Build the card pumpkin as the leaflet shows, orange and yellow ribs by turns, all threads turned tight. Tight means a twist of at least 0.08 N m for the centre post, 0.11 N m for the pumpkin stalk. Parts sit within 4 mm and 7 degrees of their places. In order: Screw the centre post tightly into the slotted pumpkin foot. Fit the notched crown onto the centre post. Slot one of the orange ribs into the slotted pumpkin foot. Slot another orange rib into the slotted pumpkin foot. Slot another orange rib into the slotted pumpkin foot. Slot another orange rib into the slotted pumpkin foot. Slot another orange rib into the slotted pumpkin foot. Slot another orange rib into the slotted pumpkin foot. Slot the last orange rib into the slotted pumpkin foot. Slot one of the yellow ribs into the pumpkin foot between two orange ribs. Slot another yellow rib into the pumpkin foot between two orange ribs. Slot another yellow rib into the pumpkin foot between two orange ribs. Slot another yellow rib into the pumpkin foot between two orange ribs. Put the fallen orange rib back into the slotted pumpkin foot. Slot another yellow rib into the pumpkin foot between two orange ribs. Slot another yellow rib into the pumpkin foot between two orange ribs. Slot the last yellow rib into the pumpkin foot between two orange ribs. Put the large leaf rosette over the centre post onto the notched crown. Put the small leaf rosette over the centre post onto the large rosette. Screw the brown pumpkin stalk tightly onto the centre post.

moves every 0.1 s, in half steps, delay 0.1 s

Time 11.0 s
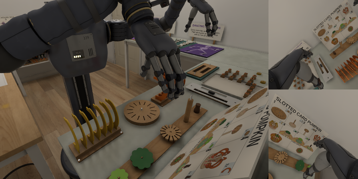C531 R513542329500600500560500420096t515488623i521606624m504606625r487607622l472604602e425524330 L570530424500600500440500580096t515512623i521394624m504394625r487393622l472396602e549532504

hold
B499500505
B497500519
B495500537
R502498508 L500500508 B493500553
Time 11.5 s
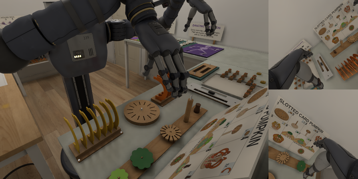C531 R517543332500600500563500422096t515488623i521606624m504606625r487607622l472604602e428524330 L570530429500600500437500578096t515512623i521394624m504394625r487393622l472396602e548532507

B492500562
B491499564
L498498500 B491500559
B493500548
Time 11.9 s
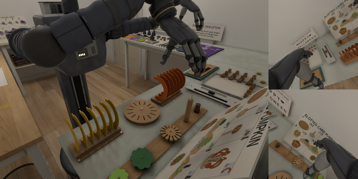C531 R535542356500600500576500435096t515488623i521606624m504606625r487607622l472604602e446524336 L569530461500600500424500565096t515512623i521394624m504394625r487393622l472396602e533532532

B495500533
B498500516
R500502494 L502500494
hold
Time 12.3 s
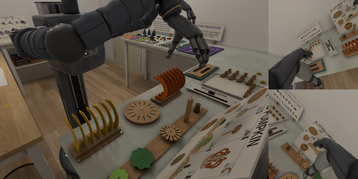C531 R541542368500600499582500442096t515488623i521606624m504606625r487607622l472604602e457524342 L566530475500600500419500558096t515512623i521394624m504394625r487393622l472396602e522532546

hold
hold
hold
L500500500
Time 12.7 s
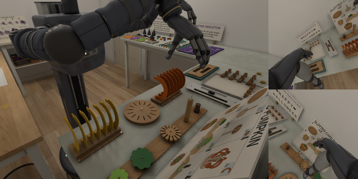C531 R541542366500600500581500442096t515488623i521606624m504606625r487607622l472604602e456524341 L566530474500600500419500558096t515512623i521394624m504394625r487393622l472396602e522532545

R500500498
hold
hold
hold
hold
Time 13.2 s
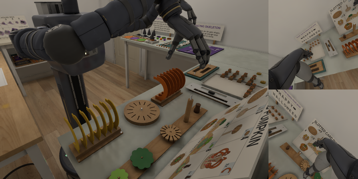C531 R541542366500600500581500442096t515488623i521606624m504606625r487607622l472604602e456524341 L566530474500600500419500558096t515512623i521394624m504394625r487393622l472396602e522532545

Ri501500500m501500500r500484501l500495502
Ri502500500r500456492l502471507
Rm502500500r502437465l506442492
Ri502500500r503450448l507440464
Rr503476456l505465455
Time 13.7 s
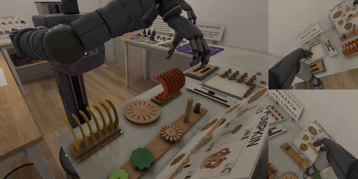C531 R541542366500600500581500442096t515488623i523605624m505606625r488563613l473575609e456524341 L566530474500600500419500558096t515512623i521394624m504394625r487393622l472396602e522532545

Rr501496478l501492466
Rl500501488
Rr500501496l501500494
Lt511493502i500495498m500498500
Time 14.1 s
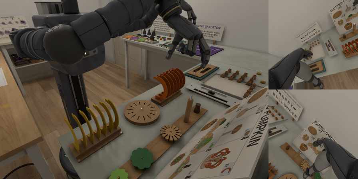C531 R541542366500600500581500442096t515488623i524605624m506606625r490540570l478539563e456524341 L566530474500600500419500558096t515512623i521394624m504394625r487393622l472396602e522532545

Rr500500498l500500498 Lt543468499i502485493m500490498r499495498l499499499
Rr500500499l500500499 Lt560437483i504470481m500476494r498486495l496494496
Lt547414463i505471479m500461483r496472485l492487489
Lt503412452i504475478m500465480r496470480l490485487
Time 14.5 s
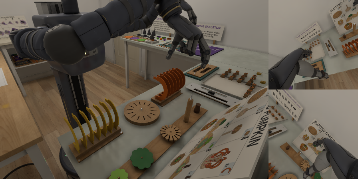C531 R541542366500600500581500442096t515488623i524605624m506606625r490540567l479539560e456524341 L566530474500600500419500558089t555486623i523380617m504383624r487388620l471396602e522532545

Lt480439465m500482487l492487487
Lt484474484i501496496m501492491r499493494
Lt491494499m501501501r500500501l498495495
Lt497506509i501512512m500532519r501516512l499500500
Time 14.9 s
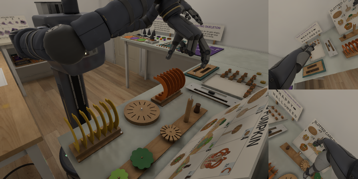C531 R541542366500600500581500442096t515488623i524605624m506606625r490540566l479539560e456524341 L566530474500600500419500558031t561399576i527356597m504351606r483359601l462382591e522532545

Lt489512514i502521517m500589512r504570516l503533515
Lt481517515i503521516m501606469r507600481l513574502
Lt475516510i501521512m501575440r506582447l516578469
Lt479509504i501509504r504538445l509549450
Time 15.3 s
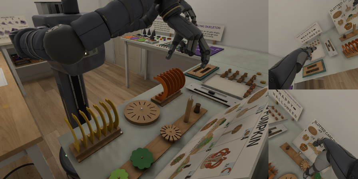C531 R541542366500600500581500442096t515488623i524605624m506606625r490540566l479539560e456524341 L566530474500600500419500558000t554412591i529376614m504433618r486425618l469414605e522532545

Li500507503l505513462
Li500504502m500500494r500500493l504499485
Rt500502501i500496501m500498500 Lm500500498r500499494l501499496
R502504500500494500500t500510501i500486501m500489500 L490500488498504498500t500503500
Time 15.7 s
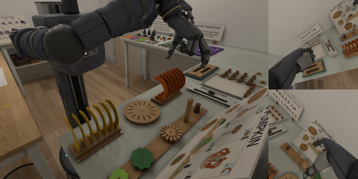C531 R541542366500600500581500442096t515488623i524605624m506606625r490540566l479539560e456524341 L566530474500600500419500558000t532418595i529387620m505460565r490463564l478463556e522532545

R502508500500486500500t500511501i500486501m500488500 L475500475498512496500t500502500r500500498
R504514498500474500500t500514501i500489500m500488500 L455498451496522494500r500500499
R508518496500462500500t500512500i500490500m500488500 L436498428492530492500
R510524494500454500500t500513500i500489500m500488500 L424500416490536490500
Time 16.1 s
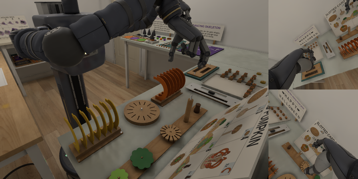C531 R542544367500600500587500451079t515499624i524591626m506595625r490540566l479539560e455526340 L561530468503600498424503565000t533421595i529390621m505460564r490463560l478462555e523533544

R512526496502448500500t500510500i500496500m500489500 L422502412490538490500
R512528498502446500500t500505500i500496500m500495500 L422500412488538492500
R512528498500446498500t500501500i500499500m500499500 L422500412486538492500
R512526498500444498500t500511499i499492499m500495499r500500498l500500498 L422500412486540494500e529502459
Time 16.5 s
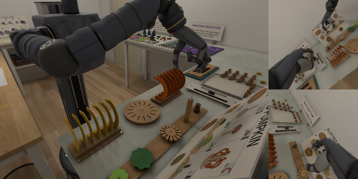C531 R544550366499600500599501487055t515512625i524583626m506582625r490540566l479539560e453532337 L544530449508599489446514583000t533422595i529390621m505460564r490462559l478462555e527533539

R512528498500444500500t500501500i500499500m500499500r500500499l500500499 L420500414486540494500e531498451
R512528498500446500500t500512499i500494500m500493499r500500498l500500499 L422500414486538496500
R512528498500446500500t500496500i500503500m500501500r500500501l500500501 L424500412484538496500
R514526496500444500500i500502500 L426502414484538498500
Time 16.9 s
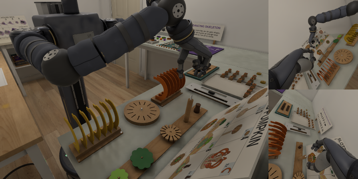C531 R547556365500600500596500528047t515517624i524578626m506579625r490540565l479539559e454538337 L527530430507597477473525593000t533422595i529390621m505460564r490462559l478462555e534534528

R512528496500444500500 L426506416486538498500
R512528498500444498500 L440528431488530500500
R512528498500444498500 L457556451490522500500
R512528498500448500500 L477584475494512500500
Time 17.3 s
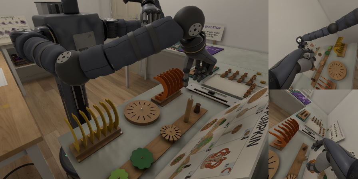C531 R550562364500600500576500565051t515514624i524580625m506580625r490540566l479539560e459540343 L511532412501594466498534594000t533422595i529390621m505460564r490462559l478462555e541538513

R510528500498454500500 L492606492
R508528500498464500500 L498616500498502500500e477552545
R506528498498474500500 L498618500e475548547
R502522498500484498500e517480532 L498618498
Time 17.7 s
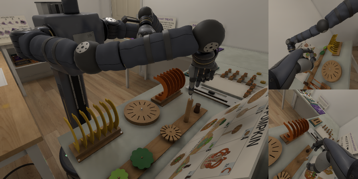C531 R552568364500600500550500587051t515514624i524580626m506580625r490540566l479539560e468535355 L508554408499593463504537593000t533422595i529390621m505460564r490462559l478462555e539549517

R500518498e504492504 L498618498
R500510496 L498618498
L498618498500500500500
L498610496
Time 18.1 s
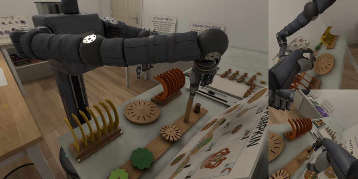C531 R552572364500600500543500590051t515514624i524580626m506580625r490540566l479539560e470533359 L507580408498593463504537593000t533422595i529390621m505460564r490462559l478462555e533560523

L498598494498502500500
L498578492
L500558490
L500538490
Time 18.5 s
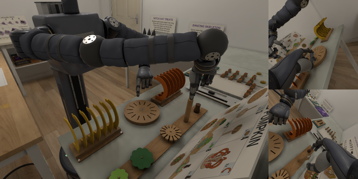C531 R552572364500600500543500590051t515514624i524580626m506580625r490540566l479539560e470533359 L507602407498593462505538592000t533422595i529390621m505460564r490462559l478462555e528569525

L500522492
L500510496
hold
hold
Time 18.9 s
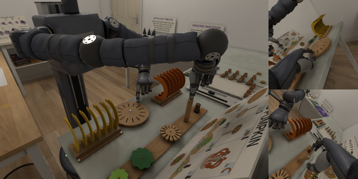C531 R552572364500600500543500590051t515514624i524580626m506580625r490540566l479539560e470533359 L507607405498593462505538592000t533422595i529390621m505460564r490462559l478462555e527572524

L500500500
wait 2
L488486500
L476474499
L466472495
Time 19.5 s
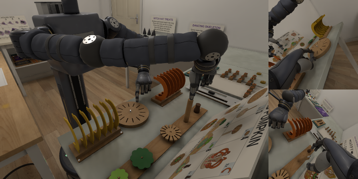C531 R552572364500600500543500590051t515514624i524580626m506580625r490540566l479539560e470533359 L505606405498593462505538592000t533422595i529390621m505460564r490462559l478462555e527573524

L464478493
L474502491
L490526488
L498530492
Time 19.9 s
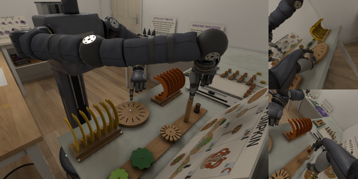C531 R552572364500600500543500590051t515514624i524580625m506580625r490540566l479539560e470533359 L499604403498593462505538592000t533422595i529390621m505460564r490462559l478462555e527576520

L500520494
L500510498
hold
L500500500
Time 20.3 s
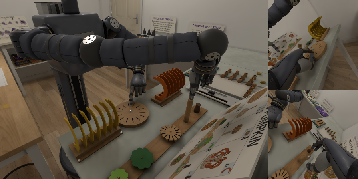C531 R552572364500600500543500590051t515514624i524580626m506580625r490540566l479539560e470533359 L499608402498593462505538592000t533422595i529390621m505460564r490462559l478462555e525579519

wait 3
L500502500
L500506500
L500508500
L498506500
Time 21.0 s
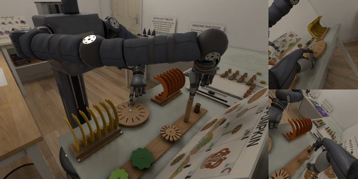C531 R552572364500600500543500590051t515514624i524580626m506580625r490540566l479539560e470533359 L499609402498593462505538592000t533422595i529390621m505460564r490462559l478462555e525579519

L498508500
L498510500
L500508500
L500508500502498500500i500501500
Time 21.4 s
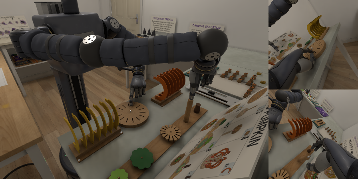C531 R552572364500600500543500590051t515514624i524580625m506580625r490540566l479539560e470533359 L499610402498592462505538592000t533422595i529389621m505460564r490462559l478462555e525580520

L500510500
L500508500502500500500i500503501
L502508500
Li500504502
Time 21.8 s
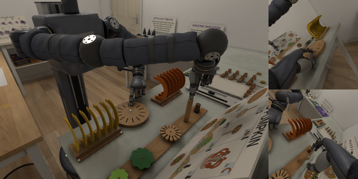C531 R552572364500600500543500590051t515514624i524580626m506580625r490540566l479539560e470533359 L499611402498592462505539592000t533422595i529387620m505460564r490462559l478462555e524580520

Li500505502
Li500506502
hold
R500504500t500505500i500495500m500496500 Li500507503
R500510500 L500510500
R500522500t500505500i500495500m500496500
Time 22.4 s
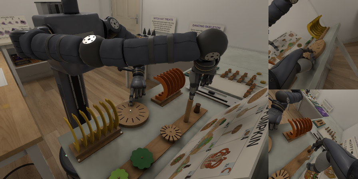C531 R552572364500600500543500590050t515514624i524580626m506579625r490540566l479539560e470533359 L499611402498592461505539592000t533422595i529388620m505460564r490462559l478462555e524580520

R500532498t500504500i500495500m500496500 L500512500i499508503
R500538498t500504500i500495500m500496500e498512494 Le500502494
R500540498i500495500m500496500e500508492 Li499509503
R500532498t500503500i500494500m500496500 L502512500i500509503
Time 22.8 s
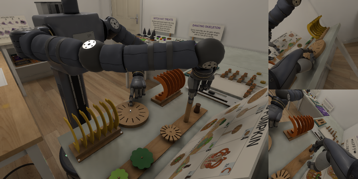C531 R552579364500600500543500590038t515520624i524573626m506574625r490540566l479539560e469537357 L499611402498592460505540592000t533422595i529388621m505460564r490462559l478462555e524580520

R500522500500500500500t500503500i500495500m500496500 Li500510503
R500510498t500504500i500494500m500496500
Rt500504500i500494500m500496500
Rt500504500i500494500m500496501 Li500510504
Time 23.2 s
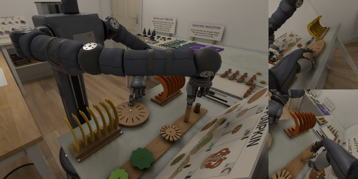C531 R552584364500600500543500590029t515524624i524566626m506569625r490540566l479539560e469538357 L499611402497592460505540592000t533422595i529388620m505460564r490462559l478462555e524580520

Rt500504500i500494500m500496501 Li499511504
Rt499504500i500494500m500496500
Rt499504500i500494500m500494500
Rt500504500i500494500m500494500 Li499512504
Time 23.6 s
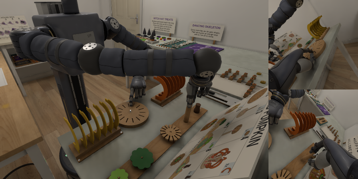C531 R552584364500600500543500590019t515528624i524559626m506564626r490540566l479539560e469538356 L499611402497592460505540592000t533422595i529388621m505460564r490462559l478462555e524580520

Rt500499500i500499499
R502498500m500494500 L502514502
R502494500t501506499i499495499m500498499 Li499512504
R494488500500496500500t501512497i499493498m500497498r500501498l500500498 Li499513504
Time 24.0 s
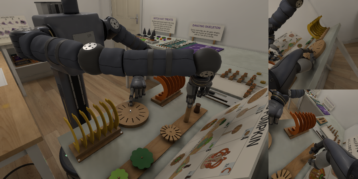C531 R552583364500600500543500590015t515527625i524557625m506559626r490540566l479539560e469538357 L499611402497592460505540591000t533422595i529389621m505460564r490462559l478462555e524580520

R482480502500488500500i499494499m500499498r500500497l501500497
R458480507500470500500t501511497i499494498m500497498
R426482514500446502500t502511497m500496498r500500497l501501497e471498455 Li499514504
R402488516500428502500i498493498m500495498r500500497e463502449
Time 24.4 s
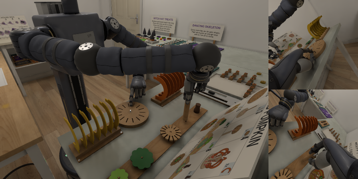C531 R548580365501600500533500595012t514530624i524555626m506560626r490540563l479539557e466538352 L499611402497592460505540591000t533422595i529389621m505460564r490462559l478462555e524580520

R390488521500420502500t502512497i498492497m500494497l500500498e461506451 Li499514504
R386490521502418502500t502513497r500500497l500500498e465510457
R386490521502416502500l500500498e465498461 Li499514504
R386490521500414502500t503514496r500500497l500501498e467484465
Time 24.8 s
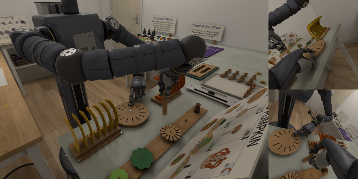C531 R525577370501600499477501597012t514530624i524555626m506559625r491540560l479540554e458539341 L499611402497592460505540591000t533422595i529389621m505460564r490462559l478462555e524580520

R387490523500414502500r499501498l500501498e467460467 L500514502e502498496
R400490520500414502500e476434481 Li499514504e502506494
R420492516500410504500e492414502 Li499515504
R450496511500404504500i498492497r500501499l500501499e511406528
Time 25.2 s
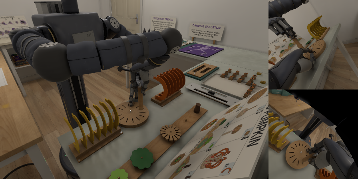C531 R501575375502600499423502564011t515530624i524555626m506559625r490541558l479541552e450530335 L499611402498592460505540591000t533422595i529390621m505460564r490462559l478462555e524580520

R478498505502400504500e525416545
R494500500500398504500e527446545
R500500500500398502500i497491497r500501499
R502502500500408502500e511474524
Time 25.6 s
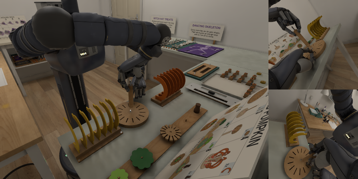C531 R494574376500600500400500495011t515531624i525555626m506559625r490542557l478542551e454514342 L499611402497592460505540591000t533422595i529390621m505460564r490462559l478462555e524581520

R502508500500426500500e505464522
R502510500500452500500e502478512
R500512500500478500500
R500510498500494500500
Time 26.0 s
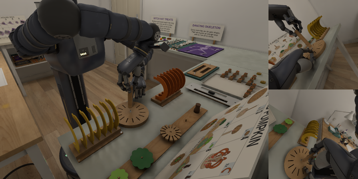C531 R494575376500600500418500442012t515530624i524555626m506559625r490542556l478542551e456509346 L499611402498592460505540591000t533422595i529390621m505460564r490462559l478462555e524581520

hold
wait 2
R502500500
hold
hold
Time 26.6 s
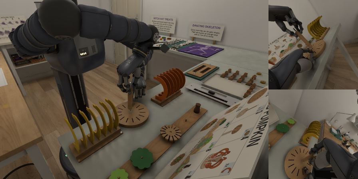C531 R494577376500600500420500440012t515530624i524555626m506559625r490542556l478542551e456509346 L499611402497592460505540591000t533422595i529390621m505460564r490462559l478462555e524580520

Li499515505
hold
R500500500498500498500
R498502498496500496500
R498504496496500494500i498490496m500495498r500501499 Li500514504
hold
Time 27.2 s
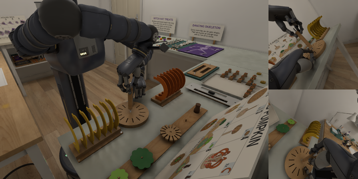C531 R494577376502600498420500440012t515530624i524555626m506559625r490542556l478542551e456509346 L499611402497591460505540591000t533422595i529390622m505460564r490462559l478462555e524580520

R500500498
hold
hold
Li499513503
hold
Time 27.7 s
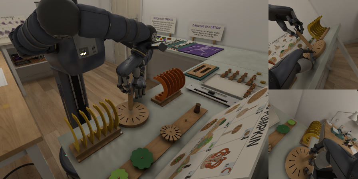C531 R494577376503600497420501440011t514530624i524554626m507559625r490543556l478542551e455509345 L499611402497592460504540591000t533422595i529390621m505460564r490462559l478462555e523580520

hold
R502502500498500502500 Li499514504
R502502498498500504500t504513496
hold
hold
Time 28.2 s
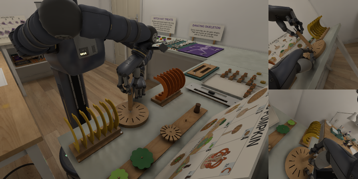C531 R494577376502600496420499440012t515530624i524554626m507559625r490543556l478542551e456509346 L499611402497592460505540591000t533422595i529389621m505460564r490462559l478462555e524580520

hold
R500500500 Li499515504
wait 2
Rm499496499
hold
Li500515505
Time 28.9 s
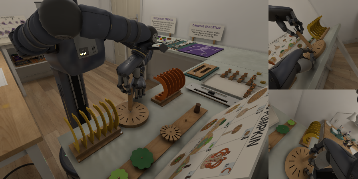C531 R494577376501600496420499440012t515530624i524554626m506559625r490543556l478542551e456509346 L499611402497592460505540591000t533422595i529390621m505460564r490462559l478462555e524580520

R500502500
R500504500
R500506498
R500508498 Li499515504
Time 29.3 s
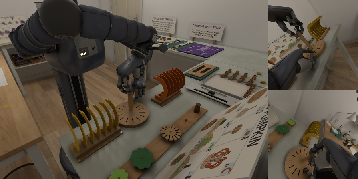C531 R494578376502600496420499440011t515530624i524554626m506559626r490543556l478542551e456509346 L499611402497592460505540591000t533422595i529390622m505460564r490462559l478462555e524580520

R500510498
R500512500
R502500500
hold
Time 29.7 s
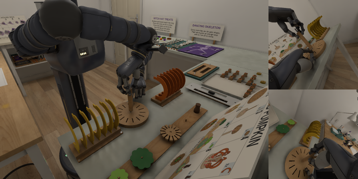C531 R494579376502600496420499440010t516531624i524553625m506559625r490543556l478542551e456510346 L499611402498592460504540591000t533422595i529390622m505460564r490462559l478462555e523580520

hold
hold
Rt501512497
R500500498
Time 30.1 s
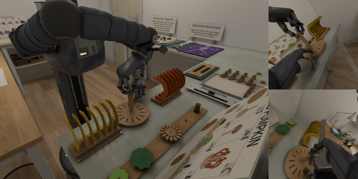C531 R494578376502600496420499440010t516531624i524553625m506559626r490543556l478542551e456510346 L499611402497591460505540591000t533422595i529390622m505460564r490462559l478462555e523580520

hold
R500498500
R500494500 Li499515503
R500492500
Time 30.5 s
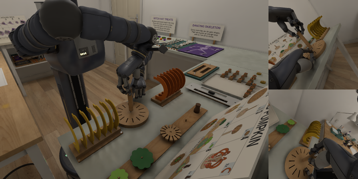C531 R494578376501600496420499440010t516531624i524553625m506559626r490543556l478542551e456510346 L499611402497591460505540591000t533422595i529390622m505460564r490462559l478462555e524580520

R502492500
hold
Li499515504
R500500500
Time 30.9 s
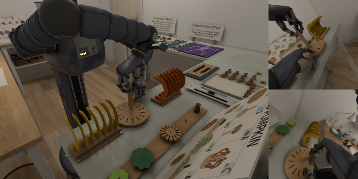C531 R494577376501600496420499440010t516531624i524553625m506559626r490543556l478542551e456509346 L499611402497592460505540591000t533422595i529390621m505460564r490462559l478462555e524580520

hold
Rt500512497 Li499515505
hold
Li499517505
Li499516505
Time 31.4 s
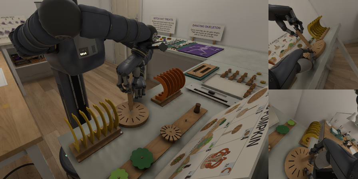C531 R494577376502600496420499440010t515531624i524553625m506560626r490543556l478542551e456509346 L499611402497592460505540591000t533422595i529390621m505460564r490462559l478462555e524580520

hold
R504504496502500504500
R506506496504500510500
R504506496 L502514502i499515504
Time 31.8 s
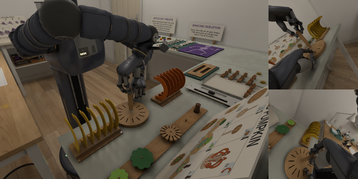C531 R494577375499600497420498440010t514531624i524553625m506560626r490543556l478542551e456510346 L499611402497591460505540591000t533422595i529390622m505460564r490462559l478462555e524580520

R502502498500500504500m500494498
hold
hold
Li499514503
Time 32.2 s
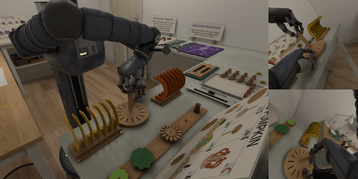C531 R494577375496600498420496440010t514531624i524553625m506560626r490543556l478542551e457511346 L499610402497592460505540591000t533422595i529391622m505460564r490462559l478462555e524580520

hold
hold
R500502500e500512494
R500504500502500502500e500518492
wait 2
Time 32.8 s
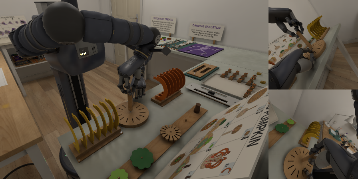C531 R494578375496600499420496440010t514531624i524553625m506560626r490543556l478542551e457513345 L499611402498592460505540592000t533422595i529390621m505460564r490462559l478462555e524580520

hold
hold
hold
Li499514504
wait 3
R500502500
R500504500
R502506500 Li499514505
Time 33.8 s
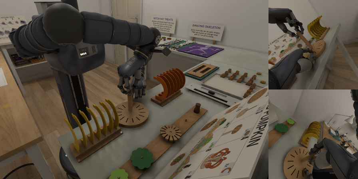C531 R494578375496600499420496440010t514531624i524553625m506560626r490543556l478542551e457513345 L499611402497592460505540592000t533422595i529390621m505460564r490462559l478462555e524580520

R502508498t502512497m500494497
R502510498
R502510498502500502500 Li500513504
Li499514504
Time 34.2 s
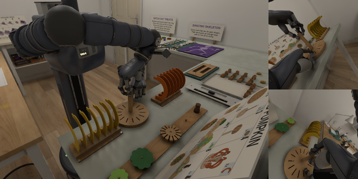C531 R494580375496600499420496440010t515531624i524553625m506559626r490543556l478542551e458514345 L499610402497592460505540591000t533422595i529390622m505460564r490462559l478462555e524580520

R500504498
hold
Li499514503
hold
Li500512503
Li500513503
hold
R502502498500504500500 Li499513504
R500502498500526500500e500494502 Li499514504
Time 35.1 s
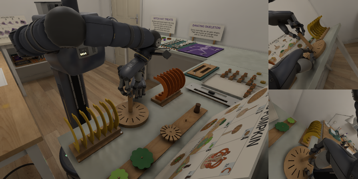C531 R494580375495600500420496440010t515531624i524552625m506559626r490543556l478542551e458515345 L499611402498592460505540592000t533422595i529390621m505460564r490462559l478462555e524580520

R498502498500554500500e498492500
R498502498500584500500e490500488 L502514502
R496504498500606500500e479510473
R496504500502614500500
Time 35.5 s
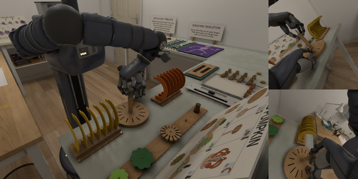C531 R494580375496600501403496475010t514531624i524552625m506560626r490543556l478542551e457514344 L499611402497592460505540592000t533422595i529390621m505460564r490462559l478462555e524580520

R498502500502616500500
R498502502502618500500e439512442
R498504502502616500500
R500502502500616500500e415496442
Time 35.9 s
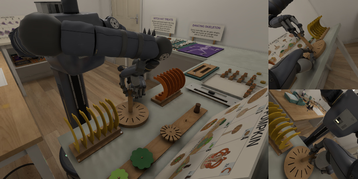C531 R493580376498600504418496558010t514531624i524552625m506560626r490543556l478542551e447517334 L499611402497592460505540591000t533422595i529390621m505460564r490462559l478462555e524580520

R502502504500616500500 L502516502i499514505
R502504504500616500500i498492497m500491497
R504502502502616498500e403474466
R506502502500612498500 L502514502i499513504
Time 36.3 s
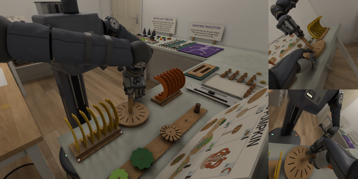C531 R493580377501600504492497600010t515531624i524552625m506560626r490543556l478542551e427516323 L499611402498592460505540591000t533422595i529390622m505460564r490462559l478462555e524580520

R506504500500606498500e436430506 Li499514504
R506502500502578498500
R504502498502542498500
R504502496500524500500
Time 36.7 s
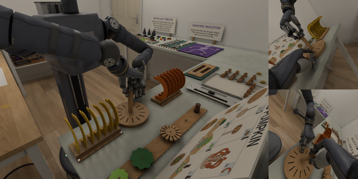C531 R493580377504600502562496579010t515531624i524551625m506559626r490543556l478542551e414503323 L499611402498592460505540591000t533422595i528390622m505460564r490462559l478462555e524580520

R504502496498520500500 Li500514503
R504504498498518500500 L502516502i500513503
R504504498498518500500
R504502496498518500500 L502514502
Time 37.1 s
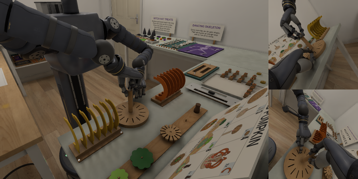C531 R494580377505600502574495567010t515530625i524551625m506559626r490543556l478542551e413496326 L499611402498592460505540591000t533422595i529390621m505460564r490462559l478462555e524580520

R504502496498520500500
R504504496498520500500
R504502496498518500500e515460536
R502502496498518500500e508478520
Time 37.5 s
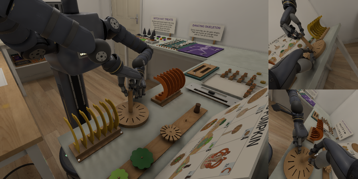C531 R494580377505600501583495555010t515530625i524551625m506559626r490543556l478542551e416486334 L499611402498592460505540592000t533422595i529390621m505460564r490462559l478462555e524580520

R502504496498520500500e504488512
R502504496500522502500t500514496e504494508 Li499514504
R502504498500522502500
R502504496498522500500
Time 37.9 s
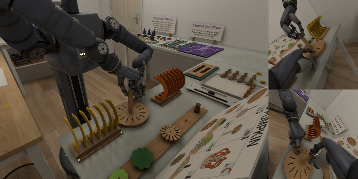C531 R494580377505600500591495541010t515530625i524551625m506559626r490543556l478542551e417482337 L499611402498592460505540592000t533422595i529390621m505460564r490462559l478462555e524580520

R504502494498524500500t502513497i498494498
R504502494498524500500 L502516502
R504504496498524500500
R504504496500524500500 L502514502i499515504
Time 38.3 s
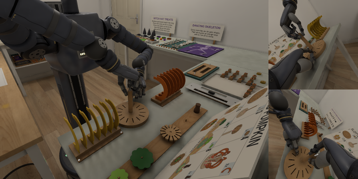C531 R494580377505600499597496526010t515530625i524551625m506559626r490543556l478542551e415489331 L499611402498592460505540591000t533422595i529390621m505460564r490462559l478462555e524580520

R502504494500524500500
R502504494498524500500 L502516502i499515505
R504504496498534502500
R504504496498564502500e548500517 L502514502
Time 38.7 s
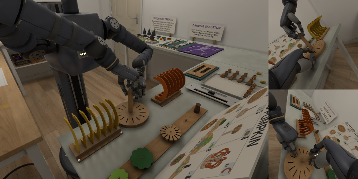C531 R494580377505600499600495508010t515530625i524551625m506559626r490543556l478542551e416492329 L499611402498592460505540591000t533422595i529390621m505460564r490462559l478462555e524580520

R504504494500594502500e577490538
R506504494500610500500
R504504492498616502500e604486573 Li500515504
R502504492498618502500
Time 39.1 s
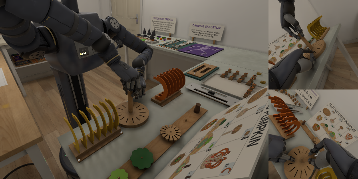C531 R495580377503600497585496448009t515530625i524550625m506559626r490543556l478542551e431491336 L499611402498592460505540591000t533422595i529390621m505460564r490462559l478462555e524580520

R500504494498618502500e587526554
R500504494498616502500 Li499515504
R498504494498616504500t501515496i498495498
R496504496500618504500t501514496e549520543 Li499515504
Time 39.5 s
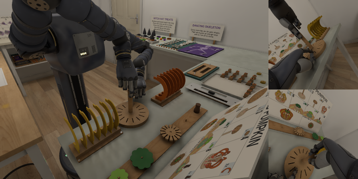C531 R495580376500600496515496401009t515530625i524550625m506558626r490543556l478542551e449494348 L499611402497592460505540591000t533422595i529390621m505460564r490462559l478462555e524580520

R496504496500616504500
R494504498500604504500e523480553
R494504500500592504500e517434602
R494502502500584502500e513432618
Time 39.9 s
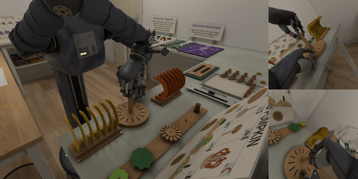C531 R495581375495600499436496423009t514530625i523550625m506559626r490543556l478542551e457495357 L499611402497592460505540591000t533422595i529390621m505460564r490462559l478462555e524580520

R498502502502574500500e512460598
R500502500502548500500e507484554 L502514502i498515504
R502500500502518500500
hold
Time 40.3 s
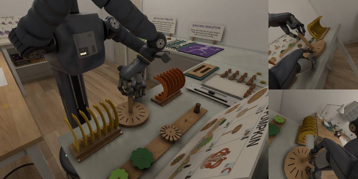C531 R494581375495600501406496465009t514530625i523550625m506559626r490543556l478542551e459486376 L499611402497592460505540591000t533422595i529390621m505460564r490462559l478462555e524580520

L502514502
L502512502
hold
Rt501508498i499497499m500495498 Li499514503
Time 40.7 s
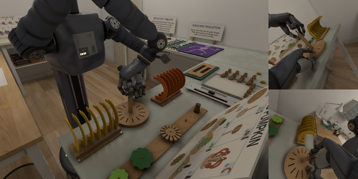C531 R494581375495600501406496466009t514530625i523550625m506559626r490543556l478542551e459486376 L499610402497592460505540592000t533422595i529391622m505460564r490462559l478462555e524580520

Rt500501500i500499500m500499500 L502514504
Rt500499500i500501500m500501500 Li499513503
Rt500497500i500502500m500502500 Li499514504
Rt500496500i500504500m500503500 L502512504
Rt500494500i501509500m500506500r500499501l500499501 Li498514504
Rt501494500i500516500m500509499r500499502l500500503
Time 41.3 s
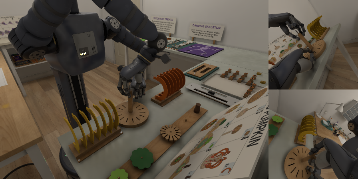C531 R494581375495600501406496466016t514527625i523554625m506563627r490543556l478542551e459486376 L499610402497592460505540592000t533422595i529391621m505460564r490462559l478462555e524580520

Rt501498500i500517500m500506499r500499505l500499503 Li498513504
Ri500510500r500499504l501498506
Rt501502500i500503500r500498506l500499504 Li499513504
R500502502500490500500r500499505l500500503
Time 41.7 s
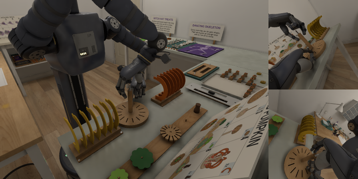C531 R494581375495600501406496466031t514523625i524570625m506569626r490541560l478540556e459486376 L499610402497592460505540592000t533422595i528390621m505460564r490462559l478462555e524580520

R500500506500466498500r500499505l500500502e494498486
R500500510500438496500r500500502e485502458
R498500506502410496500r500500502e480512428
R498500500502392496500l501500501e474522411
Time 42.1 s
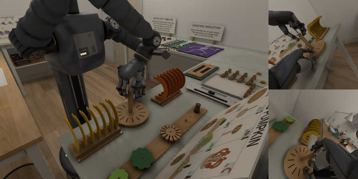C531 R494581376497600500423497436030t515525625i524569625m506569626r490540565l478540558e458486372 L499611402497592460505540592000t533422595i529390621m505460564r490462559l478462555e524580520

R502500498502384494500e468524411
R502502500502384494500l500499501e462532411
R502500500502384496500e456540407
R502500498500386498500
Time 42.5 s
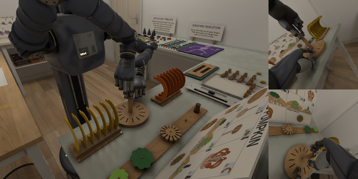C531 R494581377499600501499501400030t515525625i524569625m506569626r490540566l479539559e450491353 L499610402497592460505540592000t533422595i529390621m505460564r490462559l478462555e524580520

R502500498500386498500
R502500500500384498500
R500500498500384500500l501500500e402518428
R500502496500388500500
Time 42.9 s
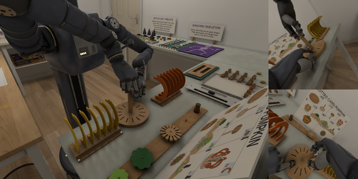C531 R494581377499600501576501435030t515525625i524569625m506569626r490540566l478539560e435495336 L499610402497592460505540592000t533422595i529390621m505460564r490462559l478462555e524580520

R500502496500398498500e411522450
R502502498502408498500
R504500498502422500500 Li499512504
R504500496502436500500e470496495
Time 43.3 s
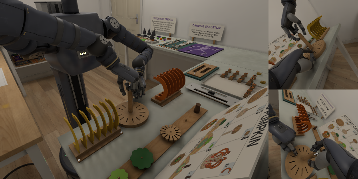C531 R494581377499600500600501504030t515525625i524569625m506569626r490540566l479539560e417500325 L499610402498592460505540592000t533422595i529391622m505460564r490462559l478462555e524580520

R502500496500444500500
R504500498500446498500e490526486 Li499512503
R504500498500442498500e489568468 Li499512503
R502502496500438500500e493596462
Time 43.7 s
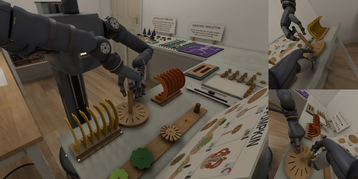C531 R494580377500600500589500546030t515525625i524569625m506569626r490540566l479539560e412501323 L499610402497592460505540592000t533422595i529390622m505460564r490462559l478462555e524580520

R500502498500438500500e503600470
R500502500500436500500e516594482
R502502500500418500500e538602493
R502502498500396500500 L502514502
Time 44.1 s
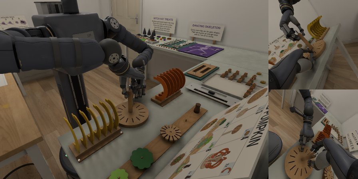C531 R494581376500600500557500582030t515525625i524569625m506569626r490540566l479539560e413522317 L499611402498592460505540592000t533422595i529390621m505460564r490462559l478462555e524580520

R502502498502386500500
R502500502500382500500
R502500502500382498500e597506546
R502500500500382498500e593486552
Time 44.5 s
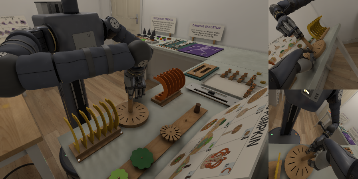C531 R494581376500600501475499597030t515525625i524569625m506569626r490540566l479539560e430534321 L499611402498592460505540592000t533422595i529390621m505460564r490462559l478462555e524580520

R502500500498384500500
R502500500496384500500e578454560
R502500500496382498500e566412564
R502498498498382498500e550406563
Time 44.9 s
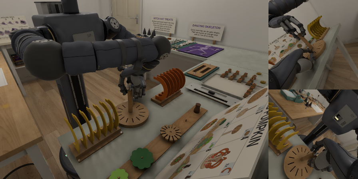C531 R494581376500600501410499543030t515525625i524569625m506569626r490540566l479539560e448530332 L499611402497592460505540592000t533422595i529390621m505460564r490462559l478462555e524580520

R500500498498384500500e537442551
R502500498500386500500
R502500500500402500500e510484518
R502502500500424500500 L502514502
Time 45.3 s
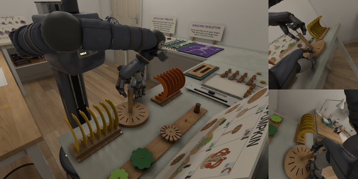C531 R494581376500600501408500460030t515525625i524569625m506569626r490540566l479539560e456517343 L499611402497592460505540592000t533422595i529390621m505460564r490462559l478462555e524580520

R500500500500454500500
hold
hold
hold
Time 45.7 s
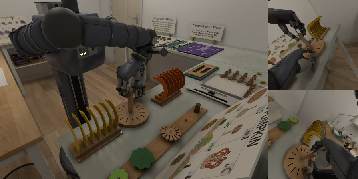C531 R494580376500600501423500436030t515525625i524569625m506569626r490540566l479539560e457515344 L499611402497592460505540592000t533422595i529390621m505460564r490462559l478462555e524580520

hold
hold
R502502498
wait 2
Rt500504500i500497500m500497500
Rt500507500i500495500m500494500
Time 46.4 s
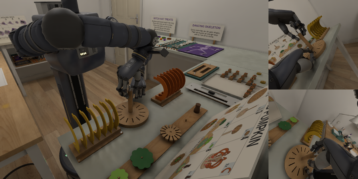C531 R494581376500600501423500436030t515525625i524569625m506569626r490540566l479539560e457516344 L499611402497592460505540591000t533422595i529390621m505460564r490462559l478462555e524580520

Ri500495500 Li499512504
Rt500506500i500495500m500494500
Rt500506500i500495500m500494500
Rt500506500i500495500m500494500
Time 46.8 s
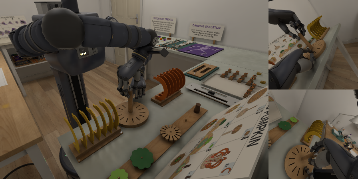C531 R494581376500600501423500436018t515531625i524564625m506563626r490540566l479539560e457516344 L499611402497592460505540592000t533422595i529390621m505460564r490462559l478462555e524580520

Rt500500499i500494500m500499499
Rt500506498i499498499m500497498r500500499
Rt501512496i499497498m500495497r500500497l500501498
Rt501513496i499497498l501500497
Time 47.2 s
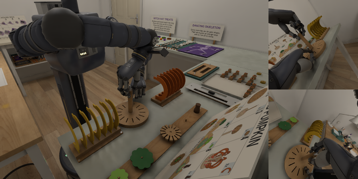C531 R494581376500600501423500436014t515532625i524560626m506561626r490540566l479539560e457515344 L499611402497592460505540591000t533422595i529390621m505460564r490462559l478462555e524580520

Rt501512497r500500497
R500500498500522500500t501511497r500500497l501500497e500490504
R500500498498550500500e500486506
R500500498498578500500i499496499r500500497l500500498
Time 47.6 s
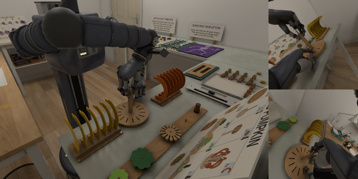C531 R494581376500600501419500441013t515533625i524561625m506561625r491540563l480539557e457515344 L499611402497592460505540591000t533422595i529390621m505460564r490462559l478462555e524580520

R500500498500602500500t501513497i499495499m500494498r500500497l500500498e486510480 Li499513504
R500500498502614500500t501513496l500500498
R500500498500616500500r499500497l500501498e463510459
R500502498500614500500t501513496i499494498m500493497r499501498l500501498
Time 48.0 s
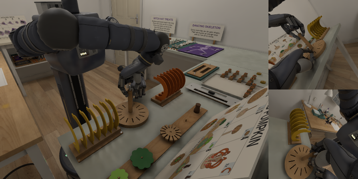C531 R494581376500600500400500509012t515534625i524561626m506561626r491540559l479539554e454516341 L499611402497592460505540591000t533422595i529390621m505460564r490462559l478462555e524580520

R500502498500614500500
R500502498500616500500r500501499l500501499e425504442
R500500498500616500500t501514495r500501499l500501499
R500500500500616498500r500501499e409484452
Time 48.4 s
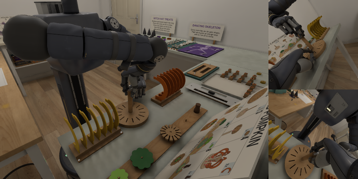C531 R494581376500600500443500582012t515534625i524561625m507561625r490541557l479540552e441518330 L499611402497592460505540591000t533422595i529390621m505460564r490462559l478462555e524580520

R500502500500616498500r500501499l500501499
R502500500502614500500r500502499e413460476 Li499513503
R502500500502612500500
R502500500500604498500e446418515
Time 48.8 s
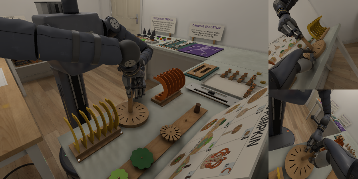C531 R494581376499600499526501597012t515534624i524561625m507561625r490542556l478542551e422512322 L499611402497592460505540591000t533422595i529390621m505460564r490462559l478462555e524580520

R504500502500594498500
R504500502500584498500
R504500500502562498500e522384585 Li499513504
R504500498502540500500e515438554
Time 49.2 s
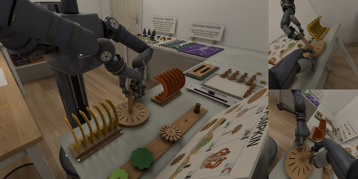C531 R494581376500600499583500556012t515533624i524560625m507561625r490543556l478542551e416489331 L499611402498592460505540592000t533422595i529391621m505460564r490462559l478462555e524580520

R504500498500528502500e509476524
R502500498500526500500e504492510 L502514500
R502500500500526500500 L502516502i499513504
R504500500500526500500t503514496
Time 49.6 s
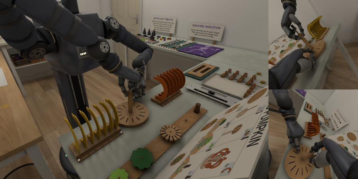C531 R494581376500600500594500534012t515534624i524560625m507561625r490543556l478542551e418481338 L499611402497592460505540591000t533422595i529390621m505460564r490462559l478462555e524580520

R504500498500526500500e491538466 L502514502
R502500498500526500500e493540466
R502502500500532500500e499542470
R504502500500554500500t501513496m499494498e515554470
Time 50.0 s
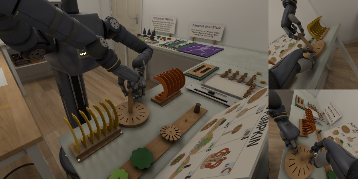C531 R494581376500600500599500515012t516533625i524561625m507561625r490543556l478542551e417487333 L499611402497592460505540591000t533422595i529390621m505460564r490462559l478462555e524580520

R502500500500580500500t501511497i499496499m499495499
R504502498500598500500t501513496i499495498m500495498
R504502500500608500500t501514496i499494498m500494498
R504502500500614500500e598482568
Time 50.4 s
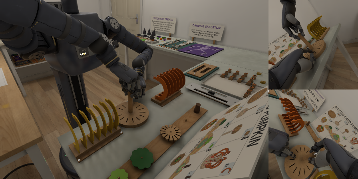C531 R494581376500600500592500461012t516533625i524561625m506560626r490543556l478542551e425494331 L499611402498592460505540591000t533422595i528390621m505460564r490462559l478462555e524580520

R504502498500616500500
R504500498500618502500t502515495e585518556
R502502498500618502500
R502502498500618502500
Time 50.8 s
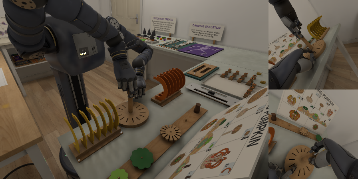C531 R494581376501600500531500405012t515533625i524560625m506560626r490543556l478542551e444494344 L499611402498592460505540591000t533422595i529390621m505460564r490462559l478462555e524580520

R502502498500618502500e547516541
R500502500500606502500e531492547 Li499514504
R500502500502586502500e518444582
R500502500502574502500e511422610
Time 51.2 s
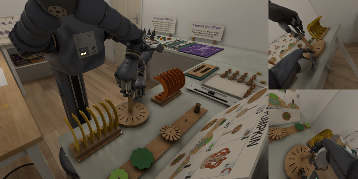C531 R494581376500600499449499414012t515533625i524560625m506560626r490543556l478542551e455496353 L499611402497592460505540591000t533422595i529390621m505460564r490462559l478462555e524580520

R500500498500570500500e511440610
R502500498502568498500e510464594
R504500498502556498500e508482564
R504498498502528500500
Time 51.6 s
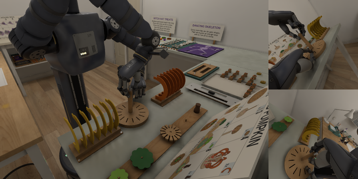C531 R494581376499600499412499452012t516533625i524560625m506560626r490543556l478542551e457484375 L499611402497592460505540591000t533422595i529390621m505460564r490462559l478462555e523580520

R502498498502508500500
hold
hold
hold
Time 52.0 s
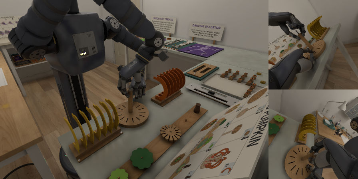C531 R494581376500600500407500464012t515533624i524560625m506560626r490543556l478542551e458483378 L499611402497592460505540591000t533422595i529390621m505460564r490462559l478462555e524580520

hold
R502498498
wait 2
Rt502510498i499496499m500495498
Rt500503499i500499499m500499499
Rt500499500i500501500m500501500
R502498498t500498500i500502500m500502500
Rt500497500i500503500m500503500
Rt500495500i500504500m500505500
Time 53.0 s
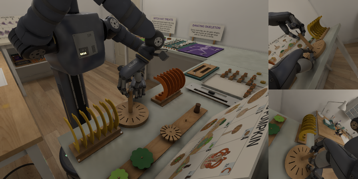C531 R494580376500600500407500464016t515532625i525562625m506563626r490543556l478542551e458483378 L499611402497592460505540591000t533422595i529390621m505460564r490462559l478462555e524580520

Rt500493500i500506500m500507499r500499502l500499501
Ri499505500m500505499r500498506l501498505
Rr500498505l500498504
Rr500497505l501498506
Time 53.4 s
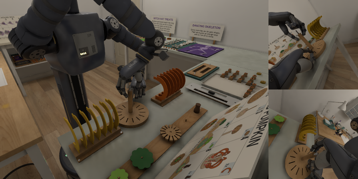C531 R495580376500600500407500464029t515525625i524568625m506569625r490541559l478540553e458483378 L499611402497592460505540591000t533422595i529390621m505460564r490462559l478462555e524580520

R500500500500494500500m500499500r500498503
R498500500500470500500r500499503l501500504e494498488
R498500500500442500500l500500502e487502460
R498502498500414500500r500500502e482512428
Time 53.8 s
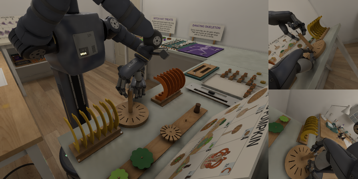C531 R494580376500600500414500450030t515524625i524569625m506569625r490539564l479539558e457483377 L499611402497592460505540591000t533422595i529390621m505460564r490462559l478462555e524580520

R500502498500394500500r500501502l500500501e480528404 Li499514505
R502500498500386500500e473540397
R504500498500384498500e467544399
R504500498500384498500e458536411 Li499513504
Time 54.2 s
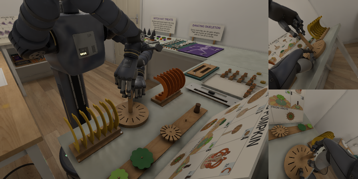C531 R494580376499600501476500403029t515524625i524569625m506569625r490540566l479539560e452488358 L499611402497591460505540591000t533422595i529390622m505460564r490462559l478462555e524580520

R502500498500386498500
R502500498500386498500
R502500498500384498500e414504432
R500500498500384498500 L502514500
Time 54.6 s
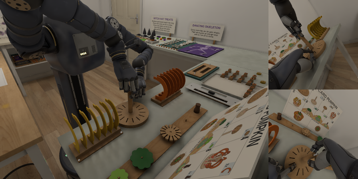C531 R494580377499600501559501419029t515524625i524569625m506569625r490540566l479539560e440493341 L499611402497591460505540591000t533422595i529390622m505460564r490462559l478462555e523580521

R500500498500388500500e402520434 Li499512503
R500502496500400500500 Li499512503
R502502496502412498500e429514466 L502514502i499512503
R504502496502420500500 Li499513503
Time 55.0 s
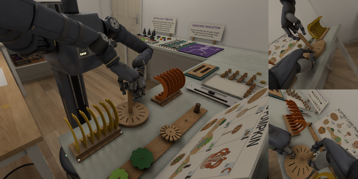C531 R494581377499600500599500486029t515524625i524569625m506569625r490540566l479539560e421497328 L499611402497592460505540591000t533422595i529390622m505460564r490462559l478462555e524580520

R504500496502432500500
R504500496502444500500
R504498498500448498500e488526484
R504498498500446498500e487566466 L502514502
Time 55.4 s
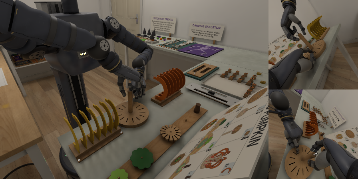C531 R494580376499600500594500535029t515524625i524569625m506569625r490540566l479539560e413497326 L499611402497592460505540592000t533422595i529391621m505460564r490462559l478462555e524580520

R500502498500440500500e489596458 L502516502
R500504498500434500500e503608466
R500502498500432500500e515604478
R502502498500422500500e536600491
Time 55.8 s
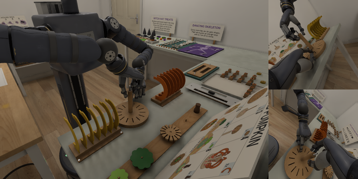C531 R494580376500600500569500573029t515524625i524569625m506569625r490540566l479539560e412515318 L499611402498592460505540591000t533422595i529390621m505460564r490462559l478462555e524580520

R502502498500402500500 L502514502i499513504
R502502500500388498500
R502500502500384498500
R502500502500382500500e597510544
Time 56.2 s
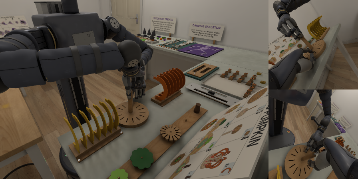C531 R494580376500600501502499600029t515524625i524569625m506569625r490540566l479539560e423531319 L499611402497592460505540591000t533422595i529390621m505460564r490462559l478462555e523580520

R502500500498382500500e595488552
R504500500498382498500e587480556 Li499513504
R502500500498382500500e577468558
R502500500496382500500e566430562
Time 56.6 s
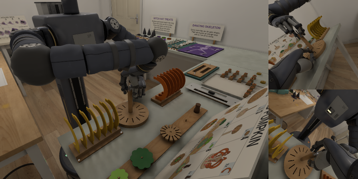C531 R494580376501600502424499565029t515524625i524569625m506569625r490540566l479539560e443532329 L499611402497592460505540591000t533422595i529390621m505460564r490462559l478462555e524581520

R502500498496384498500e554404567 L502514502
R502500498498384498500e539428557
R502500498498384500500
R502500496498396500500e513480522 Li499513504
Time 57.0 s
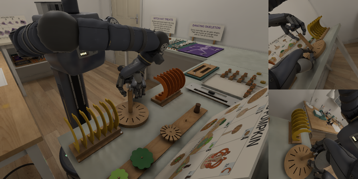C531 R494580377500600501402500482029t515524625i524569625m506569625r490540566l479539560e455517341 L499611402497592460505540591000t533422595i529390621m505460564r490462559l478462555e524580520

R500500498498416500500
R498502502500446498500e500516494
R498502502500476498500
R500502498
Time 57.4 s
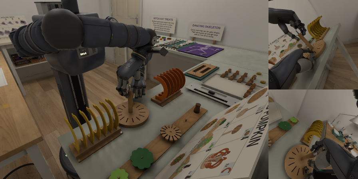C531 R494580377501600501424501434029t515524625i524569625m506569625r490540566l479539560e456516343 L499611402497592460505540591000t533422595i529390621m505460564r490462559l478462555e524580520

hold
hold
hold
Rt500505500i500497500m500496500
Rt500506500i500496500m500495500
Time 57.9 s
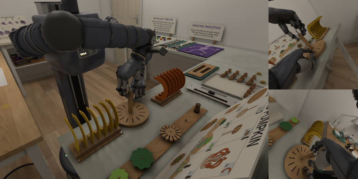C531 R494580377501600500425501434029t515524625i524569625m506569625r490540566l479539560e456517343 L499611402497592460505540591000t533422595i529390621m505460564r490462559l478462555e524580520

Rt500506500i500496500
Rt500505500i500496500m500495500
Rt500505500i500496500m500495500
Rt500505500i500496500m500495500
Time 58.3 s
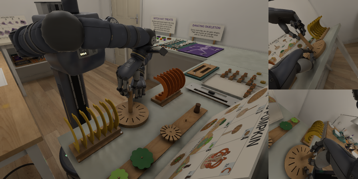C531 R494580377501600500425501434019t515531625i524565625m506563625r490540566l479539560e456517343 L499611402497592460505540591000t533422595i529390621m505460564r490462559l478462555e524580520

Rt500500499i500496500m500495500 Li498513503
Rt500503499i500499500m500499500
Rt500509497i500498499m500497498r500500499l500500499
Rt501514496i499497498m500496497r500500497l501500497
R502500498500504502500t501516495i499495498m500494497 Li499513504
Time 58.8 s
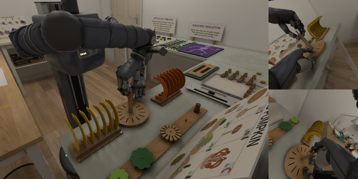C531 R494580377501600500425501434014t515532625i524562625m506560625r490540566l479539559e456517343 L499611402497592460505540591000t533422595i528390621m505460564r490462559l478462555e524580520

R504500496500526502500r500500497e504490508
R504500496500554502500r500500497l501500497e502488506
R502500496500584500500t503514496 Li499513504
R502500496500606500500r500500497e486512480
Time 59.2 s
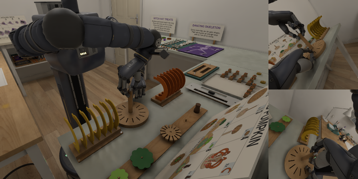C531 R494581376500600500410500457012t514533624i524561625m506560625r490540562l479539556e457516344 L499611402497592460505540592000t533422595i529390621m505460564r490462559l478462555e524580520

R502500496500616500500r500500497l500500498
R502500496500618500500e461508459
R500502496500618500500
R500502496500618500500t503513496r499501498l500501498
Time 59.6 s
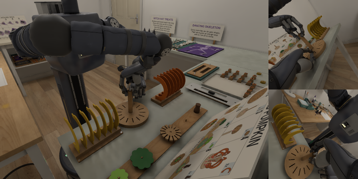C531 R495581376500600500408500540012t515534624i524562625m506561625r491540559l479539553e452518338 L499611402497592460505540591000t533422595i529390621m505460564r490462559l478462555e524580520

R500500496502620500500e422506440
R500500498502620500500
R500502498500618500500e409484452
R500502498500618500500i499494498r500502499l500501499
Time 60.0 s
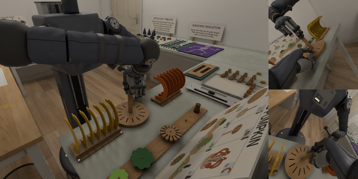C531 R494581376499600499473500596012t515534624i524562625m506560625r490541557l479540552e436519326 L499611402497592460505540591000t533422595i529390621m505460564r490462559l478462555e524580520

R500500498500616500500e407462472
R500500498502612500500e422442490 Li499513504
R502500500502600498500
R502500500500584498500e469412527
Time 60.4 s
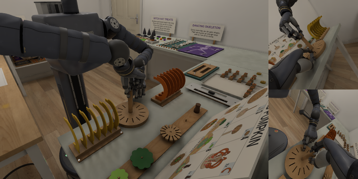C531 R494581376499600500554501584012t516534624i524562625m506560625r490542556l478541551e418510321 L499611402497592460505540591000t533422595i529390621m505460564r490462559l478462555e524580520

R502500502500574498500
R502500502500560500500
R502500500500542500500 Li499513504
R502500500500530500500e517442554
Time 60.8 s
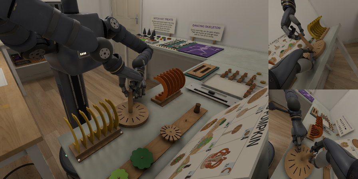C531 R494581376499600500588501548012t516533624i524562625m506560625r490542556l478541551e416489331 L499611402497592460505540591000t533422595i529390621m505460564r490462559l478462555e524580520

R502500500500526500500e509474526
R502500500502526500500e504488512
R502500500500528502500
R504500500500528502500e493526476
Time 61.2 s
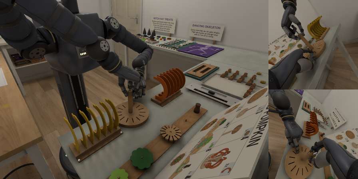C531 R494581376499600501595500530012t516534624i524562625m506560625r490542556l478541551e418481339 L499611402497592460505540591000t533422595i529390622m505460564r490462559l478462555e524580520

R504502500500528500500
R502502500500536500500e497548460
R502502500500558500500e513552466
R504500500500580500500
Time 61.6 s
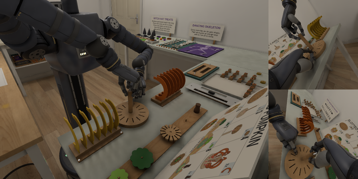C531 R494581376499600500600501504012t515533624i524561625m506559625r490542556l478541551e417487333 L499611402498592460505540591000t533422595i528391622m505460564r490462559l478462555e524580520

R504500500500596500500
R504502500498608500500e589482558 Li499512504
R504502500498616502500
R504500500498618502500
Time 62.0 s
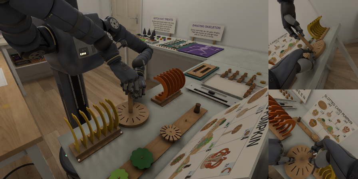C531 R494581376500600501577501436012t515533624i524561625m506559625r490542556l478541551e430489337 L499611402498592460505540591000t533422595i528390622m505460564r490462559l478462555e524580520

R504502498500618500500e585536540 Li500512503
R504502498500618500500e575556524 Li500512503
R502502498500618504500
R502502498500618504500e549520541 Li500513504
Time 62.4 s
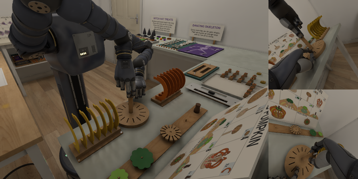C531 R494581376501600501499501400012t515533624i524561625m506559625r490542556l478541551e448495346 L499611402498592460505540592000t533422595i528390621m505460564r490462559l478462555e524580520

R502502500500608504500e535498543
R500502500500592504500e522450579
R500502498500582502500e515422616 Li499514504
R500500498498576500500e511436618
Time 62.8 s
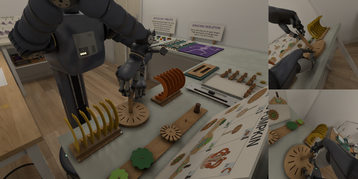C531 R494581376499600500431500428012t515533624i524561624m506559625r490542556l478541551e456493358 L499611402498592460505540592000t533422595i529390621m505460564r490462559l478462555e524580520

R502500498500570500500e512466598
R502500496502550500500e508484562
R502500496
Li499514504
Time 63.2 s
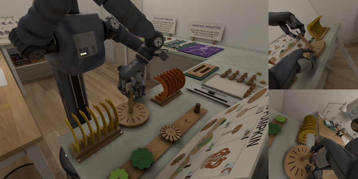C531 R494581376499600500407499463012t515533624i524561625m506559625r490542556l478541551e458484378 L499611402497592460505540592000t533422595i529389621m505460564r490462559l478462555e524580520

hold
R500500498500500500500 Li499515504
hold
hold
hold
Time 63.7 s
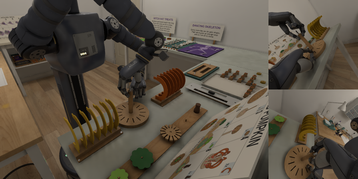C531 R494581376499600499407499463013t515532625i524561625m506560625r490542556l478541551e458483379 L499611402497592460505540591000t533422595i529390621m505460564r490462559l478462555e524580520

hold
Rt502508498i499498499m500497498
Rt500501500i500499500m500499500
Rt500499500i500501500m500501500
Rt500497500i500503500m500503500
Rt500497500i500504500m500504500
R502502500t501494499i500507500m500508500r500499502l500499501
Ri500504500r500500504l500499503
Rt501496500i500503501r500499503
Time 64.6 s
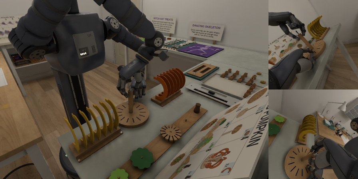C531 R494581376499600500407499463022t514528625i524565625m506564625r490542556l478541551e458483379 L499611402497592460505540591000t533422595i529390621m505460564r490462559l478462555e524580520

Rt500499500r500499506l501499506
hold
R500500498502488500500r500499505l500500503e498500490
R500500498502464500500r500500502l500500502e491500472
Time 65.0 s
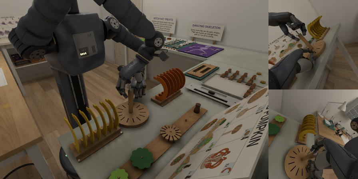C531 R494581376499600500407499463029t515525624i524568626m506569625r490541563l479539557e458484379 L499611402497592460505540591000t533422595i529390621m505460564r490462559l478462555e524580520

R498502498500434500500r500500502l500500502e487506448
R498502498500406500500e480518420
R500500500502390500500e475534399
R502500498502386498500e471542397
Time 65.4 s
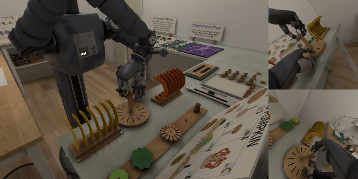C531 R494581376499600500434500425029t515525624i524568626m506569625r490540566l478539559e455485367 L499611402497592460505540591000t533422595i529390621m505460564r490462559l478462555e524580520

R504500498500386496500e464544403
R504500500500384496500e454530417
R502500498500384498500
R502500498500386498500
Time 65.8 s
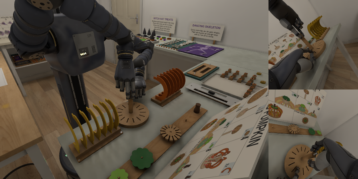C531 R494581376500600501515501401029t515525624i524568626m506569625r490541566l478539559e447493346 L499611402497592460505540591000t533422595i529390621m505460564r490462559l478462555e524580520

R500500498500386498500e412506434 Li498514504
R500500498500384498500
R500500498500390498500e402520440
R502502496500404500500
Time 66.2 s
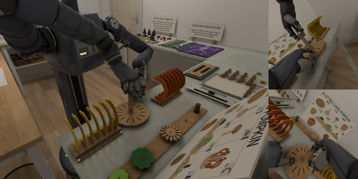C531 R494581376500600501586501448029t515525624i524568626m506569625r490541566l478539559e428496332 L499611402497592460505540591000t533422595i528390621m505460564r490462559l478462555e524580520

R502502498500414500500
R504502498502424500500e456500487
R504500496502438500500 Li500514504
R504498496500446498500
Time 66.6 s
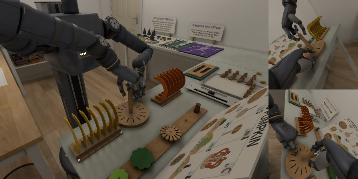C531 R494581376499600500599501512029t515525624i524568626m506569625r490541566l478539559e415498326 L499611402497592460505540591000t533422595i528390621m505460564r490462559l478462555e524580520

R504498498500448498500e488534480
R502500498500446498500e485574462
R500502498500440500500e491600458 Li499514505
R500502498500434500500e505606468
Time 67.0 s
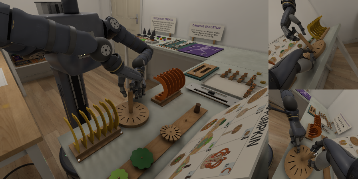C531 R494581376500600500586500550029t515525624i524568626m506569625r490541566l478539559e411505322 L499611402497592460505540591000t533422595i529390621m505460564r490462559l478462555e524580520

R500502498500432500500e518594482
R502502498500422500500
R502502498500408500500 L502514502i499515504
R502502500500398500500e577534520
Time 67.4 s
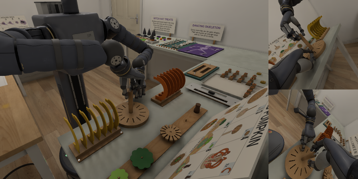C531 R494581376500600500550500587029t515525624i524568626m506569625r490541566l478539559e415524317 L499611402498592460505540591000t533422595i529390622m505460564r490462559l478462555e524580520

R502502500500390500500e589518532
R502500500500384498500 Li499514503
R502500500500382500500e595506550
R502502500498382500500 Li500512503
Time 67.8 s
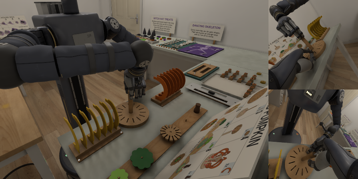C531 R494581376500600501471499596029t515525624i524568626m506569625r490541566l478539559e433530323 L499610402497592460505540591000t533422595i529391622m505460564r490462559l478462555e524581520

R502502500498384500500e579484558
R502502502498384498500e570446562
R502500500498382498500e556424563
R500500496496382498500e539442551
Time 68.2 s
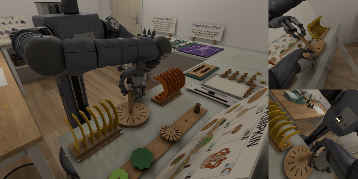C531 R494581376500600502408499539029t515525624i524568626m506569625r490541566l478539559e450526335 L499611402497592460505540591000t533422595i529390621m505460564r490462559l478462555e524581520

R500500498498384500500e527468537
R500500498498394500500e515468528
R500502500498414500500
R498500502500444498500e500512496 L500516504i499512503
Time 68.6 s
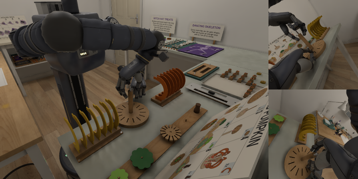C531 R494581376500600501410500456029t515525624i524568626m506569625r490541566l478539559e456516344 L499611402497592460505540592000t533422595i529390621m505460564r490462559l478462555e524580520

R498500502500474498500
L502514502i499513504
hold
hold
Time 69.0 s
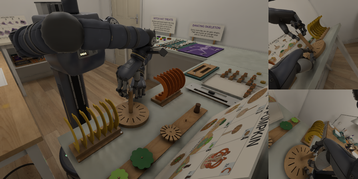C531 R494581376501600500425501434029t515525624i524568626m506569625r490541566l478539559e456517343 L499611402497592460505540592000t533422595i529390621m505460564r490462559l478462555e524581520

Li499514504
Rt500503500i500496500m500497500
Rt500504500i500494500m500495500
Rt500504500i500494500
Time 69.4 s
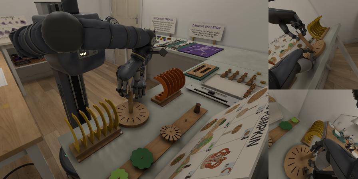C531 R494581376501600500425501434026t515526624i524567626m506567625r490541566l478539559e456517343 L499611402497592460505540592000t533422595i529389621m505460564r490462559l478462555e524580520

Rt500504500i500494500m500495500 Li499514504
Rt500503500i500494500m500495500
Rt500503500i500494500m500495500 Li498515504
Rt500499500i500499499m500495500
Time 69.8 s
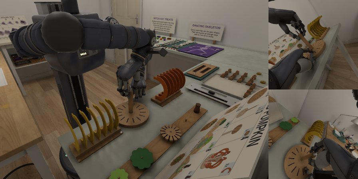C531 R494581376501600500425501434016t515530624i524560626m506561625r490541566l478539559e456517343 L499611402497592460505540592000t533422595i529390621m505460564r490462559l478462555e524580520

Rm500495500
Rm500495500 L502514502
Rt500504499i499496499m500499499
Rt501508498i499494499m500498498r500500499l500500499 Li499514505
Rt501512497i499492498m500496497r500500497l501500497
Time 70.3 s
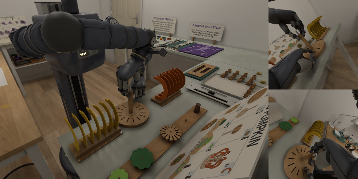C531 R494581376501600500425501434015t515529624i524560625m506557626r490541566l478539559e456517343 L499611402497592460505540591000t533422595i528390621m505460564r490462559l478462555e524581520

R502500498500504502500t501509498i499494499
R504500496500524502500i499494498r500500497e502488506 Li500514504
R506500496500550502500r500500497l501500498e502488506 Li500515504
R506500496500580500500t502509498l500500498
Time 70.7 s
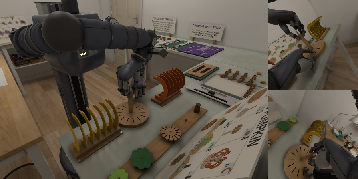C531 R494581376500600500420500440013t514530624i524559626m507557625r490540563l479539557e457516343 L499611402497592460505540591000t533422595i528390622m505460564r490462559l478462555e524580520

R504500496500604500500t504510498i498494498m499495498r500500497l500500498e488514482 Li499514503
R504500496500616500500t504511497i498493498m499494497r500500497l500500498 Li499513503
R504500496500618500500t504512497l500501498e463506461
R502500496500618500500r500501497l500501498 Li499514504
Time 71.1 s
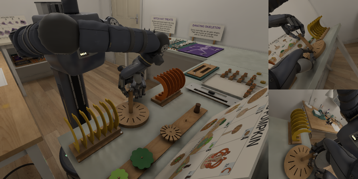C531 R494581376500600500400500507012t513531624i524559626m506558625r490540560l479540554e454519340 L499611402497592460505540591000t533422595i529390621m505460564r490462559l478462555e524581520

R502500494500618500500t505511497i498492497l500501498
R500502494500618500500i498491497
R500502494500618500500e413498442 Li499515504
R500500494500618500500r499501499l500501499
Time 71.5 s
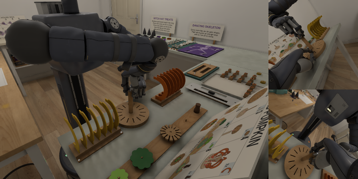C531 R494581376499600500441500581012t513532624i524559626m506558625r490541557l478541552e442520329 L499611402497592460505540591000t533422595i529390621m505460564r490462559l478462555e524580520

R500500494500618500500e403476458
R500500494500616500500e407460472
R498502496500614498500
R498500496500600498500e438436502
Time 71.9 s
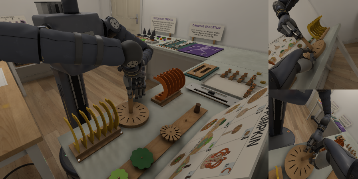C531 R495581376499600499524501597012t514532624i524560626m506558625r490542556l478542551e423515321 L499611402497592460505540591000t533422595i529390621m505460564r490462559l478462555e524580520

R498500496502584498500e465416523 L502516502
R500502498500576500500
R498500500500562500500 Li499515505
R498500500500542500500i498490496m500496499r500501500 L502514504
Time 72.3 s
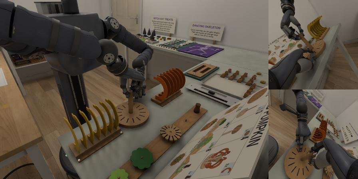C531 R495581376499600500579501561012t515532624i524560626m506557625r490542556l478542551e415497326 L499611402497592460505540591000t533422595i529390621m505460564r490462559l478462555e524581520

R498500498500530500500e519430560
R498500498500528500500e513458540
R498500500500528500500t502507498i499492497m500498499e507478522
R498502500500526502500t502508498i499491497m500497499
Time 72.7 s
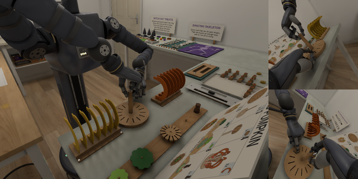C531 R494581376500600501593500537012t515531624i524560626m506557625r490543556l478542551e418482338 L499611402497592460505540591000t533422595i529389621m505460564r490462559l478462555e524580520

R500502500500526502500t503509498i498490497e493524476 Li498515504
R500500500500528500500t503511497m500495498
R498500500498532500500m500496498e493544462
R498502500498552500500e507554464 Li498515504
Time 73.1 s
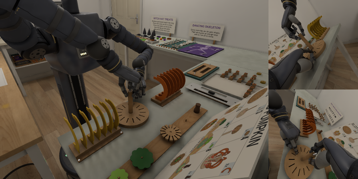C531 R494581376499600501598501518012t515531624i524559626m506557625r490543556l478542551e417485335 L499611402497592460505540591000t533422595i529390621m505460564r490462559l478462555e524580520

R500502500500576500500
R500502500500594500500
R502502502500606502500e587484552 Li499515504
R502500502500614502500
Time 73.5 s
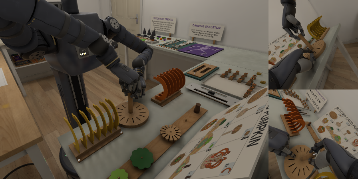C531 R494581376500600501594500466012t515531624i524559626m506557625r490543556l478542551e424492332 L499611402497592460505540591000t533422595i528390621m505460564r490462559l478462555e524580520

R502500502498618502500e594486576
R502502502498618502500e589528548
R502502502498616502500e579560522
R504502500500616502500
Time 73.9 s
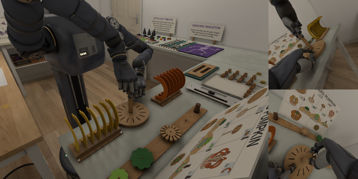C531 R494581376500600500535500406012t514531624i524559626m506557625r490543556l478542551e443491345 L499611402497592460505540591000t533422595i529390621m505460564r490462559l478462555e524580520

R504502500500618502500t505512497m500497500e549520539
R502502502500610502500e535504539
R500502502500594502500e524458571
R500502500500582502500t506508498i499495498m500495497e515422612
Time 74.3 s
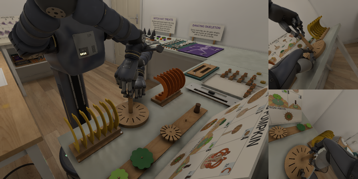C531 R494581376500600500452500412012t513531624i524557625m506559626r490543556l478542551e454498351 L499611402497592460505540591000t533422595i529390621m505460564r490462559l478462555e524580520

R500500502500576500500e511430620
R502498502502570500500t503510498m499493497e510460600 L502514504
R504498502502554500500t500509497m499491496e510482566
R504500502502526500500t499509498i499496499m499489496
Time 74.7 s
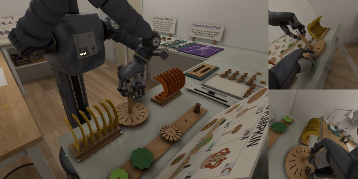C531 R494581375499600500412499453010t518533624i523555624m507561626r490543556l478542551e458485374 L499611402497591460505540591000t533422595i529391621m505460564r490462559l478462555e524580520

Rt498507498m500488495
Rt498508498 Li498514503
Li498513503
R502500500500500500500t498509497
Rt497509497 Li499513503
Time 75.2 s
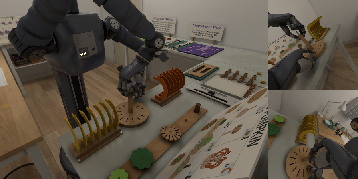C531 R494581375499600500407499464009t518534624i523553624m507561627r490543556l478542551e458484378 L499610402497591460505540591000t533422595i528392621m505460564r490462559l478462555e524580520

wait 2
R502500500500500500500 L502514502i499514504
Ri500499499
hold
Li499513504
Rt498506498m499492497
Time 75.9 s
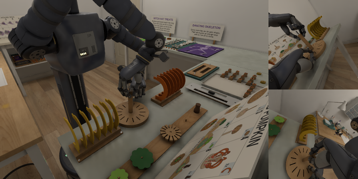C531 R495581375500600499407499464009t517533624i523553624m507562627r490543556l478542551e459484378 L499610402497592460505540591000t533422595i529391622m505460564r490462559l478462555e524580520

Rt499502499i500500501m500497499 Li499512504
Rt500499500i500501500m500501500 Li499511504
Rt500498500i500502500m500502500
Rt500497500i500504499m500503499
Rt500495500i500505500m500504499 Li499511503
R500502498t499493501i501513501m500508499r500499502l500498504 Li499510503
Ri500512501m499505499r500498506l500499503
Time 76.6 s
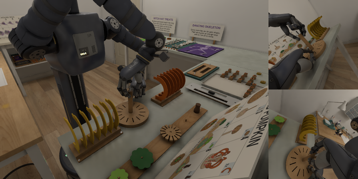C531 R495581375500600499407499464018t517529624i523558624m507566626r490543556l478542551e459484378 L499610402497591460505540591000t533422595i529391622m505460564r490462559l478462555e524580521

Rt498497500i500509501m499502499r500499504l501498506
Rr500499503l501500503
R500500500500496500500r500500502l500500503
R498500504502472500500l500500502e494498486
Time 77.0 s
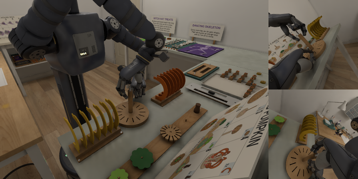C531 R495581375500600499407499464029t515525624i523569625m506570625r490541561l479540556e459484378 L499610402497592460505540591000t533422595i529391622m505460564r490462559l478462555e524580521

R498500508502444500500r500500502e489500464
R498502504502416500500r500500502e484510434 Li500510502
R498502500502394500500r500500502l501500501e478526407
R500502498502386500500r500500502e473540397
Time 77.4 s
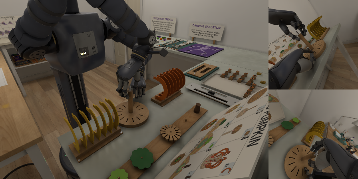C531 R494581377499600501435500424029t515525624i523569625m506569625r490541564l478540558e456485370 L499611402497592460505540591000t533422595i529390621m505460564r490462559l478462555e524580521

R504500498500384498500r500500502e468544401 Li499510503
R504500498500384496500l500499501e458538409 Li499511503
R502500498500386498500 Li499510503
R502500498500386498500 Li499510504
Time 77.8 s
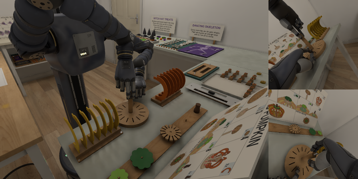C531 R494581377500600501517501402029t515525624i523569625m506569625r490541566l479539559e448493348 L499611402497592460505540591000t533422595i529391621m505460564r490462559l478462555e524580520

R502500500500384498500
R500500498500384498500e406512430 Li499511504
R500500496500386498500 Li499511503
R500500496500398498500e411520448
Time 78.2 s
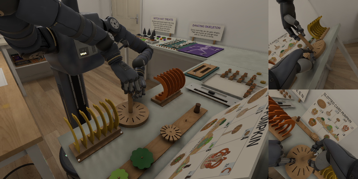C531 R494581377499600500587501450029t515525624i523569625m506569625r490541566l478539560e431495334 L499611402497592460505540591000t533422595i529390622m505460564r490462559l478462555e524580521

R500502496500412500500 Li499510503
R502502496502420500500e450502483
R504500498502432500500
R504498496500444498500
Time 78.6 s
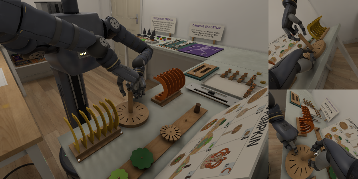C531 R494581377499600500599501514029t515525624i523569625m506569625r490541566l478539560e416498326 L499611402497592460505540591000t533422595i529390621m505460564r490462559l478462555e524580521

R504500496500448498500e488518488
R504500496500448500500e487558470
R502502498500442500500e491592460
R500502498502438500500e499606464
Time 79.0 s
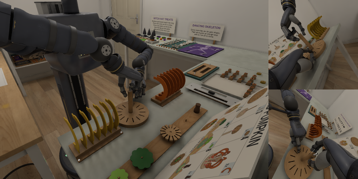C531 R494581377500600500586500551029t515525624i523569625m506569625r490541566l478539560e412502323 L499611402497592460505540591000t533422595i529390621m505460564r490462559l478462555e524580520

R500502498502436500500e507602474
R500502498500428500500e524600485
R500502498498408500500e550584501 Li500510504
R502502498500390498500
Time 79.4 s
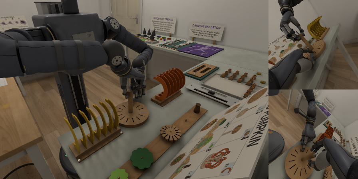C531 R494581376499600500549500587029t515525624i523569625m506569625r490541566l478539560e414524317 L499611402498592460505540591000t533422595i528390621m505460564r490462559l478462555e524580521

R504502500502384498500
R504500500500390500500e591516538 L502516500i500509503
R502500500500408500500 L502516500i499510503
R500500500498434500500e557496531 L502514500i499510503
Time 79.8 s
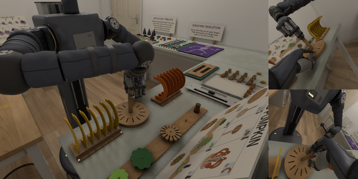C531 R494581377500600501469499595029t515525624i523569625m506569625r490541566l478539560e432534322 L499611402497591460505540591000t533422595i529390622m505460564r490462559l478462555e524580521

R500502498498466500500
Li499510503
Li499508502
R502500498
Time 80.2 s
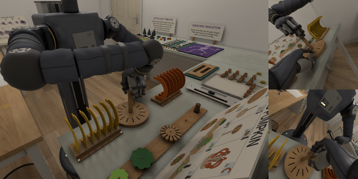C531 R494581376500600501449499586029t515525624i523569625m506569625r490541566l478539560e439534326 L499611402497592460505540591000t533422595i529390622m505460564r490462559l478462555e523580521

Rt500503500i500496500m500495500 Li499509502
hold
Rm500495500
Rt500503500i500496500m500495500 Li499510503
Ri500496500m500495500 Li499511504
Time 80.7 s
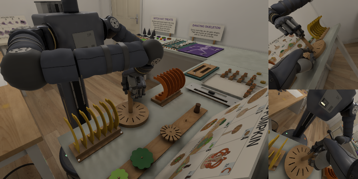C531 R494581376500600501449499586022t515528624i523565625m506565625r490541566l478539560e439533326 L499611402497592460505540592000t533422595i529390621m505460564r490462559l478462555e523580521

Rt500503500m500495500
Rt500503500i500496500m500495500
Ri500496500m500500499 Li499510504
Rt500498500i500496500m500501499 L502514500
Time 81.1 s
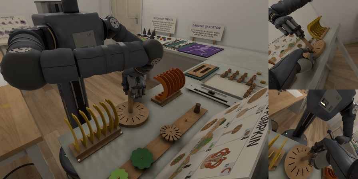C531 R494581377500600501449499586015t515530624i524561625m506560626r490541566l478539560e439533326 L499611402497592460505540591000t533422595i529390621m505460564r490462559l478462555e523580521

Rt500502500i500499500m500497499
Rt500507498i499498499m500494499r500500498l500501498 Li499510503
Rr500500497l501500497
R502502498500508500500t500508498i499497498m500495498l501501497
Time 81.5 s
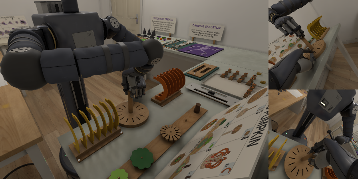C531 R494581377500600501449499586014t515531624i523560625m506560626r490541565l478539559e439533326 L499611402497592460505540591000t533422595i529390621m505460564r490462559l478462555e523580521

R502502498500530500500i500496499r500500497l501501497
R500502496498556500500r500500497e455494475 Le504502494
R500502496500582500500l500500498
R500502496500600500500t503508498i499497499m499494497r500500497l500500498e417488464 Li499511503
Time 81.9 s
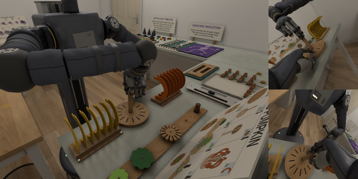C531 R494581377500600499477501597013t513532624i524559625m507560626r490541561l479540555e434533323 L499611402497592460505540591000t533422595i529390621m505460564r490462559l478462555e523580521

R500502496500608500500t505509498i499496498m499493497l500500498
R500500496500606498500t505510497i499495498m499492496r500501497l500501498e421470478
R502500498502594498500t505510497m500492497l500501498e438454488
R502500498502582498500r500501498l500501498
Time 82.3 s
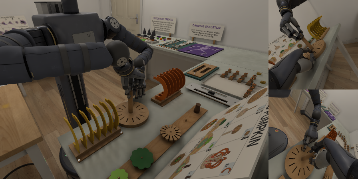C531 R494581376500600499552501586012t514533624i524560625m506560625r490541558l479541553e417529317 L499611402497592460505540591000t533422595i529390621m505460564r490462559l478462555e524580521

R500500498500576500500r500501498
R498500500500574500500i498494498l500501499
R498502500500572500500e494480502
R498502500500572500500t507510498r499501499
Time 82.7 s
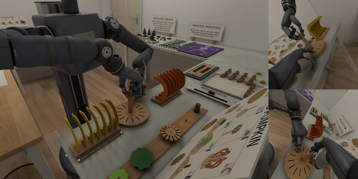C531 R494581376500600500590500544011t512532623i524560625m506558625r490542556l478542551e410520317 L499611402497592460505540591000t533422595i529390621m505460564r490462559l478462555e524580520

R500500500498576502500 Li498510503
R502500502498582500500
R502500502498592500500
R502502504500602500500t508512496m499496498 Li498510504
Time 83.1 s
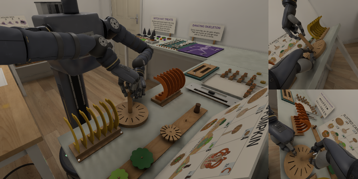C531 R494581376500600500599500487011t512532624i524560625m506556624r490543556l478542551e415518318 L499611402497592460505540591000t533422595i529390621m505460564r490462559l478462555e524580520

R504502504498608500500
R504500504498610500500e611486557
R504500502498610502500e602482563
R504500500498608502500e586452576 Li499510503
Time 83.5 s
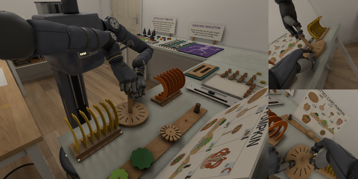C531 R494581377501600501560500420012t515532624i524559625m505559625r489543556l478542551e436516327 L499611402497592460505540591000t533422595i528390622m505460564r490462559l478462555e524580521

R502502500498608502500e570424588 Li499510503
R500500498498610502500t500508498i500499500e556444579
R498500500500598502500t498505499i500501501e539480551
R498500500500580502500t497505499m500490496e527486537
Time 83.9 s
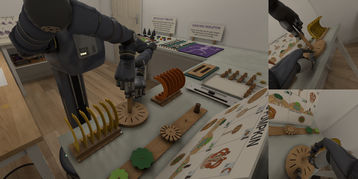C531 R494581376500600500483500401009t520535623i523556624m506561626r489543556l478542551e451505343 L499611402497592460505540591000t533422595i530389621m505460564r490462559l478462555e524580520

R500502502500568502500i500498499m500488495e519468546
R500502504500564502500t498507498e512422582 Li498510503
R500502504502562500500e507404608
R504500502502548498500i499499500m500489495e504434588 Li498510503
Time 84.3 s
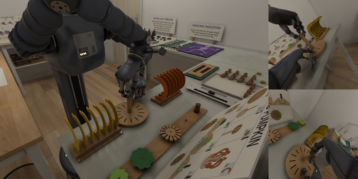C531 R494582376499600499436499423010t518534624i524556624m506562626r489543556l478542551e456496355 L499611402497592460505540591000t533422595i529390621m505460564r490462559l478462555e524580521

R504498502502522500500 Li497510503
hold
hold
Rt499507498m498487494
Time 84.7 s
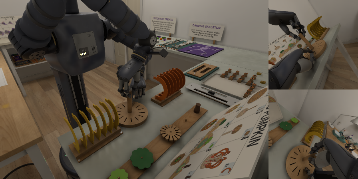C531 R494582376500600500425500434011t517534624i523556624m507562626r489543556l478542551e456487366 L499611402497592460505540591000t533422595i529391621m505460564r490462559l478462555e524580521

hold
Rt500504499m499493497
Rt501500500i501500500m501500500
Rt500499500i500502500m501502500
Rt500497500i500503500m501503500 Li499509503
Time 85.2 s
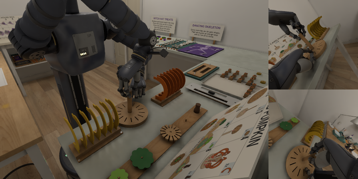C531 R494581376500600500425500434011t517533624i523556624m507563626r489543556l478542551e456487366 L499611402497592460505540591000t533422595i528391621m505460564r490462559l478462555e524580521

Rt500496500i500504500m500503500
Rt499493500i500508500m500506499r500499502l500499501 Li499509503
Ri500510500m499505499r501497503l501498505
Ri500508501m499502499r500498506l500499503
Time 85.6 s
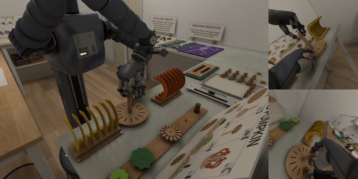C531 R494581376500600500425500434020t517529624i523562625m507567626r490543556l478542551e456487366 L499611402497592460505540591000t533422595i529390621m505460564r490462559l478462555e524580521

Rt499498501i500504501r500499504l501498506 Li499509503
Rr500500503 L502516500
R500502500500510500500i500499500r500500502e502492518
R500502500500528500500t499500500r500500502l500500502e505480546
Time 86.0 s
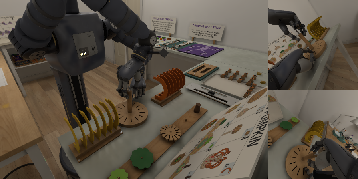C531 R494581377500600500425500434030t516525625i523569626m506569626r490540562l478539557e456487366 L499611402497592460505540591000t533422595i529390621m505460564r490462559l478462555e524580521

R500500500500540500500r500500502l500500502e505478558
R500500500500544500500r500500502e507484556
R502500498500534500500r500500502e507492540
R502500498500516500500r500500502
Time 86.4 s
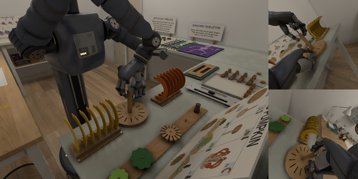C531 R494582377500600500410500456029t515525625i523569625m506569626r490540564l478539559e458483377 L499611402497591460505540591000t533422595i529390621m505460564r490462559l478462555e524580521

hold
hold
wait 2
R502502496
R502504496
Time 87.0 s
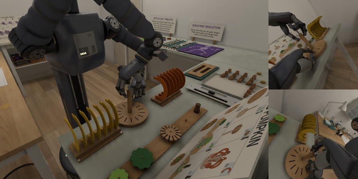C531 R494581377500600500407500462029t515525625i523569625m506569626r490540566l478539560e458483379 L499611402497591460505540591000t533422595i529390621m505460564r490462559l478462555e524580521

hold
Li499510503
hold
R500500498
Rt500506500i500495500m500495500
hold
Ri500495500m500494500
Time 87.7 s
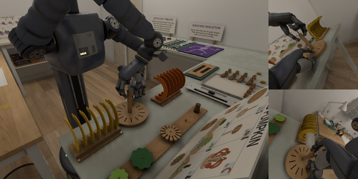C531 R494582377500600500407500462028t515526625i523568625m506569626r490540566l478539560e458483379 L499611402497591460505540591000t533422595i529390621m505460564r490462559l478462555e524580521

Rt500505500i500495500m500494500
Rt500505500i500495500m500494500
Rt500505500i500495500m500500499
Rt500501500i500499500m500497499
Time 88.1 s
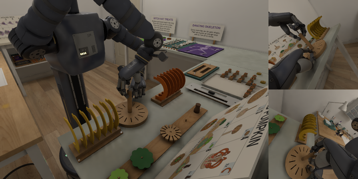C531 R494582377500600500407500462015t515532625i523562626m506563626r490540566l478539560e458483379 L499611402497591460505540591000t533422595i529390621m505460564r490462559l478462555e524580521

Rt500506498i500497499m500495498r500500499l501500499
Rt501509497i499495498m500493498r500500497l501500497
Li499510504
R502500498502502500500t501510497i499494498m500492497r500500497
Rr500500497l501501497
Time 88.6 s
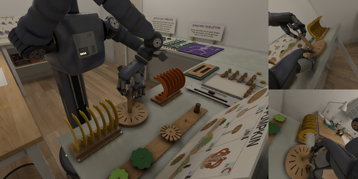C531 R494582377500600500407500462013t515534624i524561626m507562626r490540563l479539557e458483379 L499611402497591460505540591000t533422595i529390621m505460564r490462559l478462555e524580521

R504498498502502500500
Rt501511496i499494498m499492497r500500497 Li499509503
Rt501513496i499493498m499491497r500500497l500500498 Li499510503
Rl500500498
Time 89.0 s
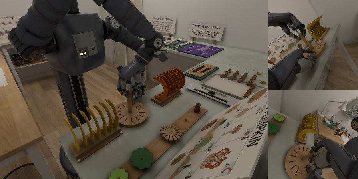C531 R494582377500600501407500463013t515534624i524560625m507562626r490540560l479540555e458484378 L499611402497591460505541591000t533422595i529390622m505460564r490462559l478462555e524580521

Rr500501497l500500498 Li499509503
Rt503521492i498489496m499487494r500501499l500501499 Li499510503
R500500500t504532485i496483493m499481491l500501499
R502498500t504534484i496483493m499481490r499501499
R502496500502502500500l500501499
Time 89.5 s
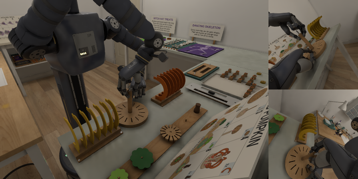C531 R494582377500600501407500463011t515535624i524560625m506561626r490541558l479541552e458484378 L499611402497591460505540591000t533422595i529390621m505460564r490462559l478462555e524580521

Ri497483493 L502514500i500510503
Rt505533484r500501499
Rr500502499 Li500510503
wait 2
R500496500498500500500
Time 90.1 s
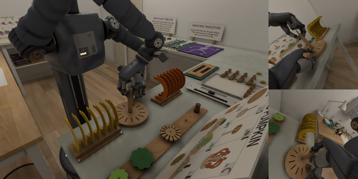C531 R494582377500600502407500464011t515535624i524560625m507562626r490543556l478542551e458484378 L499611402497591460505540591000t533422595i529390621m505460564r490462559l478462555e524580521

R498494500
R498494500498498500500
Li499511503
R500496498500500500500
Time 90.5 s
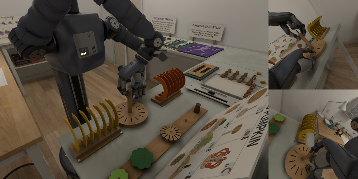C531 R494581377500600500407500463011t515535624i524560625m507561626r490543556l478542551e458483378 L499611402497591460505540591000t533422595i529390621m505460564r490462559l478462555e524580521

hold
hold
hold
Li498511504
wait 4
R500500500
Li499512504
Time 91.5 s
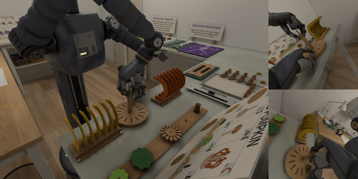C531 R494581377500600500407500463011t515535624i524560625m507561626r490543556l478542551e458483378 L499611402497591460505540591000t533422595i529390621m505460564r490462559l478462555e524580521

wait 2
R500500500
hold
Li498512503
hold
Rt503524490i498488495m499486494
Rt501507498i499496499m500496499
Rt500499500i500501500m500501500
Rt500498500i499502500m500502500
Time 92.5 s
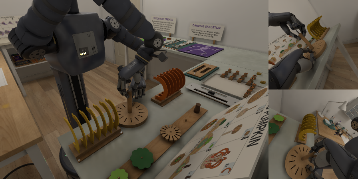C531 R494582377500600500407500463011t516535624i524560625m506562626r490543556l478542551e458483378 L499611402497592460505540591000t533422595i529390621m505460564r490462559l478462555e524580520

Rt500497500i500503500m500503500
Rt500495500i500504500m500504500 Li499512504
Rt500491500i500508500m500508499r500500503l500500503
Rt500493500m500504499r500499504l501498505
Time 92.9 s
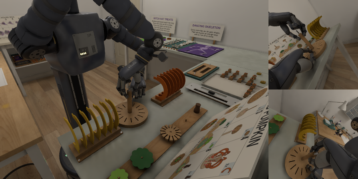C531 R494582377500600500407500463019t516531624i524564626m506565626r490543556l478542551e458483378 L499611402497592460505540591000t533422595i528390621m505460564r490462559l478462555e524580520

Rt499496500i500503500r500498507l500499503
Rr500499504l501497504
Ri500499500r500500503l500499504
Rr500500502
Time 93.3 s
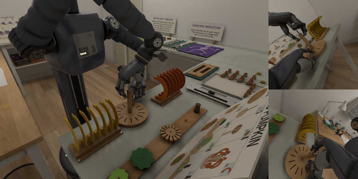C531 R494582377500600500407500463030t515524624i524569626m506569625r490541562l478540555e458483378 L499611402497592460505540591000t533422595i529390621m505460564r490462559l478462555e524580520

Rr500500502
hold
Rr500499501l501500501 Li499513504
Rr500499501
hold
Rt500506500i500494500m500495500r500499501
hold
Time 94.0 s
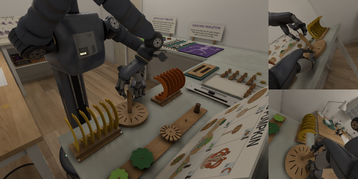C531 R494582377500600500407500463030t515524624i524569626m506569625r490541565l479539560e458483378 L499611402497592460505540591000t533422595i529390621m505460564r490462559l478462555e524580520

Ri500494500m500495500
Rt500505500i500494500m500495500
Rt500504500i500494500m500495500
Rt500505500i499499500m500495500
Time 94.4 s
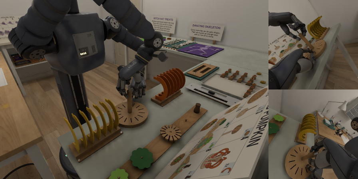C531 R494582377500600500407500463018t515530625i524563626m506564625r490540566l479539560e458483378 L499611402497592460505540591000t533422595i529390621m505460564r490462559l478462555e524580520

Rt500503500i499500499m500500499
Rt500505498i499495498m500497498l500500499
Rt501509497i499491498m500495498r500500497l500500497
Rl501500497
R502500498m499494498r500500497 Li498513504
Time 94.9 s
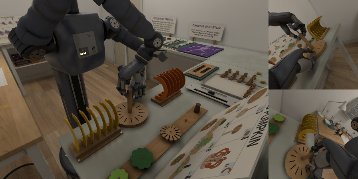C531 R494582377500600500407500463013t515533624i524561626m507562625r490540565l479539559e458483378 L499611402497592460505540591000t533422595i529390621m505460564r490462559l478462555e524580520

R504498498t501510497r500500497l501501497
R504498498502500500500
Rt501512496i498492497m500494497r500500497
Ri498491497r500500497l500500498 Li499513504
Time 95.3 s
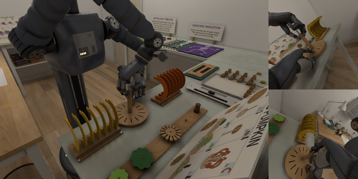C531 R494581376500600501407500463013t515533624i524560626m506561626r490540561l479540555e458483378 L499611402497592460505540591000t533422595i528390621m505460564r490462559l478462555e524580520

Rl500500498
Rr500501497l500500498
Rt502516494i498489496m500492496l500501498
Rt503526489i497484494m499486494l500501499
Rt504532485i496481492m499484492r499502499l500501499
R504496500500502500500t504532485i496481492m499483492
hold
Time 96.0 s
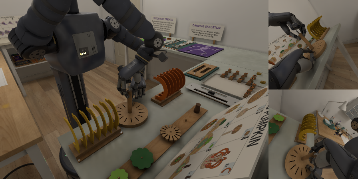C531 R494582376500600501407500463011t514535624i524560626m505561625r490541557l478541552e458483378 L499611402497592460505540591000t533422595i529390621m505460564r490462559l478462555e524580520

Ri497480492r500501499
Rr500501499
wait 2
R500496500502502500500
Li499512503
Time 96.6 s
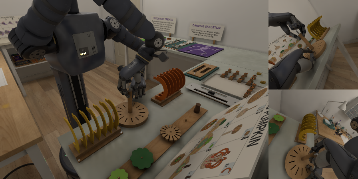C531 R494581376500600501407500464010t514535624i523559626m505560625r490543556l478541551e458484378 L499611402497591460505540591000t533422595i529390622m505460564r490462559l478462555e524580521

hold
L502514502
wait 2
R500494502
R498494502500498500500
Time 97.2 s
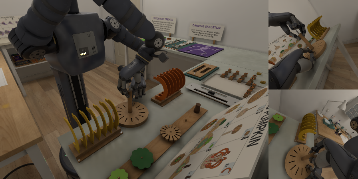C531 R494581376500600502406500465010t514534624i523559626m505560625r490543556l478541551e458484377 L499611402497592460505540591000t533422595i529391621m505460564r490462559l478462555e524580520

Re498494510
R500494500
hold
hold
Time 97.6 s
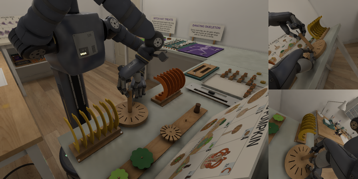C531 R494581377499600502407500464010t514534624i523559626m505560625r490543556l478541551e458483379 L499610402497592460505540591000t533422595i529391621m505460564r490462559l478462555e524580521

Li499512504
hold
R500500500 Li499511504
hold
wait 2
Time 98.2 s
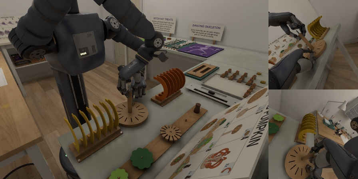C531 R494581377499600501407500464010t514534624i523559626m505560625r490543556l478541551e458483379 L499611402497592460505540591000t533422595i529390622m505460564r490462559l478462555e524580521

R500500500
hold
hold
hold
R500500500
Li499511503
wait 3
Rt502519493i499489496m501491496
Rt500502500i500499500m500499500
Rt500499500i500501500m500501500
Rt500498500i499503500m499502500 Li498511503
Rt500497499i499503499m499503499
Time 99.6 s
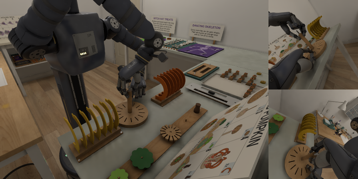C531 R494581377499600502407500464013t514533624i524561626m505561626r490543556l478541551e458483378 L499611402497592460505540591000t533422595i529390621m505460564r490462559l478462555e524580520

Rt500493499i500508499m500507499r500499502l500500502
Rt500493500i500509499m501508500r500500504
Rt501495501i500506500m502505501r500499504l500498505
Ri500502500r500498506l500499503
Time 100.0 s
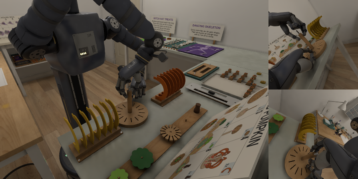C531 R494581377500600502407500464026t514527624i524568625m505568625r490542558l478541553e458483378 L499611402497592460505540591000t533422595i529390621m505460564r490462559l478462555e524580520

Ri500499500m501499500r500498505l501498505 Li499511504
Rr500499505l501499504
Rr500500502l501499503
Rr500500502
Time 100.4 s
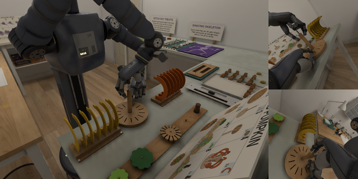C531 R494581377500600502407500464030t515525625i524569625m506569625r490540564l479539558e458483378 L499611402497592460505540591000t533422595i529390621m505460564r490462559l478462555e524580520

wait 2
Rt500506500i500496500m500495500
hold
Rt500506500i500496500m500495500
Rt500505500i500496500m500495500
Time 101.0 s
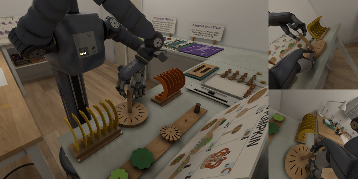C531 R494581377500600502407500464022t515529625i524566625m506565625r490540566l479539559e458483378 L499611402497592460505540591000t533422595i529390621m505460564r490462559l478462555e524580521

Rt500505500i500496500m500495500
Rt500505500i500496500m500497500
Rt500500499i500495500m500500499
Rt500503499i500499500m500498499 Li499511503
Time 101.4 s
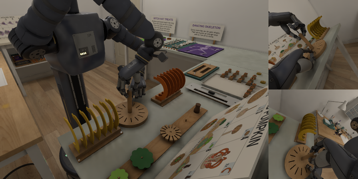C531 R494581377500600502407500464015t515532625i524562626m506562626r490540566l479539559e458483378 L499611402497592460505540591000t533422595i529390621m505460564r490462559l478462555e524580520

R502502498t501508497i500498499m500495498r500500499
Rt501512497i499497498m500493498r500500497l501500497
R502500498
R502498498r500500497
Rr500500497l501501497
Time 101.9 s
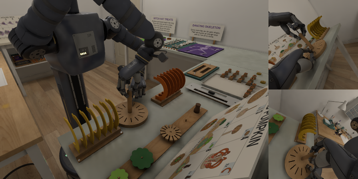C531 R494581377499600502407500464013t515534624i524562625m507562626r490540563l479539557e458483378 L499611402497592460505540591000t533422595i529390621m505460564r490462559l478462555e524580520

hold
Rr500500497
Rr500500497l500500498
hold
Rt501515495i499493498m499491496r500501498l500501498 Li498512503
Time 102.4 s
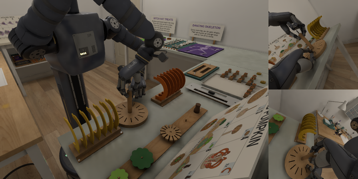C531 R494581377499600502407500464013t515534624i524562625m507562626r490540560l479540554e458483378 L499611402497592460505540591000t533422595i529390621m505460564r490462559l478462555e524580520

Rt502523491i498489497m499487494l500501499
Rt503525490i498489496m499486494r500501499
Rr500501499l500501499
R500498498498498500500 Li498512504
Rr499501499
Rt503526489i499489496r499501499
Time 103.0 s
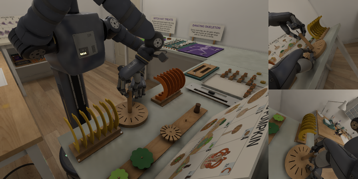C531 R494581376500600501407500464011t515534624i523561625m506561626r490541557l479541552e458483379 L499611402497592460505540592000t533422595i529390621m505460564r490462559l478462555e524580520

Rt504530487i498487496m500485493 Li499512504
Rt504533485i498486495m499483492r500501499
Rt504534484i497485494m499482491
hold
hold
Rt504528488i498488496m500486493r500501499l500501499
Rt503524490i499490496m501487494
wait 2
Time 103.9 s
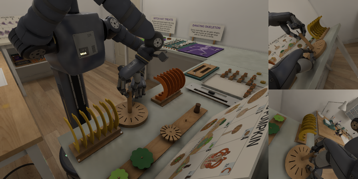C531 R494581376499600501407500463011t515535624i524560625m506561626r490543556l478542550e458483379 L499611402497592460505540591000t533422595i529390621m505460564r490462559l478462555e524580520

Rt503528488i498488496m499486493
Rt503531486i497487495m499484492
Rt504534483i497485494m499482491
Rm499482491
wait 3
R500498498498498498500
hold
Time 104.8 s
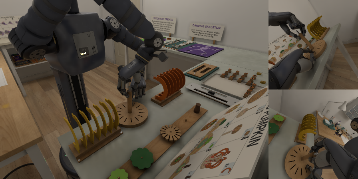C531 R494581377499600501407500463011t516535624i524560625m507561626r490543556l478542550e458483379 L499611402497592460505540591000t533422595i529390621m505460564r490462559l478462555e524580520

Li498513504
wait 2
Rt501520493i498492497m499490495
Rt500502500i500499500m500499500
Rt500499500i500501500m500501500
Rt500498500i500503500m500503500
Rt500497499i500504499m500504499
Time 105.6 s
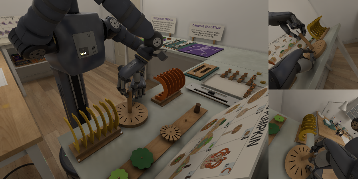C531 R494581377500600500407500463014t515533625i524561625m507562626r490543556l478542550e458483379 L499611402497592460505540591000t533422595i529390621m505460564r490462559l478462555e524580520

Rt500493499i500507500m500507499r500499502l500499501
Rt500492499r500498504l500499503
Rt500494500m499503500r500496505l501498506
Rt500498500r500498506l500499504
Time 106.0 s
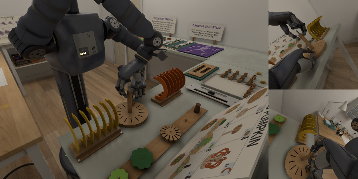C531 R494581376500600500407500463026t515527624i524568625m507569625r490542557l478542551e458482379 L499611402497592460505540591000t533422595i528390621m505460564r490462559l478462555e524580520

Ri499500500r500499504l501498505
Rl500499504
Rr500500502l501499503 Li499512503
Rr500500502
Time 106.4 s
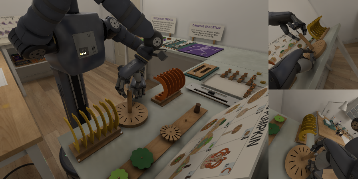C531 R494581376500600500407500463029t515525624i524569625m506569625r490540563l479539558e458482379 L499611402497592460505540591000t533422595i528390621m505460564r490462559l478462555e524580520

Rr500500502l500500501
Rr500500502l500500501
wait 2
Rt500504500i500497500m500495500 Li499512504
hold
Rt500504500i500497500m500495500
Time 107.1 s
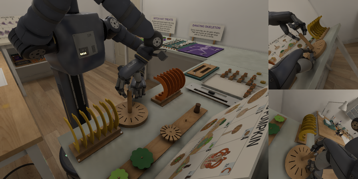C531 R494581376500600500407500463028t515525624i523568625m506568625r490540566l479539560e458483379 L499611402497592460505540591000t533422595i529390621m505460564r490462559l478462555e524580520

Rt500504500i500497500m500495500
Ri500497500m500495500
Rt500503500i500496500m500495500
Rt500503500i500496500m500500499
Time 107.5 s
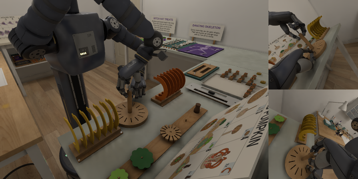C531 R494581376500600500407500463018t515530624i523564625m506562626r490540566l479539560e458483379 L499611402497592460505540591000t533422595i529390621m505460564r490462559l478462555e524580520

Rt500504500i500496500m500501499
Rt499499500i500496500
Rt500503499i500499500m500496499
Rt500507498i499498499m500493498r500501498l500500498
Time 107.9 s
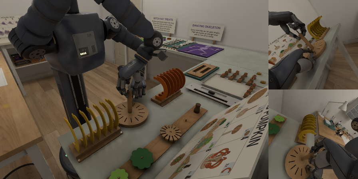C531 R494581376500600500407500463015t515532624i524561626m506562625r490540566l479539560e458482379 L499611402497592460505540591000t533422595i529390621m505460564r490462559l478462555e524580520

Rt501509497i499498498r500500497l501500497
R502500498502502500500i499496499
Rt501508498r500500497l501501497
R502498498502502502500r500500497 Li498512504
Rm500494498l500500498
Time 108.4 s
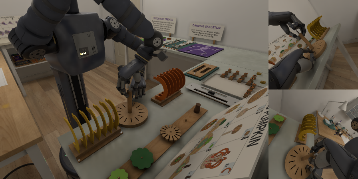C531 R494581376500600501407500463013t515533624i523561625m506561625r490540562l479540556e458483379 L499611402497592460505540591000t533422595i529390621m505460564r490462559l478462555e524580520

R502500500i500496498r500500497l500500498
Rt501509497l500500498
Rr500501497l500501498 Li499512503
Rt502515495i498493498m499491497l500501498
Rt503525490i498488496m499486494
Rt503528488i497486495m499484493r499501499l500501499
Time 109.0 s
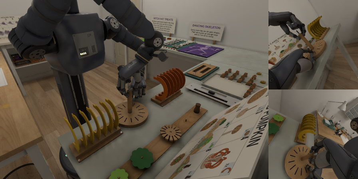C531 R494581376499600501407500464012t515533624i524560625m506561626r490541558l479541552e458483378 L499611402497592460505540591000t533422595i529390621m505460564r490462559l478462555e524580520

R502500500498498498500t503529488l500501499
Ri497486495
Rr500501499
Ri498485494m499484492
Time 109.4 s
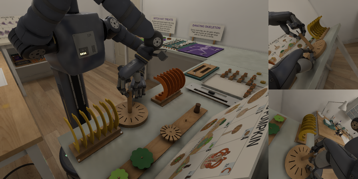C531 R494581376500600500407500463011t516534624i523560625m506561626r490542556l478542551e458483379 L499611402497592460505540591000t533422595i529390621m505460564r490462559l478462555e524580520

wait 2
Rt503526489i497487495m499485493r500501499
R502502500t503522491i497489496m500487494 Li499511504
Rm500487494
Rt503524491m500486494
Rt503527488i498486494m499484492
Rt504530486i498484493m499483491
Rt504531485m499482491 Li499511503
hold
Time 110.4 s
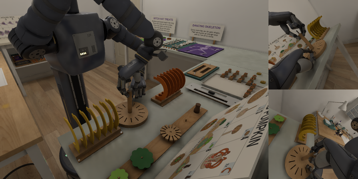C531 R494581377500600500407500463011t516534624i524559625m506561625r490543556l478542551e458483379 L499611402497592460505540591000t533422595i529390622m505460564r490462559l478462555e524580520

hold
R500504500
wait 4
R502500498
hold
hold
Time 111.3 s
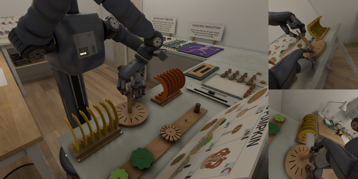C531 R494581376500600500407500463010t516535624i525558624m506561626r490543556l478542551e458483379 L499611402497592460505540591000t533422595i529390621m505460564r490462559l478462555e524580520

hold
Rt503519493i497491497m500488495
Rt500503499i499498499m500498499
Rt500499500i500501500m500501500 Li499512503
R500502500t500498500i501502500m500503500
Rt500497500i501503500m500503500
Rt500494500i500506500m500506500r500499501l500499501
Rt500492500i499509500m500506499r500499502l500500503
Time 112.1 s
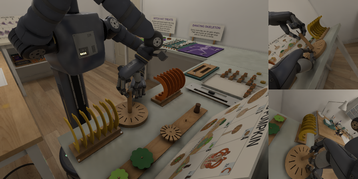C531 R494581377500600500407500463016t515532624i526561625m505564626r490543556l478542551e458483379 L499611402497592460505540592000t533422595i529390621m505460564r490462559l478462555e524580520

Rt500494501i498506501m501504500r500498506l500499504 Li498512504
Rr500499504l501497504
Rr500497504l501498505
Rr500498503
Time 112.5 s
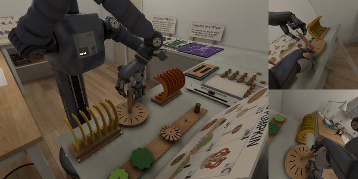C531 R494581377500600500407500463030t515524625i524569625m506569626r490541560l478540555e458483379 L499611402497592460505540592000t533422595i529390621m505460564r490462559l478462555e524580520

Rr500499503
Rr500500502l500500502 Li499512504
Rr500500502
Rr500500502
Rr500501501
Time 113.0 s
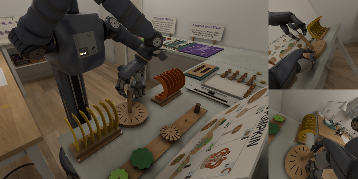C531 R494581377500600500407500463030t515524625i524569626m506569626r490539565l478539560e458483379 L499611402497592460505540591000t533422595i529390621m505460564r490462559l478462555e524580520

Rr500501501
Rt500507500i500494500m500494500
hold
Rt500507500i500494500m500494500
Rt500506500i500494500m500494500
Rt500506500i500494500m500494500
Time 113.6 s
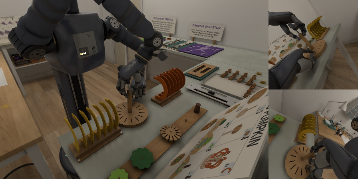C531 R494581377500600500407500463018t515531625i524563626m506564626r490540566l478539560e458483379 L499611402497592460505540591000t533422595i529390621m505460564r490462559l478462555e524580520

Rt500504499i500498499m500499499
Rt500506498i499497499m500497498
Rt501511496i499495498m499495497r500500498l501500498
Rt501514495i498493498m499492497r500500497
Rl501501497
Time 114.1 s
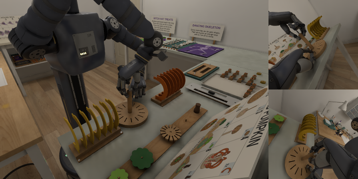C531 R494581377500600500407500463013t515533625i524561626m506562626r490540566l479539559e458483379 L499611402497592460505540591000t533422595i529390621m505460564r490462559l478462555e524580520

Ri498492498m500492497r500500497l501500497
R502498498r500500497
R502498498502502502500m500493497l500500498 Li499512503
Rr500500497l500500498
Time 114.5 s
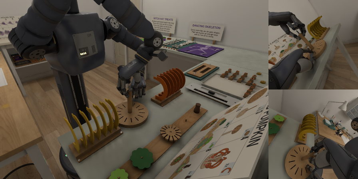C531 R494581377500600500407500463012t515534624i523561626m506561626r490540561l479539556e458483379 L499611402497592460505540591000t533422595i529390621m505460564r490462559l478462555e524580520

R502498500500500500500
R502498500r500501497l500501498
hold
Rt502520493i499489496m500490496l500501498
Rt504530487i498484493m499485493r499501499l500501499
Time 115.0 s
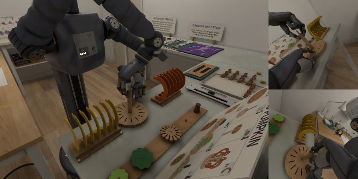C531 R494581376500600501407500464012t515534624i524561626m506561626r491541558l479540553e458483379 L499611402497592460505540592000t533422595i529390621m505460564r490462559l478462555e524580520

Rt504534484i497482492m499483491l500501499
R502496500502502500500m499482491r499501499l500501499
Rt504528488i496487495m500485493r500501499
Rt504526489i497488495m501486493
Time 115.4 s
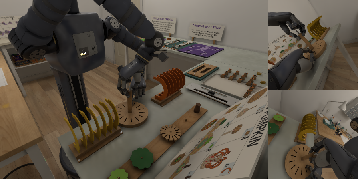C531 R494581376500600501407500464010t514535624i524558625m505561625r490541557l478542552e458483378 L499611402497592460505540591000t533422595i529391621m505460564r490462559l478462555e524580520

Rt505529487i497486494m501484492r500502499 L500516502
Rt505532485i497484493m500483491 Li499511504
Rt505534484i496483493m499482491 L502514502
hold
R500498500498498500500
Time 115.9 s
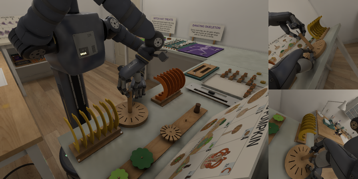C531 R494581377500600502407500464010t514535624i525559625m506561626r490543556l478542551e458483378 L499611402497592460505540591000t533422595i529390621m505460564r490462559l478462555e524580521

R498498500
Rt505532485i496484493
hold
Rt505533484i497482493
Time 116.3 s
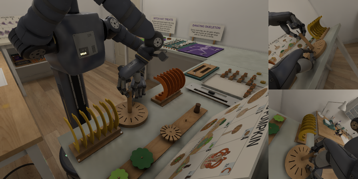C531 R494581376499600500407500463010t515535624i524559625m506561626r490543556l478542551e458483379 L499611402497592460505540591000t533422595i529390621m505460564r490462559l478462555e524580521

hold
Li498512503
Rt504528487i495486494m499484492
Rt503524490i495489495m499486493
hold
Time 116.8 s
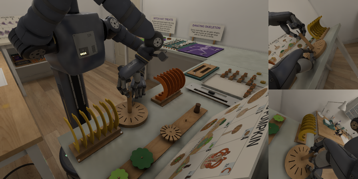C531 R494581377499600501407500464009t515535624i526558625m506561626r490543556l478542551e458483379 L499611402497592460505540591000t533422595i529390621m505460564r490462559l478462555e524580520

Rt504527488i497486494m500485492
Rt505530486i497484493m500483491 Li498511504
R500498500500500498500t505533484i496482493m500482491
hold
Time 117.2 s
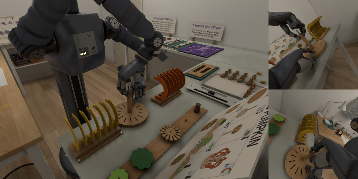C531 R494581377500600500407500463009t515535624i525558625m505561625r490543556l478542551e458483379 L499611402497592460505540591000t533422595i529390621m505460564r490462559l478462555e524580520

Rt504528488i496486495m501484493
Rt504527489i497486494m502485493
Rt505530487i497484493m501483492
Rt504525490i497486494m500486493
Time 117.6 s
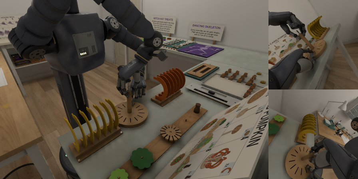C531 R494581377500600500407500463010t515535624i524559625m506561626r490543556l478542551e458483379 L499611402497592460505540591000t533422595i528390621m505460564r490462559l478462555e524580520

Rt503524490i497487495 Li499512503
Rt502516494i497492497m500491496
Rt500504499i499498499m500498499
Rt500499500i500501500m500501500
Rt500498500i500502500m500502500
Rt500497500i500503500m500503500
Rt500494500i500505500m500505500r500499501l500500501
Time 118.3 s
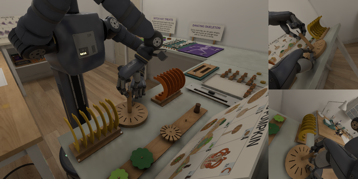C531 R494581377500600500407501463014t515533625i525561626m505563626r490543556l478542551e458483379 L499611402497592460505540591000t533422595i529390621m505460564r490462559l478462555e524580520

Rt500492500i500509500m501508500r500498504l501498503
Ri499507500m501505500r500499503l501497504 Li499512504
Ri499503500m501502499r500498506l501498505
Rt500499500m500499499r500500504l500499504
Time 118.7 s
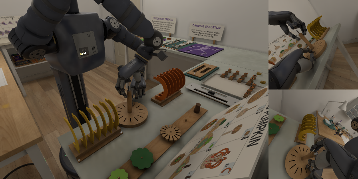C531 R494581377500600500407501463029t515526625i525569626m506570626r490542559l479540554e458482379 L499611402497592460505540591000t533422595i529390621m505460564r490462559l478462555e524580520

Rr500500504l500500503
Rr500500502
Rr500500502l500500502
Rr500500502
Rr500500502
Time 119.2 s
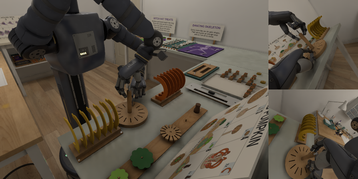C531 R494581377500600500407501463030t515524625i524569626m506569625r490541565l478539559e458482379 L499611402497592460505540591000t533422595i529390621m505460564r490462559l478462555e524580520

hold
Rr500499501
Rt500506500i500494500m500495500l501500500
hold
Ri500494500
Rt500505500i500494500m500495500 Li499513504
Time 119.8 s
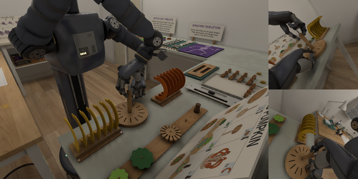C531 R494581377500600500407501463020t515529625i524564626m506565625r490540566l479539559e458482379 L499611402497592460505540591000t533422595i529390621m505460564r490462559l478462555e524580520

Rt500505500i500494500m500495500
Rt500505500i500499500m500495500
Rt500501500i499497499m500499500
Rt501506498i499495498m500498498r500500499
Rt501509497i499492498m500496498r500500497l500500497
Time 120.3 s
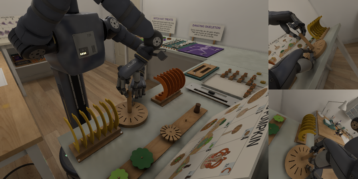C531 R494581377500600500407500463014t515533625i524561626m506562626r490540566l479539559e458482379 L499611402497592460505540591000t533422595i529390621m505460564r490462559l478462555e524580520

Rm500495498l501500497
R502500500t501509497r500500497
R502500500502500502500i498493498m500495498r500500497l501501497
Rt501510497
R502500500500502500500m500494498r500500497
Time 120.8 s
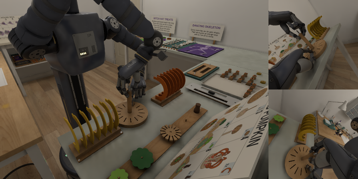C531 R494581377500600501407500463013t515534624i525560626m506562625r490540562l479539556e458483378 L499611402497592460505540591000t533422595i529390621m505460564r490462559l478462555e524580520

Rt501511497i498492498r500500497l500500498
R502500500500500500500t501512496i498491497m500493497l500500498
Rr500501497l500500498
Rt502518494i498488496m499491496l500501499
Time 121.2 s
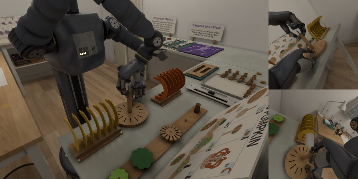C531 R494581377500600501407500464012t515534624i524560626m506562625r490540559l479540553e458483378 L499611402497592460505540591000t533422595i529390621m505460564r490462559l478462555e524580520

Rt503528488i497483493m499486493
Rt504533484i496481492m499483492r499501499l500501499
R500502500l500501499
R500502502500498500500r499501499 Li499512503
Ri496481492r500501499
Rr500502499
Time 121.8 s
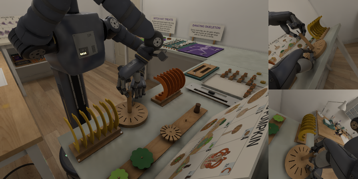C531 R494581377500600501407500463010t515535624i524559626m506561625r490542557l478542551e458483379 L499611402497592460505540591000t533422595i529390621m505460564r490462559l478462555e524580520

R500502500
hold
hold
Li499512504
R500504500
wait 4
R498506500500498498500
hold
hold
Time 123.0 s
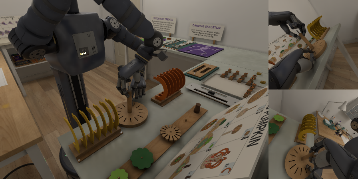C531 R494581377500600500407500463010t515535624i525559626m506561625r490543556l478542551e458483379 L499611402497592460505540591000t533422595i529390621m505460564r490462559l478462555e524580520

hold
R500500498
hold
Li498512504
hold
Rt502520493i497488496m499490496
Rt500504499i499498499m500498499
Rt500499500i500501500m500501500
Rt500498500i500503500m501503500
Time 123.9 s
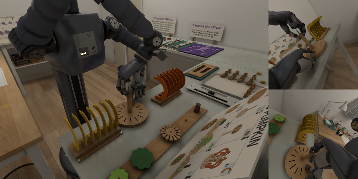C531 R493581377500600501407501462012t515534624i526559626m506561625r490543556l478542551e458482379 L499611402497592460505540591000t533422595i529390622m505460564r490462559l478462555e524580520

R502502500t500497500i500504500m500504500
Rt500494500i500507500m500507500r500499501l500499501 Li499512503
Rt500492500i499509500m500507500r500500503
Rt500494500i499506500m500503500r500499505l500498505
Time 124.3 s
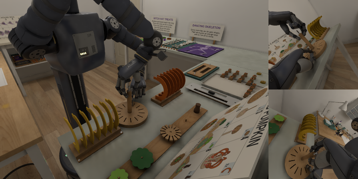C531 R494581377500600501407501462022t515529624i526565626m506567625r490543556l478541551e458482379 L499611402497592460505540591000t533422595i529390621m505460564r490462559l478462555e524580520

Rr500497505l501499504
Ri499500500r500498506l501498504
R500502498r500500503l501499504
R498506498498498500500r500501503l500500504
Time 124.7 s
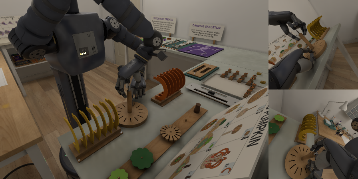C531 R494581377501600501407501462030t515525624i524570626m506569625r490540563l479539556e458482379 L499611402497592460505540591000t533422595i529390621m505460564r490462559l478462555e524580520

R498508500498496500500r500500502
R500506500498494500500
R500502500500494500500r500499501
hold
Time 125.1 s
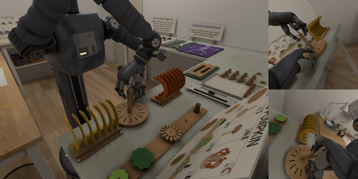C531 R493582377501600499409500459030t515524624i524569626m506569625r490541565l478539560e458483379 L499611402497592460505540591000t533422595i529390621m505460564r490462559l478462555e524580520

hold
hold
R502502498t500505500i500493500m500495500 Li499511504
hold
Ri500493499
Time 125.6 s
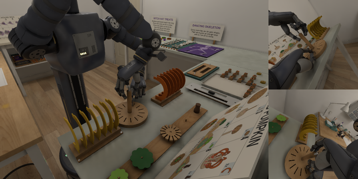C531 R493582377501600500409500459025t515526624i524566626m506567625r490540566l478539560e458482379 L499611402497592460505540591000t533422595i529390621m505460564r490462559l478462555e524580520

Rt500504500i500493499m500495500
Rt500504500i500494500m500495500
Ri499500500m500495500
Rt500499500i499501500m500495500
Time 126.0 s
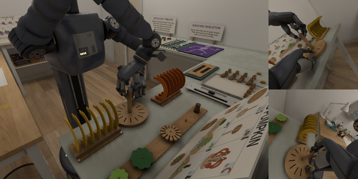C531 R493582377501600500409500459015t515531625i525560626m506561625r490540566l478539560e458483379 L499611402497592460505540591000t533422595i529390622m505460564r490462559l478462555e524580520

Rt500503499i499496499m500499499
Rt500508498i499492498m500497498r500500498l501500498
Rt500510497r500500497
R502500498500502502500m500496498l501500497
R504496498502508502500r500500497 Li499512503
Rr500500497l501500498
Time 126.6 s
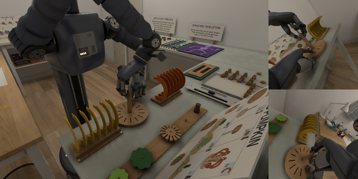C531 R493582377500600500409500459013t515532624i524560626m506560625r490540563l479539558e458483379 L499611402497592460505540591000t533422595i529390622m505460564r490462559l478462555e524580520

R502496498502506500500t501510498i499493498l501500498
R502496500t502511497i499492497m500495498r500500497l500500498
R502496500t502512497l500500498
Rr500501497l500500498
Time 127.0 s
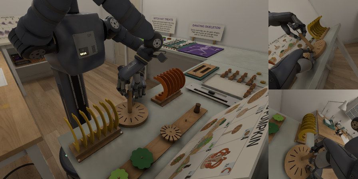C531 R493582377500600501407500464013t515532624i524560626m506560625r490540560l479540555e458483378 L499611402497592460505540591000t533422595i529390621m505460564r490462559l478462555e524580520

Rl500501498
Rr500501498l500501498
Rt503518493i497489496m499491496r499501499
Rt504529487i496483493m499486493r499502499l500501499
Rt505533485i496481493m499484492
R500494500i496480492
R502494500502502500500r500501499
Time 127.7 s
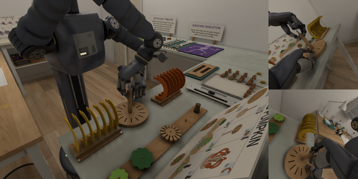C531 R494582377500600501407500463011t515533624i524559626m507559625r490542557l478541552e458483378 L499611402497592460505540591000t533422595i529390621m505460564r490462559l478462555e524580520

Ri496481492 L500514502
R500496498500500500500l500501499
hold
hold
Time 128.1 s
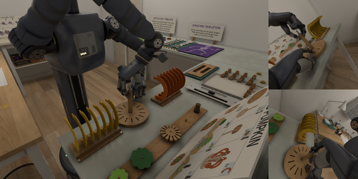C531 R494582377499600502407500464011t515533624i525559626m507559625r490543556l478542551e458483378 L499611402497592460505540591000t533422595i528390621m505460564r490462559l478462555e524580520

R500492500502502500500 Li500512504
hold
hold
hold
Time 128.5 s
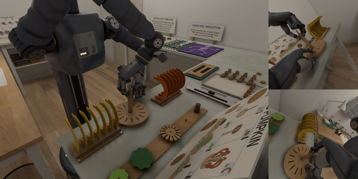C531 R494582377499600502406500465011t515533624i525558626m507559625r490543556l478542551e458483377 L499611402497592460505540591000t533422595i529390621m505460564r490462559l478462555e524580520

R500492498498498500500
hold
R500492498498498498500
Rt506533484m498484491
hold
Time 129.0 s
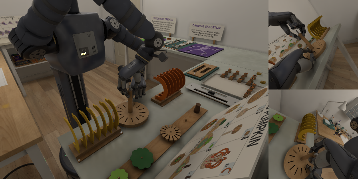C531 R494581377500600501407500464011t515533624i525558626m507559625r490543556l478542551e458483378 L499611402497592460505540591000t533422595i529389621m505460564r490462559l478462555e524580520

Li499514504
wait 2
R500500500
Li499515505
hold
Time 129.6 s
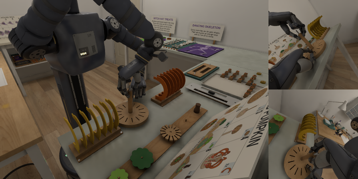C531 R494582377500600501407500464011t515533624i525558626m507559625r490543556l478542551e458483378 L499611402497592460504540591000t533422595i529389621m505460564r490462559l478462555e524580520

hold
R500500500 Li499514504
Li500513504
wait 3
R500500500 Li499514503
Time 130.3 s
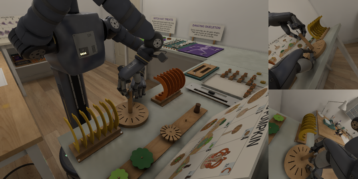C531 R494582377500600501407500464011t516533624i526558626m507559625r490543556l478542551e458483378 L499611402497592460505540591000t533422595i529390621m505460564r490462559l478462555e524580520

hold
Li499513503
Li499513504
Rt504521492i497489496m499490495 Li499514504
Rt501504499i499498499m500498499
Rt500499500i500501500m500501500
Rt500498500i500502500m500503500
Rt500497500i500503500m500504500
Rt500495500i500507500m500506500r500499501l500499501
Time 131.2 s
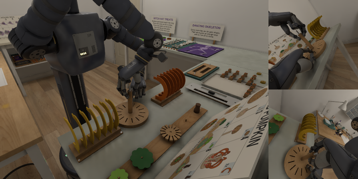C531 R494582377500600501407500464016t516530624i526561626m507561625r490543556l478542551e458483378 L499611402497592460505540592000t533422595i529390621m505460564r490462559l478462555e524580520

Rt500493500i500510499m500507500r500500503l501497503
Rt500495500i498507499m499505500r500498506l500499503
Rt500498500i498503500m499503500r500499504l501498505
Rr500498506l500500504
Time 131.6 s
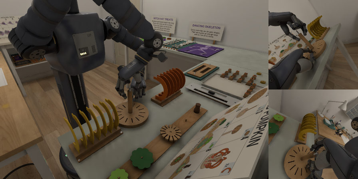C531 R494582377500600501407500464030t515524624i525570625m507568625r490542560l478540554e458483378 L499611402497592460505540592000t533422595i529390621m505460564r490462559l478462555e524580520

Rr500499505l501500502 Li499515505
Ri500499500r500499503l500500502
Rr500500502
Rl500500502 L502516502
Li499514504
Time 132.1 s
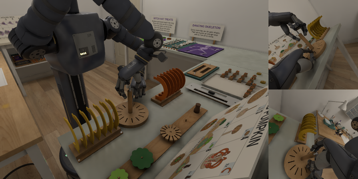C531 R494582377500600501407500464029t515524624i524569626m506569625r490540566l478540558e458483378 L499611402497592460505540591000t533422595i529390622m505460564r490462559l478462555e524580520

Rl501500501
hold
Rt500505500i500494500m500495500l501499501
hold
Ri500494500
Rt500504500i500494500m500495500
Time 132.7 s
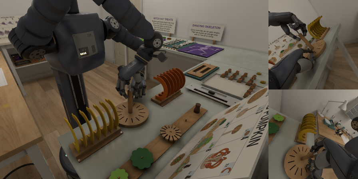C531 R494582377500600501407500464021t516528624i524564626m506565625r490540566l479539559e458483378 L499611402497591460505540591000t533422595i529390622m505460564r490462559l478462555e524580520

Rt499504500i500494500m500495500
Ri500496500m500495500 Li498514503
Rt500499500i499499499m500495500
Rm500495500
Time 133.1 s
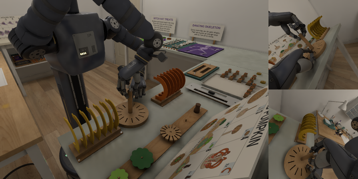C531 R493582377500600501407500464015t515530625i525561626m506559625r490540566l479539559e458483378 L499611402497591460505540591000t533422595i529390621m505460564r490462559l478462555e524580520

Rt500503499i499496499m500499500 Li499514504
Rt500509498i499493499m500499499r500500499l500500499 L502514504i499515504
Rt501512497i499492498m500498498r500500497l500500497
Ri499493498m500497498l501500497
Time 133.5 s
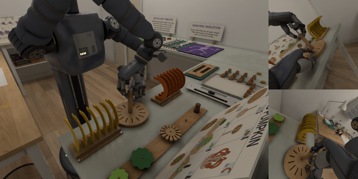C531 R493582377500600501407500464014t515531624i524560626m506558626r490540566l479539559e458483378 L499611402497592460505540591000t533422595i528390621m505460564r490462559l478462555e524580520

Rm500496498r500500497
R502498498i499493498r500500497l501501497
Li499516505
Rt501511497i499492498r500500497
R502500500t501512497m499495498r500500497l500500498
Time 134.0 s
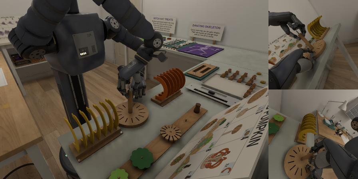C531 R494582377500600501407500464013t515531624i524560626m507558625r490540561l479540555e458483378 L499611402497592460505540591000t533422595i529390621m505460564r490462559l478462555e524580520

Rt501514496i498491497l500500498
Rm499495497r500501497l500500498
Rl500501498
Rt502515496m500494497l500501499
Rt503525490i497485494m500490495r499502499l500501500
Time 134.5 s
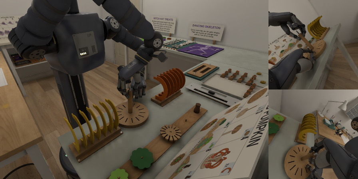C531 R494582377500600501407500464012t514532624i525560626m506558624r490541557l479540552e458483378 L499611402497592460505540591000t533422595i529390621m505460564r490462559l478462555e524580520

Rt505533485i496481492m500486493l500501500
R502498498502502502500t504532486
R502496498t504532486i495481492m499485493r500501499
Rt504533485i495480492m498484492
hold
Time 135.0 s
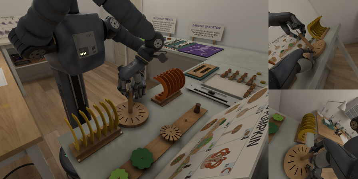C531 R494582377499600502407500465010t514533624i525559626m506558625r490543556l478542551e458484377 L499611402497592460505540591000t533422595i529390621m505460564r490462559l478462555e524580520

Rt505533484i495480491
Rt505533484i493479491m502491495
Ri493478490m502493496
R500496496 Li499517504
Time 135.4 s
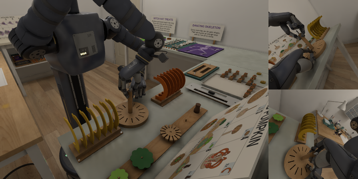C531 R494582377499600502407500464007t515535624i522562627m504552623r490543556l478542551e458484377 L499611402497592460505540591000t533422595i529390621m505460564r490462559l478462555e524580520

R502494494498498498500t503532485i500474489m500494497
R502494492
hold
Rt501532485i501473489
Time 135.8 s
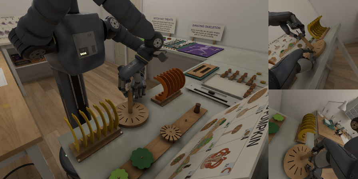C531 R494582377499600501407500464007t516534624i519562627m505551623r490543556l478542551e458483378 L499611402497592460505540591000t533422595i529390621m505460564r490462559l478462555e524580520

Rm501496498
Rt500532484m501500500
Rt503533484i497471488m500498500 Li498518505
hold
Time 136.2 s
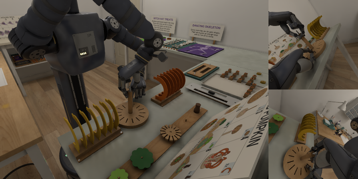C531 R493581377499600501407500464002t509538622i523561627m506550622r490543556l478542551e458483378 L499611402498592460505540592000t533422595i529389621m505460564r490462559l478462555e524580520

R502500500500500500500t510530486m500495498
Rt512529486m500493497 Li498518505
R502500500t513528487m499489494
hold
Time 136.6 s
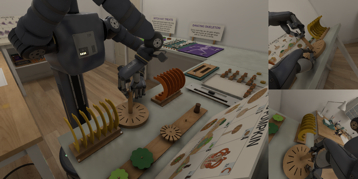C531 R493581377499600501407499464000t507540622i526559627m506550622r490543556l478542551e458483378 L499611402498592460505540591000t533422595i529390621m505460564r490462559l478462555e524580520

Rt513529487i493474488
Rt510531486i494477491m497490495
R502502500500500500500t510531485
R502502500m497491495
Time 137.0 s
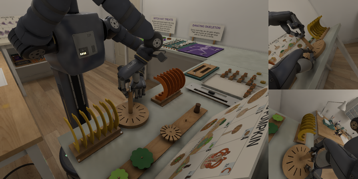C531 R493581377499600501407499464000t508539623i523559627m507549622r490543556l478542551e458483378 L499611402498592460505540591000t533422595i528390621m505460564r490462559l478462555e524580520

Ri497476490 Li499519505
Rt510529484
Rt511527485
Rt510521488i495481492m502493495r500500501
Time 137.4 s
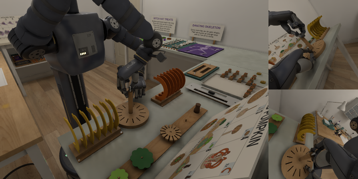C531 R492582377498600501407499464000t509543621i525556627m503551623r490543556l478542551e458483378 L499611402498592460505540592000t533422595i528390621m505460564r490462559l478462555e524580520

Rt508503497i498497498m502504500r500499502l500500502
Rt507484502i500509499m501516503r500498505l501497505
Rt506478503i502513500m500519504r500498508l501498504
Rt506477504i502514500m501516503l500499503
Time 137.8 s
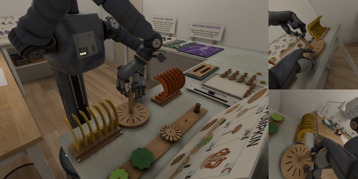C531 R493582377499600501407499464007t511538621i523559626m505560625r490541560l478540554e458483378 L499611402498592460504540592000t533422595i528390621m505460564r490462559l478462555e524580520

Rt505484502i500508499l500500502
Rt501497500i501502499m501502499r500500502 Li499519504
R500500500t499503500l500500502
R502498496500498500500i500499500m500499499 Li499519504
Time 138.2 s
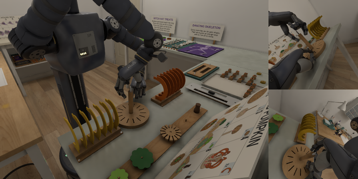C531 R493582377499600501407500464036t517519624i524570625m506571626r490540565l478539557e458483378 L499611402498592460504540591000t533422595i529390621m505460564r490462559l478462555e524580520

R506498488498496498500r500500501l500500502
R506498488498494496500t500502500l501500501 L500514504
R502498494498494498500m501499500
Rt500502500m501498500l501500501
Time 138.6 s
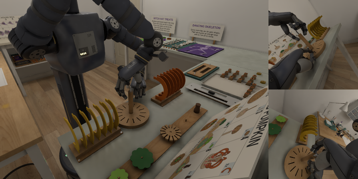C531 R494581375501600500408501461031t515523624i524569625m506570625r490540566l478540559e458483377 L499611402497592460504540591000t533422595i529391621m505460564r490462559l478462555e524580520

R502500502500498500500
Rm500499500
hold
Li499518505
hold
Li500518505
R500500500
hold
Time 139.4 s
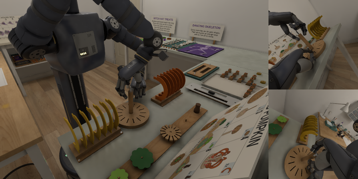C531 R494581375501600500409501459029t516525624i524569625m506569625r490540566l479539560e457483378 L499611402498592460504540591000t533422595i529391622m505460564r490462559l478462555e524580520

R500500500
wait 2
Rt499503500i500496500m500495500 Li499518504
hold
Ri500496500m500495500 Li499517504
Rt500503501i500496500m500495500
Ri500496500m500495500
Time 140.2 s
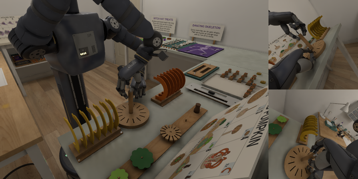C531 R494581375501600500409501459022t515527624i524565625m506564625r490540566l479539560e457483378 L499611402498592460504540591000t533422595i529391622m505460564r490462559l478462555e524580520

Rt500504500i500496500m500495500
Rt500499500i500496500m500495500
Ri500496501m500495500
Ri500496500m500500499
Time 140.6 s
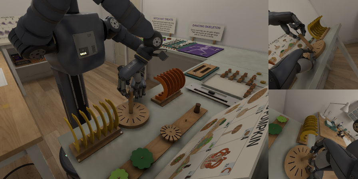C531 R494581375501600500409501459016t515529625i524560625m506559626r490540566l479539560e457483378 L499611402497592460504540591000t533422595i529391621m505460564r490462559l478462555e524580520

Ri500495500
Ri500493499m500501499 Li500516504
Rt500506499i499497499m500497500
Rt501510498i499496498m500495499r500500497l500500498
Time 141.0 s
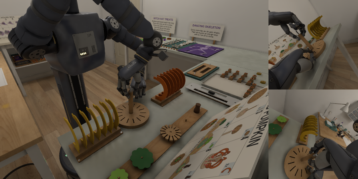C531 R494581375501600500409500459016t515527625i524557626m506559625r490540566l479539560e457483378 L499611402498592460504540591000t533422595i529391621m505460564r490462559l478462555e524580520

hold
R500500502500502500500t501510498i499495498m499495498r500500497l501500497
R500500502500506502500r500500497l501500497
R502498502502508502500r500500497
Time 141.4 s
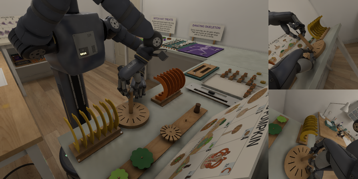C531 R494581375501600500408501460013t515529625i524557626m507557625r490540564l479540558e457483378 L499611402498592460504540591000t533422595i529391621m505460564r490462559l478462555e524580520

Rm500495498r500500497l500500498
R502498500502504500500r500500497l500500498
Li499515504
Rt501509497i498494498r500501497l500501498
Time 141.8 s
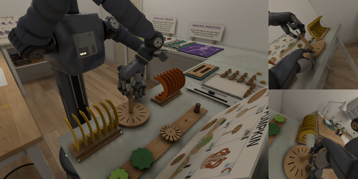C531 R494581375500600501407500464013t515530625i524557626m506557626r490540560l479540555e458483377 L499611402498592460504540591000t533422595i529391622m505460564r490462559l478462555e524580520

Rt501511497m500494497l500501498
Rt501512496i498493497m500493496r500501498
Rt502517495i498490496m499490495r500501499l500501499
Rt503527490i497485494m499485493r499502499 Li500514504
Rt504533486i496483493m499483491
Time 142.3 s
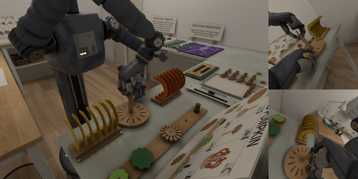C531 R494581375500600501407500464012t515530624i524556625m506557625r490541557l478541552e458483377 L499611402497592460504540591000t533422595i529391622m505460564r490462559l478462555e524580520

R502496500t504534485i496482492m499482490
Rr500501499l500500499
Rm496481489
Ri494485494 Li499514504
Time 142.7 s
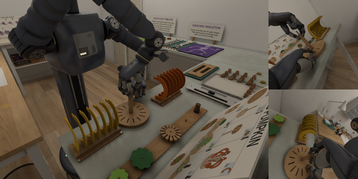C531 R494581375500600501407500464007t514532624i527553625m503556625r490543556l478541551e458483377 L499611402497592460504540591000t533422595i529390621m505460564r490462559l478462555e524580520

hold
hold
R502496496502502500500t504532486i492484492
hold
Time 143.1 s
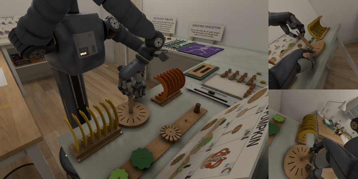C531 R494581376499600501407500464008t515532624i528554626m505557625r490543556l478541551e458484377 L499611402497592460504540591000t533422595i529390621m505460564r490462559l478462555e524580520

hold
Ri495479490
hold
hold
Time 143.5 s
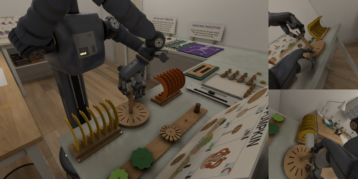C531 R494581376499600502406500465010t515532624i526556626m506556625r490543556l478541551e458484376 L499611402497592460504540591000t533422595i529390621m505460564r490462559l478462555e524580520

R500500498500500500500i493482491
hold
R502500500t506533485i491486493m498481489
hold
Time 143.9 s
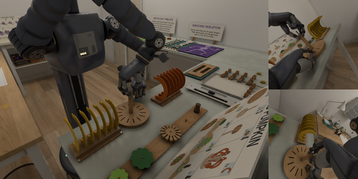C531 R494581376499600502406500465008t514531624i529552624m506557625r490543556l478541551e458484376 L499611402497592460504540591000t533422595i529390621m505460564r490462559l478462555e524580520

Rt506529488m499483491
Rt502513497i499490497m499493497
Rt499500500i506495498m501502500
Rt498498500i506496498m504507502
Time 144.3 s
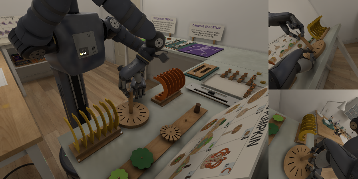C531 R494581376499600502406500465010t515531624i524558626m503552624r490543556l478541551e458484376 L499611402497592460504540591000t533422595i529390621m505460564r490462559l478462555e524580520

Rt499497499i503499498m502506501
Rt500497499i501501499m501505500
Rt501492500i501512500m501512500r500498503l500499503
Rt501495501i499512501r500499503
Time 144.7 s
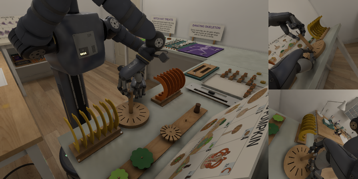C531 R494581376499600502406500465016t514527624i529557624m506561625r490543556l478541551e458484376 L499611402497592460504540591000t533422595i529390621m505460564r490462559l478462555e524580520

Rt501498500i497510501m500507500r500498507l501498506
Rr500500504
R500500498500498500500i496501500r500499503l501500503
R500500498500480498500t500501500r500500502l500500502e496498490
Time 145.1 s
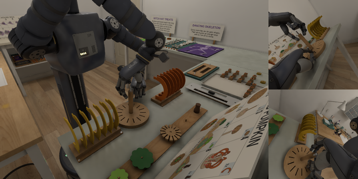C531 R494581376499600502406500465030t515524624i527568625m506569625r490541562l478539557e458484376 L499611402497592460504540591000t533422595i529390621m505460564r490462559l478462555e524580520

R502498498498456498500r500500502e491502472
R502498498498428500500r500500502l500500502e487508450
R502500498498406500500r500500502e482518428
R500502500498396498500l501500501e478530413
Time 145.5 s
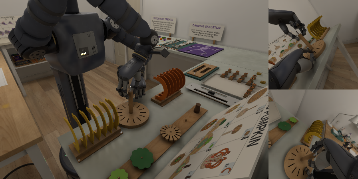C531 R494580375499600501428500430029t515525624i524568625m506569625r490541564l478539559e456484370 L499611402497592460504540591000t533422595i529390621m505460564r490462559l478462555e524580520

R500502500498394496500r500499501e474540405
R502500498500394498500r500499501e466536415
R504500498500394498500e456526425 Li499514504
R502500498498392498500
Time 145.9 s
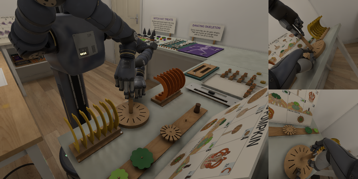C531 R494581375500600501501501400029t515525624i524569625m506569625r490540566l479539559e450492351 L499611402497592460505540591000t533422595i529390621m505460564r490462559l478462555e524580520

R500500498498392498500
R500500498500394500500e422504438
R502500498500394500500
R502500498500394500500e406518436
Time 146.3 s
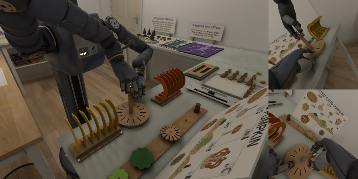C531 R494581376500600500573500432029t515525624i524569625m506569625r490540566l479539559e436494337 L499611402497592460504540591000t533422595i529390621m505460564r490462559l478462555e524580520

R500502498500394500500
R500500498500406498500e425514464
R502500496500424500500
R502500496500434500500
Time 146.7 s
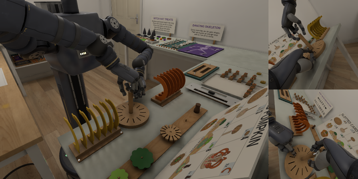C531 R494581376500600499600500499029t515525624i524569625m506569625r490540566l479539559e417497326 L499611402498592460505540591000t533422595i529390621m505460564r490462559l478462555e524580520

R504502498502438500500
R504500496500444500500e488516490
R504498496500448498500e485552472
R502500498500448500500e491580464
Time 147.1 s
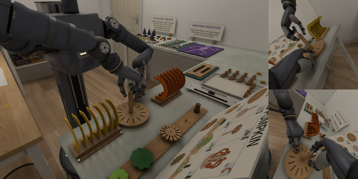C531 R494580375500600499591500542029t515525624i524569625m506569625r490540566l479539559e413498325 L499611402497592460505540591000t533422595i529390621m505460564r490462559l478462555e524580520

R500502498500444500500e495586466
R500502498500442500500
R500502500500452500500
R500500502500474500500
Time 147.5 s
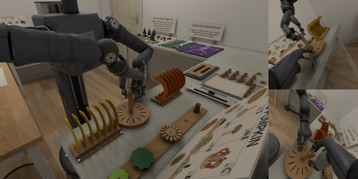C531 R494580375500600500567500575029t515525624i524569625m506569625r490540566l479539559e412514318 L499611402498592460505540591000t533422595i529390621m505460564r490462559l478462555e524580520

hold
hold
R502502498
R502502498
Rt500504500i500496500m500495500
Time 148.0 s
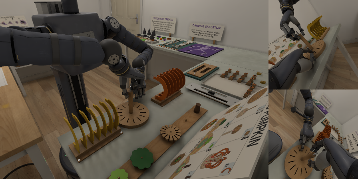C531 R494580375501600500561500579029t515525624i524569625m506569625r490540566l479539559e413517318 L499611402498592460505540591000t533422595i529390621m505460564r490462559l478462555e524580520

hold
Rt500504500i500496500m500495500
Rt500504500i500496500m500495500
Ri500496500m500495500 Li500514503
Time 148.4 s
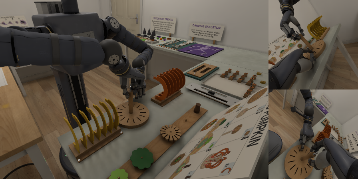C531 R494580375500600500561500579021t515528624i524565625m506565625r490540566l479539559e413517318 L499611402497592460505540591000t533422595i529390621m505460564r490462559l478462555e524580520

Rt500503500i500496500m500495500
Rt500503500i499500500m500499500
Rt500504500m500501499 Li499514504
Rt500504499i499497499m500496498 Li499515504
Rt502516495i499489497m499489496r500500498l500500498
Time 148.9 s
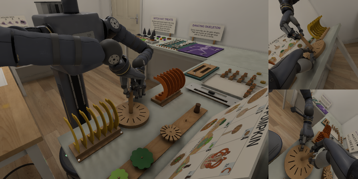C531 R494580375500600500561500579015t515532624i524563625m506562625r490540566l479539559e413517318 L499611402497592460504540592000t533422595i529390621m505460564r490462559l478462555e524580520

Rt503527488i498483494m499483493r500500497
Rt504531485i497482493m499482492l501500497
R500502500500506500500t504532485i497483493r500500497 Li499516505
R500502500500518500500r500500497l501501498
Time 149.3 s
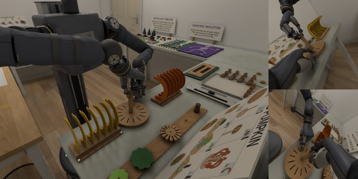C531 R495581375501600500562500579011t515534624i524560625m506560625r490540563l479539557e413517318 L499611402497592460504540592000t533422595i529390621m505460564r490462559l478462555e524580520

R500504500500530500500l500500498
R500504500500542502500r500500497l500500498 Li499515504
R500504500500552502500
R500504500500554500500m498482491r500501497l500501498 Li499514504
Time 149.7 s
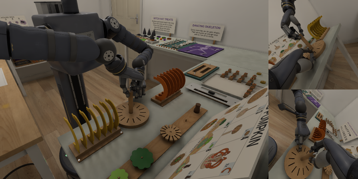C531 R494581375500600500580500560010t515534624i525560625m507560625r490540560l479540554e411513319 L499611402498592460504540591000t533422595i529391622m505460564r490462559l478462555e524580520

R500504500500548500500
R502504500500540500500
R502502500500528500500i495483493m502486493r500501498l500501498e508482510
hold
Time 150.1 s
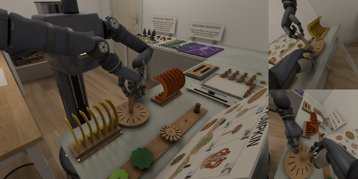C531 R494581375501600500595499531007t513535623i526560625m503556624r490541558l479541553e411505321 L499611402498592460504540591000t533422595i528391622m505460564r490462559l478462555e524580520

R504502500500504502500
Ri495481492m500488493r499501499
hold
R500504504500504500500 Li500513504
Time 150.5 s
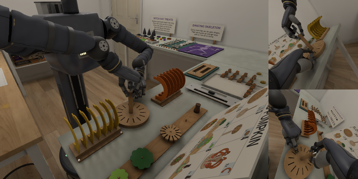C531 R494581375500600500596500527009t515535623i525561625m506556624r490542556l478541551e412504322 L499611402497592460505540591000t533422595i528391622m505460564r490462559l478462555e524580520

R500504504500516500500
R500504504500530502500
R500506504500544502500
R502504504502552502500
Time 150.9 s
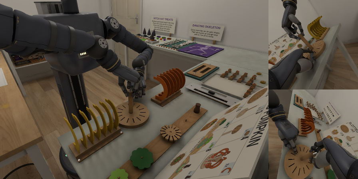C531 R494581375500600499599500512009t513535623i525561625m505557624r490542556l478541551e413504322 L499611402498592460505540591000t533422595i529391622m505460564r490462559l478462555e524580520

R502504504502554500500t508530485i495481492m500486493r500501500
R502504502500550500500e540492515 Li499513503
R502504502500540502500t512530486
R502504502500528502500
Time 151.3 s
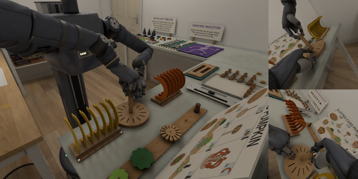C531 R494581376501600500597499475009t509535623i524560625m505558625r490543556l478541551e419503324 L499611402497592460504540591000t533422595i529391622m505460564r490462559l478462555e524580520

Rt514531485
Li500513504
hold
hold
R502500500500500500500t515532485
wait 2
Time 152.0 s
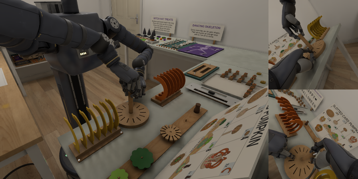C531 R494581376501600499594499467009t509535623i524559625m505558625r490543556l478541551e423502326 L499611402497592460504540591000t533422595i529390621m505460564r490462559l478462555e524580520

Rt516532484 Li499513504
Rt511522492i498488496m500490496
Rt503505499i499497499m500498499
Rt500499500i500501500m500501500
Rt500498500i499502500m500503500
Rt500497500i500503500m500504500
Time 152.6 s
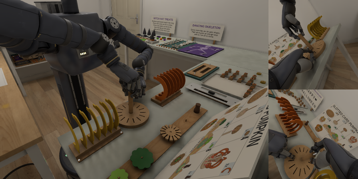C531 R494581376501600499594499467011t509534623i524560625m505559625r490543556l478541551e423502326 L499611402497592460505540591000t533422595i529390621m505460564r490462559l478462555e524580520

Rt501495500i500505500m500506500r500500501l500500501 Li500512504
Rt504491500i500509500m500508500r500499502
Rt505493501i500505500m501506500r500498506l501498505
R500502498t504496501r500499504l500499503
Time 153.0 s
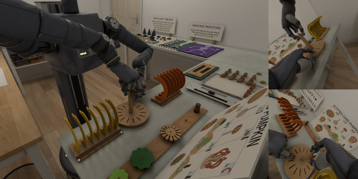C531 R494581376501600499594499467022t510528623i524566625m505565625r490542557l478541552e423502326 L499611402497592460505540591000t533422595i529390621m505460564r490462559l478462555e524580520

Rl501497504
R500502498500494500500t502501500r500500502l501498503 Li499512503
R500504500502476502500
R500506500502456502500r500500502
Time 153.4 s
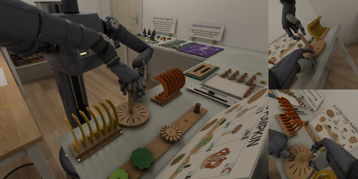C531 R494581376501600499595499468029t514524624i524568625m506569625r490541562l479538556e422503325 L499611402497592460505540591000t533422595i529390622m505460564r490462559l478462555e524580520

R500504498500436500500i500501500r500500502l500501501e456506483 Li499513503
R498502500500422502500r500500502e458488493
R500500500500428500500r500500502l500501501e472482501
R502498498502438498500l500500501e480502495 Li499513504
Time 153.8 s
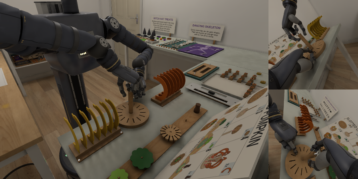C531 R494582376499600500599501513029t515525624i524569625m506569625r490541564l479539558e414503323 L499611402498592460505540591000t533422595i529390621m505460564r490462559l478462555e524580520

R502498498502442500500r500499501l500500501e486538480 Li499514504
R500500498500444500500r500499501e491562474 L502514502
R500502498500452500500 Li499514504
R500502500500470498500
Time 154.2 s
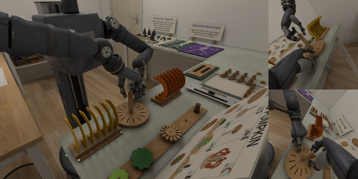C531 R494581376499600500584501554029t515525624i524569625m506569625r490540566l478539559e411509320 L499611402497592460505540592000t533422595i529390621m505460564r490462559l478462555e524580520

hold
R500500500500498500500
Li499514505
hold
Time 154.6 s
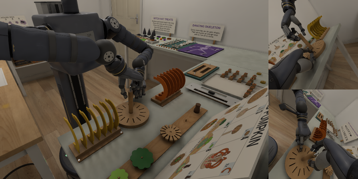C531 R494581376500600500576500565029t515525624i524569625m506569625r490540566l478539559e411513319 L499611402497592460505540591000t533422595i529390621m505460564r490462559l478462555e524580520

Li499514505
hold
R502502498 Li499513504
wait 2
Li499513503
hold
Li499512503
Rt500504500i500496500m500496500
hold
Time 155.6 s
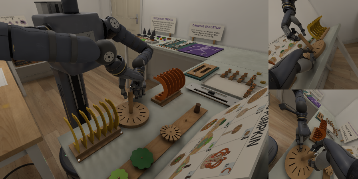C531 R494582376500600500576500565029t515525624i524569625m506569625r490540566l478539559e411513319 L499611402497592460505540591000t533422595i529390621m505460564r490462559l478462555e524580520

Rt500504500i500496500m500496500
Rt500504500i500496500m500496500 Li499513504
Ri500496500m500496500
Rt500503500i500496500m500496500
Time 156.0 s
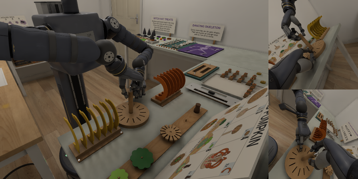C531 R494581376500600500576500565020t515529624i524565625m506564625r490540566l478539559e411513319 L499611402497592460505540591000t533422595i529390621m505460564r490462559l478462555e524580520

Rt500503500i500495500m500495500
Rt500504500i500495500m500501500
R500502498t500499500i500495500
Rt501512496i498495498m500493497r500500499l500500499
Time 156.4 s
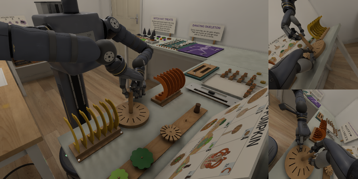C531 R494581376500600500576500565014t515531625i524560626m506561626r490540566l478539559e411513319 L499611402497592460505540591000t533422595i529390621m505460564r490462559l478462555e524580520

Rt502522492i497491496m499487495r500500497l501500497
Rm499488496
R500500498500506500500t502523491i498489495m499488495r500500497l501501497
R502498498500518500500r500500497l501501497
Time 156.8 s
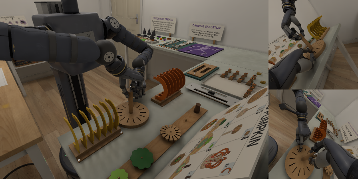C531 R494582376500600500576500565011t515534624i523559625m506561625r490540564l479539557e411513319 L499611402497592460505540591000t533422595i529390621m505460564r490462559l478462555e524580520

R502498498500530502500t503525490i498487495m500487494
R502498498500540500500t504528488i497486495m500485493r500500497l500500498e500458514
R502500498500548500500t506531486i497485494m500483492r500500497l500500498 Li499514504
R502500498500550500500l500500498
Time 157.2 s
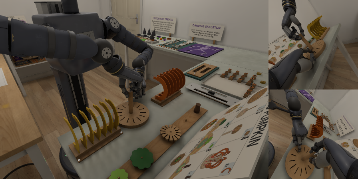C531 R494582376500600500588500548011t513534624i524558625m506561625r490540561l479540554e411508320 L499611402497592460505540591000t533422595i529390621m505460564r490462559l478462555e524580520

R502498496500546500500t509531485m499482491r500501497l500501498
R504498496500536500500
R504498496500524500500
hold
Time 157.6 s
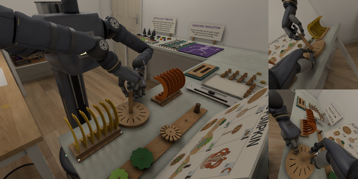C531 R494582376500600501598500518010t511535623i524557624m507562626r490541557l479540552e413504322 L499611402497592460505540591000t533422595i529390621m505460564r490462559l478462555e524580520

Rt512531485m499481490r499501499l500501499
R504498496498502500500
hold
Rt512531485r500502499
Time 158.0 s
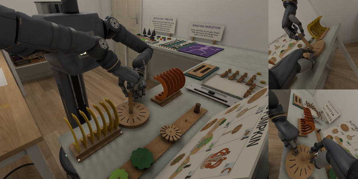C531 R494582376500600500599500513010t511535623i524557624m507562625r490541556l478541551e414504322 L499611402498592460505540591000t533422595i529390621m505460564r490462559l478462555e524580520

L502512502i499515504
L500504504
Rt513531485 L502490508
L502474512
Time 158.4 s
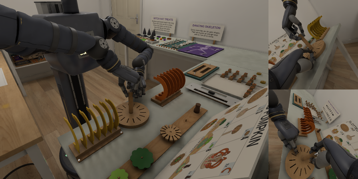C531 R494582376500600500599500513010t511535623i524557624m507562625r490543556l478542551e414504322 L499610402498592461504539592000t533422595i528393622m505460564r490462559l478462555e524580520

R502496498 L510452514506504498500
R500490500 L522428513506508498500i500498500
R506488500t510531485i496484493 L534412515508512500500i501491498
R520492500t506527487i496484493m499485492 L544402517510516500500i501489497
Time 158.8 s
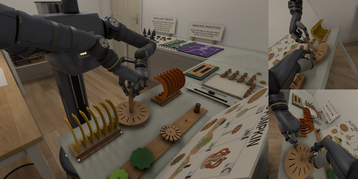C531 R495580376500600500599500513010t521535623i525560625m506559625r490543556l478542551e413504322 L502598406497593465508536593000t533422595i528402625m505460564r490462559l478462555e528572521

R532496501t499521492i496484494m499490495 L550398517510520500500i501490497
R536498501t495524490i496482493e530492513 L552396517510520500500
R534500499t493527488i497480492m500492496 L552396517510520500500
R526502499t494529486m500492495 L554402519512522500500
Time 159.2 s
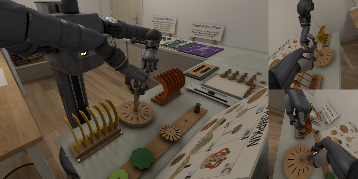C531 R502580375500600500599500513008t525536623i523561625m505555623r490543556l478542551e418503324 L514576409494596472522528593000t533422595i529391622m505460564r490462559l478462555e535554522

R516504500t493529486 L565422522514526498500
R506504498m500490494 L581452528516532496500
R502504498t494528487 L595476532516538494500
R500506500 L605492535518540492500
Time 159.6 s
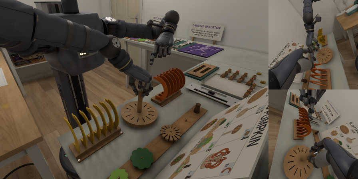C531 R504581375500600500599500513008t522536623i525561625m505557624r490543556l478542551e421503325 L530561415492598484542518589000t533422595i529390622m505460564r490462559l478462555e539547517

Rt494529486 L607500537518540490500
L605502537518540488500
Rt493529486 L589502532516534488500
L563502522512524490500
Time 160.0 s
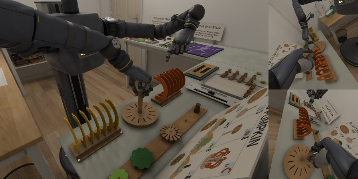C531 R504581375500600500599500513008t522535623i525560625m505557624r490543556l478542551e421503325 L553560423497600497568504574000t533422595i529390622m505460564r490462559l478462555e542545506

Rt492529486 L536502513508514494500
hold
Rt491529486m501489495
L500502500
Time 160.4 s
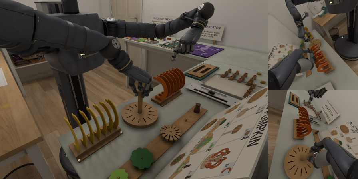C531 R504581375500600499599500512009t522535623i525560625m505557624r490543556l478542551e421503325 L559560426500600501574499567000t533422595i529390622m505460564r490462559l478462555e544542500

Rt490529486i496482492
hold
hold
R500502502502500502500t496517494i497490496m500494497
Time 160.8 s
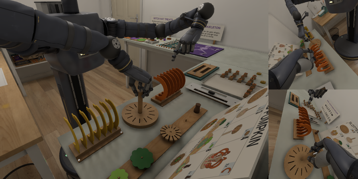C531 R504581375500600499599500512009t521535624i525560625m506557624r490543556l478542551e421503325 L559560426500600502574499567000t533422595i529390622m505460564r490462559l478462555e544542500

Rt500502500i500499500m500499500
Rt500499500i500502500m500501500
Rt500498499i500503500m500503500
Rt500497499i500504500m500504500
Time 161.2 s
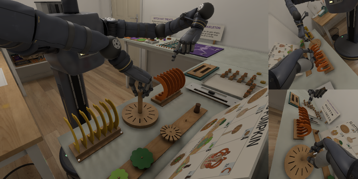C531 R504582375500600500599500512012t522532624i525562625m505558624r490543556l478542551e422504325 L559560426500600502574499567000t533422595i529390622m505460564r490462559l478462555e544542500

Rt498493500i500507500m500508500r500499502l500499501
Rt496484500i500514500m501519500r500498504l500499504
Rt495478501i499521500m501523501r500497505l501498506
Rt496474500i499525500m501526501r500499506
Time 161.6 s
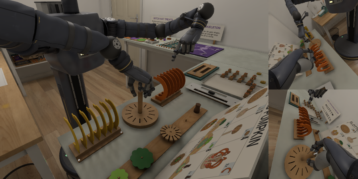C531 R504582375500600500599500512035t519522624i525572625m506571624r490542558l478541553e422504325 L559560426500600502574499567000t533422595i529390622m505460564r490462559l478462555e544542500

Rt497477501i499523500m500523501l500500502
Rt498484500r500500502l500500502
Rr500500502
Rr500500502
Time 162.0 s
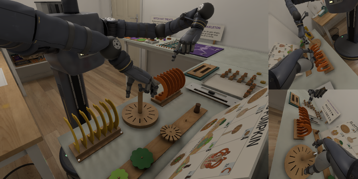C531 R504582375500600500599500512088t515495625i524598626m506598626r490541563l478540557e422504325 L559560426500600502574499567000t533422595i529390622m505460564r490462559l478462555e544542500

Rr500500502l500500502
Rr500500502
hold
R500496500l501499501
R500490500
R502480502
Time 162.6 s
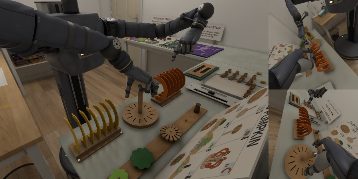C531 R504581375499600500599500512090t515494625i524599625m506599626r490541566l478539559e422503325 L559560426500600502574499567000t533422595i529390622m505460564r490462559l478462555e544542500

R502466502
R504460498
R510462490e490480506
R518476482
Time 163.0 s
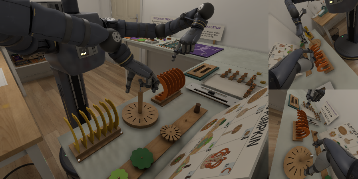C531 R505575375500600500599500512090t515494625i524599625m506599626r490541566l479539560e420501326 L559560426500600502574499567000t533422595i529390622m505460564r490462559l478462555e544542500

R523502475
R527522469500502500500
R529528467
R531528467500502500500
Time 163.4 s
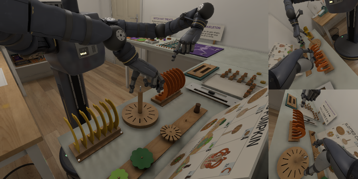C531 R510574370499600500599501512090t515494625i524599625m506599626r490541566l479539560e421501326 L559560426500600502574499567000t533422595i529390622m505460564r490462559l478462555e544542500

R531532465e520518500
R533536465500502500500
R533536463
R533534463500502498500
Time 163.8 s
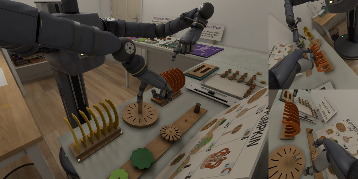C531 R517581362499600500599501511090t515494625i524599625m506599626r490541566l479539560e425506325 L559560426500600502574499567000t533422595i529390622m505460564r490462559l478462555e544542500

R533534463
R531534465500502500500
R531534467
R529534469498502500500e522520505
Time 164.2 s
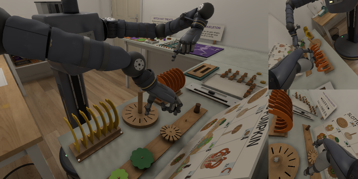C531 R524589354499600501600501509090t515494625i524599625m506599626r490541566l479539560e430513325 L559560426500600502574499567000t533422595i529390622m505460564r490462559l478462555e544542500

R527536469
R523532473500502498500
R518530482
R512526488
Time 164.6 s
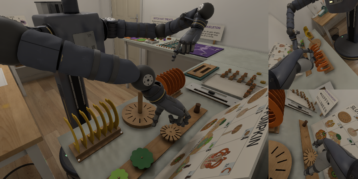C531 R530597348499600500600501508090t515494625i524599625m506599626r490541566l479539560e434519325 L559560426500600502574499567000t533422595i529390622m505460564r490462559l478462555e544542500

R506524492
R504522496
R502516498
R500510498
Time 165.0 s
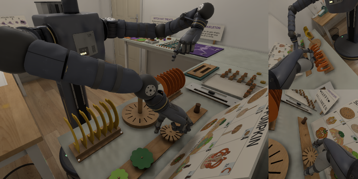C531 R532602346500600501600500508090t515494625i524599625m506599626r490541566l479539560e436523326 L559560426500600502574499567000t533422595i529390622m505460564r490462559l478462555e544542500

R500506498
R500504500
hold
hold
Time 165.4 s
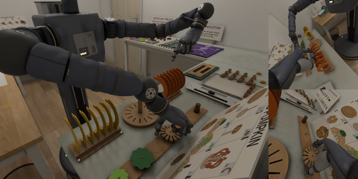C531 R532604346500600500600500508090t515494625i524599625m506599626r490541566l479539560e437524326 L559560426500600502574499567000t533422595i529390622m505460564r490462559l478462555e544542500

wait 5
R498498500
hold
hold
hold
Lt500501501
Lt499514515i498501501m500501511
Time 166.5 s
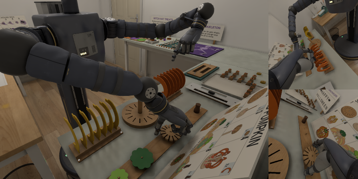C531 R532604346500600500600500508090t515494625i524599625m506599626r490541566l479539560e436524326 L559560426500600502574499567000t533422595i529390622m505460564r490462559l478462555e544542500

Lt494541530i496502502m500492538r500500501l500500501
Lt488568530i495505503m500464556r500498505l501500502
Lt486574516i496504502m502441549r500499505l501499503
Lt487550503m502447526l501500502
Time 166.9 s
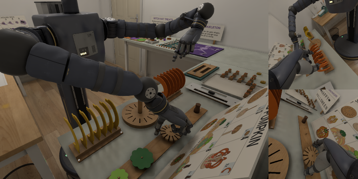C531 R532604346500600500600500508090t515494625i524599625m506599626r490541566l479539560e436524326 L559560426500600502574499567036t526469626i525393624m506444612r490462562l478462556e544542500

Lt492530495m500468505r500500502
Lm500483500r500499501l500500501
Lr500499501
Lr500499501
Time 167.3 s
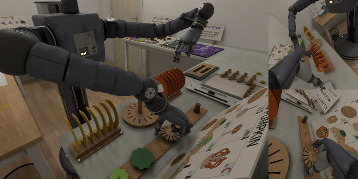C531 R532604346500600500600500508090t515494625i524599625m506599626r490541566l479539560e436524326 L559560426500600502574499567096t516510623i523394624m507397626r490461564l479462558e544542500

Lr500499501l500499501
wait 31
Rt500505500i500495500m500496500 Lt500488501i500507501m500506499
Lt500483501i500512501m500512499
R500500498m500496500 Lt500484501i500512501m500511500
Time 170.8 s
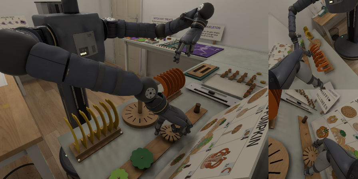C531 R532604346500600500600500508085t515497625i524596626m506597626r490541566l479539560e436524326 L559560426500600502574499567093t515506624i523399625m506397625r490460566l478461559e544542500

Rt500504500i500496500m500495500 Lt500487500i500511500m500513500
Rt500504500i500496500 Lt499486500i500511500m500513500
Rt500504500i500496500m500495500 Lt500486500i500510500m500512500
Rt500504500i500496500m500495500 Lt500487500i500510500m500512500
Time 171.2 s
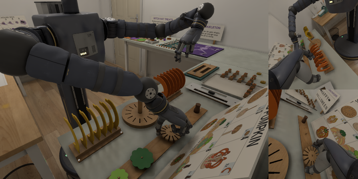C531 R532604345500600500600500508074t515502625i524591626m506591626r490541566l479539560e436524325 L559560426500600502574499567059t515488624i523414626m506414625r490460566l478461559e544542500

Rt500501500i500495500m500495500 Lt500490500i500511500m500512500
Ri499500500m501500500 Lt500492500i500511500m500512500
Rt500509500i499498500m500498499r500500499l500501499 Lt500492500i500513500m500512500
Rt500518500i499495500m500494499r500500497l501500497 Lt500491500i500513500m500512500
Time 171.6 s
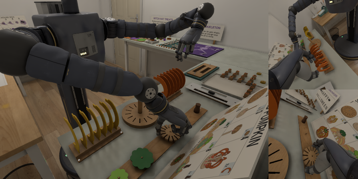C531 R532604345500600500600500508073t515501624i524589625m506589626r490541566l479539560e436524325 L559560426500600502574499567033t515476624i523427626m506428625r490460566l478461559e544542500

Rt501522499i500490500m500490499 Lt500499500i500502500m500501500
R500494500r500500497l501500497 Lt501492498i500505499m500504499r500500499l501500499
R498486502t501521499i499488500m500488499r500500497l501500497 Lt500497500i500504499m500504500r500500501l501500501
R496470504t501521499e492476500 Lt500494499i500507499m500505499r499500500l501500500
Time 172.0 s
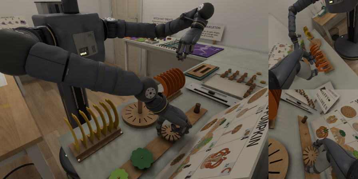C531 R532603345500600500600500508069t515505624i524589625m506589625r490540563l479539557e436524325 L559560426500600502574499567019t515469624i523435625m506435625r490460565l479461559e544542500

R492454510498502500500r500500497l500500498 Lt499502501i500502500m500502500r500500501l500500501
R483428520r500500497l500500498 Lt500497499i500501499m500502499
R475406529500504500500 Lt501491497i499504499m500505499r500500498l500499498
R469394533r500501497l500501498e464436503 Lt500498500i500501500m500501500r499500500l500499500
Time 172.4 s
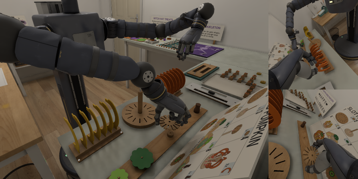C531 R529591349500600500600500507069t515504624i524588625m506588625r490540559l479539554e433516325 L560560426500600502574499567012t515466624i523440625m506439624r490460566l479461560e544542500

R465396537500504502500e464434507 Lt501494498i500503499m500502499r500500498l500500498
R459412547500506502500e464440509 Lt499507502i501497501m500498501r500500501l500500501
R449436557502508500500e464446509 Lt499505501i501498501m500498501
R436466570502508500500t501522499r499501499l500501499e468454511 Lt499506502
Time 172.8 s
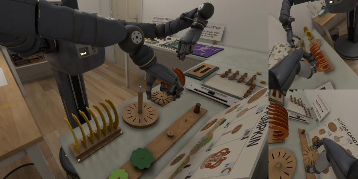C531 R521570358500600500600500502069t515504624i524588625m506588625r490541557l479540552e426503327 L559560426500600502574499567007t516463623i524441624m506441624r490460565l478461558e544542500

R428488578500508502500e474460513
R436502570500508502500e486472512
R451510553500506500500e494482508
R473512531500504500500r500501499l500501500
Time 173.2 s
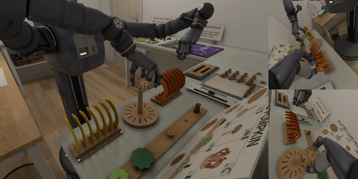C531 R507568373500600500600500496069t515504624i524588625m506588625r490542556l478541551e420494329 L559560426500600502574499567013t515467624i524439625m506439625r490460566l478461559e544542500

R490512510
R498508502502500502500
hold
hold
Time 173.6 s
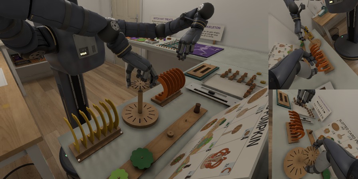C531 R504570376500600500600500495069t515504624i524588625m506588625r490543556l478542551e420493330 L559560426500600502574499567013t515467624i524439625m506439625r490460566l478461559e544542500

R500498500
hold
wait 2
R502504498500498500500
R502506498
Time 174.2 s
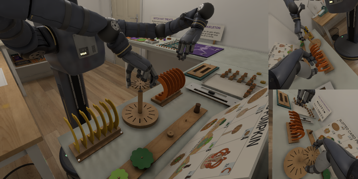C531 R504570376500600500600501495069t515504624i524588625m506588625r490543556l478542551e420493330 L559560426500600502574499567013t515467624i524439625m506439625r490460566l478461559e544542500

R500506500
R498506500
R498506500
R500506500
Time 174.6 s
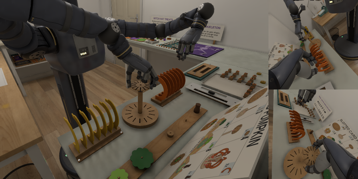C531 R504571376499600500600501496069t515504624i524588625m506588625r490543556l478542551e421494329 L559560426500600502574499567013t515467624i524439625m506439625r490460566l478461559e544542500

R500506500
R500508500
R500510500
R500510500
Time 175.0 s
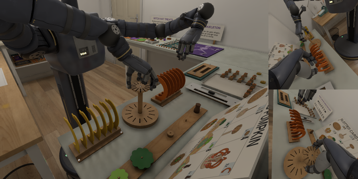C531 R505573376499600500600501496069t515504624i524588625m506588625r490543556l478542551e421495329 L559560426500600502574499567013t515467624i524439625m506439625r490460566l478461559e544542500

R500510500
R498512500
R498512500
R500510500
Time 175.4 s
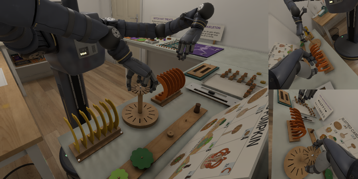C531 R504575376499600500600501496069t515504624i524588625m506588625r490543556l478542551e422496328 L559560426500600502574499567013t515467624i524439625m506439625r490460566l478461559e544542500

R500508500
hold
hold
hold
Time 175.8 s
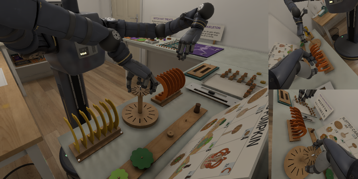C531 R504577376499600500600501496069t515504624i524588625m506588625r490543556l478542551e423497328 L559560426500600502574499567013t515467624i524439625m506439625r490460566l478461559e544542500

hold
Rt500511500i499494500m500495500 L490488490
Rt499500500i500499500m500499500 L475476477502500502500
Rt500498500i500502500m500501500 L453470455504500506500e505484468
Rt500498500i500503500m500503500 L434474436504500510500e505488456
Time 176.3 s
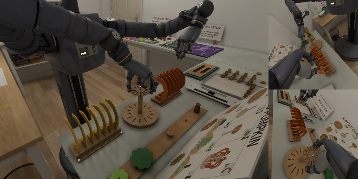C531 R505577376499600500600501496071t515503624i524589625m505589625r490543556l478542551e423497328 L556557423499600503574499567013t515467624i524439625m506439625r490460566l478461559e544541498

Rt500497500i500504500m500504500 L420484422504500512500e505496442
Ri500504500m500504500 L416500418504500512500e502502438
R500496500r500499502l500499501 L424526428504500512500
R500490502r500497503l501498505 L439548442504500510500
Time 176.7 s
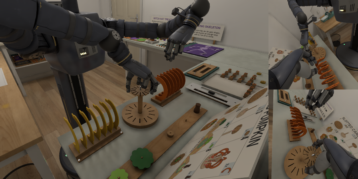C531 R504577375499600500600501496079t515499624i524593625m505593625r490543556l478542551e423497328 L538555406491599507574502567013t515467624i524439625m506439625r490460566l478461559e545540487

R500480502m501501500r500498506l500499503 L455574459
R498470498500498500500r500499504l501499506 L469586475500500504500
R482466484502492500500r500500503l501499504e458486493 L482574490
R463466467500486500500r500500502 L490552498
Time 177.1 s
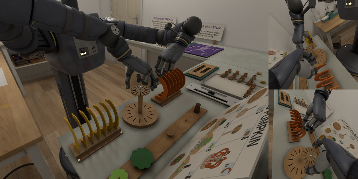C531 R504572375499600501600501497080t515499624i524594625m506594625r490540561l478540556e421496328 L529571398486599509574504567013t515467624i524439625m506439625r490460566l478460559e543548481

R439472444500476500500r500500502l500500502 L494528500
R420480426500468500500r500500502l500500502 L496514500500500500500
R412484420500466500500r500500502
R412486420500464500500r500500502
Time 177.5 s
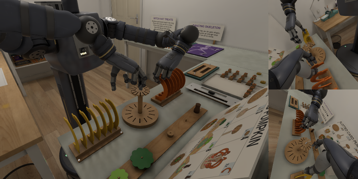C531 R490566362500600500599500516080t515499624i524594625m506594625r490540564l478539559e400500322 L528577398486599509574505567013t515467624i524439625m506439625r490460566l478460559e543553482

R412486420500464500500r500500502
R412486420500464502500e396568503
R412486420498464502500e414554512 L500500500
R412484420498464500500
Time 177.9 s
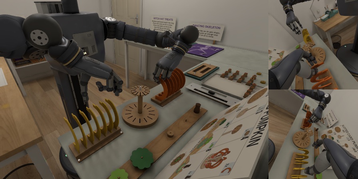C531 R470563345500600501591499542080t515499624i524594625m506594625r490540566l479539560e373516320 L528577398486599509574505567013t515467624i524439625m506439625r490460566l478460559e543553482

R414486420500464502500
R418486424500466502500
R439490442498474502500
R461494463498484502500
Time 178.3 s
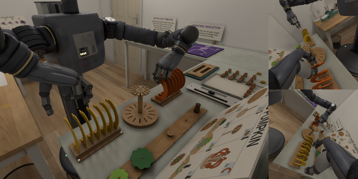C531 R452560329501600501578498563080t515499624i524594625m506594625r490540566l479539560e360527323 L528577398486599509574505567013t515467624i524439625m506439625r490460566l478460559e543553482

R482496482
R494498494500498502500
hold
hold
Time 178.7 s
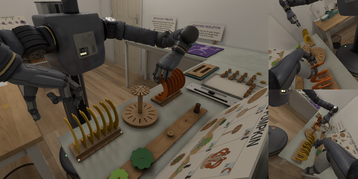C531 R448559326501600501574499567080t515499624i524594625m506594625r490540566l479539560e358529324 L528577398486599509574505567013t515467624i524439625m506439625r490460566l478460559e543553482

L500496500t500495500i500504500m500504500
L500494502i500505500
L500494502t500495500i500505500m500505500
Lt500495500i499506500m500505500
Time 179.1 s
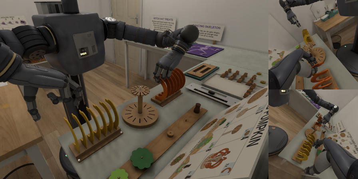C531 R448559325500600500574499567080t515499624i524594625m506594625r490540566l479539560e358528324 L528576398486599509574505567006t515463624i524443625m506443625r490460566l478460559e543552482

Lt500496500i499505500m500505500
Lt500495500i500505500m500505500
Lt501496498i500502499m500501499
Lt501490496i499504498m499502498r500500498l501500498
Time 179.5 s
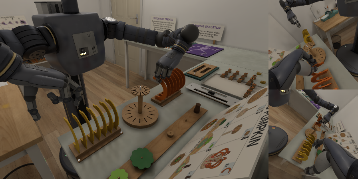C531 R448559325500600500574499567080t515499624i524594625m506594625r490540566l479539560e358528324 L528576398486599509574505567000t515462625i524447626m507447626r490460566l478460559e543552482

L500496500t502485494i498506497m499505497r500500497
L500488500m499506497l501500497
L498472500i498508497r500500497
L498454500r500500497l500500498e504474496
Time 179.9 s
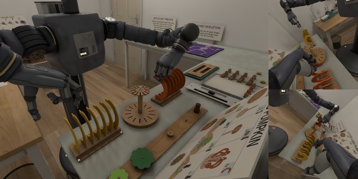C531 R448559325500600500574500567080t515499624i524594625m506594625r490540566l479539560e358528324 L528574398486599509574505567000t515460624i524447626m506446625r490460563l479460557e543552482

L500428500m500506497l500500498e506460490
L500408500i498507497r500500497l500500498e506450484
L500396498e503444478
L500394492502498500500r500499497l500499498
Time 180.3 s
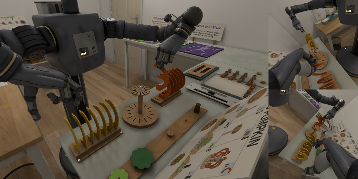C531 R448559326500600500574500567080t515499624i524594625m506594625r490540566l479539560e358528324 L528558398486599508574505567000t515460624i524447625m506446625r490460560l479460554e544544480

L505408474502488504500
L509432450504478506500
L516458422506468508500r500499498l500499498
L520480401506460510500
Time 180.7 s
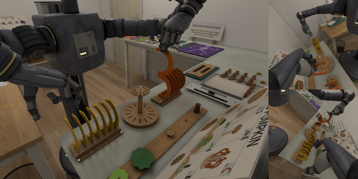C531 R448559326500600500574500567080t515499624i524594625m506594625r490540566l479539560e358528324 L529540390482598509565505576000t515460624i524447625m507446625r490459558l478459553e543533471

L517498400504456512500
L510512412502458510500r499498499
L497542444500464506500e500514494
L481574476500472502500
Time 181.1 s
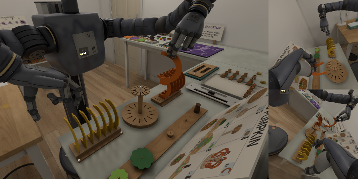C531 R448559325500600500574499567080t515499624i524594625m506594625r490540566l479539560e358528324 L531540370472596506539506592000t515460624i524447625m507446625r490458556l478459551e539529458

L476598501498480502500
L474606509498486500500
L478600507500492500500
R500500500 L482586504
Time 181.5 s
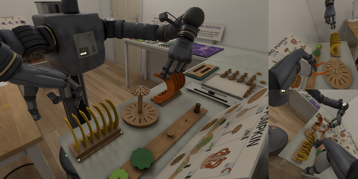C531 R448559326500600500574500567080t515499624i524594625m506594625r490540566l479539560e358528324 L526561370471596502526506596000t515460624i524447625m507446625r490457556l478459551e541540465

L488562504e500530516
L492536502
L496516502
L496510502
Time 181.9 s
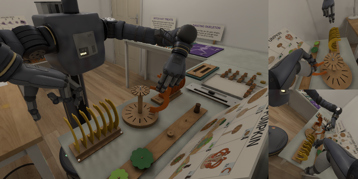C531 R448559326500600500574499567080t515499624i524594625m506594625r490540566l479539560e358528324 L523572370470596501525506597000t515460624i524447625m507446625r490457556l478459551e541547468

hold
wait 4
L500500500
L498502498
L496506498
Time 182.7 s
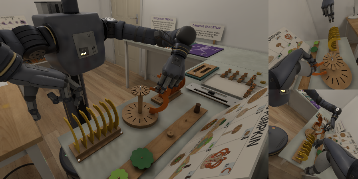C531 R448559326500600500574500567080t515499624i524594625m506594625r490540566l479539560e358528324 L523573370470596502525506597000t515460624i524447625m507446625r490457556l478459551e541548469

L498506500
L502506500500498500500
L506504500
L508504500500496502500
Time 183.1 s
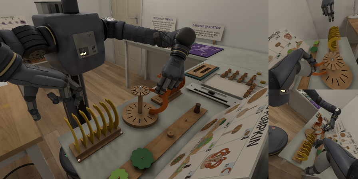C531 R448559326500600500574499567080t515499624i524594625m506594625r490540566l479539560e358528324 L523574370470596501525506597000t515460624i524447625m507446625r490457556l478459551e541549469

L502504502498494500500
L496504504498494496500
L490504504498498494500
L488502502498500492500
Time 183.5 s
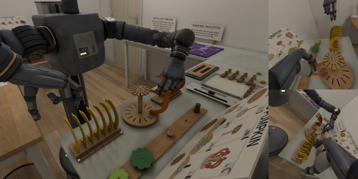C531 R448559326500600500574499567080t515499624i524594625m506594625r490540566l479539560e358528324 L523575370471596500521507597000t515460624i524447625m507446625r490457556l478459551e542549470

L488502504498500490500
L488502504496500490500
L486502504496500490500
L488504504498500490500
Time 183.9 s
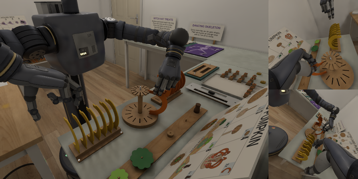C531 R448559325500600500574499567080t515499624i524594625m506594625r490540566l479539560e358528324 L521576371478597497522508597000t515460624i524447625m507446625r490457556l478459551e542549472

L490506502498500492500
L494506500
L498506502500500498500
L500504502
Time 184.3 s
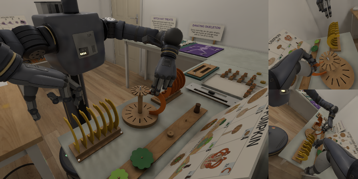C531 R448559326500600500574499567080t515499624i524594625m506594625r490540566l479539560e358528324 L519576371483598495522509597000t515460624i524447625m507446625r490457556l478459551e542549473

L502500500
hold
hold
Lt501486495i499506498m499507497
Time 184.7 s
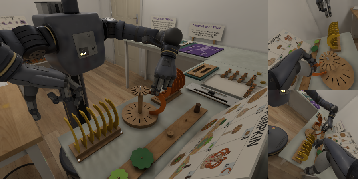C531 R448559326500600500574499567080t515499624i524594625m506594625r490540566l479539560e358528324 L519576371484599495522508597000t515460624i524447625m507446625r490457556l478459551e542548473

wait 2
Rt500504500i500497500m500497500 Lt501489496i498505498m500505497
Rt500512500i500488500m500488500 Lt500496499i499502499m500502499
Rt500512500 Lt500501500i500499500m500499500
Rt500512500i500489500m500488500 Lt500502500i500498500m500498500
Rt500511500i500488500m500488500 Lt500503500i500497500m500497500
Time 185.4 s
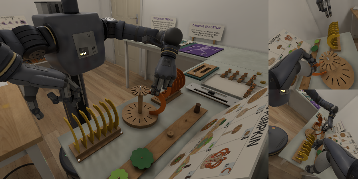C531 R448559326500600500574499567062t515508624i524585626m506585625r490540566l479539560e358528324 L519576371484599495522508597000t515461624i524446626m506446625r490457556l478459551e542548473

Rt500510500i500488500m500488500 Lt500504500i500496500m500496500
Rt500509500i500488500m500488500 Lt500505500i500494500m500495500r500501502l501502502
Rt500509500i500487500m500487500 Lr500502506l501502505
Rt500510500i500492500m500492500 Li500497500m500498500r500501504l500501504
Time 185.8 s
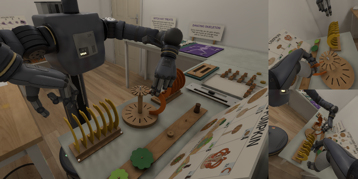C531 R448559326500600500574499567036t515520624i524571626m506571626r490540566l479539560e358528324 L519577371484599496522508597008t514465624i524442626m506441625r490457556l478459551e542548473

Rt500510500i500494500m500494500 Lr500502504l500501503
Rt500502499i499497499m500498499l500500499 Lr500502504l500500502
Rt501507498i499493499m500494498r500500498l500500498
Rt500501500i500499500m500499500r500501500l501500500 Lr500500502l501500502
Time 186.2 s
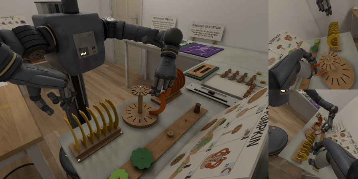C531 R448559326500600500574499567017t515530624i524562626m506562626r490540566l479539560e358528324 L519577371484599496522508597013t515467624i524439626m506439625r490460562l478461556e542548473

Rt501507499i500497499m500497499r500500499l501500499 Lr500500502
Rt500498501i500502500m500501501r500500501l500500501 Ll500500502
Rt500502500i500499500m500499500 Lr500500502l500500502
Rt500507498i499496499m500496499r500500498l500500499 Lr500499501
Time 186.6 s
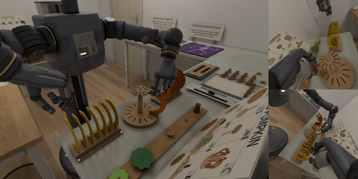C531 R448559326500600500574499567011t516533624i523559625m506560625r490540565l479539559e358528324 L519577371484599496522508597013t515467624i524439626m506439625r490461565l478461558e542548473

Rt500501500i500501500m500499500r500500501l501500500
Rt500499501m500502501r500500501
Ri501504501l500500501 L500498500
L500494500
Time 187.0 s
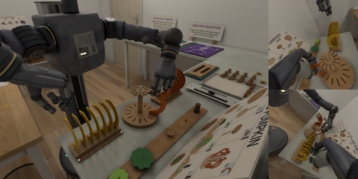C531 R448559326500600500574499567010t515534624i523560625m506559625r490540566l479539559e358528324 L519576371484599496522508597013t515467624i524439626m506439625r490460566l478461559e542548473

Rm500501500 L502482502
L504470504
L510456514500508500500
L517450532500518500500
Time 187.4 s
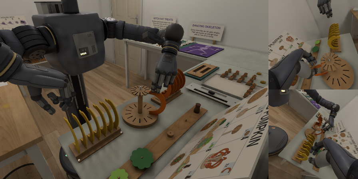C531 R448559326500600500574499567012t515533625i524561625m506561625r490540566l479539560e358528324 L520572372483599496523508597013t515467624i524439626m506439625r490460566l478461559e543547473

L527460559500532500500
L536478585502546500500
L542496599504556500500
L543506601504558500500e503500534
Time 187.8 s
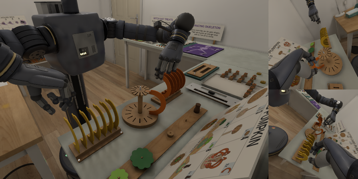C531 R448559326500600500574499567012t515533625i524561625m506561625r490540566l479539560e358528324 L527564386483599501549507587013t515467624i524439626m506439625r490460566l478461559e544545479

L534526581504546500500
L521544557502532500500
L509552532502518500500
L500544514
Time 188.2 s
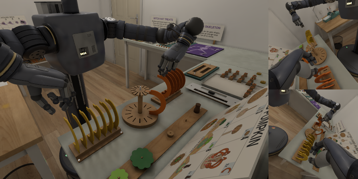C531 R448559326500600500574499567012t515533625i524561625m506561625r490540566l479539560e358528324 L533571402485599507572506569013t515467624i524439626m506439625r490460566l478461559e544547486

L496530504
L496516500
L500506500
L500502500
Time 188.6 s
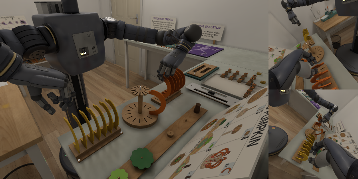C531 R448559326500600500574499567012t515533625i524561625m506561625r490540566l479539560e358528324 L533577403485599508573506568013t515467624i524439626m506439625r490460566l478461559e543551487

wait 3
L500498500t500495500i500506500m500505500
hold
L500498500i500506500m500505500
Lt500496500i500506500m500505500
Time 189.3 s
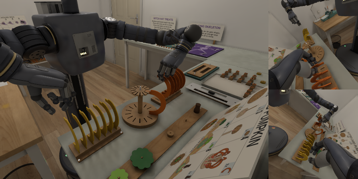C531 R448559326500600500574499567012t515533625i524561625m506561625r490540566l479539560e358528324 L533577403485599508573506568006t515464624i524443626m506443625r490460566l478461559e543551487

Lt500496500i500505500m500505500
Lt500498500
Lt501495498i499503498m500501499r500500499
L500500500t502489495i498505497m499503497r500500497l501500498
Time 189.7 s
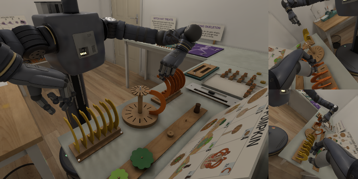C531 R448559326500600500574499567012t515533625i524561625m506561625r490540566l479539560e358528324 L533576403485599508573506568000t515462625i525447626m507447626r490460566l478461559e543551487

L500496500t502484494i498506497m499505497
L500486500t502486495m499505497r500500497l501499497
L500470500m500506497r500500497
L500454502i498507497l501500498
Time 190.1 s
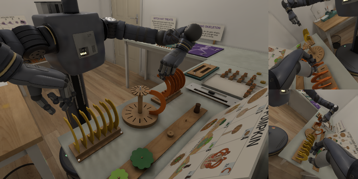C531 R448559326500600500574500567012t515533625i524561625m506561625r490540566l479539560e358528324 L533575403485599508573506568000t515460624i524447626m506447625r490460563l479461557e543550487

L500430502r500500497l500500498
L500408500e506452484
L498396500r500500497l500500498e505442478
L498394498502498500500e501444480
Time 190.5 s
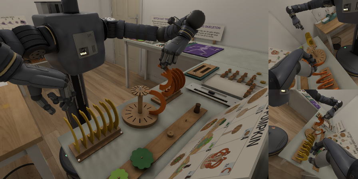C531 R448559326500600500574500567012t515533625i524561625m506561625r490540566l479539560e358528324 L533560403485599507573506568000t515460624i524448625m507447625r490460560l479460555e544543485

L496410494502486500500r500499497l500499498e500454488
L494434490502470502500e500468502
L492464486502452504500e501482526
L490484482502440506500r500499499l500499498e501490538
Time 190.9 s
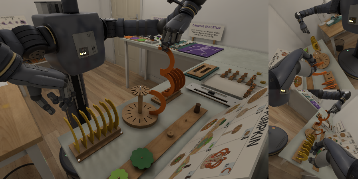C531 R448559325500600500574499567012t515533625i524561625m506561625r490540566l479539560e358528324 L532541402484598507565505576000t515460624i524448625m507447625r490459557l478459552e545533482

L488492480502434506500e499490544
Re500500500 L486494480500432506500
L485492478500432506500r499498499
L485492478500432506500
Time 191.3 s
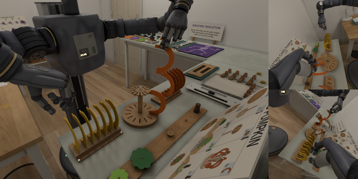C531 R448559326500600501574499567012t515533625i524561625m506561625r490540566l479539560e358529324 L529539397478598499522506597000t515460624i524448625m507447625r490458556l478458551e545530491

L486496480498432508500
L486496480498432506500
L486502480498436506500
L486510482496442506500
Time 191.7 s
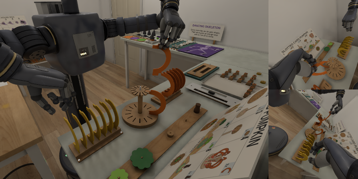C531 R448559326500600500574500567012t515533625i524561625m506561625r490540566l479539560e358528324 L526537392477597487471506596000t515460624i524448625m507447625r490457556l478458551e544525494

L490540486498458504500
L492572490498474502500
L494596494
L494606496
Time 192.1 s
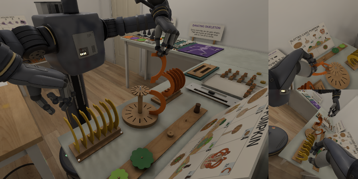C531 R448559326500600500574499567012t515533625i524561625m506561625r490540566l479539560e358528324 L523546389480596478442507581000t515460624i524448625m507447625r490457556l478458551e544525493

L492600494
L488586492
L490560492
L494536496e500514498
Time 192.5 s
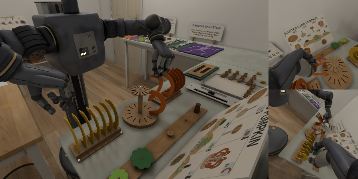C531 R448559326500600500574500567012t515533625i524561625m506561625r490540566l479539560e358528324 L522567387480596478441506581000t515460624i524448625m507447625r490457556l478458551e545536493

L496518498e500502498
L498510500
L498504500
hold
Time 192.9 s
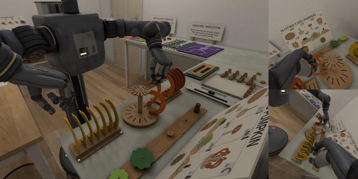C531 R448559326500600500574500567012t515533625i524561625m506561625r490540566l479539560e358528324 L521573387480596478441507581000t515460624i524448625m507447625r490457556l478458551e545538493

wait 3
L500500498
L500504496
L500506498
L500506500
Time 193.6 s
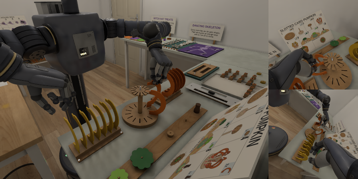C531 R448559326500600500574499567012t515533625i524561625m506561625r490540566l479539560e358528324 L520573386480596478441507581000t515460624i524448625m507447625r490457556l478458551e545538492

L502506502500498500500
L504506506500496500500
L504504506500496500500
L498502500500496498500t501488495i498506498
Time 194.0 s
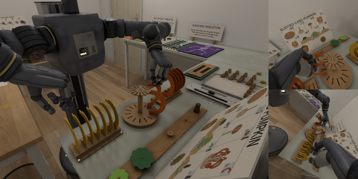C531 R448559326500600500574499567012t515533625i524561625m506561625r490540566l479539560e358528324 L521575387481596478440506580000t515460624i524448625m507447625r490457556l478458551e545539493

L494502496502496496500
L490502494504498494500
L490502492506498492500
L490502492506500492500
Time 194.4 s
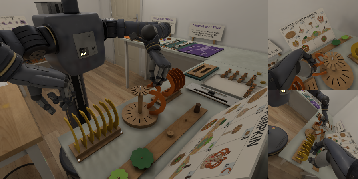C531 R448559326500600500574500567012t515533625i524561625m506561625r490540566l479539560e358528324 L520575386484596479438507579000t515460623i523447625m507447625r490457556l478458551e545539491

L490504494506500492500
L490504496506498492500
L488504494504500492500
L490504494504500492500
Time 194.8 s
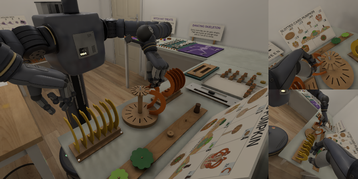C531 R448559326500600500574500567012t515533625i524561625m506561625r490540566l479539560e358528324 L518576385490598483438507578000t515460623i523447625m507447625r490457556l478458551e545538485

L494504496
L500502500502500498500
hold
L500500500
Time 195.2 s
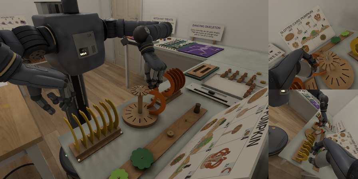C531 R448559325500600500574499567012t515533625i524561625m506561625r490540566l479539560e358528324 L517577384494599485439508579000t515460623i523447625m507447625r490457556l478458551e545537482

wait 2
Lt501490497i499505498
Lt500496499i500502499m500502499
Lt500501500i500499500m500499500
Lt500502500i500498500m500498500
Lt500503500i500497500m500497500
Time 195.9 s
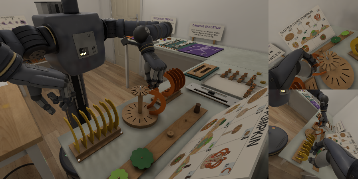C531 R448559326500600500574499567012t515533625i524561625m506561625r490540566l479539560e358528324 L517577384494599485439508579000t514462624i524447625m507446625r490457556l478458551e545537482

Lt500504500i500496500m500496500
Li500495500m500496500
Lt500502500i500495500m500496500r500501502l500501501
Lr500502506l501502505
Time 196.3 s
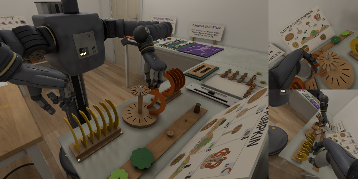C531 R448559326500600500574499567012t515533625i524561625m506561625r490540566l479539560e358528324 L517577384494599485439508579008t514465624i524443625m507442625r490457556l478458551e545537482

Lr500502504l500502504
Lr500502507l501501506
L500498502
L500494502t501501500r500501505l501500504
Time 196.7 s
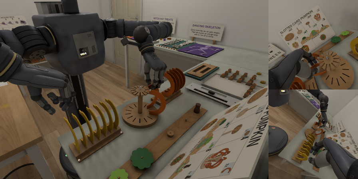C531 R448559326500600500574499567012t515533625i524561625m506561625r490540566l479539560e358528324 L517577384494599485439508579011t514466624i524440625m507440625r490459561l478460555e545537482

L502484502t501501501
L502474506500502500500
L510458514500516500500
L519442522502534498500
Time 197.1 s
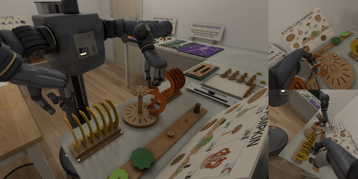C531 R448559326500600500574499567012t515533625i524561625m506561625r490540566l479539560e358528324 L517574385493599485439508579012t515467624i524439625m507440625r490460566l479461559e545535483

L527434529504552498500e497468558
L531436535504564496500e496474560
L535452537502570496500
L535472537500572496500
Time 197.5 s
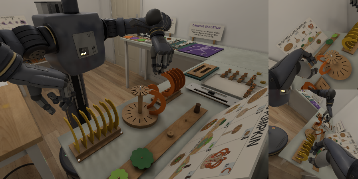C531 R448559326500600500574499567012t515533625i524561625m506561625r490540566l479539560e358528324 L522560391491599490471507595012t515467625i524439625m507440625r490460566l479461559e544530495

L535490537500572496500
L535498537502572494500
L533500537500572494500
L531502537500572494500
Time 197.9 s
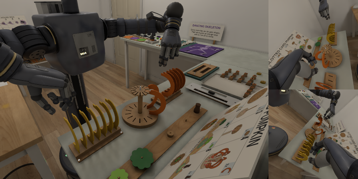C531 R448559326500600500574500567012t515533625i524561625m506561625r490540566l479539560e358528324 L530557399491599496524506597012t515467625i524439625m507440625r490460566l479461559e544534500

L529514533500566494500
L527530527498556496500
L518556520500538496500e500524492
L508576512500520498500e498526504
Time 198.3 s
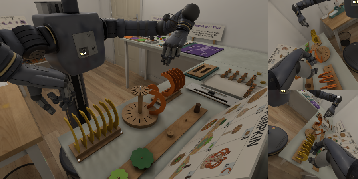C531 R448559326500600500574499567012t515533625i524561625m506561625r490540566l479539560e358528324 L537560406493600498566506574012t515467625i524439625m507440625r490460566l479461559e544538496

L502572506500510498500
L500554502
L498532500500500500500
L498516500
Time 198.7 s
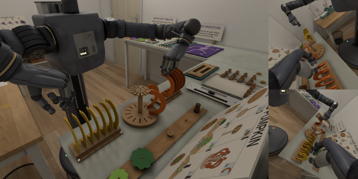C531 R448559326500600500574500567012t515533625i524561625m506561625r490540566l479539560e358528324 L538574408494600499574505567012t515467625i524439625m507440625r490460566l479461559e544544497

L498506500
L500502500
hold
L500500500
hold
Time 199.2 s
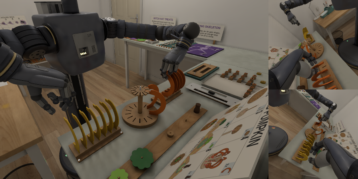C531 R448559326500600500574500567012t515533625i524561625m506561625r490540566l479539560e358528324 L538577408494600499574505568012t515467625i524439625m507440625r490460566l479461559e544545497

hold
L500498500t500496500i500502500m499502501
Lt500494500i500505500m499504501
L500498500t500494500m500505500
Lt500494500i500505500m500506500
Lt500494500i500505500m500506500
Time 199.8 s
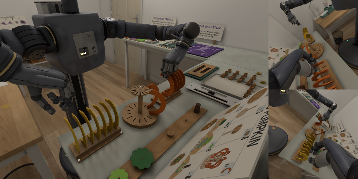C531 R448559326500600500574500567012t515533625i524561625m506561625r490540566l479539560e358528324 L538576408494600499574505568003t515462625i524444625m506444626r490460566l479461559e544545497

Lt500498500i500505500m500505500
Lt500493498i499502499m500502498
L500500500t501487495i498504498m500504497r500499498l500500498
L500496500t502482493i498505497m499505496r500500497
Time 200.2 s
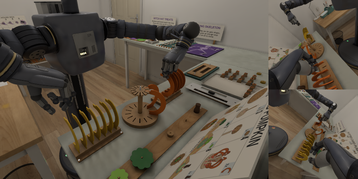C531 R448559326500600500574499567012t515533625i524561625m506561625r490540566l479539560e358528324 L538576408494600499574505568000t515461625i524446626m507446626r490460566l479461559e544545497

L500488500m499507496l501500497
L500470500t501485494i499508497m499508496r500500497
L500452500r500500497l501499498
L500428500l500500498
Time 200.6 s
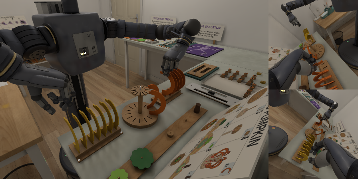C531 R448559326500600500574500567012t515533625i524561625m506561625r490540566l479539560e358528324 L538572408493600499574505568000t515459624i524445626m506446625r490460562l479460556e544544496

L500408500r500500497l500500498e504456488
Re500500500 L498394500e504446482
L496392494r500499497l500499498e501446474
L489410474502504500500
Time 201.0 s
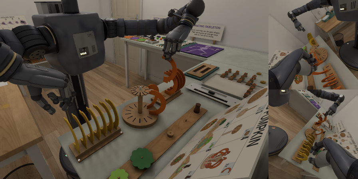C531 R448559326500600500574500567012t515533625i524561625m506561625r490540566l479539560e358528324 L538551408494600499574506568000t515459624i524446625m506446625r490460559l479460554e545535494

L479436451502508502500
L468464423504510504500r500499498l500499498
L460484403506512506500
L455494395506514506500e475474383
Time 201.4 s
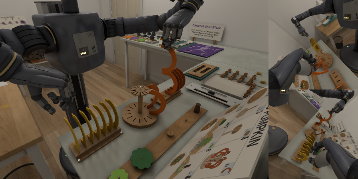C531 R448559326500600500574500567012t515533625i524561625m506561625r490540566l479539560e358528324 L532539395491600502577506563000t515459624i524446625m506446625r490459557l478459552e544527479

L453494393504514504500
L453492395504514504500r500498499
L455494397504514504500
L462498411504512504500
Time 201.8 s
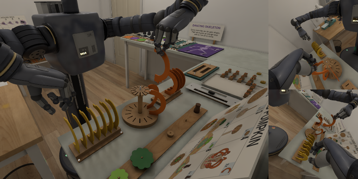C531 R448559326500600500574500567012t515533625i524561625m506561625r490540566l479539560e358528324 L522537372488599507584506554000t515459624i524446625m506446625r490458556l478458551e535522453

L470502429504510502500e426472410
L475510441502510502500e420470418
L481536456500512502500e430490434
L485568472500512500500
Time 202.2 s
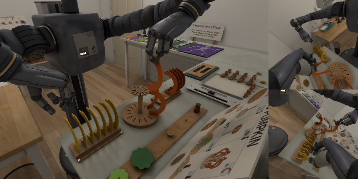C531 R448559326500600500574500567012t515533625i524561625m506561625r490540566l479539560e358528324 L514539357486598511588507547000t515459624i524446625m506446625r490457556l478458551e518516431

L494594488500510500500
L498606502500510500500
L500602512
L496586514
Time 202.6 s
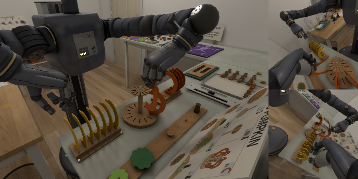C531 R448559325500600500574499567012t515533625i524561625m506561625r490540566l479539560e358528324 L513560355487598513592507540000t515459624i524446625m506446625r490457556l478458551e517525427

L494560512e529532525
L496536508e516514518
L498518504
L498508502
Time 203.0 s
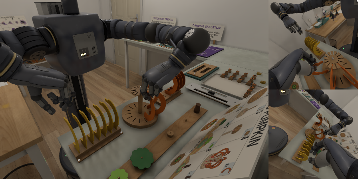C531 R448559326500600500574499567012t515533625i524561625m506561625r490540566l479539560e358529324 L512572357487598513592507540000t515459624i524446625m506446625r490457556l478458551e523533433

hold
hold
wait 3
L502502502502500500500
L502504502506500502500
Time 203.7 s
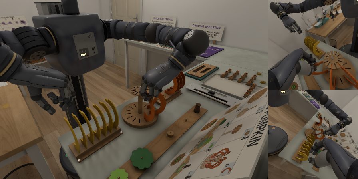C531 R448559326500600500574499567012t515533625i524561625m506561625r490540566l479539560e358529324 L512573358487598513592507540000t515459624i524446625m506446625r490457556l478458551e524533433

L500506500506500504500
L500508500
L502506498t502485495i497508497
L502506496500500498500
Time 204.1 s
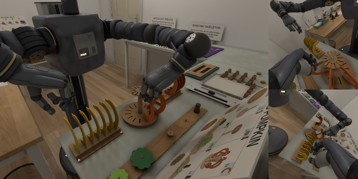C531 R448559325500600500574499567012t515533625i524561625m506561625r490540566l479539560e358529324 L512574358486598516591507540000t515459624i524446625m506446625r490457556l478458551e522534431

L500506496498502498500
L500500500500500500500
hold
hold
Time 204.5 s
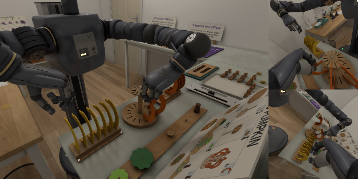C531 R448559326500600500574499567012t515533625i524561625m506561625r490540566l479539560e358529324 L512574357486598516591507540000t515459625i523446625m506446625r490457556l478458551e521534431

hold
hold
hold
L500498500
L500494502500502500500
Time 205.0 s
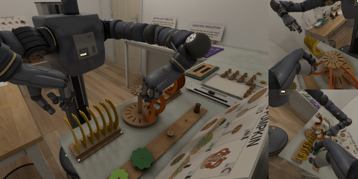C531 R448559326500600500574499567012t515533625i524561625m506561625r490540566l479539560e358529324 L512574357486598516591507540000t515459625i523446625m506446625r490457556l478458551e521534431

L498492502498506498500
L496492504496508496500
hold
hold
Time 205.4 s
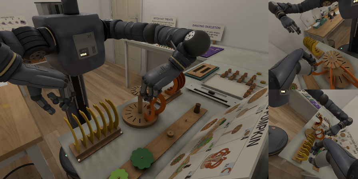C531 R448559325500600500574499567012t515533625i524561625m506561625r490540566l479539560e358529324 L512573358488598515593506536000t515459625i523446626m506446625r490457556l478458551e521533431

hold
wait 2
L498502500
L498506500504500502500
L500508498
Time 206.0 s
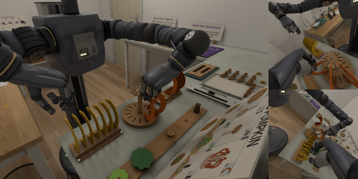C531 R448559326500600500574499567012t515533625i524561625m506561625r490540566l479539560e358529324 L512573358488598515593506536000t515459625i523446626m506446625r490457556l478458551e522533431

L500508498
L502506498502500500500
L504504496
L502504498498500500500
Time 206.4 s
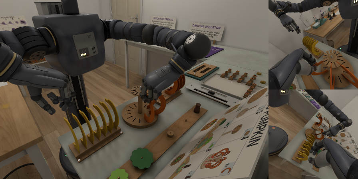C531 R448559326500600500574500567012t515533625i524561625m506561625r490540566l479539560e358529324 L512574357487598517593506536000t515459625i523446626m506446625r490457556l478458551e520534429

L498504504496500498500
L498504510494500498500t501485495i499508497
L498504512492500498500
L496502512490500496500
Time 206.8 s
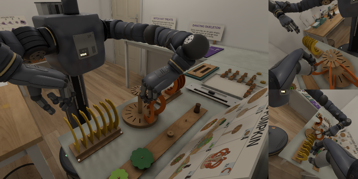C531 R448559326500600500574499567012t515533625i524561625m506561625r490540566l479539560e358529324 L512575358488598514593506536000t515459625i523446626m506446625r490457556l478458551e522535431

L494502512490500496500
L494502512490500498500
L496502512490500498500
L496504512492500498500
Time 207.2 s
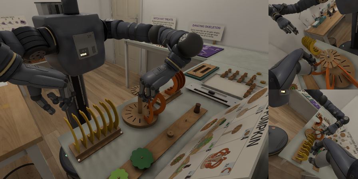C531 R448559326500600500574499567012t515533625i524561625m506561625r490540566l479539560e358529324 L511576360491599507593507536000t515459625i523446626m506446625r490457556l478458551e528536439

L496506510494500498500
L498506506496500498500
hold
hold
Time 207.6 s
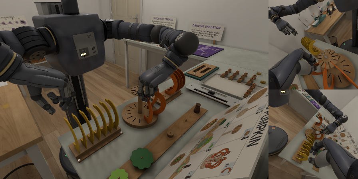C531 R448559326500600500574499567012t515533625i524561625m506561625r490540566l479539560e358529324 L510576362492600502593507535000t515459625i523446626m506446625r490457556l478458551e531537443

L500500500
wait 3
Lt501487495i499507497m500506497
Lt500495498i500503499m500503499
Lt500501500i500499500m500499500
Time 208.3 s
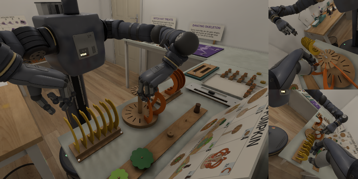C531 R448559326500600500574499567012t515533625i524561625m506561625r490540566l479539560e358529324 L510576362492600502593507535000t515459625i523446626m506446625r490457556l478458551e532537443

Lt500502500i499498500m500498500
Lt500503500i500497500m500497500
Lt500504500i500496500m500496500
Lt500507500i500494500m500494500r500502504l500501503
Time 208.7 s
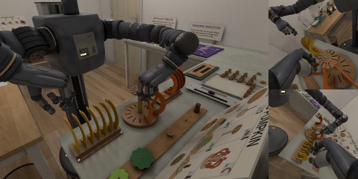C531 R448559326500600500574499567012t515533625i524561625m506561625r490540566l479539560e358529324 L510576362492600502593507535004t515462625i523443625m507443626r490457556l478458551e531537443

L500500500t500505500i500497500m500497500
Lr500502507l501502506
hold
Ll500500503
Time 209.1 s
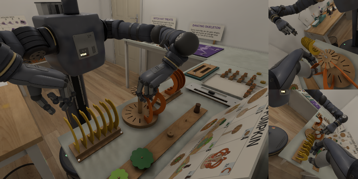C531 R448559326500600500574499567012t515533625i524561625m506561625r490540566l479539560e358529324 L510577362492600502593507535013t515467625i523439626m506440626r490459561l478460555e531537443

Lr500500502l500500502
Lr500500502l500500502
hold
L502498500r500500502
L502486500l501500501
L502474502
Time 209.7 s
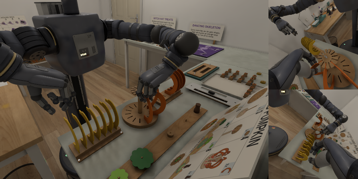C531 R448559326500600500574499567012t515533625i524561625m506561625r490540566l479539560e358529324 L510576362492600502593507535013t515467625i523439625m506440626r490459565l478461559e531537443

L508458512500498500500
L517446524502496500500
L533456549502490500500
L550474575504484502500e540486581
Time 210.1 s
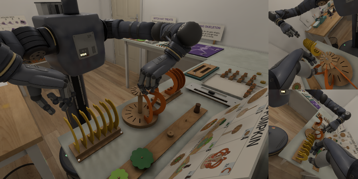C531 R448559325500600500574499567012t515533625i524561625m506561625r490540566l479539560e358529324 L512568364492600503593506537013t515467625i523439626m506440626r490459566l479461559e533533445

L562488592506480502500e542490597
L564496598506478502500e537500603
L562502598506478504500e529510603
L562502598506478504500e520506600
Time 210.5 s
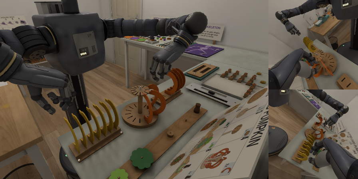C531 R448559326500600500574500567012t515533625i524561625m506561625r490540566l479539560e358528324 L525564383491599505587506550013t515467625i523439626m506440626r490459566l479461559e541531466

L562502596506480504500e512502594
L560506595506480504500e504506592
L548522577504484502500e502514572
L533542553504488502500e497518554
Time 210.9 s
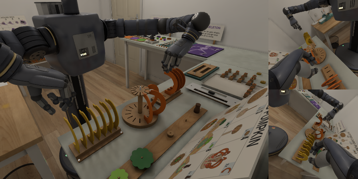C531 R448559326500600500574499567012t515533625i524561625m506561625r490540566l479539560e358529324 L538565404487599507577506563013t515467625i523439625m506440626r490459566l479461559e545533487

L515548530
L502544512
L498528500
L498518500
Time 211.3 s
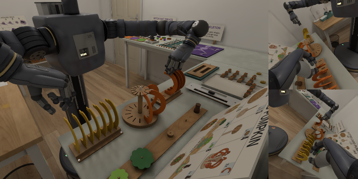C531 R448559326500600500574500567012t515533625i524561625m506561625r490540566l479539560e358529324 L543574412486599508574505568013t515467625i523439625m506440626r490459566l479461559e545537495

hold
hold
hold
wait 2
L498498500t500493500i500505500m500506500
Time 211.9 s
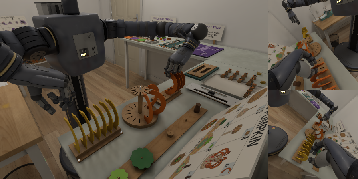C531 R448559326500600500574499567012t515533625i524561625m506561625r490540566l479539560e358529324 L543577412486599508574505567013t515467625i523439625m506440626r490459566l479461559e544538495

L498496502
Lt500493500i500506500m500506500
Lt500494500i500506500m500506500
Lt500497499m500501499
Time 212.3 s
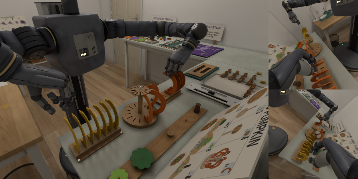C531 R448559326500600500574499567012t515533625i524561625m506561625r490540566l479539560e358529324 L542576412486599508574505567001t515461625i524445626m507445626r490459566l479461559e544538495

Lt501492497i499502499m499503498r500500499
Lt501486494i499504497m499505496r500500497l500500497
L500498500t502482493i498505497m499507496
L500494500t502484494i499506497r500500497
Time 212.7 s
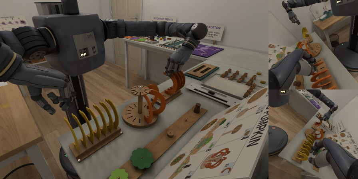C531 R448559326500600500574500567012t515533625i524561625m506561625r490540566l479539560e358529324 L542576412486599508574505567000t515459624i524445625m506446625r490459564l479461558e544538495

L500488500500498500500i498507497r500500497l500500498
L498476500500494500500t501486495m500507497l501500498
L494468498500488500500r500500497l501499498
L484474496502470502500r500500497l500499498
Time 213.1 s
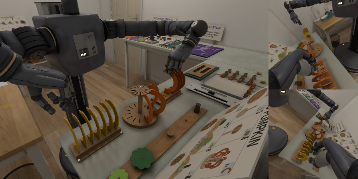C531 R448559326500600500574500567012t515533625i524561625m506561625r490540566l479539560e358529324 L542572412485599507572505570000t515459624i523446625m506446625r491460561l479460555e544537496

L474486495502450502500
L466494493500438504500r499499497l500500498e488486564
L464498493500432504500
L462500493500428504500l500499498
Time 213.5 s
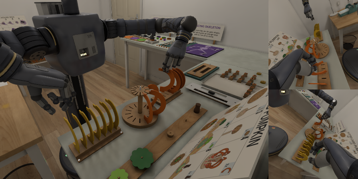C531 R448559326500600500574499567012t515533625i524561625m506561625r490540566l479539560e358529324 L536570410482598502540505592000t515459624i523446625m507446625r490459558l479460553e543535505

L462500491500428504500
L462500493500430504500r500499499
L462502493498432506500
L462502493496432506500
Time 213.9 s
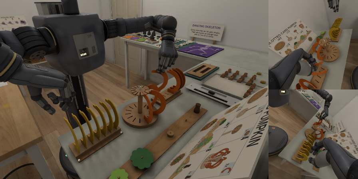C531 R448559326500600500574499567012t515533625i524561625m506561625r490540566l479539560e358529324 L528570408481598492488505599000t515459624i523446625m507446625r490458557l478459552e540531515

L464500493498434504500
L464500491498432504500
L462502489498428504500
L462500489496428502500
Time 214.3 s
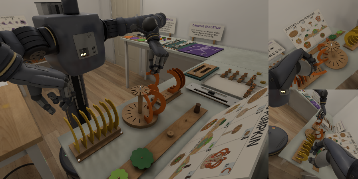C531 R448559326500600500574500567012t515533625i524561625m506561625r490540566l479539560e358529324 L520570406484597481441506581000t515459624i523446625m507446625r490458556l478459551e541528513

L462500489496428502500
L462500489496426502500
L460500489496426500500e500474352
L462502483496434500500e484460356
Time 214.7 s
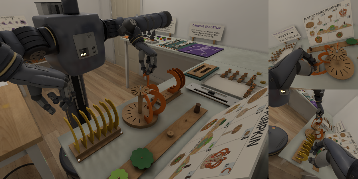C531 R448559326500600500574500567012t515533625i524561625m506561625r490540566l479539560e358529324 L511570404496596472408507538000t515459624i523446625m507446625r490458556l478459551e544524492

L467504473498446500500e469448371
L477508467500462500500e466448401
L489510464500482500500e470460437
L497510474500494500500e481478466
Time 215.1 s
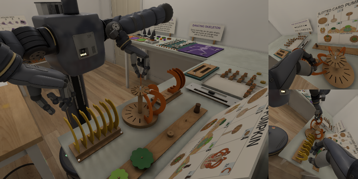C531 R448559325500600500574500567012t515533625i524561625m506561625r490540566l479539560e358529324 L505571398506595471400508504000t515459624i523446625m507446625r490458556l478459551e538514465

L500508488
L500504496
hold
hold
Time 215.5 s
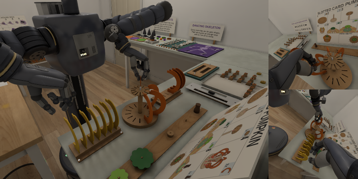C531 R448559326500600500574499567012t515533625i524561625m506561625r490540566l479539560e358529324 L505573395507595471400508503000t515459624i523446625m507446625r490458556l478459551e536512460

L500500500i499506498m499508496r500499499
hold
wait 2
L498502500
L496504500
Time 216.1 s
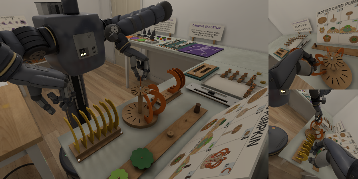C531 R448559326500600500574499567012t515533625i524561625m506561625r490540566l479539560e358529324 L505573395507595471400508503000t515459624i523445625m507446625r490457556l478459551e536512460

L496506500
L500506502
L502504504502502502500
L502504504
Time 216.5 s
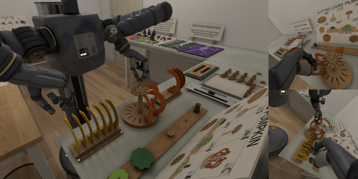C531 R448559326500600500574499567012t515533625i524561625m506561625r490540566l479539560e358529324 L505574395507595471400508503000t515459624i523445625m507446625r490457556l478459551e536513459

L502504498504504502500
L502504492506504502500
L502502488510502500500
L500502488510500500500
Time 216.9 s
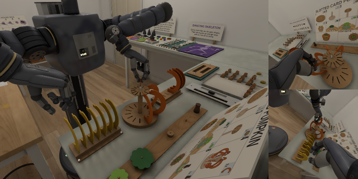C531 R448559326500600500574500567012t515533625i524561625m506561625r490540566l479539560e358529324 L505575395504596474400506506000t515459624i523445625m507446625r490457556l478459551e536513460

L500502488510500500500
L500502488510500500500
L500502488510500500500
L500504488508500500500
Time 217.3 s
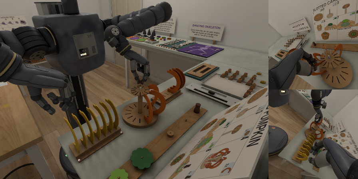C531 R448559326500600500574500567012t515533625i524561625m506561625r490540566l479539560e358529324 L505576392505598481400506507000t515459624i523445625m507446625r490457556l478459551e535513456

L500506490508500500500
L500506494506500500500
hold
L500502500
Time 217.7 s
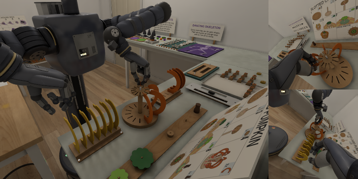C531 R448559325500600500574499567012t515533625i524561625m506561625r490540566l479539560e358529324 L505577390505599487400506507000t515459624i523445625m507446625r490457556l478459551e533513453

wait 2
Lt501493498i500503499m499504498
Lt500501500i500501500m500501500
Lt500501500i500498500m500498500
Lt500502500i500497500m500497500
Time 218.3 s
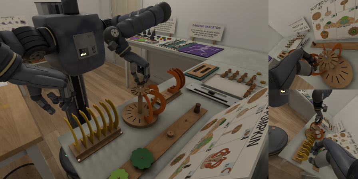C531 R448559326500600500574499567012t515533625i524561625m506561625r490540566l479539560e358529324 L505576390505599487400506507000t515461625i524445625m506446625r490457556l478459551e533513453

Lt500503500i500495500m500496500
Lt500506500i500495500m500495500r500501502l500501502
Li500497500r500502506l500501504
Lr500502506l500501503
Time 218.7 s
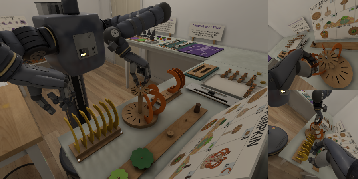C531 R448559326500600500574499567012t515533625i524561625m506561625r490540566l479539560e358529324 L505577390505599487400506507009t515465625i524440625m506441625r490458557l478459552e533513453

Lr500503504l501501505
Lr500500504
Ll501501504
Lr500499503l500500502
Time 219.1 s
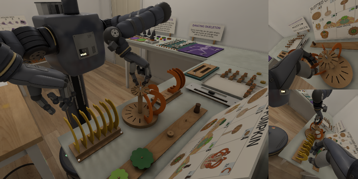C531 R448559326500600500574499567012t515533625i524561625m506561625r490540566l479539560e358529324 L505577390505599487400506507012t515467625i524440625m506439625r490460563l479460557e533513453

L500498500r500500502
L500496500l500500501
L500488502
L500478504
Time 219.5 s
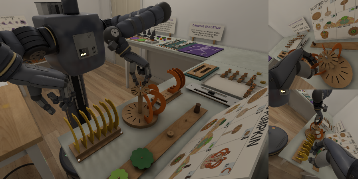C531 R448559326500600500574499567012t515533625i524561625m506561625r490540566l479539560e358529324 L505576390505599487400506507012t515467625i524440625m506439625r490460566l479461559e533513453

L506464508502496500500e492460514
L516450516504492500500e485434524
L537450527506484500500e483426538
L563466542508472502500e487436550
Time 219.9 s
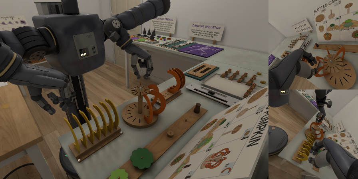C531 R448559325500600500574499567012t515533625i524561625m506561625r490540566l479539560e358529324 L508568393506599489400506503012t515467625i524440625m506439625r490460566l479461560e532505456

L583482554508462502500e495456554
L594494560510456502500e505480552
L598500562510456502500e503482548
L598502562510456502500e505490544
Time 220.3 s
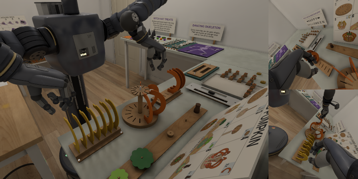C531 R448559326500600500574499567012t515533625i524561625m506561625r490540566l479539560e358529324 L526564405506600497404505474012t515467625i524440625m506439625r490460566l479461560e531495468

L596506562510456504500e513506540
L596518562510458506500e519522534
L587528558508462504500e519528526
L575536550508466504500e518530518
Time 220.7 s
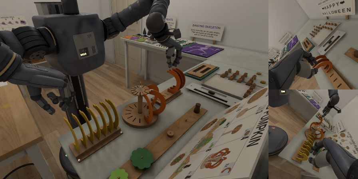C531 R448559326500600500574499567012t515533625i524561625m506561625r490540566l479539560e358529324 L547567418501600506416504445012t515467625i524440625m506439625r490460566l479461560e533496477

L551538535506476502500e514526508
L526536519502488500500
L508528508
L500516502
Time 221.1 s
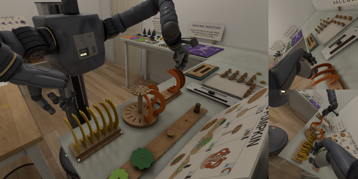C531 R448559326500600500574499567012t515533625i524561625m506561625r490540566l479539560e358529324 L557575425499600509426505433012t515467625i524440625m506439625r490460566l479461560e537502479

L498508500
L500502500500500500500
hold
hold
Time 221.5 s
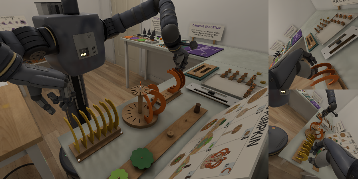C531 R448559326500600500574499567012t515533625i524561625m506561625r490540566l479539560e358529324 L557576425499600509426505433012t515467625i524440625m506439625r490460566l479461560e537503479

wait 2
Lt500494500i500505500m500505500
L498498500
Lt500494500i500505500m500505500
Lt500494500i500505500m500505500
Lt500495500i500505500m500505500
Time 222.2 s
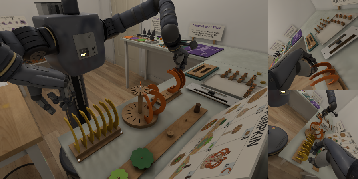C531 R448559326500600500574499567012t515533625i524561625m506561625r490540566l479539560e358529324 L557576425499600509426505433003t515462625i524444625m506444625r490460566l479461560e537503479

Lt500496498i500501499m500501499
Lt501490496i499503498m499503497r500500499l500500498
L500500502t502485493i498505497m499505496r500500497
L500494502t502485494i498506497l501500497
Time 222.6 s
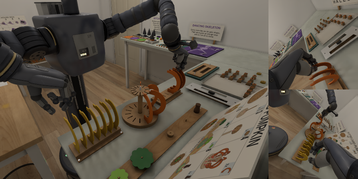C531 R448559326500600500574499567012t515533625i524561625m506561625r490540566l479539560e358529324 L557576425499600509426505433000t515460625i524445625m506445625r490460566l479461559e537503479

L500486500i498507497m500507497r500500497
L500468500r500500497l501499497
L500448500t501487496
L500420500r500500497l500500498e482462510
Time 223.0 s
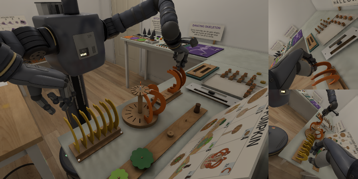C531 R448559326500600500574500567012t515533625i524561625m506561625r490540566l479539560e358529324 L557573425499600509426505433000t515459624i523445625m507446625r490460562l479460556e537501480

L500398500m499506497r500500497l500500498e474450511
L496388498e462436505
L490394490502504500500e460440499
L473418469502516500500t502487495r500499498l500499498e460446481
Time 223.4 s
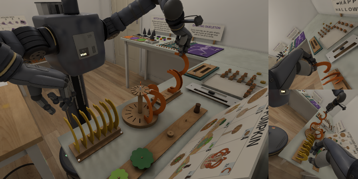C531 R448559326500600500574500567012t515533625i524561625m506561625r490540566l479539560e358529324 L557552425499600509426505433000t515459624i523445625m506446625r491460559l479460553e531491482

L453448445502528502500e457452465
L434474426504536502500e463466451
L424490414506542502500r499499499l500499499e473482443
L420496410506546500500e474490439
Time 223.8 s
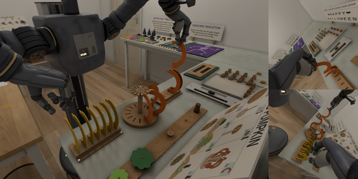C531 R448559326500600500574500567012t515533625i524561625m506561625r490540566l479539560e358529324 L547539414500599511415506448000t515459624i523445625m506446625r491459557l479459552e522481475

L420496410504546500500e470492439
L420496410504546502500r500498499e468494439
L420496412504546502500e466498439
L418496412504546500500e464500439
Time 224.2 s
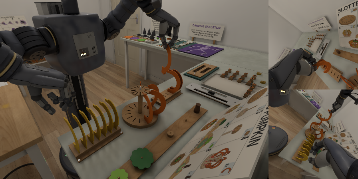C531 R448559326500600500574500567012t515533625i524561625m506561625r490540566l479539560e358529324 L529538395504599515402507481000t515459624i523445625m506446625r490458556l478458551e516479461

L418496410504546500500e462502439
L420496410504546498500e474520437
L420496412502546498500e492548432
L422498414502544500500e494558430
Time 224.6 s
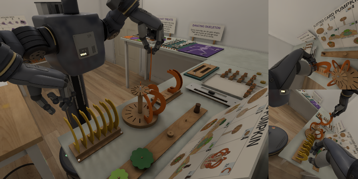C531 R448559326500600500574500567012t515533625i524561625m506561625r490540566l479539560e358529324 L511537375511598516402508516000t515459624i523445625m506446625r490457556l478458551e508481447

L426504418502542498500e478540437
L440530437502534498500
L459558461500522498500e497542462
L486590484500512500500e521562471
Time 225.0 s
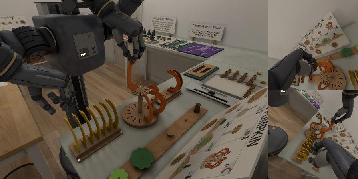C531 R448559325500600500574500567012t515533625i524561625m506561625r490540566l479539560e358529324 L495540358516598515411508545000t515459624i523445625m506446625r490457556l478458551e504490434

L502610502e539580479
L510610512e540578485
L508598514e536578491
L504570512e526562495
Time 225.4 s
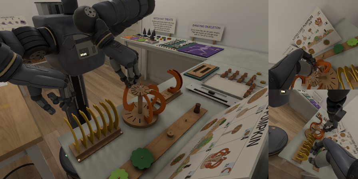C531 R449559325500600500574499567012t515533625i524561625m506561625r490540566l479539560e358529324 L494561357517597514414508550000t515459624i523445625m506446625r490457556l478458551e510505429

L502542510e518544498
L502520506e512530500
L502512504e508522500
Le504512500
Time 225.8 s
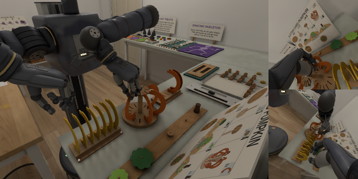C531 R448559326500600500574499567012t515533625i524561625m506561625r490540566l479539560e358529324 L495572359517598514414508550000t515459624i523445625m506446625r490457556l478458551e515516428

hold
hold
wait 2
L500500502t501487495i499506498
L502502506
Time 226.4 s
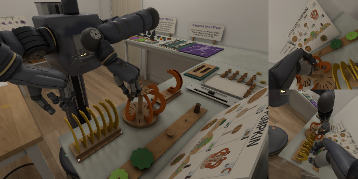C531 R448559326500600500574499567012t515533625i524561625m506561625r490540566l479539560e358529324 L495573359517598514414508550000t515459624i523445625m506446625r490457556l478458551e515518428

L502504506
L500506502
L498506498
L496504494502502498500
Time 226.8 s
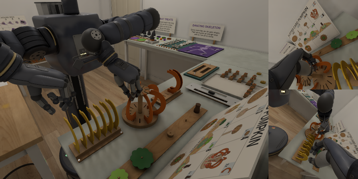C531 R448559326500600500574500567012t515533625i524561625m506561625r490540566l479539560e358529324 L495574360517598514414508550000t515459624i523445625m506446625r490457556l478458551e516518428

L496504494
L500504498500504500500
L502504504498504502500
L506502510494502504500
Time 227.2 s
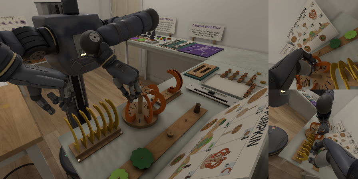C531 R448559325500600500574499567012t515533625i524561625m506561625r490540566l479539560e358529324 L495575359518597514415508552000t515459624i523445625m506446625r490457556l478458551e515519427

L506502512492500504500
L506502512490500506500
L506502510492500506500
L508502510492500506500
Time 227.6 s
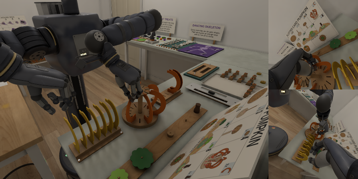C531 R448559326500600500574499567012t515533625i524561625m506561625r490540566l479539560e358529324 L496575361515598509415508552000t515459624i523445625m506446625r490457556l478458551e519520431

L508504510492500506500
L506506510492500504500
L502504508494500504500
L502502504
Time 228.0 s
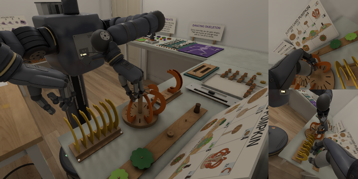C531 R448559326500600500574499567012t515533625i524561625m506561625r490540566l479539560e358529324 L497576362511599503415508552000t515459624i523445625m506446625r490457556l478458551e523521435

L500502500500500500500
hold
hold
Lt500488496
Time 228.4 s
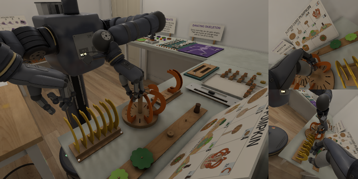C531 R448559326500600500574499567012t515533625i524561625m506561625r490540566l479539560e358529324 L497576363510599502415507551000t515459624i523445625m506446625r490457556l478458551e524522436

Lt500494498i500503499m500503499
Lt500501500i500499500m500499500
Lt500501500i500498500m500498500
Lt500503500i500497500m500497500
Lt500504500i500496500m500496500
Lt500506500i500495500m500496500r500502502l500501502
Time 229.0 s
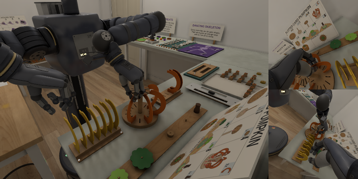C531 R448559326500600500574499567012t515533625i524561625m506561625r490540566l479539560e358529324 L497577363510599502415507551003t515461624i524443625m506443625r490457556l478458551e524522435

Li500498500r500501503l500501503
Li500499500r500502507l501502506
Ll500501504
Lr500501503l500500503
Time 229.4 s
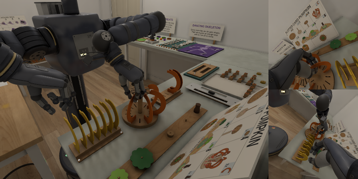C531 R448559326500600500574499567012t515533625i524561625m506561625r490540566l479539560e358529324 L497577363510599502415507551012t514466624i524440625m506440625r490459560l478460555e524522435

Lr500500502l500500502
Lr500500502
L500498500
L500494500r500500502l500500501
L500486502r500500502
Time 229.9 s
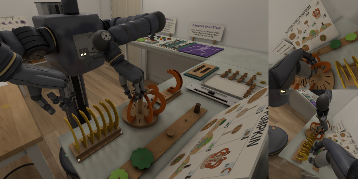C531 R448559326500600500574499567012t515533625i524561625m506561625r490540566l479539560e358529324 L497576363510599502415507551012t515466624i524440625m506440625r490459564l478460558e524522435

L500476504500498500500
L514468518500488500500
L535464537500476500500l501501501e511470524
L555464559500464500500e511438542
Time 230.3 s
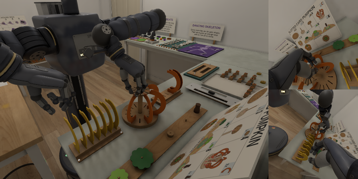C531 R448559325500600500574499567012t515533625i524561625m506561625r490540566l479539560e358529324 L499571365510599503412507546012t515466624i524440625m506440625r490459566l478460559e524519437

L570466574502454502500e511422556
L578474584502448502500e512428562
L582484586500444500500e510442562
L582492588500444500500e512458562
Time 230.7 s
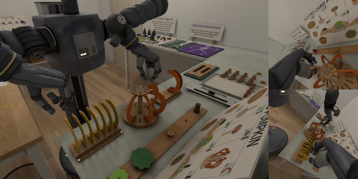C531 R448559326500600500574499567012t515533625i524561625m506561625r490540566l479539560e358529324 L515565382507600506401507513012t515466624i524440625m506440625r490459566l479461559e527505448

L584496588502444502500e505456560
L584498588502444502500e497452558
L584498588500444500500e505472556
L582500586500446500500e517498556
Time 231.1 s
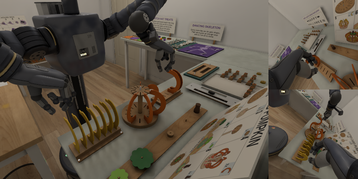C531 R448559326500600500574499567012t515533625i524561625m506561625r490540566l479539560e358529324 L533564401504600508405506470012t515466624i524440625m506440625r490459566l479461559e529495462

L582504584502446500500e521510555
L570520574502454500500e521520543
L551538557500466500500e521526529
L531548535500480500500e516526514
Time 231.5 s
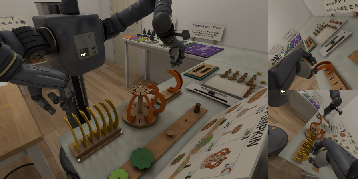C531 R448559326500600500574500567012t515533625i524561625m506561625r490540566l479539560e358529324 L549567418500600509422505438012t515466624i524439625m506440625r490459566l479461559e533497473

L514546516500490500500
L502534504
L500518500
L498508500
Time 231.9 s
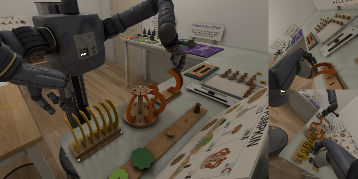C531 R448559325500600500574499567012t515533625i524561625m506561625r490540566l479539560e358529324 L552575421499600508427505432012t515466624i524439625m506440625r490459566l479461559e536502475

hold
L500500500
hold
L500500500
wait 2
L500500502t500495500i500504500m500504500
L500502502
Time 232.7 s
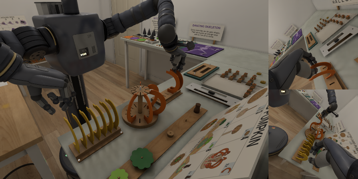C531 R448559326500600500574499567012t515533625i524561625m506561625r490540566l479539560e358529324 L552576421499600508426505433012t515466624i524440625m506440625r490459566l479461559e536502475

Lt500495500i500505500m500505500
Lt500495500i500505500m500505500
Lt500495500i500505500m500505500
Lt500498500i500505500m500505500
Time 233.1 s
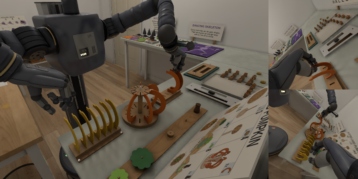C531 R448559326500600500574500567012t515533625i524561625m506561625r490540566l479539560e358529324 L552576421499600508426505433001t515461625i524445626m506445625r490459566l479461559e536502475

Lt501494498i499502499m500502499
L500500500t502489495i499504497m500504497r500500497l500500498
L500496500t502483493i498505497m499505496l501500497
L500488500t502485494
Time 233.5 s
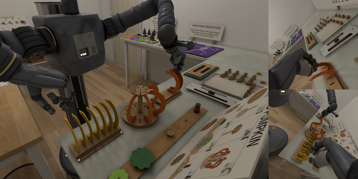C531 R448559326500600500574500567012t515533625i524561625m506561625r490540566l479539560e358529324 L552576421499600508426505433000t515460624i524446625m507446625r490459565l479461559e536502475

L498470500i498507498m499506497r500500497l501499497
L498452500m500507497
L500426500r500500497l500500498
L500406500r500500497l500500498e470444511
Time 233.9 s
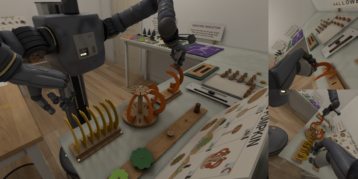C531 R448559326500600500574499567012t515533625i524561625m506561625r490540566l479539560e358529324 L552568421499600508426505433000t515459624i523446625m506446625r490460561l479460555e535500476

L498394500502502500500e458430507
L492392496502506500500r500499497l500499498e454430505
L476412483502518500500e454440499
L457438471502532502500e462456497
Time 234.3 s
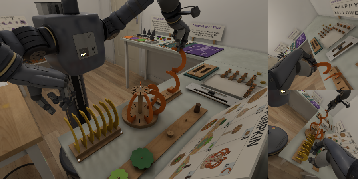C531 R448559326500600500574500567012t515533625i524561625m506561625r490540566l479539560e358529324 L551545420500600509424505435000t515459624i523446625m507446625r491459558l479460553e528486478

L433468456504550502500r499499498l500499499e474472493
L417488444504562502500e480480487
L410496438504568502500e482486482
L408496438504570502500e484488480
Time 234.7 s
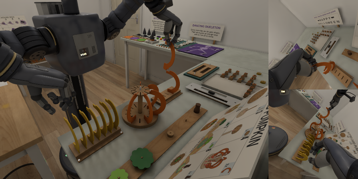C531 R448559326500600500574500567012t515533625i524561625m506561625r490540566l479539560e358529324 L536539410502599512405506470000t515459624i523446625m507446625r490458556l478459552e521479476

L408496440504570500500e485490478
L410496440504568500500e485492476
L410496440504568500500e487496474
L408496440504568500500
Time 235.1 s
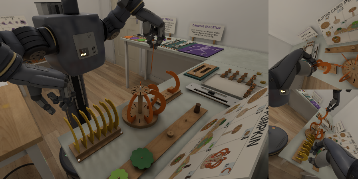C531 R448559326500600500574500567012t515533625i524561625m506561625r490540566l479539560e358529324 L516538397509599513403506523000t515459624i523446625m507446625r490458556l478459552e517477471

L408496440502568500500
L410496440502568500500
L411496442502570498500
L413498442502568498500
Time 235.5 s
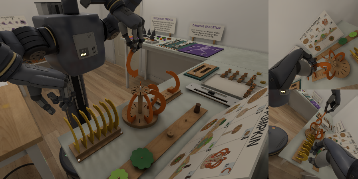C531 R448559326500600500574500567012t515533625i524561625m506561625r490540566l479539560e358529324 L496537384516598509427506568000t515459624i523446625m507446625r490458556l478459552e515477464

L417502444502566498500
L429512450500562498500t501487495r500499499l500499499
L463540467500550498500
L498570486500536500500
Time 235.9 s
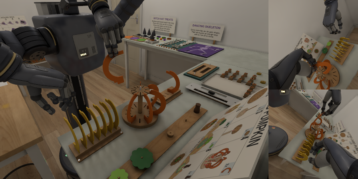C531 R448559325500600500574499567012t515533625i524561625m506561625r490540566l479539560e358529324 L479539372522598501468506594000t515459624i523446625m507446625r490458556l478458551e515481456

L522594499498524502500e542550499
L530606505498516502500e540550499
L524602505
L518590504
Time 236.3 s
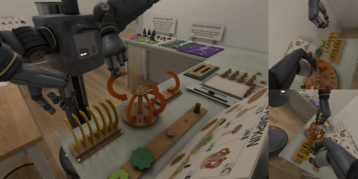C531 R449559326500600500574500567012t515533625i524561625m506561625r490540566l479539560e358529324 L483560372521598497484506599000t515460624i523446625m507446625r490457555l478458551e523491454

L512564502500500500500
L508538502
L506518502
L504508502
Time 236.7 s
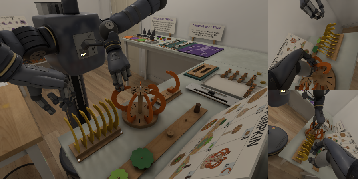C531 R448559325500600500574499567012t515533625i524561625m506561625r490540566l479539560e358529324 L485572372521598497485506599000t515460624i523446625m507446625r490457555l478458551e526499451

L502502502
hold
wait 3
L500500498
L502502494
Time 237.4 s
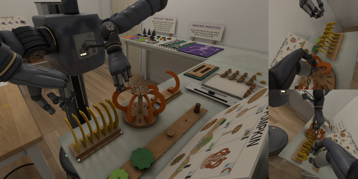C531 R448559326500600500574499567012t515533625i524561625m506561625r490540566l479539560e358529324 L486573372521598497484506599000t515460624i523446625m507446625r490457555l478458551e527500452

L502502494
L502502496
L500502498
L500504500
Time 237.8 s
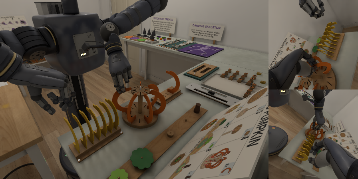C531 R448559326500600500574499567012t515533625i524561625m506561625r490540566l479539560e358529324 L486573371521598497484506599000t515460624i523446625m507446625r490457555l478458551e527500451

L498506502
L494506504498500500500
L494504506494502500500
L500504508494502502500e506502512
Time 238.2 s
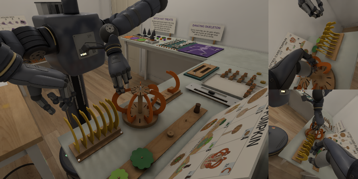C531 R448559325500600500574499567012t515533625i524561625m506561625r490540566l479539560e358529324 L485574372521598496485507599000t515460624i523446625m507446625r490457555l478458551e527501450

L508504508496500506500
L512502504496500508500
L512502502498500510500
L512502504498500510500
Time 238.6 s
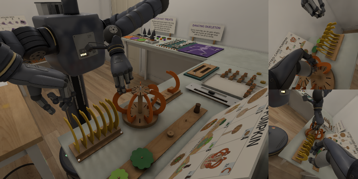C531 R448559326500600500574499567012t515533625i524561625m506561625r490540566l479539560e358529324 L487575373517598493485510598000t515460624i523446625m507446625r490457555l478458551e529503454

L512502504496502510500
L512504506496502510500
L512506504498500508500
L510506502498500508500
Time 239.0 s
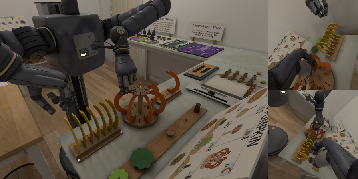C531 R448559326500600500574499567012t515533625i524561625m506561625r490540566l479539560e358529324 L489576373509599491485511598000t515460624i523446625m507446625r490457555l478458551e533506459

L506504502
hold
hold
hold
Lt501494498i500503499m499504498
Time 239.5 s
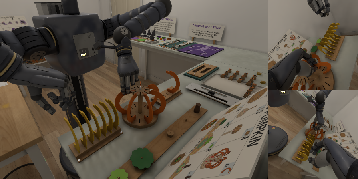C531 R448559326500600500574499567012t515533625i524561625m506561625r490540566l479539560e358529324 L490576374506599490484511598000t515460624i523446625m507446625r490457555l478458551e535508461

Lt500501500i500501500m500501500
Lt500501500i500498500m500498500
Lt500502500i500497500m500497500
Lt500503500i500496500m500495500
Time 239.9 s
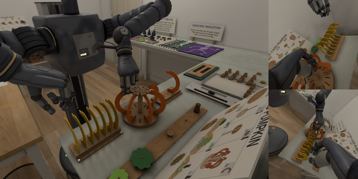C531 R448559326500600500574499567012t515533625i524561625m506561625r490540566l479539560e358529324 L490576374506599490484511598001t514462624i523445626m507445625r490457555l478458551e535508461

Lt500505500i500495500m500495500r500501502l500501501
Lr500502506l501503503
Lr500501505l501502506
Lr500501503l501501504
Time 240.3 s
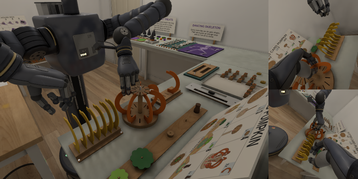C531 R448559326500600500574499567012t515533625i524561625m506561625r490540566l479539560e358529324 L490577374506599490484511598011t514466624i523440625m507440625r490459559l478460553e535508461

Lr500501505l500500502
Lr500501505l500500502
hold
L500498500
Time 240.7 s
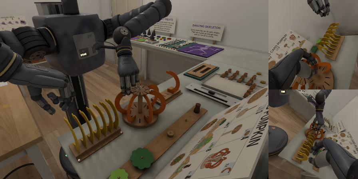C531 R448559326500600500574499567012t515533625i524561625m506561625r490540566l479539560e358529324 L490577373506599490484511598012t514466624i523440626m507440625r490460565l478460557e535508461

L500494500l500500502
L500486500
L500476502
L504462508500492500500
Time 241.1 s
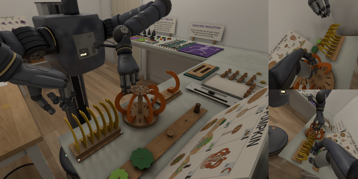C531 R448559326500600500574499567012t515533625i524561625m506561625r490540566l479539560e358529324 L490575373506599490484511598012t514466624i523440626m507440625r490460566l478460559e535507461

L512446516500482500500l501501501e489458520
L529450525502466500500e487456522
L547468535502448500500e488464518
L559488543502436500500e490474512
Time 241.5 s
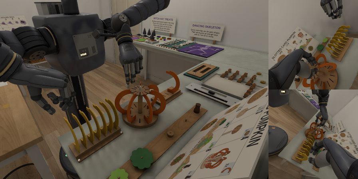C531 R448559326500600500574499567012t515533625i524561625m506561625r490540566l479539560e358529324 L495565378508599492466510593012t514466624i523440626m507440625r490460566l479461560e533500465

L563496546502430500500e490478506
L565500546502428500500e490482502
L565500548504426500500e490486498
L565500548504426500500e492490498
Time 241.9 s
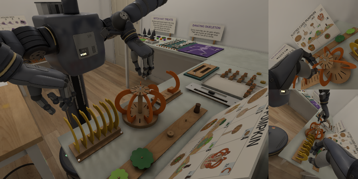C531 R448559326500600500574500567012t515533625i524561625m506561625r490540566l479539560e358529324 L509564388510599498423509564012t514466624i523440626m507440625r490460566l479461560e531495468

L567502546504426500500e496494498
L569502546502428502500e498498498
L567500548502428502500e502500502
L567500548502426500500e504504502
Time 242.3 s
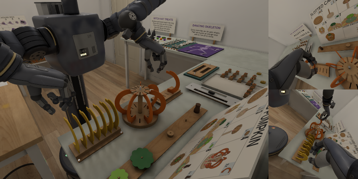C531 R448559325500600500574499567012t515533625i524561625m506561625r490540566l479539560e358529324 L523564398508600504401507514012t514466624i523440626m507440625r490460566l479461560e530494468

L567502548502426500500e504508502
L567502548502428502500e498498504
L565504546502430502500e496490502
L557514541500438500500e502502500
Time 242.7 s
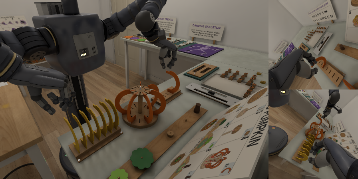C531 R448559325500600500574499567012t515533625i524561625m506561625r490540566l479539560e358529324 L538564409502600508409506460012t514467624i523440626m507440625r490460566l479461560e531494469

L545536533500452500500
L529548523500470500500
L514546512500486500500
L504536506500496500500
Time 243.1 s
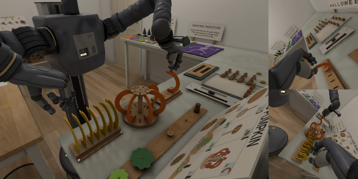C531 R448559326500600500574500567012t515533625i524561625m506561625r490540566l479539560e358529324 L546572415499600509425505434012t514466624i523440626m507440625r490460566l479461560e533497469

L498522502
L498510500500500500500
hold
hold
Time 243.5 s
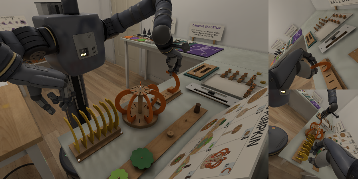C531 R448559326500600500574499567012t515533625i524561625m506561625r490540566l479539560e358529324 L546576415499600509426505433012t514467624i523440626m507440625r490460566l479461560e534500468

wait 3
Lt501496500i500505500m500505500
hold
Lt500496500i500506500
Lt500496500i500506500m499505500
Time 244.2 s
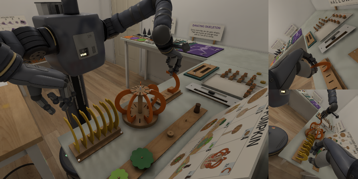C531 R448559326500600500574499567012t515533625i524561625m506561625r490540566l479539560e358529324 L546576415499600509426505433005t515463624i523444626m507444625r490460566l479461560e534500468

Lt500496500i500505500m500505500
Lt500498500
Lt501495498i499503498m500501499l500500499
Lt501489496i499505498m499502498r500500497l500500498
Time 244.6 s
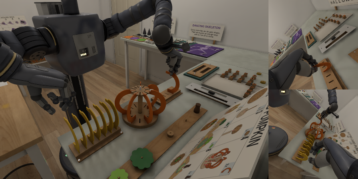C531 R448559326500600500574499567012t515533625i524561625m506561625r490540566l479539560e358529324 L546576415499600509426505433000t515463625i524448626m507447626r490460566l479461560e534500468

Lt502485494i498506497m499504497l501500497
Lm499505497r500500497
L500496502i498508497m500506497r500500497l501499497
L500492502r500500497
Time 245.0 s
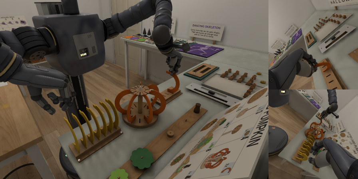C531 R448559326500600500574499567012t515533625i524561625m506561625r490540566l479539560e358529324 L546576415499600509426505433000t515460624i523447626m506447625r490460563l479461557e534500468

L500478500l500500498
L500460500m499506497r500500497l500500498
L500436500e484466510
L498412500e476452513
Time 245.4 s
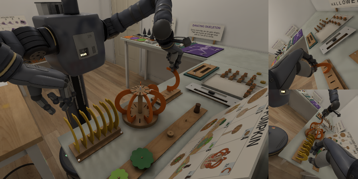C531 R448559326500600500574500567012t515533625i524561625m506561625r490540566l479539560e358529324 L546570416499600509426505433000t515461624i524448626m507447625r490460559l479460554e533498469

L498396500r500499498l500499498e462438513
L498390500500502500500e456436511
L490402496502512500500e452436511
L480428491502528500500e460450513
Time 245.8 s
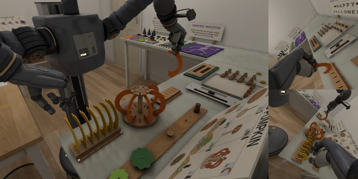C531 R448559326500600500574499567012t515533625i524561625m506561625r490540566l479539560e358529324 L546547415499600508425505434000t515460624i524448626m506447625r490460557l478459552e526486473

L468458487502546502500t501487496r499499499l500499499e477470523
L458482483502560502500e491484528
L454494481502568500500e497490530
L451498479504570500500r500498499e501496532
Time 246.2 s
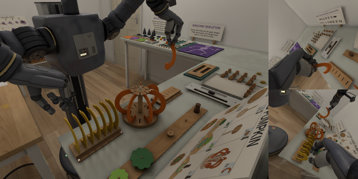C531 R448559326500600500574499567012t515533625i524561625m506561625r490540566l479539560e358529324 L538539412502599510406506466000t515461624i524448626m506447625r490459556l478458551e520478477

L449498479504570500500e503500532
L449498479502570500500e505502534
L452498481502570500500e517514534
L452496481504570500500e523522531
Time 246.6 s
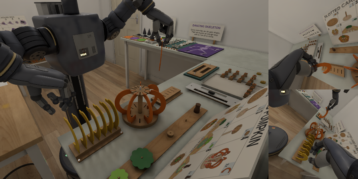C531 R448559325500600500574499567012t515533625i524561625m506561625r490540566l479539560e358529324 L527539408509599510402506520000t515460624i524448626m506447625r490457556l478458551e520478484

L452498481502570500500e519522530
L450498481502570500500e517520530
L450496481502570498500e519522526
L452496481502570498500e519524524
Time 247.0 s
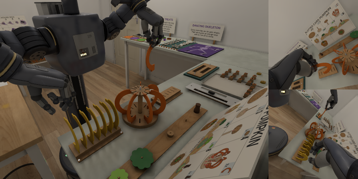C531 R448559326500600500574499567012t515533625i524561625m506561625r490540566l479539560e358529324 L517538403514599507426506567000t515460624i524448626m506447625r490457556l478458551e525482490

L452498481500570498500e521526521
L452498481500570498500e520530515
L452496481500570498500e522532509
L452498481502570498500e524534503
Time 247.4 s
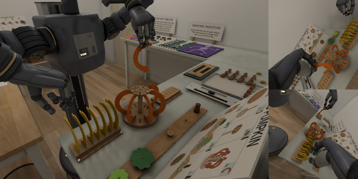C531 R448559326500600500574500567012t515533625i524561625m506561625r490540566l479539560e358529324 L506537399518598499471507595000t515460624i524448626m506447625r490457556l478458551e529487494

L454498483500570498500e524536495
L454498481500570498500e524538489
L454498481500570498500e523538479
L456502483498568498500e523542471
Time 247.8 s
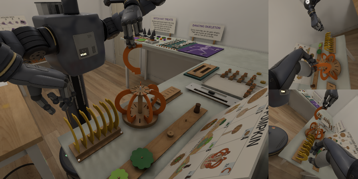C531 R448559326500600500574500567012t515533625i524561625m506561625r490540566l479539560e358529324 L495537395517598489523506597000t515460624i524448626m506447625r490457556l478458551e534495493

L464522485498562500500e523546469
L476552489500550500500
L490580492500536500500
L500602494498524500500
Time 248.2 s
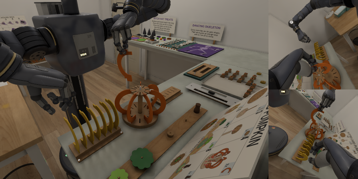C531 R448559326500600500574499567012t515533625i524561625m506561625r490540566l479539560e358529324 L488544391512598483561507579000t515460624i524448626m506447625r490457556l478458551e538504486

L508610494498512500500e518558494
L510602494500506500500e512546494
L510580494
L508552494
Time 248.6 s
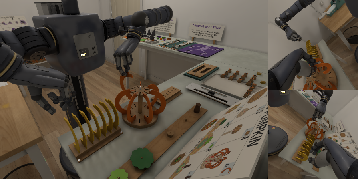C531 R448559326500600500574500567012t515533625i524561625m506561625r490540566l479539560e358529324 L489567390510598481568507573000t515460624i524448626m506447625r490457556l478458551e542517484

L506528496
L504514498
hold
L500502500
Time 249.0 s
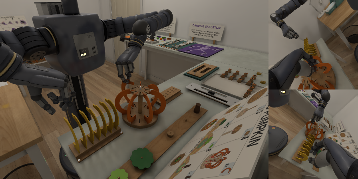C531 R448559326500600500574499567012t515533625i524561625m506561625r490540566l479539560e358529324 L491572389510598481568507573000t515460624i524448626m506447625r490457556l478458551e543522483

hold
hold
L500498500
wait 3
L498500498
L498500494
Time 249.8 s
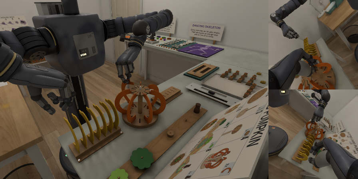C531 R448559326500600500574500567012t515533625i524561625m506561625r490540566l479539560e358529324 L491572389510598481568507573000t515460624i524448626m506447625r490457556l478458551e543522483

L498502494
hold
L500504500
L500506500
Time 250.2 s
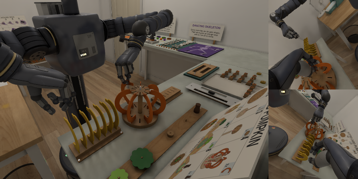C531 R448559325500600500574499567012t515533625i524561625m506561625r490540566l479539560e358529324 L490573388510598481568507573000t515460624i524448626m506447625r490457556l478458551e543522481

L498506502500498500500
L496504506498496502500
L496504508496496502500
L502504504498496504500
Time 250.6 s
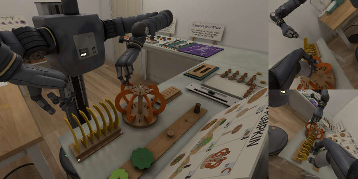C531 R448559325500600500574499567012t515533625i524561625m506561625r490540566l479539560e358529324 L490574388510598480566508574000t515460624i524448626m506447625r490457556l478458551e543522482

L508504500502496506500
L510504494504498506500
L510502492506500506500t502486495i498509497m500505498
L510502492506498508500
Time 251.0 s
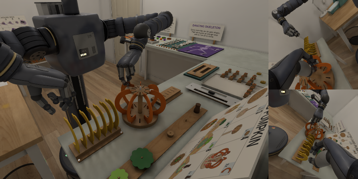C531 R448559326500600500574500567012t515533625i524561625m506561625r490540566l479539560e358529324 L491575388506598482565510576000t515460624i524448626m506447625r490457556l478458551e544524483

L508502492508498508500
L506502490508498506500
L506504490506500506500
L508506492506500506500e500504490
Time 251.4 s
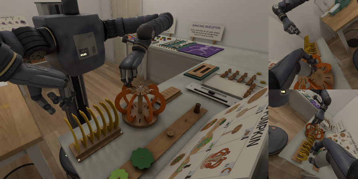C531 R448559326500600500574500567012t515533625i524561625m506561625r490540566l479539560e358529324 L492575386501599488563508577000t515460624i524448626m507446625r490457556l478458551e544525481

L506504496504500504500e500496496
Le500498498
hold
L500502500
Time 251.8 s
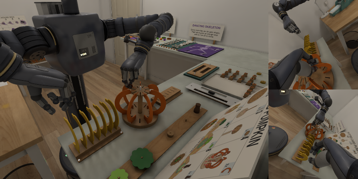C531 R448559326500600500574500567012t515533625i524561625m506561625r490540566l479539560e358529324 L493576385499600490563508577000t515460624i524448626m507446625r490457556l478458551e544525479

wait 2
R502498502 Lt502487495
R510488510502500500500 Lt501494498i499504499m499503499
R525476521504500502500 Lt500501500i500499500m500499500
R549470543506500504500 Lt500502500i500498500m500498500
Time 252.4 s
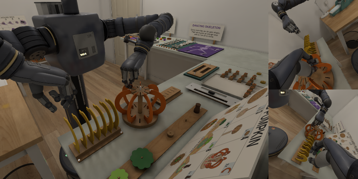C531 R450558327500600501574499567012t515533625i524561625m506561625r490540566l479539560e359528324 L493576385499600490563508577000t515461624i524448626m507446625r490457556l478458551e544526479

R572472564508500504500 Lt500503500i500496500m501497500
R584484576510500506500 L502500502t500503500i500497499m500496500
R586500580512500506500e582452486 L502494502t500505500i501488500m500495500r500502502l500501502
R578526570512500504500e574464490 L500482502i500489500r500501504l500501503
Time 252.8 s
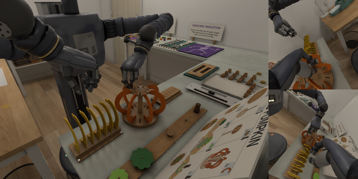C531 R465553341496600508574498567012t515533625i524561625m506561625r490540566l479539560e371519320 L493576386499600490563508577005t515465624i524447626m507443625r490457556l478458551e544526479

R563552558510500504500e564486490 L500470502t501501500i500493500r500503505l501503504
R543578541508500502500e548506491 L504448504r500501506l501501505
R527592527e532518491 L514434510
R512578516e518520494 L535438523502502500500r500500504l500500503
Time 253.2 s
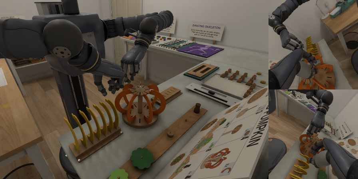C531 R478566353493599515574495567012t515533625i524561625m506561625r490540566l479539560e386515318 L494567386499600490563508577013t515467624i524439626m507440625r490460562l479461556e543523480

R502554510e508516496 L559454539504504500500i500501500
R500532506500502500500 L579474552504506500500r500500502l500500502
R500516504 L592492560504506500500r500500502
L598500562504506500500l501500501e497518560
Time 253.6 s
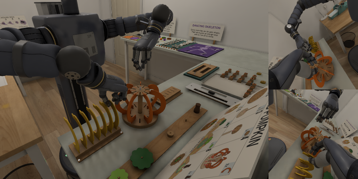C531 R479576355493599515575495566012t515533625i524561625m506561625r490540566l479539560e389518317 L508559395499600492566506575012t515467624i524439626m507440625r490460565l478461559e544522490

R500502500 L598502562506506500500e495510554
L598500560506506498500
L598500560504508498500
L598500562504508500500
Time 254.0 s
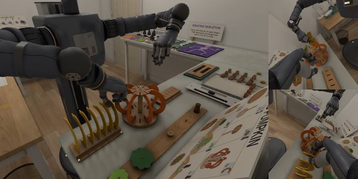C531 R479577355494599515575495566012t515533625i524561625m506561625r490540566l479539560e389518317 L530559409499600495569504572012t515467624i524440626m507440625r490460566l479461559e543526502

L596500562506506500500e496502518
L594500560506506498500e496500514
L587500554504506498500e498500506
L565500540504504498500
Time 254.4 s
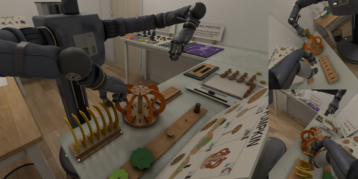C531 R479577355493599515575495566012t515533625i524561625m506561625r490540566l479539560e389518317 L551559422499600498573502569012t515467624i524440626m507440625r490460566l479461559e542528507

L543500525504502498500
L520500511
hold
hold
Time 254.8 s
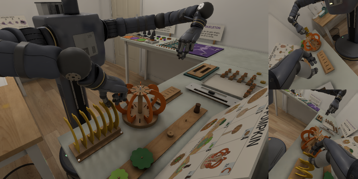C531 R479577355493599515575495566012t515533625i524561625m506561625r490540566l479539560e389518317 L559559427500600500574500568012t515467624i524440626m507440625r490460566l479461559e542528507

hold
Rt500506500i500496500m500495500
hold
Ri500495500m500495500
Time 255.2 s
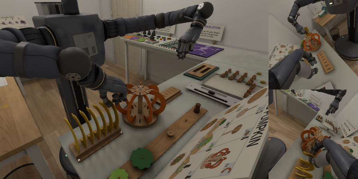C531 R479577355493599515575495566008t515536625i524559625m506559626r490540566l479539560e389518317 L559559427500600500574500568012t515467624i524440626m507440625r490460566l479461559e542528507

Rt500505500i500495500m500494500
Rt500505500i500495500m500494500
Rt500501500i500495500m500499500
Rt500506498i499499499m499498498r500500499
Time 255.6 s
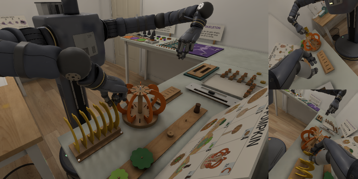C531 R479577355493599515575495566000t515539626i524554626m507554627r490540566l479539560e389518317 L559559427500600500574500568012t515467624i524440626m507440625r490460566l479461559e542528507

Rt501512495i498497498m499496497r500500497l500500498
Rt501517493i498495497m499493496l501500497
Rm500492496r500500497
R498496500i499493497r500500497l501501497
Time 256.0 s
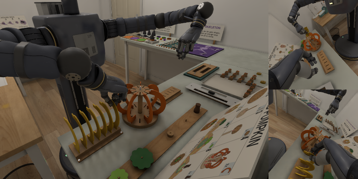C531 R479577355493599515575495566000t515541624i523554625m506554626r490540564l479539558e389518317 L559559427500600500574500568012t515467624i524440626m507440625r490460566l479461559e542528507

R498490500t501514495r500500497
R500476500r500500497l500500498
R502458500r500500497l500500498
R500432500e496476506
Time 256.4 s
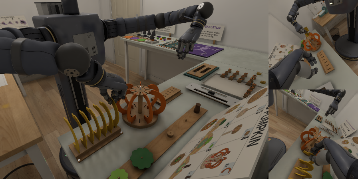C531 R479573355494599515575495566000t515541624i524554625m507554625r490540560l479540555e389518317 L559559427500600500574500568012t515467624i524440626m507440625r490460566l479461559e542528507

R500406500i498494498r500501497l500501498e496464510
R502390500e498464510
R506386502502498500500e510462512
R528404503504498502500r499501499l500501498
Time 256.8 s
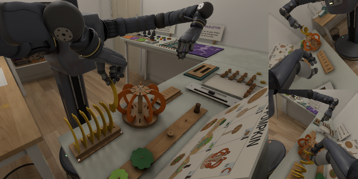C531 R479552355494599515575495566000t515541624i523554625m507554625r490541558l479541553e388512319 L559559427500600500574500568012t515467624i524440626m507440625r490460566l479461559e542528507

R560434506504496504500
R590462512506494506500
R612480513508494506500t502514495r500501499e626504511
R620490515508494506500e638526517
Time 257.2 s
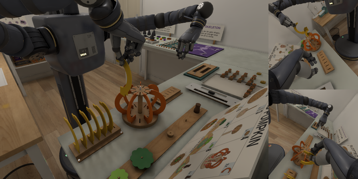C531 R494539356490598519572494569000t515541624i523554625m507554625r490541557l478542551e402504321 L559559427500600500574500568012t515467624i524440626m507440625r490460566l479461559e542528507

R620494515508494508500e639530531
R604510513506494506500e621534537
R578536512506496504500e591542530
R546568507504496502500
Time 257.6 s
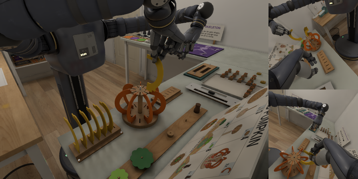C531 R518540360484596524569494572000t516541624i523554625m507554625r490542556l478542551e431510327 L559560427500600500574500568012t515467624i524440626m507440625r490460566l479461559e542527507

R516598504
R494612504500498498500
R486608506e486546480
R488586510
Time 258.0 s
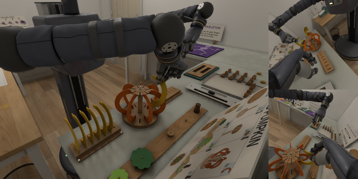C531 R521561361483595525568493573000t516541624i523554625m507554625r490542556l478542551e437522326 L559559427500600500574500568012t515467624i524440626m507440625r490460566l479461559e542528507

R492558508
R494532506
R496516502
R498506500
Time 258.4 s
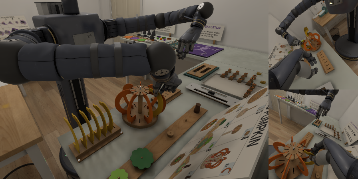C531 R519573363483595525568493573000t516541624i523554625m507554625r490542556l478542551e435528324 L559559427500600500574500568012t515467624i524440626m507440625r490460566l479461559e542528507

hold
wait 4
R498500502
R496504506
R494506506t500514495i499494498r500501500
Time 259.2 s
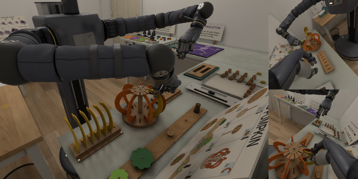C531 R519573363483595525568493573000t516541624i523554625m507554625r490542556l478542551e435529324 L559559427500600500574500568012t515467624i524440626m507440625r490460566l479461559e542528507

R494506504
R498504500
R504504496502498500500
R506506494504496500500
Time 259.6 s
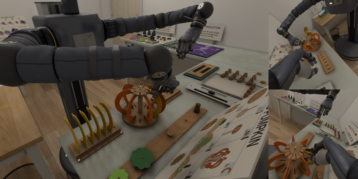C531 R518574364483595525568493573000t515541624i523554625m507554625r490543556l478542551e434529324 L559559427500600500574500568012t515467624i524440626m507440625r490460566l479461559e542528507

R502506496502494500500
R498504498502494498500
R492502502498496494500
R490502504496498492500
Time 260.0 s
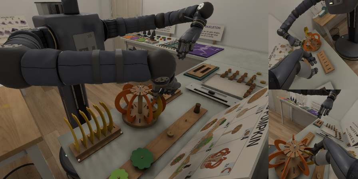C531 R519575363483595526565491576000t515541624i523554625m507554625r490543556l478542551e435531324 L559559427500600500574500568012t515467624i524440626m507440625r490460566l479461559e542528507

R490500508494500492500
R490502510494500494500
R492502510492498494500
R492502510492498492500e490484496
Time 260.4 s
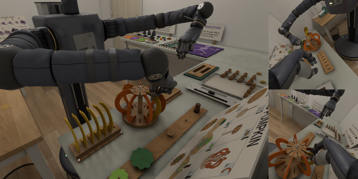C531 R517576364488597522564491576000t515541624i523554625m507554625r490543556l478542551e432530322 L559559427500600500574500568012t515467624i524440626m507440625r490460566l479461559e542528507

R492504508494500492500e486488494
R492506506496500494500
hold
hold
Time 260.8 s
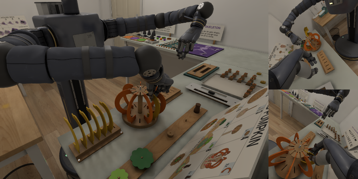C531 R515577366493598517563491577000t515541624i523554625m507554625r490543556l478542551e429529321 L559559427500600500574500568012t515467624i524440626m507440625r490460566l479461559e542527507

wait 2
Rt501513496m499493497
Rt500506498i500497499m499497499
Rt500499500i500501500m500501500
Rt500498500i500502500m500502500
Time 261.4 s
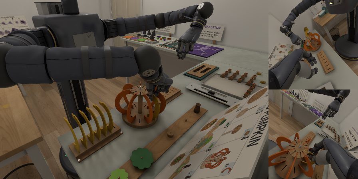C531 R515577366493598517563491578000t515540625i524555625m507554626r490543556l478542551e429529321 L559559427500600500574500568012t515467624i524440626m507440625r490460566l479461559e542528507

Rt500497500i500503500m501503500
Rt500496500i500504500m500504500
Rt500495500i500505500m500505500r500498502l500499501
Ri500505500r500499504l501498505
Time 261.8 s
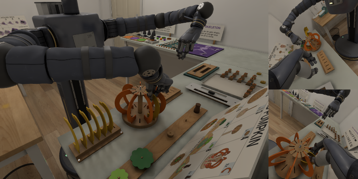C531 R515577366493598517563491578006t515537625i524558625m507557625r490543556l478542551e429529321 L559559427500600500574500568012t515467624i524440626m507440625r490460566l479461559e542528507

Rt500496500i500506500m499504500r500497505l500499504
Rt500495500i500506501r500499506l500499503
Ri501506501m499503500l501498503
Rt500494501i501506502r500501503l501498503
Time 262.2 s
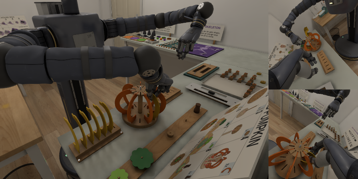C531 R515577366493598517563491578009t515536624i523559624m506560625r490540562l478540555e429529321 L559559427500600500574500568012t515467624i524440626m507440625r490460566l479461559e542528507

Rt500494501i501506502r500500502
R498500502t500494501i501506501m500502501r500500502l500500502
R498498500498500500500t500493501i501506501
R500488500i501506501m501502501
R500478498m501500500l500501501
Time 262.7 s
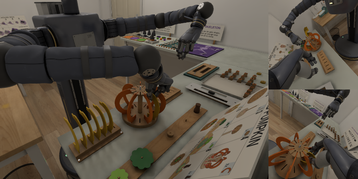C531 R515576366493598517563491578013t514534624i523562625m506562625r490540565l479538559e429528321 L559559427500600500574500568012t515467624i524440626m507440625r490460566l479461559e542528507

R492460494500502500500t501496501m500499500
R480446487500504500500t501500501i500501500m500498500
R451452477500506500500t500503500i500495499
R421470470498508502500t500504500e417480476
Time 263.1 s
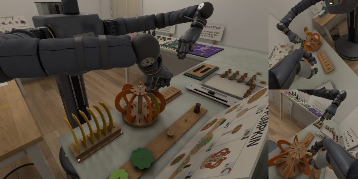C531 R514569364493598516564492577021t515528625i524566626m506561626r490540566l479539559e427525321 L559559427500600500574500568012t515467624i524440626m507440625r490460566l479461559e542528507

R403486462498510502500i500495500e395486475
R395496459498512502500t500502500e387500479
R393502459498512502500e384506487
R397506461498510502500
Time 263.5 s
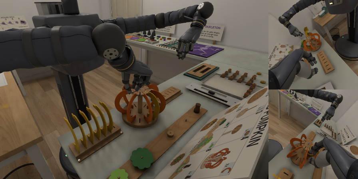C531 R494565357494599515569493572014t515532625i524561626m506561626r490540566l479539560e405523316 L559559427500600500574500568012t515467624i524440626m507440625r490460566l479461559e542528507

R415522468500508502500
R439542480500506502500
R468548491
R488542498
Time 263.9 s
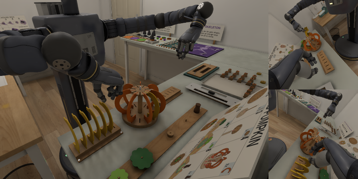C531 R475570350494599515574494567013t515533625i524561626m506561626r490540566l479539560e384527316 L559559427500600500574500568012t515467624i524440626m507440625r490460566l479461559e542528507

R498530502
R500518502
R500508502
hold
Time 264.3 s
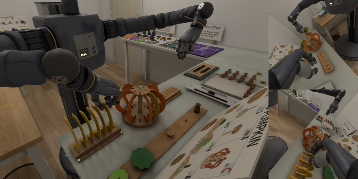C531 R474576350493599515574495567013t515533625i524561626m506561626r490540566l479539560e382530316 L559559427500600500574500568012t515467624i524440626m507440625r490460566l479461559e542528507

hold
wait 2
Rt500506500i500493500m500494500
hold
Rt500506499i499493499
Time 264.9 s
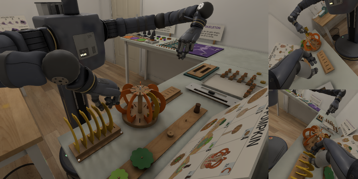C531 R474577350493599515574495567011t515534625i524560626m506560626r490540566l479539560e383530316 L559559427500600500574500568012t515467624i524440626m507440625r490460566l479461559e542528507

Rt500506499i499494499m500494499
R500498500i499496499m500498499
R500494500t501510497i499495498m500496498r500500498l500500498
R500482500t502515494i498493497m499495497r500500497l501500497
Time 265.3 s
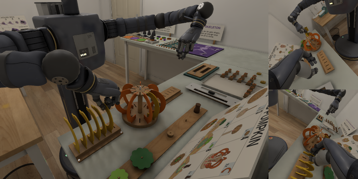C531 R474577350493599515574495567000t515538625i524553626m507554626r490540566l479539560e383530316 L559559427500600500574500568012t515467624i524440626m507440625r490460566l479461559e542528507

R500464500m499494497
R500444500t501515495i498491497m499493497r500500497l501501497e500476502
R500418500t501514495r500500497
R500396502l500500498
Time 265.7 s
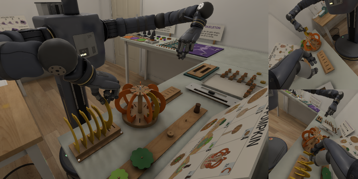C531 R474569350494599515574495567000t515540624i524553626m506554625r490540563l479539556e383527316 L559559427500600500574500568012t515467624i524440626m507440625r490460566l479461559e542528507

R502388502500502502500i498492497r500500497l500500498
R512396500500510502500
R532422495504526502500r500501497l500501498e520462505
R554448493508542504500
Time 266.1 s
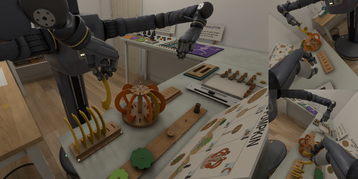C531 R475546350494599515576495564000t515540624i524552626m506553625r490540559l479540554e386520317 L559559427500600500574500568012t515467624i524440626m507440625r490460566l479461559e542528507

R572470490510558504500
R582486488510568502500t502515495r499501498l500501498
R584494490510568500500
R576506496510562498500e526470507
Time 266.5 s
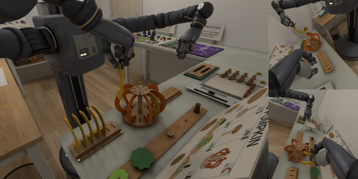C531 R489538348499597524596494528000t515540624i524552626m506553625r490541557l479541552e391514318 L559559427500600500574500568012t515467624i524440626m507440625r490460566l479461559e542528507

R554536509508546498500r500502499e518480506
R533566521504528498500
R515596528
R505608528500504500500
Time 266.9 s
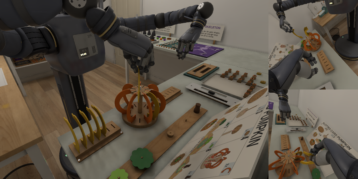C531 R502545350509596528600493494000t515540625i524552626m506553625r490543556l478542551e396510318 L559559427500600500574500568012t515467624i524440626m507440625r490460566l479461559e542528507

R501606524e510524494
R499590520e510518496
R498564514e508514496
R500538508
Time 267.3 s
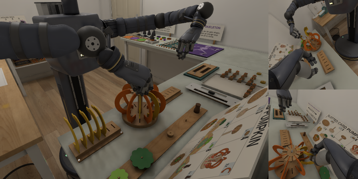C531 R503567355509596528599493492000t515540625i524552626m506553625r490543556l478542551e399515317 L559559427500600500574500568012t515467624i524440626m507440625r490460566l479461559e542528507

R500518504
R498510502
hold
R500500500
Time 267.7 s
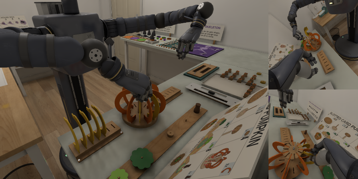C531 R503573356509596528599493492000t515540625i524552626m506553625r490543556l478542551e400517317 L559559427500600500574500568012t515467624i524440626m507440625r490460566l479461559e542527507

hold
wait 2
R500500500502500500500
R500500502506500500500
R500502502508500498500
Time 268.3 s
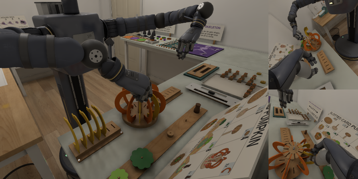C531 R503573357509595529599493492000t515540625i524552626m506553625r490543556l478542551e400517317 L559559427500600500574500568012t515467624i524440626m507440625r490460566l479461559e542527507

R500504502
R500506500502500500500
R500506496500502502500
R500506496498504500500
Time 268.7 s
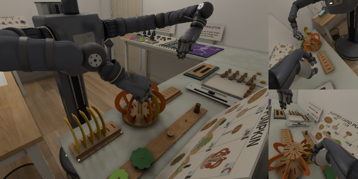C531 R503574357510594532599493491000t515540625i524552626m506553625r490543556l478542551e399518316 L559559427500600500574500568012t515467624i524440626m507440625r490460566l479461559e542527507

R498504502496506500500
R498504508494506500500
R500502512492502500500
R500502512490500500500
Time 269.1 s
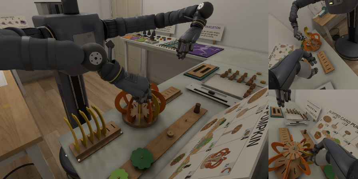C531 R503575357511595528599492488000t515540625i524552626m506553625r490543556l478542551e400518316 L559559427500600500574500568012t515467624i524440626m507440625r490460566l479461559e542527507

R500502512490500502500
R502502514490500502500
R502502512490500502500
R502504512492500502500e516486506
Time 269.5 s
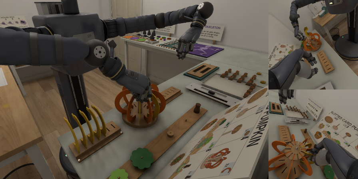C531 R504576360510597521599493489000t515540625i524552626m506553625r490543556l478542551e403516317 L559559427500600500574500568012t515467624i524440626m507440625r490460566l479461559e542527507

R500506512492500500500e514486506
R500504508494500500500
hold
hold
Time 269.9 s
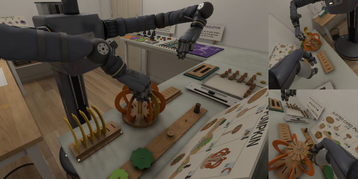C531 R504577361509598516599493489000t515540625i524552626m506553625r490543556l478542551e406513318 L559559427500600500574500568012t515467624i524440626m507440625r490460566l479461559e542527507

hold
Rt501507497i499496498m500496498
Rt499500500i500499500m500499500
Rt500499500i500502500m500502500
Rt500498500i500503500m500503500
Rt500497500i500505500m500504500
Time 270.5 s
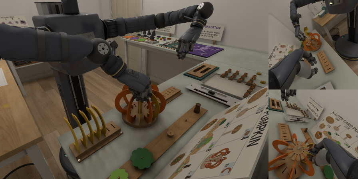C531 R504577361509598516599493489001t514538625i524553626m506554626r490543556l478542551e406513318 L559559427500600500574500568012t515467624i524440626m507440625r490460566l479461559e542528507

Rt500494500i500507500m500506500r500499502l500499501
Rt500496500m500504500r500496504l501498505
Rr500499505l500499504
Rt501498500r500499503l501498504
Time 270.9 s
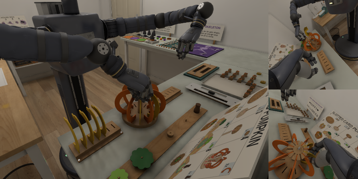C531 R504577361509598516599493489009t514534625i524558625m506560626r490542557l478540552e406513318 L559559427500600500574500568012t515467624i524440626m507440625r490460566l479461559e542528507

Ri500504500r500500506l500499505
hold
hold
R500500500t501497500i501505501r500500502
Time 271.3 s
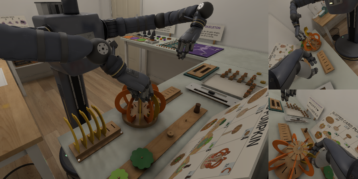C531 R504576361509598516599493489010t515534624i523558624m506560626r490540564l478539558e406513318 L559559427500600500574500568012t515467624i524440626m507440625r490460566l479461559e542528507

R500498500
R498490498
R496478496498498500500
R480464491496486500500
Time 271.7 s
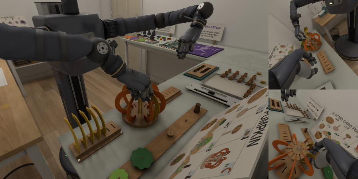C531 R504576361509598516599493489013t515533624i524562625m506560626r490540566l478539559e405513318 L559559427500600500574500568012t515467624i524440626m507440625r490460566l479461559e542528507

R455454479496470500500t500501500i500498500
R433458468494456502500
R421470462492446500500e416546490
R413482460490438498500e420556494
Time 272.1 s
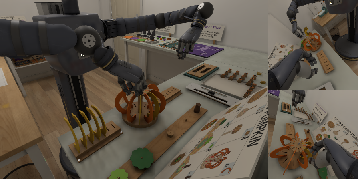C531 R495567357505599514599494509014t516532624i524562625m506560626r490540566l478539559e394513318 L559559427500600500574500568012t515467624i524440626m507440625r490460566l479461559e542528507

R405494458490434498500
R407506460490434498500t499500500
R427530470492448498500
R451548479496464498500
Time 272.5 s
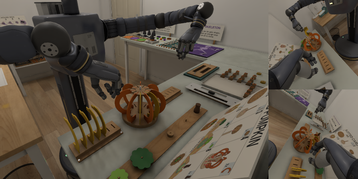C531 R475565348502600508584494554013t516533624i524561625m506560626r490540566l478539559e377524318 L559559427500600500574500568012t515467624i524440626m507440625r490460566l479461559e542528507

R476550489498482500500
R492542498
R498528502
R500514502
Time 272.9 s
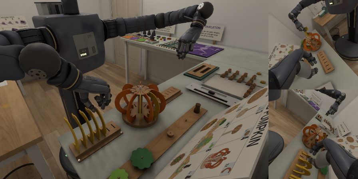C531 R468575345502600506574495567013t515533624i524561625m506560626r490540566l478539559e373529318 L559559427500600500574500568012t515467624i524440626m507440625r490460566l479461559e542528507

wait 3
R500500500
hold
hold
Rt500504500i500495500m500494500
hold
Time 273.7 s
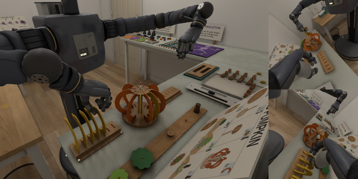C531 R468577346502600506574495567013t515533624i524561625m506560626r490540566l478539559e373529318 L559559427500600500574500568012t515467624i524440626m507440625r490460566l479461559e542528507

Ri500495500m500494500
Rt500504501i500494500m500494500
Ri500495500
Rt500504500i500495500m500499499
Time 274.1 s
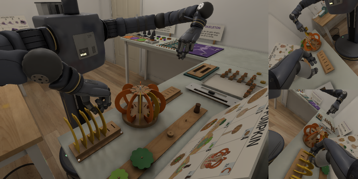C531 R468577346502600506574495567003t515537624i524555626m506554626r490540566l478539559e373529318 L559559427500600500574500568012t515467624i524440626m507440625r490460566l479461559e542528507

Rt501505498i499498499m500497498
Rt501510496i498497498m499495497r500500498l501501498
Rt502514494i498495497m499492496r500500497
Rl501501497
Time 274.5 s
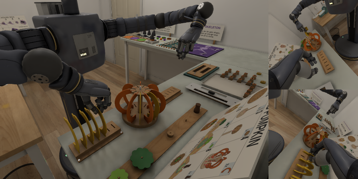C531 R468577346502600506574495567000t515538625i524553626m506552626r490540565l478539559e373529318 L559559427500600500574500568012t515467624i524440626m507440625r490460566l479461559e542528507

R500498500t502514495i499493497m500492496r500500497
R500492500r500500497l500500498
R500482500l500500498
R500464500t501514495i498494498r500500497l500500498
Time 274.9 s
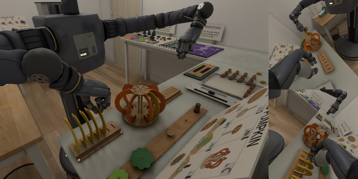C531 R468576346502600506574495567000t515539624i524552625m507552625r490540562l479540556e373529318 L559559427500600500574500568012t515467624i524440626m507440625r490460566l479461559e542528507

R500442500
R500414500r500501497l500501498e506472502
R500396502e512464502
R504388504500498502500e520464500
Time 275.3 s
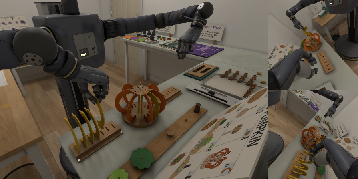C531 R468564345502600506574495567000t515539624i524552625m507552625r490540559l479540554e374526318 L559559427500600500574500568012t515467624i524440626m507440625r490460566l479461559e542528507

R514398510502492502500r499501498l500501498e538458499
R541424523502482502500e568456496
R569452538502472504500e600458496
R591478554504462506500r500502499e628464501
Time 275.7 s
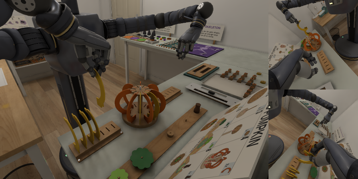C531 R472543348501600507570495572000t515539624i524552625m507552625r490542556l478542551e382517318 L559559427500600500574500568012t515467624i524440626m507440625r490460566l479461559e542528507

R602492561506456506500e644472512
R604494563504456504500e653480526
R604494563504456504500e655486542
R604494563504456506500e658492562
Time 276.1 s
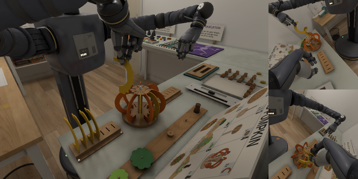C531 R493539360494599509545495589000t515539624i524552625m507552625r490543556l478542551e413510320 L559559427500600500574500568012t515467624i524440626m507440625r490460566l479461559e542528507

R602496561502456506500e652498580
R591496556500460504500e636502591
R583498550500466504500e623504603
R567516542500468504500e605514603
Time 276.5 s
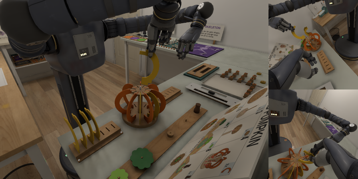C531 R515538373486599508513494599000t515539624i524552625m507552625r490543556l478542551e446510336 L559559427500600500574500568012t515467624i524440626m507440625r490460566l479461559e542528507

R553544535500468502500
R530576519500472502500
R508602506500480500500
R492610496498488498500e493548472
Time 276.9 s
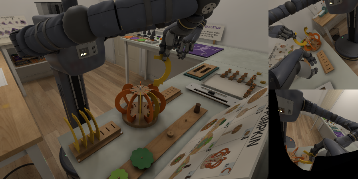C531 R526547381482598505490493599000t515539624i524552625m507552625r490543556l478542551e465516355 L559559427500600500574500568012t515467624i524440626m507440625r490460566l479461559e542527507

R484604494e485542462
R484580496500498500500e487536470
R490552498e494526482
R494530500e494512488
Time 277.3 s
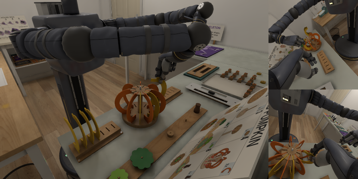C531 R524569380482598504484493598000t515539624i524552625m507552625r490543556l478542551e463526349 L559559427500600500574500568012t515467624i524440626m507440625r490460566l479461559e542528507

R496514500
R498504498i499495498
hold
R500500500
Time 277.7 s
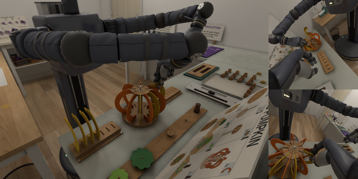C531 R523573380482598504484493598000t515539624i524552625m507552625r490543556l478542551e462528348 L559559427500600500574500568012t515467624i524440626m507440625r490460566l479461559e542527507

hold
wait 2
R498502498500500502500
R500504498500500506500
R502506498
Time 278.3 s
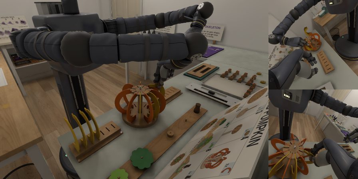C531 R523574379481598504484493598000t515539624i524552625m507552625r490543556l478542551e462528348 L559559427500600500574500568012t515467624i524440626m507440625r490460566l479461559e542527507

R500506498498500502500
R502506500498498500500
R504504504498496500500
R502504506498494498500
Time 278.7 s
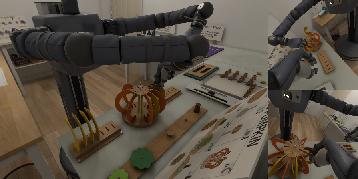C531 R524575379479598503483494598000t515539624i524552625m507552625r490543556l478542551e464529349 L559559427500600500574500568012t515467624i524440626m507440625r490460566l479461559e542527507

R496506504498494494500
R490506500498496492500
R486508496500498492500
R504502500500500502500
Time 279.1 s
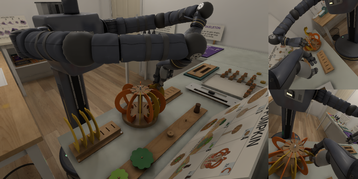C531 R523575380483599500479496598000t515539624i524552625m507552625r490543556l478542551e463528348 L559559427500600500574500568012t515467624i524440626m507440625r490460566l479461559e542527507

hold
hold
hold
hold
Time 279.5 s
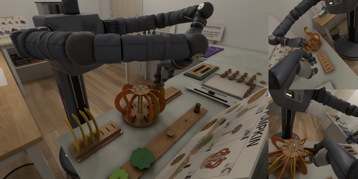C531 R524575381482598501479496598000t515539624i524552625m507552625r490543556l478542551e464529350 L559559427500600500574500568012t515467624i524440626m507440625r490460566l479461559e542527507

hold
hold
R500500498
R498496496500500498500
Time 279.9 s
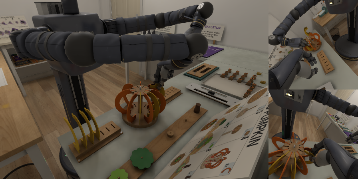C531 R524575380482598501479496598000t515539624i524552625m507552625r490543556l478542551e464529350 L559559427500600500574500568012t515467624i524440626m507440625r490460566l479461559e542527507

R496494496
R496496498
hold
hold
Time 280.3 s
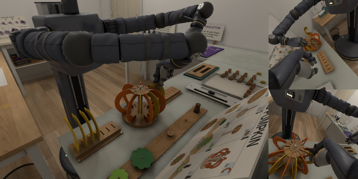C531 R523574380483598501479496598000t515539624i524552625m507552625r490543556l478542551e463528349 L559559427500600500574500568012t515467624i524440626m507440625r490460566l479461559e542527507

hold
hold
hold
R496500500
R494502500
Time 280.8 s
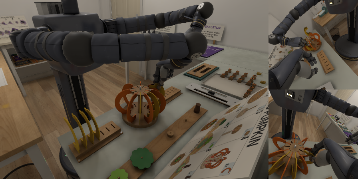C531 R523574380483598501479496598000t515539624i524552625m507552625r490543556l478542551e463528349 L559559427500600500574500568012t515467624i524440626m507440625r490460566l479461559e542527507

R496504500
R500506500
R504504500
R508506500
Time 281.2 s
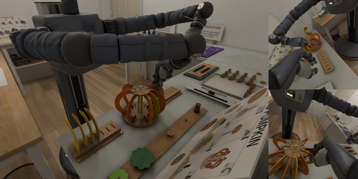C531 R523575380483598501479496598000t515539624i524552625m507552625r490543556l478542551e462528348 L559559427500600500574500568012t515467624i524440626m507440625r490460566l479461559e542527507

R506508500500500502500
R500500500500500500500
hold
hold
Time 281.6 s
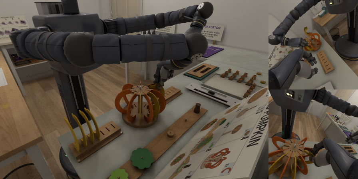C531 R523575380483598501480496598000t515539624i524552625m507552625r490543556l478542551e463529349 L559559427500600500574500568012t515467624i524440626m507440625r490460566l479461559e542527507

hold
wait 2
R498498500
R498496498
R498494498502500498500
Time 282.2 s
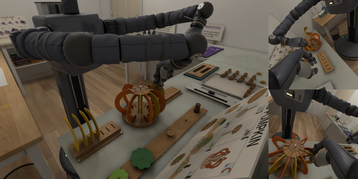C531 R523575380483598501479496598000t515539624i524552625m507552625r490543556l478542551e463529349 L559559427500600500574500568012t515467624i524440626m507440625r490460566l479461559e542527507

R498492500502500496500
hold
hold
hold
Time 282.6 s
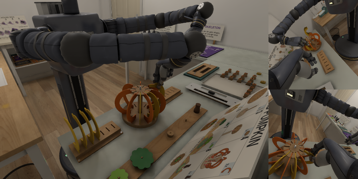C531 R523574380484599501479495598000t515539624i524552625m507552625r490543556l478542551e462528347 L559559427500600500574500568012t515467624i524440626m507440625r490460566l479461559e542527507

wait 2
R500500500500500502500
R500504502498500506500
R502506504
R502506502
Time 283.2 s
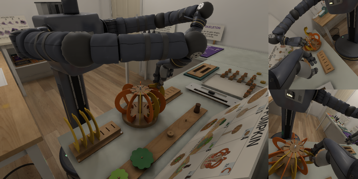C531 R523574380482598501480495598000t515539624i524552625m507552625r490543556l478542551e463528348 L559559427500600500574500568012t515467624i524440626m507440625r490460566l479461559e542527507

R502506500
R504506500
R502504500502500500500
R496504498502500496500
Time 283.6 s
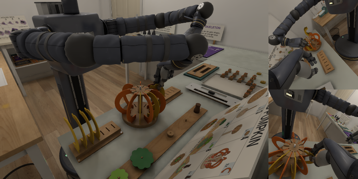C531 R524575380482598501479495598000t515539624i524552625m507552625r490543556l478542551e464529350 L559559427500600500574500568012t515467624i524440626m507440625r490460566l479461559e542527507

R492504496502500494500
R488502496502500492500
R486502496504500490500
R488502496504500490500
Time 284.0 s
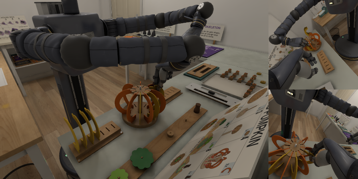C531 R522576380485599502479495598000t515539624i524552625m507552625r490543556l478542551e461530346 L559559427500600500574500568012t515467624i524440626m507440625r490460566l479461559e542527507

R488504494504500490500
R488504494504500490500
R488504496504502492500
R490504498502500492500
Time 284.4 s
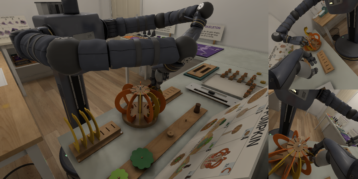C531 R520577379493600505479494598000t515539624i524553625m507552625r490543556l478542551e456530340 L559559427500600500574500568012t515467624i524440626m507440625r490460566l479461559e542527507

R494504500
hold
hold
hold
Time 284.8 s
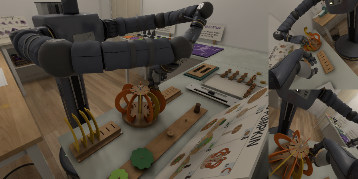C531 R519577379497600505479494598000t515539624i524553625m507552625r490543556l478542551e453531337 L559559427500600500574500568012t515467624i524440626m507440625r490460566l479461559e542527507

Rt500514495i499496498m498492496
Rt500507498i500498499m499496498
Rt500499500i499500500m501500500
R500502500t500498500i500501500m501502500
Rt500497500i500503500m501503500
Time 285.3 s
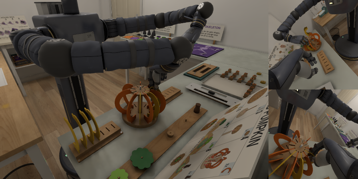C531 R519577379497600506479494598000t515538624i524553625m507552625r490543556l478542551e453531337 L559559427500600500574500568012t515467624i524440626m507440625r490460566l479461559e542527507

Rt500497500i500504500m500504500
Rt500495500i500507500m500508500r500498502l500499502
Rt500494500i500508500m499509500r500499504l500499503
Rt500492501i500509501m499509500r500498507l501497504
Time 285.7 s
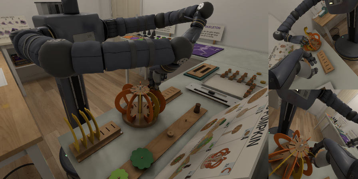C531 R519577379497600506479494598003t515537624i523555625m508555625r490543556l478542551e453531337 L559559427500600500574500568012t515467624i524440626m507440625r490460566l479461559e542527507

Rt501491501i500509501m499507501l501499505
Rt501490502i501509502m499506501r500500504
Rt501489502i501509502m499505502r500500502l500500503
Rt501488502i501510502r500500502
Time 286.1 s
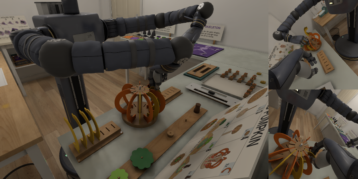C531 R519577379497600506479494597008t514536623i523557624m506561624r490541563l479539557e453531337 L559559427500600500574500568012t515467624i524440626m507440625r490460566l479461559e542527507

Rt501488502i502510502m500504502l500500502
R498500500t502487503i502510503r500500502e498490500
R496490500500502500500t502487503i502511503r500499501e498486498
R494478498m501502501r500499501l501500501
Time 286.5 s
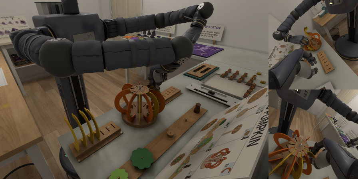C531 R519577379497600505479494597012t514534623i523558624m505563625r490541565l478539559e453530337 L559559427500600500574500568012t515467624i524440626m507440625r490460566l479461559e542527507

R484464488500508502500t502492501i502509502m501498500
R465448475500518502500t502496500i501505501m501496499
R445436459500530504500t501498500i501503501m500496499
R429434448500540506500t500504500i500497500e402462438
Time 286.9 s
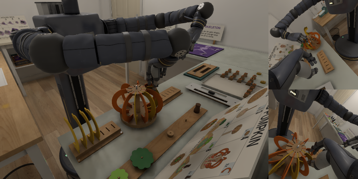C531 R516570376496600506485494599027t516523625i525568627m507563626r490540566l479539560e448526333 L559559427500600500574500568012t515467624i524440626m507440625r490460566l479461559e542527507

R419448442500544506500t499509499i499493499e382466439
R412464438500548506500t499509499i499493498e375480445
R408480434500550508500t499507499e365494453
R406492430502552508500e357504464
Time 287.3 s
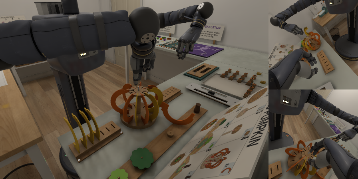C531 R498558364494600507519494598017t516530625i524562626m506561625r490540566l479539560e424520321 L559559427500600500574500568012t515467624i524440626m507440625r490460566l479461559e542528507

R404500430504554508500e357508478
R402500430504554508500
R410510436502548506500
R423526446502542506500
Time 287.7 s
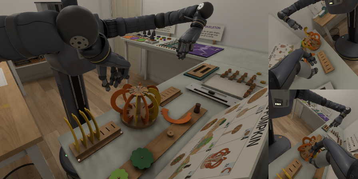C531 R477557349493599512556494582013t515533624i524561625m506561625r490540566l479539560e392522316 L559559427500600500574500568012t515467624i524440626m507440625r490460566l479461559e542527507

R445550461502530504500
R471574479502516502500
R488576492500506502500
R496558500
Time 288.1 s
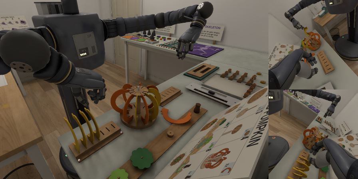C531 R465568341494599515574494567013t515533624i524561625m506561625r490540566l479539560e374529318 L559559427500600500574500568012t515467624i524440626m507440625r490460566l479461559e542527507

R498534504
R498518504
R498508502
hold
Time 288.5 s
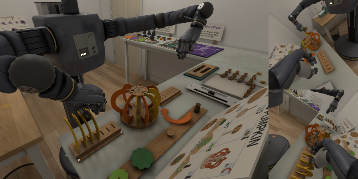C531 R464577341493599515574495567013t515533624i524561625m506561625r490540566l479539560e373531318 L559559427500600500574500568012t515467624i524440626m507440625r490460566l479461559e542527507

hold
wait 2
Rt500505500i500496500m500495500
R500498500
Ri500495500m500495500
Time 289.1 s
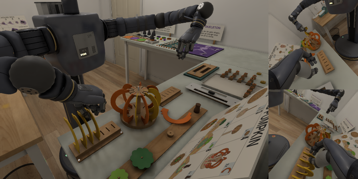C531 R464577341493599515574495567009t515535624i524559625m506559625r490540566l479539560e372531318 L559559427500600500574500568012t515467624i524440626m507440625r490460566l479461559e542527507

Rt500505500i500495500m500495500
Rt500504500i500495500m500495500
Rt500505500i500495500m500495500
Rt500504498i499499499m500498498
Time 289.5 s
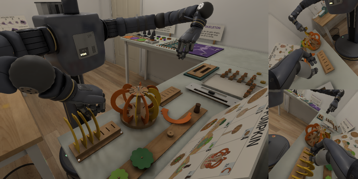C531 R464577341493599515574495567000t515538625i524554626m506554626r490540566l479539560e372531318 L559559427500600500574500568012t515467624i524440626m507440625r490460566l479461559e542527507

Rt501510496i498497498m499497497r500500498l500500498
Rt501515493i498495497m499495496r500500497
Rm499494497l501500497
Rt502513495i499494498m500493497r500500497
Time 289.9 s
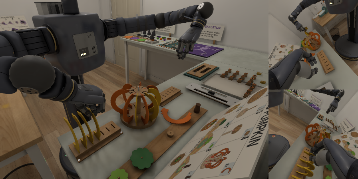C531 R464577341493599515574495567000t515540624i524554625m506554625r490540563l479539558e373531318 L559559427500600500574500568012t515467624i524440626m507440625r490460566l479461559e542527507

Rr500500497l501500498
Rl500500498
Rt501513496r500500497l500500498
hold
Rr500501497l500501498
R500498500
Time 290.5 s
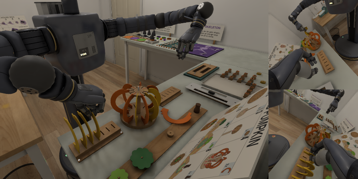C531 R464577341493599515574495567000t515540624i524554625m507554625r490540560l479539554e373531318 L559559427500600500574500568012t515467624i524440626m507440625r490460566l479461559e542527507

R500494500
R500484500t501513495r500501498l500501498e502490500
R500466500e500482502
R500446500e504486500
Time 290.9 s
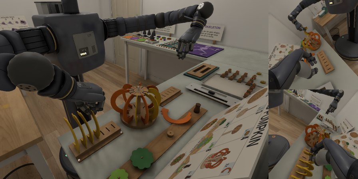C531 R464574341493599515574495567000t515540624i524554625m507554625r490541557l478541552e373531318 L559559427500600500574500568012t515467624i524440626m507440625r490460566l479461559e542527507

R500418500r499501499l500501499e506484500
R500398500e510472500
R500388502500502500500e516472500
R504394504502508502500e516472500
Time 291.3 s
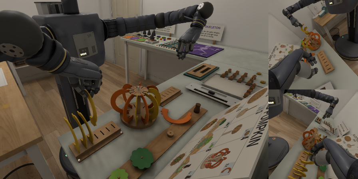C531 R464555341494599515575495566000t515540624i524554625m507554625r490542556l478542551e374526318 L559559427500600500574500568012t515467624i524440626m507440625r490460566l479461559e542527507

R510420512502526502500e502472504
R516450520504544502500
R521474525504558502500
R523490529506566502500
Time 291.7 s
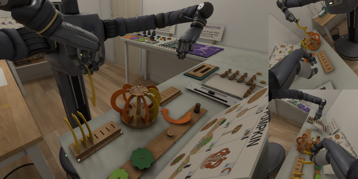C531 R467540344496598518588495546000t515540624i524554625m507554625r490542556l478542551e374521319 L559559427500600500574500568012t515467624i524440626m507440625r490460566l479461559e542527507

R525494533506572500500
R527494533506572500500
R525494533506572500500
R525496533506572498500e518462506
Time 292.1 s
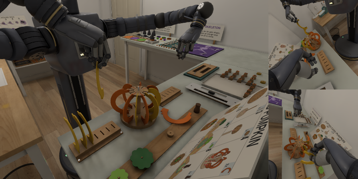C531 R473539351506597521600494495000t515540624i524554625m507554625r490542556l478542551e372519320 L559559427500600500574500568012t515467624i524440626m507440625r490460566l479461559e542527507

R525494535506572496500
R525494535506574496500
R527496535506574496500
R525504531504568496500e577424520
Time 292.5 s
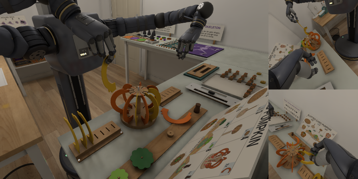C531 R479538359520596518582493444000t515540624i524554625m507554625r490542556l478542551e379509321 L559559427500600500574500568012t515467624i524440626m507440625r490460566l479461559e542527507

R521532525504558498500e577438520
R514562520502548498500e574460514
R508592510502532498500e570494504
R508608506502520500500e568516494
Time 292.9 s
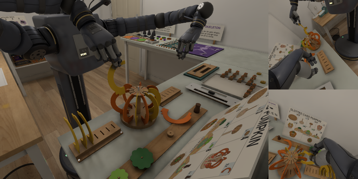C531 R483547364528596509554492416000t515540624i524554625m507554625r490542556l478542551e395496324 L559559427500600500574500568012t515467624i524440626m507440625r490460566l479461559e542527507

R510608506500510500500e568526492
R510596508500504500500e560530495
R508568508
R506538506
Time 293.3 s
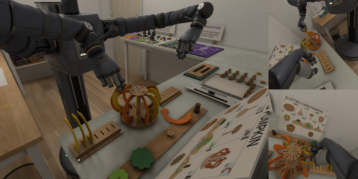C531 R485569365528596508548493413000t515540624i524554625m507554625r490542556l478542551e410501323 L559559427500600500574500568012t515467624i524440626m507440625r490460566l479461559e542527507

R504518502
R502510500
hold
hold
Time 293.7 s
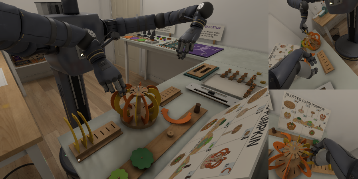C531 R486573365528596508548493413000t515540624i524554625m507554625r490542556l478542551e414504323 L559559427500600500574500568012t515467624i524440626m507440625r490460566l479461559e542528507

hold
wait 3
R502502504
R504504506
R504506504
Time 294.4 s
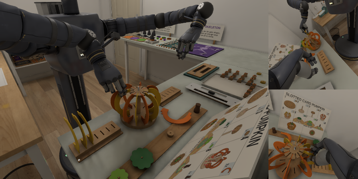C531 R486573366528596508548493413000t515540624i524554625m507554625r490542556l478542551e414504323 L559559427500600500574500568012t515467624i524440626m507440625r490460566l479461559e542528507

R500506500
R496504496500498500500
R492504494
R496504496500496500500
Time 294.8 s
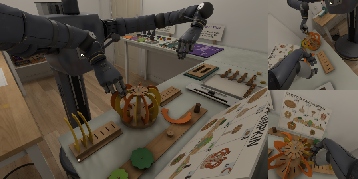C531 R486574366528596508549493413000t515540624i524554625m507554625r490542556l478542551e415505323 L559559427500600500574500568012t515467624i524440626m507440625r490460566l479461559e542528507

R502504500500496502500
R508504504498498504500
R510504506496498508500
R510502508494500508500
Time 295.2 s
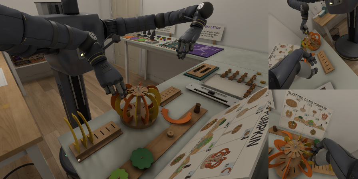C531 R487575366526596508551493414000t515540624i524554625m507554625r490542556l478542551e415505322 L559559427500600500574500568012t515467624i524440626m507440625r490460566l479461559e542528507

R510502508494500508500
R510502506496500508500
R510504506496500508500
R510504506496500508500e526486515
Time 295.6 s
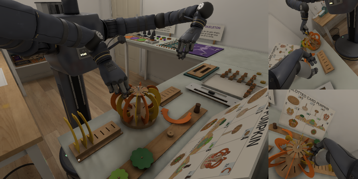C531 R489576367520598505551494414000t515540624i524554625m507554625r490542556l478542551e421503325 L559559427500600500574500568012t515467624i524440626m507440625r490460566l479461559e542528507

R508504506496500506500
hold
hold
hold
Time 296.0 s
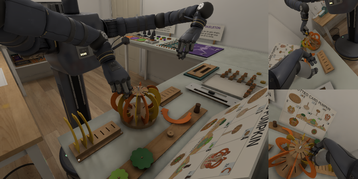C531 R490577368516599503551494414000t515540624i524554625m507554625r490542556l478542551e425502327 L559559427500600500574500568012t515467624i524440626m507440625r490460566l479461559e542527507

hold
R500500500t501511496i499495498r500501500
Rt500505498i500498499m500497498
Rt500499500i500501500m500501500r500499500
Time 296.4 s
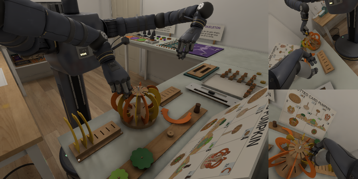C531 R490577368516599503551494414000t515540624i524554625m507554625r490543556l478542551e425502327 L559559427500600500574500568012t515467624i524440626m507440625r490460566l479461559e542527507

Rt500498500i500502500m500502500r500499500
Rt500497500i500503500m500503500
Rt500496500i500504500m500504500
Rt500495500i500506500m500505500r500500503l500499501
Rt500493500i500507500r500499504l501498505
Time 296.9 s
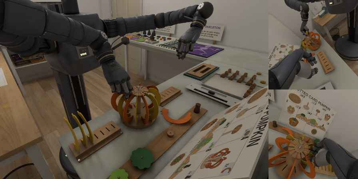C531 R490577368516599503551494414003t515538624i524555625m507556625r490542556l478542551e425502327 L559559427500600500574500568012t515467624i524440626m507440625r490460566l479461559e542527507

Rt500492501i500507501m500505501r500499508l500498503
Rt500491502i500507502r500499506l501498506
Rt500491502i501507502m499504501
R502504500500500502500i501507502r500500502l501499504
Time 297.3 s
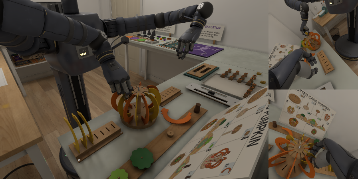C531 R490576368517599503551494414008t515536623i523559624m507559625r490540563l478540555e425501327 L559559427500600500574500568012t515467624i524440626m507440625r490460566l479461559e542527507

R502504500t500492501r500500502
R500500500
R500496500t501492501l500500501
R500488500m501501500
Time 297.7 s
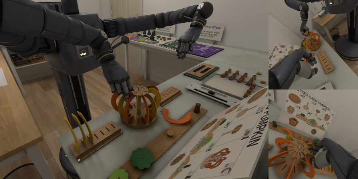C531 R490576367516599503551494414013t514533624i523560625m506562625r490540566l479539559e424501327 L559559427500600500574500568012t515467624i524440626m507440625r490460566l479461559e542527507

R498478502t501495501m501499500
R490466502498488502500t501497501i501504501m501498500
R482456500498472504500t501500501i501501500m500498500
R472458501498456506500t500505500i500496500
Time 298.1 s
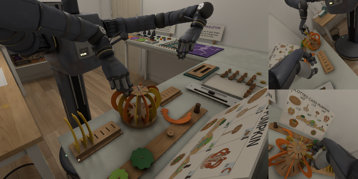C531 R489572368515599503555494416022t515527625i524565626m507562626r490540566l479539560e421499327 L559559427500600500574500568012t515467624i524440626m507440625r490460566l479461559e542527507

R464470501498442508500t500506499i499495499e403510474
R460484503496436508500i499496499e401522474
R460494505494434508500e407534476
R460502505494432506500e412542482
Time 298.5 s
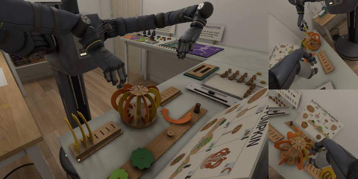C531 R481565368508600505583496444014t515532624i524561626m506561626r490540566l479539560e402501322 L559559427500600500574500568012t515467624i524440626m507440625r490460566l479461559e542527507

R460510505492432506500
R462526503492438506500
R470544503494448504500
R482538502496466502500
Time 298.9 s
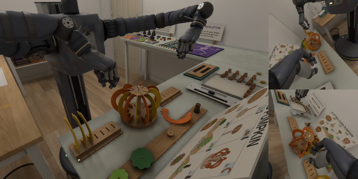C531 R473567369501600502600499491013t515533624i523561625m506561625r490540566l479539560e385510319 L559559427500600500574500568012t515467624i524440626m507440625r490460566l479461559e542527507

hold
hold
R500500500500500500500
R500500500
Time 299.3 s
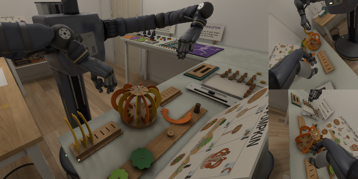C531 R470572370500600500600500506013t515533624i523561625m506561625r490540566l479539560e382515318 L559559427500600500574500568012t515467624i524440626m507440625r490460566l479461559e542527507

hold
hold
hold
R500502504500498500500
R502508506
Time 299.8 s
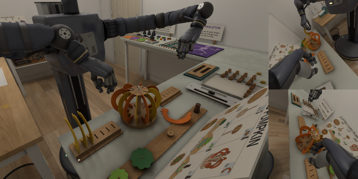C531 R470572370500600500600500506013t515533624i523561625m506561625r490540566l479539560e382515318 L559559427500600500574500568012t515467624i524440626m507440625r490460566l479461559e542527507

R504518506500498502500
R506524504500498502500
R510520504498498500500
R510512504
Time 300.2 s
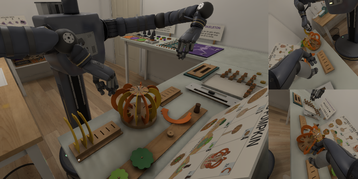C531 R471576371499600500600501508013t515533624i523561625m506561625r490540566l479539560e385515318 L559559427500600500574500568012t515467624i524440626m507440625r490460566l479461559e542527507

R512504504500500498500
R514498502e514488502
R514496502
R512496502
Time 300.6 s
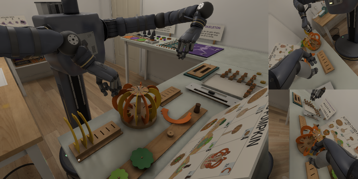C531 R474577371500600500600500508013t515533624i523561625m506561625r490540566l479539560e389514318 L559559427500600500574500568012t515467624i524440626m507440625r490460566l479461559e542527507

R510498500
R506498500
hold
hold
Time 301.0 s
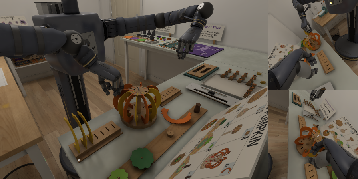C531 R476577371500600500600500508013t515533624i523561625m506561625r490540566l479539560e391513318 L559559427500600500574500568012t515467624i524440626m507440625r490460566l479461559e542527507

R500500500
hold
Lt500505501i500493501m499503497
Lt499518503i498478503m498513485
Lt499534501i497465501m499518467
Lt500538498i494464497m500512459
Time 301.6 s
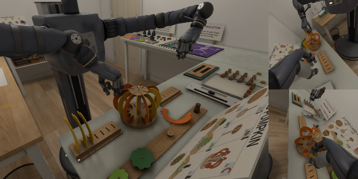C531 R476577371500600500600500508013t515533624i523561625m506561625r490540566l479539560e391513318 L559559427500600500574500568019t515472626i524432627m506444621r490460566l479461559e542527507

Lt501530496i495475495m501503467
Li495487496m501499481
hold
hold
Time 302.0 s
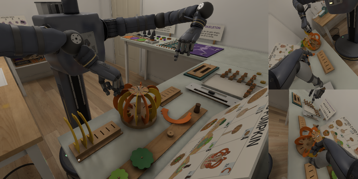C531 R476577371500600500600500508013t515533624i523561625m506561625r490540566l479539560e391513318 L559559427500600500574500568070t515510624i517395624m506456578r490460566l479461559e542527507

Li499500500m500500499
R498498500 L500498498t500496501i499511502
R494494500 L498492494t499489501i499518499
R488482498 L496488486500498500500t500488501i500512501
R480458491500504500500 L491494466502492498500t500488499i500511492
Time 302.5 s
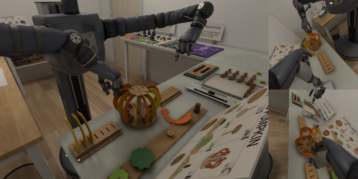C531 R476576371500600500600500508013t515533624i523561625m506561625r490540566l479539560e391513318 L559559426500600500574500568063t515508624i515404625m506456575r490460566l479461559e542527506

R476434483500508500500 L485506446502488498500t500490494i501513483
R473414475500512500500 L480520430502488498500t500488487
R473406471500516502500 L478532421502486498500t500488484i501509490
R481422476500512502500e464484513 L478538415502482498500t501489487i501508497e507502448
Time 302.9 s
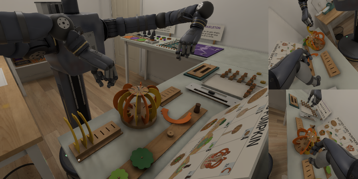C531 R471563368500600500600500502013t515533624i523561625m506561625r490540566l479539560e381511320 L556560416501600502569498573038t515492619i516422610m506456575r490460566l479461559e544527500

R490450486500508500500 L478540413502482498500t501488493i500505500e505500442
R496476492 L478540411502482496500t500495499i500501500e502504438
L478542411502484496500t500498499i501504499m500500499r500500499e500508434
L478542411502484498500t500499500i500502500r500499500e496508432
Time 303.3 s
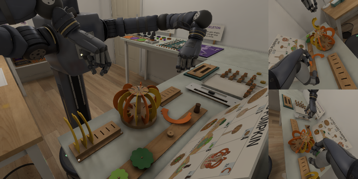C531 R468551365500600500600500495013t515533624i523561625m506561625r490540566l479539560e375509322 L551568397502600504558495581021t516479607i517428608m506456575r490460566l479461559e544528487

L478542411502482498500t501498499r500499500e492508430
L478544413502482498500r500500501e488508428
L476542413502482498500t500498499i500503499r500500499
L478542419502484496500t500499500i500499500m500500501r500501500
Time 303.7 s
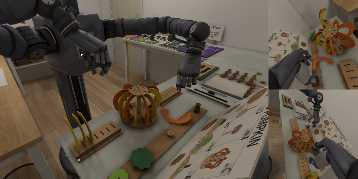C531 R468551364500600500600500495013t515533624i523561625m506561625r490540566l479539560e376509322 L546578377503600507547493588019t517477606i517430608m506456574r490459566l479461559e543529471

L482542428500486498500i500499500
L489548450500490498500
R500500502 L493550472500494498500
L498550488e496520488
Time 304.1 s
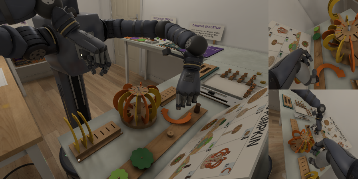C531 R468551364500600500600500495013t515533624i523561625m506561625r490540566l479539560e376509322 L542588362503600509538491592018t517476606i517430608m506456575r490460566l479461559e538533457

L500548498500498500500
L502546502
L502542504
L500534504
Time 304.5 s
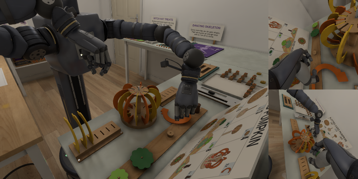C531 R468551364500600500600500495013t515533624i523561625m506561625r490540566l479539560e376509322 L542598361503600509536490593018t517476606i517430608m506456575r490460566l479461559e537538455

L500528504
L500524502
L502520502
L502514502
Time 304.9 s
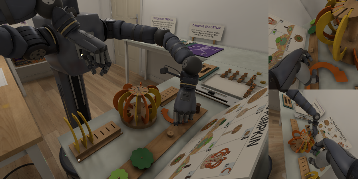C531 R468551364500600500600500495013t515533624i523561625m506561625r490540566l479539560e376509322 L542605361503600509536490593018t517476606i517430608m506456575r490460566l479461559e537542455

L500508502
hold
L500500500
hold
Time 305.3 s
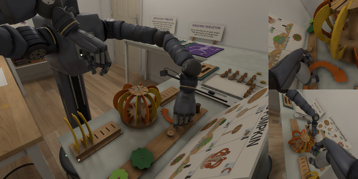C531 R468551364500600500600500495013t515533624i523561625m506561625r490540566l479539560e376509322 L542607362503600509536490593018t517476606i517430608m506456575r490460566l479461559e537544455

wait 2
L498502500
L498510500498500500500
L498516502
L500512502498500500500
L502506502
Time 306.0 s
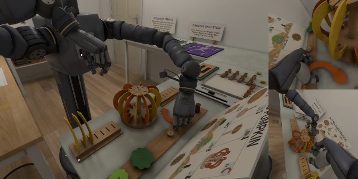C531 R468551364500600500600500495013t515533624i523561625m506561625r490540566l479539560e376509322 L542609362503600508536491593018t517476606i517430607m506456575r490460566l479461559e537545455

hold
R500500500
hold
Li500500501
L500506502
hold
Li499499502
hold
L502506502
hold
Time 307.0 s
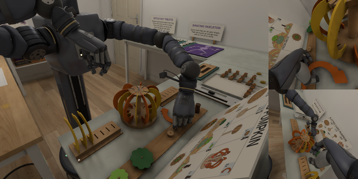C531 R468551365500600500600500495013t515533624i523561625m506561625r490540566l479539560e376509322 L542609361503600507537492593018t517476606i517431607m506456575r490460566l479461559e537545456

hold
Lt500495500i500504501
L502506502t501495500
Li501505500
Li501505500
L502504504t500499500i501505500
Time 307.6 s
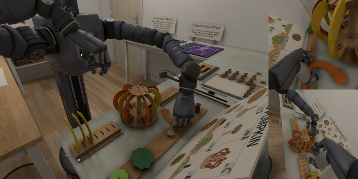C531 R468551364500600500600500495013t515533624i523561625m506561625r490540566l479539560e376509322 L542609361503600507537492593012t517472606i517434608m506456575r490460566l479461559e537545455

Lt500498500i500505500
Lt500497500i500504500
Lt500501500i499500500
Lt500499499i500502499m500500498r500499499l500500499
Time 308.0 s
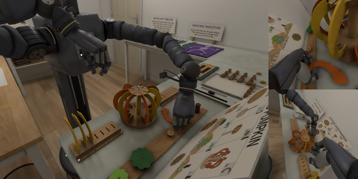C531 R468551364500600500600500495013t515533624i523561625m506561625r490540566l479539560e376509322 L542609361503600507537492593008t518470607i518438608m506456575r490460566l479461559e537545455

Lt500498498i501503498m500500497r500500497l500500497
L500504502t500496499i501504499
L500504502t500497499m500500497r500500497
Lm500500497r500500497l501499498
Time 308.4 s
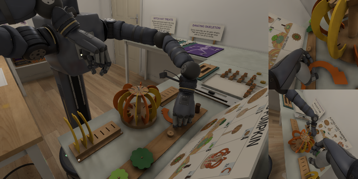C531 R468551364500600500600500495013t515533624i523561625m506561625r490540566l479539560e376509322 L542610362503600507536492593007t518470606i518438607m506456572r490460564l479461557e537545456

Lm500500497r500500497l501499498
Lm500500497r500500497l500499498
hold
Lm500500497r500499498l500500498
hold
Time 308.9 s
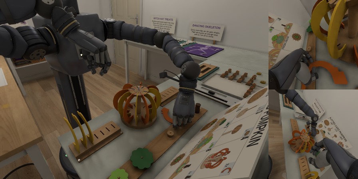C531 R468551365500600500600500495013t515533624i523561625m506561625r490540566l479539560e376509322 L542609362503600507536492593007t518469606i518438607m506456568r490460560l479460554e537545456

hold
L500498500m500499498r499499499l500499499
L500496500
L500492500
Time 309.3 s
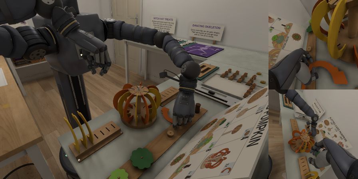C531 R468551364500600500600500495013t515533624i523561625m506561625r490540566l479539560e376509322 L542609362503600508536492593007t518469606i518438608m506456565r490459558l479459552e537545456

L500486500
L500482498
L500484498
hold
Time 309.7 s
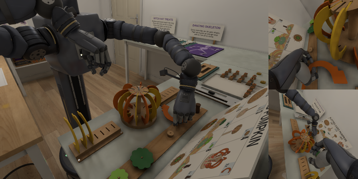C531 R468551364500600500600500495013t515533624i523561625m506561625r490540566l479539560e376509322 L542606361503600508537492593007t518469606i518438608m506455564r490459558l478459552e538544456

L500498500
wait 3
Rt500493500i500507500m500507500 L498494500
L498488500
L500478500500502500500i501505497r500499499
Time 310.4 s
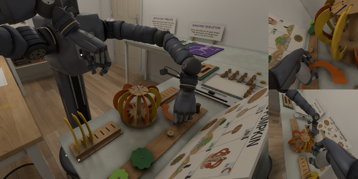C531 R468551364500600500600500495015t515532624i523562625m506562625r490540566l479539560e376509322 L542605361503600508537492593007t518469606i518438608m506455564r490459558l478459552e538543456

Ri500502500 L500468502500504500500
L500456500500510500500
L500444500500516500500
Re500500500 L500438500500520500500e496470488
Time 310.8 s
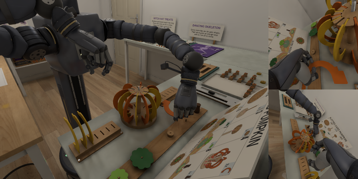C531 R468551364500600500600500495026t515526624i524567625m506567626r490540566l479539560e376509322 L542599361504600508540492591007t518469606i518438608m506455564r490458557l478459552e538541456

R502498500 L500432500500524500500
R510486504502502504500 L500432500500526500500
R522470507504504506500 L498432500500524500500
R542444513506508510500 L494430508498520496500
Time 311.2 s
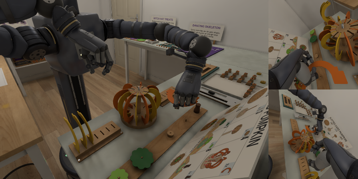C531 R469550365499600501600501495026t515526624i524567625m506568626r490540566l479539560e377508322 L542584361505600506555492583007t518469606i518438608m506455564r490458557l478459552e537535453

R558424517510512512500 L486424514492516492500e507458526
R565416520510514514500 L475420529484506484500
R565416520510514514500e575434534 L463418541477496477500
R563416520512512512500e571440538 L453428551473492469500
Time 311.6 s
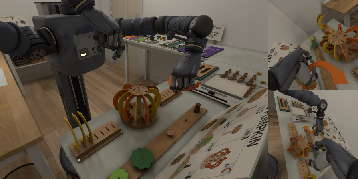C531 R480535368490599508599511487026t515526624i524567625m506568626r490540566l479539560e391495325 L539568364512599499563493577007t518469606i518438608m506455564r490458557l478459552e538526458

R558418519512512512500 L445444555471490465500
R562432518512514512500 L439466556469488463500
R572454518514516514500 L435488560467488459500
R583484522516518516500 L434502562467488459500e492464570
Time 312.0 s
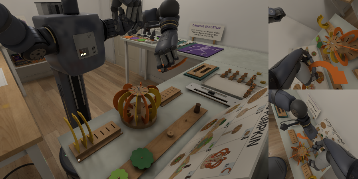C531 R493518372482597518595521479026t515526624i524567625m506568626r490540566l479539560e408484333 L529555375539590480555495583007t518469606i518438608m506455564r490458557l478459552e542515480

R593518526520520515500 L435506560471490461500
R597544526522520515500 L447506547477492465500
R595554524522520515500e593524534 L465504529483494474500
R579556524518518514500 L480502514490496486500
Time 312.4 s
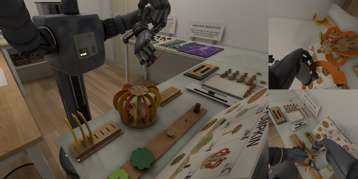C531 R512519378474590535588537470026t515526624i524567625m506568626r490540566l479539560e429485341 L517555387565568466548499588007t518469606i518438608m506455564r490458557l478459552e541511491

R551552527512512508500
R523544525508508504500 L496498502
R500530518
R492520510
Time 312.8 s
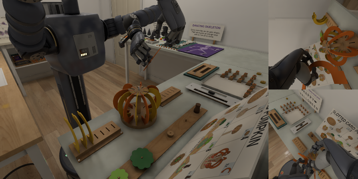C531 R525530384472583547582547467026t515526624i524567625m506568626r490540566l479539560e441490345 L515555389569563464546500589007t518469606i518438608m506455564r490458557l478459552e541512490

hold
hold
hold
L500500500500500498500
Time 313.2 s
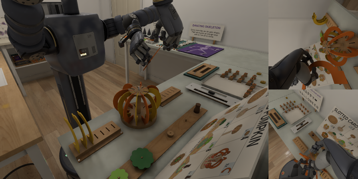C531 R524533386472583548582547466026t515526624i524567625m506568626r490540566l479539560e441490344 L515555389569563464546500589007t518469606i518438608m506455564r490458557l478459552e541512490

hold
hold
R498508504t500505500i500495500m500495500
R496516508502500502500 Lt499499499
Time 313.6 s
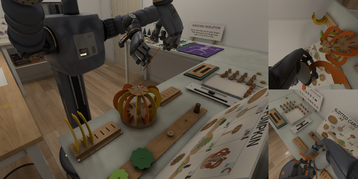C531 R524533386472583548582547466026t515526624i524567625m506568626r490540566l479539560e441490344 L515555389570562464546500589007t518469606i518438608m506455564r490458557l478459552e541512490

R494528512504502504500
R492536516t500503499m500498499e500504496
R490536518t500501500i500499500m500499500
R488530518t500503499i500498499m500497499
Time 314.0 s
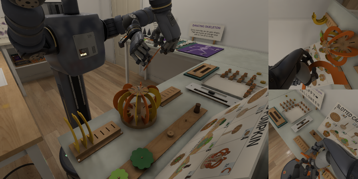C531 R523539388471582549581549466017t515531624i523563625m506563625r490540566l479539560e441492343 L515555389570562464546500589007t518469606i519438608m506455564r490458557l478459552e541512490

R490522514500500502500t500507498i500496498m500495498r500500497l500501498
R494514508t499500500i500500501m500501500r500500501l501500500
R498508504500500500500t500501500i500500501m500499500r500500499
Rt500504499i499498500m500498500r500500498l500500499
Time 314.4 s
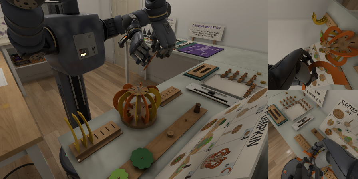C531 R521543391470582550580550466009t515536623i524560624m506559624r490540565l479539558e441492343 L515555389570562464546500589007t518469606i519438608m506455564r490458557l478459552e541512490

Rt500497501i500501500m500501501r500500501l500500501
Rm500503501r500500501
Rr500500502l500500501
hold
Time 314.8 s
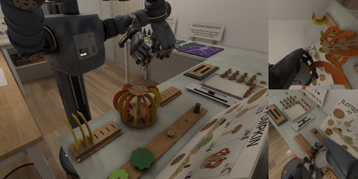C531 R521544391471582550580549466012t515534624i523561625m506561625r490540566l479539559e441492342 L515555389570562464546500589007t518469606i519438608m506455564r490458557l478459552e541512490

Rt500503500i500496500m500495500
Rt500505500i500495500
Ri500495500m500494500
Rt500504500i500494500m500494500
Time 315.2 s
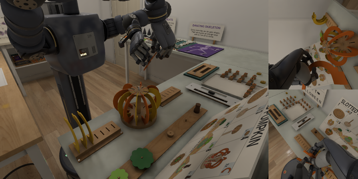C531 R521544391471582550580549466008t515535624i524558626m506558626r490540566l478539559e441492342 L515555389570562464546500589007t518469606i519438608m506455564r490458557l478459552e541512490

Rt500504500i500495500m500495500
Ri500494500m500495500
Rm500499499
Rt500504498i499497498m500497498
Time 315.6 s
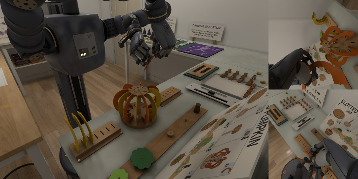C531 R521544391471582550580549466001t515537625i524553626m507553626r490540566l478539559e441492342 L515555389570562464546500589007t518469606i519438608m506455564r490458557l478459552e541512490

Rt501510496i499496497m499495497r500500497l501500498
Rt502514495i498495497m499493497
Rr500500497l501501497
Rr500500497l501500497 Lt500499500i500504498
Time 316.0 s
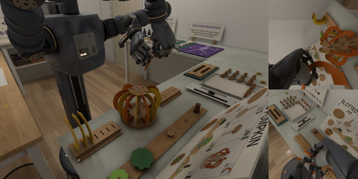C531 R521544391471582550580549466000t515539624i523553625m506552625r490540563l479539558e441492342 L515555389570562464546500589007t518469606i519438608m506455564r490458557l478459552e541512490

Ri499494498r500500497 Li500501500
Rt501512496r500500497l500500498 Lt500501500i500499500
Rr500500497l500500498 Lt500502500i500498500
Lt500504501i500496500
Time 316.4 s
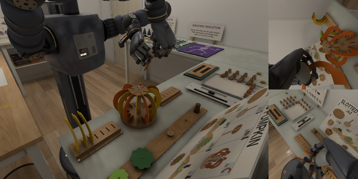C531 R521544391471582550580549466000t515539624i524553625m506552625r490540560l479539555e441492342 L515555389570562464546500589008t518470607i518438608m506455564r490458557l478459552e541512490

Rr500501497l500501498 Lt500505500i500495500
Lt499509501i499491500m500501504r500501504l500502502
Lt499507500m500501507l501502503
Rr499501499l500501499 Lt499504500m500501507l501502504
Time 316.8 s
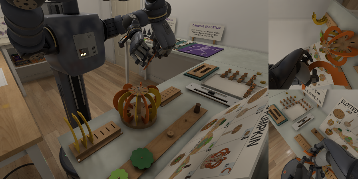C531 R521544391471582550580549466000t515539624i524553625m506552625r490541557l479540552e441492342 L515555389570562464546500589019t517477607i518431608m506456566r490459559l478460553e541512490

Lt500501499i499498500m500500506r500500502l500501505
Lt500500499r500500502l500500504
Rr500501499l500501499 Lr500500502
Lm500500501r500500502
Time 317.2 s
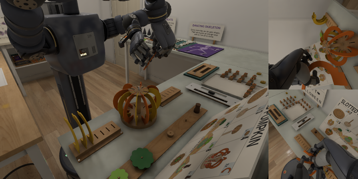C531 R521544391471582550580549466000t515539624i524553625m506552625r490542557l478541552e441492342 L515555389570562464546500589023t517479606i517427608m506456573r490459563l478461559e541512490

L498498502r500500502
L494496504
L490492504
L486486506r500501501l500500501
L476478513
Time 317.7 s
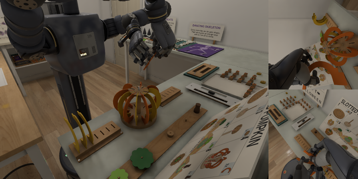C531 R521544391471582550580549466000t515539624i524553625m506552625r490542556l478542551e441492342 L514554390570562464546500589023t517479606i517427608m506456574r490459565l478461559e541511490

L464470519r500501501
L457462521
L457460523500500502500l501500500e482456500
L471464529502502506500e485466522
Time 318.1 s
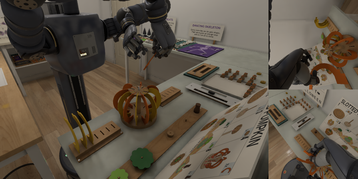C531 R521544391471582550580549466000t515539624i524553625m506552625r490542556l478542551e441492342 L507547393570562464546500589023t517479606i517427608m506456574r490460566l478461560e539506490

L493472536506504512500
L535486549515508522500
L573498558519514532500
L596506564521518537500
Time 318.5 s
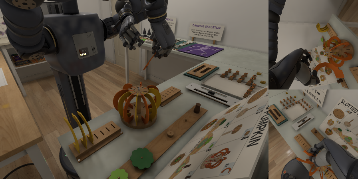C531 R520544391471582550580549466000t515539624i524553625m506552625r490542556l478542551e441492342 L505542401563570466549499587023t517479606i517427608m506456574r490460566l479461560e537504502

L604510563523518539500
L603518553525518537500
L603528543527518535500
L605538537529518533500
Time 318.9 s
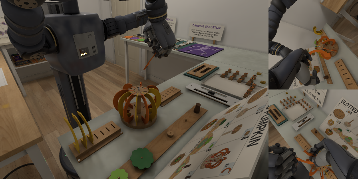C531 R521544392471582549580549466000t515539624i524553625m506552625r490542556l478542551e441492342 L527545415536589473560501580023t517479606i517427608m506456574r490460566l479461560e536518522

R500500500 L605544531529518531500
L605544529527518527500e523512447
L599542526527516525500e520502439
L572532518520510517500
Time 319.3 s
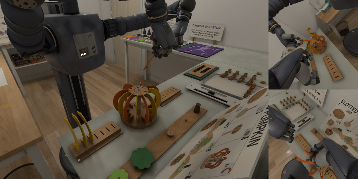C531 R521544392471582549580549466000t515539624i524553625m506552625r490542556l478542551e441492342 L549554423510599489570501571023t517479606i517427608m506456574r490460566l479461560e539523515

L546520511514506510500
L522510507508504504500
hold
hold
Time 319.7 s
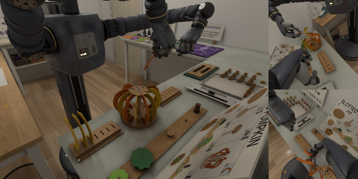C531 R521544391471582550580549466000t515539624i524553625m506552625r490542556l478542551e441492342 L560559426499600499574501567023t517479606i517427608m506456574r490460566l479461560e542524506

hold
R502498494498490498500
R506494488494476494500
R509492480490460488500
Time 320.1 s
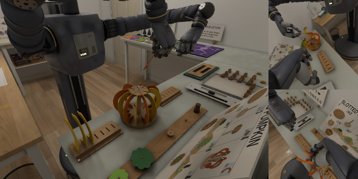C531 R521544391470582548582549468000t515539624i524553625m506552625r490542556l478542551e441493342 L560559426500600500574500567023t517479606i517427608m506456574r490460566l479461560e542524506

R511490474488444482500e508514496
R513488468487436478500
R513484468489434478500
R511486466493434476500
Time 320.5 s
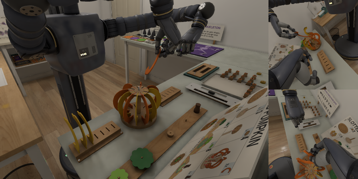C531 R523542385465590528593536499000t515539624i524553625m506552625r490542556l478542551e443496341 L560559426500600500574500567023t517479606i517427608m506456574r490460566l479461560e542524506

R511488464497434474500
R511488462499434474500e506532486
R509488464501432476500e510530492
R509486464505432476500e516536494
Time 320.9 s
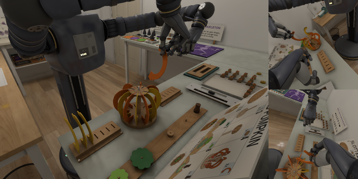C531 R526539376474596509588520544000t515539624i524553625m506552625r490542556l478542551e444504337 L560559426500600500574500567023t517479606i517427608m506456574r490460566l479461560e542524506

R509490464507432476500e522538499 L500500500
R509494464511434478500e528534509
R507502466512440482500
R495530478510456488500
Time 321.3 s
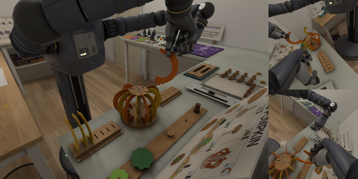C531 R528537368488599505557503582000t515539624i524553625m506552625r490542556l478542551e448511337 L560559426500600500574500567023t517479606i517427608m506456574r490460566l479461560e542524506

R482562492506472492500
R474590501504486496500
R470606507e465554459
R474608509500500500500e469548467
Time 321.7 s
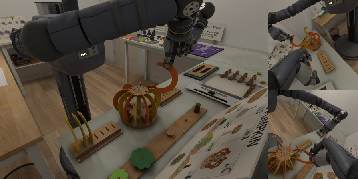C531 R526549366494599508536495593000t515539624i524553625m506552625r490542556l478542551e448522334 L560559426500600500574500567023t517479606i517427608m506456574r490460566l479461560e542524506

R480598508e477544477
R486572506
R490542504
R494520502
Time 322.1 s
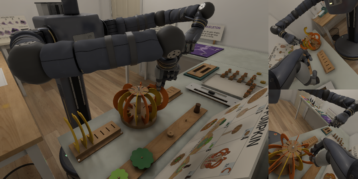C531 R521570367493599508536495593000t515539624i524553625m506552625r490542556l478542551e442531328 L560559426500600500574500567023t517479606i517427608m506456574r490460566l479461560e542524506

R496510500
R500504500
hold
hold
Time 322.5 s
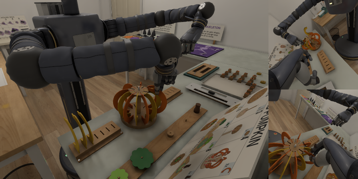C531 R521573368494599508536495593000t515539624i524553625m506552625r490542556l478542551e441533328 L560559426500600500574500567023t517479606i517427608m506456574r490460566l479461560e542524506

hold
hold
R498500502
R498500506
R498502506
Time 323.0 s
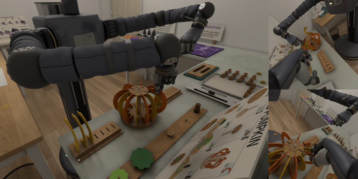C531 R521573368494599508536495593000t515539624i524553625m506552625r490542556l478542551e441533328 L560559426500600500574500567023t517479606i517427608m506456574r490460566l479461560e542524506

R498504504
R498506502
R500506500
R502506498
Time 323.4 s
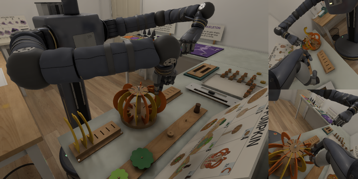C531 R520574369494599508536495593000t515539624i524553625m506552625r490542556l478542551e441533327 L560559426500600500574500567023t517479606i517427608m506456574r490460566l479461560e542524506

R506506496
R504504496502500498500
R496504498502502496500
R490504500500502494500
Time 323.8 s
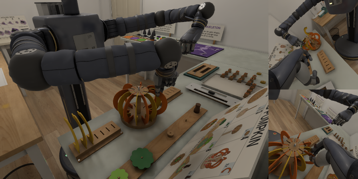C531 R521575368494599509536494593000t515539624i524553625m506552625r490542556l478542551e441534328 L560559426500600500574500567023t517479606i517427608m506456574r490460566l479461560e542524506

R488502502498500492500
R488500504498500490500
R488502506496500490500
R488504506494498492500
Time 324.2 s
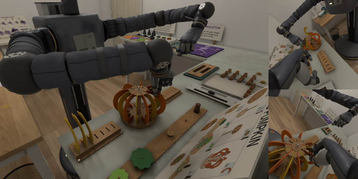C531 R519576369501600507536493593000t515539624i524553625m506552625r490542556l478542551e437535325 L560559426500600500574500567023t517479606i517427608m506456574r490460566l479461560e542524506

R488504506496496492500
R490504506496498492500
R490504504498500492500
R494504502
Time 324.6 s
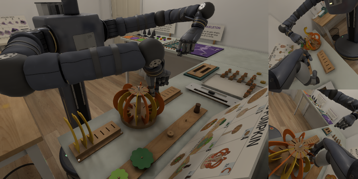C531 R517577370507600503534494594000t515539624i524553625m506552625r490542556l478542551e434535323 L560559426500600500574500567023t517479606i517427608m506456574r490460566l479461560e542524506

hold
hold
Rt500511496i499495498m500495497r500501500
Rt500504498i499498499m500498499
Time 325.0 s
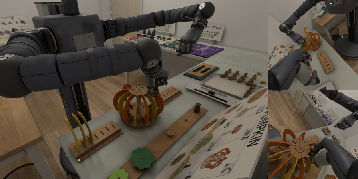C531 R516577370508600504534494594000t515539624i524553625m506552625r490542556l478542551e432536322 L560559426500600500574500567023t517479606i517427608m506456574r490460566l479461560e542524506

Rt500499500i500501500m500501500r500499500
Rt500498500i500502500m500502500r500499500
Rt500497500i500503500m500503500
Rt500496500i500505500m500504500
Rt500495500i500508500m500506500r500500503l500499503
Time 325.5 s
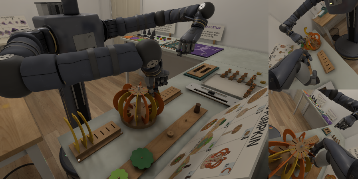C531 R516577370508600504534494594002t515537624i523554625m506554625r490542556l478542551e432536322 L560559426500600500574500567023t517479606i517427608m506456574r490460566l479461560e542524506

R500500502498500500500i501509501r500499503
Rt500494501i501510501r500499507l501498506
Rt501493502i501510502l501499503
Rt501491502i501510502
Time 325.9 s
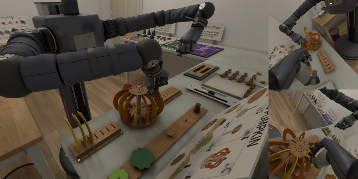C531 R517577370508600503534494594006t514537623i523556624m506560625r490541560l478541554e432536323 L560559426500600500574500567023t517479606i517427608m506456574r490460566l479461560e542524506

R498500502t501491502i502510502r500499503l500500502
R498496502t501490502i502511502r500500502
R496486500t501490502r500500502
R494476500t501490502i502510502l500500501e496484498
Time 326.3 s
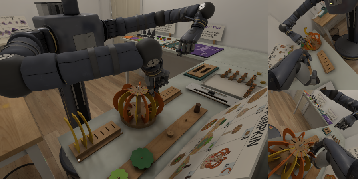C531 R517576370508600503534494594010t514534623i523559624m506560625r490540565l478540558e432535323 L560559426500600500574500567023t517479606i517427608m506456574r490460566l479461560e542524506

R490462498t502493502r500500501e490478496
R486450494500502500500i501503501e484472494
R463450479500510502500t500504500i500496500l501499501e464476485
R439450462502516502500t499507499i499493499e431476474
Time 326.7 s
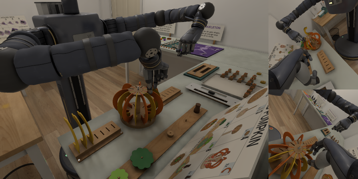C531 R515569369508600503535494594025t516525626i525568626m506560625r490540566l478540558e431531322 L560560426500600500574500567023t517479606i517427608m506456574r490460566l479461560e542524506

R417462448502520504500t499507498i499493499e403486468
R402472440502524504500e391490473
R398482439502524506500t500502499e383498479
R398492439502524506500t500501500e378508487
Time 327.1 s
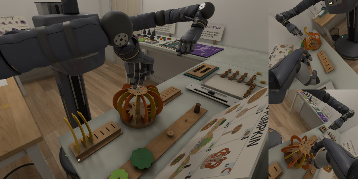C531 R498560359506600503548494587014t515532624i524561625m506560625r490540566l479539559e411528316 L560559426500600500574500567023t517479606i517427608m506456574r490460566l479461560e542524506

R398498439504526506500e376510497
R396500437504526506500e376512507
R400506440502524506500e384512517
R411518446502522506500
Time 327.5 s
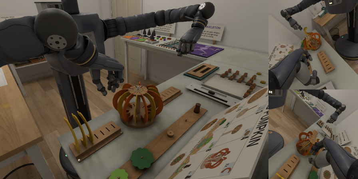C531 R475559346503600505565494576013t515533624i524561625m506560625r490540566l479539559e384530316 L560559426500600500574500567023t517479606i517427608m506456574r490460566l479461560e542524506

R437542462502516504500
R463568477502508502500
R484570490500504502500
R496556496
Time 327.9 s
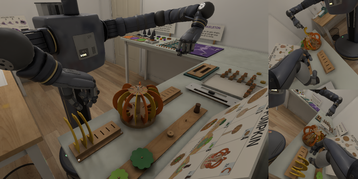C531 R460568337502600506574494567012t515533624i524561625m506560625r490540566l479539559e366534320 L560559426500600500574500567023t517479606i517427608m506456574r490460566l479461560e542524506

R500534500
R500518502
hold
hold
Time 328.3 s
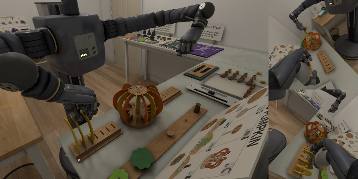C531 R460577337501600506574495567012t515533624i524561625m506560625r490540566l479539559e365535321 L560559426500600500574500567023t517479606i517427608m506456574r490460566l479461560e542524506

hold
hold
R500500500
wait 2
R498498502t500504500i500495500m500495500
hold
R498498502t500505500i500495500m500495500
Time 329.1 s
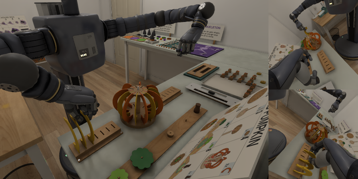C531 R459577337501600506574495567009t515535624i524559625m506558625r490540566l479539559e365535321 L560559426500600500574500567023t517479606i517427608m506456574r490460566l479461560e542524506

Rt500504500i500495500m500495500
Rt500504500i500495500m500495500
Rt500504500i500495500
Rt500505498i499498499m500498499
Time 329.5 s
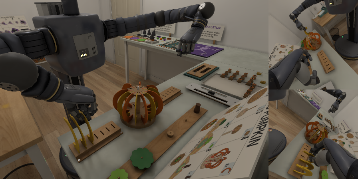C531 R459577337501600506574495567000t515538625i524553626m506553626r490540566l479539559e364535321 L560559426500600500574500567023t517479606i517427608m506456574r490460566l479461560e542524506

R500500500t501511496i498497498m499497497r500500497l500500498
R500496500t501515494i498495497m499495496
R500488500r500500497l501500497
R500470500i498493497m500493497r500500497l501501497
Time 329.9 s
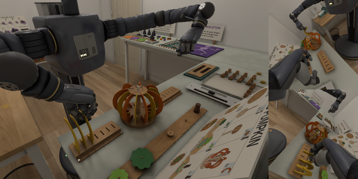C531 R459576337501600506574495567000t515540624i524553625m506553625r490540564l479539558e365535321 L560559426500600500574500567023t517479606i517427608m506456574r490460566l479461560e542524506

R500452500r500500497
R500426500r500500497l500500498
R500406500r500500497l500500498e516474496
R502394502
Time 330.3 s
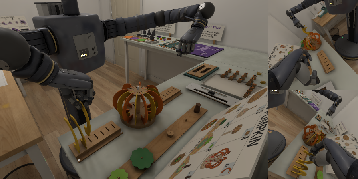C531 R459563337501600506574495567000t515540624i523553625m507553625r490540560l479540555e366534320 L560559426500600500574500567023t517479606i517427608m506456574r490460566l479461560e542524506

R502394506500496500500r500501497l500501498
R508414516502482502500
R517438528502466502500
R527468539502448502500r499501499l500501499
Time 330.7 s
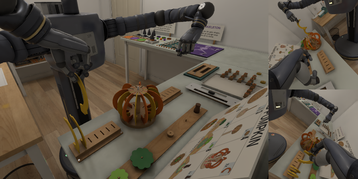C531 R460543340500600506568495573000t515540624i523553625m507553625r490541558l479541552e373528318 L560559426500600500574500567023t517479606i517427608m506456574r490460566l479461560e542524506

R533488549502436502500
R535498555502432504500e602480493
R535498557502430504500r500501499l500501499
R535496557502430504500
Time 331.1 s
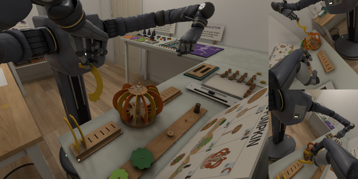C531 R467540350495600507526495596000t515540624i523553625m507553625r490542557l478541552e392524315 L560560426500600500574500567023t517479606i517427608m506456574r490460566l479461560e542524506

R535496557502432504500
R535498557500432504500e613484525
R533498557500432504500
R533496557498432504500
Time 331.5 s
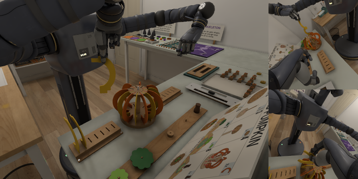C531 R475539363489599503474494596000t515540624i523553625m507553625r490542556l478542551e417521318 L560559426500600500574500567023t517479606i517427608m506456574r490460566l479461560e542524506

R533496557498430502500e595460554
R533496559498430502500e572404570
R531496559498432502500e554366593
R531496559498432502500e547356621
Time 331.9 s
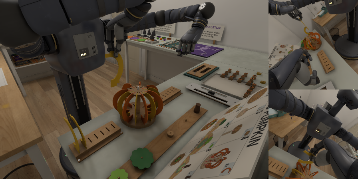C531 R483538375487599496429493570000t515540624i523553625m507553625r490542556l478542551e438510330 L560560426500600500574500567023t517479606i517427608m506456574r490460566l479461560e542524506

R531496559498432500500e542362651
R533496557498430500500e532382673
R531496553496430500500e527412681
R529500553496432500500e520450658
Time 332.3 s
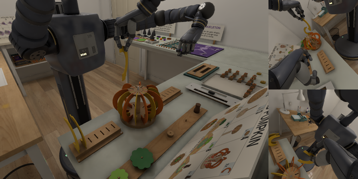C531 R490537387490599488404493526000t515540624i523553625m507553625r490542556l478542551e447481362 L560559426500600500574500567023t517479606i517427608m506456574r490460566l479461560e542524506

R527512549496438500500e519482610
R519540532498448500500e523510541
R512570516500458500500e532532485
R506594502500472500500e543558449
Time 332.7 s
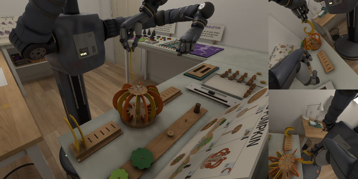C531 R495543396496598482402493483000t515540624i523553625m507553625r490542556l478542551e452476385 L560559427500600500574500567023t517479606i517427608m506456574r490460566l479461560e542524506

R504606492500484500500i499494498m499492496r500501500e546578431
R504604488500492500500e544588431
R504590488e536586439
R502562490e525570455
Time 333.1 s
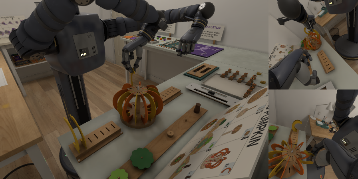C531 R497565394498598481404492472000t515540624i523554625m506553625r490543556l478542551e462491372 L560559426500600500574500567023t517479606i517427608m506456574r490460566l479461560e542524506

R500538494e513550470
R500518496e505532480
R500508498e504520488
R500504498
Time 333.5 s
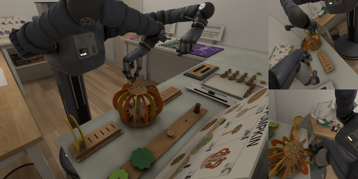C531 R497573393498598481404493472000t515540624i523554625m506553625r490543556l478542551e466503365 L560559426500600500574500567023t517479606i517427608m506456574r490460566l479461560e542524506

hold
hold
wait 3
R498502496e500510490
R498504496e502518486
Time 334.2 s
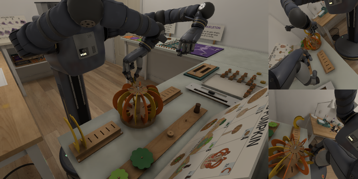C531 R497573393498598481404493472000t515540624i523554625m506553625r490543556l478542551e466505364 L560559426500600500574500567023t517479606i517427608m506456574r490460566l479461560e542524506

R500506498e502520488
R498506502500498500500e504518494
R496506508500496500500e504516496
R498504508498494500500e504512500
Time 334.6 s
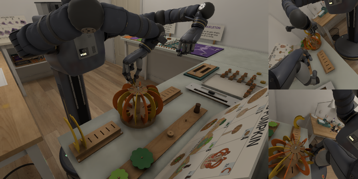C531 R497574393498598482404493472000t515540624i523554625m506553625r490543556l478542551e466509362 L560560426500600500574500567023t517479606i517427608m506456574r490460566l479461560e542524506

R500504502500494500500e504512498
R502504496502496502500e500510494
R502504490506498502500
R502504488508498502500
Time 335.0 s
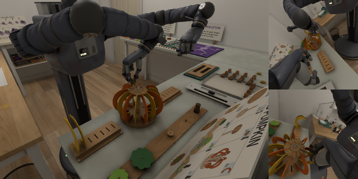C531 R497575393498598482406492468000t515540624i523553625m506553625r490543556l478542551e467511361 L560559426500600500574500567023t517479606i517427608m506456574r490460566l479461560e542524506

R504502488510500504500
R504502488510500504500
R504504488510500504500
R504504490508500504500
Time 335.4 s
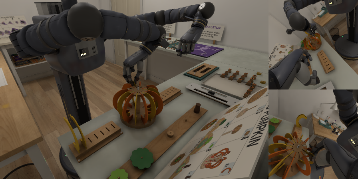C531 R497576391496599489406492467000t515540624i523553625m506553625r490543556l478542551e466513358 L560559426500600500574500567023t517479606i517427608m506456574r490460566l479461560e542524506

R504506490508500502500
R502504494506500502500e498500496
hold
R500502500
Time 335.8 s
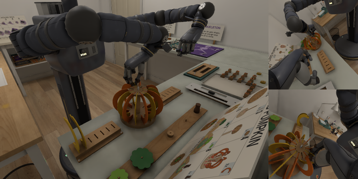C531 R498577389494600495406492467000t515540624i523553625m506553625r490543556l478542551e465514356 L560559426500600500574500567023t517479606i517427608m506456574r490460566l479461560e542524506

hold
hold
Rt501509497i499496498m499495497
Rt500503499i500499499m500498499
Rt500499500i500501500m500501500
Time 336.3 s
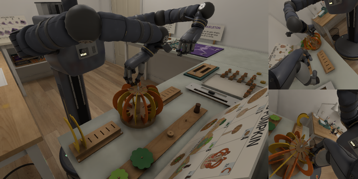C531 R498577389494600495406492467000t515540624i523553625m506553625r490543556l478542551e465514356 L560559426500600500574500567023t517479606i517427608m506456574r490460566l479461560e542524506

Rt500498500i500502500m500502500
Rt500497500i500504500m500504500
Rt500495500i500506500m500505500
Rt500493500i500507500m500506500r500500503l500500503
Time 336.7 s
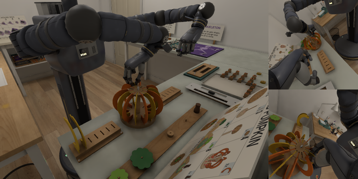C531 R498577389494600495406492467002t515538624i523555625m506555625r490543556l478542551e465514356 L560559426500600500574500567023t517479606i517427608m506456574r490460566l479461560e542524506

Rt500492501i500508501r500499504l501498505
Rt500491501i501508501m500505500r500496505l501497506
Rt500490502i501509502m500504501r500498506l500498503
Rt501490502i502509502m500504502r500500504l500500502
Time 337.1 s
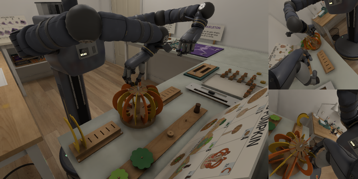C531 R498577389494600494406492466006t515537623i523556624m506559624r490542560l479540555e465514357 L560559426500600500574500567023t517479606i517427608m506456574r490460566l479461560e542524506

Rt501490502i502510502m500504502r500501503l500500502
Rt501489502i502510503r500500502
R500500496i502511503
R500496496t502489502r500499501l500500501
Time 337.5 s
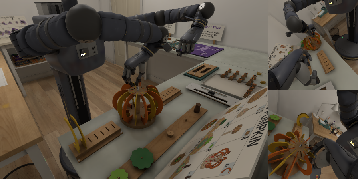C531 R498577390494600495406492466010t514535623i523558624m506561625r490541565l478540558e465514357 L560559426500600500574500567023t517479606i517427608m506456574r490460566l479461560e542524506

R500486496t502490502i502510502m501502501e496482504
R502474496m500499500e494468508
R502460498500504498500t502495501m500498499e490458510
R496452494500510500500t502498501i500504501e484454506
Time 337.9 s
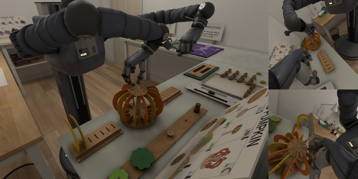C531 R498574389494600495406492467022t515527625i525565626m507563626r490540566l478540559e465511358 L560559426500600500574500567023t517479606i517427608m506456574r490460566l479461560e542524506

R486456480502528500500t500506499i499496499l501499501e474466483
R475464467502548500500t499508499i499493499m500499500e463478457
R465474453502562500500t499508498i499493498e450486439
R461480445502570500500t499504499e438488430
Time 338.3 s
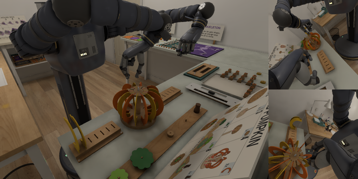C531 R495564386493600497401493487019t516529625i524565626m506561625r490540566l479539560e459503354 L560559426500600500574500567023t517479606i517427608m506456574r490460566l479461560e542524506

R459482445504572500500e428490428
R459482449504572498500e420490430
R459488449502572498500e412494434
R459494447502572500500e406498438
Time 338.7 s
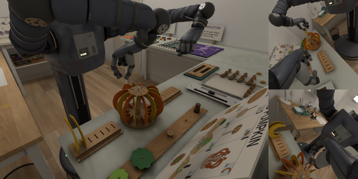C531 R487560374494600502408494539013t515532624i524561625m506561625r490540566l479539560e443500339 L560559426500600500574500567023t517479606i517427608m506456574r490460566l479461560e542524506

R459498447502572498500e400516436
R459498447502572498500e392532435
R457500447502572498500e387540443
R457500447502572498500e381538455
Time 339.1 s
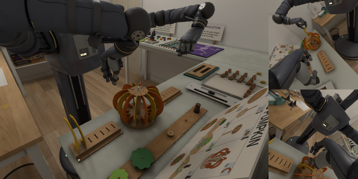C531 R478559363498600506442494581013t515532624i524561625m506561625r490540566l479539560e421503325 L560559426500600500574500567023t517479606i517427608m506456574r490460566l479461560e542524506

R459500449500570498500e381542467
R459498449500570498500
R459500449500572498500
R457500449498572498500
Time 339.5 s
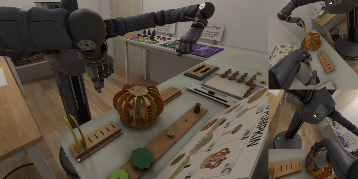C531 R469560352503600506493494600013t515532624i524561625m506561625r490540566l479539560e395512318 L560559426500600500574500567023t517479606i517427608m506456574r490460566l479461560e542524506

R457500451498572498500
R459500451498572498500
R463510453498566498500
R467526459498558498500
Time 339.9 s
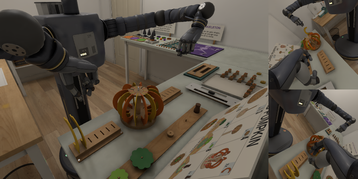C531 R459560340507600502546495589013t515532624i524561625m506560625r490540566l479539560e370521320 L560559426500600500574500567023t517479606i517427608m506456574r490460566l479461560e542524506

R477552471498542498500
R488570482500526500500
R496564492500512500500
R500546498
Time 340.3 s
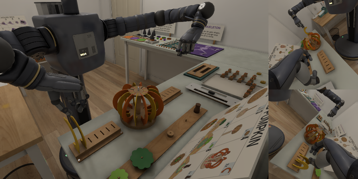C531 R454570334509600499573494569013t515532624i524561625m506560625r490540566l479539560e357531324 L560559426500600500574500567023t517479606i517427608m506456574r490460566l479461560e542524506

R502528500
R502514500
R500504500
hold
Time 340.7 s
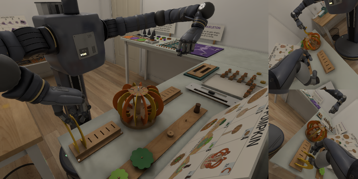C531 R454577333509600498573494568013t515533624i524561625m506560625r490540566l479539560e356533325 L560559426500600500574500567023t517479606i517427608m506456574r490460566l479461560e542524506

Rt500500501
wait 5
Rt501499500
hold
hold
Rt500506500i500496501m500495500
hold
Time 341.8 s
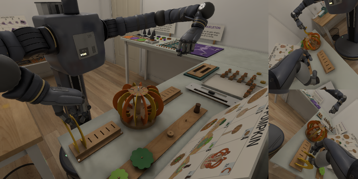C531 R454577333509600498573495568012t515533625i524561625m506560625r490540566l479539560e356533325 L560559426500600500574500567023t517479606i517427608m506456574r490460566l479461560e542524506

Ri500495500m500495500
Rt500506500i500493500m500495500
R500498500i500493500m500495500
R500492500t500503499i500498499m500499499
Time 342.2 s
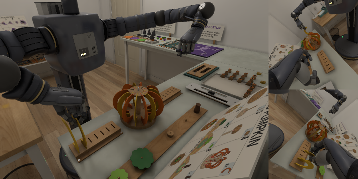C531 R454577333509600498573494568002t515539625i524556626m506555626r490540566l479539560e356533325 L560559426500600500574500567023t517479606i517427608m506456574r490460566l479461560e542524506

R500482500t501509497i499497498m500497498r500500499l500501499
R500466502t501515494i498496497m499495497r500500497l500500497
R500442502t502516494i498494497m499493497l501500497
R502416500m499493496r500500497l501500497e510478498
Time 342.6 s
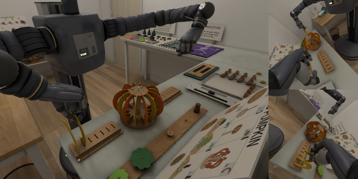C531 R454573333509600499573494568000t515541625i524554626m506555625r490540565l479539559e356532325 L560559426500600500574500567023t517479606i517427608m506456574r490460566l479461560e542524506

R502400500i498492497m500492496r500500497l501501497e516466496
R502390500
R510400512500492502500r500500497l500500498
R527422529502478502500r500500497l500500498
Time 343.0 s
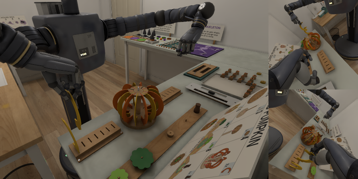C531 R455552333509600498573494568000t515541624i523555625m507554625r490540561l479540555e359526324 L560559426500600500574500567023t517479606i517427608m506456574r490460566l479461560e542524506

R549450549502462504500
R570476566502446504500r500501498l500501498
R580492578504438504500e624432491
R582496582504436504500
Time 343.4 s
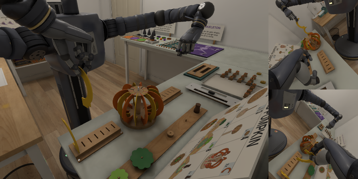C531 R464540343507600501553495585000t515541624i523555625m507554625r491540558l479540553e376513320 L560559426500600500574500567023t517479606i517427608m506456574r490460566l479461560e542524506

R582496582502436504500r499501499l500501499
R580496584500434506500e660490514
R580496584500434506500e667510526
R582496584500434504500t501515494r500501499e663508548
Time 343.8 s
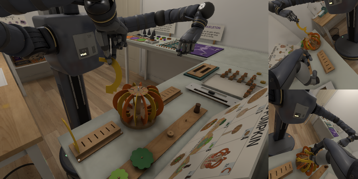C531 R482539361501600505506495600000t515541624i523555625m507554625r490541557l478541552e408505321 L560559426500600500574500567023t517479606i517427608m506456574r490460566l479461560e542524506

R582496584500436504500e658500572
R582496586498436504500e650496596
R570496576498442504500e627498601
R549498555498458502500r500501499e588500582
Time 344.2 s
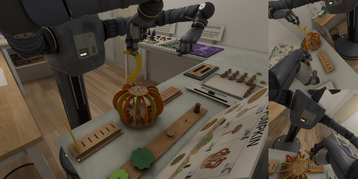C531 R500538379494600504458494590000t515541624i523555625m507554625r490542556l478541551e443505336 L560559426500600500574500567023t517479606i517427608m506456574r490460566l479461560e542524506

R535502535498472500500e558502563
R527504527498476500500e545498559
R527504531498474502500e536468577
R529518531498472502500e528454589
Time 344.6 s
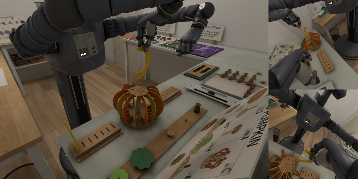C531 R509538388492600501436494576000t515541624i523555625m507554625r490543556l478541551e459506352 L560559426500600500574500567023t517479606i517427608m506456574r490460566l479461560e542524506

R527548529498470500500e530476581
R516580518498472498500e527516539
R504604500500478500500e520554490
R496608488502488500500e513574460
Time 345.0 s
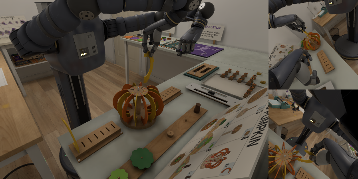C531 R515548395491600498421494561000t515541624i523555625m507554625r490543556l478541551e466502367 L560559427500600500574500567023t517479606i517427608m506456574r490460566l479461560e542524506

R492598486e505576452
R492574490e501570460
R494548494e499550474
R496526494e500532484
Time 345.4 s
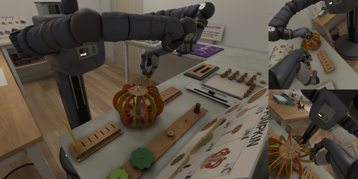C531 R513569392491600499418493556000t515541624i523555625m507554625r490543556l478541551e467518358 L560559426500600500574500567023t517479606i517427608m506456574r490460566l479461560e542524506

R496512496e502522490
R498506498e500516494
hold
hold
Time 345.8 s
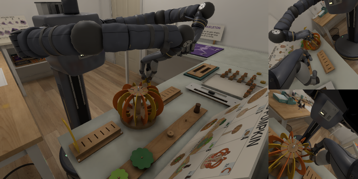C531 R513573391491600498418494556000t515541624i523555625m507554625r490543556l478541551e467523356 L560559426500600500574500567023t517479606i517427608m506456574r490460566l479461560e542524506

hold
hold
R500500500500498500500t501514495i499493498m499492496
hold
hold
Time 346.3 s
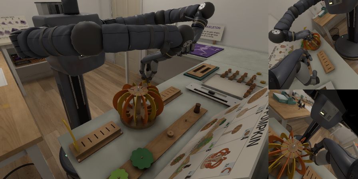C531 R513573391491600498417494556000t515541624i523555626m507554625r490543556l478541551e467523356 L560559426500600500574500567023t517479606i517427608m506456574r490460566l479461560e542524506

hold
R500500496
R500500492
R500500490
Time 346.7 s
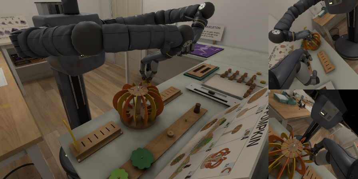C531 R513573391491600498417494556000t515541624i524554626m507554625r490543556l478541551e467524356 L560559426500600500574500567023t517479606i517427608m506456574r490460566l479461560e542524506

R502500488
R502502490
R500504494
R500506498
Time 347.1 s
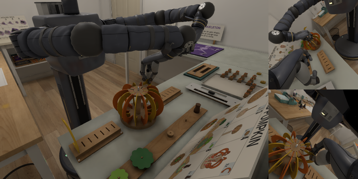C531 R513574389491600498417494556000t515541624i524554626m507554625r490543556l478541551e467524355 L560559426500600500574500567023t517479606i517427608m506456574r490460566l479461560e542524506

R500506500
R500506502
R502506504498500500500
R504506508
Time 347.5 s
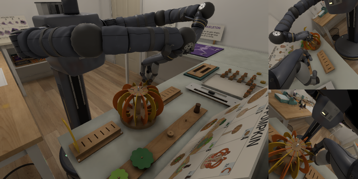C531 R513575389491600498417494556000t515541624i524554626m507554625r490543556l478541551e467525355 L560559426500600500574500567023t517479606i517427608m506456574r490460566l479461560e542524506

R502508506
R500500498
hold
hold
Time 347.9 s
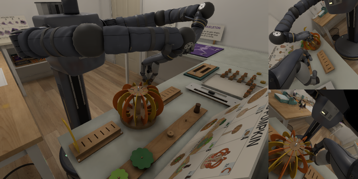C531 R514575390491600497417494556000t515541624i524554626m507554625r490543556l478541551e468525356 L560559426500600500574500567023t517479606i517427608m506456574r490460566l479461560e542524506

hold
hold
hold
R500498500
R500496500
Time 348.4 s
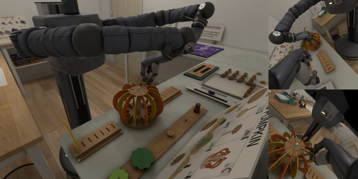C531 R514575389491600497417494556000t515541624i524554626m507554625r490543556l478541551e467525356 L560559426500600500574500567023t517479606i517427608m506456574r490460566l479461560e542524506

R498494502e498508496
R496494504498500498500e502508496
R496496502e500504496
Re500502498
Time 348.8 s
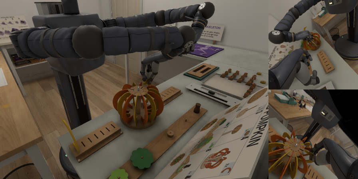C531 R513574389492600497417495556000t515541624i524554626m507554625r490543556l478541551e467526355 L560559426500600500574500567023t517479606i517427608m506456574r490460566l479461560e542524506

hold
hold
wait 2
R498502498
R498504496
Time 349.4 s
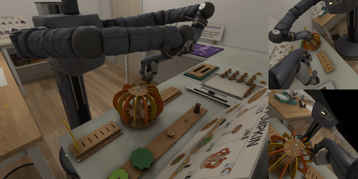C531 R513574390492600497417495556000t515541624i524554626m507554625r490543556l478541551e467526355 L560559426500600500574500567023t517479606i517427608m506456574r490460566l479461560e542524506

R498506498
R500506502
R504504506500498502500
R504504504
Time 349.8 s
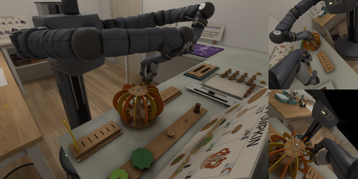C531 R513575389492600497417495556000t515541624i524554626m507554625r490543556l478541551e467527355 L560559426500600500574500567023t517479606i517427608m506456574r490460566l479461560e542524506

R500504500502498498500
R496504494504500496500
R492502490506500496500
R492502488508500496500
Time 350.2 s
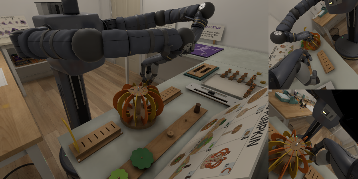C531 R513576389493600498417495555000t515541624i524554626m507554625r490543556l478541551e467527355 L560559426500600500574500567023t517479606i517427608m506456574r490460566l479461560e542524506

R494502490510500496500
R496504490510502496500
R496504488510502496500
R494504488510500496500t502515494
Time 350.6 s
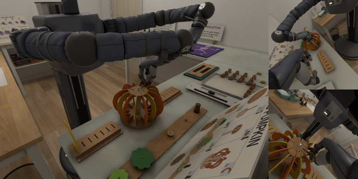C531 R512576387496600505417494555000t515541624i524554626m507554625r490543556l478541551e464529350 L560559426500600500574500567023t517479606i517427608m506456574r490460566l479461560e542524506

R494506490508500496500
R496504494
hold
hold
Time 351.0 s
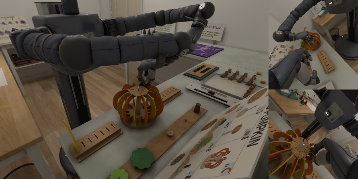C531 R511577386499600510417494555000t515541624i524554626m507554625r490543556l478541551e461530346 L560559426500600500574500567023t517479606i517427608m506456574r490460566l479461560e542524506

Rt501509497i499496498m499495498
Rt500501500i500499500m500499500
Rt500499500i500501500m500501500
Rt500498500i500503500m500503500
Rt500497500i500504500m500504500
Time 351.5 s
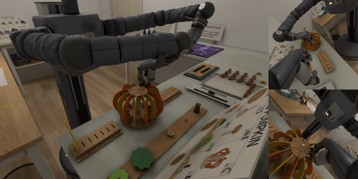C531 R511577386499600510417493555000t515540625i524555626m507555625r490543556l478541551e461530346 L560559426500600500574500567023t517479606i517427608m506456574r490460566l479461560e542524506

Rt500493500i500507500m500506500r500499501l500499501
Rt500492500i500507500m500504500r500497503l500499504
Rt500490500i500508500m500504500r500498506l500499503
Rt500490501r500499504l501499506
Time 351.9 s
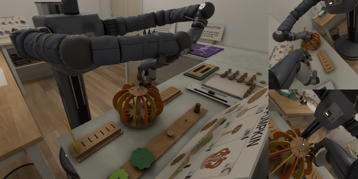C531 R511577386499600510417494555004t515539623i523557625m506559625r490541557l478541552e462530346 L560559426500600500574500567023t517479606i517427608m506456574r490460566l479461560e542524506

Rt500489501i501509501m500503500r500500503
R498504498t501488502m500503501r500501504l501499504
Rt501488503i502510502l500500502
Rt502487503r500501503
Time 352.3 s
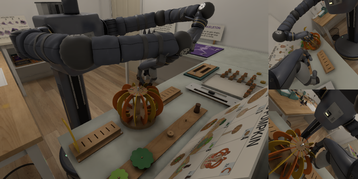C531 R511577386499600510417494555006t514537622i523557623m506561624r490540562l479539558e462530346 L560559426500600500574500567023t517479606i517427608m506456574r490460566l479461560e542524506

R498500496t502487503i502511503r500500502l500500501
R498496496t502487503i502512503m500502501
R498486494t503488503i502512503m500500501
R498472494i502511503m500498500
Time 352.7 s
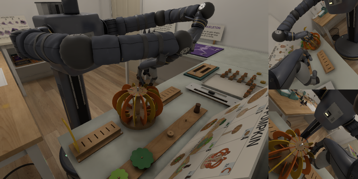C531 R511576386499600510416494555014t514532624i523559625m506563626r490541565l479539560e462530346 L560559426500600500574500567023t517479606i517427608m506456574r490460566l479461560e542524506

R498456492e496470500
R492448486500506500500t502498500i501504501
R475452475500520500500t499506499i499495499
R457466457498536500500t499509498i499492498
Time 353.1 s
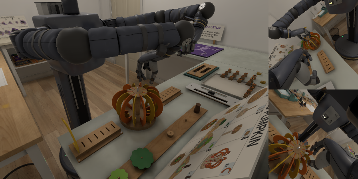C531 R511568384499600510418494556027t517523626i525569627m506561626r490541566l479539560e460525346 L560559426500600500574500567023t517479606i517427608m506456574r490460566l479461560e542524506

R434482436498554502500t498508499e400488408
R420494424498566504500i499496499e371496401
R414498422498570504500e358500412
R416498424498570504500t500501500e348502428
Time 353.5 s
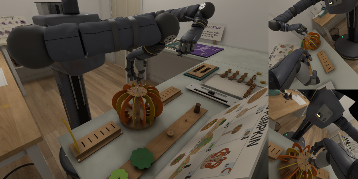C531 R498563371501600508444494583014t515532625i524562625m506561626r490541566l479539560e440522328 L560559426500600500574500567023t517479606i517427608m506456574r490460566l479461560e542524506

R416500424500570504500e349504446
R416500424500570504500e343510462
R416500422500570506500e347510480
R416500422500570506500
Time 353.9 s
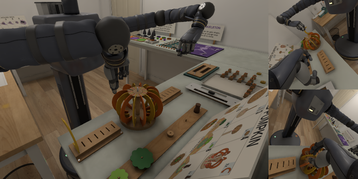C531 R479563355502600506494494600013t515533625i523561625m506561626r490541566l479539560e407523316 L560559426500600500574500567023t517479606i517427608m506456574r490460566l479461560e542524506

R416498422500570504500
R418502424500570504500
R420508426502566506500
R430520436502558504500
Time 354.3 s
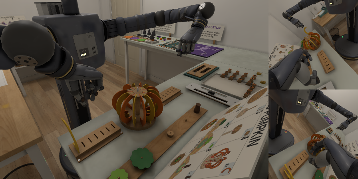C531 R461563338502600505546494588013t515533625i523561625m506561626r490541566l479539560e375528318 L560559426500600500574500567023t517479606i517427608m506456574r490460566l479461560e542524506

R451542455500542502500
R471558475500524502500
R490554488500510502500
R498538498
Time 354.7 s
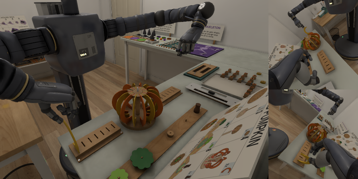C531 R449571328502600506573494568013t515533625i523561625m506561626r490541566l479539560e357534324 L560559426500600500574500567023t517479606i517427608m506456574r490460566l479461560e542524506

R500522500
R500512500500500500500
hold
hold
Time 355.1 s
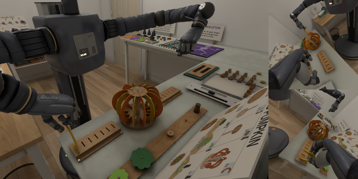C531 R449577328501600506574495568013t515533625i523561625m506561626r490541566l479539560e357535325 L560559426500600500574500567023t517479606i517427608m506456574r490460566l479461560e542524506

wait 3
R498498502t500506500i500495500m500494500
R498496502
Rt500506500i500495500m500494500
Rt500506500i500495500m500494500
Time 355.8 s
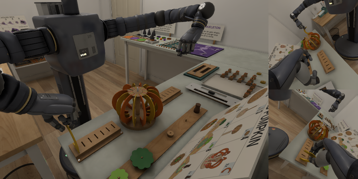C531 R449577328501600506574495567006t515536625i523558626m506557626r490541566l479539560e356535325 L560559426500600500574500567023t517479606i517427608m506456574r490460566l479461560e542524506

Rt500505500i500495500m500495499
Rt500503499i500498500m500498499
Rt501508497i499498498m500496497r500500499l500500499
R500500500t501513494i499496497m499494496r500500497l500500497
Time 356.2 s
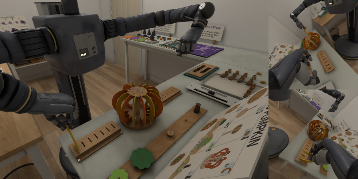C531 R449577328502600506574495567000t515539625i524554626m507554627r490541566l479539560e356535325 L560559426500600500574500567023t517479606i517427608m506456574r490460566l479461560e542524506

R500494500t502516494i499494497m499492496l501500497
R500486500m499492496r500500497
R500468500r500500497l501501498
R500448500t501514495i498493498l501500498
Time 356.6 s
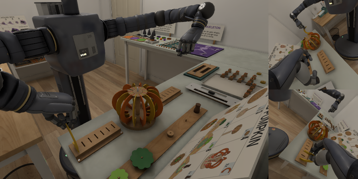C531 R449576328501600506574495567000t515541624i524554625m506554626r490541563l479539557e356535325 L560559426500600500574500567023t517479606i517427608m506456574r490460566l479461560e542524506

R500422500r499500497l500500498
R500400502r499500497l500500498
R500388504500502500500e520474494
R502392506500508500500r500501497l500501498e518470494
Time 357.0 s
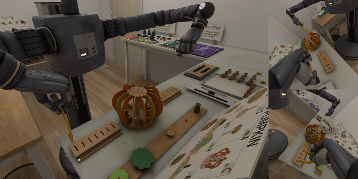C531 R449560328502600506574495567000t515541624i523554626m506554626r490541559l479540554e359533324 L560559426500600500574500567023t517479606i517427608m506456574r490460566l479461560e542524506

R508418516500522502500
R513448530502540502500
R519474542504556502500r500501499l500501498
R521490549504566500500
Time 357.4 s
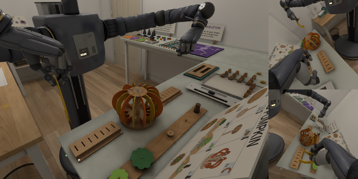C531 R450541331502600506584495554000t515541624i523554626m506554626r490541557l478541552e361528323 L560559426500600500574500567023t517479606i517427608m506456574r490460566l479461560e542524506

R523496553504572500500
R523496553504572500500r500501499
R523496553504572500500
R523496553504572498500
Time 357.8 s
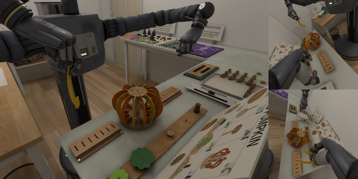C531 R455540342505600507600495505000t515541624i523554626m506554626r490542556l478541551e359528324 L560559426500600500574500567023t517479606i517427608m506456574r490460566l479461560e542524506

R523498553504572498500
R523498553506572498500e568430488
R525496553506572498500
R523496553504574498500
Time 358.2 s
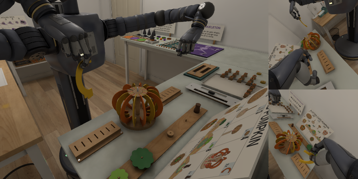C531 R461539354510599505588494453000t515541624i523554626m506554626r490543556l478541551e369518321 L560559426500600500574500567023t517479606i517427608m506456574r490460566l479461560e542524506

R523496553502574498500
R525496555502572496500e625388543
R525496555502572496500e610376573
R523496555502572496500e593374600
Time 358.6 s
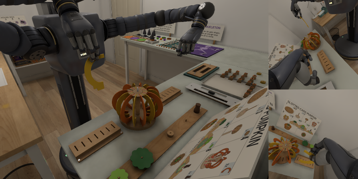C531 R466538365514599500551493414000t515541624i523554626m506554626r490543556l478541551e395495325 L560560426500600500574500567023t517479606i517427608m506456574r490460566l479461560e542524506

R523496555502572496500e581386616
R523496555502572496500e577410620
R525500553500570496500e569432620
R527508547500566498500e563452612
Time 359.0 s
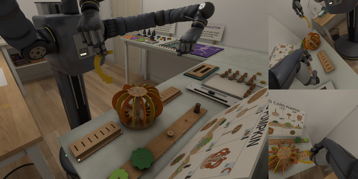C531 R472538377515599493498493400000t515541624i523554626m506554626r490543556l478541551e414471348 L560559426500600500574500567023t517479606i517427608m506456574r490460566l479461560e542524506

R529532531500550498500e564482578
R532560515500530498500
R532590497500514500500
R532606487
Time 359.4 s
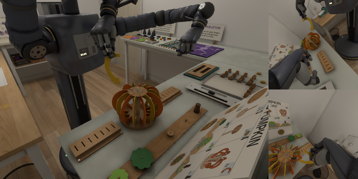C531 R478545384513598486461492408000t515541624i523554626m506554626r490543556l478541551e429466366 L560559426500600500574500567023t517479606i517427608m506456574r490460566l479461560e542524506

R524606489e557522527
R516594494e539502559
R510566498e525496559
R508538498e515498538
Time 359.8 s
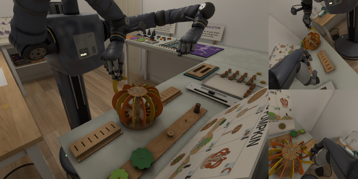C531 R484567382512598486460492409000t515541624i523554626m506554626r490543556l478541551e442471373 L560560426500600500574500567023t517479606i517427608m506456574r490460566l479461560e542524506

R504520496e508500520
R502510496e504500508
Re500500502
hold
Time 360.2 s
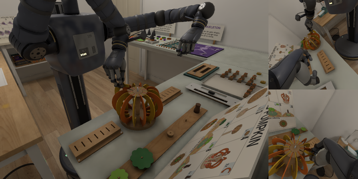C531 R485573381512598486460492409000t515541624i523554626m506554626r490543556l478541551e445471379 L560559426500600500574500567023t517479606i517427608m506456574r490460566l479461560e542524506

R500500502
R500500500
hold
hold
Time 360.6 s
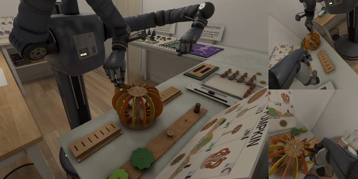C531 R485573381512598486460492409000t515541624i523554626m506554626r490543556l478541551e445471379 L560559426500600500574500567023t517479606i517427608m506456574r490460566l479461560e542524506

hold
R500502502500500496500e496492518
R500506500498500492500e491480554
R500506500496500492500e490480562
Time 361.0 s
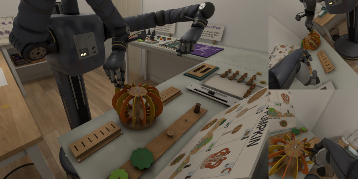C531 R485574381514598486459493409000t515541624i523554626m506554626r490543556l478541551e445471380 L560559426500600500574500567023t517479606i517427608m506456574r490460566l479461560e542524506

R500504500
R498504500e498498514
R494506498502498500500e496496510
R494506498502498502500e498498498
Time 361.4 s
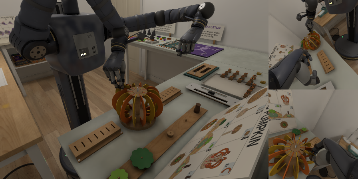C531 R485575381517597485460493409000t515541624i523554626m506554626r490543556l478541551e444468389 L560559426500600500574500567023t517479606i517427608m506456574r490460566l479461560e542524506

R502500500500500500500
hold
R502500500
hold
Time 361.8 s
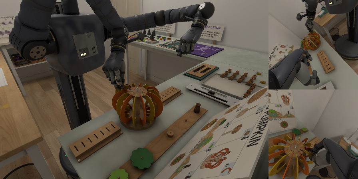C531 R485575381517597485460493409000t515541624i523554626m506554626r490543556l478541551e443468389 L560559426500600500574500567023t517479606i517427608m506456574r490460566l479461560e542524506

hold
R500500500
hold
R500498500
R500496500
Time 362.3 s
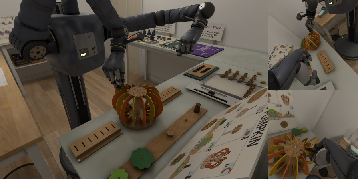C531 R485575381517597485460493409000t515541624i523554626m506554626r490543556l478541551e443468389 L560559426500600500574500567023t517479606i517427608m506456574r490460566l479461560e542524506

R498494498
R498492498e496498490
R498496498500498500500e498498490
Re500500496
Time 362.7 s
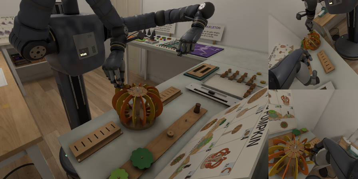C531 R485573381517597485460493409000t515541624i523554626m506554626r490543556l478541551e442468388 L560559426500600500574500567023t517479606i517427608m506456574r490460566l479461560e542524506

R500500500
hold
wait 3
R502504498
R504506498
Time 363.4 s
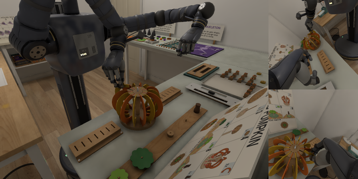C531 R485573381517597485461493408000t515541624i523554626m506554626r490543556l478541551e442468388 L560559426500600500574500567023t517479606i517427608m506456574r490460566l479461560e542524506

R502506500t502513495i499492497m499493497
R498506502e500500516
R492506502500502498500e499496526
R494504502500502500500e500498516
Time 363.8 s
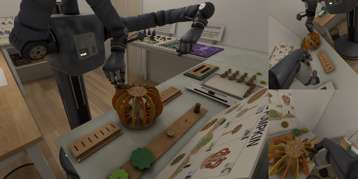C531 R485575381517597485461493408000t515541624i524554625m506554626r490543556l478541551e443468389 L560559426500600500574500567023t517479606i517427608m506456574r490460566l479461560e542524506

R502506500e510508496
R508508496502500506500e513514478
R500502498500500500500e500498504
R496502502500500498500e496496514
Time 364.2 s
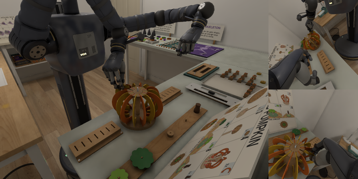C531 R485575381516598485460492409000t515541624i524554625m506554626r490543556l478541551e444469389 L560559426500600500574500567023t517479606i517427608m506456574r490460566l479461560e542524506

R496504504e500500506
Re502502500
hold
hold
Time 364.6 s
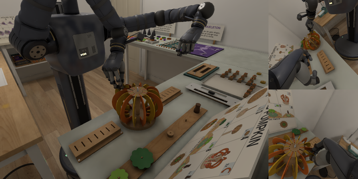C531 R484575381517597485460493409000t515541624i524554625m506554626r490543556l478541551e443468391 L560559426500600500574500567023t517479606i517427608m506456574r490460566l479461560e542524506

R500502500502500502500
R500500500502502504500e505506480
R502498500500504504500e509510474
R504496498500504504500e509510476
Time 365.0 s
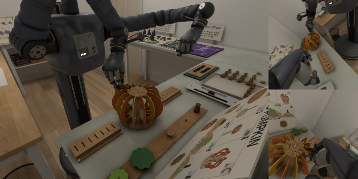C531 R484575381515598485459493409000t515541624i524554625m506554626r490543556l478541551e443468389 L560559426500600500574500567023t517479606i517427608m506456574r490460566l479461560e542524506

R502496498500504504500
hold
R498500500500500500500
hold
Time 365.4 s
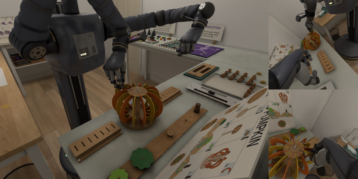C531 R485574381513598485457492410000t515541624i524554625m506554626r490543556l478541551e445470386 L560559426500600500574500567023t517479606i517427608m506456574r490460566l479461560e542524506

hold
R500498500500500498500
R500496500498500496500
hold
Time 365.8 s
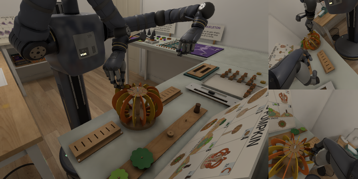C531 R485574381514598485457492410000t515541624i524554625m506554626r490543556l478541551e444469386 L560559426500600500574500567023t517479606i517427608m506456574r490460566l479461560e542524506

hold
hold
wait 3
R498504498
R498508498t501513495i497492496e502500510
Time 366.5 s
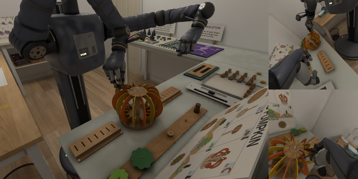C531 R485574381515598484457492410000t515541624i524554625m506554626r490543556l478541551e444469387 L560559426500600500574500567023t517479606i517427608m506456574r490460566l479461560e542524506

R496508500e502500512
R496506502502500502500e502502504
R502506500502500504500e508508490
R500500498500500500500
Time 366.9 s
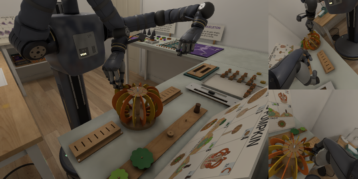C531 R484575381514598485457492410000t515540624i523553625m506554626r490543556l478541551e444469388 L560559426500600500574500567023t517479606i517427608m506456574r490460566l479461560e542524506

hold
hold
hold
hold
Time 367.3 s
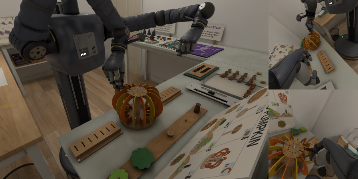C531 R484575381514598484457492410000t515540624i523553625m506554626r490543556l478541551e444469387 L560559426500600500574500567023t517479606i517427608m506456574r490460566l479461560e542524506

hold
R500498500
R502496500
R504494500502500502500e502502486
R506494500502498506500e503506476
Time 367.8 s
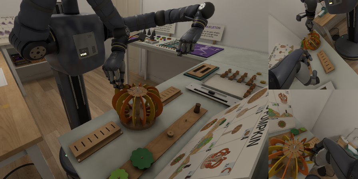C531 R484574381514598485457492410000t515540624i523553625m506554626r490543556l478541551e444469387 L560559426500600500574500567023t517479606i517427608m506456574r490460566l479461560e542524506

R504496498e504506482
Ri499493497e500502494
hold
hold
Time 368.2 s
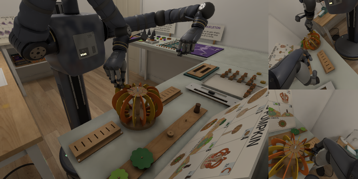C531 R485574381512598486458492410000t515540624i523554625m506554626r490543556l478541551e445470383 L560559426500600500574500567023t517479606i517427608m506456574r490460566l479461560e542524506

hold
hold
hold
R502502502e506504492
R504504502e510508486
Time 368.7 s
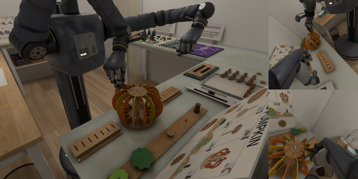C531 R485574381512598486458492410000t515540624i523554625m506554626r490543556l478541551e445470384 L560559426500600500574500567023t517479606i517427608m506456574r490460566l479461560e542524506

R502506502e508508488
R500506500
R494506500502502498500e498498504
R492506500e496494510
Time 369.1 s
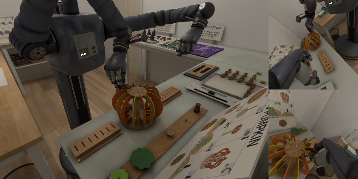C531 R485575381512598486458492410000t515540624i523553625m506554626r490543556l478541551e446472381 L560560426500600500574500567023t517479606i517427608m506456574r490460566l479461560e542524506

R496506498502500502500
R502500500500500500500
hold
hold
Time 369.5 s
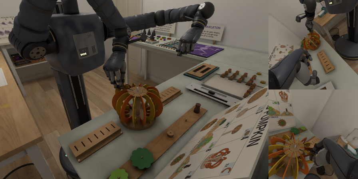C531 R485575381513598486457493410000t515540624i523553625m506554626r490543556l478541551e446471383 L560559426500600500574500567023t517479606i517427608m506456574r490460566l479461560e542524506

R498500500
hold
hold
R500498498
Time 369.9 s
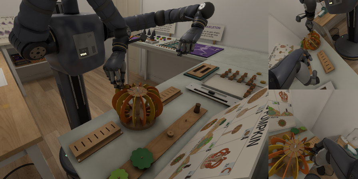C531 R485575381513598486457493410000t515540624i523553625m506554626r490543556l478541551e446471383 L560559426500600500574500567023t517479606i517427608m506456574r490460566l479461560e542524506

R500496498i499493498m500492496e498502490
R500494498502500502500e498504480
R500494496e497504476
hold
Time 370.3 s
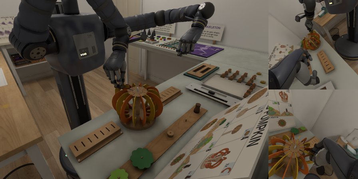C531 R485574381512598487457493410000t515540624i524553625m507554626r490543556l478541551e445471381 L560559426500600500574500567023t517479606i517427608m506456574r490460566l479461560e542524506

hold
hold
hold
hold
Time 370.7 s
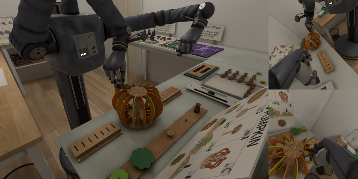C531 R485574381512598487457493410000t515540624i524553625m507554626r490543556l478541551e445471379 L560559426500600500574500567023t517479606i517427608m506456574r490460566l479461560e542524506

hold
R498500500500498498500e496492518
R498502502498498494500e493486534
R498504502e497490530
R500504500e500498516
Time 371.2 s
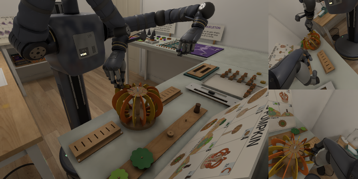C531 R485574381514598487458494409000t515540624i524553625m507554626r490543556l478541551e444470383 L560559426500600500574500567023t517479606i517427608m506456574r490460566l479461560e542524506

R498504500e500498514
R496506502500502500500e502500514
R498506502500502502500e508506500
R506506500500500506500e514512486
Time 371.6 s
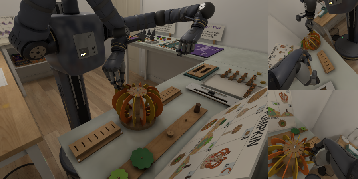C531 R484575381514598486457493410000t515540624i524553625m507553626r490543556l478541551e444469386 L560559426500600500574500567023t517479606i517427608m506456574r490460566l479461560e542524506

R500502500500500502500e500500502
hold
hold
hold
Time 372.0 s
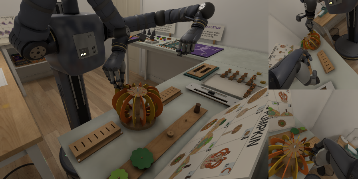C531 R484575381513598486457493410000t515540624i524553625m507553626r490543556l478541551e444469386 L560560426500600500574500567023t517479606i517427608m506456574r490460566l479461560e542524506

hold
hold
R500502500502500504500e506504490
R500498500e505506480
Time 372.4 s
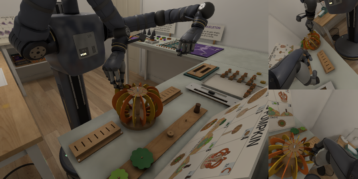C531 R484575381513598486457493410000t515540624i524553625m507553626r490543556l478541551e445469386 L560559426500600500574500567023t517479606i517427608m506456574r490460566l479461560e542524506

R504496498500500502500e505508478
R506496496498500502500e506510482
R502496498t502514496i498493497e504506488
Re502502496
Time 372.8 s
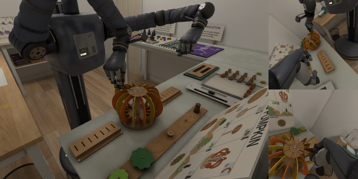C531 R485574381511598486457492410000t515540624i524553625m507553626r490543556l478541551e446471382 L560560426500600500574500567023t517479606i517427608m506456574r490460566l479461560e542524506

hold
hold
hold
R500502502500500498500e498496512
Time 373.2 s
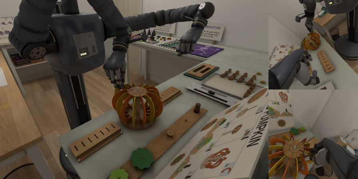C531 R485574381511598486457491410000t515540625i524554625m507554626r490543556l478541551e446471381 L560559426500600500574500567023t517479606i517427608m506456574r490460566l479461560e542524506

R502502504498500494500e495490536
R500502502496500492500e495488540
R498504502
R498506500502500500500e498498512
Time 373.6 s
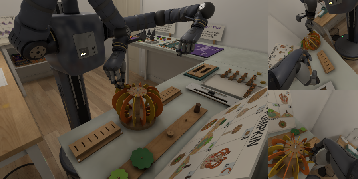C531 R485574381515598484457491410000t515540625i524554625m507554626r490543556l478541551e445469387 L560559426500600500574500567023t517479606i517427608m506456574r490460566l479461560e542524506

R494506498
R500500498500500500500e502502498
R504500500e506504494
hold
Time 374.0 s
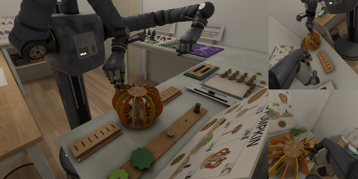C531 R485575381514598484457492410000t515540625i524554625m507554626r490543556l478541551e445469388 L560559426500600500574500567023t517479606i517427608m506456574r490460566l479461560e542524506

hold
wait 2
R500498500
R500496498
R500494496504498500500
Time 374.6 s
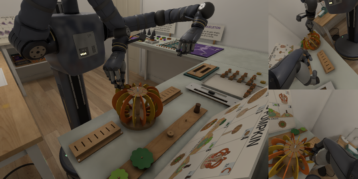C531 R485575381514598484457492410000t515540625i524554625m507554626r490543556l478541551e445469388 L560559426500600500574500567023t517479606i517427608m506456574r490460566l479461560e542524506

R498492496508496500500e489498468
R498496496e493500472
hold
R500500500
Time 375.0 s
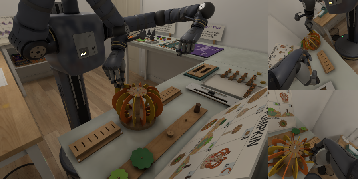C531 R485573381515598488459495409000t515540625i524554625m507554626r490543556l478541551e443469383 L560559426500600500574500567023t517479606i517427608m506456574r490460566l479461560e542523506

hold
hold
hold
Rt503514494
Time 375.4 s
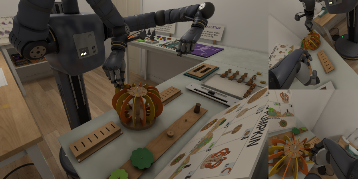C531 R485573381515598488459495409000t515540625i524554625m507554626r490543556l478541551e443469383 L560559426500600500574500567023t517479606i517427608m506456574r490460566l479461560e542524506

R502502502
Re506506494
R502504502
R500506500
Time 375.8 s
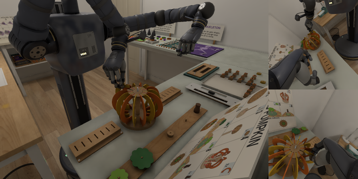C531 R485574381515598488459495409000t516540624i524554625m507553626r490543556l478541551e444469383 L560559426500600500574500567023t517479606i517427608m506456574r490460566l479461560e542523506

R496506500e500498512
R492504502500502500500e498496516
R498504502502502502500e504502500
R506506498502500504500e510510484
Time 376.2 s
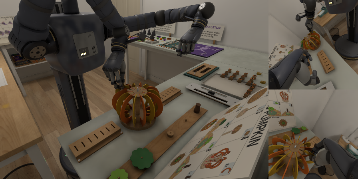C531 R484575381515598488458495409000t516540624i524554625m507553626r490543556l478541551e444469384 L560559426500600500574500567023t517479606i517427608m506456574r490460566l479461560e542523506

R510506494504500506500e513516476
R500500498500500500500e500500502
R494502502
R496504502
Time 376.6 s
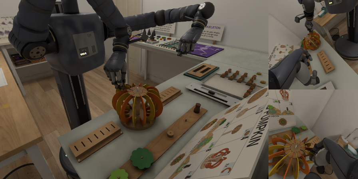C531 R485575381513599489458495409000t516540624i524553625m507553625r490543556l478541551e445470382 L560559426500600500574500567023t517479606i517427608m506456574r490460566l479461560e542523506

hold
hold
hold
R500502500502500502500t501514495i498494497e504504490
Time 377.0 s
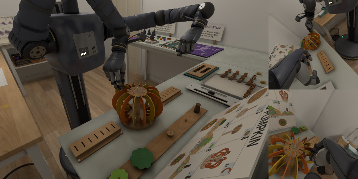C531 R485575381513598488458495409000t516540624i524553625m507553625r490543556l478541551e445470383 L560559426500600500574500567023t517479606i517427608m506456574r490460566l479461560e542523506

R500498500e503506480
R502496498500496504500e503508478
R502496496498494504500e501508480
R502496496
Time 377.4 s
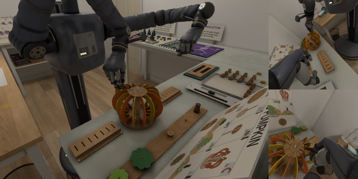C531 R485574381512599489459495409000t515540624i523554625m507553625r490543556l478541551e445471380 L560559426500600500574500567023t517479606i517427608m506456574r490460566l479461560e542523506

hold
hold
hold
hold
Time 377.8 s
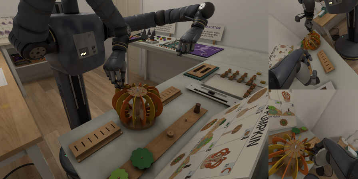C531 R485574380511599489461494408000t515540624i523554625m507553625r490543556l478541551e445471378 L560559426500600500574500567023t517479606i517427608m506456574r490460566l479461560e542523506

hold
R502502500e506508486
R504504500e509514480
R504506498e509514480
R498506500500498500500e504506492
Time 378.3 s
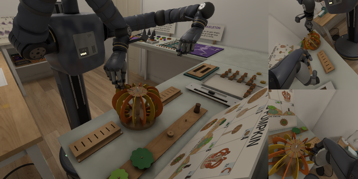C531 R486575380511599489461494408000t515540624i523554625m507553625r490543556l478541551e446473376 L560559426500600500574500567023t517479606i517427608m506456574r490460566l479461560e542523506

R492504502e498494512
R490504504500496498500e495488520
R496504502500496500500e498498506
R502504498500496502500e506508488
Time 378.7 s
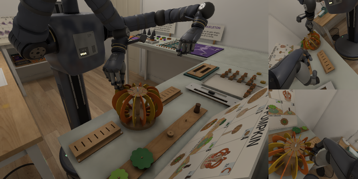C531 R484576381512599489463494407000t515540624i523554625m507553626r490543556l478541551e446472377 L560559426500600500574500567023t517479606i517427608m506456574r490460566l479461560e542523506

R508504496502498506500e509514478
R512504494504500508500e509518476
R512504496504500510500e511520478
R512502498504500510500e511518480
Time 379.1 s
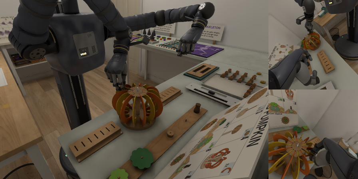C531 R486577380507599491464494407000t515540624i523554625m507553626r490543556l478541551e448475373 L560560426500600500574500567023t517479606i517427608m506456574r490460566l479461560e542524506

R512502498502500510500t501514495i500494498e514518482
R510504496502500508500e514520482
R510508496502500508500e511522480
R506506496e508516486
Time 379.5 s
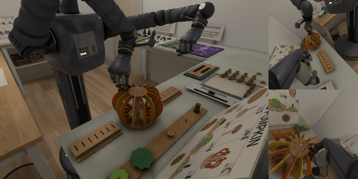C531 R488577379500600493464494407000t515541624i524554625m507553626r490543556l478541551e450479369 L560559426500600500574500567023t517479606i517427608m506456574r490460566l479461560e542523506

R498500500500500498500e498498502
hold
R498500500500500500500
R500500500
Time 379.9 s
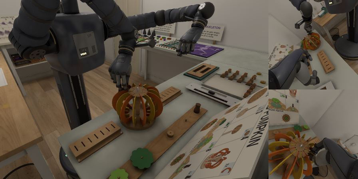C531 R488577379500600493464494407000t515541624i524554625m507553625r490543556l478541551e451480368 L560559426500600500574500567023t517479606i517427608m506456574r490460566l479461560e542523506

hold
hold
Rt500512496i498495498m499493496
Rt500505499i499498500m500497499
Rt500499500i500501500m500501500
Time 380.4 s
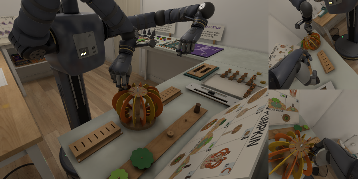C531 R488577379500600493464494407000t515541624i524554625m507553625r490543556l478541551e451480368 L560559426500600500574500567023t517479606i517427608m506456574r490460566l479461560e542523506

Rt500498500i501502500m500502500
Rt500497500i501503500m500503500
Rt500496500i500504500m500504500
Rt500495500i500506500m500506500r500500503l500499503
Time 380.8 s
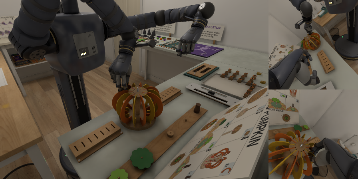C531 R488577379500600493464494407002t515538624i524556625m507555626r490543556l478541551e451480368 L560559426500600500574500567023t517479606i517427608m506456574r490460566l479461560e542523506

Ri500507500m500504500r500499503
Rt500495500i500508501r500498507l501498506
Rt500494501i500508501m500502500r500499504l501499503
Rt500493501i500509502
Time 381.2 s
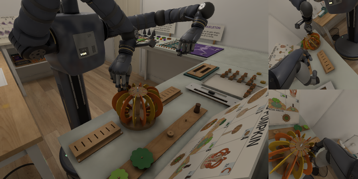C531 R488577380500600493464494407006t515538623i523558624m507560625r490541559l478540554e451480368 L560559426500600500574500567023t517479606i517427608m506456574r490460566l479461560e542523506

Rt500492502m499502500r500500502l500500502
Rt501491502i501510502
R500500498t501491502
R500496498t501491502i501510502r500500502l500500502e502508486
R502488498t501491502i502510502m500499500e497508478
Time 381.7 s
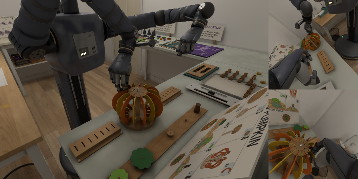C531 R488577380500600493465493407011t514535624i523560625m506562625r490541564l478539558e451480368 L560559426500600500574500567023t517479606i517427608m506456574r490460566l479461560e542523506

R502478498t502492501i502509502r500500502e492502480
R502464500i502506501r500499501e484492488
R502450502t502497500i501503501r500499501
R500460504500498500500t500503500i500495500
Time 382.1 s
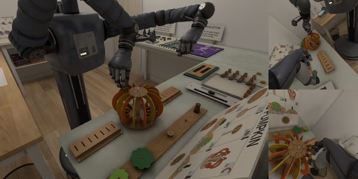C531 R489571379500600493464494407023t516527625i525569626m506561625r490540566l478539559e449480364 L560560426500600500574500567023t517479606i517427608m506456574r490460566l479461560e542523506

Rt499506500i499492499
Ri499492499
R500502498t499504499
hold
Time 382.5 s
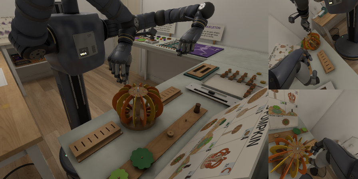C531 R489567380500600493465494407014t515532625i524562626m506561625r490540566l478539559e446478364 L560559426500600500574500567023t517479606i517427608m506456574r490460566l479461560e542523506

hold
hold
hold
R502498492500492500500t500498500i500502500m501502500
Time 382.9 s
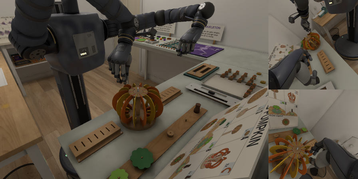C531 R488567380500600493465494407012t515533624i524561626m506561625r490540566l478539559e446478364 L560559426500600500574500567023t517479606i517427608m506456574r490460566l479461560e542523506

R504494484500484500500t500489500i500510500m501510500
R505492476502472500500t500481500i500518500m500519500
R507490466502462500500t500475500i500522500m500525500
R509486458500454500500t500475500i500525500m500524500e461510441
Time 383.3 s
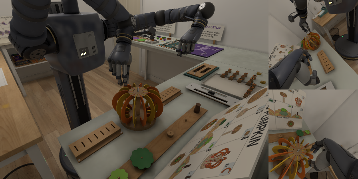C531 R490566376501600494481494402038t515521624i524573626m506574625r490540566l478539559e443478361 L560559426500600500574500567023t517479606i517427608m506456574r490460566l479461560e542523506

R511486454500450500500e454518429
R511488452502448500500
R511486452502446500500
R511486454500446500500
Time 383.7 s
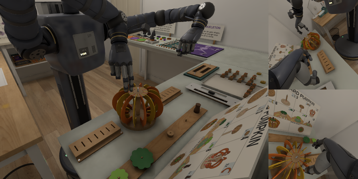C531 R492563366502600496519496402078t515500624i524594626m507593625r490540566l478539559e433480347 L560559426500600500574500567023t517479606i517427608m506456574r490460566l479461560e542523506

R513488454500446500500
R513494452500446500500e431526448
R511498450500446502500e431530450
R513498452500446502500e435536454
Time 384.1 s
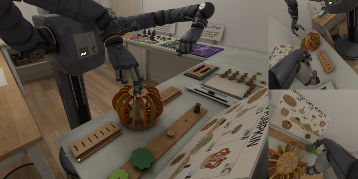C531 R495561355503600497557496418079t515500624i524594626m507593625r490540566l478539559e418485335 L560559426500600500574500567023t517479606i517427608m506456574r490460566l479461560e542523506

R513500452502446500500e437542458
R511508452500446500500
R511516452500446500500
R513530454500446502500e465566463
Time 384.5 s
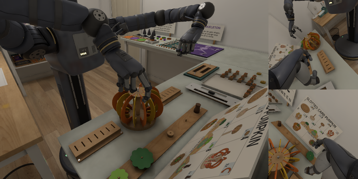C531 R497562345503600499585497447079t515500624i524594626m507593625r490540566l478539559e404494326 L560559426500600500574500567023t517479606i517427608m506456574r490460566l479461560e542523506

R513542454500448502500e475570467
R513560454500450500500e485562474
R513570454498448500500
R511576456498448500500
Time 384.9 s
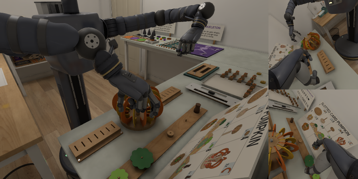C531 R500573335501600501599499484079t515500624i524594626m507593625r490540566l478539559e399507319 L560559426500600500574500567023t517479606i517427608m506456574r490460566l479461560e542523506

R511578456500450500500
R511576458498452500500
R509574462498456500500
R507566470498464500500
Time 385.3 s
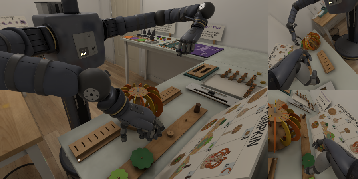C531 R503589325500600501598499520079t515500624i524594626m507593625r490540566l478539559e401520316 L560559426500600500574500567023t517479606i517427608m506456574r490460566l479461560e542523506

R505558478498472500500
R504546486498482500500e518530500
R502536492498490500500e512514502
R502520498
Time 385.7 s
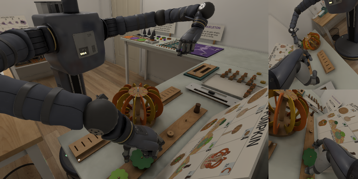C531 R504601321500600500593500537079t515500624i524594626m507593625r490540566l478539559e406531315 L560559426500600500574500567023t517479606i517427608m506456574r490460566l479461560e542523506

R500512500
hold
hold
hold
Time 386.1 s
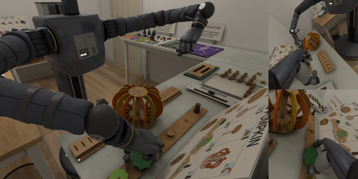C531 R504604320500600500592500538079t515500624i524594626m507593625r490540566l478539559e407532315 L560559426500600500574500567023t517479606i517427608m506456574r490460566l479461560e542524506

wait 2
Rt500506500i500497500m500495500
hold
Rm500495500
Rt500505500i500497500m500495500
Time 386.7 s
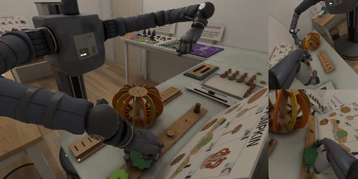C531 R504604320500600500592500538071t515504624i524592626m507589625r490540566l478539559e407532315 L560559426500600500574500567023t517479606i517427608m506456574r490460566l479461560e542524506

Rt500505500m500495500
Rt500501500i500497500m499500500
Ri500497500m500501500
hold
Ri500497500
Ri500497500
Rt500505501i499500500m500498500
Rt500508501m500497500r500500497l501500498
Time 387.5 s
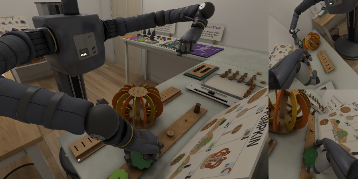C531 R504604320500600500592500538068t515505624i524587626m507589626r490540566l478539559e407532315 L560559426500600500574500567023t517479606i517427608m506456574r490460566l479461560e542524506

Rt501508500
Rt500506500i500498500l501500497
Rr500500497
Rt500504500i500497500l500500498
R500498502r500500497l500500498
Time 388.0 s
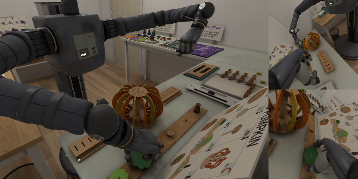C531 R504604320500600500592500538066t515507625i523588626m506589626r490540563l479539556e407532315 L560559426500600500574500567023t517479606i517427608m506456574r490460566l479461560e542524506

hold
R500494500
R500486502t500505500i500498500r499501499l500501499
R500470506
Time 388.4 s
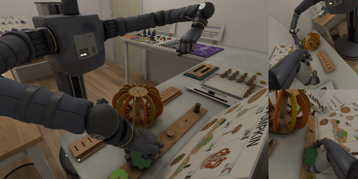C531 R504603320500600500592500538066t515507625i523588626m506589626r491540560l479539554e407532315 L560559426500600500574500567023t517479606i517427608m506456574r490460566l479461560e542524506

R498452514
R497426528502498500500r500502499
R497404542e486452504
R497394550500498500500e490442508
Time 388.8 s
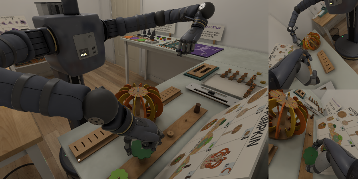C531 R504593324500600500592500539066t515507625i524588626m506589626r490541559l478541554e405527315 L560559426500600500574500567023t517479606i517427608m506456574r490460566l479461560e542524506

R497392554
R497398556500498500500
R498410564500496500500
R496442582e506458512
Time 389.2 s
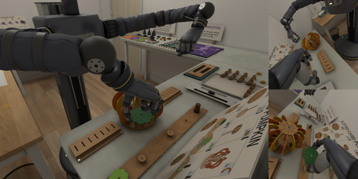C531 R503570335501600500592499540066t515507625i524588626m506589626r490542559l478541554e403516317 L560559426500600500574500567023t517479606i517427608m506456574r490460566l479461560e542524506

R495472600502496500500e514462514
R495502612502494500500e522470513
R495522612500494502500
R496532594500496500500
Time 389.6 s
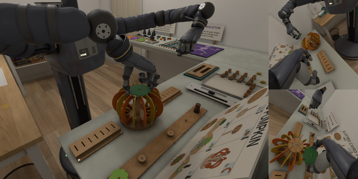C531 R502562356500600500590499543066t515507625i524588626m506589626r490542559l478541554e406508320 L560559426500600500574500567023t517479606i517427608m506456574r490460566l479461560e542524506

R496534572
R497526540502498500500
R498514516
hold
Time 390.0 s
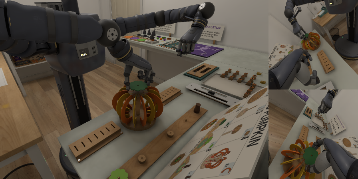C531 R502569372500600500589500545066t515507625i524588626m506589626r490542559l478541554e412505322 L560559426500600500574500567023t517479606i517427608m506456574r490460566l479461560e542524506

R500502500
hold
hold
hold
R500500498498500502500
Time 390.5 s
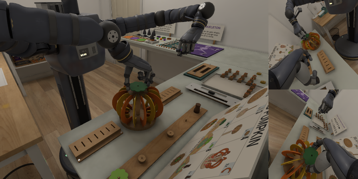C531 R502570373500600500589500545066t515507625i524588626m506589626r490542559l478541554e413506322 L560559426500600500574500567023t517479606i517427608m506456574r490460566l479461560e542524506

R502502500496500506500
R502504500496500506500
R502504500
R500506500
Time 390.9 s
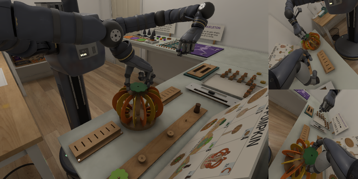C531 R502570372497600498589504545066t515507625i524588626m506589626r490542559l478541554e414505323 L560559426500600500574500567023t517479606i517427608m506456574r490460566l479461560e542524506

R500506500
R500506500
R500506500
R500506500
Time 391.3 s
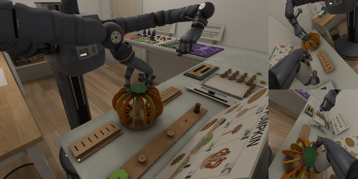C531 R502572372497600498589504545066t515507625i524588626m506588626r490542559l478541554e415505323 L560559426500600500574500567023t517479606i517427608m506456574r490460566l479461560e542524506

R500506500
hold
hold
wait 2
Rt500503500i500499500m500499500
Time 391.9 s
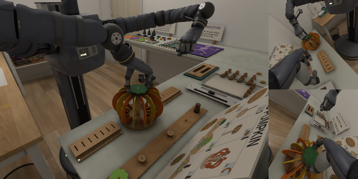C531 R502572373497600498589504545066t515507625i524588626m506588626r490542559l478541554e415506323 L560559426500600500574500567023t517479606i517427608m506456574r490460566l479461560e542524506

Rt500501500i500501500m500500501
Rt500498500i500502500m500502500
Rt500497500i500503500m500503500
Rt500496500i500504500m500504499
Rt500496500
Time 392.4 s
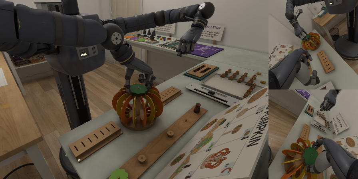C531 R502572373497600498589504545069t515505624i524589626m506590626r490542559l478541554e415506323 L560559426500600500574500567023t517479606i517427608m506456574r490460566l479461560e542524506

Rt500496500m500502500
hold
Rt500497500
hold
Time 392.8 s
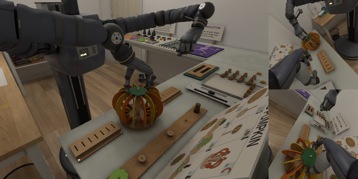C531 R502572373497600498589504545077t514501624i524592626m507593626r490542559l478541554e415506323 L560559426500600500574500567023t517479606i517427608m506456574r490460566l479461560e542524506

hold
Rt501500500
R498502498500500500500
R498498498t501501500
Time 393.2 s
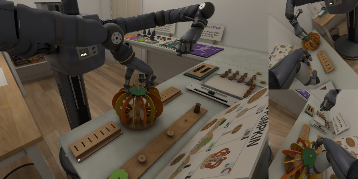C531 R502572373497600498589504545079t514499624i524592626m507593626r490542559l478541554e415505323 L560559426500600500574500567023t517479606i517427608m506456574r490460566l479461560e542524506

R500488500e496490502
R500476500e494486504
R498468488r500498503l500500502
R491468466i500501500l500500503
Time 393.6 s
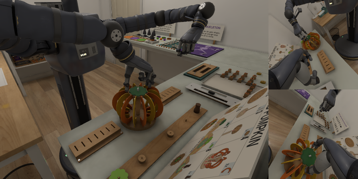C531 R502570372497600498589504545078t515500624i524592626m507593626r490542559l478541554e415504323 L560559426500600500574500567023t517479606i517427608m506456574r490460566l479461560e542524506

R484476434500502500500r500498504
R480488404502504498500r500499503
R475498389r500500502l500500502e439534480
R475500385500504498500r500500502e444530485
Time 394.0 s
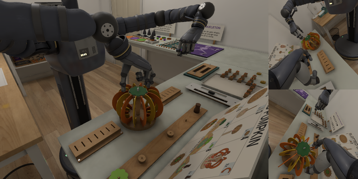C531 R499564359497600499590503544078t515501624i524593626m507593626r490540563l478540557e405508320 L560559426500600500574500567023t517479606i517427608m506456574r490460566l479461560e542524506

R475504387500504498500r500500502e454530489
R477512391r500500502
R479532398500502500500l501499502
R482558410500504500500
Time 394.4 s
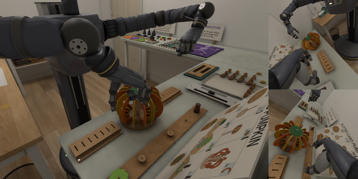C531 R494566334499600500591501542078t515501624i524593626m507593626r490540565l478540558e394515317 L560559426500600500574500567023t517479606i517427608m506456574r490460566l479461560e542524506

R482580422l501499501
R484590428500502498500e492536494
R486594432500502498500
R486592436
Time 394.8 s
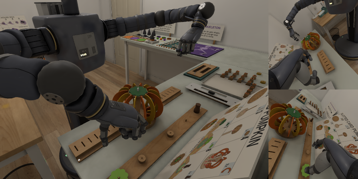C531 R490582316499600500592501540078t515501624i524593626m507593626r490540566l479539560e391524315 L560559426500600500574500567023t517479606i517427608m506456574r490460566l479461560e542524506

R489584450498502500500
R493570470
R498548488500502498500
R500526496e504504500
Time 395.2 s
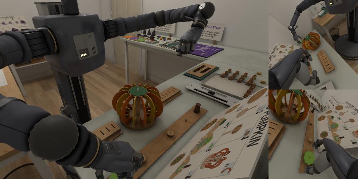C531 R487600306499600500592501539078t515501624i524593626m507593626r490540566l479539559e393532315 L560559426500600500574500567023t517479606i517427608m506456574r490460566l479461560e542524506

R500512500e504496500
Re502498500
hold
hold
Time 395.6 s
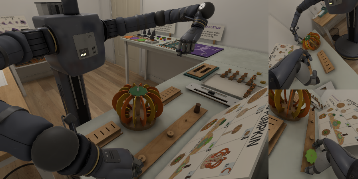C531 R487604305500600500592500538078t515501624i524593626m507593626r490540566l479539559e394533314 L560559426500600500574500567023t517479606i517427608m506456574r490460566l479461560e542524506

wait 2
R498498502t500505500i500496500m500496500
hold
Ri500496500m500496500
Rt500505500i500496500m500495500
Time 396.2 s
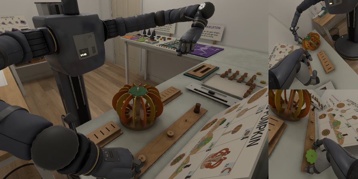C531 R487604305500600500592500538071t515504624i524590626m506590626r490540566l479539559e393533314 L560559426500600500574500567023t517479606i517427608m506456574r490460566l479461560e542524506

Ri500496500m500495500
Rt500504500i500496500m500495500
Rt500504500i500496500m500495500
Rt500504500i500496500m500495500
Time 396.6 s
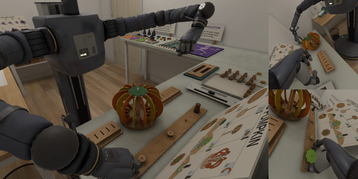C531 R487604305500600500592500538061t515509624i524585626m506585626r490540566l479539559e393533314 L560559426500600500574500567023t517479606i517427608m506456574r490460566l479461560e542524506

Rt500504500i500496500m500494500
Rt500504500i500495500m500494500
Rt500504500i500495500m500494500
R500498500t500504500i500495500m500494500
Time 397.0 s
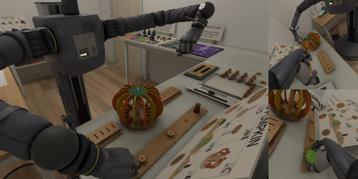C531 R487604305500600500592500538051t515513624i524580626m506578626r490540566l479539559e393533314 L560559426500600500574500567023t517479606i517427608m506456574r490460566l479461560e542524506

Rt500504500i500495500m500499499
Rt500499500i500494500
Rt500502500i500499500m500497499
Rt500506499i500498499m500494499r500501498l500500498
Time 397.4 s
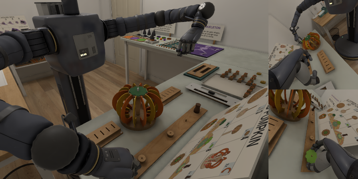C531 R487603305500600500592500538048t515514625i524576626m506577625r490540566l479539559e393533314 L560559426500600500574500567023t517479606i517427608m506456574r490460566l479461560e542524506

Rr500500497
Rt500507499i499497499l500500497
Rr500500497
Rr500500497l500500498
Rt501506500l500501498
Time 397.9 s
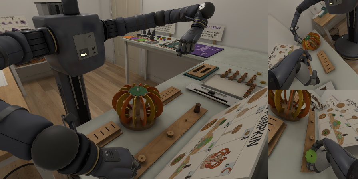C531 R487603305500600500592500538046t515515624i524577625m506576626r490540563l479539557e393533314 L560559426500600500574500567023t517479606i517427608m506456574r490460566l479461560e542524506

hold
Rr500501498l500501498
hold
hold
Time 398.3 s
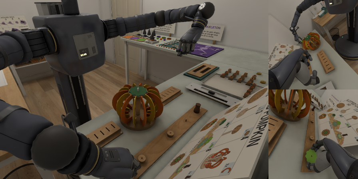C531 R487603305500600500592500538047t515515625i523577625m506576626r490540560l478541554e393533314 L560559426500600500574500567023t517479606i517427608m506456574r490460566l479461560e542524506

hold
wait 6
R498494500
R498488502
R500470508
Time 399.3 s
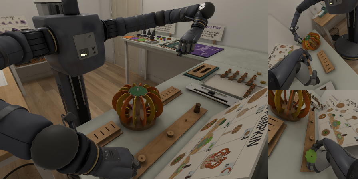C531 R487603305500600500592500538047t515515625i523577625m506576626r490541559l478541554e393533314 L560559426500600500574500567023t517479606i517427608m506456574r490460566l479461560e542524506

R502452518500498500500
R509428536498496500500
R511410552500494502500
R513400560500492500500e498454506
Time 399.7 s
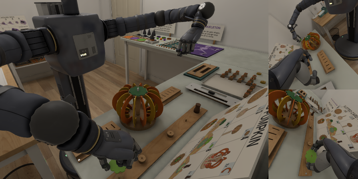C531 R488590311500600500592500540047t516515625i523576625m506576626r490541559l478541554e391529315 L560559426500600500574500567023t517479606i517427608m506456574r490460566l479461560e542524506

R514398564500492500500
R514400566500492500500
R514410570502492500500
R518434582502490500500
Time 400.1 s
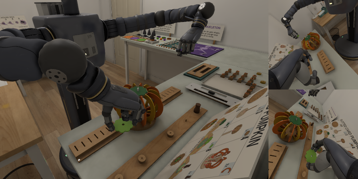C531 R491569325500600499589500546047t516515625i523576625m506576626r490541559l478541554e392520316 L560559426500600500574500567023t517479606i517427608m506456574r490460566l479461560e542524506

R520460598500488502500t499506499i500497500r499501500e530468507
R523486609500486502500e540468509
R525504615500486500500e546474509
R525520615500486500500e554480511
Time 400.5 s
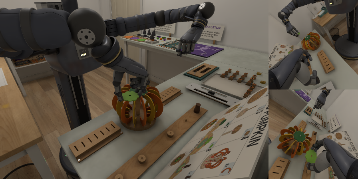C531 R496562347499600499584501554047t515514624i524576625m506576626r490541559l478541554e398513318 L560559426500600500574500567023t517479606i517427608m506456574r490460566l479461560e542524506

R523526611502486500500e558484513
R518528596502490500500
R516528572502492498500
R509522540
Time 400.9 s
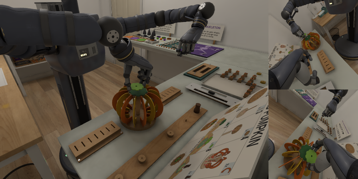C531 R501567369499600499579501561047t515514624i524576625m506576626r490541559l478541554e410509320 L560559426500600500574500567023t517479606i517427608m506456574r490460566l479461560e542524506

R502514516500498500500
R498506502
hold
R500500498
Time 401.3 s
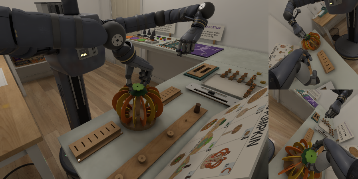C531 R502570373499600499578501562047t515514624i524576625m506576626r490541559l478541554e414509321 L560559426500600500574500567023t517479606i517427608m506456574r490460566l479461560e542524506

hold
R500500500
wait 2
R502500500
R504502502t501506500i500498500m500497500
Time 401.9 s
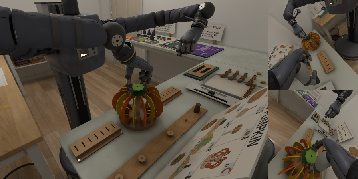C531 R502570373499600500578501562047t515514624i524576625m506576626r490541559l478541554e414509321 L560559426500600500574500567023t517479606i517427608m506456574r490460566l479461560e542524506

R502502502502500498500
R500500500
R500498500500500500500
hold
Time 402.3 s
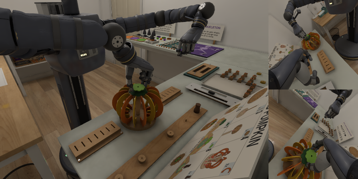C531 R502570373500600500578500562047t515514625i524576625m506576626r490541559l478541554e414510321 L560559426500600500574500567023t517479606i517427608m506456574r490460566l479461560e542524506

R500500500
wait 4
R500498500
R500500500
R500502500
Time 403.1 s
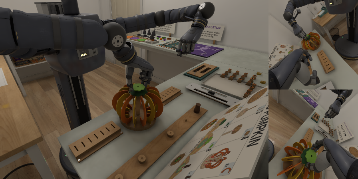C531 R502570373500600500578500562047t515515625i524576625m506576626r490541559l478541554e415510321 L560559426500600500574500567023t517479606i517427608m506456574r490460566l479461560e542524506

R500506500
R500508500
R500506500
R500506500
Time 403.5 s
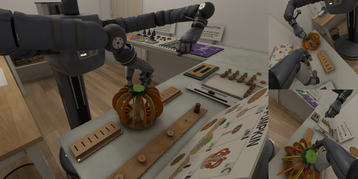C531 R502571373500600500578500562047t515515625i524576625m506576626r490541559l478541554e415510321 L560559426500600500574500567023t517479606i517427608m506456574r490460566l479461560e542524506

R500506500
R498508500
R498506500
hold
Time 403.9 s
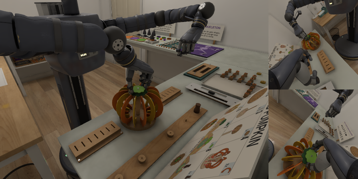C531 R502572373500600500578500562047t515514625i524576625m506576626r490541559l478541554e415511321 L560559426500600500574500567023t517479606i517427608m506456574r490460566l479461560e542524506

hold
hold
hold
hold
hold
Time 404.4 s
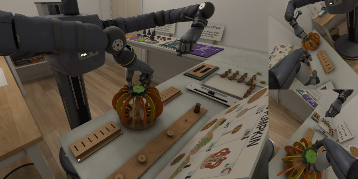C531 R502572373500600500578500562047t515514625i524576625m506576626r490541559l478541554e415511321 L560559426500600500574500567023t517479606i517427608m506456574r490460566l479461560e542524506

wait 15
Lt502499501i500498501m500500501
Lt520488504i499485506m499500512r500501503
Lt542469499i501464508m498480541r499495528l500502509
Lt548450486i506442496m497430548r495459553l494486536
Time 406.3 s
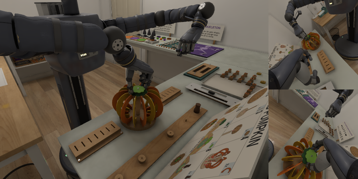C531 R502572373500600500578500562047t515514625i524576625m506576626r490541559l478541554e415511321 L560559426500600500574500567022t521477608i516424610m506457577r490460566l479461560e542524506

Lt531439471i507446484m499397520r493413541l485447542
Lt501442466i508467483m500413492r493401505l478421519
Li506487489r497430479l484433496
Lt488483488i504497497m500490492l493464483
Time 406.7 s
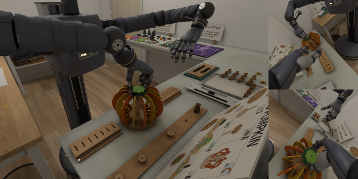C531 R502572373500600500578500562047t515514625i524576625m506576626r490541559l478541554e415511321 L560559426500600500574500567037t571414585i523361602m504363616r483384618l465417605e542524506

Lt496501504i503505505m500515510r500498498l499489491
Lt495510513i502517515m500565518r502542521l502513508
Lt487517518i503523518m501601486r506592507l511557512
Lt477518515i502525516m501587449r507599462l519581483
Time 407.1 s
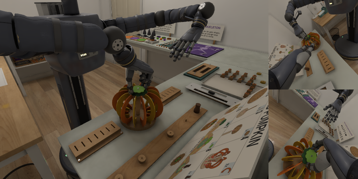C531 R502572373500600500578500562047t515514625i524576625m506576626r490541559l478541554e415511321 L560559426500600500574500567017t558401579i527364604m504373621r483366607l459383591e542524506

Lt480513509m501545440r506565442l515564458
Lt487508504l511528456
Lt495504501i500504502
Lm500500496r500499494
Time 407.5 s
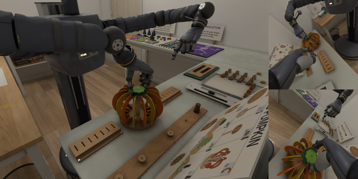C531 R502572373500600500578500562047t515514625i524576625m506576626r490541559l478541554e415511321 L560559426500600500574500567000t535419595i529388620m505460568r490464566l477464564e542524506

Rt501504500i499498500m500498500 L496504498500498500500t500502501r500498496l500499496
Rt500501500i500499500m500499500 L486516494496494504500t500502500
Rt500499500i500501500m500501500 L468536491492490508500l500499497
R500504500t500497500i500503500m500503500 L448558487488482512500
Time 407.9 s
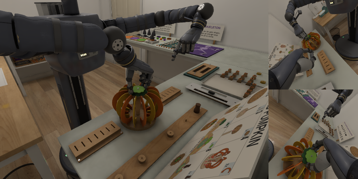C531 R502572373500600500578500562047t516514625i524576626m506576626r490541559l478541554e415511321 L558561425499600499573502568000t533421595i529390621m505460564r490462559l478463556e542525507

Rt500496500i500504500m500505500 L434576482482476514500
Ri500505500 L425582480480474514500e481538558
Rt500497500m500505501 L423584478478474515500
R500498498 L421586478476474515500
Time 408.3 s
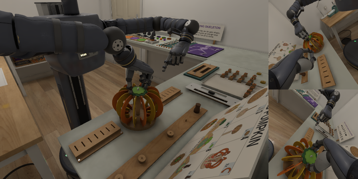C531 R502573373500600500578500562054t515510625i524580626m506579625r490541559l478541554e415511321 L545576422490599487561516578000t533422595i529390621m505460564r491462559l478463554e539533518

R500490498m500504501 L423584476478474515500
R500478500t500501500e496484504 L431578470482478510500
R510468502r500500502l500500501 L441568461486484506500
R534468503500498500500t500502500m500500499r500499504l500500502 L455554451490490504500e513522468
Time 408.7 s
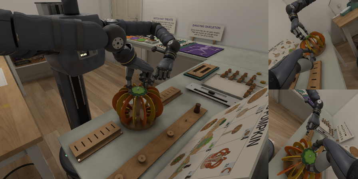C531 R502570373500600500578500562058t515509625i524582626m506583626r490541559l478541554e415510321 L528594415485594470543533584000t533422595i529390621m505460564r491462559l478463554e536542525

R564476506500496500500m500499499r500499505l500500503 L469544445
R594488510500496500500r500499504l500500502 L479534449
R614498513500496500500l500500502e603510541 L483528458
R620500515500494500500r500500502e607516551 L487522470
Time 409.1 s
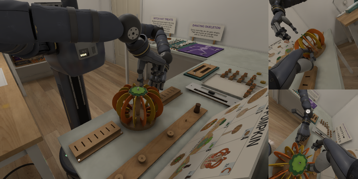C531 R515565374500600500577500564057t515511625i524582626m506582625r490540564l478541556e426509325 L520604404484593466539538584000t533422595i529390621m505460564r491462559l478463554e539546516

R620498515l501500501 L489516478
R620500513500496498500l501500501 L492510486
R618508513498494498500 L494504492
R608524511498494498500l500499501 L498502496
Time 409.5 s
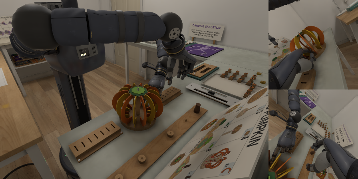C531 R542565377499600501574500567056t515511625i524582626m506582625r490540566l478541558e450515337 L518607399484593466539538584000t533422595i529390621m505460564r491462559l478463554e541548510

R590548510
R568578506500498498500
R550596503t500501500l501499501
R534592501
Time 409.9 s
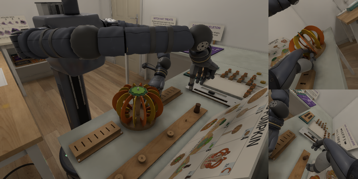C531 R562575379499600501572500569056t515511625i524582626m506582625r490540566l478540559e468528356 L518608399484593466539538584000t533422595i529390621m505460564r491462559l478463554e541548509

R524576501498498498500
R514554502
R506534502498500500500
R502514498
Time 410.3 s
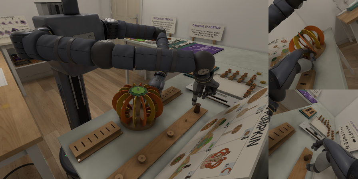C531 R567592379500600500571500570056t515511625i524582626m506582625r490540566l479539559e475539370 L518608399484593466539538584000t533422595i529390621m505460564r491462559l478463554e541548509

hold
hold
hold
hold
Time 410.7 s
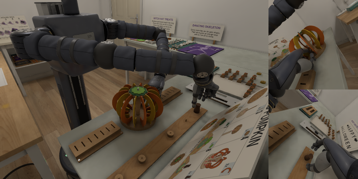C531 R568594379500600500571500570056t515511625i524582626m506582625r490540566l479539559e475541373 L518608398484593466539538584000t533422595i529390621m505460564r491462559l478463554e541548509

L500502500
L502508500
L502512498
L502514500
L500512500
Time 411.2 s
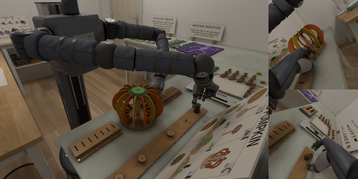C531 R568594379500600500572500570056t515511625i524582626m506582625r490540566l479539559e476540373 L518610398484593466539538584000t533422595i529390621m505460564r491462559l478463554e541549509

L500514500
L500514500i499502501
L500512500
L498512500i499505502
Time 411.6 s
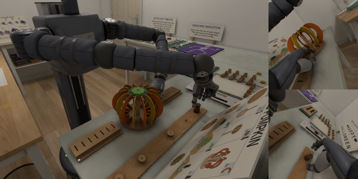C531 R568594379500600500571500570056t515511625i524582626m506582625r490540566l479539559e476540373 L518611398484592465538539584000t533422595i530386620m505460564r491462559l478463554e541552509

L498512500i499506502
L498512498i499507503
L500512498
hold
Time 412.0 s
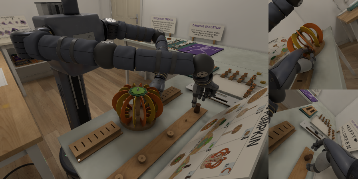C531 R568594379500600500571500570056t515511625i524582626m506582625r490540566l479539559e476540373 L518611398483592464538540583000t533422595i529386619m505460564r491462559l478463554e540553510

Li498509503
Li498510504
R502502498500506500500t500504500i500495500m500495500 Li498511504
R502504498500518500500 L500514500
R502506496500532500500t499505500i500495500m500495500 Li498512504
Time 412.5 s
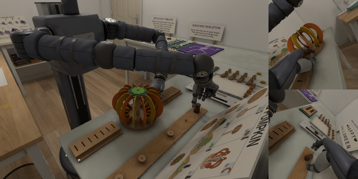C531 R568594379500600500573500569054t516512625i524581626m506582625r490540566l479539559e475540371 L518611398483592464538540583000t533422595i529386620m505460564r491462559l478463554e540553510

R504508496502544500500t499504500i500495500m500495500
R504512498502546500500t500504500i500496500m500495500e481496458 Li498513505
R504518500502540500500t500504500e485504472 L500516500
R504526500502528500500t500504499i500497499m500498499r500500499e490510486 Li499513505
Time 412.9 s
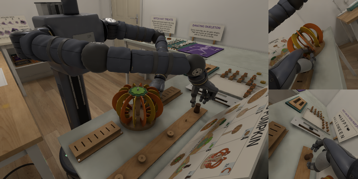C531 R568595379500600500589501545042t515517625i524574626m506575625r490540566l479539559e470538359 L518611398483591463538540583000t533422595i529387620m505460564r491462559l478463554e540553510

R502536498500514500500t500502500i500499500m500499500r501500500e496528496 L500516500i499515505
R502538498m500501500e500534504
R502530498m500501500e502526506 Li498515505
R502516498r499500500e500516504 Li498516505
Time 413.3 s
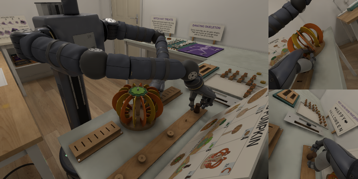C531 R568602379500600500594500533037t515520625i524573625m506573625r491540566l479539559e469543357 L518611398483591463538541583000t533422595i529387620m505460564r491462559l478463554e540553510

R500506500r499500500
Li498517505
hold
Li498517505
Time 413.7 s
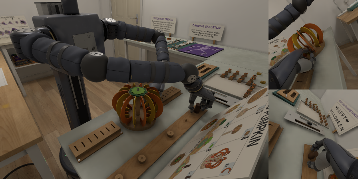C531 R568604379500600500594500533038t515520625i524573626m506573625r490540566l479539559e469545358 L518611398483591463538541583000t533422595i529388621m505460564r491462559l478463554e540553510

Li498518505
hold
hold
Li498518505
R502504498
Li498519505
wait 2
Rt500506500i500494500m500496501 Li498519505
R502500498
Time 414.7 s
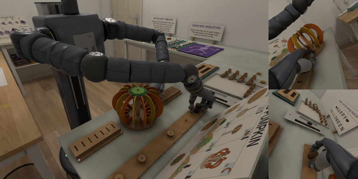C531 R568604379500600500594500533038t515520625i524573626m506573625r490540566l479539559e469545358 L518611398483591463538541583000t533422595i529389621m505460564r491462559l478463554e540553510

Rt500506500i500494500m500495500 Li498520505
Rt500505500i500494500m500494500
Rt500505500i500494500m500494500 Li497520505
Rt500505500i500494500m500495500
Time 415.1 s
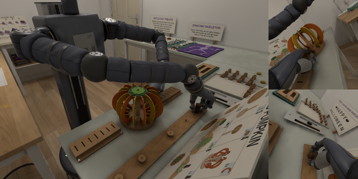C531 R569604379500600500594500533023t515528625i524565626m506567626r490540566l479539559e469545358 L518611398483591463538541583000t533422595i529389621m505460564r491462559l478463554e540553510

Rt500500499i500499500m500494500
Rm500494499
Rt500505499i499496499m500498499 L502518502i498520505
Rt501512498i499494499m500499499r500500498l500500499
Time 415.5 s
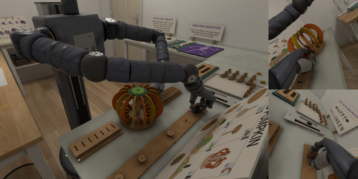C531 R569604379500600500594500533021t515527624i524563626m506562626r490540566l479539559e469545358 L518611398483591463538541583000t533422595i529389621m505460564r491462559l478463554e540553510

Rt501512498r500500497l501500497
Rt501509498i499496499m500498499 L502518504i498520505
R502498500t501509498i499494498m500496498r500500497
R502492500t501510498r500500497l500500497
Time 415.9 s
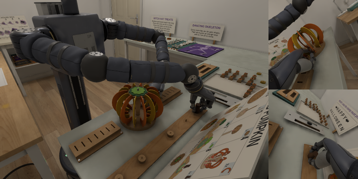C531 R569604379500600500594500533019t515529625i524562626m506563626r490540563l479539557e469545358 L518611398483591463538541583000t533422595i529390621m505460564r491462559l478463554e540553510

R496476498500498500500 Li497521505
R486460496500494500500t501511497r500500497
R470440495500488500500r500501497l501501498
R456424493500482500500i499494498l501501498e469454445
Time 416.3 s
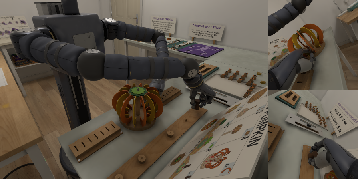C531 R566597379500600500593500536018t515529625i524562626m506563625r490540560l479539554e468543355 L518611398483591463538541583000t533422595i529390621m505460564r491462559l478463554e540553510

R446412491500476500500t501512497i499493498m500496498r500501498
R440408492500474502500t502513497m500495498r500501498l500501499
R438408492502474502500t502513496l500501499
R436412492502472502500
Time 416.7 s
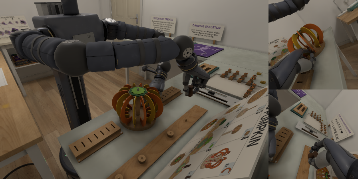C531 R554578377501600500586500552018t515530625i525562626m507563625r490541557l479540552e459533343 L518611398483591463538541583000t533422595i529390621m505460564r491462559l478463554e540553510

R424432490500468502500m499495498r499501499l500501499e455472457
R412458488500462502500e443484451
R400480487502456502500
R392494485502454502500i498492498r500502499 Li498521506
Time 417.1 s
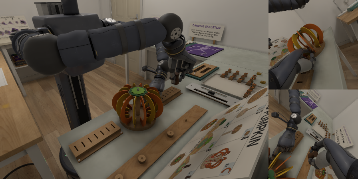C531 R536565376501600499570500572017t515530624i525562626m506563625r490542556l478542551e449527333 L518611398483591463538541583000t533422595i529390621m505460564r491462559l478463554e540553510

R388502485502452502500
R390504487502450502500 L502518504
R404504488500446502500e455512475 Li498520505
R422502490500438502500e478510489
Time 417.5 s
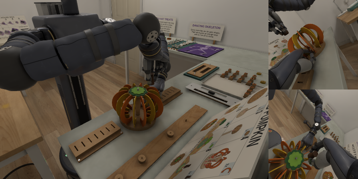C531 R512564373501600500540500592017t515530624i524562626m506563625r490543556l478542551e434532324 L518611398483591463538541583000t533422595i529391622m505460564r491462559l478463554e540553510

R452502493500422502500e520510509
R480504497500408504500e557506531
R498504500500400504500e577500546 Li498519504
R504502502500398502500e581490554
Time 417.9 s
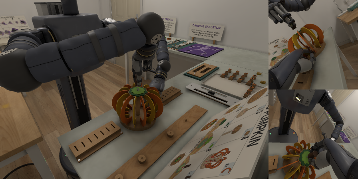C531 R502564372501600499480501598017t515530624i524562626m506563625r490543556l478542551e436533325 L518611398483591463538541583000t533422595i529391622m505460564r491462559l478463554e540553510

R504502502500396502500e569458556 L502518504i498518504
R502502500500396502500e555430557 Li497519504
R502500500500398500500e548408561
R504500502500398500500e534394567
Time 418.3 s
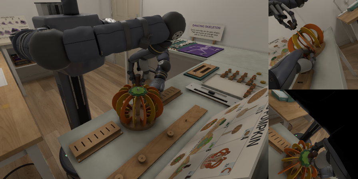C531 R502564372500600500417500556017t515530624i524562626m506563625r490543556l478542551e451525336 L518611398483591463538541583000t533422595i529391622m505460564r491462559l478463554e540553510

R504500500500398500500e526404569
R502502500500402502500i498491497m500495499e513430556 L502518504
R502508500500420502500
R502512498500442500500e504486514
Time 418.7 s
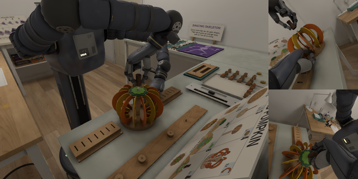C531 R502565372500600500401500486017t515530624i524562626m506563625r490543556l478542551e457506349 L518611398483591463538541583000t533422595i528390621m505460564r491462559l478463554e540553510

R502514498500466500500
R502510500 L502520504
R504506500500498500500 Li498518504
L502518504
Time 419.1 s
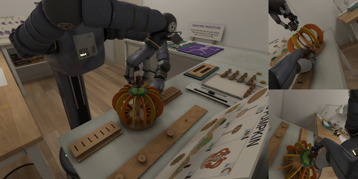C531 R502567372500600500406500465017t515530624i524562626m506562625r490543556l478542551e457504351 L517611398483591463538541583000t533422595i528390621m505460564r491462559l478463554e540553510

hold
Li499518505
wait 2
R498504498504500496500
R496504498508500494500 L502518502
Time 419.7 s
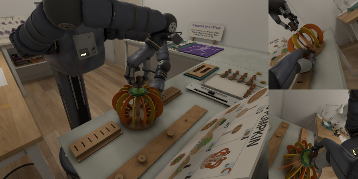C531 R503567372500600500406500465017t515530624i524562626m506562625r490543556l478542551e457505351 L518611398483591463538541583000t533422595i529390621m505460564r491462559l478463554e540553510

R498502498506500496500 Li498519505
hold
R502502500
hold
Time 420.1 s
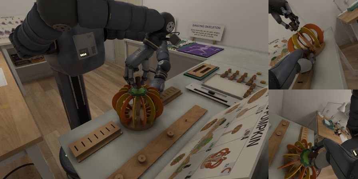C531 R502567372503600503406504465017t515530624i524562626m506562625r490543556l478542551e455505348 L518611398483591463538541583000t533422595i529390621m505460564r491462559l478463554e540553510

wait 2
R502502498502500502500
R504502498504500504500
R504504498
R502506500
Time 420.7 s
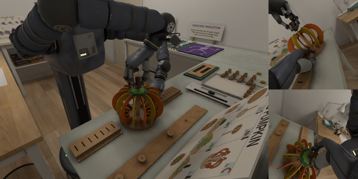C531 R502567372502600505406503466017t515530624i524562626m506562625r490543556l478542551e456505348 L518611398483591463538541583000t533422595i529390621m505460564r491462559l478463554e540553510

R502506500
R502508498
R502510498
R502510498 Li497518504
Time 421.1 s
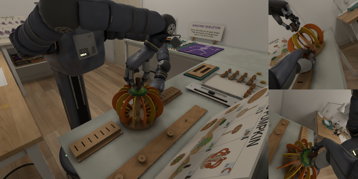C531 R502569372502600505406503465017t515530624i524562626m506562625r490543556l478542551e456506348 L518611398483591463538541583000t533422595i529390621m505460564r491462559l478463554e540553510

R502506498
R502504498
hold
hold
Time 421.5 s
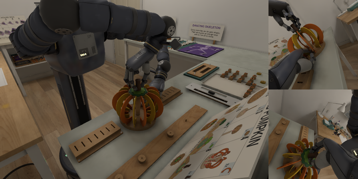C531 R502570372502600505406503465017t515530624i524561626m506562626r490543556l478542551e456507348 L518611398483591463538541583000t533422595i528390621m505460564r491462559l478463554e540553510

Li498518505
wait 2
R502502500500526500500e500500500
R502502500500558500500
R502504500500586500500e490510480
R500504500502604500500e477506469
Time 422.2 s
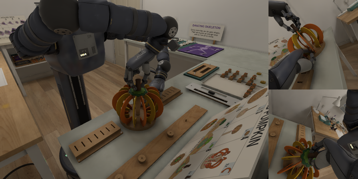C531 R502570372503600504401503486017t514530624i524561626m506562626r490543556l478542551e456507347 L518611398483591463538541583000t533422595i529390621m505460564r491462559l478463554e540553510

R502502500502614500500 Li498518505
R502502500500616500500t502512497i498491497e451504449
R502504500500614500500e436526434
R502504500502614500500e424544424
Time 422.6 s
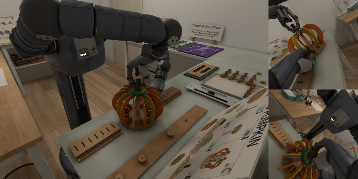C531 R502570372505600500422504563017t515530624i524561626m506562626r490543556l478542551e448508339 L518611398483591463538541583000t533422595i529390621m505460564r491462559l478463554e540553510

R504502500502616500500 Li498518504
R504502500500616500500e413488454
R504502500500616500500e413464470
R506502500502616500500
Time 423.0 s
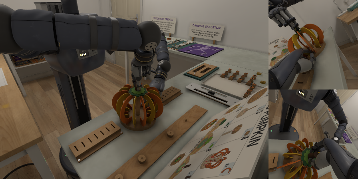C531 R502570373504600496498504600017t515529624i524561626m506562625r490543556l478542551e431512326 L518611398483591463538541583000t533422595i529391622m505460564r491462559l478463554e540553510

R506502498502608498500e436432508
R506502498500600498500
R506502500500582500500e479404551 Li499517504
R506502500502558500500
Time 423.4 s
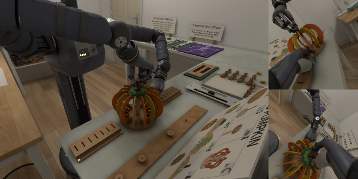C531 R502570373500600494571504570017t515529624i524561626m506562625r490543556l478542551e417497328 L518611398483591463538541583000t533422595i528391621m505460564r491462559l478463554e540553510

R506502498500544500500
R504502498500540500500e514424572 Li498517505
R504502498500540498500e516426582 L502518504
R504502498500540500500e516446568
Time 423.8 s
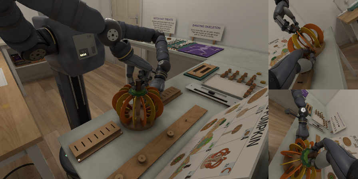C531 R502570373498600495592503538017t515529624i524561626m506562625r490543556l478542551e418480341 L518611398483591463538541583000t533422595i529391621m505460564r491462559l478463554e540553510

R504502498500542500500e513468546
R504502496500544500500e511478538
R504502498500546500500e513482536
R504502498500546500500e513490524
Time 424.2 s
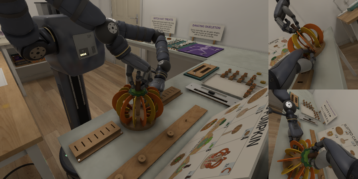C531 R502570373497600496600503508017t515529625i524561626m506562625r490543556l478542551e421471352 L518611398483591463538541583000t533422595i529390621m505460564r491462559l478463554e540553510

R504502498500546500500e512500508
R504504496502564500500e522516491
R504504496502592500500e541534477
R504502496500610500500e563550474
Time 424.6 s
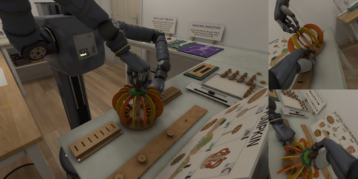C531 R502570372496600497595503469017t515529624i523561626m506562625r490543556l478542551e424471354 L518611398483591463538541583000t533422595i529390621m505460564r491462559l478463554e540553510

R504502496500616500500t501512497i499492497m500497498e578558484 L502518502i499517504
R502504496500618502500e584574484
R502504498500618502500e584582488
R500504496500616502500
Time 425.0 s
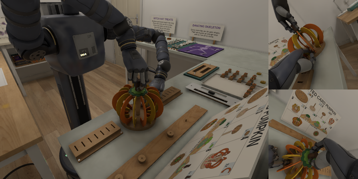C531 R502570372496600501540503408017t514529625i524560625m506562625r490543556l478542551e439484349 L518611398483591463538541583000t533422595i529390621m505460564r491462559l478463554e540553510

R498504498500616502500
R498502500500618502500e545516539
R500502498502616502500
R500502500502602500500e524514519
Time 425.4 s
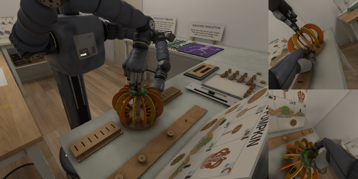C531 R502570372498600504455503411017t513529624i524560625m506562625r490543556l478542551e452492354 L518611398483591463538541583000t533422595i529390621m505460564r491462559l478463554e540553510

R498504500500580502500t504513497e515480546
R500502500500550500500e507464556
R502500500500520500500
R502502498 Li498517504
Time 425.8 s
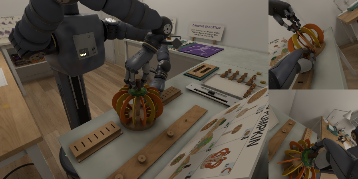C531 R502570372501600505412503453017t513529624i524560625m506563625r490543556l478542551e456490363 L518611398483591463538541583000t533422595i529390621m505460564r491462559l478463554e540553510

R502502498500500500500
hold
Rt503512498 Li497517505
R502502498t502505499i499496499m500498500
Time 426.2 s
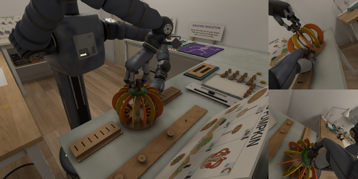C531 R502570372501600505411503454017t514530624i524561625m506563625r490543556l478542551e456490363 L518611398483591463538541583000t533422595i529391621m505460564r491462559l478463554e540553510

Rt500499500i500501500m500501500 Li498516505
Rt500498500i500502500m500502500
Rt500497500i500503500m500503500
Rt500496500i500504500m500504500
Rt501495500i500507500m500506500r500498502l500499502
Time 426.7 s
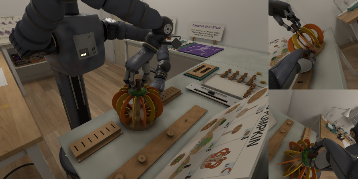C531 R502570372501600505411503454023t514527625i524564625m506565625r490543556l478542551e456490363 L518611398483591463538541583000t533422595i529390622m505460564r491462559l478463554e540553510

Rm500504500r500499503l500499503
Rt501498500r500498506l501497504 Li498517504
Rr500499504l501499505
Rr500497504l500500503
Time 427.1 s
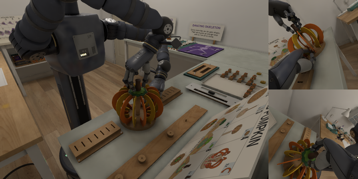C531 R502570372501600505411503454032t514523625i524570625m506570625r490541560l479540554e456490363 L518611398483591463538541583000t533422595i529390621m505460564r491462559l478463554e540553510

R502502500500484500500i499500500r500498503l500500503e500502494
R502502502498460500500r500499503e498502490
R502502502496432500500l501499503
R502502500496408500500
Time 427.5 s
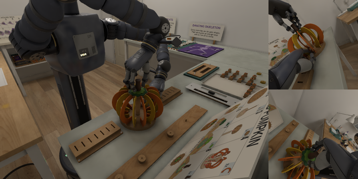C531 R502571372500600504423502437033t515523625i523570625m506570625r490539564l478539558e455490362 L518611398483591463538541583000t533422595i529391621m505460564r491462559l478463554e540553510

R502502500496396498500r500501501e469484473
R500502500496392498500r500501501e463500447
R500502498498392498500e454508433
R502500498500392498500 Li498516504
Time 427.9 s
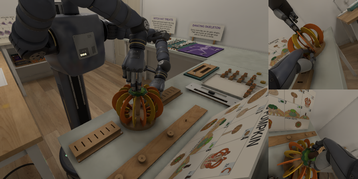C531 R502571373499600500490500400033t515522625i523570625m506570625r490540566l479539560e449487356 L518611398483591463538541583000t533422595i529390621m505460564r491462559l478463554e540553510

R502500498500392498500
R502500500500392498500t500501500e426508432
R502502498500392500500
R502502496500392500500e416532428
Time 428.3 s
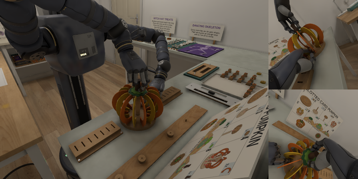C531 R502570373500600500566500425032t515523625i523570625m506570625r490540566l479539560e435489341 L518611398483591463538541583000t533422595i529390621m505460564r491462559l478463554e540553510

R502502496502400500500
R502500496502410500500
R502500498500416500500e449536463
R504502498500422500500
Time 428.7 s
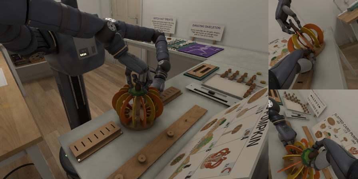C531 R502570373499600500599500489032t515523625i523570625m506570625r490540566l479539560e419497328 L518611398483591463538541583000t533422595i529390621m505460564r491462559l478463554e540553510

R504502496502428500500
R504502496502430500500e487566468 Li498515505
R504502496500426498500e501594466
R502502498500422500500e517608472
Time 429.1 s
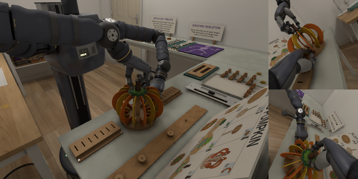C531 R502570373500600500590500543032t515523625i523570625m506570625r490540566l479539560e413507322 L518611398483591463538541583000t533422595i529390621m505460564r491462559l478463554e540553510

R502502496500418500500e534604485
R502504496500408500500 Li498515504
R502502498500396500500
R504500500500390500500
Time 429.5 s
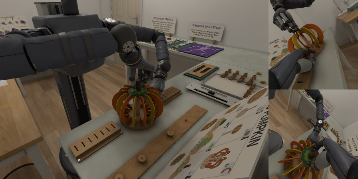C531 R502571372500600500546500589032t515523625i523570625m506570625r490540566l479539560e420527318 L518611398483591463538541583000t533422595i529390622m505460564r491462559l478463554e540553510

R504502500500390500500 Li498515504
R504502500500390500500e589508548
R502502500500390500500
R502502500498390500500e577482558
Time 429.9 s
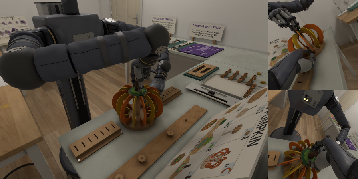C531 R502570372500600501465499594032t515523625i523570625m506570625r490540566l479539560e438533326 L518611398483591463538541583000t533422595i529390621m505460564r491462559l478463554e540553510

R504502500496390498500e568450560
R504500500496390498500e556424563
R502500498498392500500e544416563
R502500498498392500500e532416561
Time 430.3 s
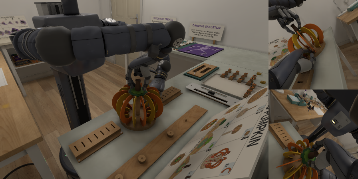C531 R502571373500600501407500538032t515523625i523570625m506570625r490540566l479539560e453524338 L518611398483591463538541583000t533422595i529390621m505460564r491462559l478463554e540553510

R502500498498396500500e517430550
R502500498500414500500e509456532
R502500498500436500500 Li499516504
R502502498500466500500
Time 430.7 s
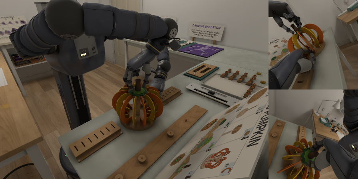C531 R502570373500600500405500469032t515523625i523570625m506570625r490540566l479539560e458510348 L518611398483591463538541583000t533422595i528390621m505460564r491462559l478463554e540553510

hold
R502502498
hold
R502500498500500500500t500507500i500495500m500495500
hold
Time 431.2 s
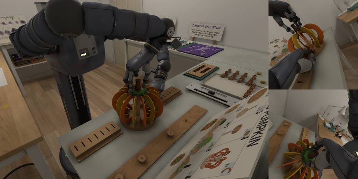C531 R502570373500600500408500461031t515523625i523570625m506570625r490540566l479539560e458509349 L518611398483591463538541583000t533422595i529390621m505460564r491462559l478463554e540553510

Ri500495500
R502502500t500506500i500495500m501495500
Rt500501499i500495500m501495500 Li498516504
Rt500502499i500499500m500499500
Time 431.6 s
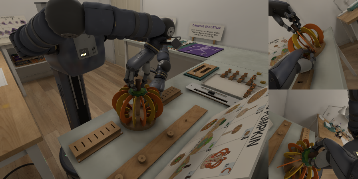C531 R502570373500600500408500460020t515530625i524564626m506564626r490540566l479539560e458509349 L518611398483591463538541583000t533422595i529390621m505460564r491462559l478463554e540553510

Rt501507498i500498499m500499499l500500499
Rt501512497i499497499m499497498r500500497l500500498 Li498515504
R502502498500506500500t501514496i499495498m500495497l501500497
R502500498500528500500r500500497e500500500
R500500498500554500500i499494498m500495498r500500497l501501497
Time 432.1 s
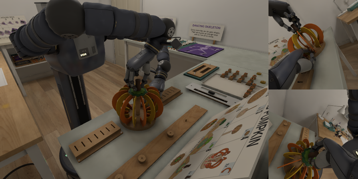C531 R502571373500600500406500465018t515531624i523564625m506564625r490540563l479539558e458509349 L518611398483591463538541583000t533422595i529390621m505460564r491462559l478463554e540553510

R500500498500580500500t502512497r500500497e492510484
R500500498500600500500l500500498
R500500498500608500500r500500497l500500498e471506463
R502500498502608500500
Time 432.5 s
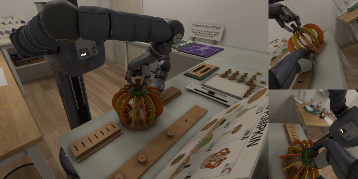C531 R502571373500600499404500528018t515531624i523564625m506564625r490540560l479539555e456512346 L518611398483591463538541583000t533422595i529390621m505460564r491462559l478463554e540553510

R502500498500608500500r500501497l500501498e443496447
R500500498500608500500e432512436
R500500498500608500500e420524430
R502500498502610500500r499501499l500501498e412524434
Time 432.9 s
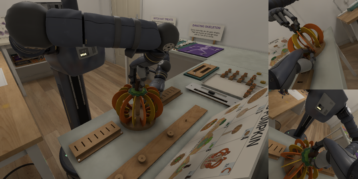C531 R502571372500600499455501589018t515531624i524564625m506564625r490541558l479540553e445513334 L518611398483591463538541583000t533422595i529390621m505460564r491462559l478463554e540553510

R502500498500610500500
R502500500500608498500
R502500500500608498500r500501499l500501499e413460478 Li498516505
R504500500502606498500
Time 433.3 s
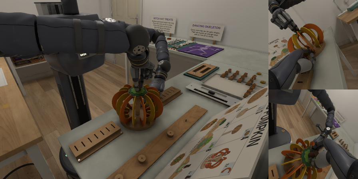C531 R502571372500600499534501594018t515531624i524564625m506564625r490542557l478541551e426514323 L518611398483591463538541583000t533422595i529390621m505460564r491462559l478463554e540553510

R504500500502596500500e450422517
R504500500500584500500
R506500502500572500500e492390562
R504500502502556498500
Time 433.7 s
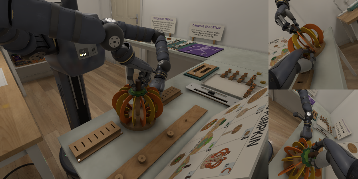C531 R502571372500600499586501551017t515531624i523564625m506563625r490542556l478542551e415497327 L518611398483591463538541583000t533422595i529390622m505460564r491462559l478463554e540553510

R504500500500544500500 Li498516504
R504498498500540500500e520418584
R504498498500540500500e518438572
R504500500500540500500t502510497i500495499m500496499r500501500e513464550
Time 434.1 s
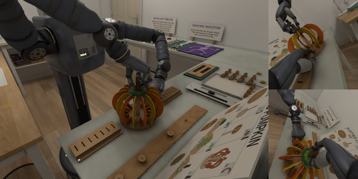C531 R502571372500600500598500520018t515531624i523564625m506563625r490542556l478542551e417478343 L518611398483591463538541583000t533422595i528390621m505460564r491462559l478463554e540553510

R504500500500544500500e511482530
R502500500500552500500t502511497e512496510
R504500500500556500500e514512492
R504500498500560500500m499495498e522520483 Li499516504
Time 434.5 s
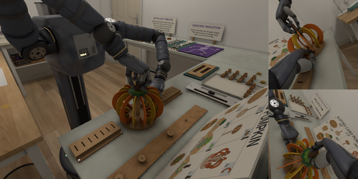C531 R502571372500600499599500485018t515531624i524564625m506564625r490543556l478542551e420473350 L518611398483591463538541583000t533422595i528390621m505460564r491462559l478463554e540553510

R504500498502576500500t502512497e540530485
R504500500502596500500e560524508
R504500500500606500500e575514538
R504500500500610502500e583532528
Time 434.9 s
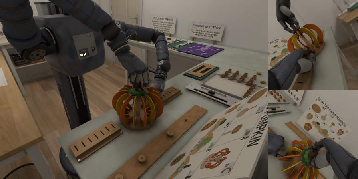C531 R502571372501600500572500430018t515531625i524563625m506563625r490543556l478542551e428478348 L518611398483591463538540583000t533422595i528390621m505460564r491462559l478463554e540553510

R504500500500610502500e584564500
R502502498500610502500e580570500 L500518502
R502502498500610502500
R500502500500610502500e553524541 L500518504
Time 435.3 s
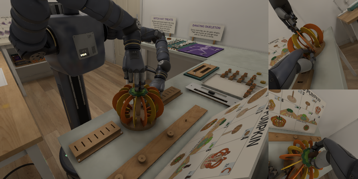C531 R502571372501600500498500400017t515531625i524563625m505563625r490543556l478542551e445488351 L518611398483591463538541583000t533422595i528390621m505460564r491462559l478463554e540553510

R500502498502610502500e543516541
R502500498502610500500i498494498 Li499517505
R500502498500594502500e525500539
R500502498500570502500e514466570
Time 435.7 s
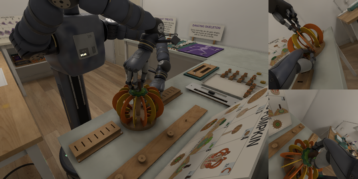C531 R502571373500600500426500433017t515531625i524563625m505563625r490543556l478542551e455493358 L518611398483591463538541583000t533422595i529389621m505460564r491462559l478463554e540553510

R500500500500542500500e505466560
hold
R500500498502502500500 Li499518505
hold
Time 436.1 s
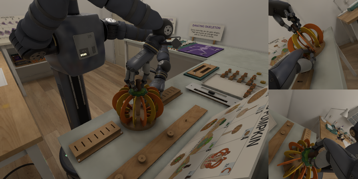C531 R502571373500600499411499454017t515531625i523563625m505562625r490543556l478542551e457488368 L518611398483591463538541583000t533422595i529389621m505460564r491462559l478463554e540553510

Li499518505
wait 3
Rt501507498i500496499m500498499 Li498518505
Rt500501500i500499500m500499500
Rt500499500i500501500m500501500
R502500498t500498500i500503500m500503500
Rt500497500i500504500m500504500
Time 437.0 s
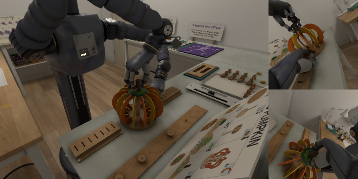C531 R502571373500600500411500454020t515529625i524565625m505563625r490543556l478542551e457488368 L518611398483591463538541583000t533422595i529390621m505460564r491462559l478463554e540553510

Rt500493500i500506500m500506500r500499501l500499501
Rt500494500i500504500r500500503
Rm501503500r500498506l501498505 Li498519504
Rt500499499r500499504l501499504
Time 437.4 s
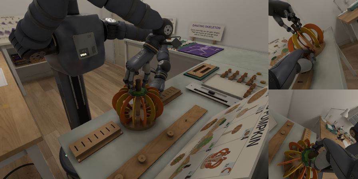C531 R502571373500600500411500454032t515523625i524570625m505569625r490543558l478541551e457488368 L518611398483591463538541583000t533422595i529390621m505460564r491462559l478463554e540553510

Rr500498506l501499506
R502500498500490500500r500499505l500499504
R500500500500468500500r500499503l500499504e493506476
R500500500500442500500m500501500r500500502l500500502e485508460
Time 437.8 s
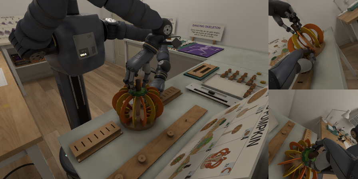C531 R502571372500600500414500449032t515523624i524570625m506570625r490540565l479539558e457488368 L518611398483591463538541583000t533422595i529391621m505460564r491462559l478463554e540553510

R502500498500416500500
R502500498500398500500
R500500502500392500500e461490453
R500500500500392500500e456514423 Li498518505
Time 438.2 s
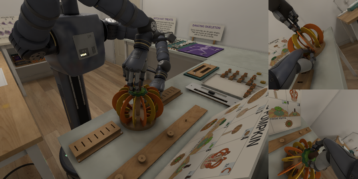C531 R502571373500600500464500407033t515523624i524570625m506571625r490540566l478539559e452487361 L518611398483591463538541583000t533422595i529391621m505460564r491462559l478463554e540553510

R502502496500392500500
R502502496500392500500
R502500500500392500500 Li499518505
R502500500500392500500e420518428
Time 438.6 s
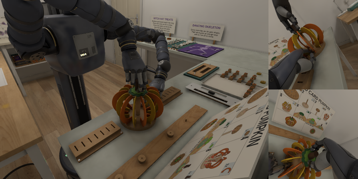C531 R502571373500600500544500410033t515523624i524570625m506571625r490540566l478539559e440488346 L518611398483591463538541583000t533422595i529390621m505460564r491462559l478463554e540553510

R502502498500392500500
R500502496502396500500e416536432 L500516502
R500502496502404500500
R502500496500410498500
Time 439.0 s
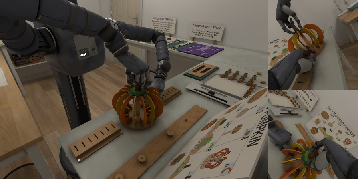C531 R502571373499600500595501469033t515523624i524570625m506571625r490540566l478539559e423494331 L518611398483591463538541583000t533422595i529391622m505460564r491462559l478463554e540553510

R504502498500418498500e457534469
R504502496502426500500
R504502498502430502500e489558472
R504500498500428500500e501590466
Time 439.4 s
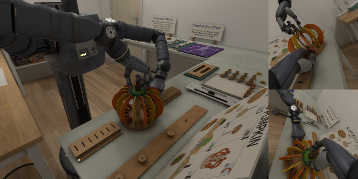C531 R502571373500600500596500528033t515523624i524570625m506571625r490540566l478539559e413502324 L518611398483591463538541583000t533422595i529391622m505460564r491462559l478463554e540553510

R502502496500424500500e513606470
R502502496500420500500e526604481 Li498517504
R502504498500410500500e548586499
R502502500500398500500
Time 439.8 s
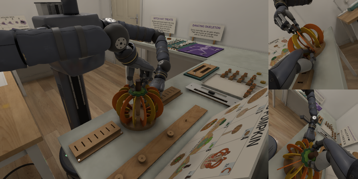C531 R502571372500600500565500576033t515523624i524570625m506571625r490540566l478539559e416523318 L518611398483591463538541583000t533422595i529391622m505460564r491462559l478463554e540553510

R504500500500392500500 L502518504i499516504
R504502500500390500500
R502502500500390500500e589506546
R502502500498390498500
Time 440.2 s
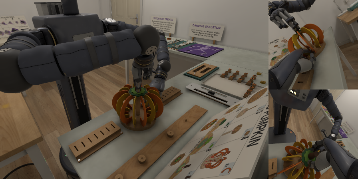C531 R502571372500600501489499599033t515523624i524570625m506571625r490540566l478539559e433533323 L518611398483591463538541583000t533422595i529391621m505460564r491462559l478463554e540553510

R504502500498390498500e583490558 Li498516504
R504502500496390500500e576460562
R504500500496390500500e558424563
R502498500496390500500e546414563
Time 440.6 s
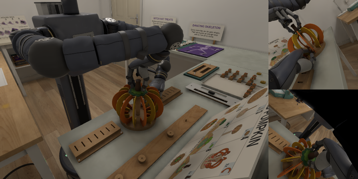C531 R502571373500600501420500559033t515523624i524570625m506571625r490540566l478539559e450530334 L518611398483591463538541583000t533422595i529390621m505460564r491462559l478463554e540553510

R502498498498392500500e534416561 Li499516504
R502500498498394500500e519428552
R502502498498410500500e509450536
R502502498500432500500
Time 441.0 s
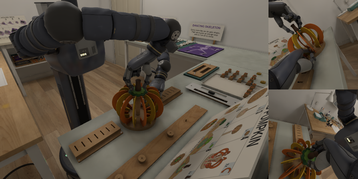C531 R502571373500600500401500484033t515523624i524570625m506571625r490540566l478539559e458512347 L518611398483591463538541583000t533422595i529390621m505460564r491462559l478463554e540553510

R502500498500460500500
Li498516505
hold
hold
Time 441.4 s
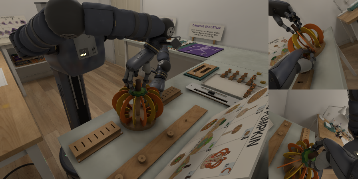C531 R502570372500600500408500460033t515523624i524570625m506571625r490540566l478539559e458509349 L518611398483591463538540583000t533422595i529390621m505460564r491462559l478463554e540553510

Rt500504500i500495500m500495500
hold
Ri500495500m500495500
Rt500503500i500495500m500495500
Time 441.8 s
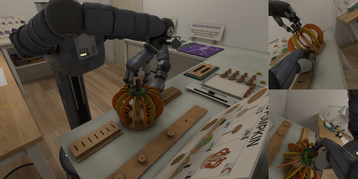C531 R502570372500600500408500461026t515526624i524566625m506567625r490540566l478539559e458509349 L518611398483591463538541583000t533422595i529390622m505460564r491462559l478463554e540553510

Rt500503500i500495500m500495500 Li499516504
Ri500495500m500495500
Rt500503501i499500500m500500499
Rt500503499i499498499m500498499
Rt501507498i499496498m500497498r500500498l501500498
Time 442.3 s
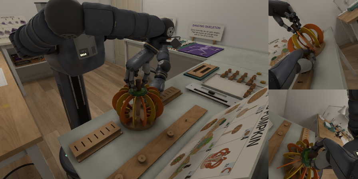C531 R502570372500600500408500461020t515528625i524563626m506563625r490540566l478539559e458509349 L518611398483591463538541583000t533422595i529390621m505460564r491462559l478463554e540553510

Rt501510497i499493498m500494498r500500497
R502502500500512500500l501500497
R502502500502534500500t501510497r500500497e500502498
R502502498502562500500r500500497l500500498
R502502498500588500500l500500498e490510482
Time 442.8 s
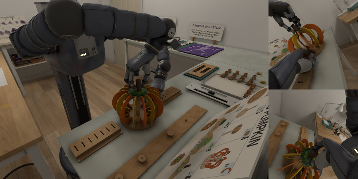C531 R502571373500600500404500472018t515529624i524562625m507562625r490540563l479539557e458510348 L518611398483591463538541583000t533422595i529390621m505460564r491462559l478463554e540553510

R502502498500602500500m499494498r500500497l500500498
R502500498500608500500e467506461
R502500498502610500500t501509498r500501497l500501498e455498453
R502502498502608500500
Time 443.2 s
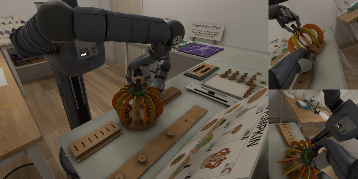C531 R502571373500600500410501543018t515529624i524562625m506562625r490540560l479540554e454512343 L518611398483591463538541583000t533422595i529390621m505460564r491462559l478463554e540553510

R500502498500608500500e426524430
R500500498500610500500m500495498r499501498l500501498
R502500496502610500500
R502500498502608500500e411480458
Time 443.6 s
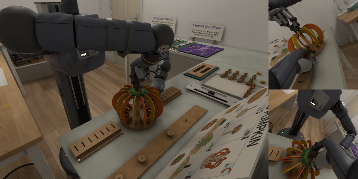C531 R502571372500600499470501595018t515529624i524562625m506562625r490541558l479541552e439514329 L518611398483591463538540583000t533422595i529390621m505460564r491462559l478463554e540553510

R500502498500608500500
R500502498500608500500r500502499e420444490
R502500498500606498500 Li498515504
R502500500500598500500e459396539
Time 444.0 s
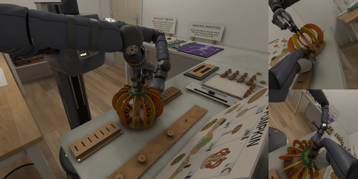C531 R502571372499600500550500587018t515529624i524562625m506562625r490542556l478541551e421507324 L518611398483591463538541583000t533422595i529390621m505460564r491462559l478463554e540553510

R502502502500588500500
R502500500500568500500
R502500500500548498500
R502500498500538500500e512438570
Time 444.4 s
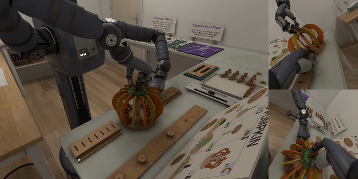C531 R502571373500600500592500540018t514529624i524562625m506562625r490543556l478541551e416484336 L518611398483591463538541583000t533422595i529390621m505460564r491462559l478463554e540553510

R500500498500536500500e507466544
R502500498500536500500e507480528
R502500498500538500500e509482526 L500518502
R502502500500544500500e510488520
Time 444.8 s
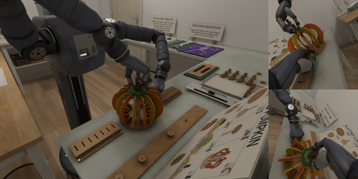C531 R502571372500600500599500513018t514529624i524562625m506562625r490543556l478541551e418474347 L518611398483591463538540583000t533422595i529390621m505460564r491462559l478463554e540553510

R502500500500552500500e512504500
R502500500502558500500e516516486
R502502498502564500500e526524483
R502502500500582500500e546532487
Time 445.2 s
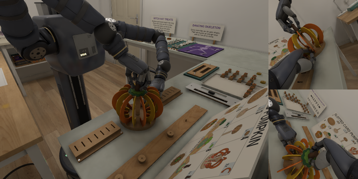C531 R502571373500600500597500476018t514529624i524562625m506562625r490543556l478541551e421474348 L518611398483591463538541583000t533422595i529390621m505460564r491462559l478463554e540553510

R504500500500600500500e566520518
R504500500500608500500e577514538
R504502500500610502500e583540520
R504502500500610502500e582570498 Li499516505
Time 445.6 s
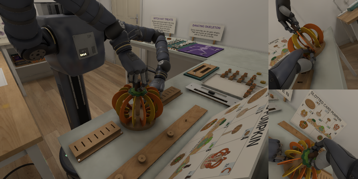C531 R502571372501600500559500419018t514529624i524562625m506562625r490543556l478541551e434479350 L518611398483591463538541583000t533422595i529390621m505460564r491462559l478463554e540553510

R502502498500610502500e574564508
R502502500500610502500
R502502502500610502500e551516543
R502502500500610500500
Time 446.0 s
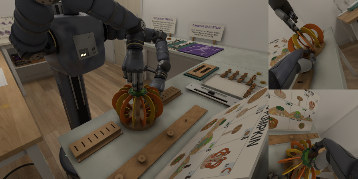C531 R502571373500600500481500402018t514529624i524562625m506562625r490543556l478541551e449491353 L518611398483591463538541583000t533422595i529390622m505460564r491462559l478463554e540553510

R502502500502604500500t503510497e531514529
R502502498502586502500e519484554
R502500500500562502500e512462574 Li498516504
R504500500500534500500e505472552
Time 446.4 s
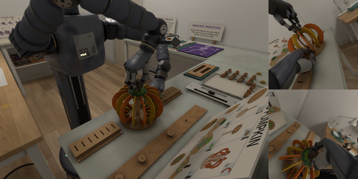C531 R502571372500600500419500442018t515529624i524562625m506562625r490543556l478541551e456491362 L518611398483591463538541583000t533422595i529390622m505460564r491462559l478463554e540553510

hold
hold
hold
hold
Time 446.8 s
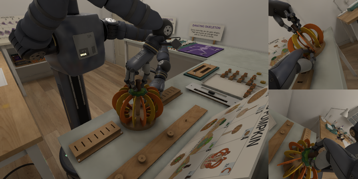C531 R502571373500600500411500455018t515530623i524562625m506562625r490543556l478541551e457488368 L518611398483591463538541583000t533422595i529390621m505460564r491462559l478463554e540553510

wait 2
Rt501506499i499495499m500497499
Rt500502500i500499500m500499500
Rt500499500i500501500m500501500
Rt500498500i500502500m500502500 Li499516504
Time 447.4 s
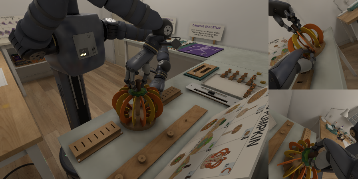C531 R502571373500600500411500454019t515529624i524563626m506563625r490543556l478541551e457488368 L518611398483591463538541583000t533422595i529390621m505460564r491462559l478463554e540553510

Rt500497500i500503500m500503500
Rt500495500i500505500m500505500
Rt500496500i500506499m500507499r500499502l501498503
R502500500500500500500m500505500r500498506l500498505
Ri500502500r500498504l500499504
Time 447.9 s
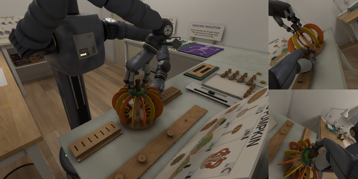C531 R502571373500600500411500454029t515524624i524568626m506568625r490543556l478541551e457488368 L518611398483591463538541583000t533422595i529390621m505460564r491462559l478463554e540553510

Rr500498506l500500502
R500502498500494500500t500499501r500499505l501500502
R500502498500472500500r500499505e493506478
R502500498500446500500r500500502e489512460
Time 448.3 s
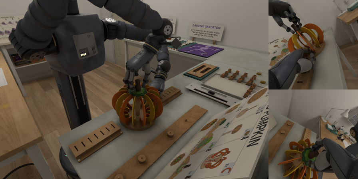C531 R502571373500600500412500453032t515523624i524570626m506571625r490540563l478540556e457488368 L518611398483591463538541583000t533422595i529390621m505460564r491462559l478463554e540553510

R502500498500420500500r500500501l500500502
R500500500500402500500r500500501
R500500502500392500500l500500502e461488457
R500500500500392500500e456510429
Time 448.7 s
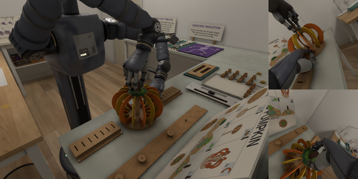C531 R502571373500600500451500413033t515523625i524570626m506571625r490540566l478539558e453487362 L518611398483591463538541583000t533422595i529390621m505460564r491462559l478463554e540553510

R502502496500392498500 Li498517505
R502502496500392498500
R502500500500392500500
R502500500500392500500
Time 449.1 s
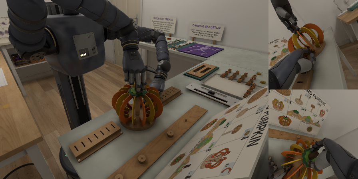C531 R502571373500600500531500405033t515523625i524570626m506571625r490540566l478539559e441488347 L518611398483591463538541583000t533422595i529390621m505460564r491462559l478463554e540553510

R502502496500392500500e418528424 L502518502
R500502496500394500500
R500502498500404500500e427538444
R502502496500412498500 Li498518505
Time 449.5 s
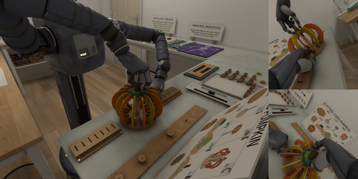C531 R502571373500600500590500457033t515523625i524570626m506571625r490540566l478539559e424494331 L518611398483591463538541583000t533422595i529390621m505460564r491462559l478463554e540553510

R504502496502420500500
R504502496502426500500e469532475
R504500496502430500500e483546474
R504500498500428500500e497578468
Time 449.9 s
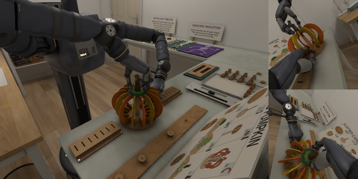C531 R502571373500600500598500518033t515523625i524570626m506571625r490540566l478539559e414502324 L518611398483591463538541583000t533422595i529390621m505460564r491462559l478463554e540553510

R504502498500424500500e509602468
R502504496500422500500e521606477
R502504496500414500500e544604493
R502502498500402500500
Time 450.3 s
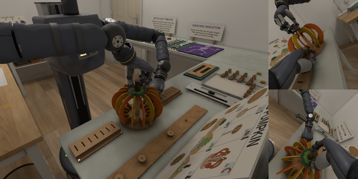C531 R502571373500600500574500567033t515523625i524570626m506571625r490540566l478539559e416521318 L518611398483591463538541583000t533422595i529390621m505460564r491462559l478463554e540553510

R502502500500392500500
R504502500500390498500
R504502500500390500500e589508544 Li497518504
R504502500498390500500e587486552
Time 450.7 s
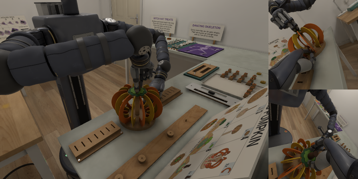C531 R502571372500600501506499600033t515523625i524570626m506571625r490540566l478539559e431533322 L518611398483591463538541583000t533422595i529390621m505460564r491462559l478463554e540553510

R504500500498390498500 Li497519504
R504500500496390500500e574466560 L502516504
R504500500496390500500e562432562
R504500500496390498500e548414563
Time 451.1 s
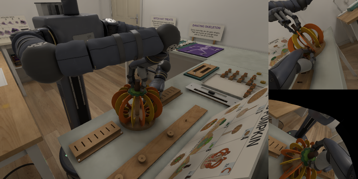C531 R502571373500600502431499572033t515523625i524570626m506571625r490540566l478539559e449530333 L518611398483591463538541583000t533422595i528390621m505460564r491462559l478463554e540553510

R502500500498392498500e538420561 L502518504
R502500498498392500500e523430553
R502500498498404500500e515448540 Li498519505
R502500498498424500500
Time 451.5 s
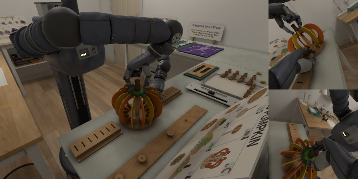C531 R502571373501600501400501498033t515523625i524570626m506571625r490540566l478539559e457514346 L517611398483591463538541583000t533422595i528390621m505460564r491462559l478463554e540553509

R502502498500452500500e502486510
R502502498500480500500 Li498519505
hold
hold
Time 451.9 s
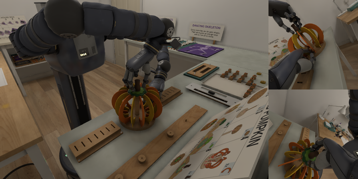C531 R502571373500600500408500460033t515523625i524570626m506571625r490540566l478539559e458509349 L518611398483591463538541583000t533422595i529390621m505460564r491462559l478463554e540553510

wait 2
Li498518505
Rt500506500i500494500m500495500
hold
Rt500506500i500494500m500495500
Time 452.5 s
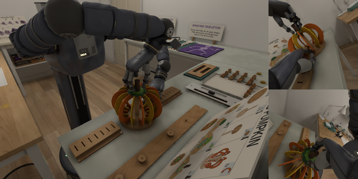C531 R502571373500600500408500461031t515524625i524569626m506570626r490540566l478539559e458509349 L518611398483591463538541583000t533422595i529390621m505460564r491462559l478463554e540553510

Rt500505500i500494500m500494500
Rt500505500i500499500m500499500
Rt500505500
Rt500503499i499496499m500497499
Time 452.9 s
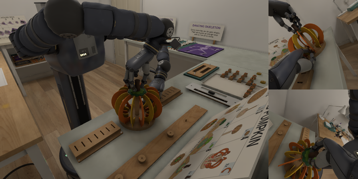C531 R502571373500600500408500461020t515530625i524564626m506565626r490540566l478539559e458509349 L518611398483591463538541583000t533422595i529390621m505460564r491462559l478463554e540553510

Rt501506498i499493498m500494498r500500498l501500499
Rt501510497i499490498m500491497r500500497l501500497
Rt501511497
R504500500500514502500t501509497i499493498m500494498r500500497
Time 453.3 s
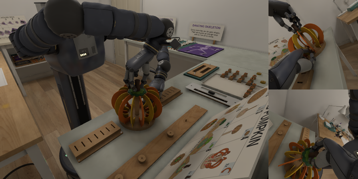C531 R502571373501600500408500461017t515531625i524563626m506565626r490540564l479539557e458509349 L518611398483591463538541583000t533422595i529390622m505460564r491462559l478463554e540553510

R504500500500538502500t501510497r500500497l500500498
R504500500500564500500t501511497l500500498e498510492
R504500500500588500500t501509497r500500497l500501498e488508482
R502500500502604500500r500500497l501501498
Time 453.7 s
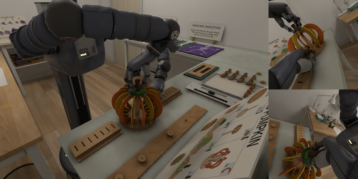C531 R502571373500600499400500495017t515532624i525563626m506565626r490540561l479540555e458511348 L518611398483591463538541583000t533422595i529390622m505460564r491462559l478463554e540553510

R502500500502608500500t501507498i498494498l500501498e465504459
R502500498500608500500m500495498r500501497l500501498
R502500500500610500500 L500518504
R502500500502610500500i499495499m500496498l500501499e428522432 Li498517504
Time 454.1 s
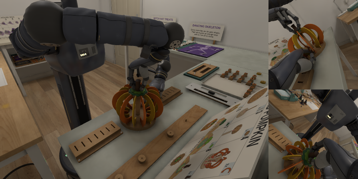C531 R502571372500600499428500570018t515531624i524562626m506564626r490540558l479541552e451512340 L518611398483591463538541583000t533422595i529391622m505460564r491462559l478463554e540553510

R500500498502608500500r500501499 L500518502
R500500498500608500500 Li498516504
R502500500500608500500
R502500500500610500500t502510497m500495498r499502499l500500499e413462474
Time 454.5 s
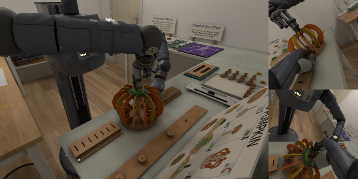C531 R502571372500600499502501600018t515531624i524562626m506564625r490541557l478542552e434514327 L518610398483591463538541583000t533422595i528392622m505460564r491462559l478463554e540553510

R502500498500610500500 Li499515503
R504500498500604498500i499495498e438420512 Li499514503
R504500500500596498500t502511497i499494498m499494498
R504500500502586498500i499493498e488376572
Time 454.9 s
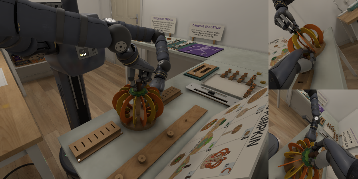C531 R502571372499600499573501568017t515531624i524563626m507564625r490543556l478542551e418502325 L518611398483591463538541583000t533422595i528392622m505460564r491462559l478463554e540553510

R504498500502566500500t501511497 Li500514504
R504498498500546500500t501509498i499495499m500495499
R504500496500538500500t501508498m500496498e512440568
R502500498500536500500m500497499e507464546 L500516502i500514504
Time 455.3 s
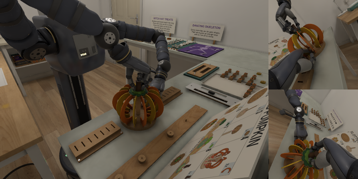C531 R502571373500600500596500530017t515530624i525562626m506564626r490543556l478542551e418479341 L518611398483591463538541583000t533422595i529391621m505460564r491462559l478463554e540553510

R502500498500536500500e507478530
R502500498500538500500e509480526
R502500498500546500500e510488518 Li499514504
R502500498500554500500e510506500
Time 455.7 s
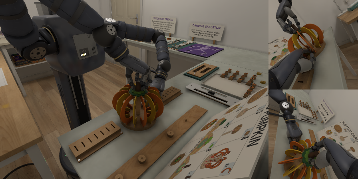C531 R502571373500600500600500502018t515531624i525562626m506564626r490543556l478542551e419473349 L518611398483591463538540583000t533422595i529390621m505460564r491462559l478463554e540553510

R502500498500558500500e516518486
R502500498500566500500e526526483
R502500498500586500500e548532489
R502500498500602500500t501509498m500496498
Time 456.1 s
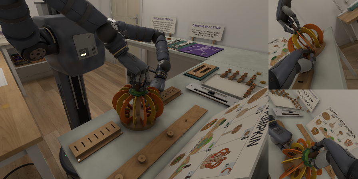C531 R502571373500600500590500456018t515531624i525562626m506564626r490543556l478542551e423476347 L518611398483591463538540583000t533422595i529390621m505460564r491462559l478463554e540553510

R502500498500608500500t501510497i498494498m500495498e577516538
R502500498500610500500t501512497e582546514
R502500496500610502500e582574492
R500500496500608502500i499494498
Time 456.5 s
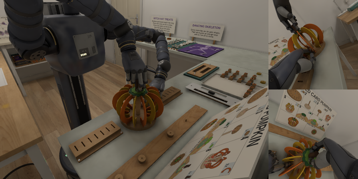C531 R502571373501600501529500404017t515531624i524562626m506564625r490543556l478542551e439483351 L518611398483591463538540583000t533422595i529390621m505460564r491462559l478463554e540553510

R500500498500608502500
R500500498498610502500e549520541
R500500498500608502500
R498502498500602500500e531514529 Li499514505
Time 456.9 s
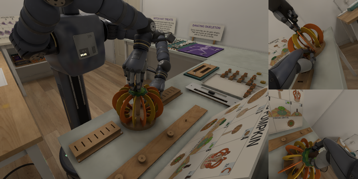C531 R502571373500600500449500414017t515531624i524562626m506564625r490543556l478542551e452492356 L518611398483591463538540583000t533422595i529390621m505460564r491462559l478463554e540553510

R498502498500584500500e517478556 L500518502
R500500500500558500500e510460574
R502498500500530500500 L498516504i498513504
Rt501510497e500492514 L498516500i498515504
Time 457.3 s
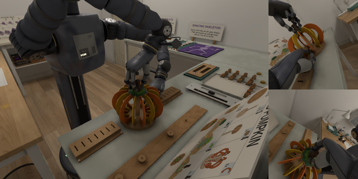C531 R502571373500600499412500453017t515531624i524562626m506564625r490543556l478542551e457489366 L518611398483591463538541583000t533422595i529389621m505460564r491462559l478463554e540553510

Rt501507498i499495498m500496498
Rt501508498
L500518504
Ri499495499
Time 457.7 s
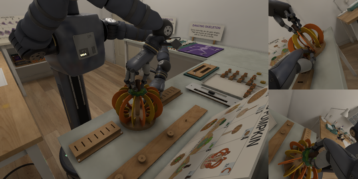C531 R502571373500600500411500454017t515531624i524562625m506564625r490543556l478542551e457488368 L518611398483591463538541583000t533422595i529390622m505460564r491462559l478463554e540553510

L500518502
R502498500
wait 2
Rt501507498m500496499 Li498515504
Rt500503499i499498499m500498499
Rt500499500i500501500m500501500
Rt500498500i500502500m500502500
Rt500497500i500503500m500503500
Rt500496500i500504500m500504500
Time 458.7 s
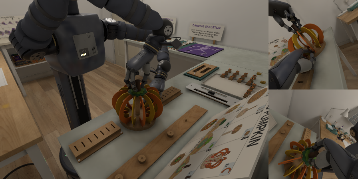C531 R502571373500600500411500454021t515530624i524564626m506566626r490543556l478542551e457488368 L518611398483591463538541583000t533422595i529390621m505460564r491462559l478463554e540553510

Rt500494500i500507500m500505500r500499502l500499501
Ri499505500m500503500r500500504l501498505
Ri499503500m500501500r500499504l500499504
Ri499500499r500498506l501498504 Li498515504
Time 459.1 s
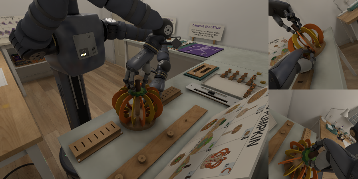C531 R502571373500600500411500454032t515524624i524571626m506571626r490542558l478541552e457488368 L518611398483591463538541583000t533422595i529390621m505460564r491462559l478463554e540553510

Rr500499504l501499505
R500500498500482500500r500500503l501499504e496502486
R500500500500454500500r500500502e489508466
R498502500500424500500r500500502l500500501e483514448
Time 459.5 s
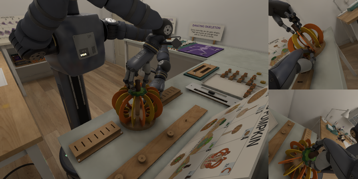C531 R502571373500600500414500450033t515523624i523571625m506571626r490541563l479539558e457488367 L518611398483591463538541583000t533422595i528390621m505460564r491462559l478463554e540553510

R500502498500402500500 Li499516504
R502500498500390500500r500499501
R502500500500386500500r500499501e455490449
R500500500500386500500e446504429
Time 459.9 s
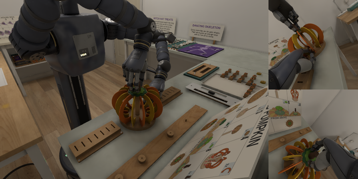C531 R502571373500600500466500406033t515523624i523571625m506571626r490541565l478539559e451488358 L518611398483591463538541583000t533422595i529390621m505460564r491462559l478463554e540553510

R502502498500386500500
R502500496500386498500
R500500498500386498500e416514426
R500500498500388500500
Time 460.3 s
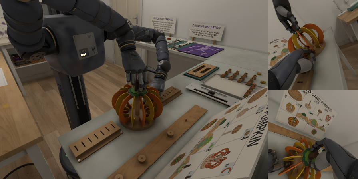C531 R502571373500600500550500413033t515523624i523571625m506571626r490540566l478539559e438489343 L518611398483591463538541583000t533422595i529390621m505460564r491462559l478463554e540553510

R502500498500390500500e414536430 Li498516505
R502502496500402500500
R502502496500416500500
R504502496502424500500
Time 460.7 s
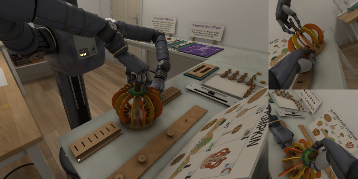C531 R502571373500600499597500476033t515523624i523571625m506571626r490540566l478539559e420496329 L518611398483591463538540583000t533422595i529390621m505460564r491462559l478463554e540553510

R504500496502428500500e471532477
R504502496500430500500e485550474 Li499517504
R502502498500430500500e495582466
R502502498500426500500e509606468
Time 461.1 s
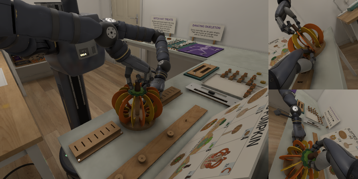C531 R502571373500600500595500531033t515523624i523571625m506571626r490540566l478539559e414505322 L518611398483591463538541583000t533422595i529390621m505460564r491462559l478463554e540553510

R502502496500418500500e523616477
R502502498500412500500e544616493
R502502500500416500500
R502502500500428500500 Li499516505
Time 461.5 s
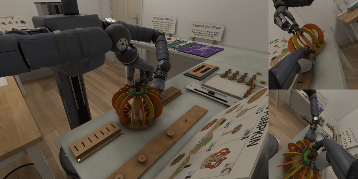C531 R502571373500600500561500579033t515523624i523571625m506571626r490540566l478539559e419529318 L518611398483591463538540583000t533422595i529390621m505460564r491462559l478463554e540553510

R502500500500454500500
R502502500500480500500
R502502498 Li498517505
hold
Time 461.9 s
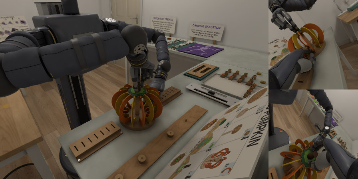C531 R502571373500600500529500596033t515523624i523571625m506571626r490540566l478539559e426534320 L518611398483591463538541583000t533422595i529390621m505460564r491462559l478463554e540553510

hold
hold
Li498517504
Li498517504
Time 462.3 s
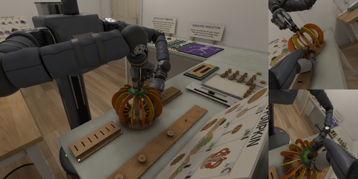C531 R502571373500600500529500596033t515523624i523571625m506571626r490540566l478539559e426534320 L518611398483591463538541583000t533422595i529390621m505460564r491462559l478463554e540553510

R502502498
hold
R502502500
hold
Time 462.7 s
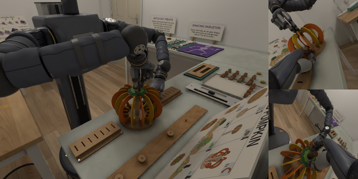C531 R502571373500600500529500596033t515523624i523571625m506571626r490540566l478539559e426534320 L518611398483591463538541583000t533422595i529390621m505460564r491462559l478463554e540553510

hold
hold
Rt500503500i500498500m500496499
Rt500505500i500496500m500494499
Rm500495500
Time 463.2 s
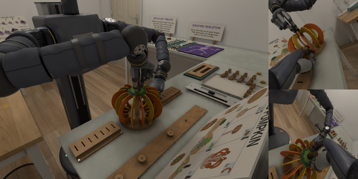C531 R502571373500600500529500596032t515524624i523571625m506570625r490540566l478539559e426534320 L518611398483591463538541583000t533422595i529390621m505460564r491462559l478463554e540553510

Rt500504500i500496500m500496500
Rt500499500i500497500m500496500
Ri500496500m500495500
Ri500496500
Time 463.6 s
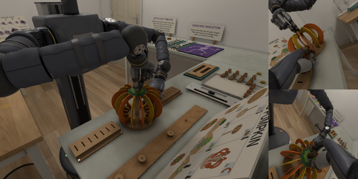C531 R502571373500600500529500596023t515527624i523566625m506564625r490540566l478539559e426534320 L518611398483591463538541583000t533422595i529390621m505460564r491462559l478463554e540553510

Rm500496500
Ri500501500m500495500
hold
Rt501505499i500498500m500499499 Li498517505
Rt501507498i500496499m500498498r500500497l501501498
R500502498500504500500t501506499i500497499m500499498
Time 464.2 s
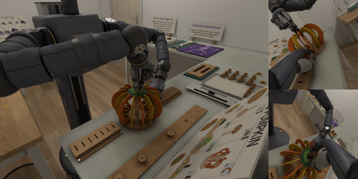C531 R502571373500600500529500596020t515526624i523564625m506559626r490540566l478539559e426534320 L518611398483591463538541583000t533422595i529390621m505460564r491462559l478463554e540553510

R500502498500522500500i500497499m500497498r500500497l501500497
R500502498500542500500t501506499r500500497l500500498
R500502498500566500500t501507499i499496500m500496499l500500498
R500502498500584500500t502508498i499496499r500500497l500500498
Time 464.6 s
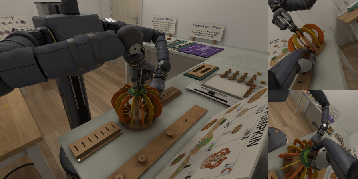C531 R502571373500600500544500590018t514528624i524563625m506560625r490540562l479539556e423533319 L518611398483591463538541583000t533422595i529390621m505460564r491462559l478463554e540553510

R500500500502580500500t502509498i499495499m500495498r500500497l501501498
R500500502502564498500t503510498i499494498l501501498
R502500502500538498500m500494498r500501497l500501498
R502500502500514500500m500495498l500501498
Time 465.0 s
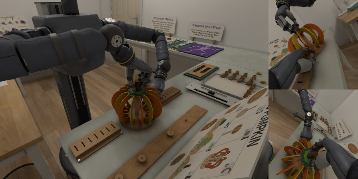C531 R502571373500600500585500553017t513529624i524562625m506559625r490540559l479540554e415528317 L518611398483591463538541583000t533422595i529390622m505460564r491462559l478463554e540553510

Li498517504
hold
Rt504511497r500501499l500501499
hold
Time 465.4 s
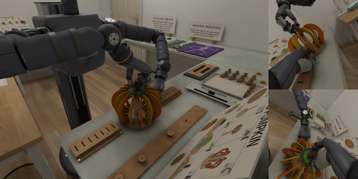C531 R502571373500600500588500547017t513528624i524562625m506559625r490541557l479541552e414528317 L518611398483591463538541583000t533422595i529391621m505460564r491462559l478463554e540553510

Rt504512497
Rt505521493i498490497m499491496r500501500
Rt506532487i498485494m499486493
R502500500500508500500t506532487e496488500 Li498516504
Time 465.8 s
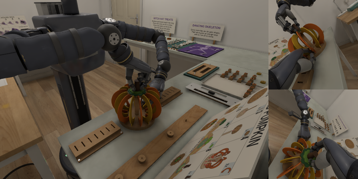C531 R502571373500600500588500548017t514529624i524562625m506558625r490542556l478542551e414528317 L518611398483591463538541583000t533422595i529391622m505460564r491462559l478463554e540553510

R500498500500522500500t506533487i497483494m500486493 Li498515504
R500498500500536500500r499501499
R502498500500548500500
R502498500500554500500t507532486
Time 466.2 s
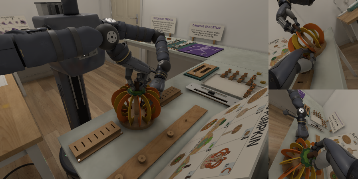C531 R501571373500600500594500534015t513530624i524561625m507558625r490543556l478542551e414525317 L518611398483591463538541583000t533422595i529391622m505460564r491462559l478463554e540553510

R504498500500554502500
R504498500500548502500t511533486 Li498514504
R504498498500538500500
R504500496500524500500t515533486m498484492
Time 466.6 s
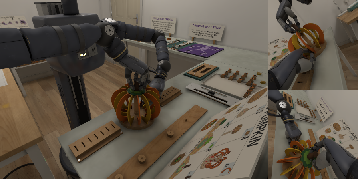C531 R501571373500600500600500497014t508530623i523560625m508558625r490543556l478542551e417522318 L518611398483591463538541583000t533422595i529391622m505460564r491462559l478463554e540553510

Ri498484493m498487493
Rt511530487i498483493m498491496
Li499513504
R502502502i495478490m500504503
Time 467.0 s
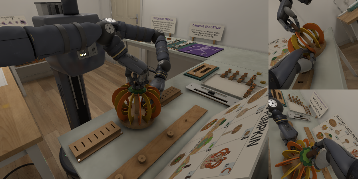C531 R501571373501600501599500487005t513535623i525563626m506546619r490543556l478542551e419521319 L518610398483591463538541583000t533422595i528391622m505460564r491462559l478463554e540553510

Rt510526489i496479491m500499499
R502502500498502500500
R504502500498512502500e512488506
R504504502500526502500 Li499513504
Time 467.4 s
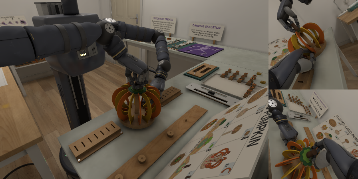C531 R501571373501600500599499486005t514535623i525563625m506546619r490543556l478542551e419521319 L518610398483591463538541583000t533422595i529391622m505460564r491462559l478463554e540553510

R504504504500542502500
R502504502500552502500 Li499512503
R504504502500550500500t512526488i494479491
R504504500498542500500t514529487i493476490m500495498e539480521
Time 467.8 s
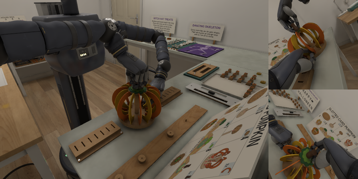C531 R501571373500600500591500459003t511536622i527562625m506546619r490543556l478542551e425518322 L518610398483591463538541583000t533422595i529391622m505460564r491462559l478463554e540553510

R504504500498526502500
hold
R504506502t506529487i497483494m498494498
Li499511504
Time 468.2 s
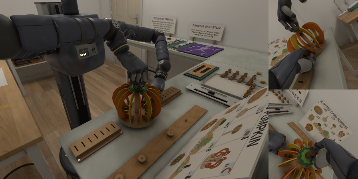C531 R501570373500600499582499442000t513537622i523558624m507546620r490543556l478542551e430516324 L518610398483591462538541583000t533422595i529391621m505460564r491462559l478463554e540553510

hold
Rt506526488i497488495m499490495
Rt503518491 L500520500i497511504
hold
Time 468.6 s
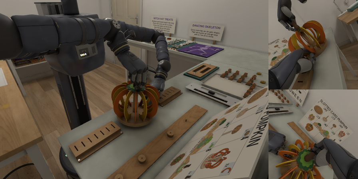C531 R502571373500600499581500442000t516550619i523549622m505547622r490543556l478542551e430516324 L518610398483591463538541583000t533422595i530390621m505460564r491462559l478463554e540553510

Ri497490496m499489495
Rt503517491i496490496 Li497511503
Li497510503
Rt503519490m499489494
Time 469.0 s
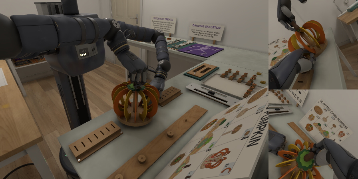C531 R502570373500600499582499442000t516549619i525549623m506546622r490543556l478542551e430516324 L518610398483591463538541583000t533422595i529390622m505460564r491462559l478463554e540553510

Ri497488495 L502518498i497511503
hold
hold
Ri495490495m499489494
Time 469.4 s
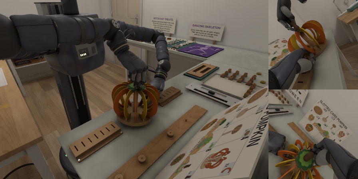C531 R502570373501600500582499442000t516550620i525548623m505546622r490543556l478542551e430516324 L518610398483591463538541583000t533422595i529391621m505460564r491462559l478463554e540553510

R502510502500500502500
R504502498500500500500t503519490
R504502498
Li498510503
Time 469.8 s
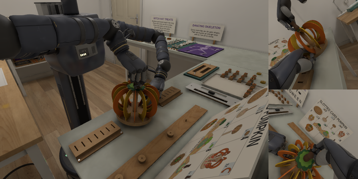C531 R502570373501600500582499442000t516550620i525548623m506545623r490543556l478542551e429516324 L518610398483591463538541583000t533422595i529391621m505460564r491462559l478463554e540553510

Rt503520489i495489495m499489493
hold
R502502498500500500500 Li498510504
hold
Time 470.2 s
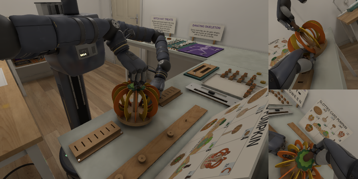C531 R502570373501600500581499442000t516551620i526547623m505545622r490543556l478542551e430516324 L518610398483591463538541583000t533422595i529391621m505460564r491462559l478463554e540553510

Rt502515491m499494497
Rt502515491i495491496
Rt502514491m499495497 Li497510503
Rt500502498i497500500m500506502r500499502l500499501
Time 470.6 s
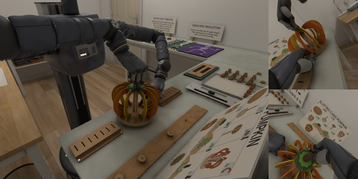C531 R502570372502600500581499442000t517554618i526547623m505540620r490543556l478542551e429516324 L518610398483591463538541583000t533422595i529390622m505460564r491462559l478463554e540553510

Rt498477505i501518504m501525505r500499504l501499503
Rt499464507i502531504m500536506r501497507l501498507
Rt500461507i502530503m500539507r500498508l501498506
Rt498456503i500518500
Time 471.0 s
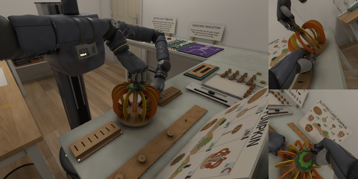C531 R502570372502600500582499442000t516545620i527560627m505552621r490541560l479541554e429516324 L518610398483591463538541583000t533422595i529390621m505460564r491462559l478463554e540553510

R502504502t502466499i498508499m500513501r500500502l500499503 Li497512504
Rt504473498i498504499r500500501 Li496513504
Rt506482498i498503499m500501500r500500501 Li495514505
Rt508489498 Li494515505
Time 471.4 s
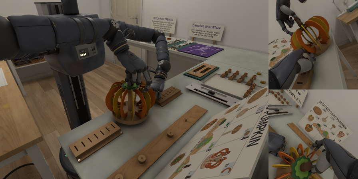C531 R502570372502600500582499442059t510507624i526580627m505581625r490540565l479539559e429516324 L517611398483591464539540583000t533422595i531387620m505460564r491462559l478463554e540553509

Rt507499499i499500499m501499500 Li495515505
Rt502513502 L504514502i497516505
Rt499516502 L504516502i497517505
Rt497514502
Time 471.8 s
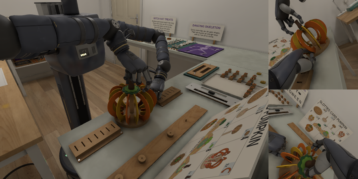C531 R502570373501600500582499442067t518499622i524580626m506581625r490540566l479539560e429516324 L517611398483592464539540583000t533422595i528387620m505460564r491462559l478463554e540553509

Rt497511501 Li497518505
Rt497512500
Rt497513500 Li498519505
Rt497514500 L504518502i498519505
Rt497515499 Li498520505
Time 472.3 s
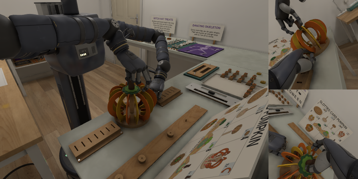C531 R501570373501600500582499442059t517506624i524580626m506581625r490540566l479539560e430516324 L517611398483592464538540583000t533422595i528388620m505460564r491462559l478463554e540553509

Rt497516499
Rt497516499 Li499521506
Rt498516499
Rt498517499 Li499522506
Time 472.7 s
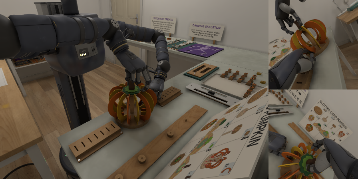C531 R501570373501600500582499442057t515509624i524580626m506581625r490540566l479539560e430516324 L517611398483592463538540583000t533422595i528387620m505460564r491462559l478463554e540553509

Rt498517498 Li498523506
Rt499516498 Li498524506
hold
Rt501513498 Li498525506
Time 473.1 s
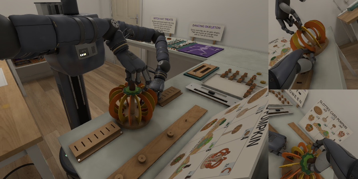C531 R501570373501600500582499442052t513514624i524580626m506581625r490540566l479539560e430516324 L517611398483592463538540583000t533422595i529387620m505460564r491462559l478463554e540553509

R506498496500500502500t501513499 Li498526506
R506490498t502512499
R508478500498502502500 Li498526506
R508468498t501509499 Li498527506
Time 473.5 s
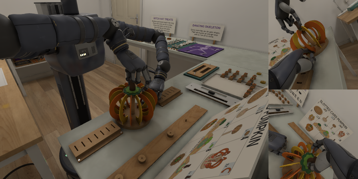C531 R501569373500600500582500442049t514517624i524580626m506581625r490540566l479539560e430515324 L517611398483592463538540583000t533422595i529388620m505460564r491462559l478463554e540553509

R504468498500500500500t500506499
R502474496t498504499
R502486494t497501500 Li497528506
Rt496499500
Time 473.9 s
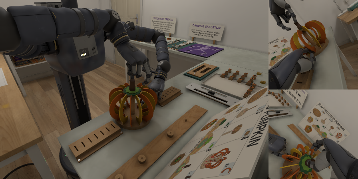C531 R502563374500600500581500442044t518522624i524580626m506581625r490540566l479539560e430512325 L517611398483591463538541583000t533422595i529388621m505460564r491462559l478463554e540553509

Rt497497500
Rt497496500
Rt497495500 Li497528505
Rt497494500
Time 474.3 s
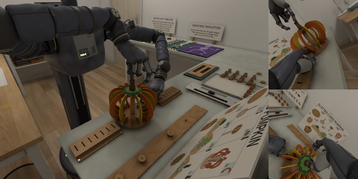C531 R502562373500600500581500442046t515520624i524580626m506581625r490540566l479539560e429512325 L517611397483591463538541583000t533422595i529389621m505460564r491462559l478463554e540553509

Rt497494501
Rt498495501
Rt499496500 L506518510
Rt501499500 L510512520i497527505
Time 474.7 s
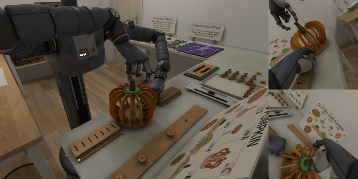C531 R501562373500600500581500442053t513513625i524580626m506581625r490540566l479539560e429512325 L517611397483591463538541583000t533422595i529391621m505460564r491462559l478463554e540553509

Rt502501500 L515502534
L525484551508504496500
L537468559506510496500i498522503
Rt501501500 L545454535504524498500i501492499
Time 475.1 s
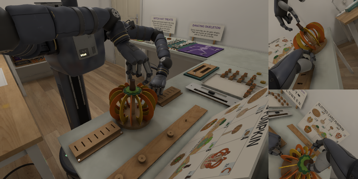C531 R502563373500600500581500442053t514513625i524580626m506581625r490540566l479539560e429512325 L522608406483592466540538583000t533422595i526414626m505460564r491462559l478463554e539551515

L544456507506538498500i502478496e515486466
L529472477506538498500i502477495
L509492462504530500500
L483516456502518500500i501494498
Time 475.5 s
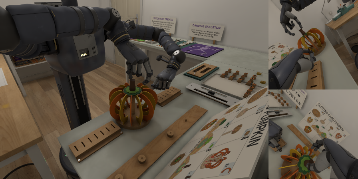C531 R502562373500600500581500442052t515513625i524580626m506581625r490540566l479539560e429512325 L529600406477594473559535572000t533422595i528394622m505460564r491462559l478463554e540549512

L467530457
L465532463
L471528469500500500500
L477522477
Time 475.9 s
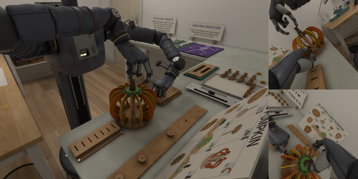C531 R502562373500600500581500442052t515513625i524580626m506581625r490540566l479539560e429512325 L523606397476594475563535569000t533422595i529390621m505460564r491462559l478463554e542553501

R500500500 L484516482e502502482
L490510488
L494506492
hold
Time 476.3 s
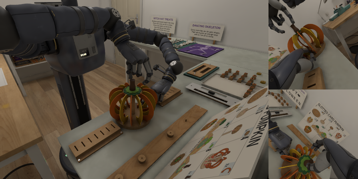C531 R502562373500600500581500442052t515513625i524580626m506581625r490540566l479539560e429512325 L520609394476594475563535569000t533422595i529390621m505460564r491462559l478463554e542554496

hold
L500502500
hold
hold
hold
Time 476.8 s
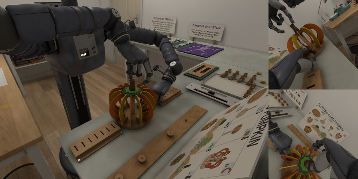C531 R502562373500600500581500442052t515513625i524580626m506581625r490540566l479539560e429512325 L519610393475594475563535569000t533422595i529389621m505460564r491462559l478463554e542555496

hold
L500506500i499501501
L500512500
L500514500i499503502
L500514500
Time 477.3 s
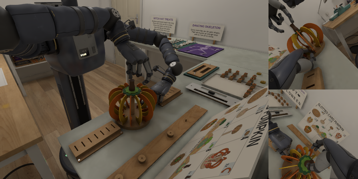C531 R502562373500600500581500442052t515513625i524580626m506581625r490540566l479539560e429512325 L519610393475593474563536569000t533422595i529387620m505460564r491462559l478463554e542555496

L498514500i499505502
Li499505502
L498514500i499506503
Li500508503
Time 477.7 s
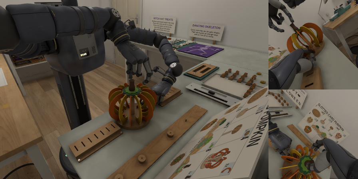C531 R502562373500600500581500442052t515513625i524580626m506581625r490540566l479539560e429512325 L519611393474593473563537568000t533422595i529385619m505460564r491462559l478463554e542556496

hold
L498514498i499510504
Li499511504
Li499512505
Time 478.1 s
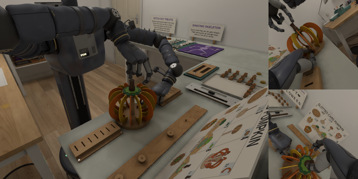C531 R502562373500600500581500442052t515513625i524580626m506581625r490540566l479539560e429512325 L520611393474593473563538568000t533422595i529384619m505460564r491462559l478463554e542557496

Li499513505
Li499514505
R498500498t500504500i499495500m500496500 Li498515505
R486500500t500505500m500495500 Li498516505
R474502501t500505500i500495500m500495500 L498516500i498517505
R476510501t500504500i500496500m500496500 Li498517505
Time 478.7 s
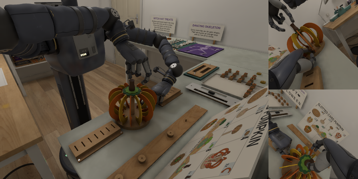C531 R500562373500600500581500442047t515516625i524577626m506578625r490540566l479539560e429512325 L519611393474593473563538568000t533422595i529386620m505460564r491462559l478463554e542557496

R482520500t500504499 L500518502i498517505
R492530500t501515497i499492498m500493498r500501498l500501498 Li498517505
R500534500t500503500i500497500m500498500r500501500l501500500
R502530498t500498500i500501500m500500501r500500501
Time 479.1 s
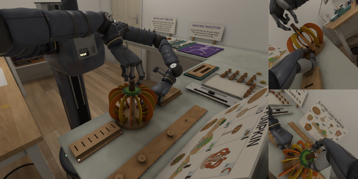C531 R496566374500600500581500442035t515522624i523572625m506573625r490540566l478539559e427514323 L519611393473592473563538568000t533422595i529387620m505460564r491462559l478463554e542557496

R502526498t499493501m500503501l500500501e502506500 L500518502i498518506
R502514498
R502504500 Li498519506
Li498521506
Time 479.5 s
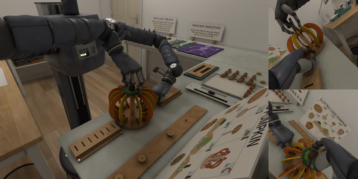C531 R496571374500600500581500442037t515521624i523573625m506573625r490540567l479539560e427516323 L519611393473592472562538568000t533422595i529387620m505460564r491462559l478463554e542557496

hold
Rt500502500i500497500m500497500 Li498522506
Rt501508499m500496499r500500499l501500499
Rt500502500m500498500l501500500 Li498522506
Rt500509499i500496499m500496499l501500499 Li498523506
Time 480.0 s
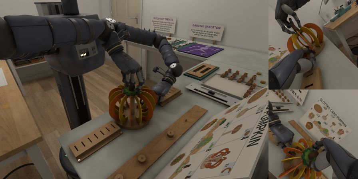C531 R496571374500600500581500442031t516525624i523571625m506570625r490540566l479539559e428516323 L519611393473592472562538568000t533422595i529388620m505460564r491462559l478463554e542557496

R502502498502496500500t499498501i501500500m500501501l500500501
R502502498502474500500i500501501 Li497523506
R502502498500448500500i500502501m500502501
R500500496500426500500 Li497524506
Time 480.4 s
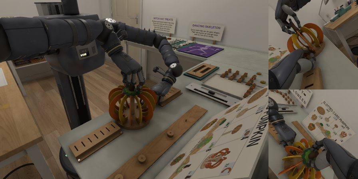C531 R496571374500600500589500454031t515525624i524570626m506571625r490540566l479539560e425517322 L519611393473592472562539568000t533422595i529388621m505460564r491462559l478463554e542557496

R500500496500412500500e429512478
R502500496502414500500
R504500498502426498500 L502520504i498524505
R506500498502450498500
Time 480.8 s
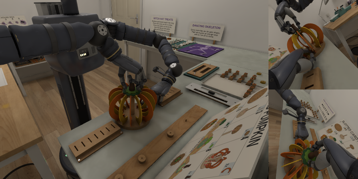C531 R496571374499600500599501513032t515524625i524571626m506571626r490540566l479539560e412520317 L519611393473592472562539568000t533422595i529390621m505460564r491462559l478463554e542557496

hold
R502502500500496500500
L502518506
hold
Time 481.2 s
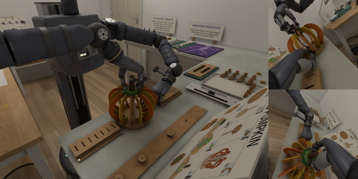C531 R496571374500600500596500528032t515524625i524571626m506571626r490540566l479539560e410523317 L519610393473592472562539568000t533422595i529391621m505460564r491462559l478463554e542557496

Rt500502500i500498500m500499500 L504520504
Rt500506500i500494500m500494500
L504518504i497522505
Rt500505500i500494500m500494500
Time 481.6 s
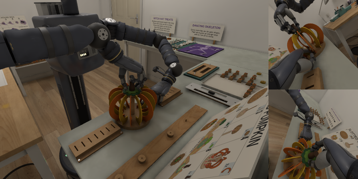C531 R496571373500600500596500528026t515527625i524567626m506568626r490540566l479539560e410523317 L519610393473592472562538568000t533422595i529391622m505460564r491462559l478463554e542557496

Rt500505500i500494500m500494500
Rt501500500i500493500m500494500
Rt500502499i500497499m500498499l500500499
Rt502515495i499492497m500494496r500500499l500500498 Li498521505
Rt503528490i497487495m499489494r500500497 L502518504
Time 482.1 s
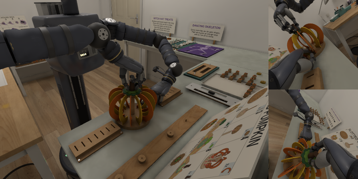C531 R496571374500600500596500528019t515528625i524562627m506562626r490540566l479539560e410523317 L519610393473592473562538568000t533422595i529391621m505460564r491462559l478463554e542557496

Rt504535485i497483493m499485492l501500497
Rt504533486m499485493r500500497
R502498500500506500500i497482493r500500497l501501497
R502498500500518500500
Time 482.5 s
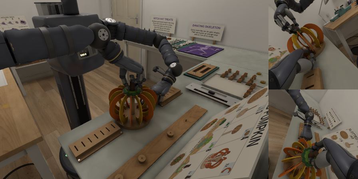C531 R496571374500600500596500528015t515532624i524562626m506562625r490540563l479539557e410523316 L519610393473592473562538568000t533422595i529391622m505460564r491462559l478463554e542557496

R502498500500532500500r500500497l500500498 Li497521504
R502498500500542502500r500501497l500500498e516476508
R504498498500546502500
R504498498498548500500r500501497l500501498 Li498520504
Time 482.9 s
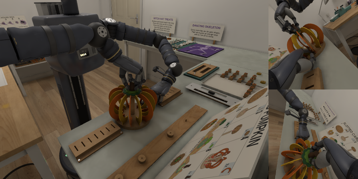C531 R496571374500600501600500507015t514532624i524562625m506562625r490540559l479540554e412520317 L519610393473592473562538568000t533422595i528391621m505460564r491462559l478463554e542557496

R502498498498544500500
R502498498500536500500
R504498498500524500500t509532486m499484493r500501499l500501498
Li498520505
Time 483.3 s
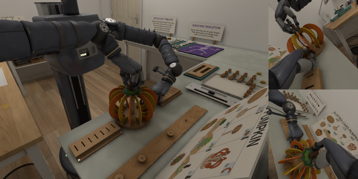C531 R496571374500600500597500476015t511532624i524561625m506562625r490541557l478541552e417517319 L519610393474592473562538568000t533422595i528391621m505460564r491462559l478463554e542557496

R502498496
Rt512532486r499502499
hold
hold
R502498496500514500500 Li499520505
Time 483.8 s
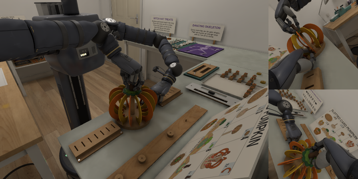C531 R496571374500600500596500472015t510532624i524561625m505562625r490543556l478542551e419517320 L519610393474592473562538568000t533422595i528391621m505460564r491462559l478463554e542557496

R502498496500528502500
R504498496500532502500t513532486i496483493m501485493
R504498496500532500500 Li498519505
R502498496500522500500
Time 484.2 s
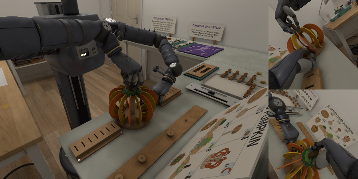C531 R496571374500600500590500457014t509532624i524561625m505562625r490543556l478542551e422516321 L519610393474592473562538568000t533422595i529390621m505460564r491462559l478463554e542557496

hold
Rt513533485i497481492
hold
hold
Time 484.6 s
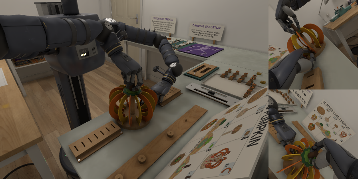C531 R496571373500600500586500449015t513531624i524562625m506560625r490543556l478542551e425515322 L519610393474592473562538568000t533422595i528391622m505460564r491462559l478463554e542557496

Rt510530488i496483493m499488494
Rt505514496i498492498m499494498 Li499518504
Rt500499500i499500500m500501500
Rt500498500i500502500m501503500
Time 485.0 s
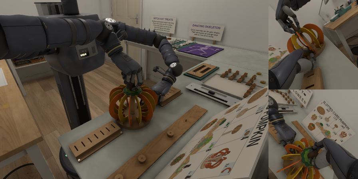C531 R496571373500600500586500449015t513531624i525562626m506560625r490543556l478542551e425515322 L519610393474592472562538568000t533422595i528391622m505460564r491462559l478463554e542557496

R502498500t500497500i500503500m501504500 Li499517504
Rt500497500i500503500m500504500
Rt501493499i499507499m500508500r500499502l500499501
Rt501494500i499505499r500498506l501498505
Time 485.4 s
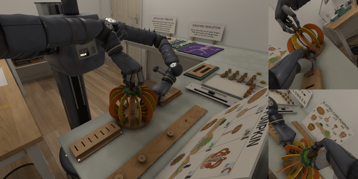C531 R496571373500600500586500449022t513528624i525565626m506564625r490543556l478542551e425515322 L519610393474592472562538568000t533422595i529391622m505460564r491462559l478463554e542557496

Rt501497500r500498504l500498504 Li499516504
Rr501497504l501499506
Rt501501500r501498504
R502502500500482500500l501500504e484498494
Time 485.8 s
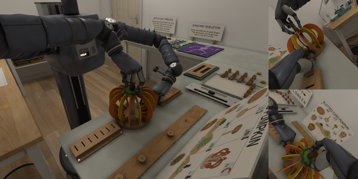C531 R496571373500600500586500449033t514523624i524570625m506570625r490541560l478540555e425515322 L519610393474592473562538568000t533422595i529391622m505460564r491462559l478463554e542557496

R502500500500458500500r500500502
R500500498500434500500r499500502
R500500498500414500500e435524476
R502500498502416500500e446514483
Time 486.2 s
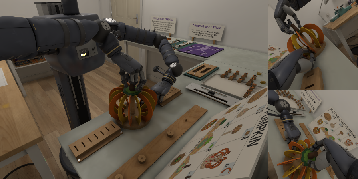C531 R496571374500600500597500476032t515523624i524570625m506571625r490539564l479540559e418517320 L519610393474592473562538568000t533422595i529391621m505460564r491462559l478463554e542557496

R502500498502430500500r500501501 Li499516504
R504500498502454498500
hold
R502502498500496500500 Li499516505
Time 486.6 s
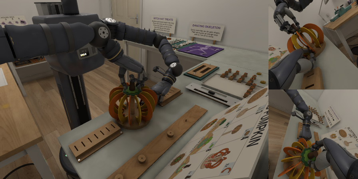C531 R496571374500600500596500526032t515523624i524570625m506571625r490540566l479540559e410520317 L519610393474592473562538568000t533422595i529390621m505460564r491462559l478463554e542557496

hold
hold
Rt500504500i500496500m500496500
Li499515504
Rt500504500m500496500
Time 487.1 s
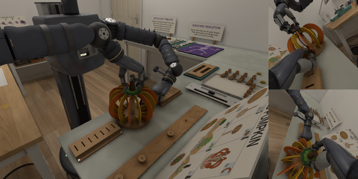C531 R496571374500600500596500528031t515524624i524570625m506570625r490540566l479540559e410521317 L519610393474592473562538568000t533422595i529390622m505460564r491462559l478463554e542557496

Rt500504500i500496500m500496500
Rm500496500 Li499516504
Rt500503500i500496500m500496500
Rt500499500i499501500m500496500
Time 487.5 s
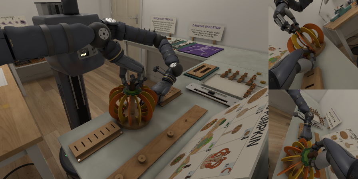C531 R496571374500600500596500528022t515528624i524565625m506564625r490540566l479540559e410521317 L519610393474592473562538568000t533422595i529390621m505460564r491462559l478463554e542557496

Rm500496500
Rt501507498i499497499m500498499
Rt502519494i499490497m499493496r500500498l500500498
Rt502520494m499492496r500500497
Rt502521493i499489497m499491496l501500497
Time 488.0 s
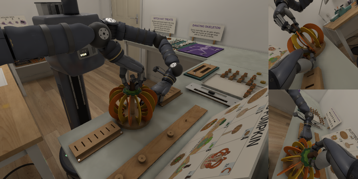C531 R496571373500600500596500528018t515530624i524564625m506562625r490540565l479540559e410521317 L519610393474592473562538568000t533422595i529390621m505460564r491462559l478463554e542557496

R500500500500508500500t502521493i498488497m500491497r500500497
R500502500500518500500r500500497l501501498
R500502500500530502500i498488496m500491496l500500498
R500504500500542502500t504521493r500500497l500500498
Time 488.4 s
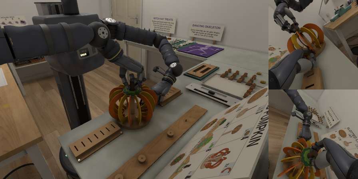C531 R496571373500600500598500522016t514531624i524563625m506561625r490540562l479540556e410520317 L519610393474592473562538568000t533422595i529390621m505460564r491462559l478463554e542557496

R500504500498548500500t505524491i498487495m500489494l500500498e524476511
R500502498498550500500t507527489i497486495m500487494r500501497l500501498 Li498515504
R502504498500544502500t509530487i497484494m499485493l500501498
R502504498500534502500t511529488l500501498
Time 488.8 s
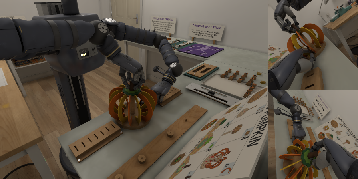C531 R496571374500600500599500488014t510532623i525562625m507562624r490540559l479540553e414516319 L519610393474592473562538568000t533422595i529390621m505460564r491462559l478463554e542557496

R500504498500522500500t513529488r500501499
R502504498500510500500l500501499
Rt514529487m500488494r500501499
R502504500
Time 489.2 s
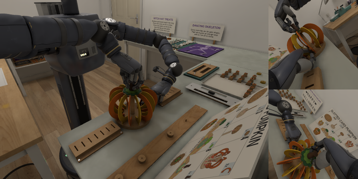C531 R496571374500600500596500471012t509533623i525561625m505559624r490541557l478541551e418514320 L519610393474592473562538568000t533422595i528390621m505460564r491462559l478463554e542557496

Rt515529487i495484494m500489495r499501499 Li499515504
R502504500500508502500
R502506500500522502500
R502506500500530502500
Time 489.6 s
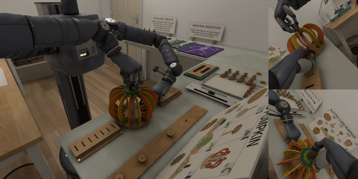C531 R496571373500600500594500467012t509533623i524562625m505558624r490542556l478542551e419514321 L519610393474593473562538568000t533422595i528390621m505460564r491462559l478463554e542557496

R502506502500532502500t516529487r500501500
R502506500502524502500 Li500515504
R502506500502512502500
Rt517529486i497481492m501496498
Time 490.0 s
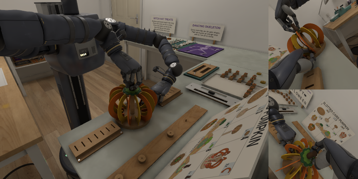C531 R496571373500600500586500449009t510534623i523563625m505553621r490543556l478542551e424513323 L519610393474593473562538568000t533422595i529391621m505460564r491462559l478463554e542557496

Rm501499500
Li499514504
hold
R504502498500500500500
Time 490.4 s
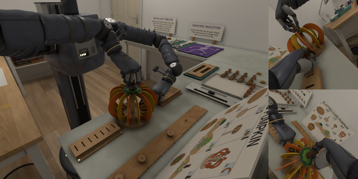C531 R495571373500600500586500449008t513535623i521564625m506552621r490543556l478542551e424512323 L519610393474592472562538568000t533422595i529391621m505460564r491462559l478463554e542557496

Rt513528487m500501501 Li499513504
Rt512526488m499496497
Rt508524489
hold
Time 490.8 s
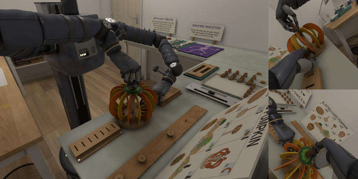C531 R495570373500600499586499448005t517537622i521563625m505550620r490543556l478542551e423512323 L519610393474592472562538568000t533422595i529391622m505460564r491462559l478463554e542557496

Rt504514495i500489496m500500501 L500520502i498513504
Rt500501500i500499500m501503502
Rt500499500i500501500m501504502 L500518502i498513504
R506504504t501498499i500503500m500505501 Li499513504
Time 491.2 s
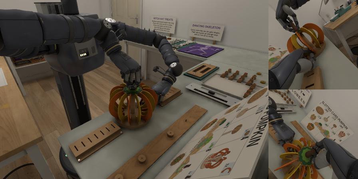C531 R495570373500600499585500448007t515535623i521564625m505550620r490543556l478542551e424512323 L519610393474592472562538568000t533422595i529391622m505460564r491462559l478463554e542557497

Rt502498499i500504500m500505501
Rt503494500i500508500m500512502r500499502l500499501 Li499513504
Rt503492501i501507500m500513503r500498503l501498503
Rt502491502i502504500m501512503r500499503l501498506
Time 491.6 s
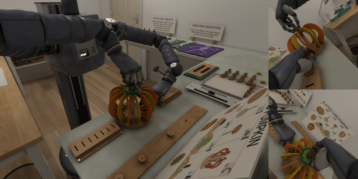C531 R496571373500600500586500448021t516529622i521570625m506559622r490542557l478542552e424512323 L519610393474593473562538568000t533422595i529390621m505460564r491462559l478463554e542557496

Rt500495501i502499500m500508502r500499507l500499504
Rt499499501
R502502500500488502500m500502501r500499505l500500502
R504506506502466502500m500501501r500500502
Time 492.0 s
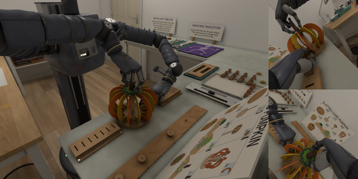C531 R496571373500600500586500450033t516523624i523571625m506569624r490541564l478540556e424512323 L519610393474593473562538568000t533422595i529390621m505460564r491462559l478463554e542557496

R506508506502442500500t499500500i501500500r500500501
R502506502502418500500t499500500r500500501l501500501e441528475 Li498514504
R500502498502412500500e442514481
R502500498502424498500l500500501
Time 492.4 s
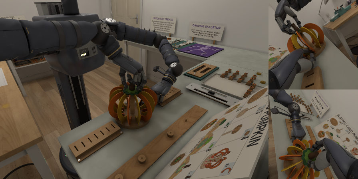C531 R496572375498600500600502496032t515523624i524571625m506570625r490541566l478540558e416517319 L519610393474593473562538568000t533422595i529390621m505460564r491462559l478463554e542557496

R504500498502446498500
R502500498500474498500l500499501
hold
Li499514503
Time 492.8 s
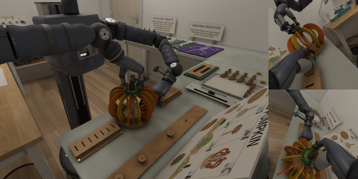C531 R496572374500600500596500528032t515523624i524571625m506570625r490540566l478539559e410519317 L519610393474593473563538568000t533422595i529390621m505460564r491462559l478463554e542557496

hold
hold
Rt500502500i500499500m500497500
Rt500505500i500497500m500495500
hold
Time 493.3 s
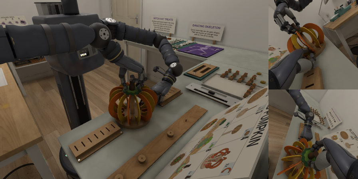C531 R496571374500600500596500528031t515524624i524570625m506569625r490540566l478539559e410519317 L519610393474593473563538568000t533422595i529390621m505460564r491462559l478463554e542557496

Rt500504500i500497500m500495500 Li498514504
Rt500504500i500497500m500495500 L500518502i498514505
Rt500504500i500497500m500495500
Rt500499500i500496501m500495500 L500516502i498515505
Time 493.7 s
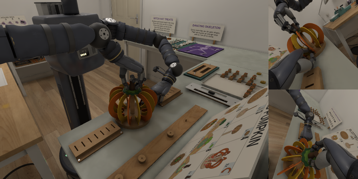C531 R496571374500600500596500528021t515528624i524566625m506563626r490540566l478539559e410519317 L519610393474593473563538568000t533422595i529390621m505460564r491462559l478463554e542557496

Rm500500499
R502502498i500496500 Li499515504
Ri500494500
Ri500493500
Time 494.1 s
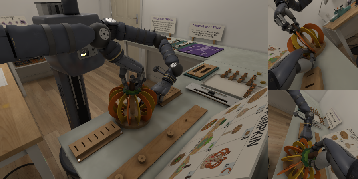C531 R496572374500600500596500528021t515527624i524563626m506562625r490540566l478539559e410519317 L519610393474592473563538568000t533422595i529390621m505460564r491462559l478463554e542557496

Rt501510498i499495498m500496499r500500499
Rt502520494i498491496m500492497r500500497l501501498
Rt503527491i497488494m500489495
Rt502523492m500490496r500500497l501501497
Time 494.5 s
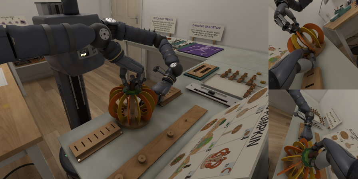C531 R496572374500600500596500528017t515529624i524561626m506561625r490540564l479539558e410519317 L519610393474592473562538568000t533422595i529390621m505460564r491462559l478463554e542557496

R502500498502508500500r500500497
R502498498502520502500l500500498 L500518502
R500498498500534502500r500500497l500500498
R502500498498544500500t504526491i498486495m499487494l500500498e518478510
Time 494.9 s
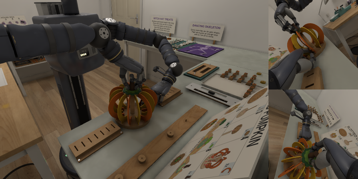C531 R496572374499600501598501518016t514530624i524561625m507561625r490540561l479540556e411519317 L519610393474592473562538568000t533422595i529390621m505460564r491462559l478463554e542557496

R502500496500548500500t505528489i497485494m499485493r500501497l500501498
R500498496500548500500t507531487i497484494m499483492l500501498
R502498496500542500500t509531487i496485494r500501497l500501498
R502498498500534500500l500501498
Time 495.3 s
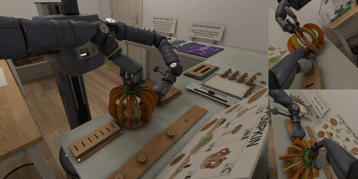C531 R496572375500600500599500484015t510531623i525559625m507562625r490541558l478541553e415515319 L519610393474592473562538568000t533422595i529390621m505460564r491462559l478463554e542557496

R500498498500520500500t512531487r500501498
hold
R500498496t515531487m497482491r500501499
R500498496500502502500 Li498516505
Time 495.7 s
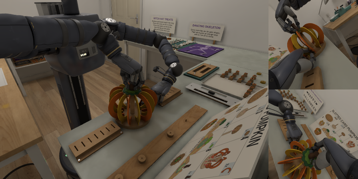C531 R496572375500600500596500472014t508531623i524559625m508562625r490542556l478542551e419514320 L519610393474592473562538568000t533422595i529390621m505460564r491462559l478463554e542557496

hold
Rt516531486r499501500
R500496496500512500500
R500496494498526500500e518480512
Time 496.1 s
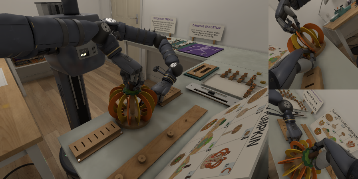C531 R496572375500600501596500471014t510531623i524559625m505560625r490543556l478542551e419514321 L519610393474592473562538568000t533422595i529390621m505460564r491462559l478463554e542557496

R502496496498532502500
R502496496500532502500
R500496496500524502500t516531487i496484494m500484492 Li499516504
hold
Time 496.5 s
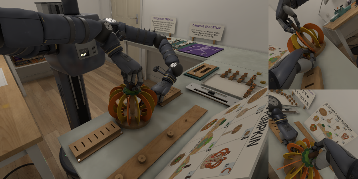C531 R496572375500600500588500452014t511531623i525560625m505560624r490543556l478542551e423511323 L519610393474592473562538568000t533422595i528389621m505460564r491462559l478463554e542557496

hold
Rt513527489i496485494m501487493 L498514502i499516504
R502496496t505512497i498494498m501495498 L500510502
Rt499500500i500501500m500501500 L504504506i499516504
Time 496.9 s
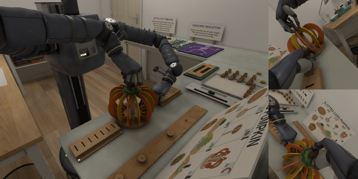C531 R496572374500600500587500450014t513531624i525561625m505559624r489543556l478542551e425511324 L519610393474593473562538568000t533422595i529391621m505460564r491462559l478463554e542557496

R502494498t499498500i500501500m499502500 L512496514
R500490500t499498499i500502500m499504500 L525486525i499514504
R500484500t499498499i500503499m499505500 L537476537i499511503
R500472500t501493499i500509499m500509500r500498503l501498502 L549460549i499510502e499472540
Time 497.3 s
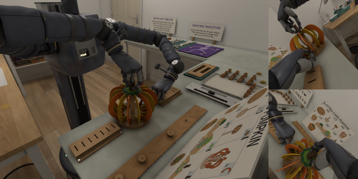C531 R496570374499600500586501449020t512528624i525564626m505562624r489543556l478542551e424510324 L523608397475593474563536569000t533422595i528403625m505460564r491462559l478463554e542555499

R498458498500498500500t502494501i499508500m501508501r500497504l500499503 L557442555504502496500i501491498e499460542
R490452490500492500500r500498507l501498506 L559428555508502492500i501485496e501450534
R477456479500484500500t502499501m502503501 L557420549512504488500i501484496
R455472455500468500500m501501500r500500504l500500503 L553414543516506486500
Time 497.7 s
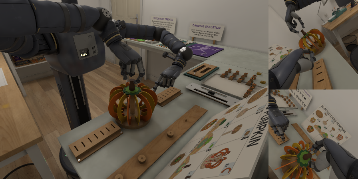C531 R495561372499600500588501453035t514522624i524572625m505571625r490540562l478540556e421507324 L536595409479595478565531569000t533422595i528395623m505460564r491462559l478463554e542547507

R436488434500452500500l500500502 L551412539520506484500
R424496422502444500500r500500502l500500502e341560470 L551410537520506484500e502442496
R418500418502440500500e342564490 L551410539518506482500e502442492
R420500420500438500500r500500502e358564506 L551414541518506482500e500448490
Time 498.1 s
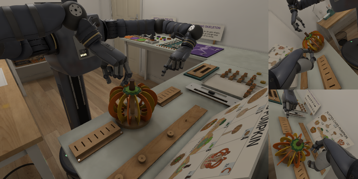C531 R481558358499600500599501487035t515522624i524572626m506571625r490540565l478539559e394515317 L548575418490599491571513569000t533422595i529390622m505460564r491462559l478463554e542536509

R422500420500438500500e382558517 L549422537516504484500e500456488
R422500418500438500500 L537440525512504490500
R420502418500438500500 L522462515508504492500
R422502420498438500500 L510484508
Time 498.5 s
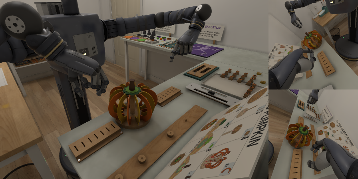C531 R463558341500600501595500532035t515522624i524572626m506571625r490540566l478539559e367528320 L557560425501600501574499567000t533422595i529390622m505460564r491462559l478463554e542526507

R428502428498442500500
R447500447500456502500 L502502502502500500500
R467500465500472502500
R486502482498486502500
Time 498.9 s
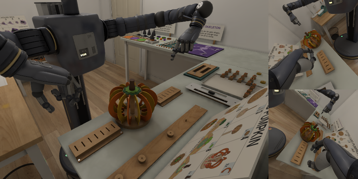C531 R449558327500600501577499564035t515522624i524572626m506571625r490540566l478539559e359532324 L558559426502600502574497567000t533422595i529390622m505460564r491462559l478463554e542525506

R496500496
hold
hold
hold
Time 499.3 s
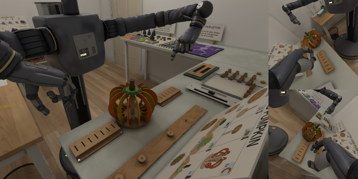C531 R448558326500600500575500567035t515522624i524572626m506571625r490540566l478539559e359532323 L558559426502600502574497567000t533422595i529390622m505460564r491462559l478463554e542525506

hold
hold
hold
R498500500
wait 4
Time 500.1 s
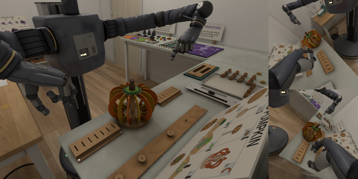C531 R448558326500600500575500567035t515522624i524572626m506571625r490540566l478539559e359532324 L558559426502600502574497567000t533422595i529390622m505460564r491462559l478463554e542525506

hold
hold
hold
hold
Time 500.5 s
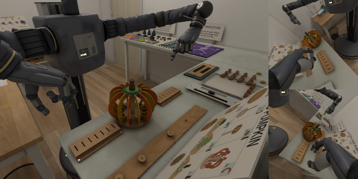C531 R448558326500600500575500567035t515522624i524572626m506571625r490540566l478539559e359532324 L558559426502600502574497567000t533422595i529390622m505460564r491462559l478463554e542525506

hold
hold
hold
hold
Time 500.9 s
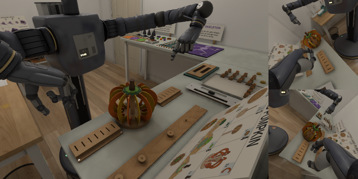C531 R448558326500600500575500567035t515522624i524572626m506571625r490540566l478539559e359532324 L558559426502600502574497567000t533422595i529390622m505460564r491462559l478463554e542525506

done
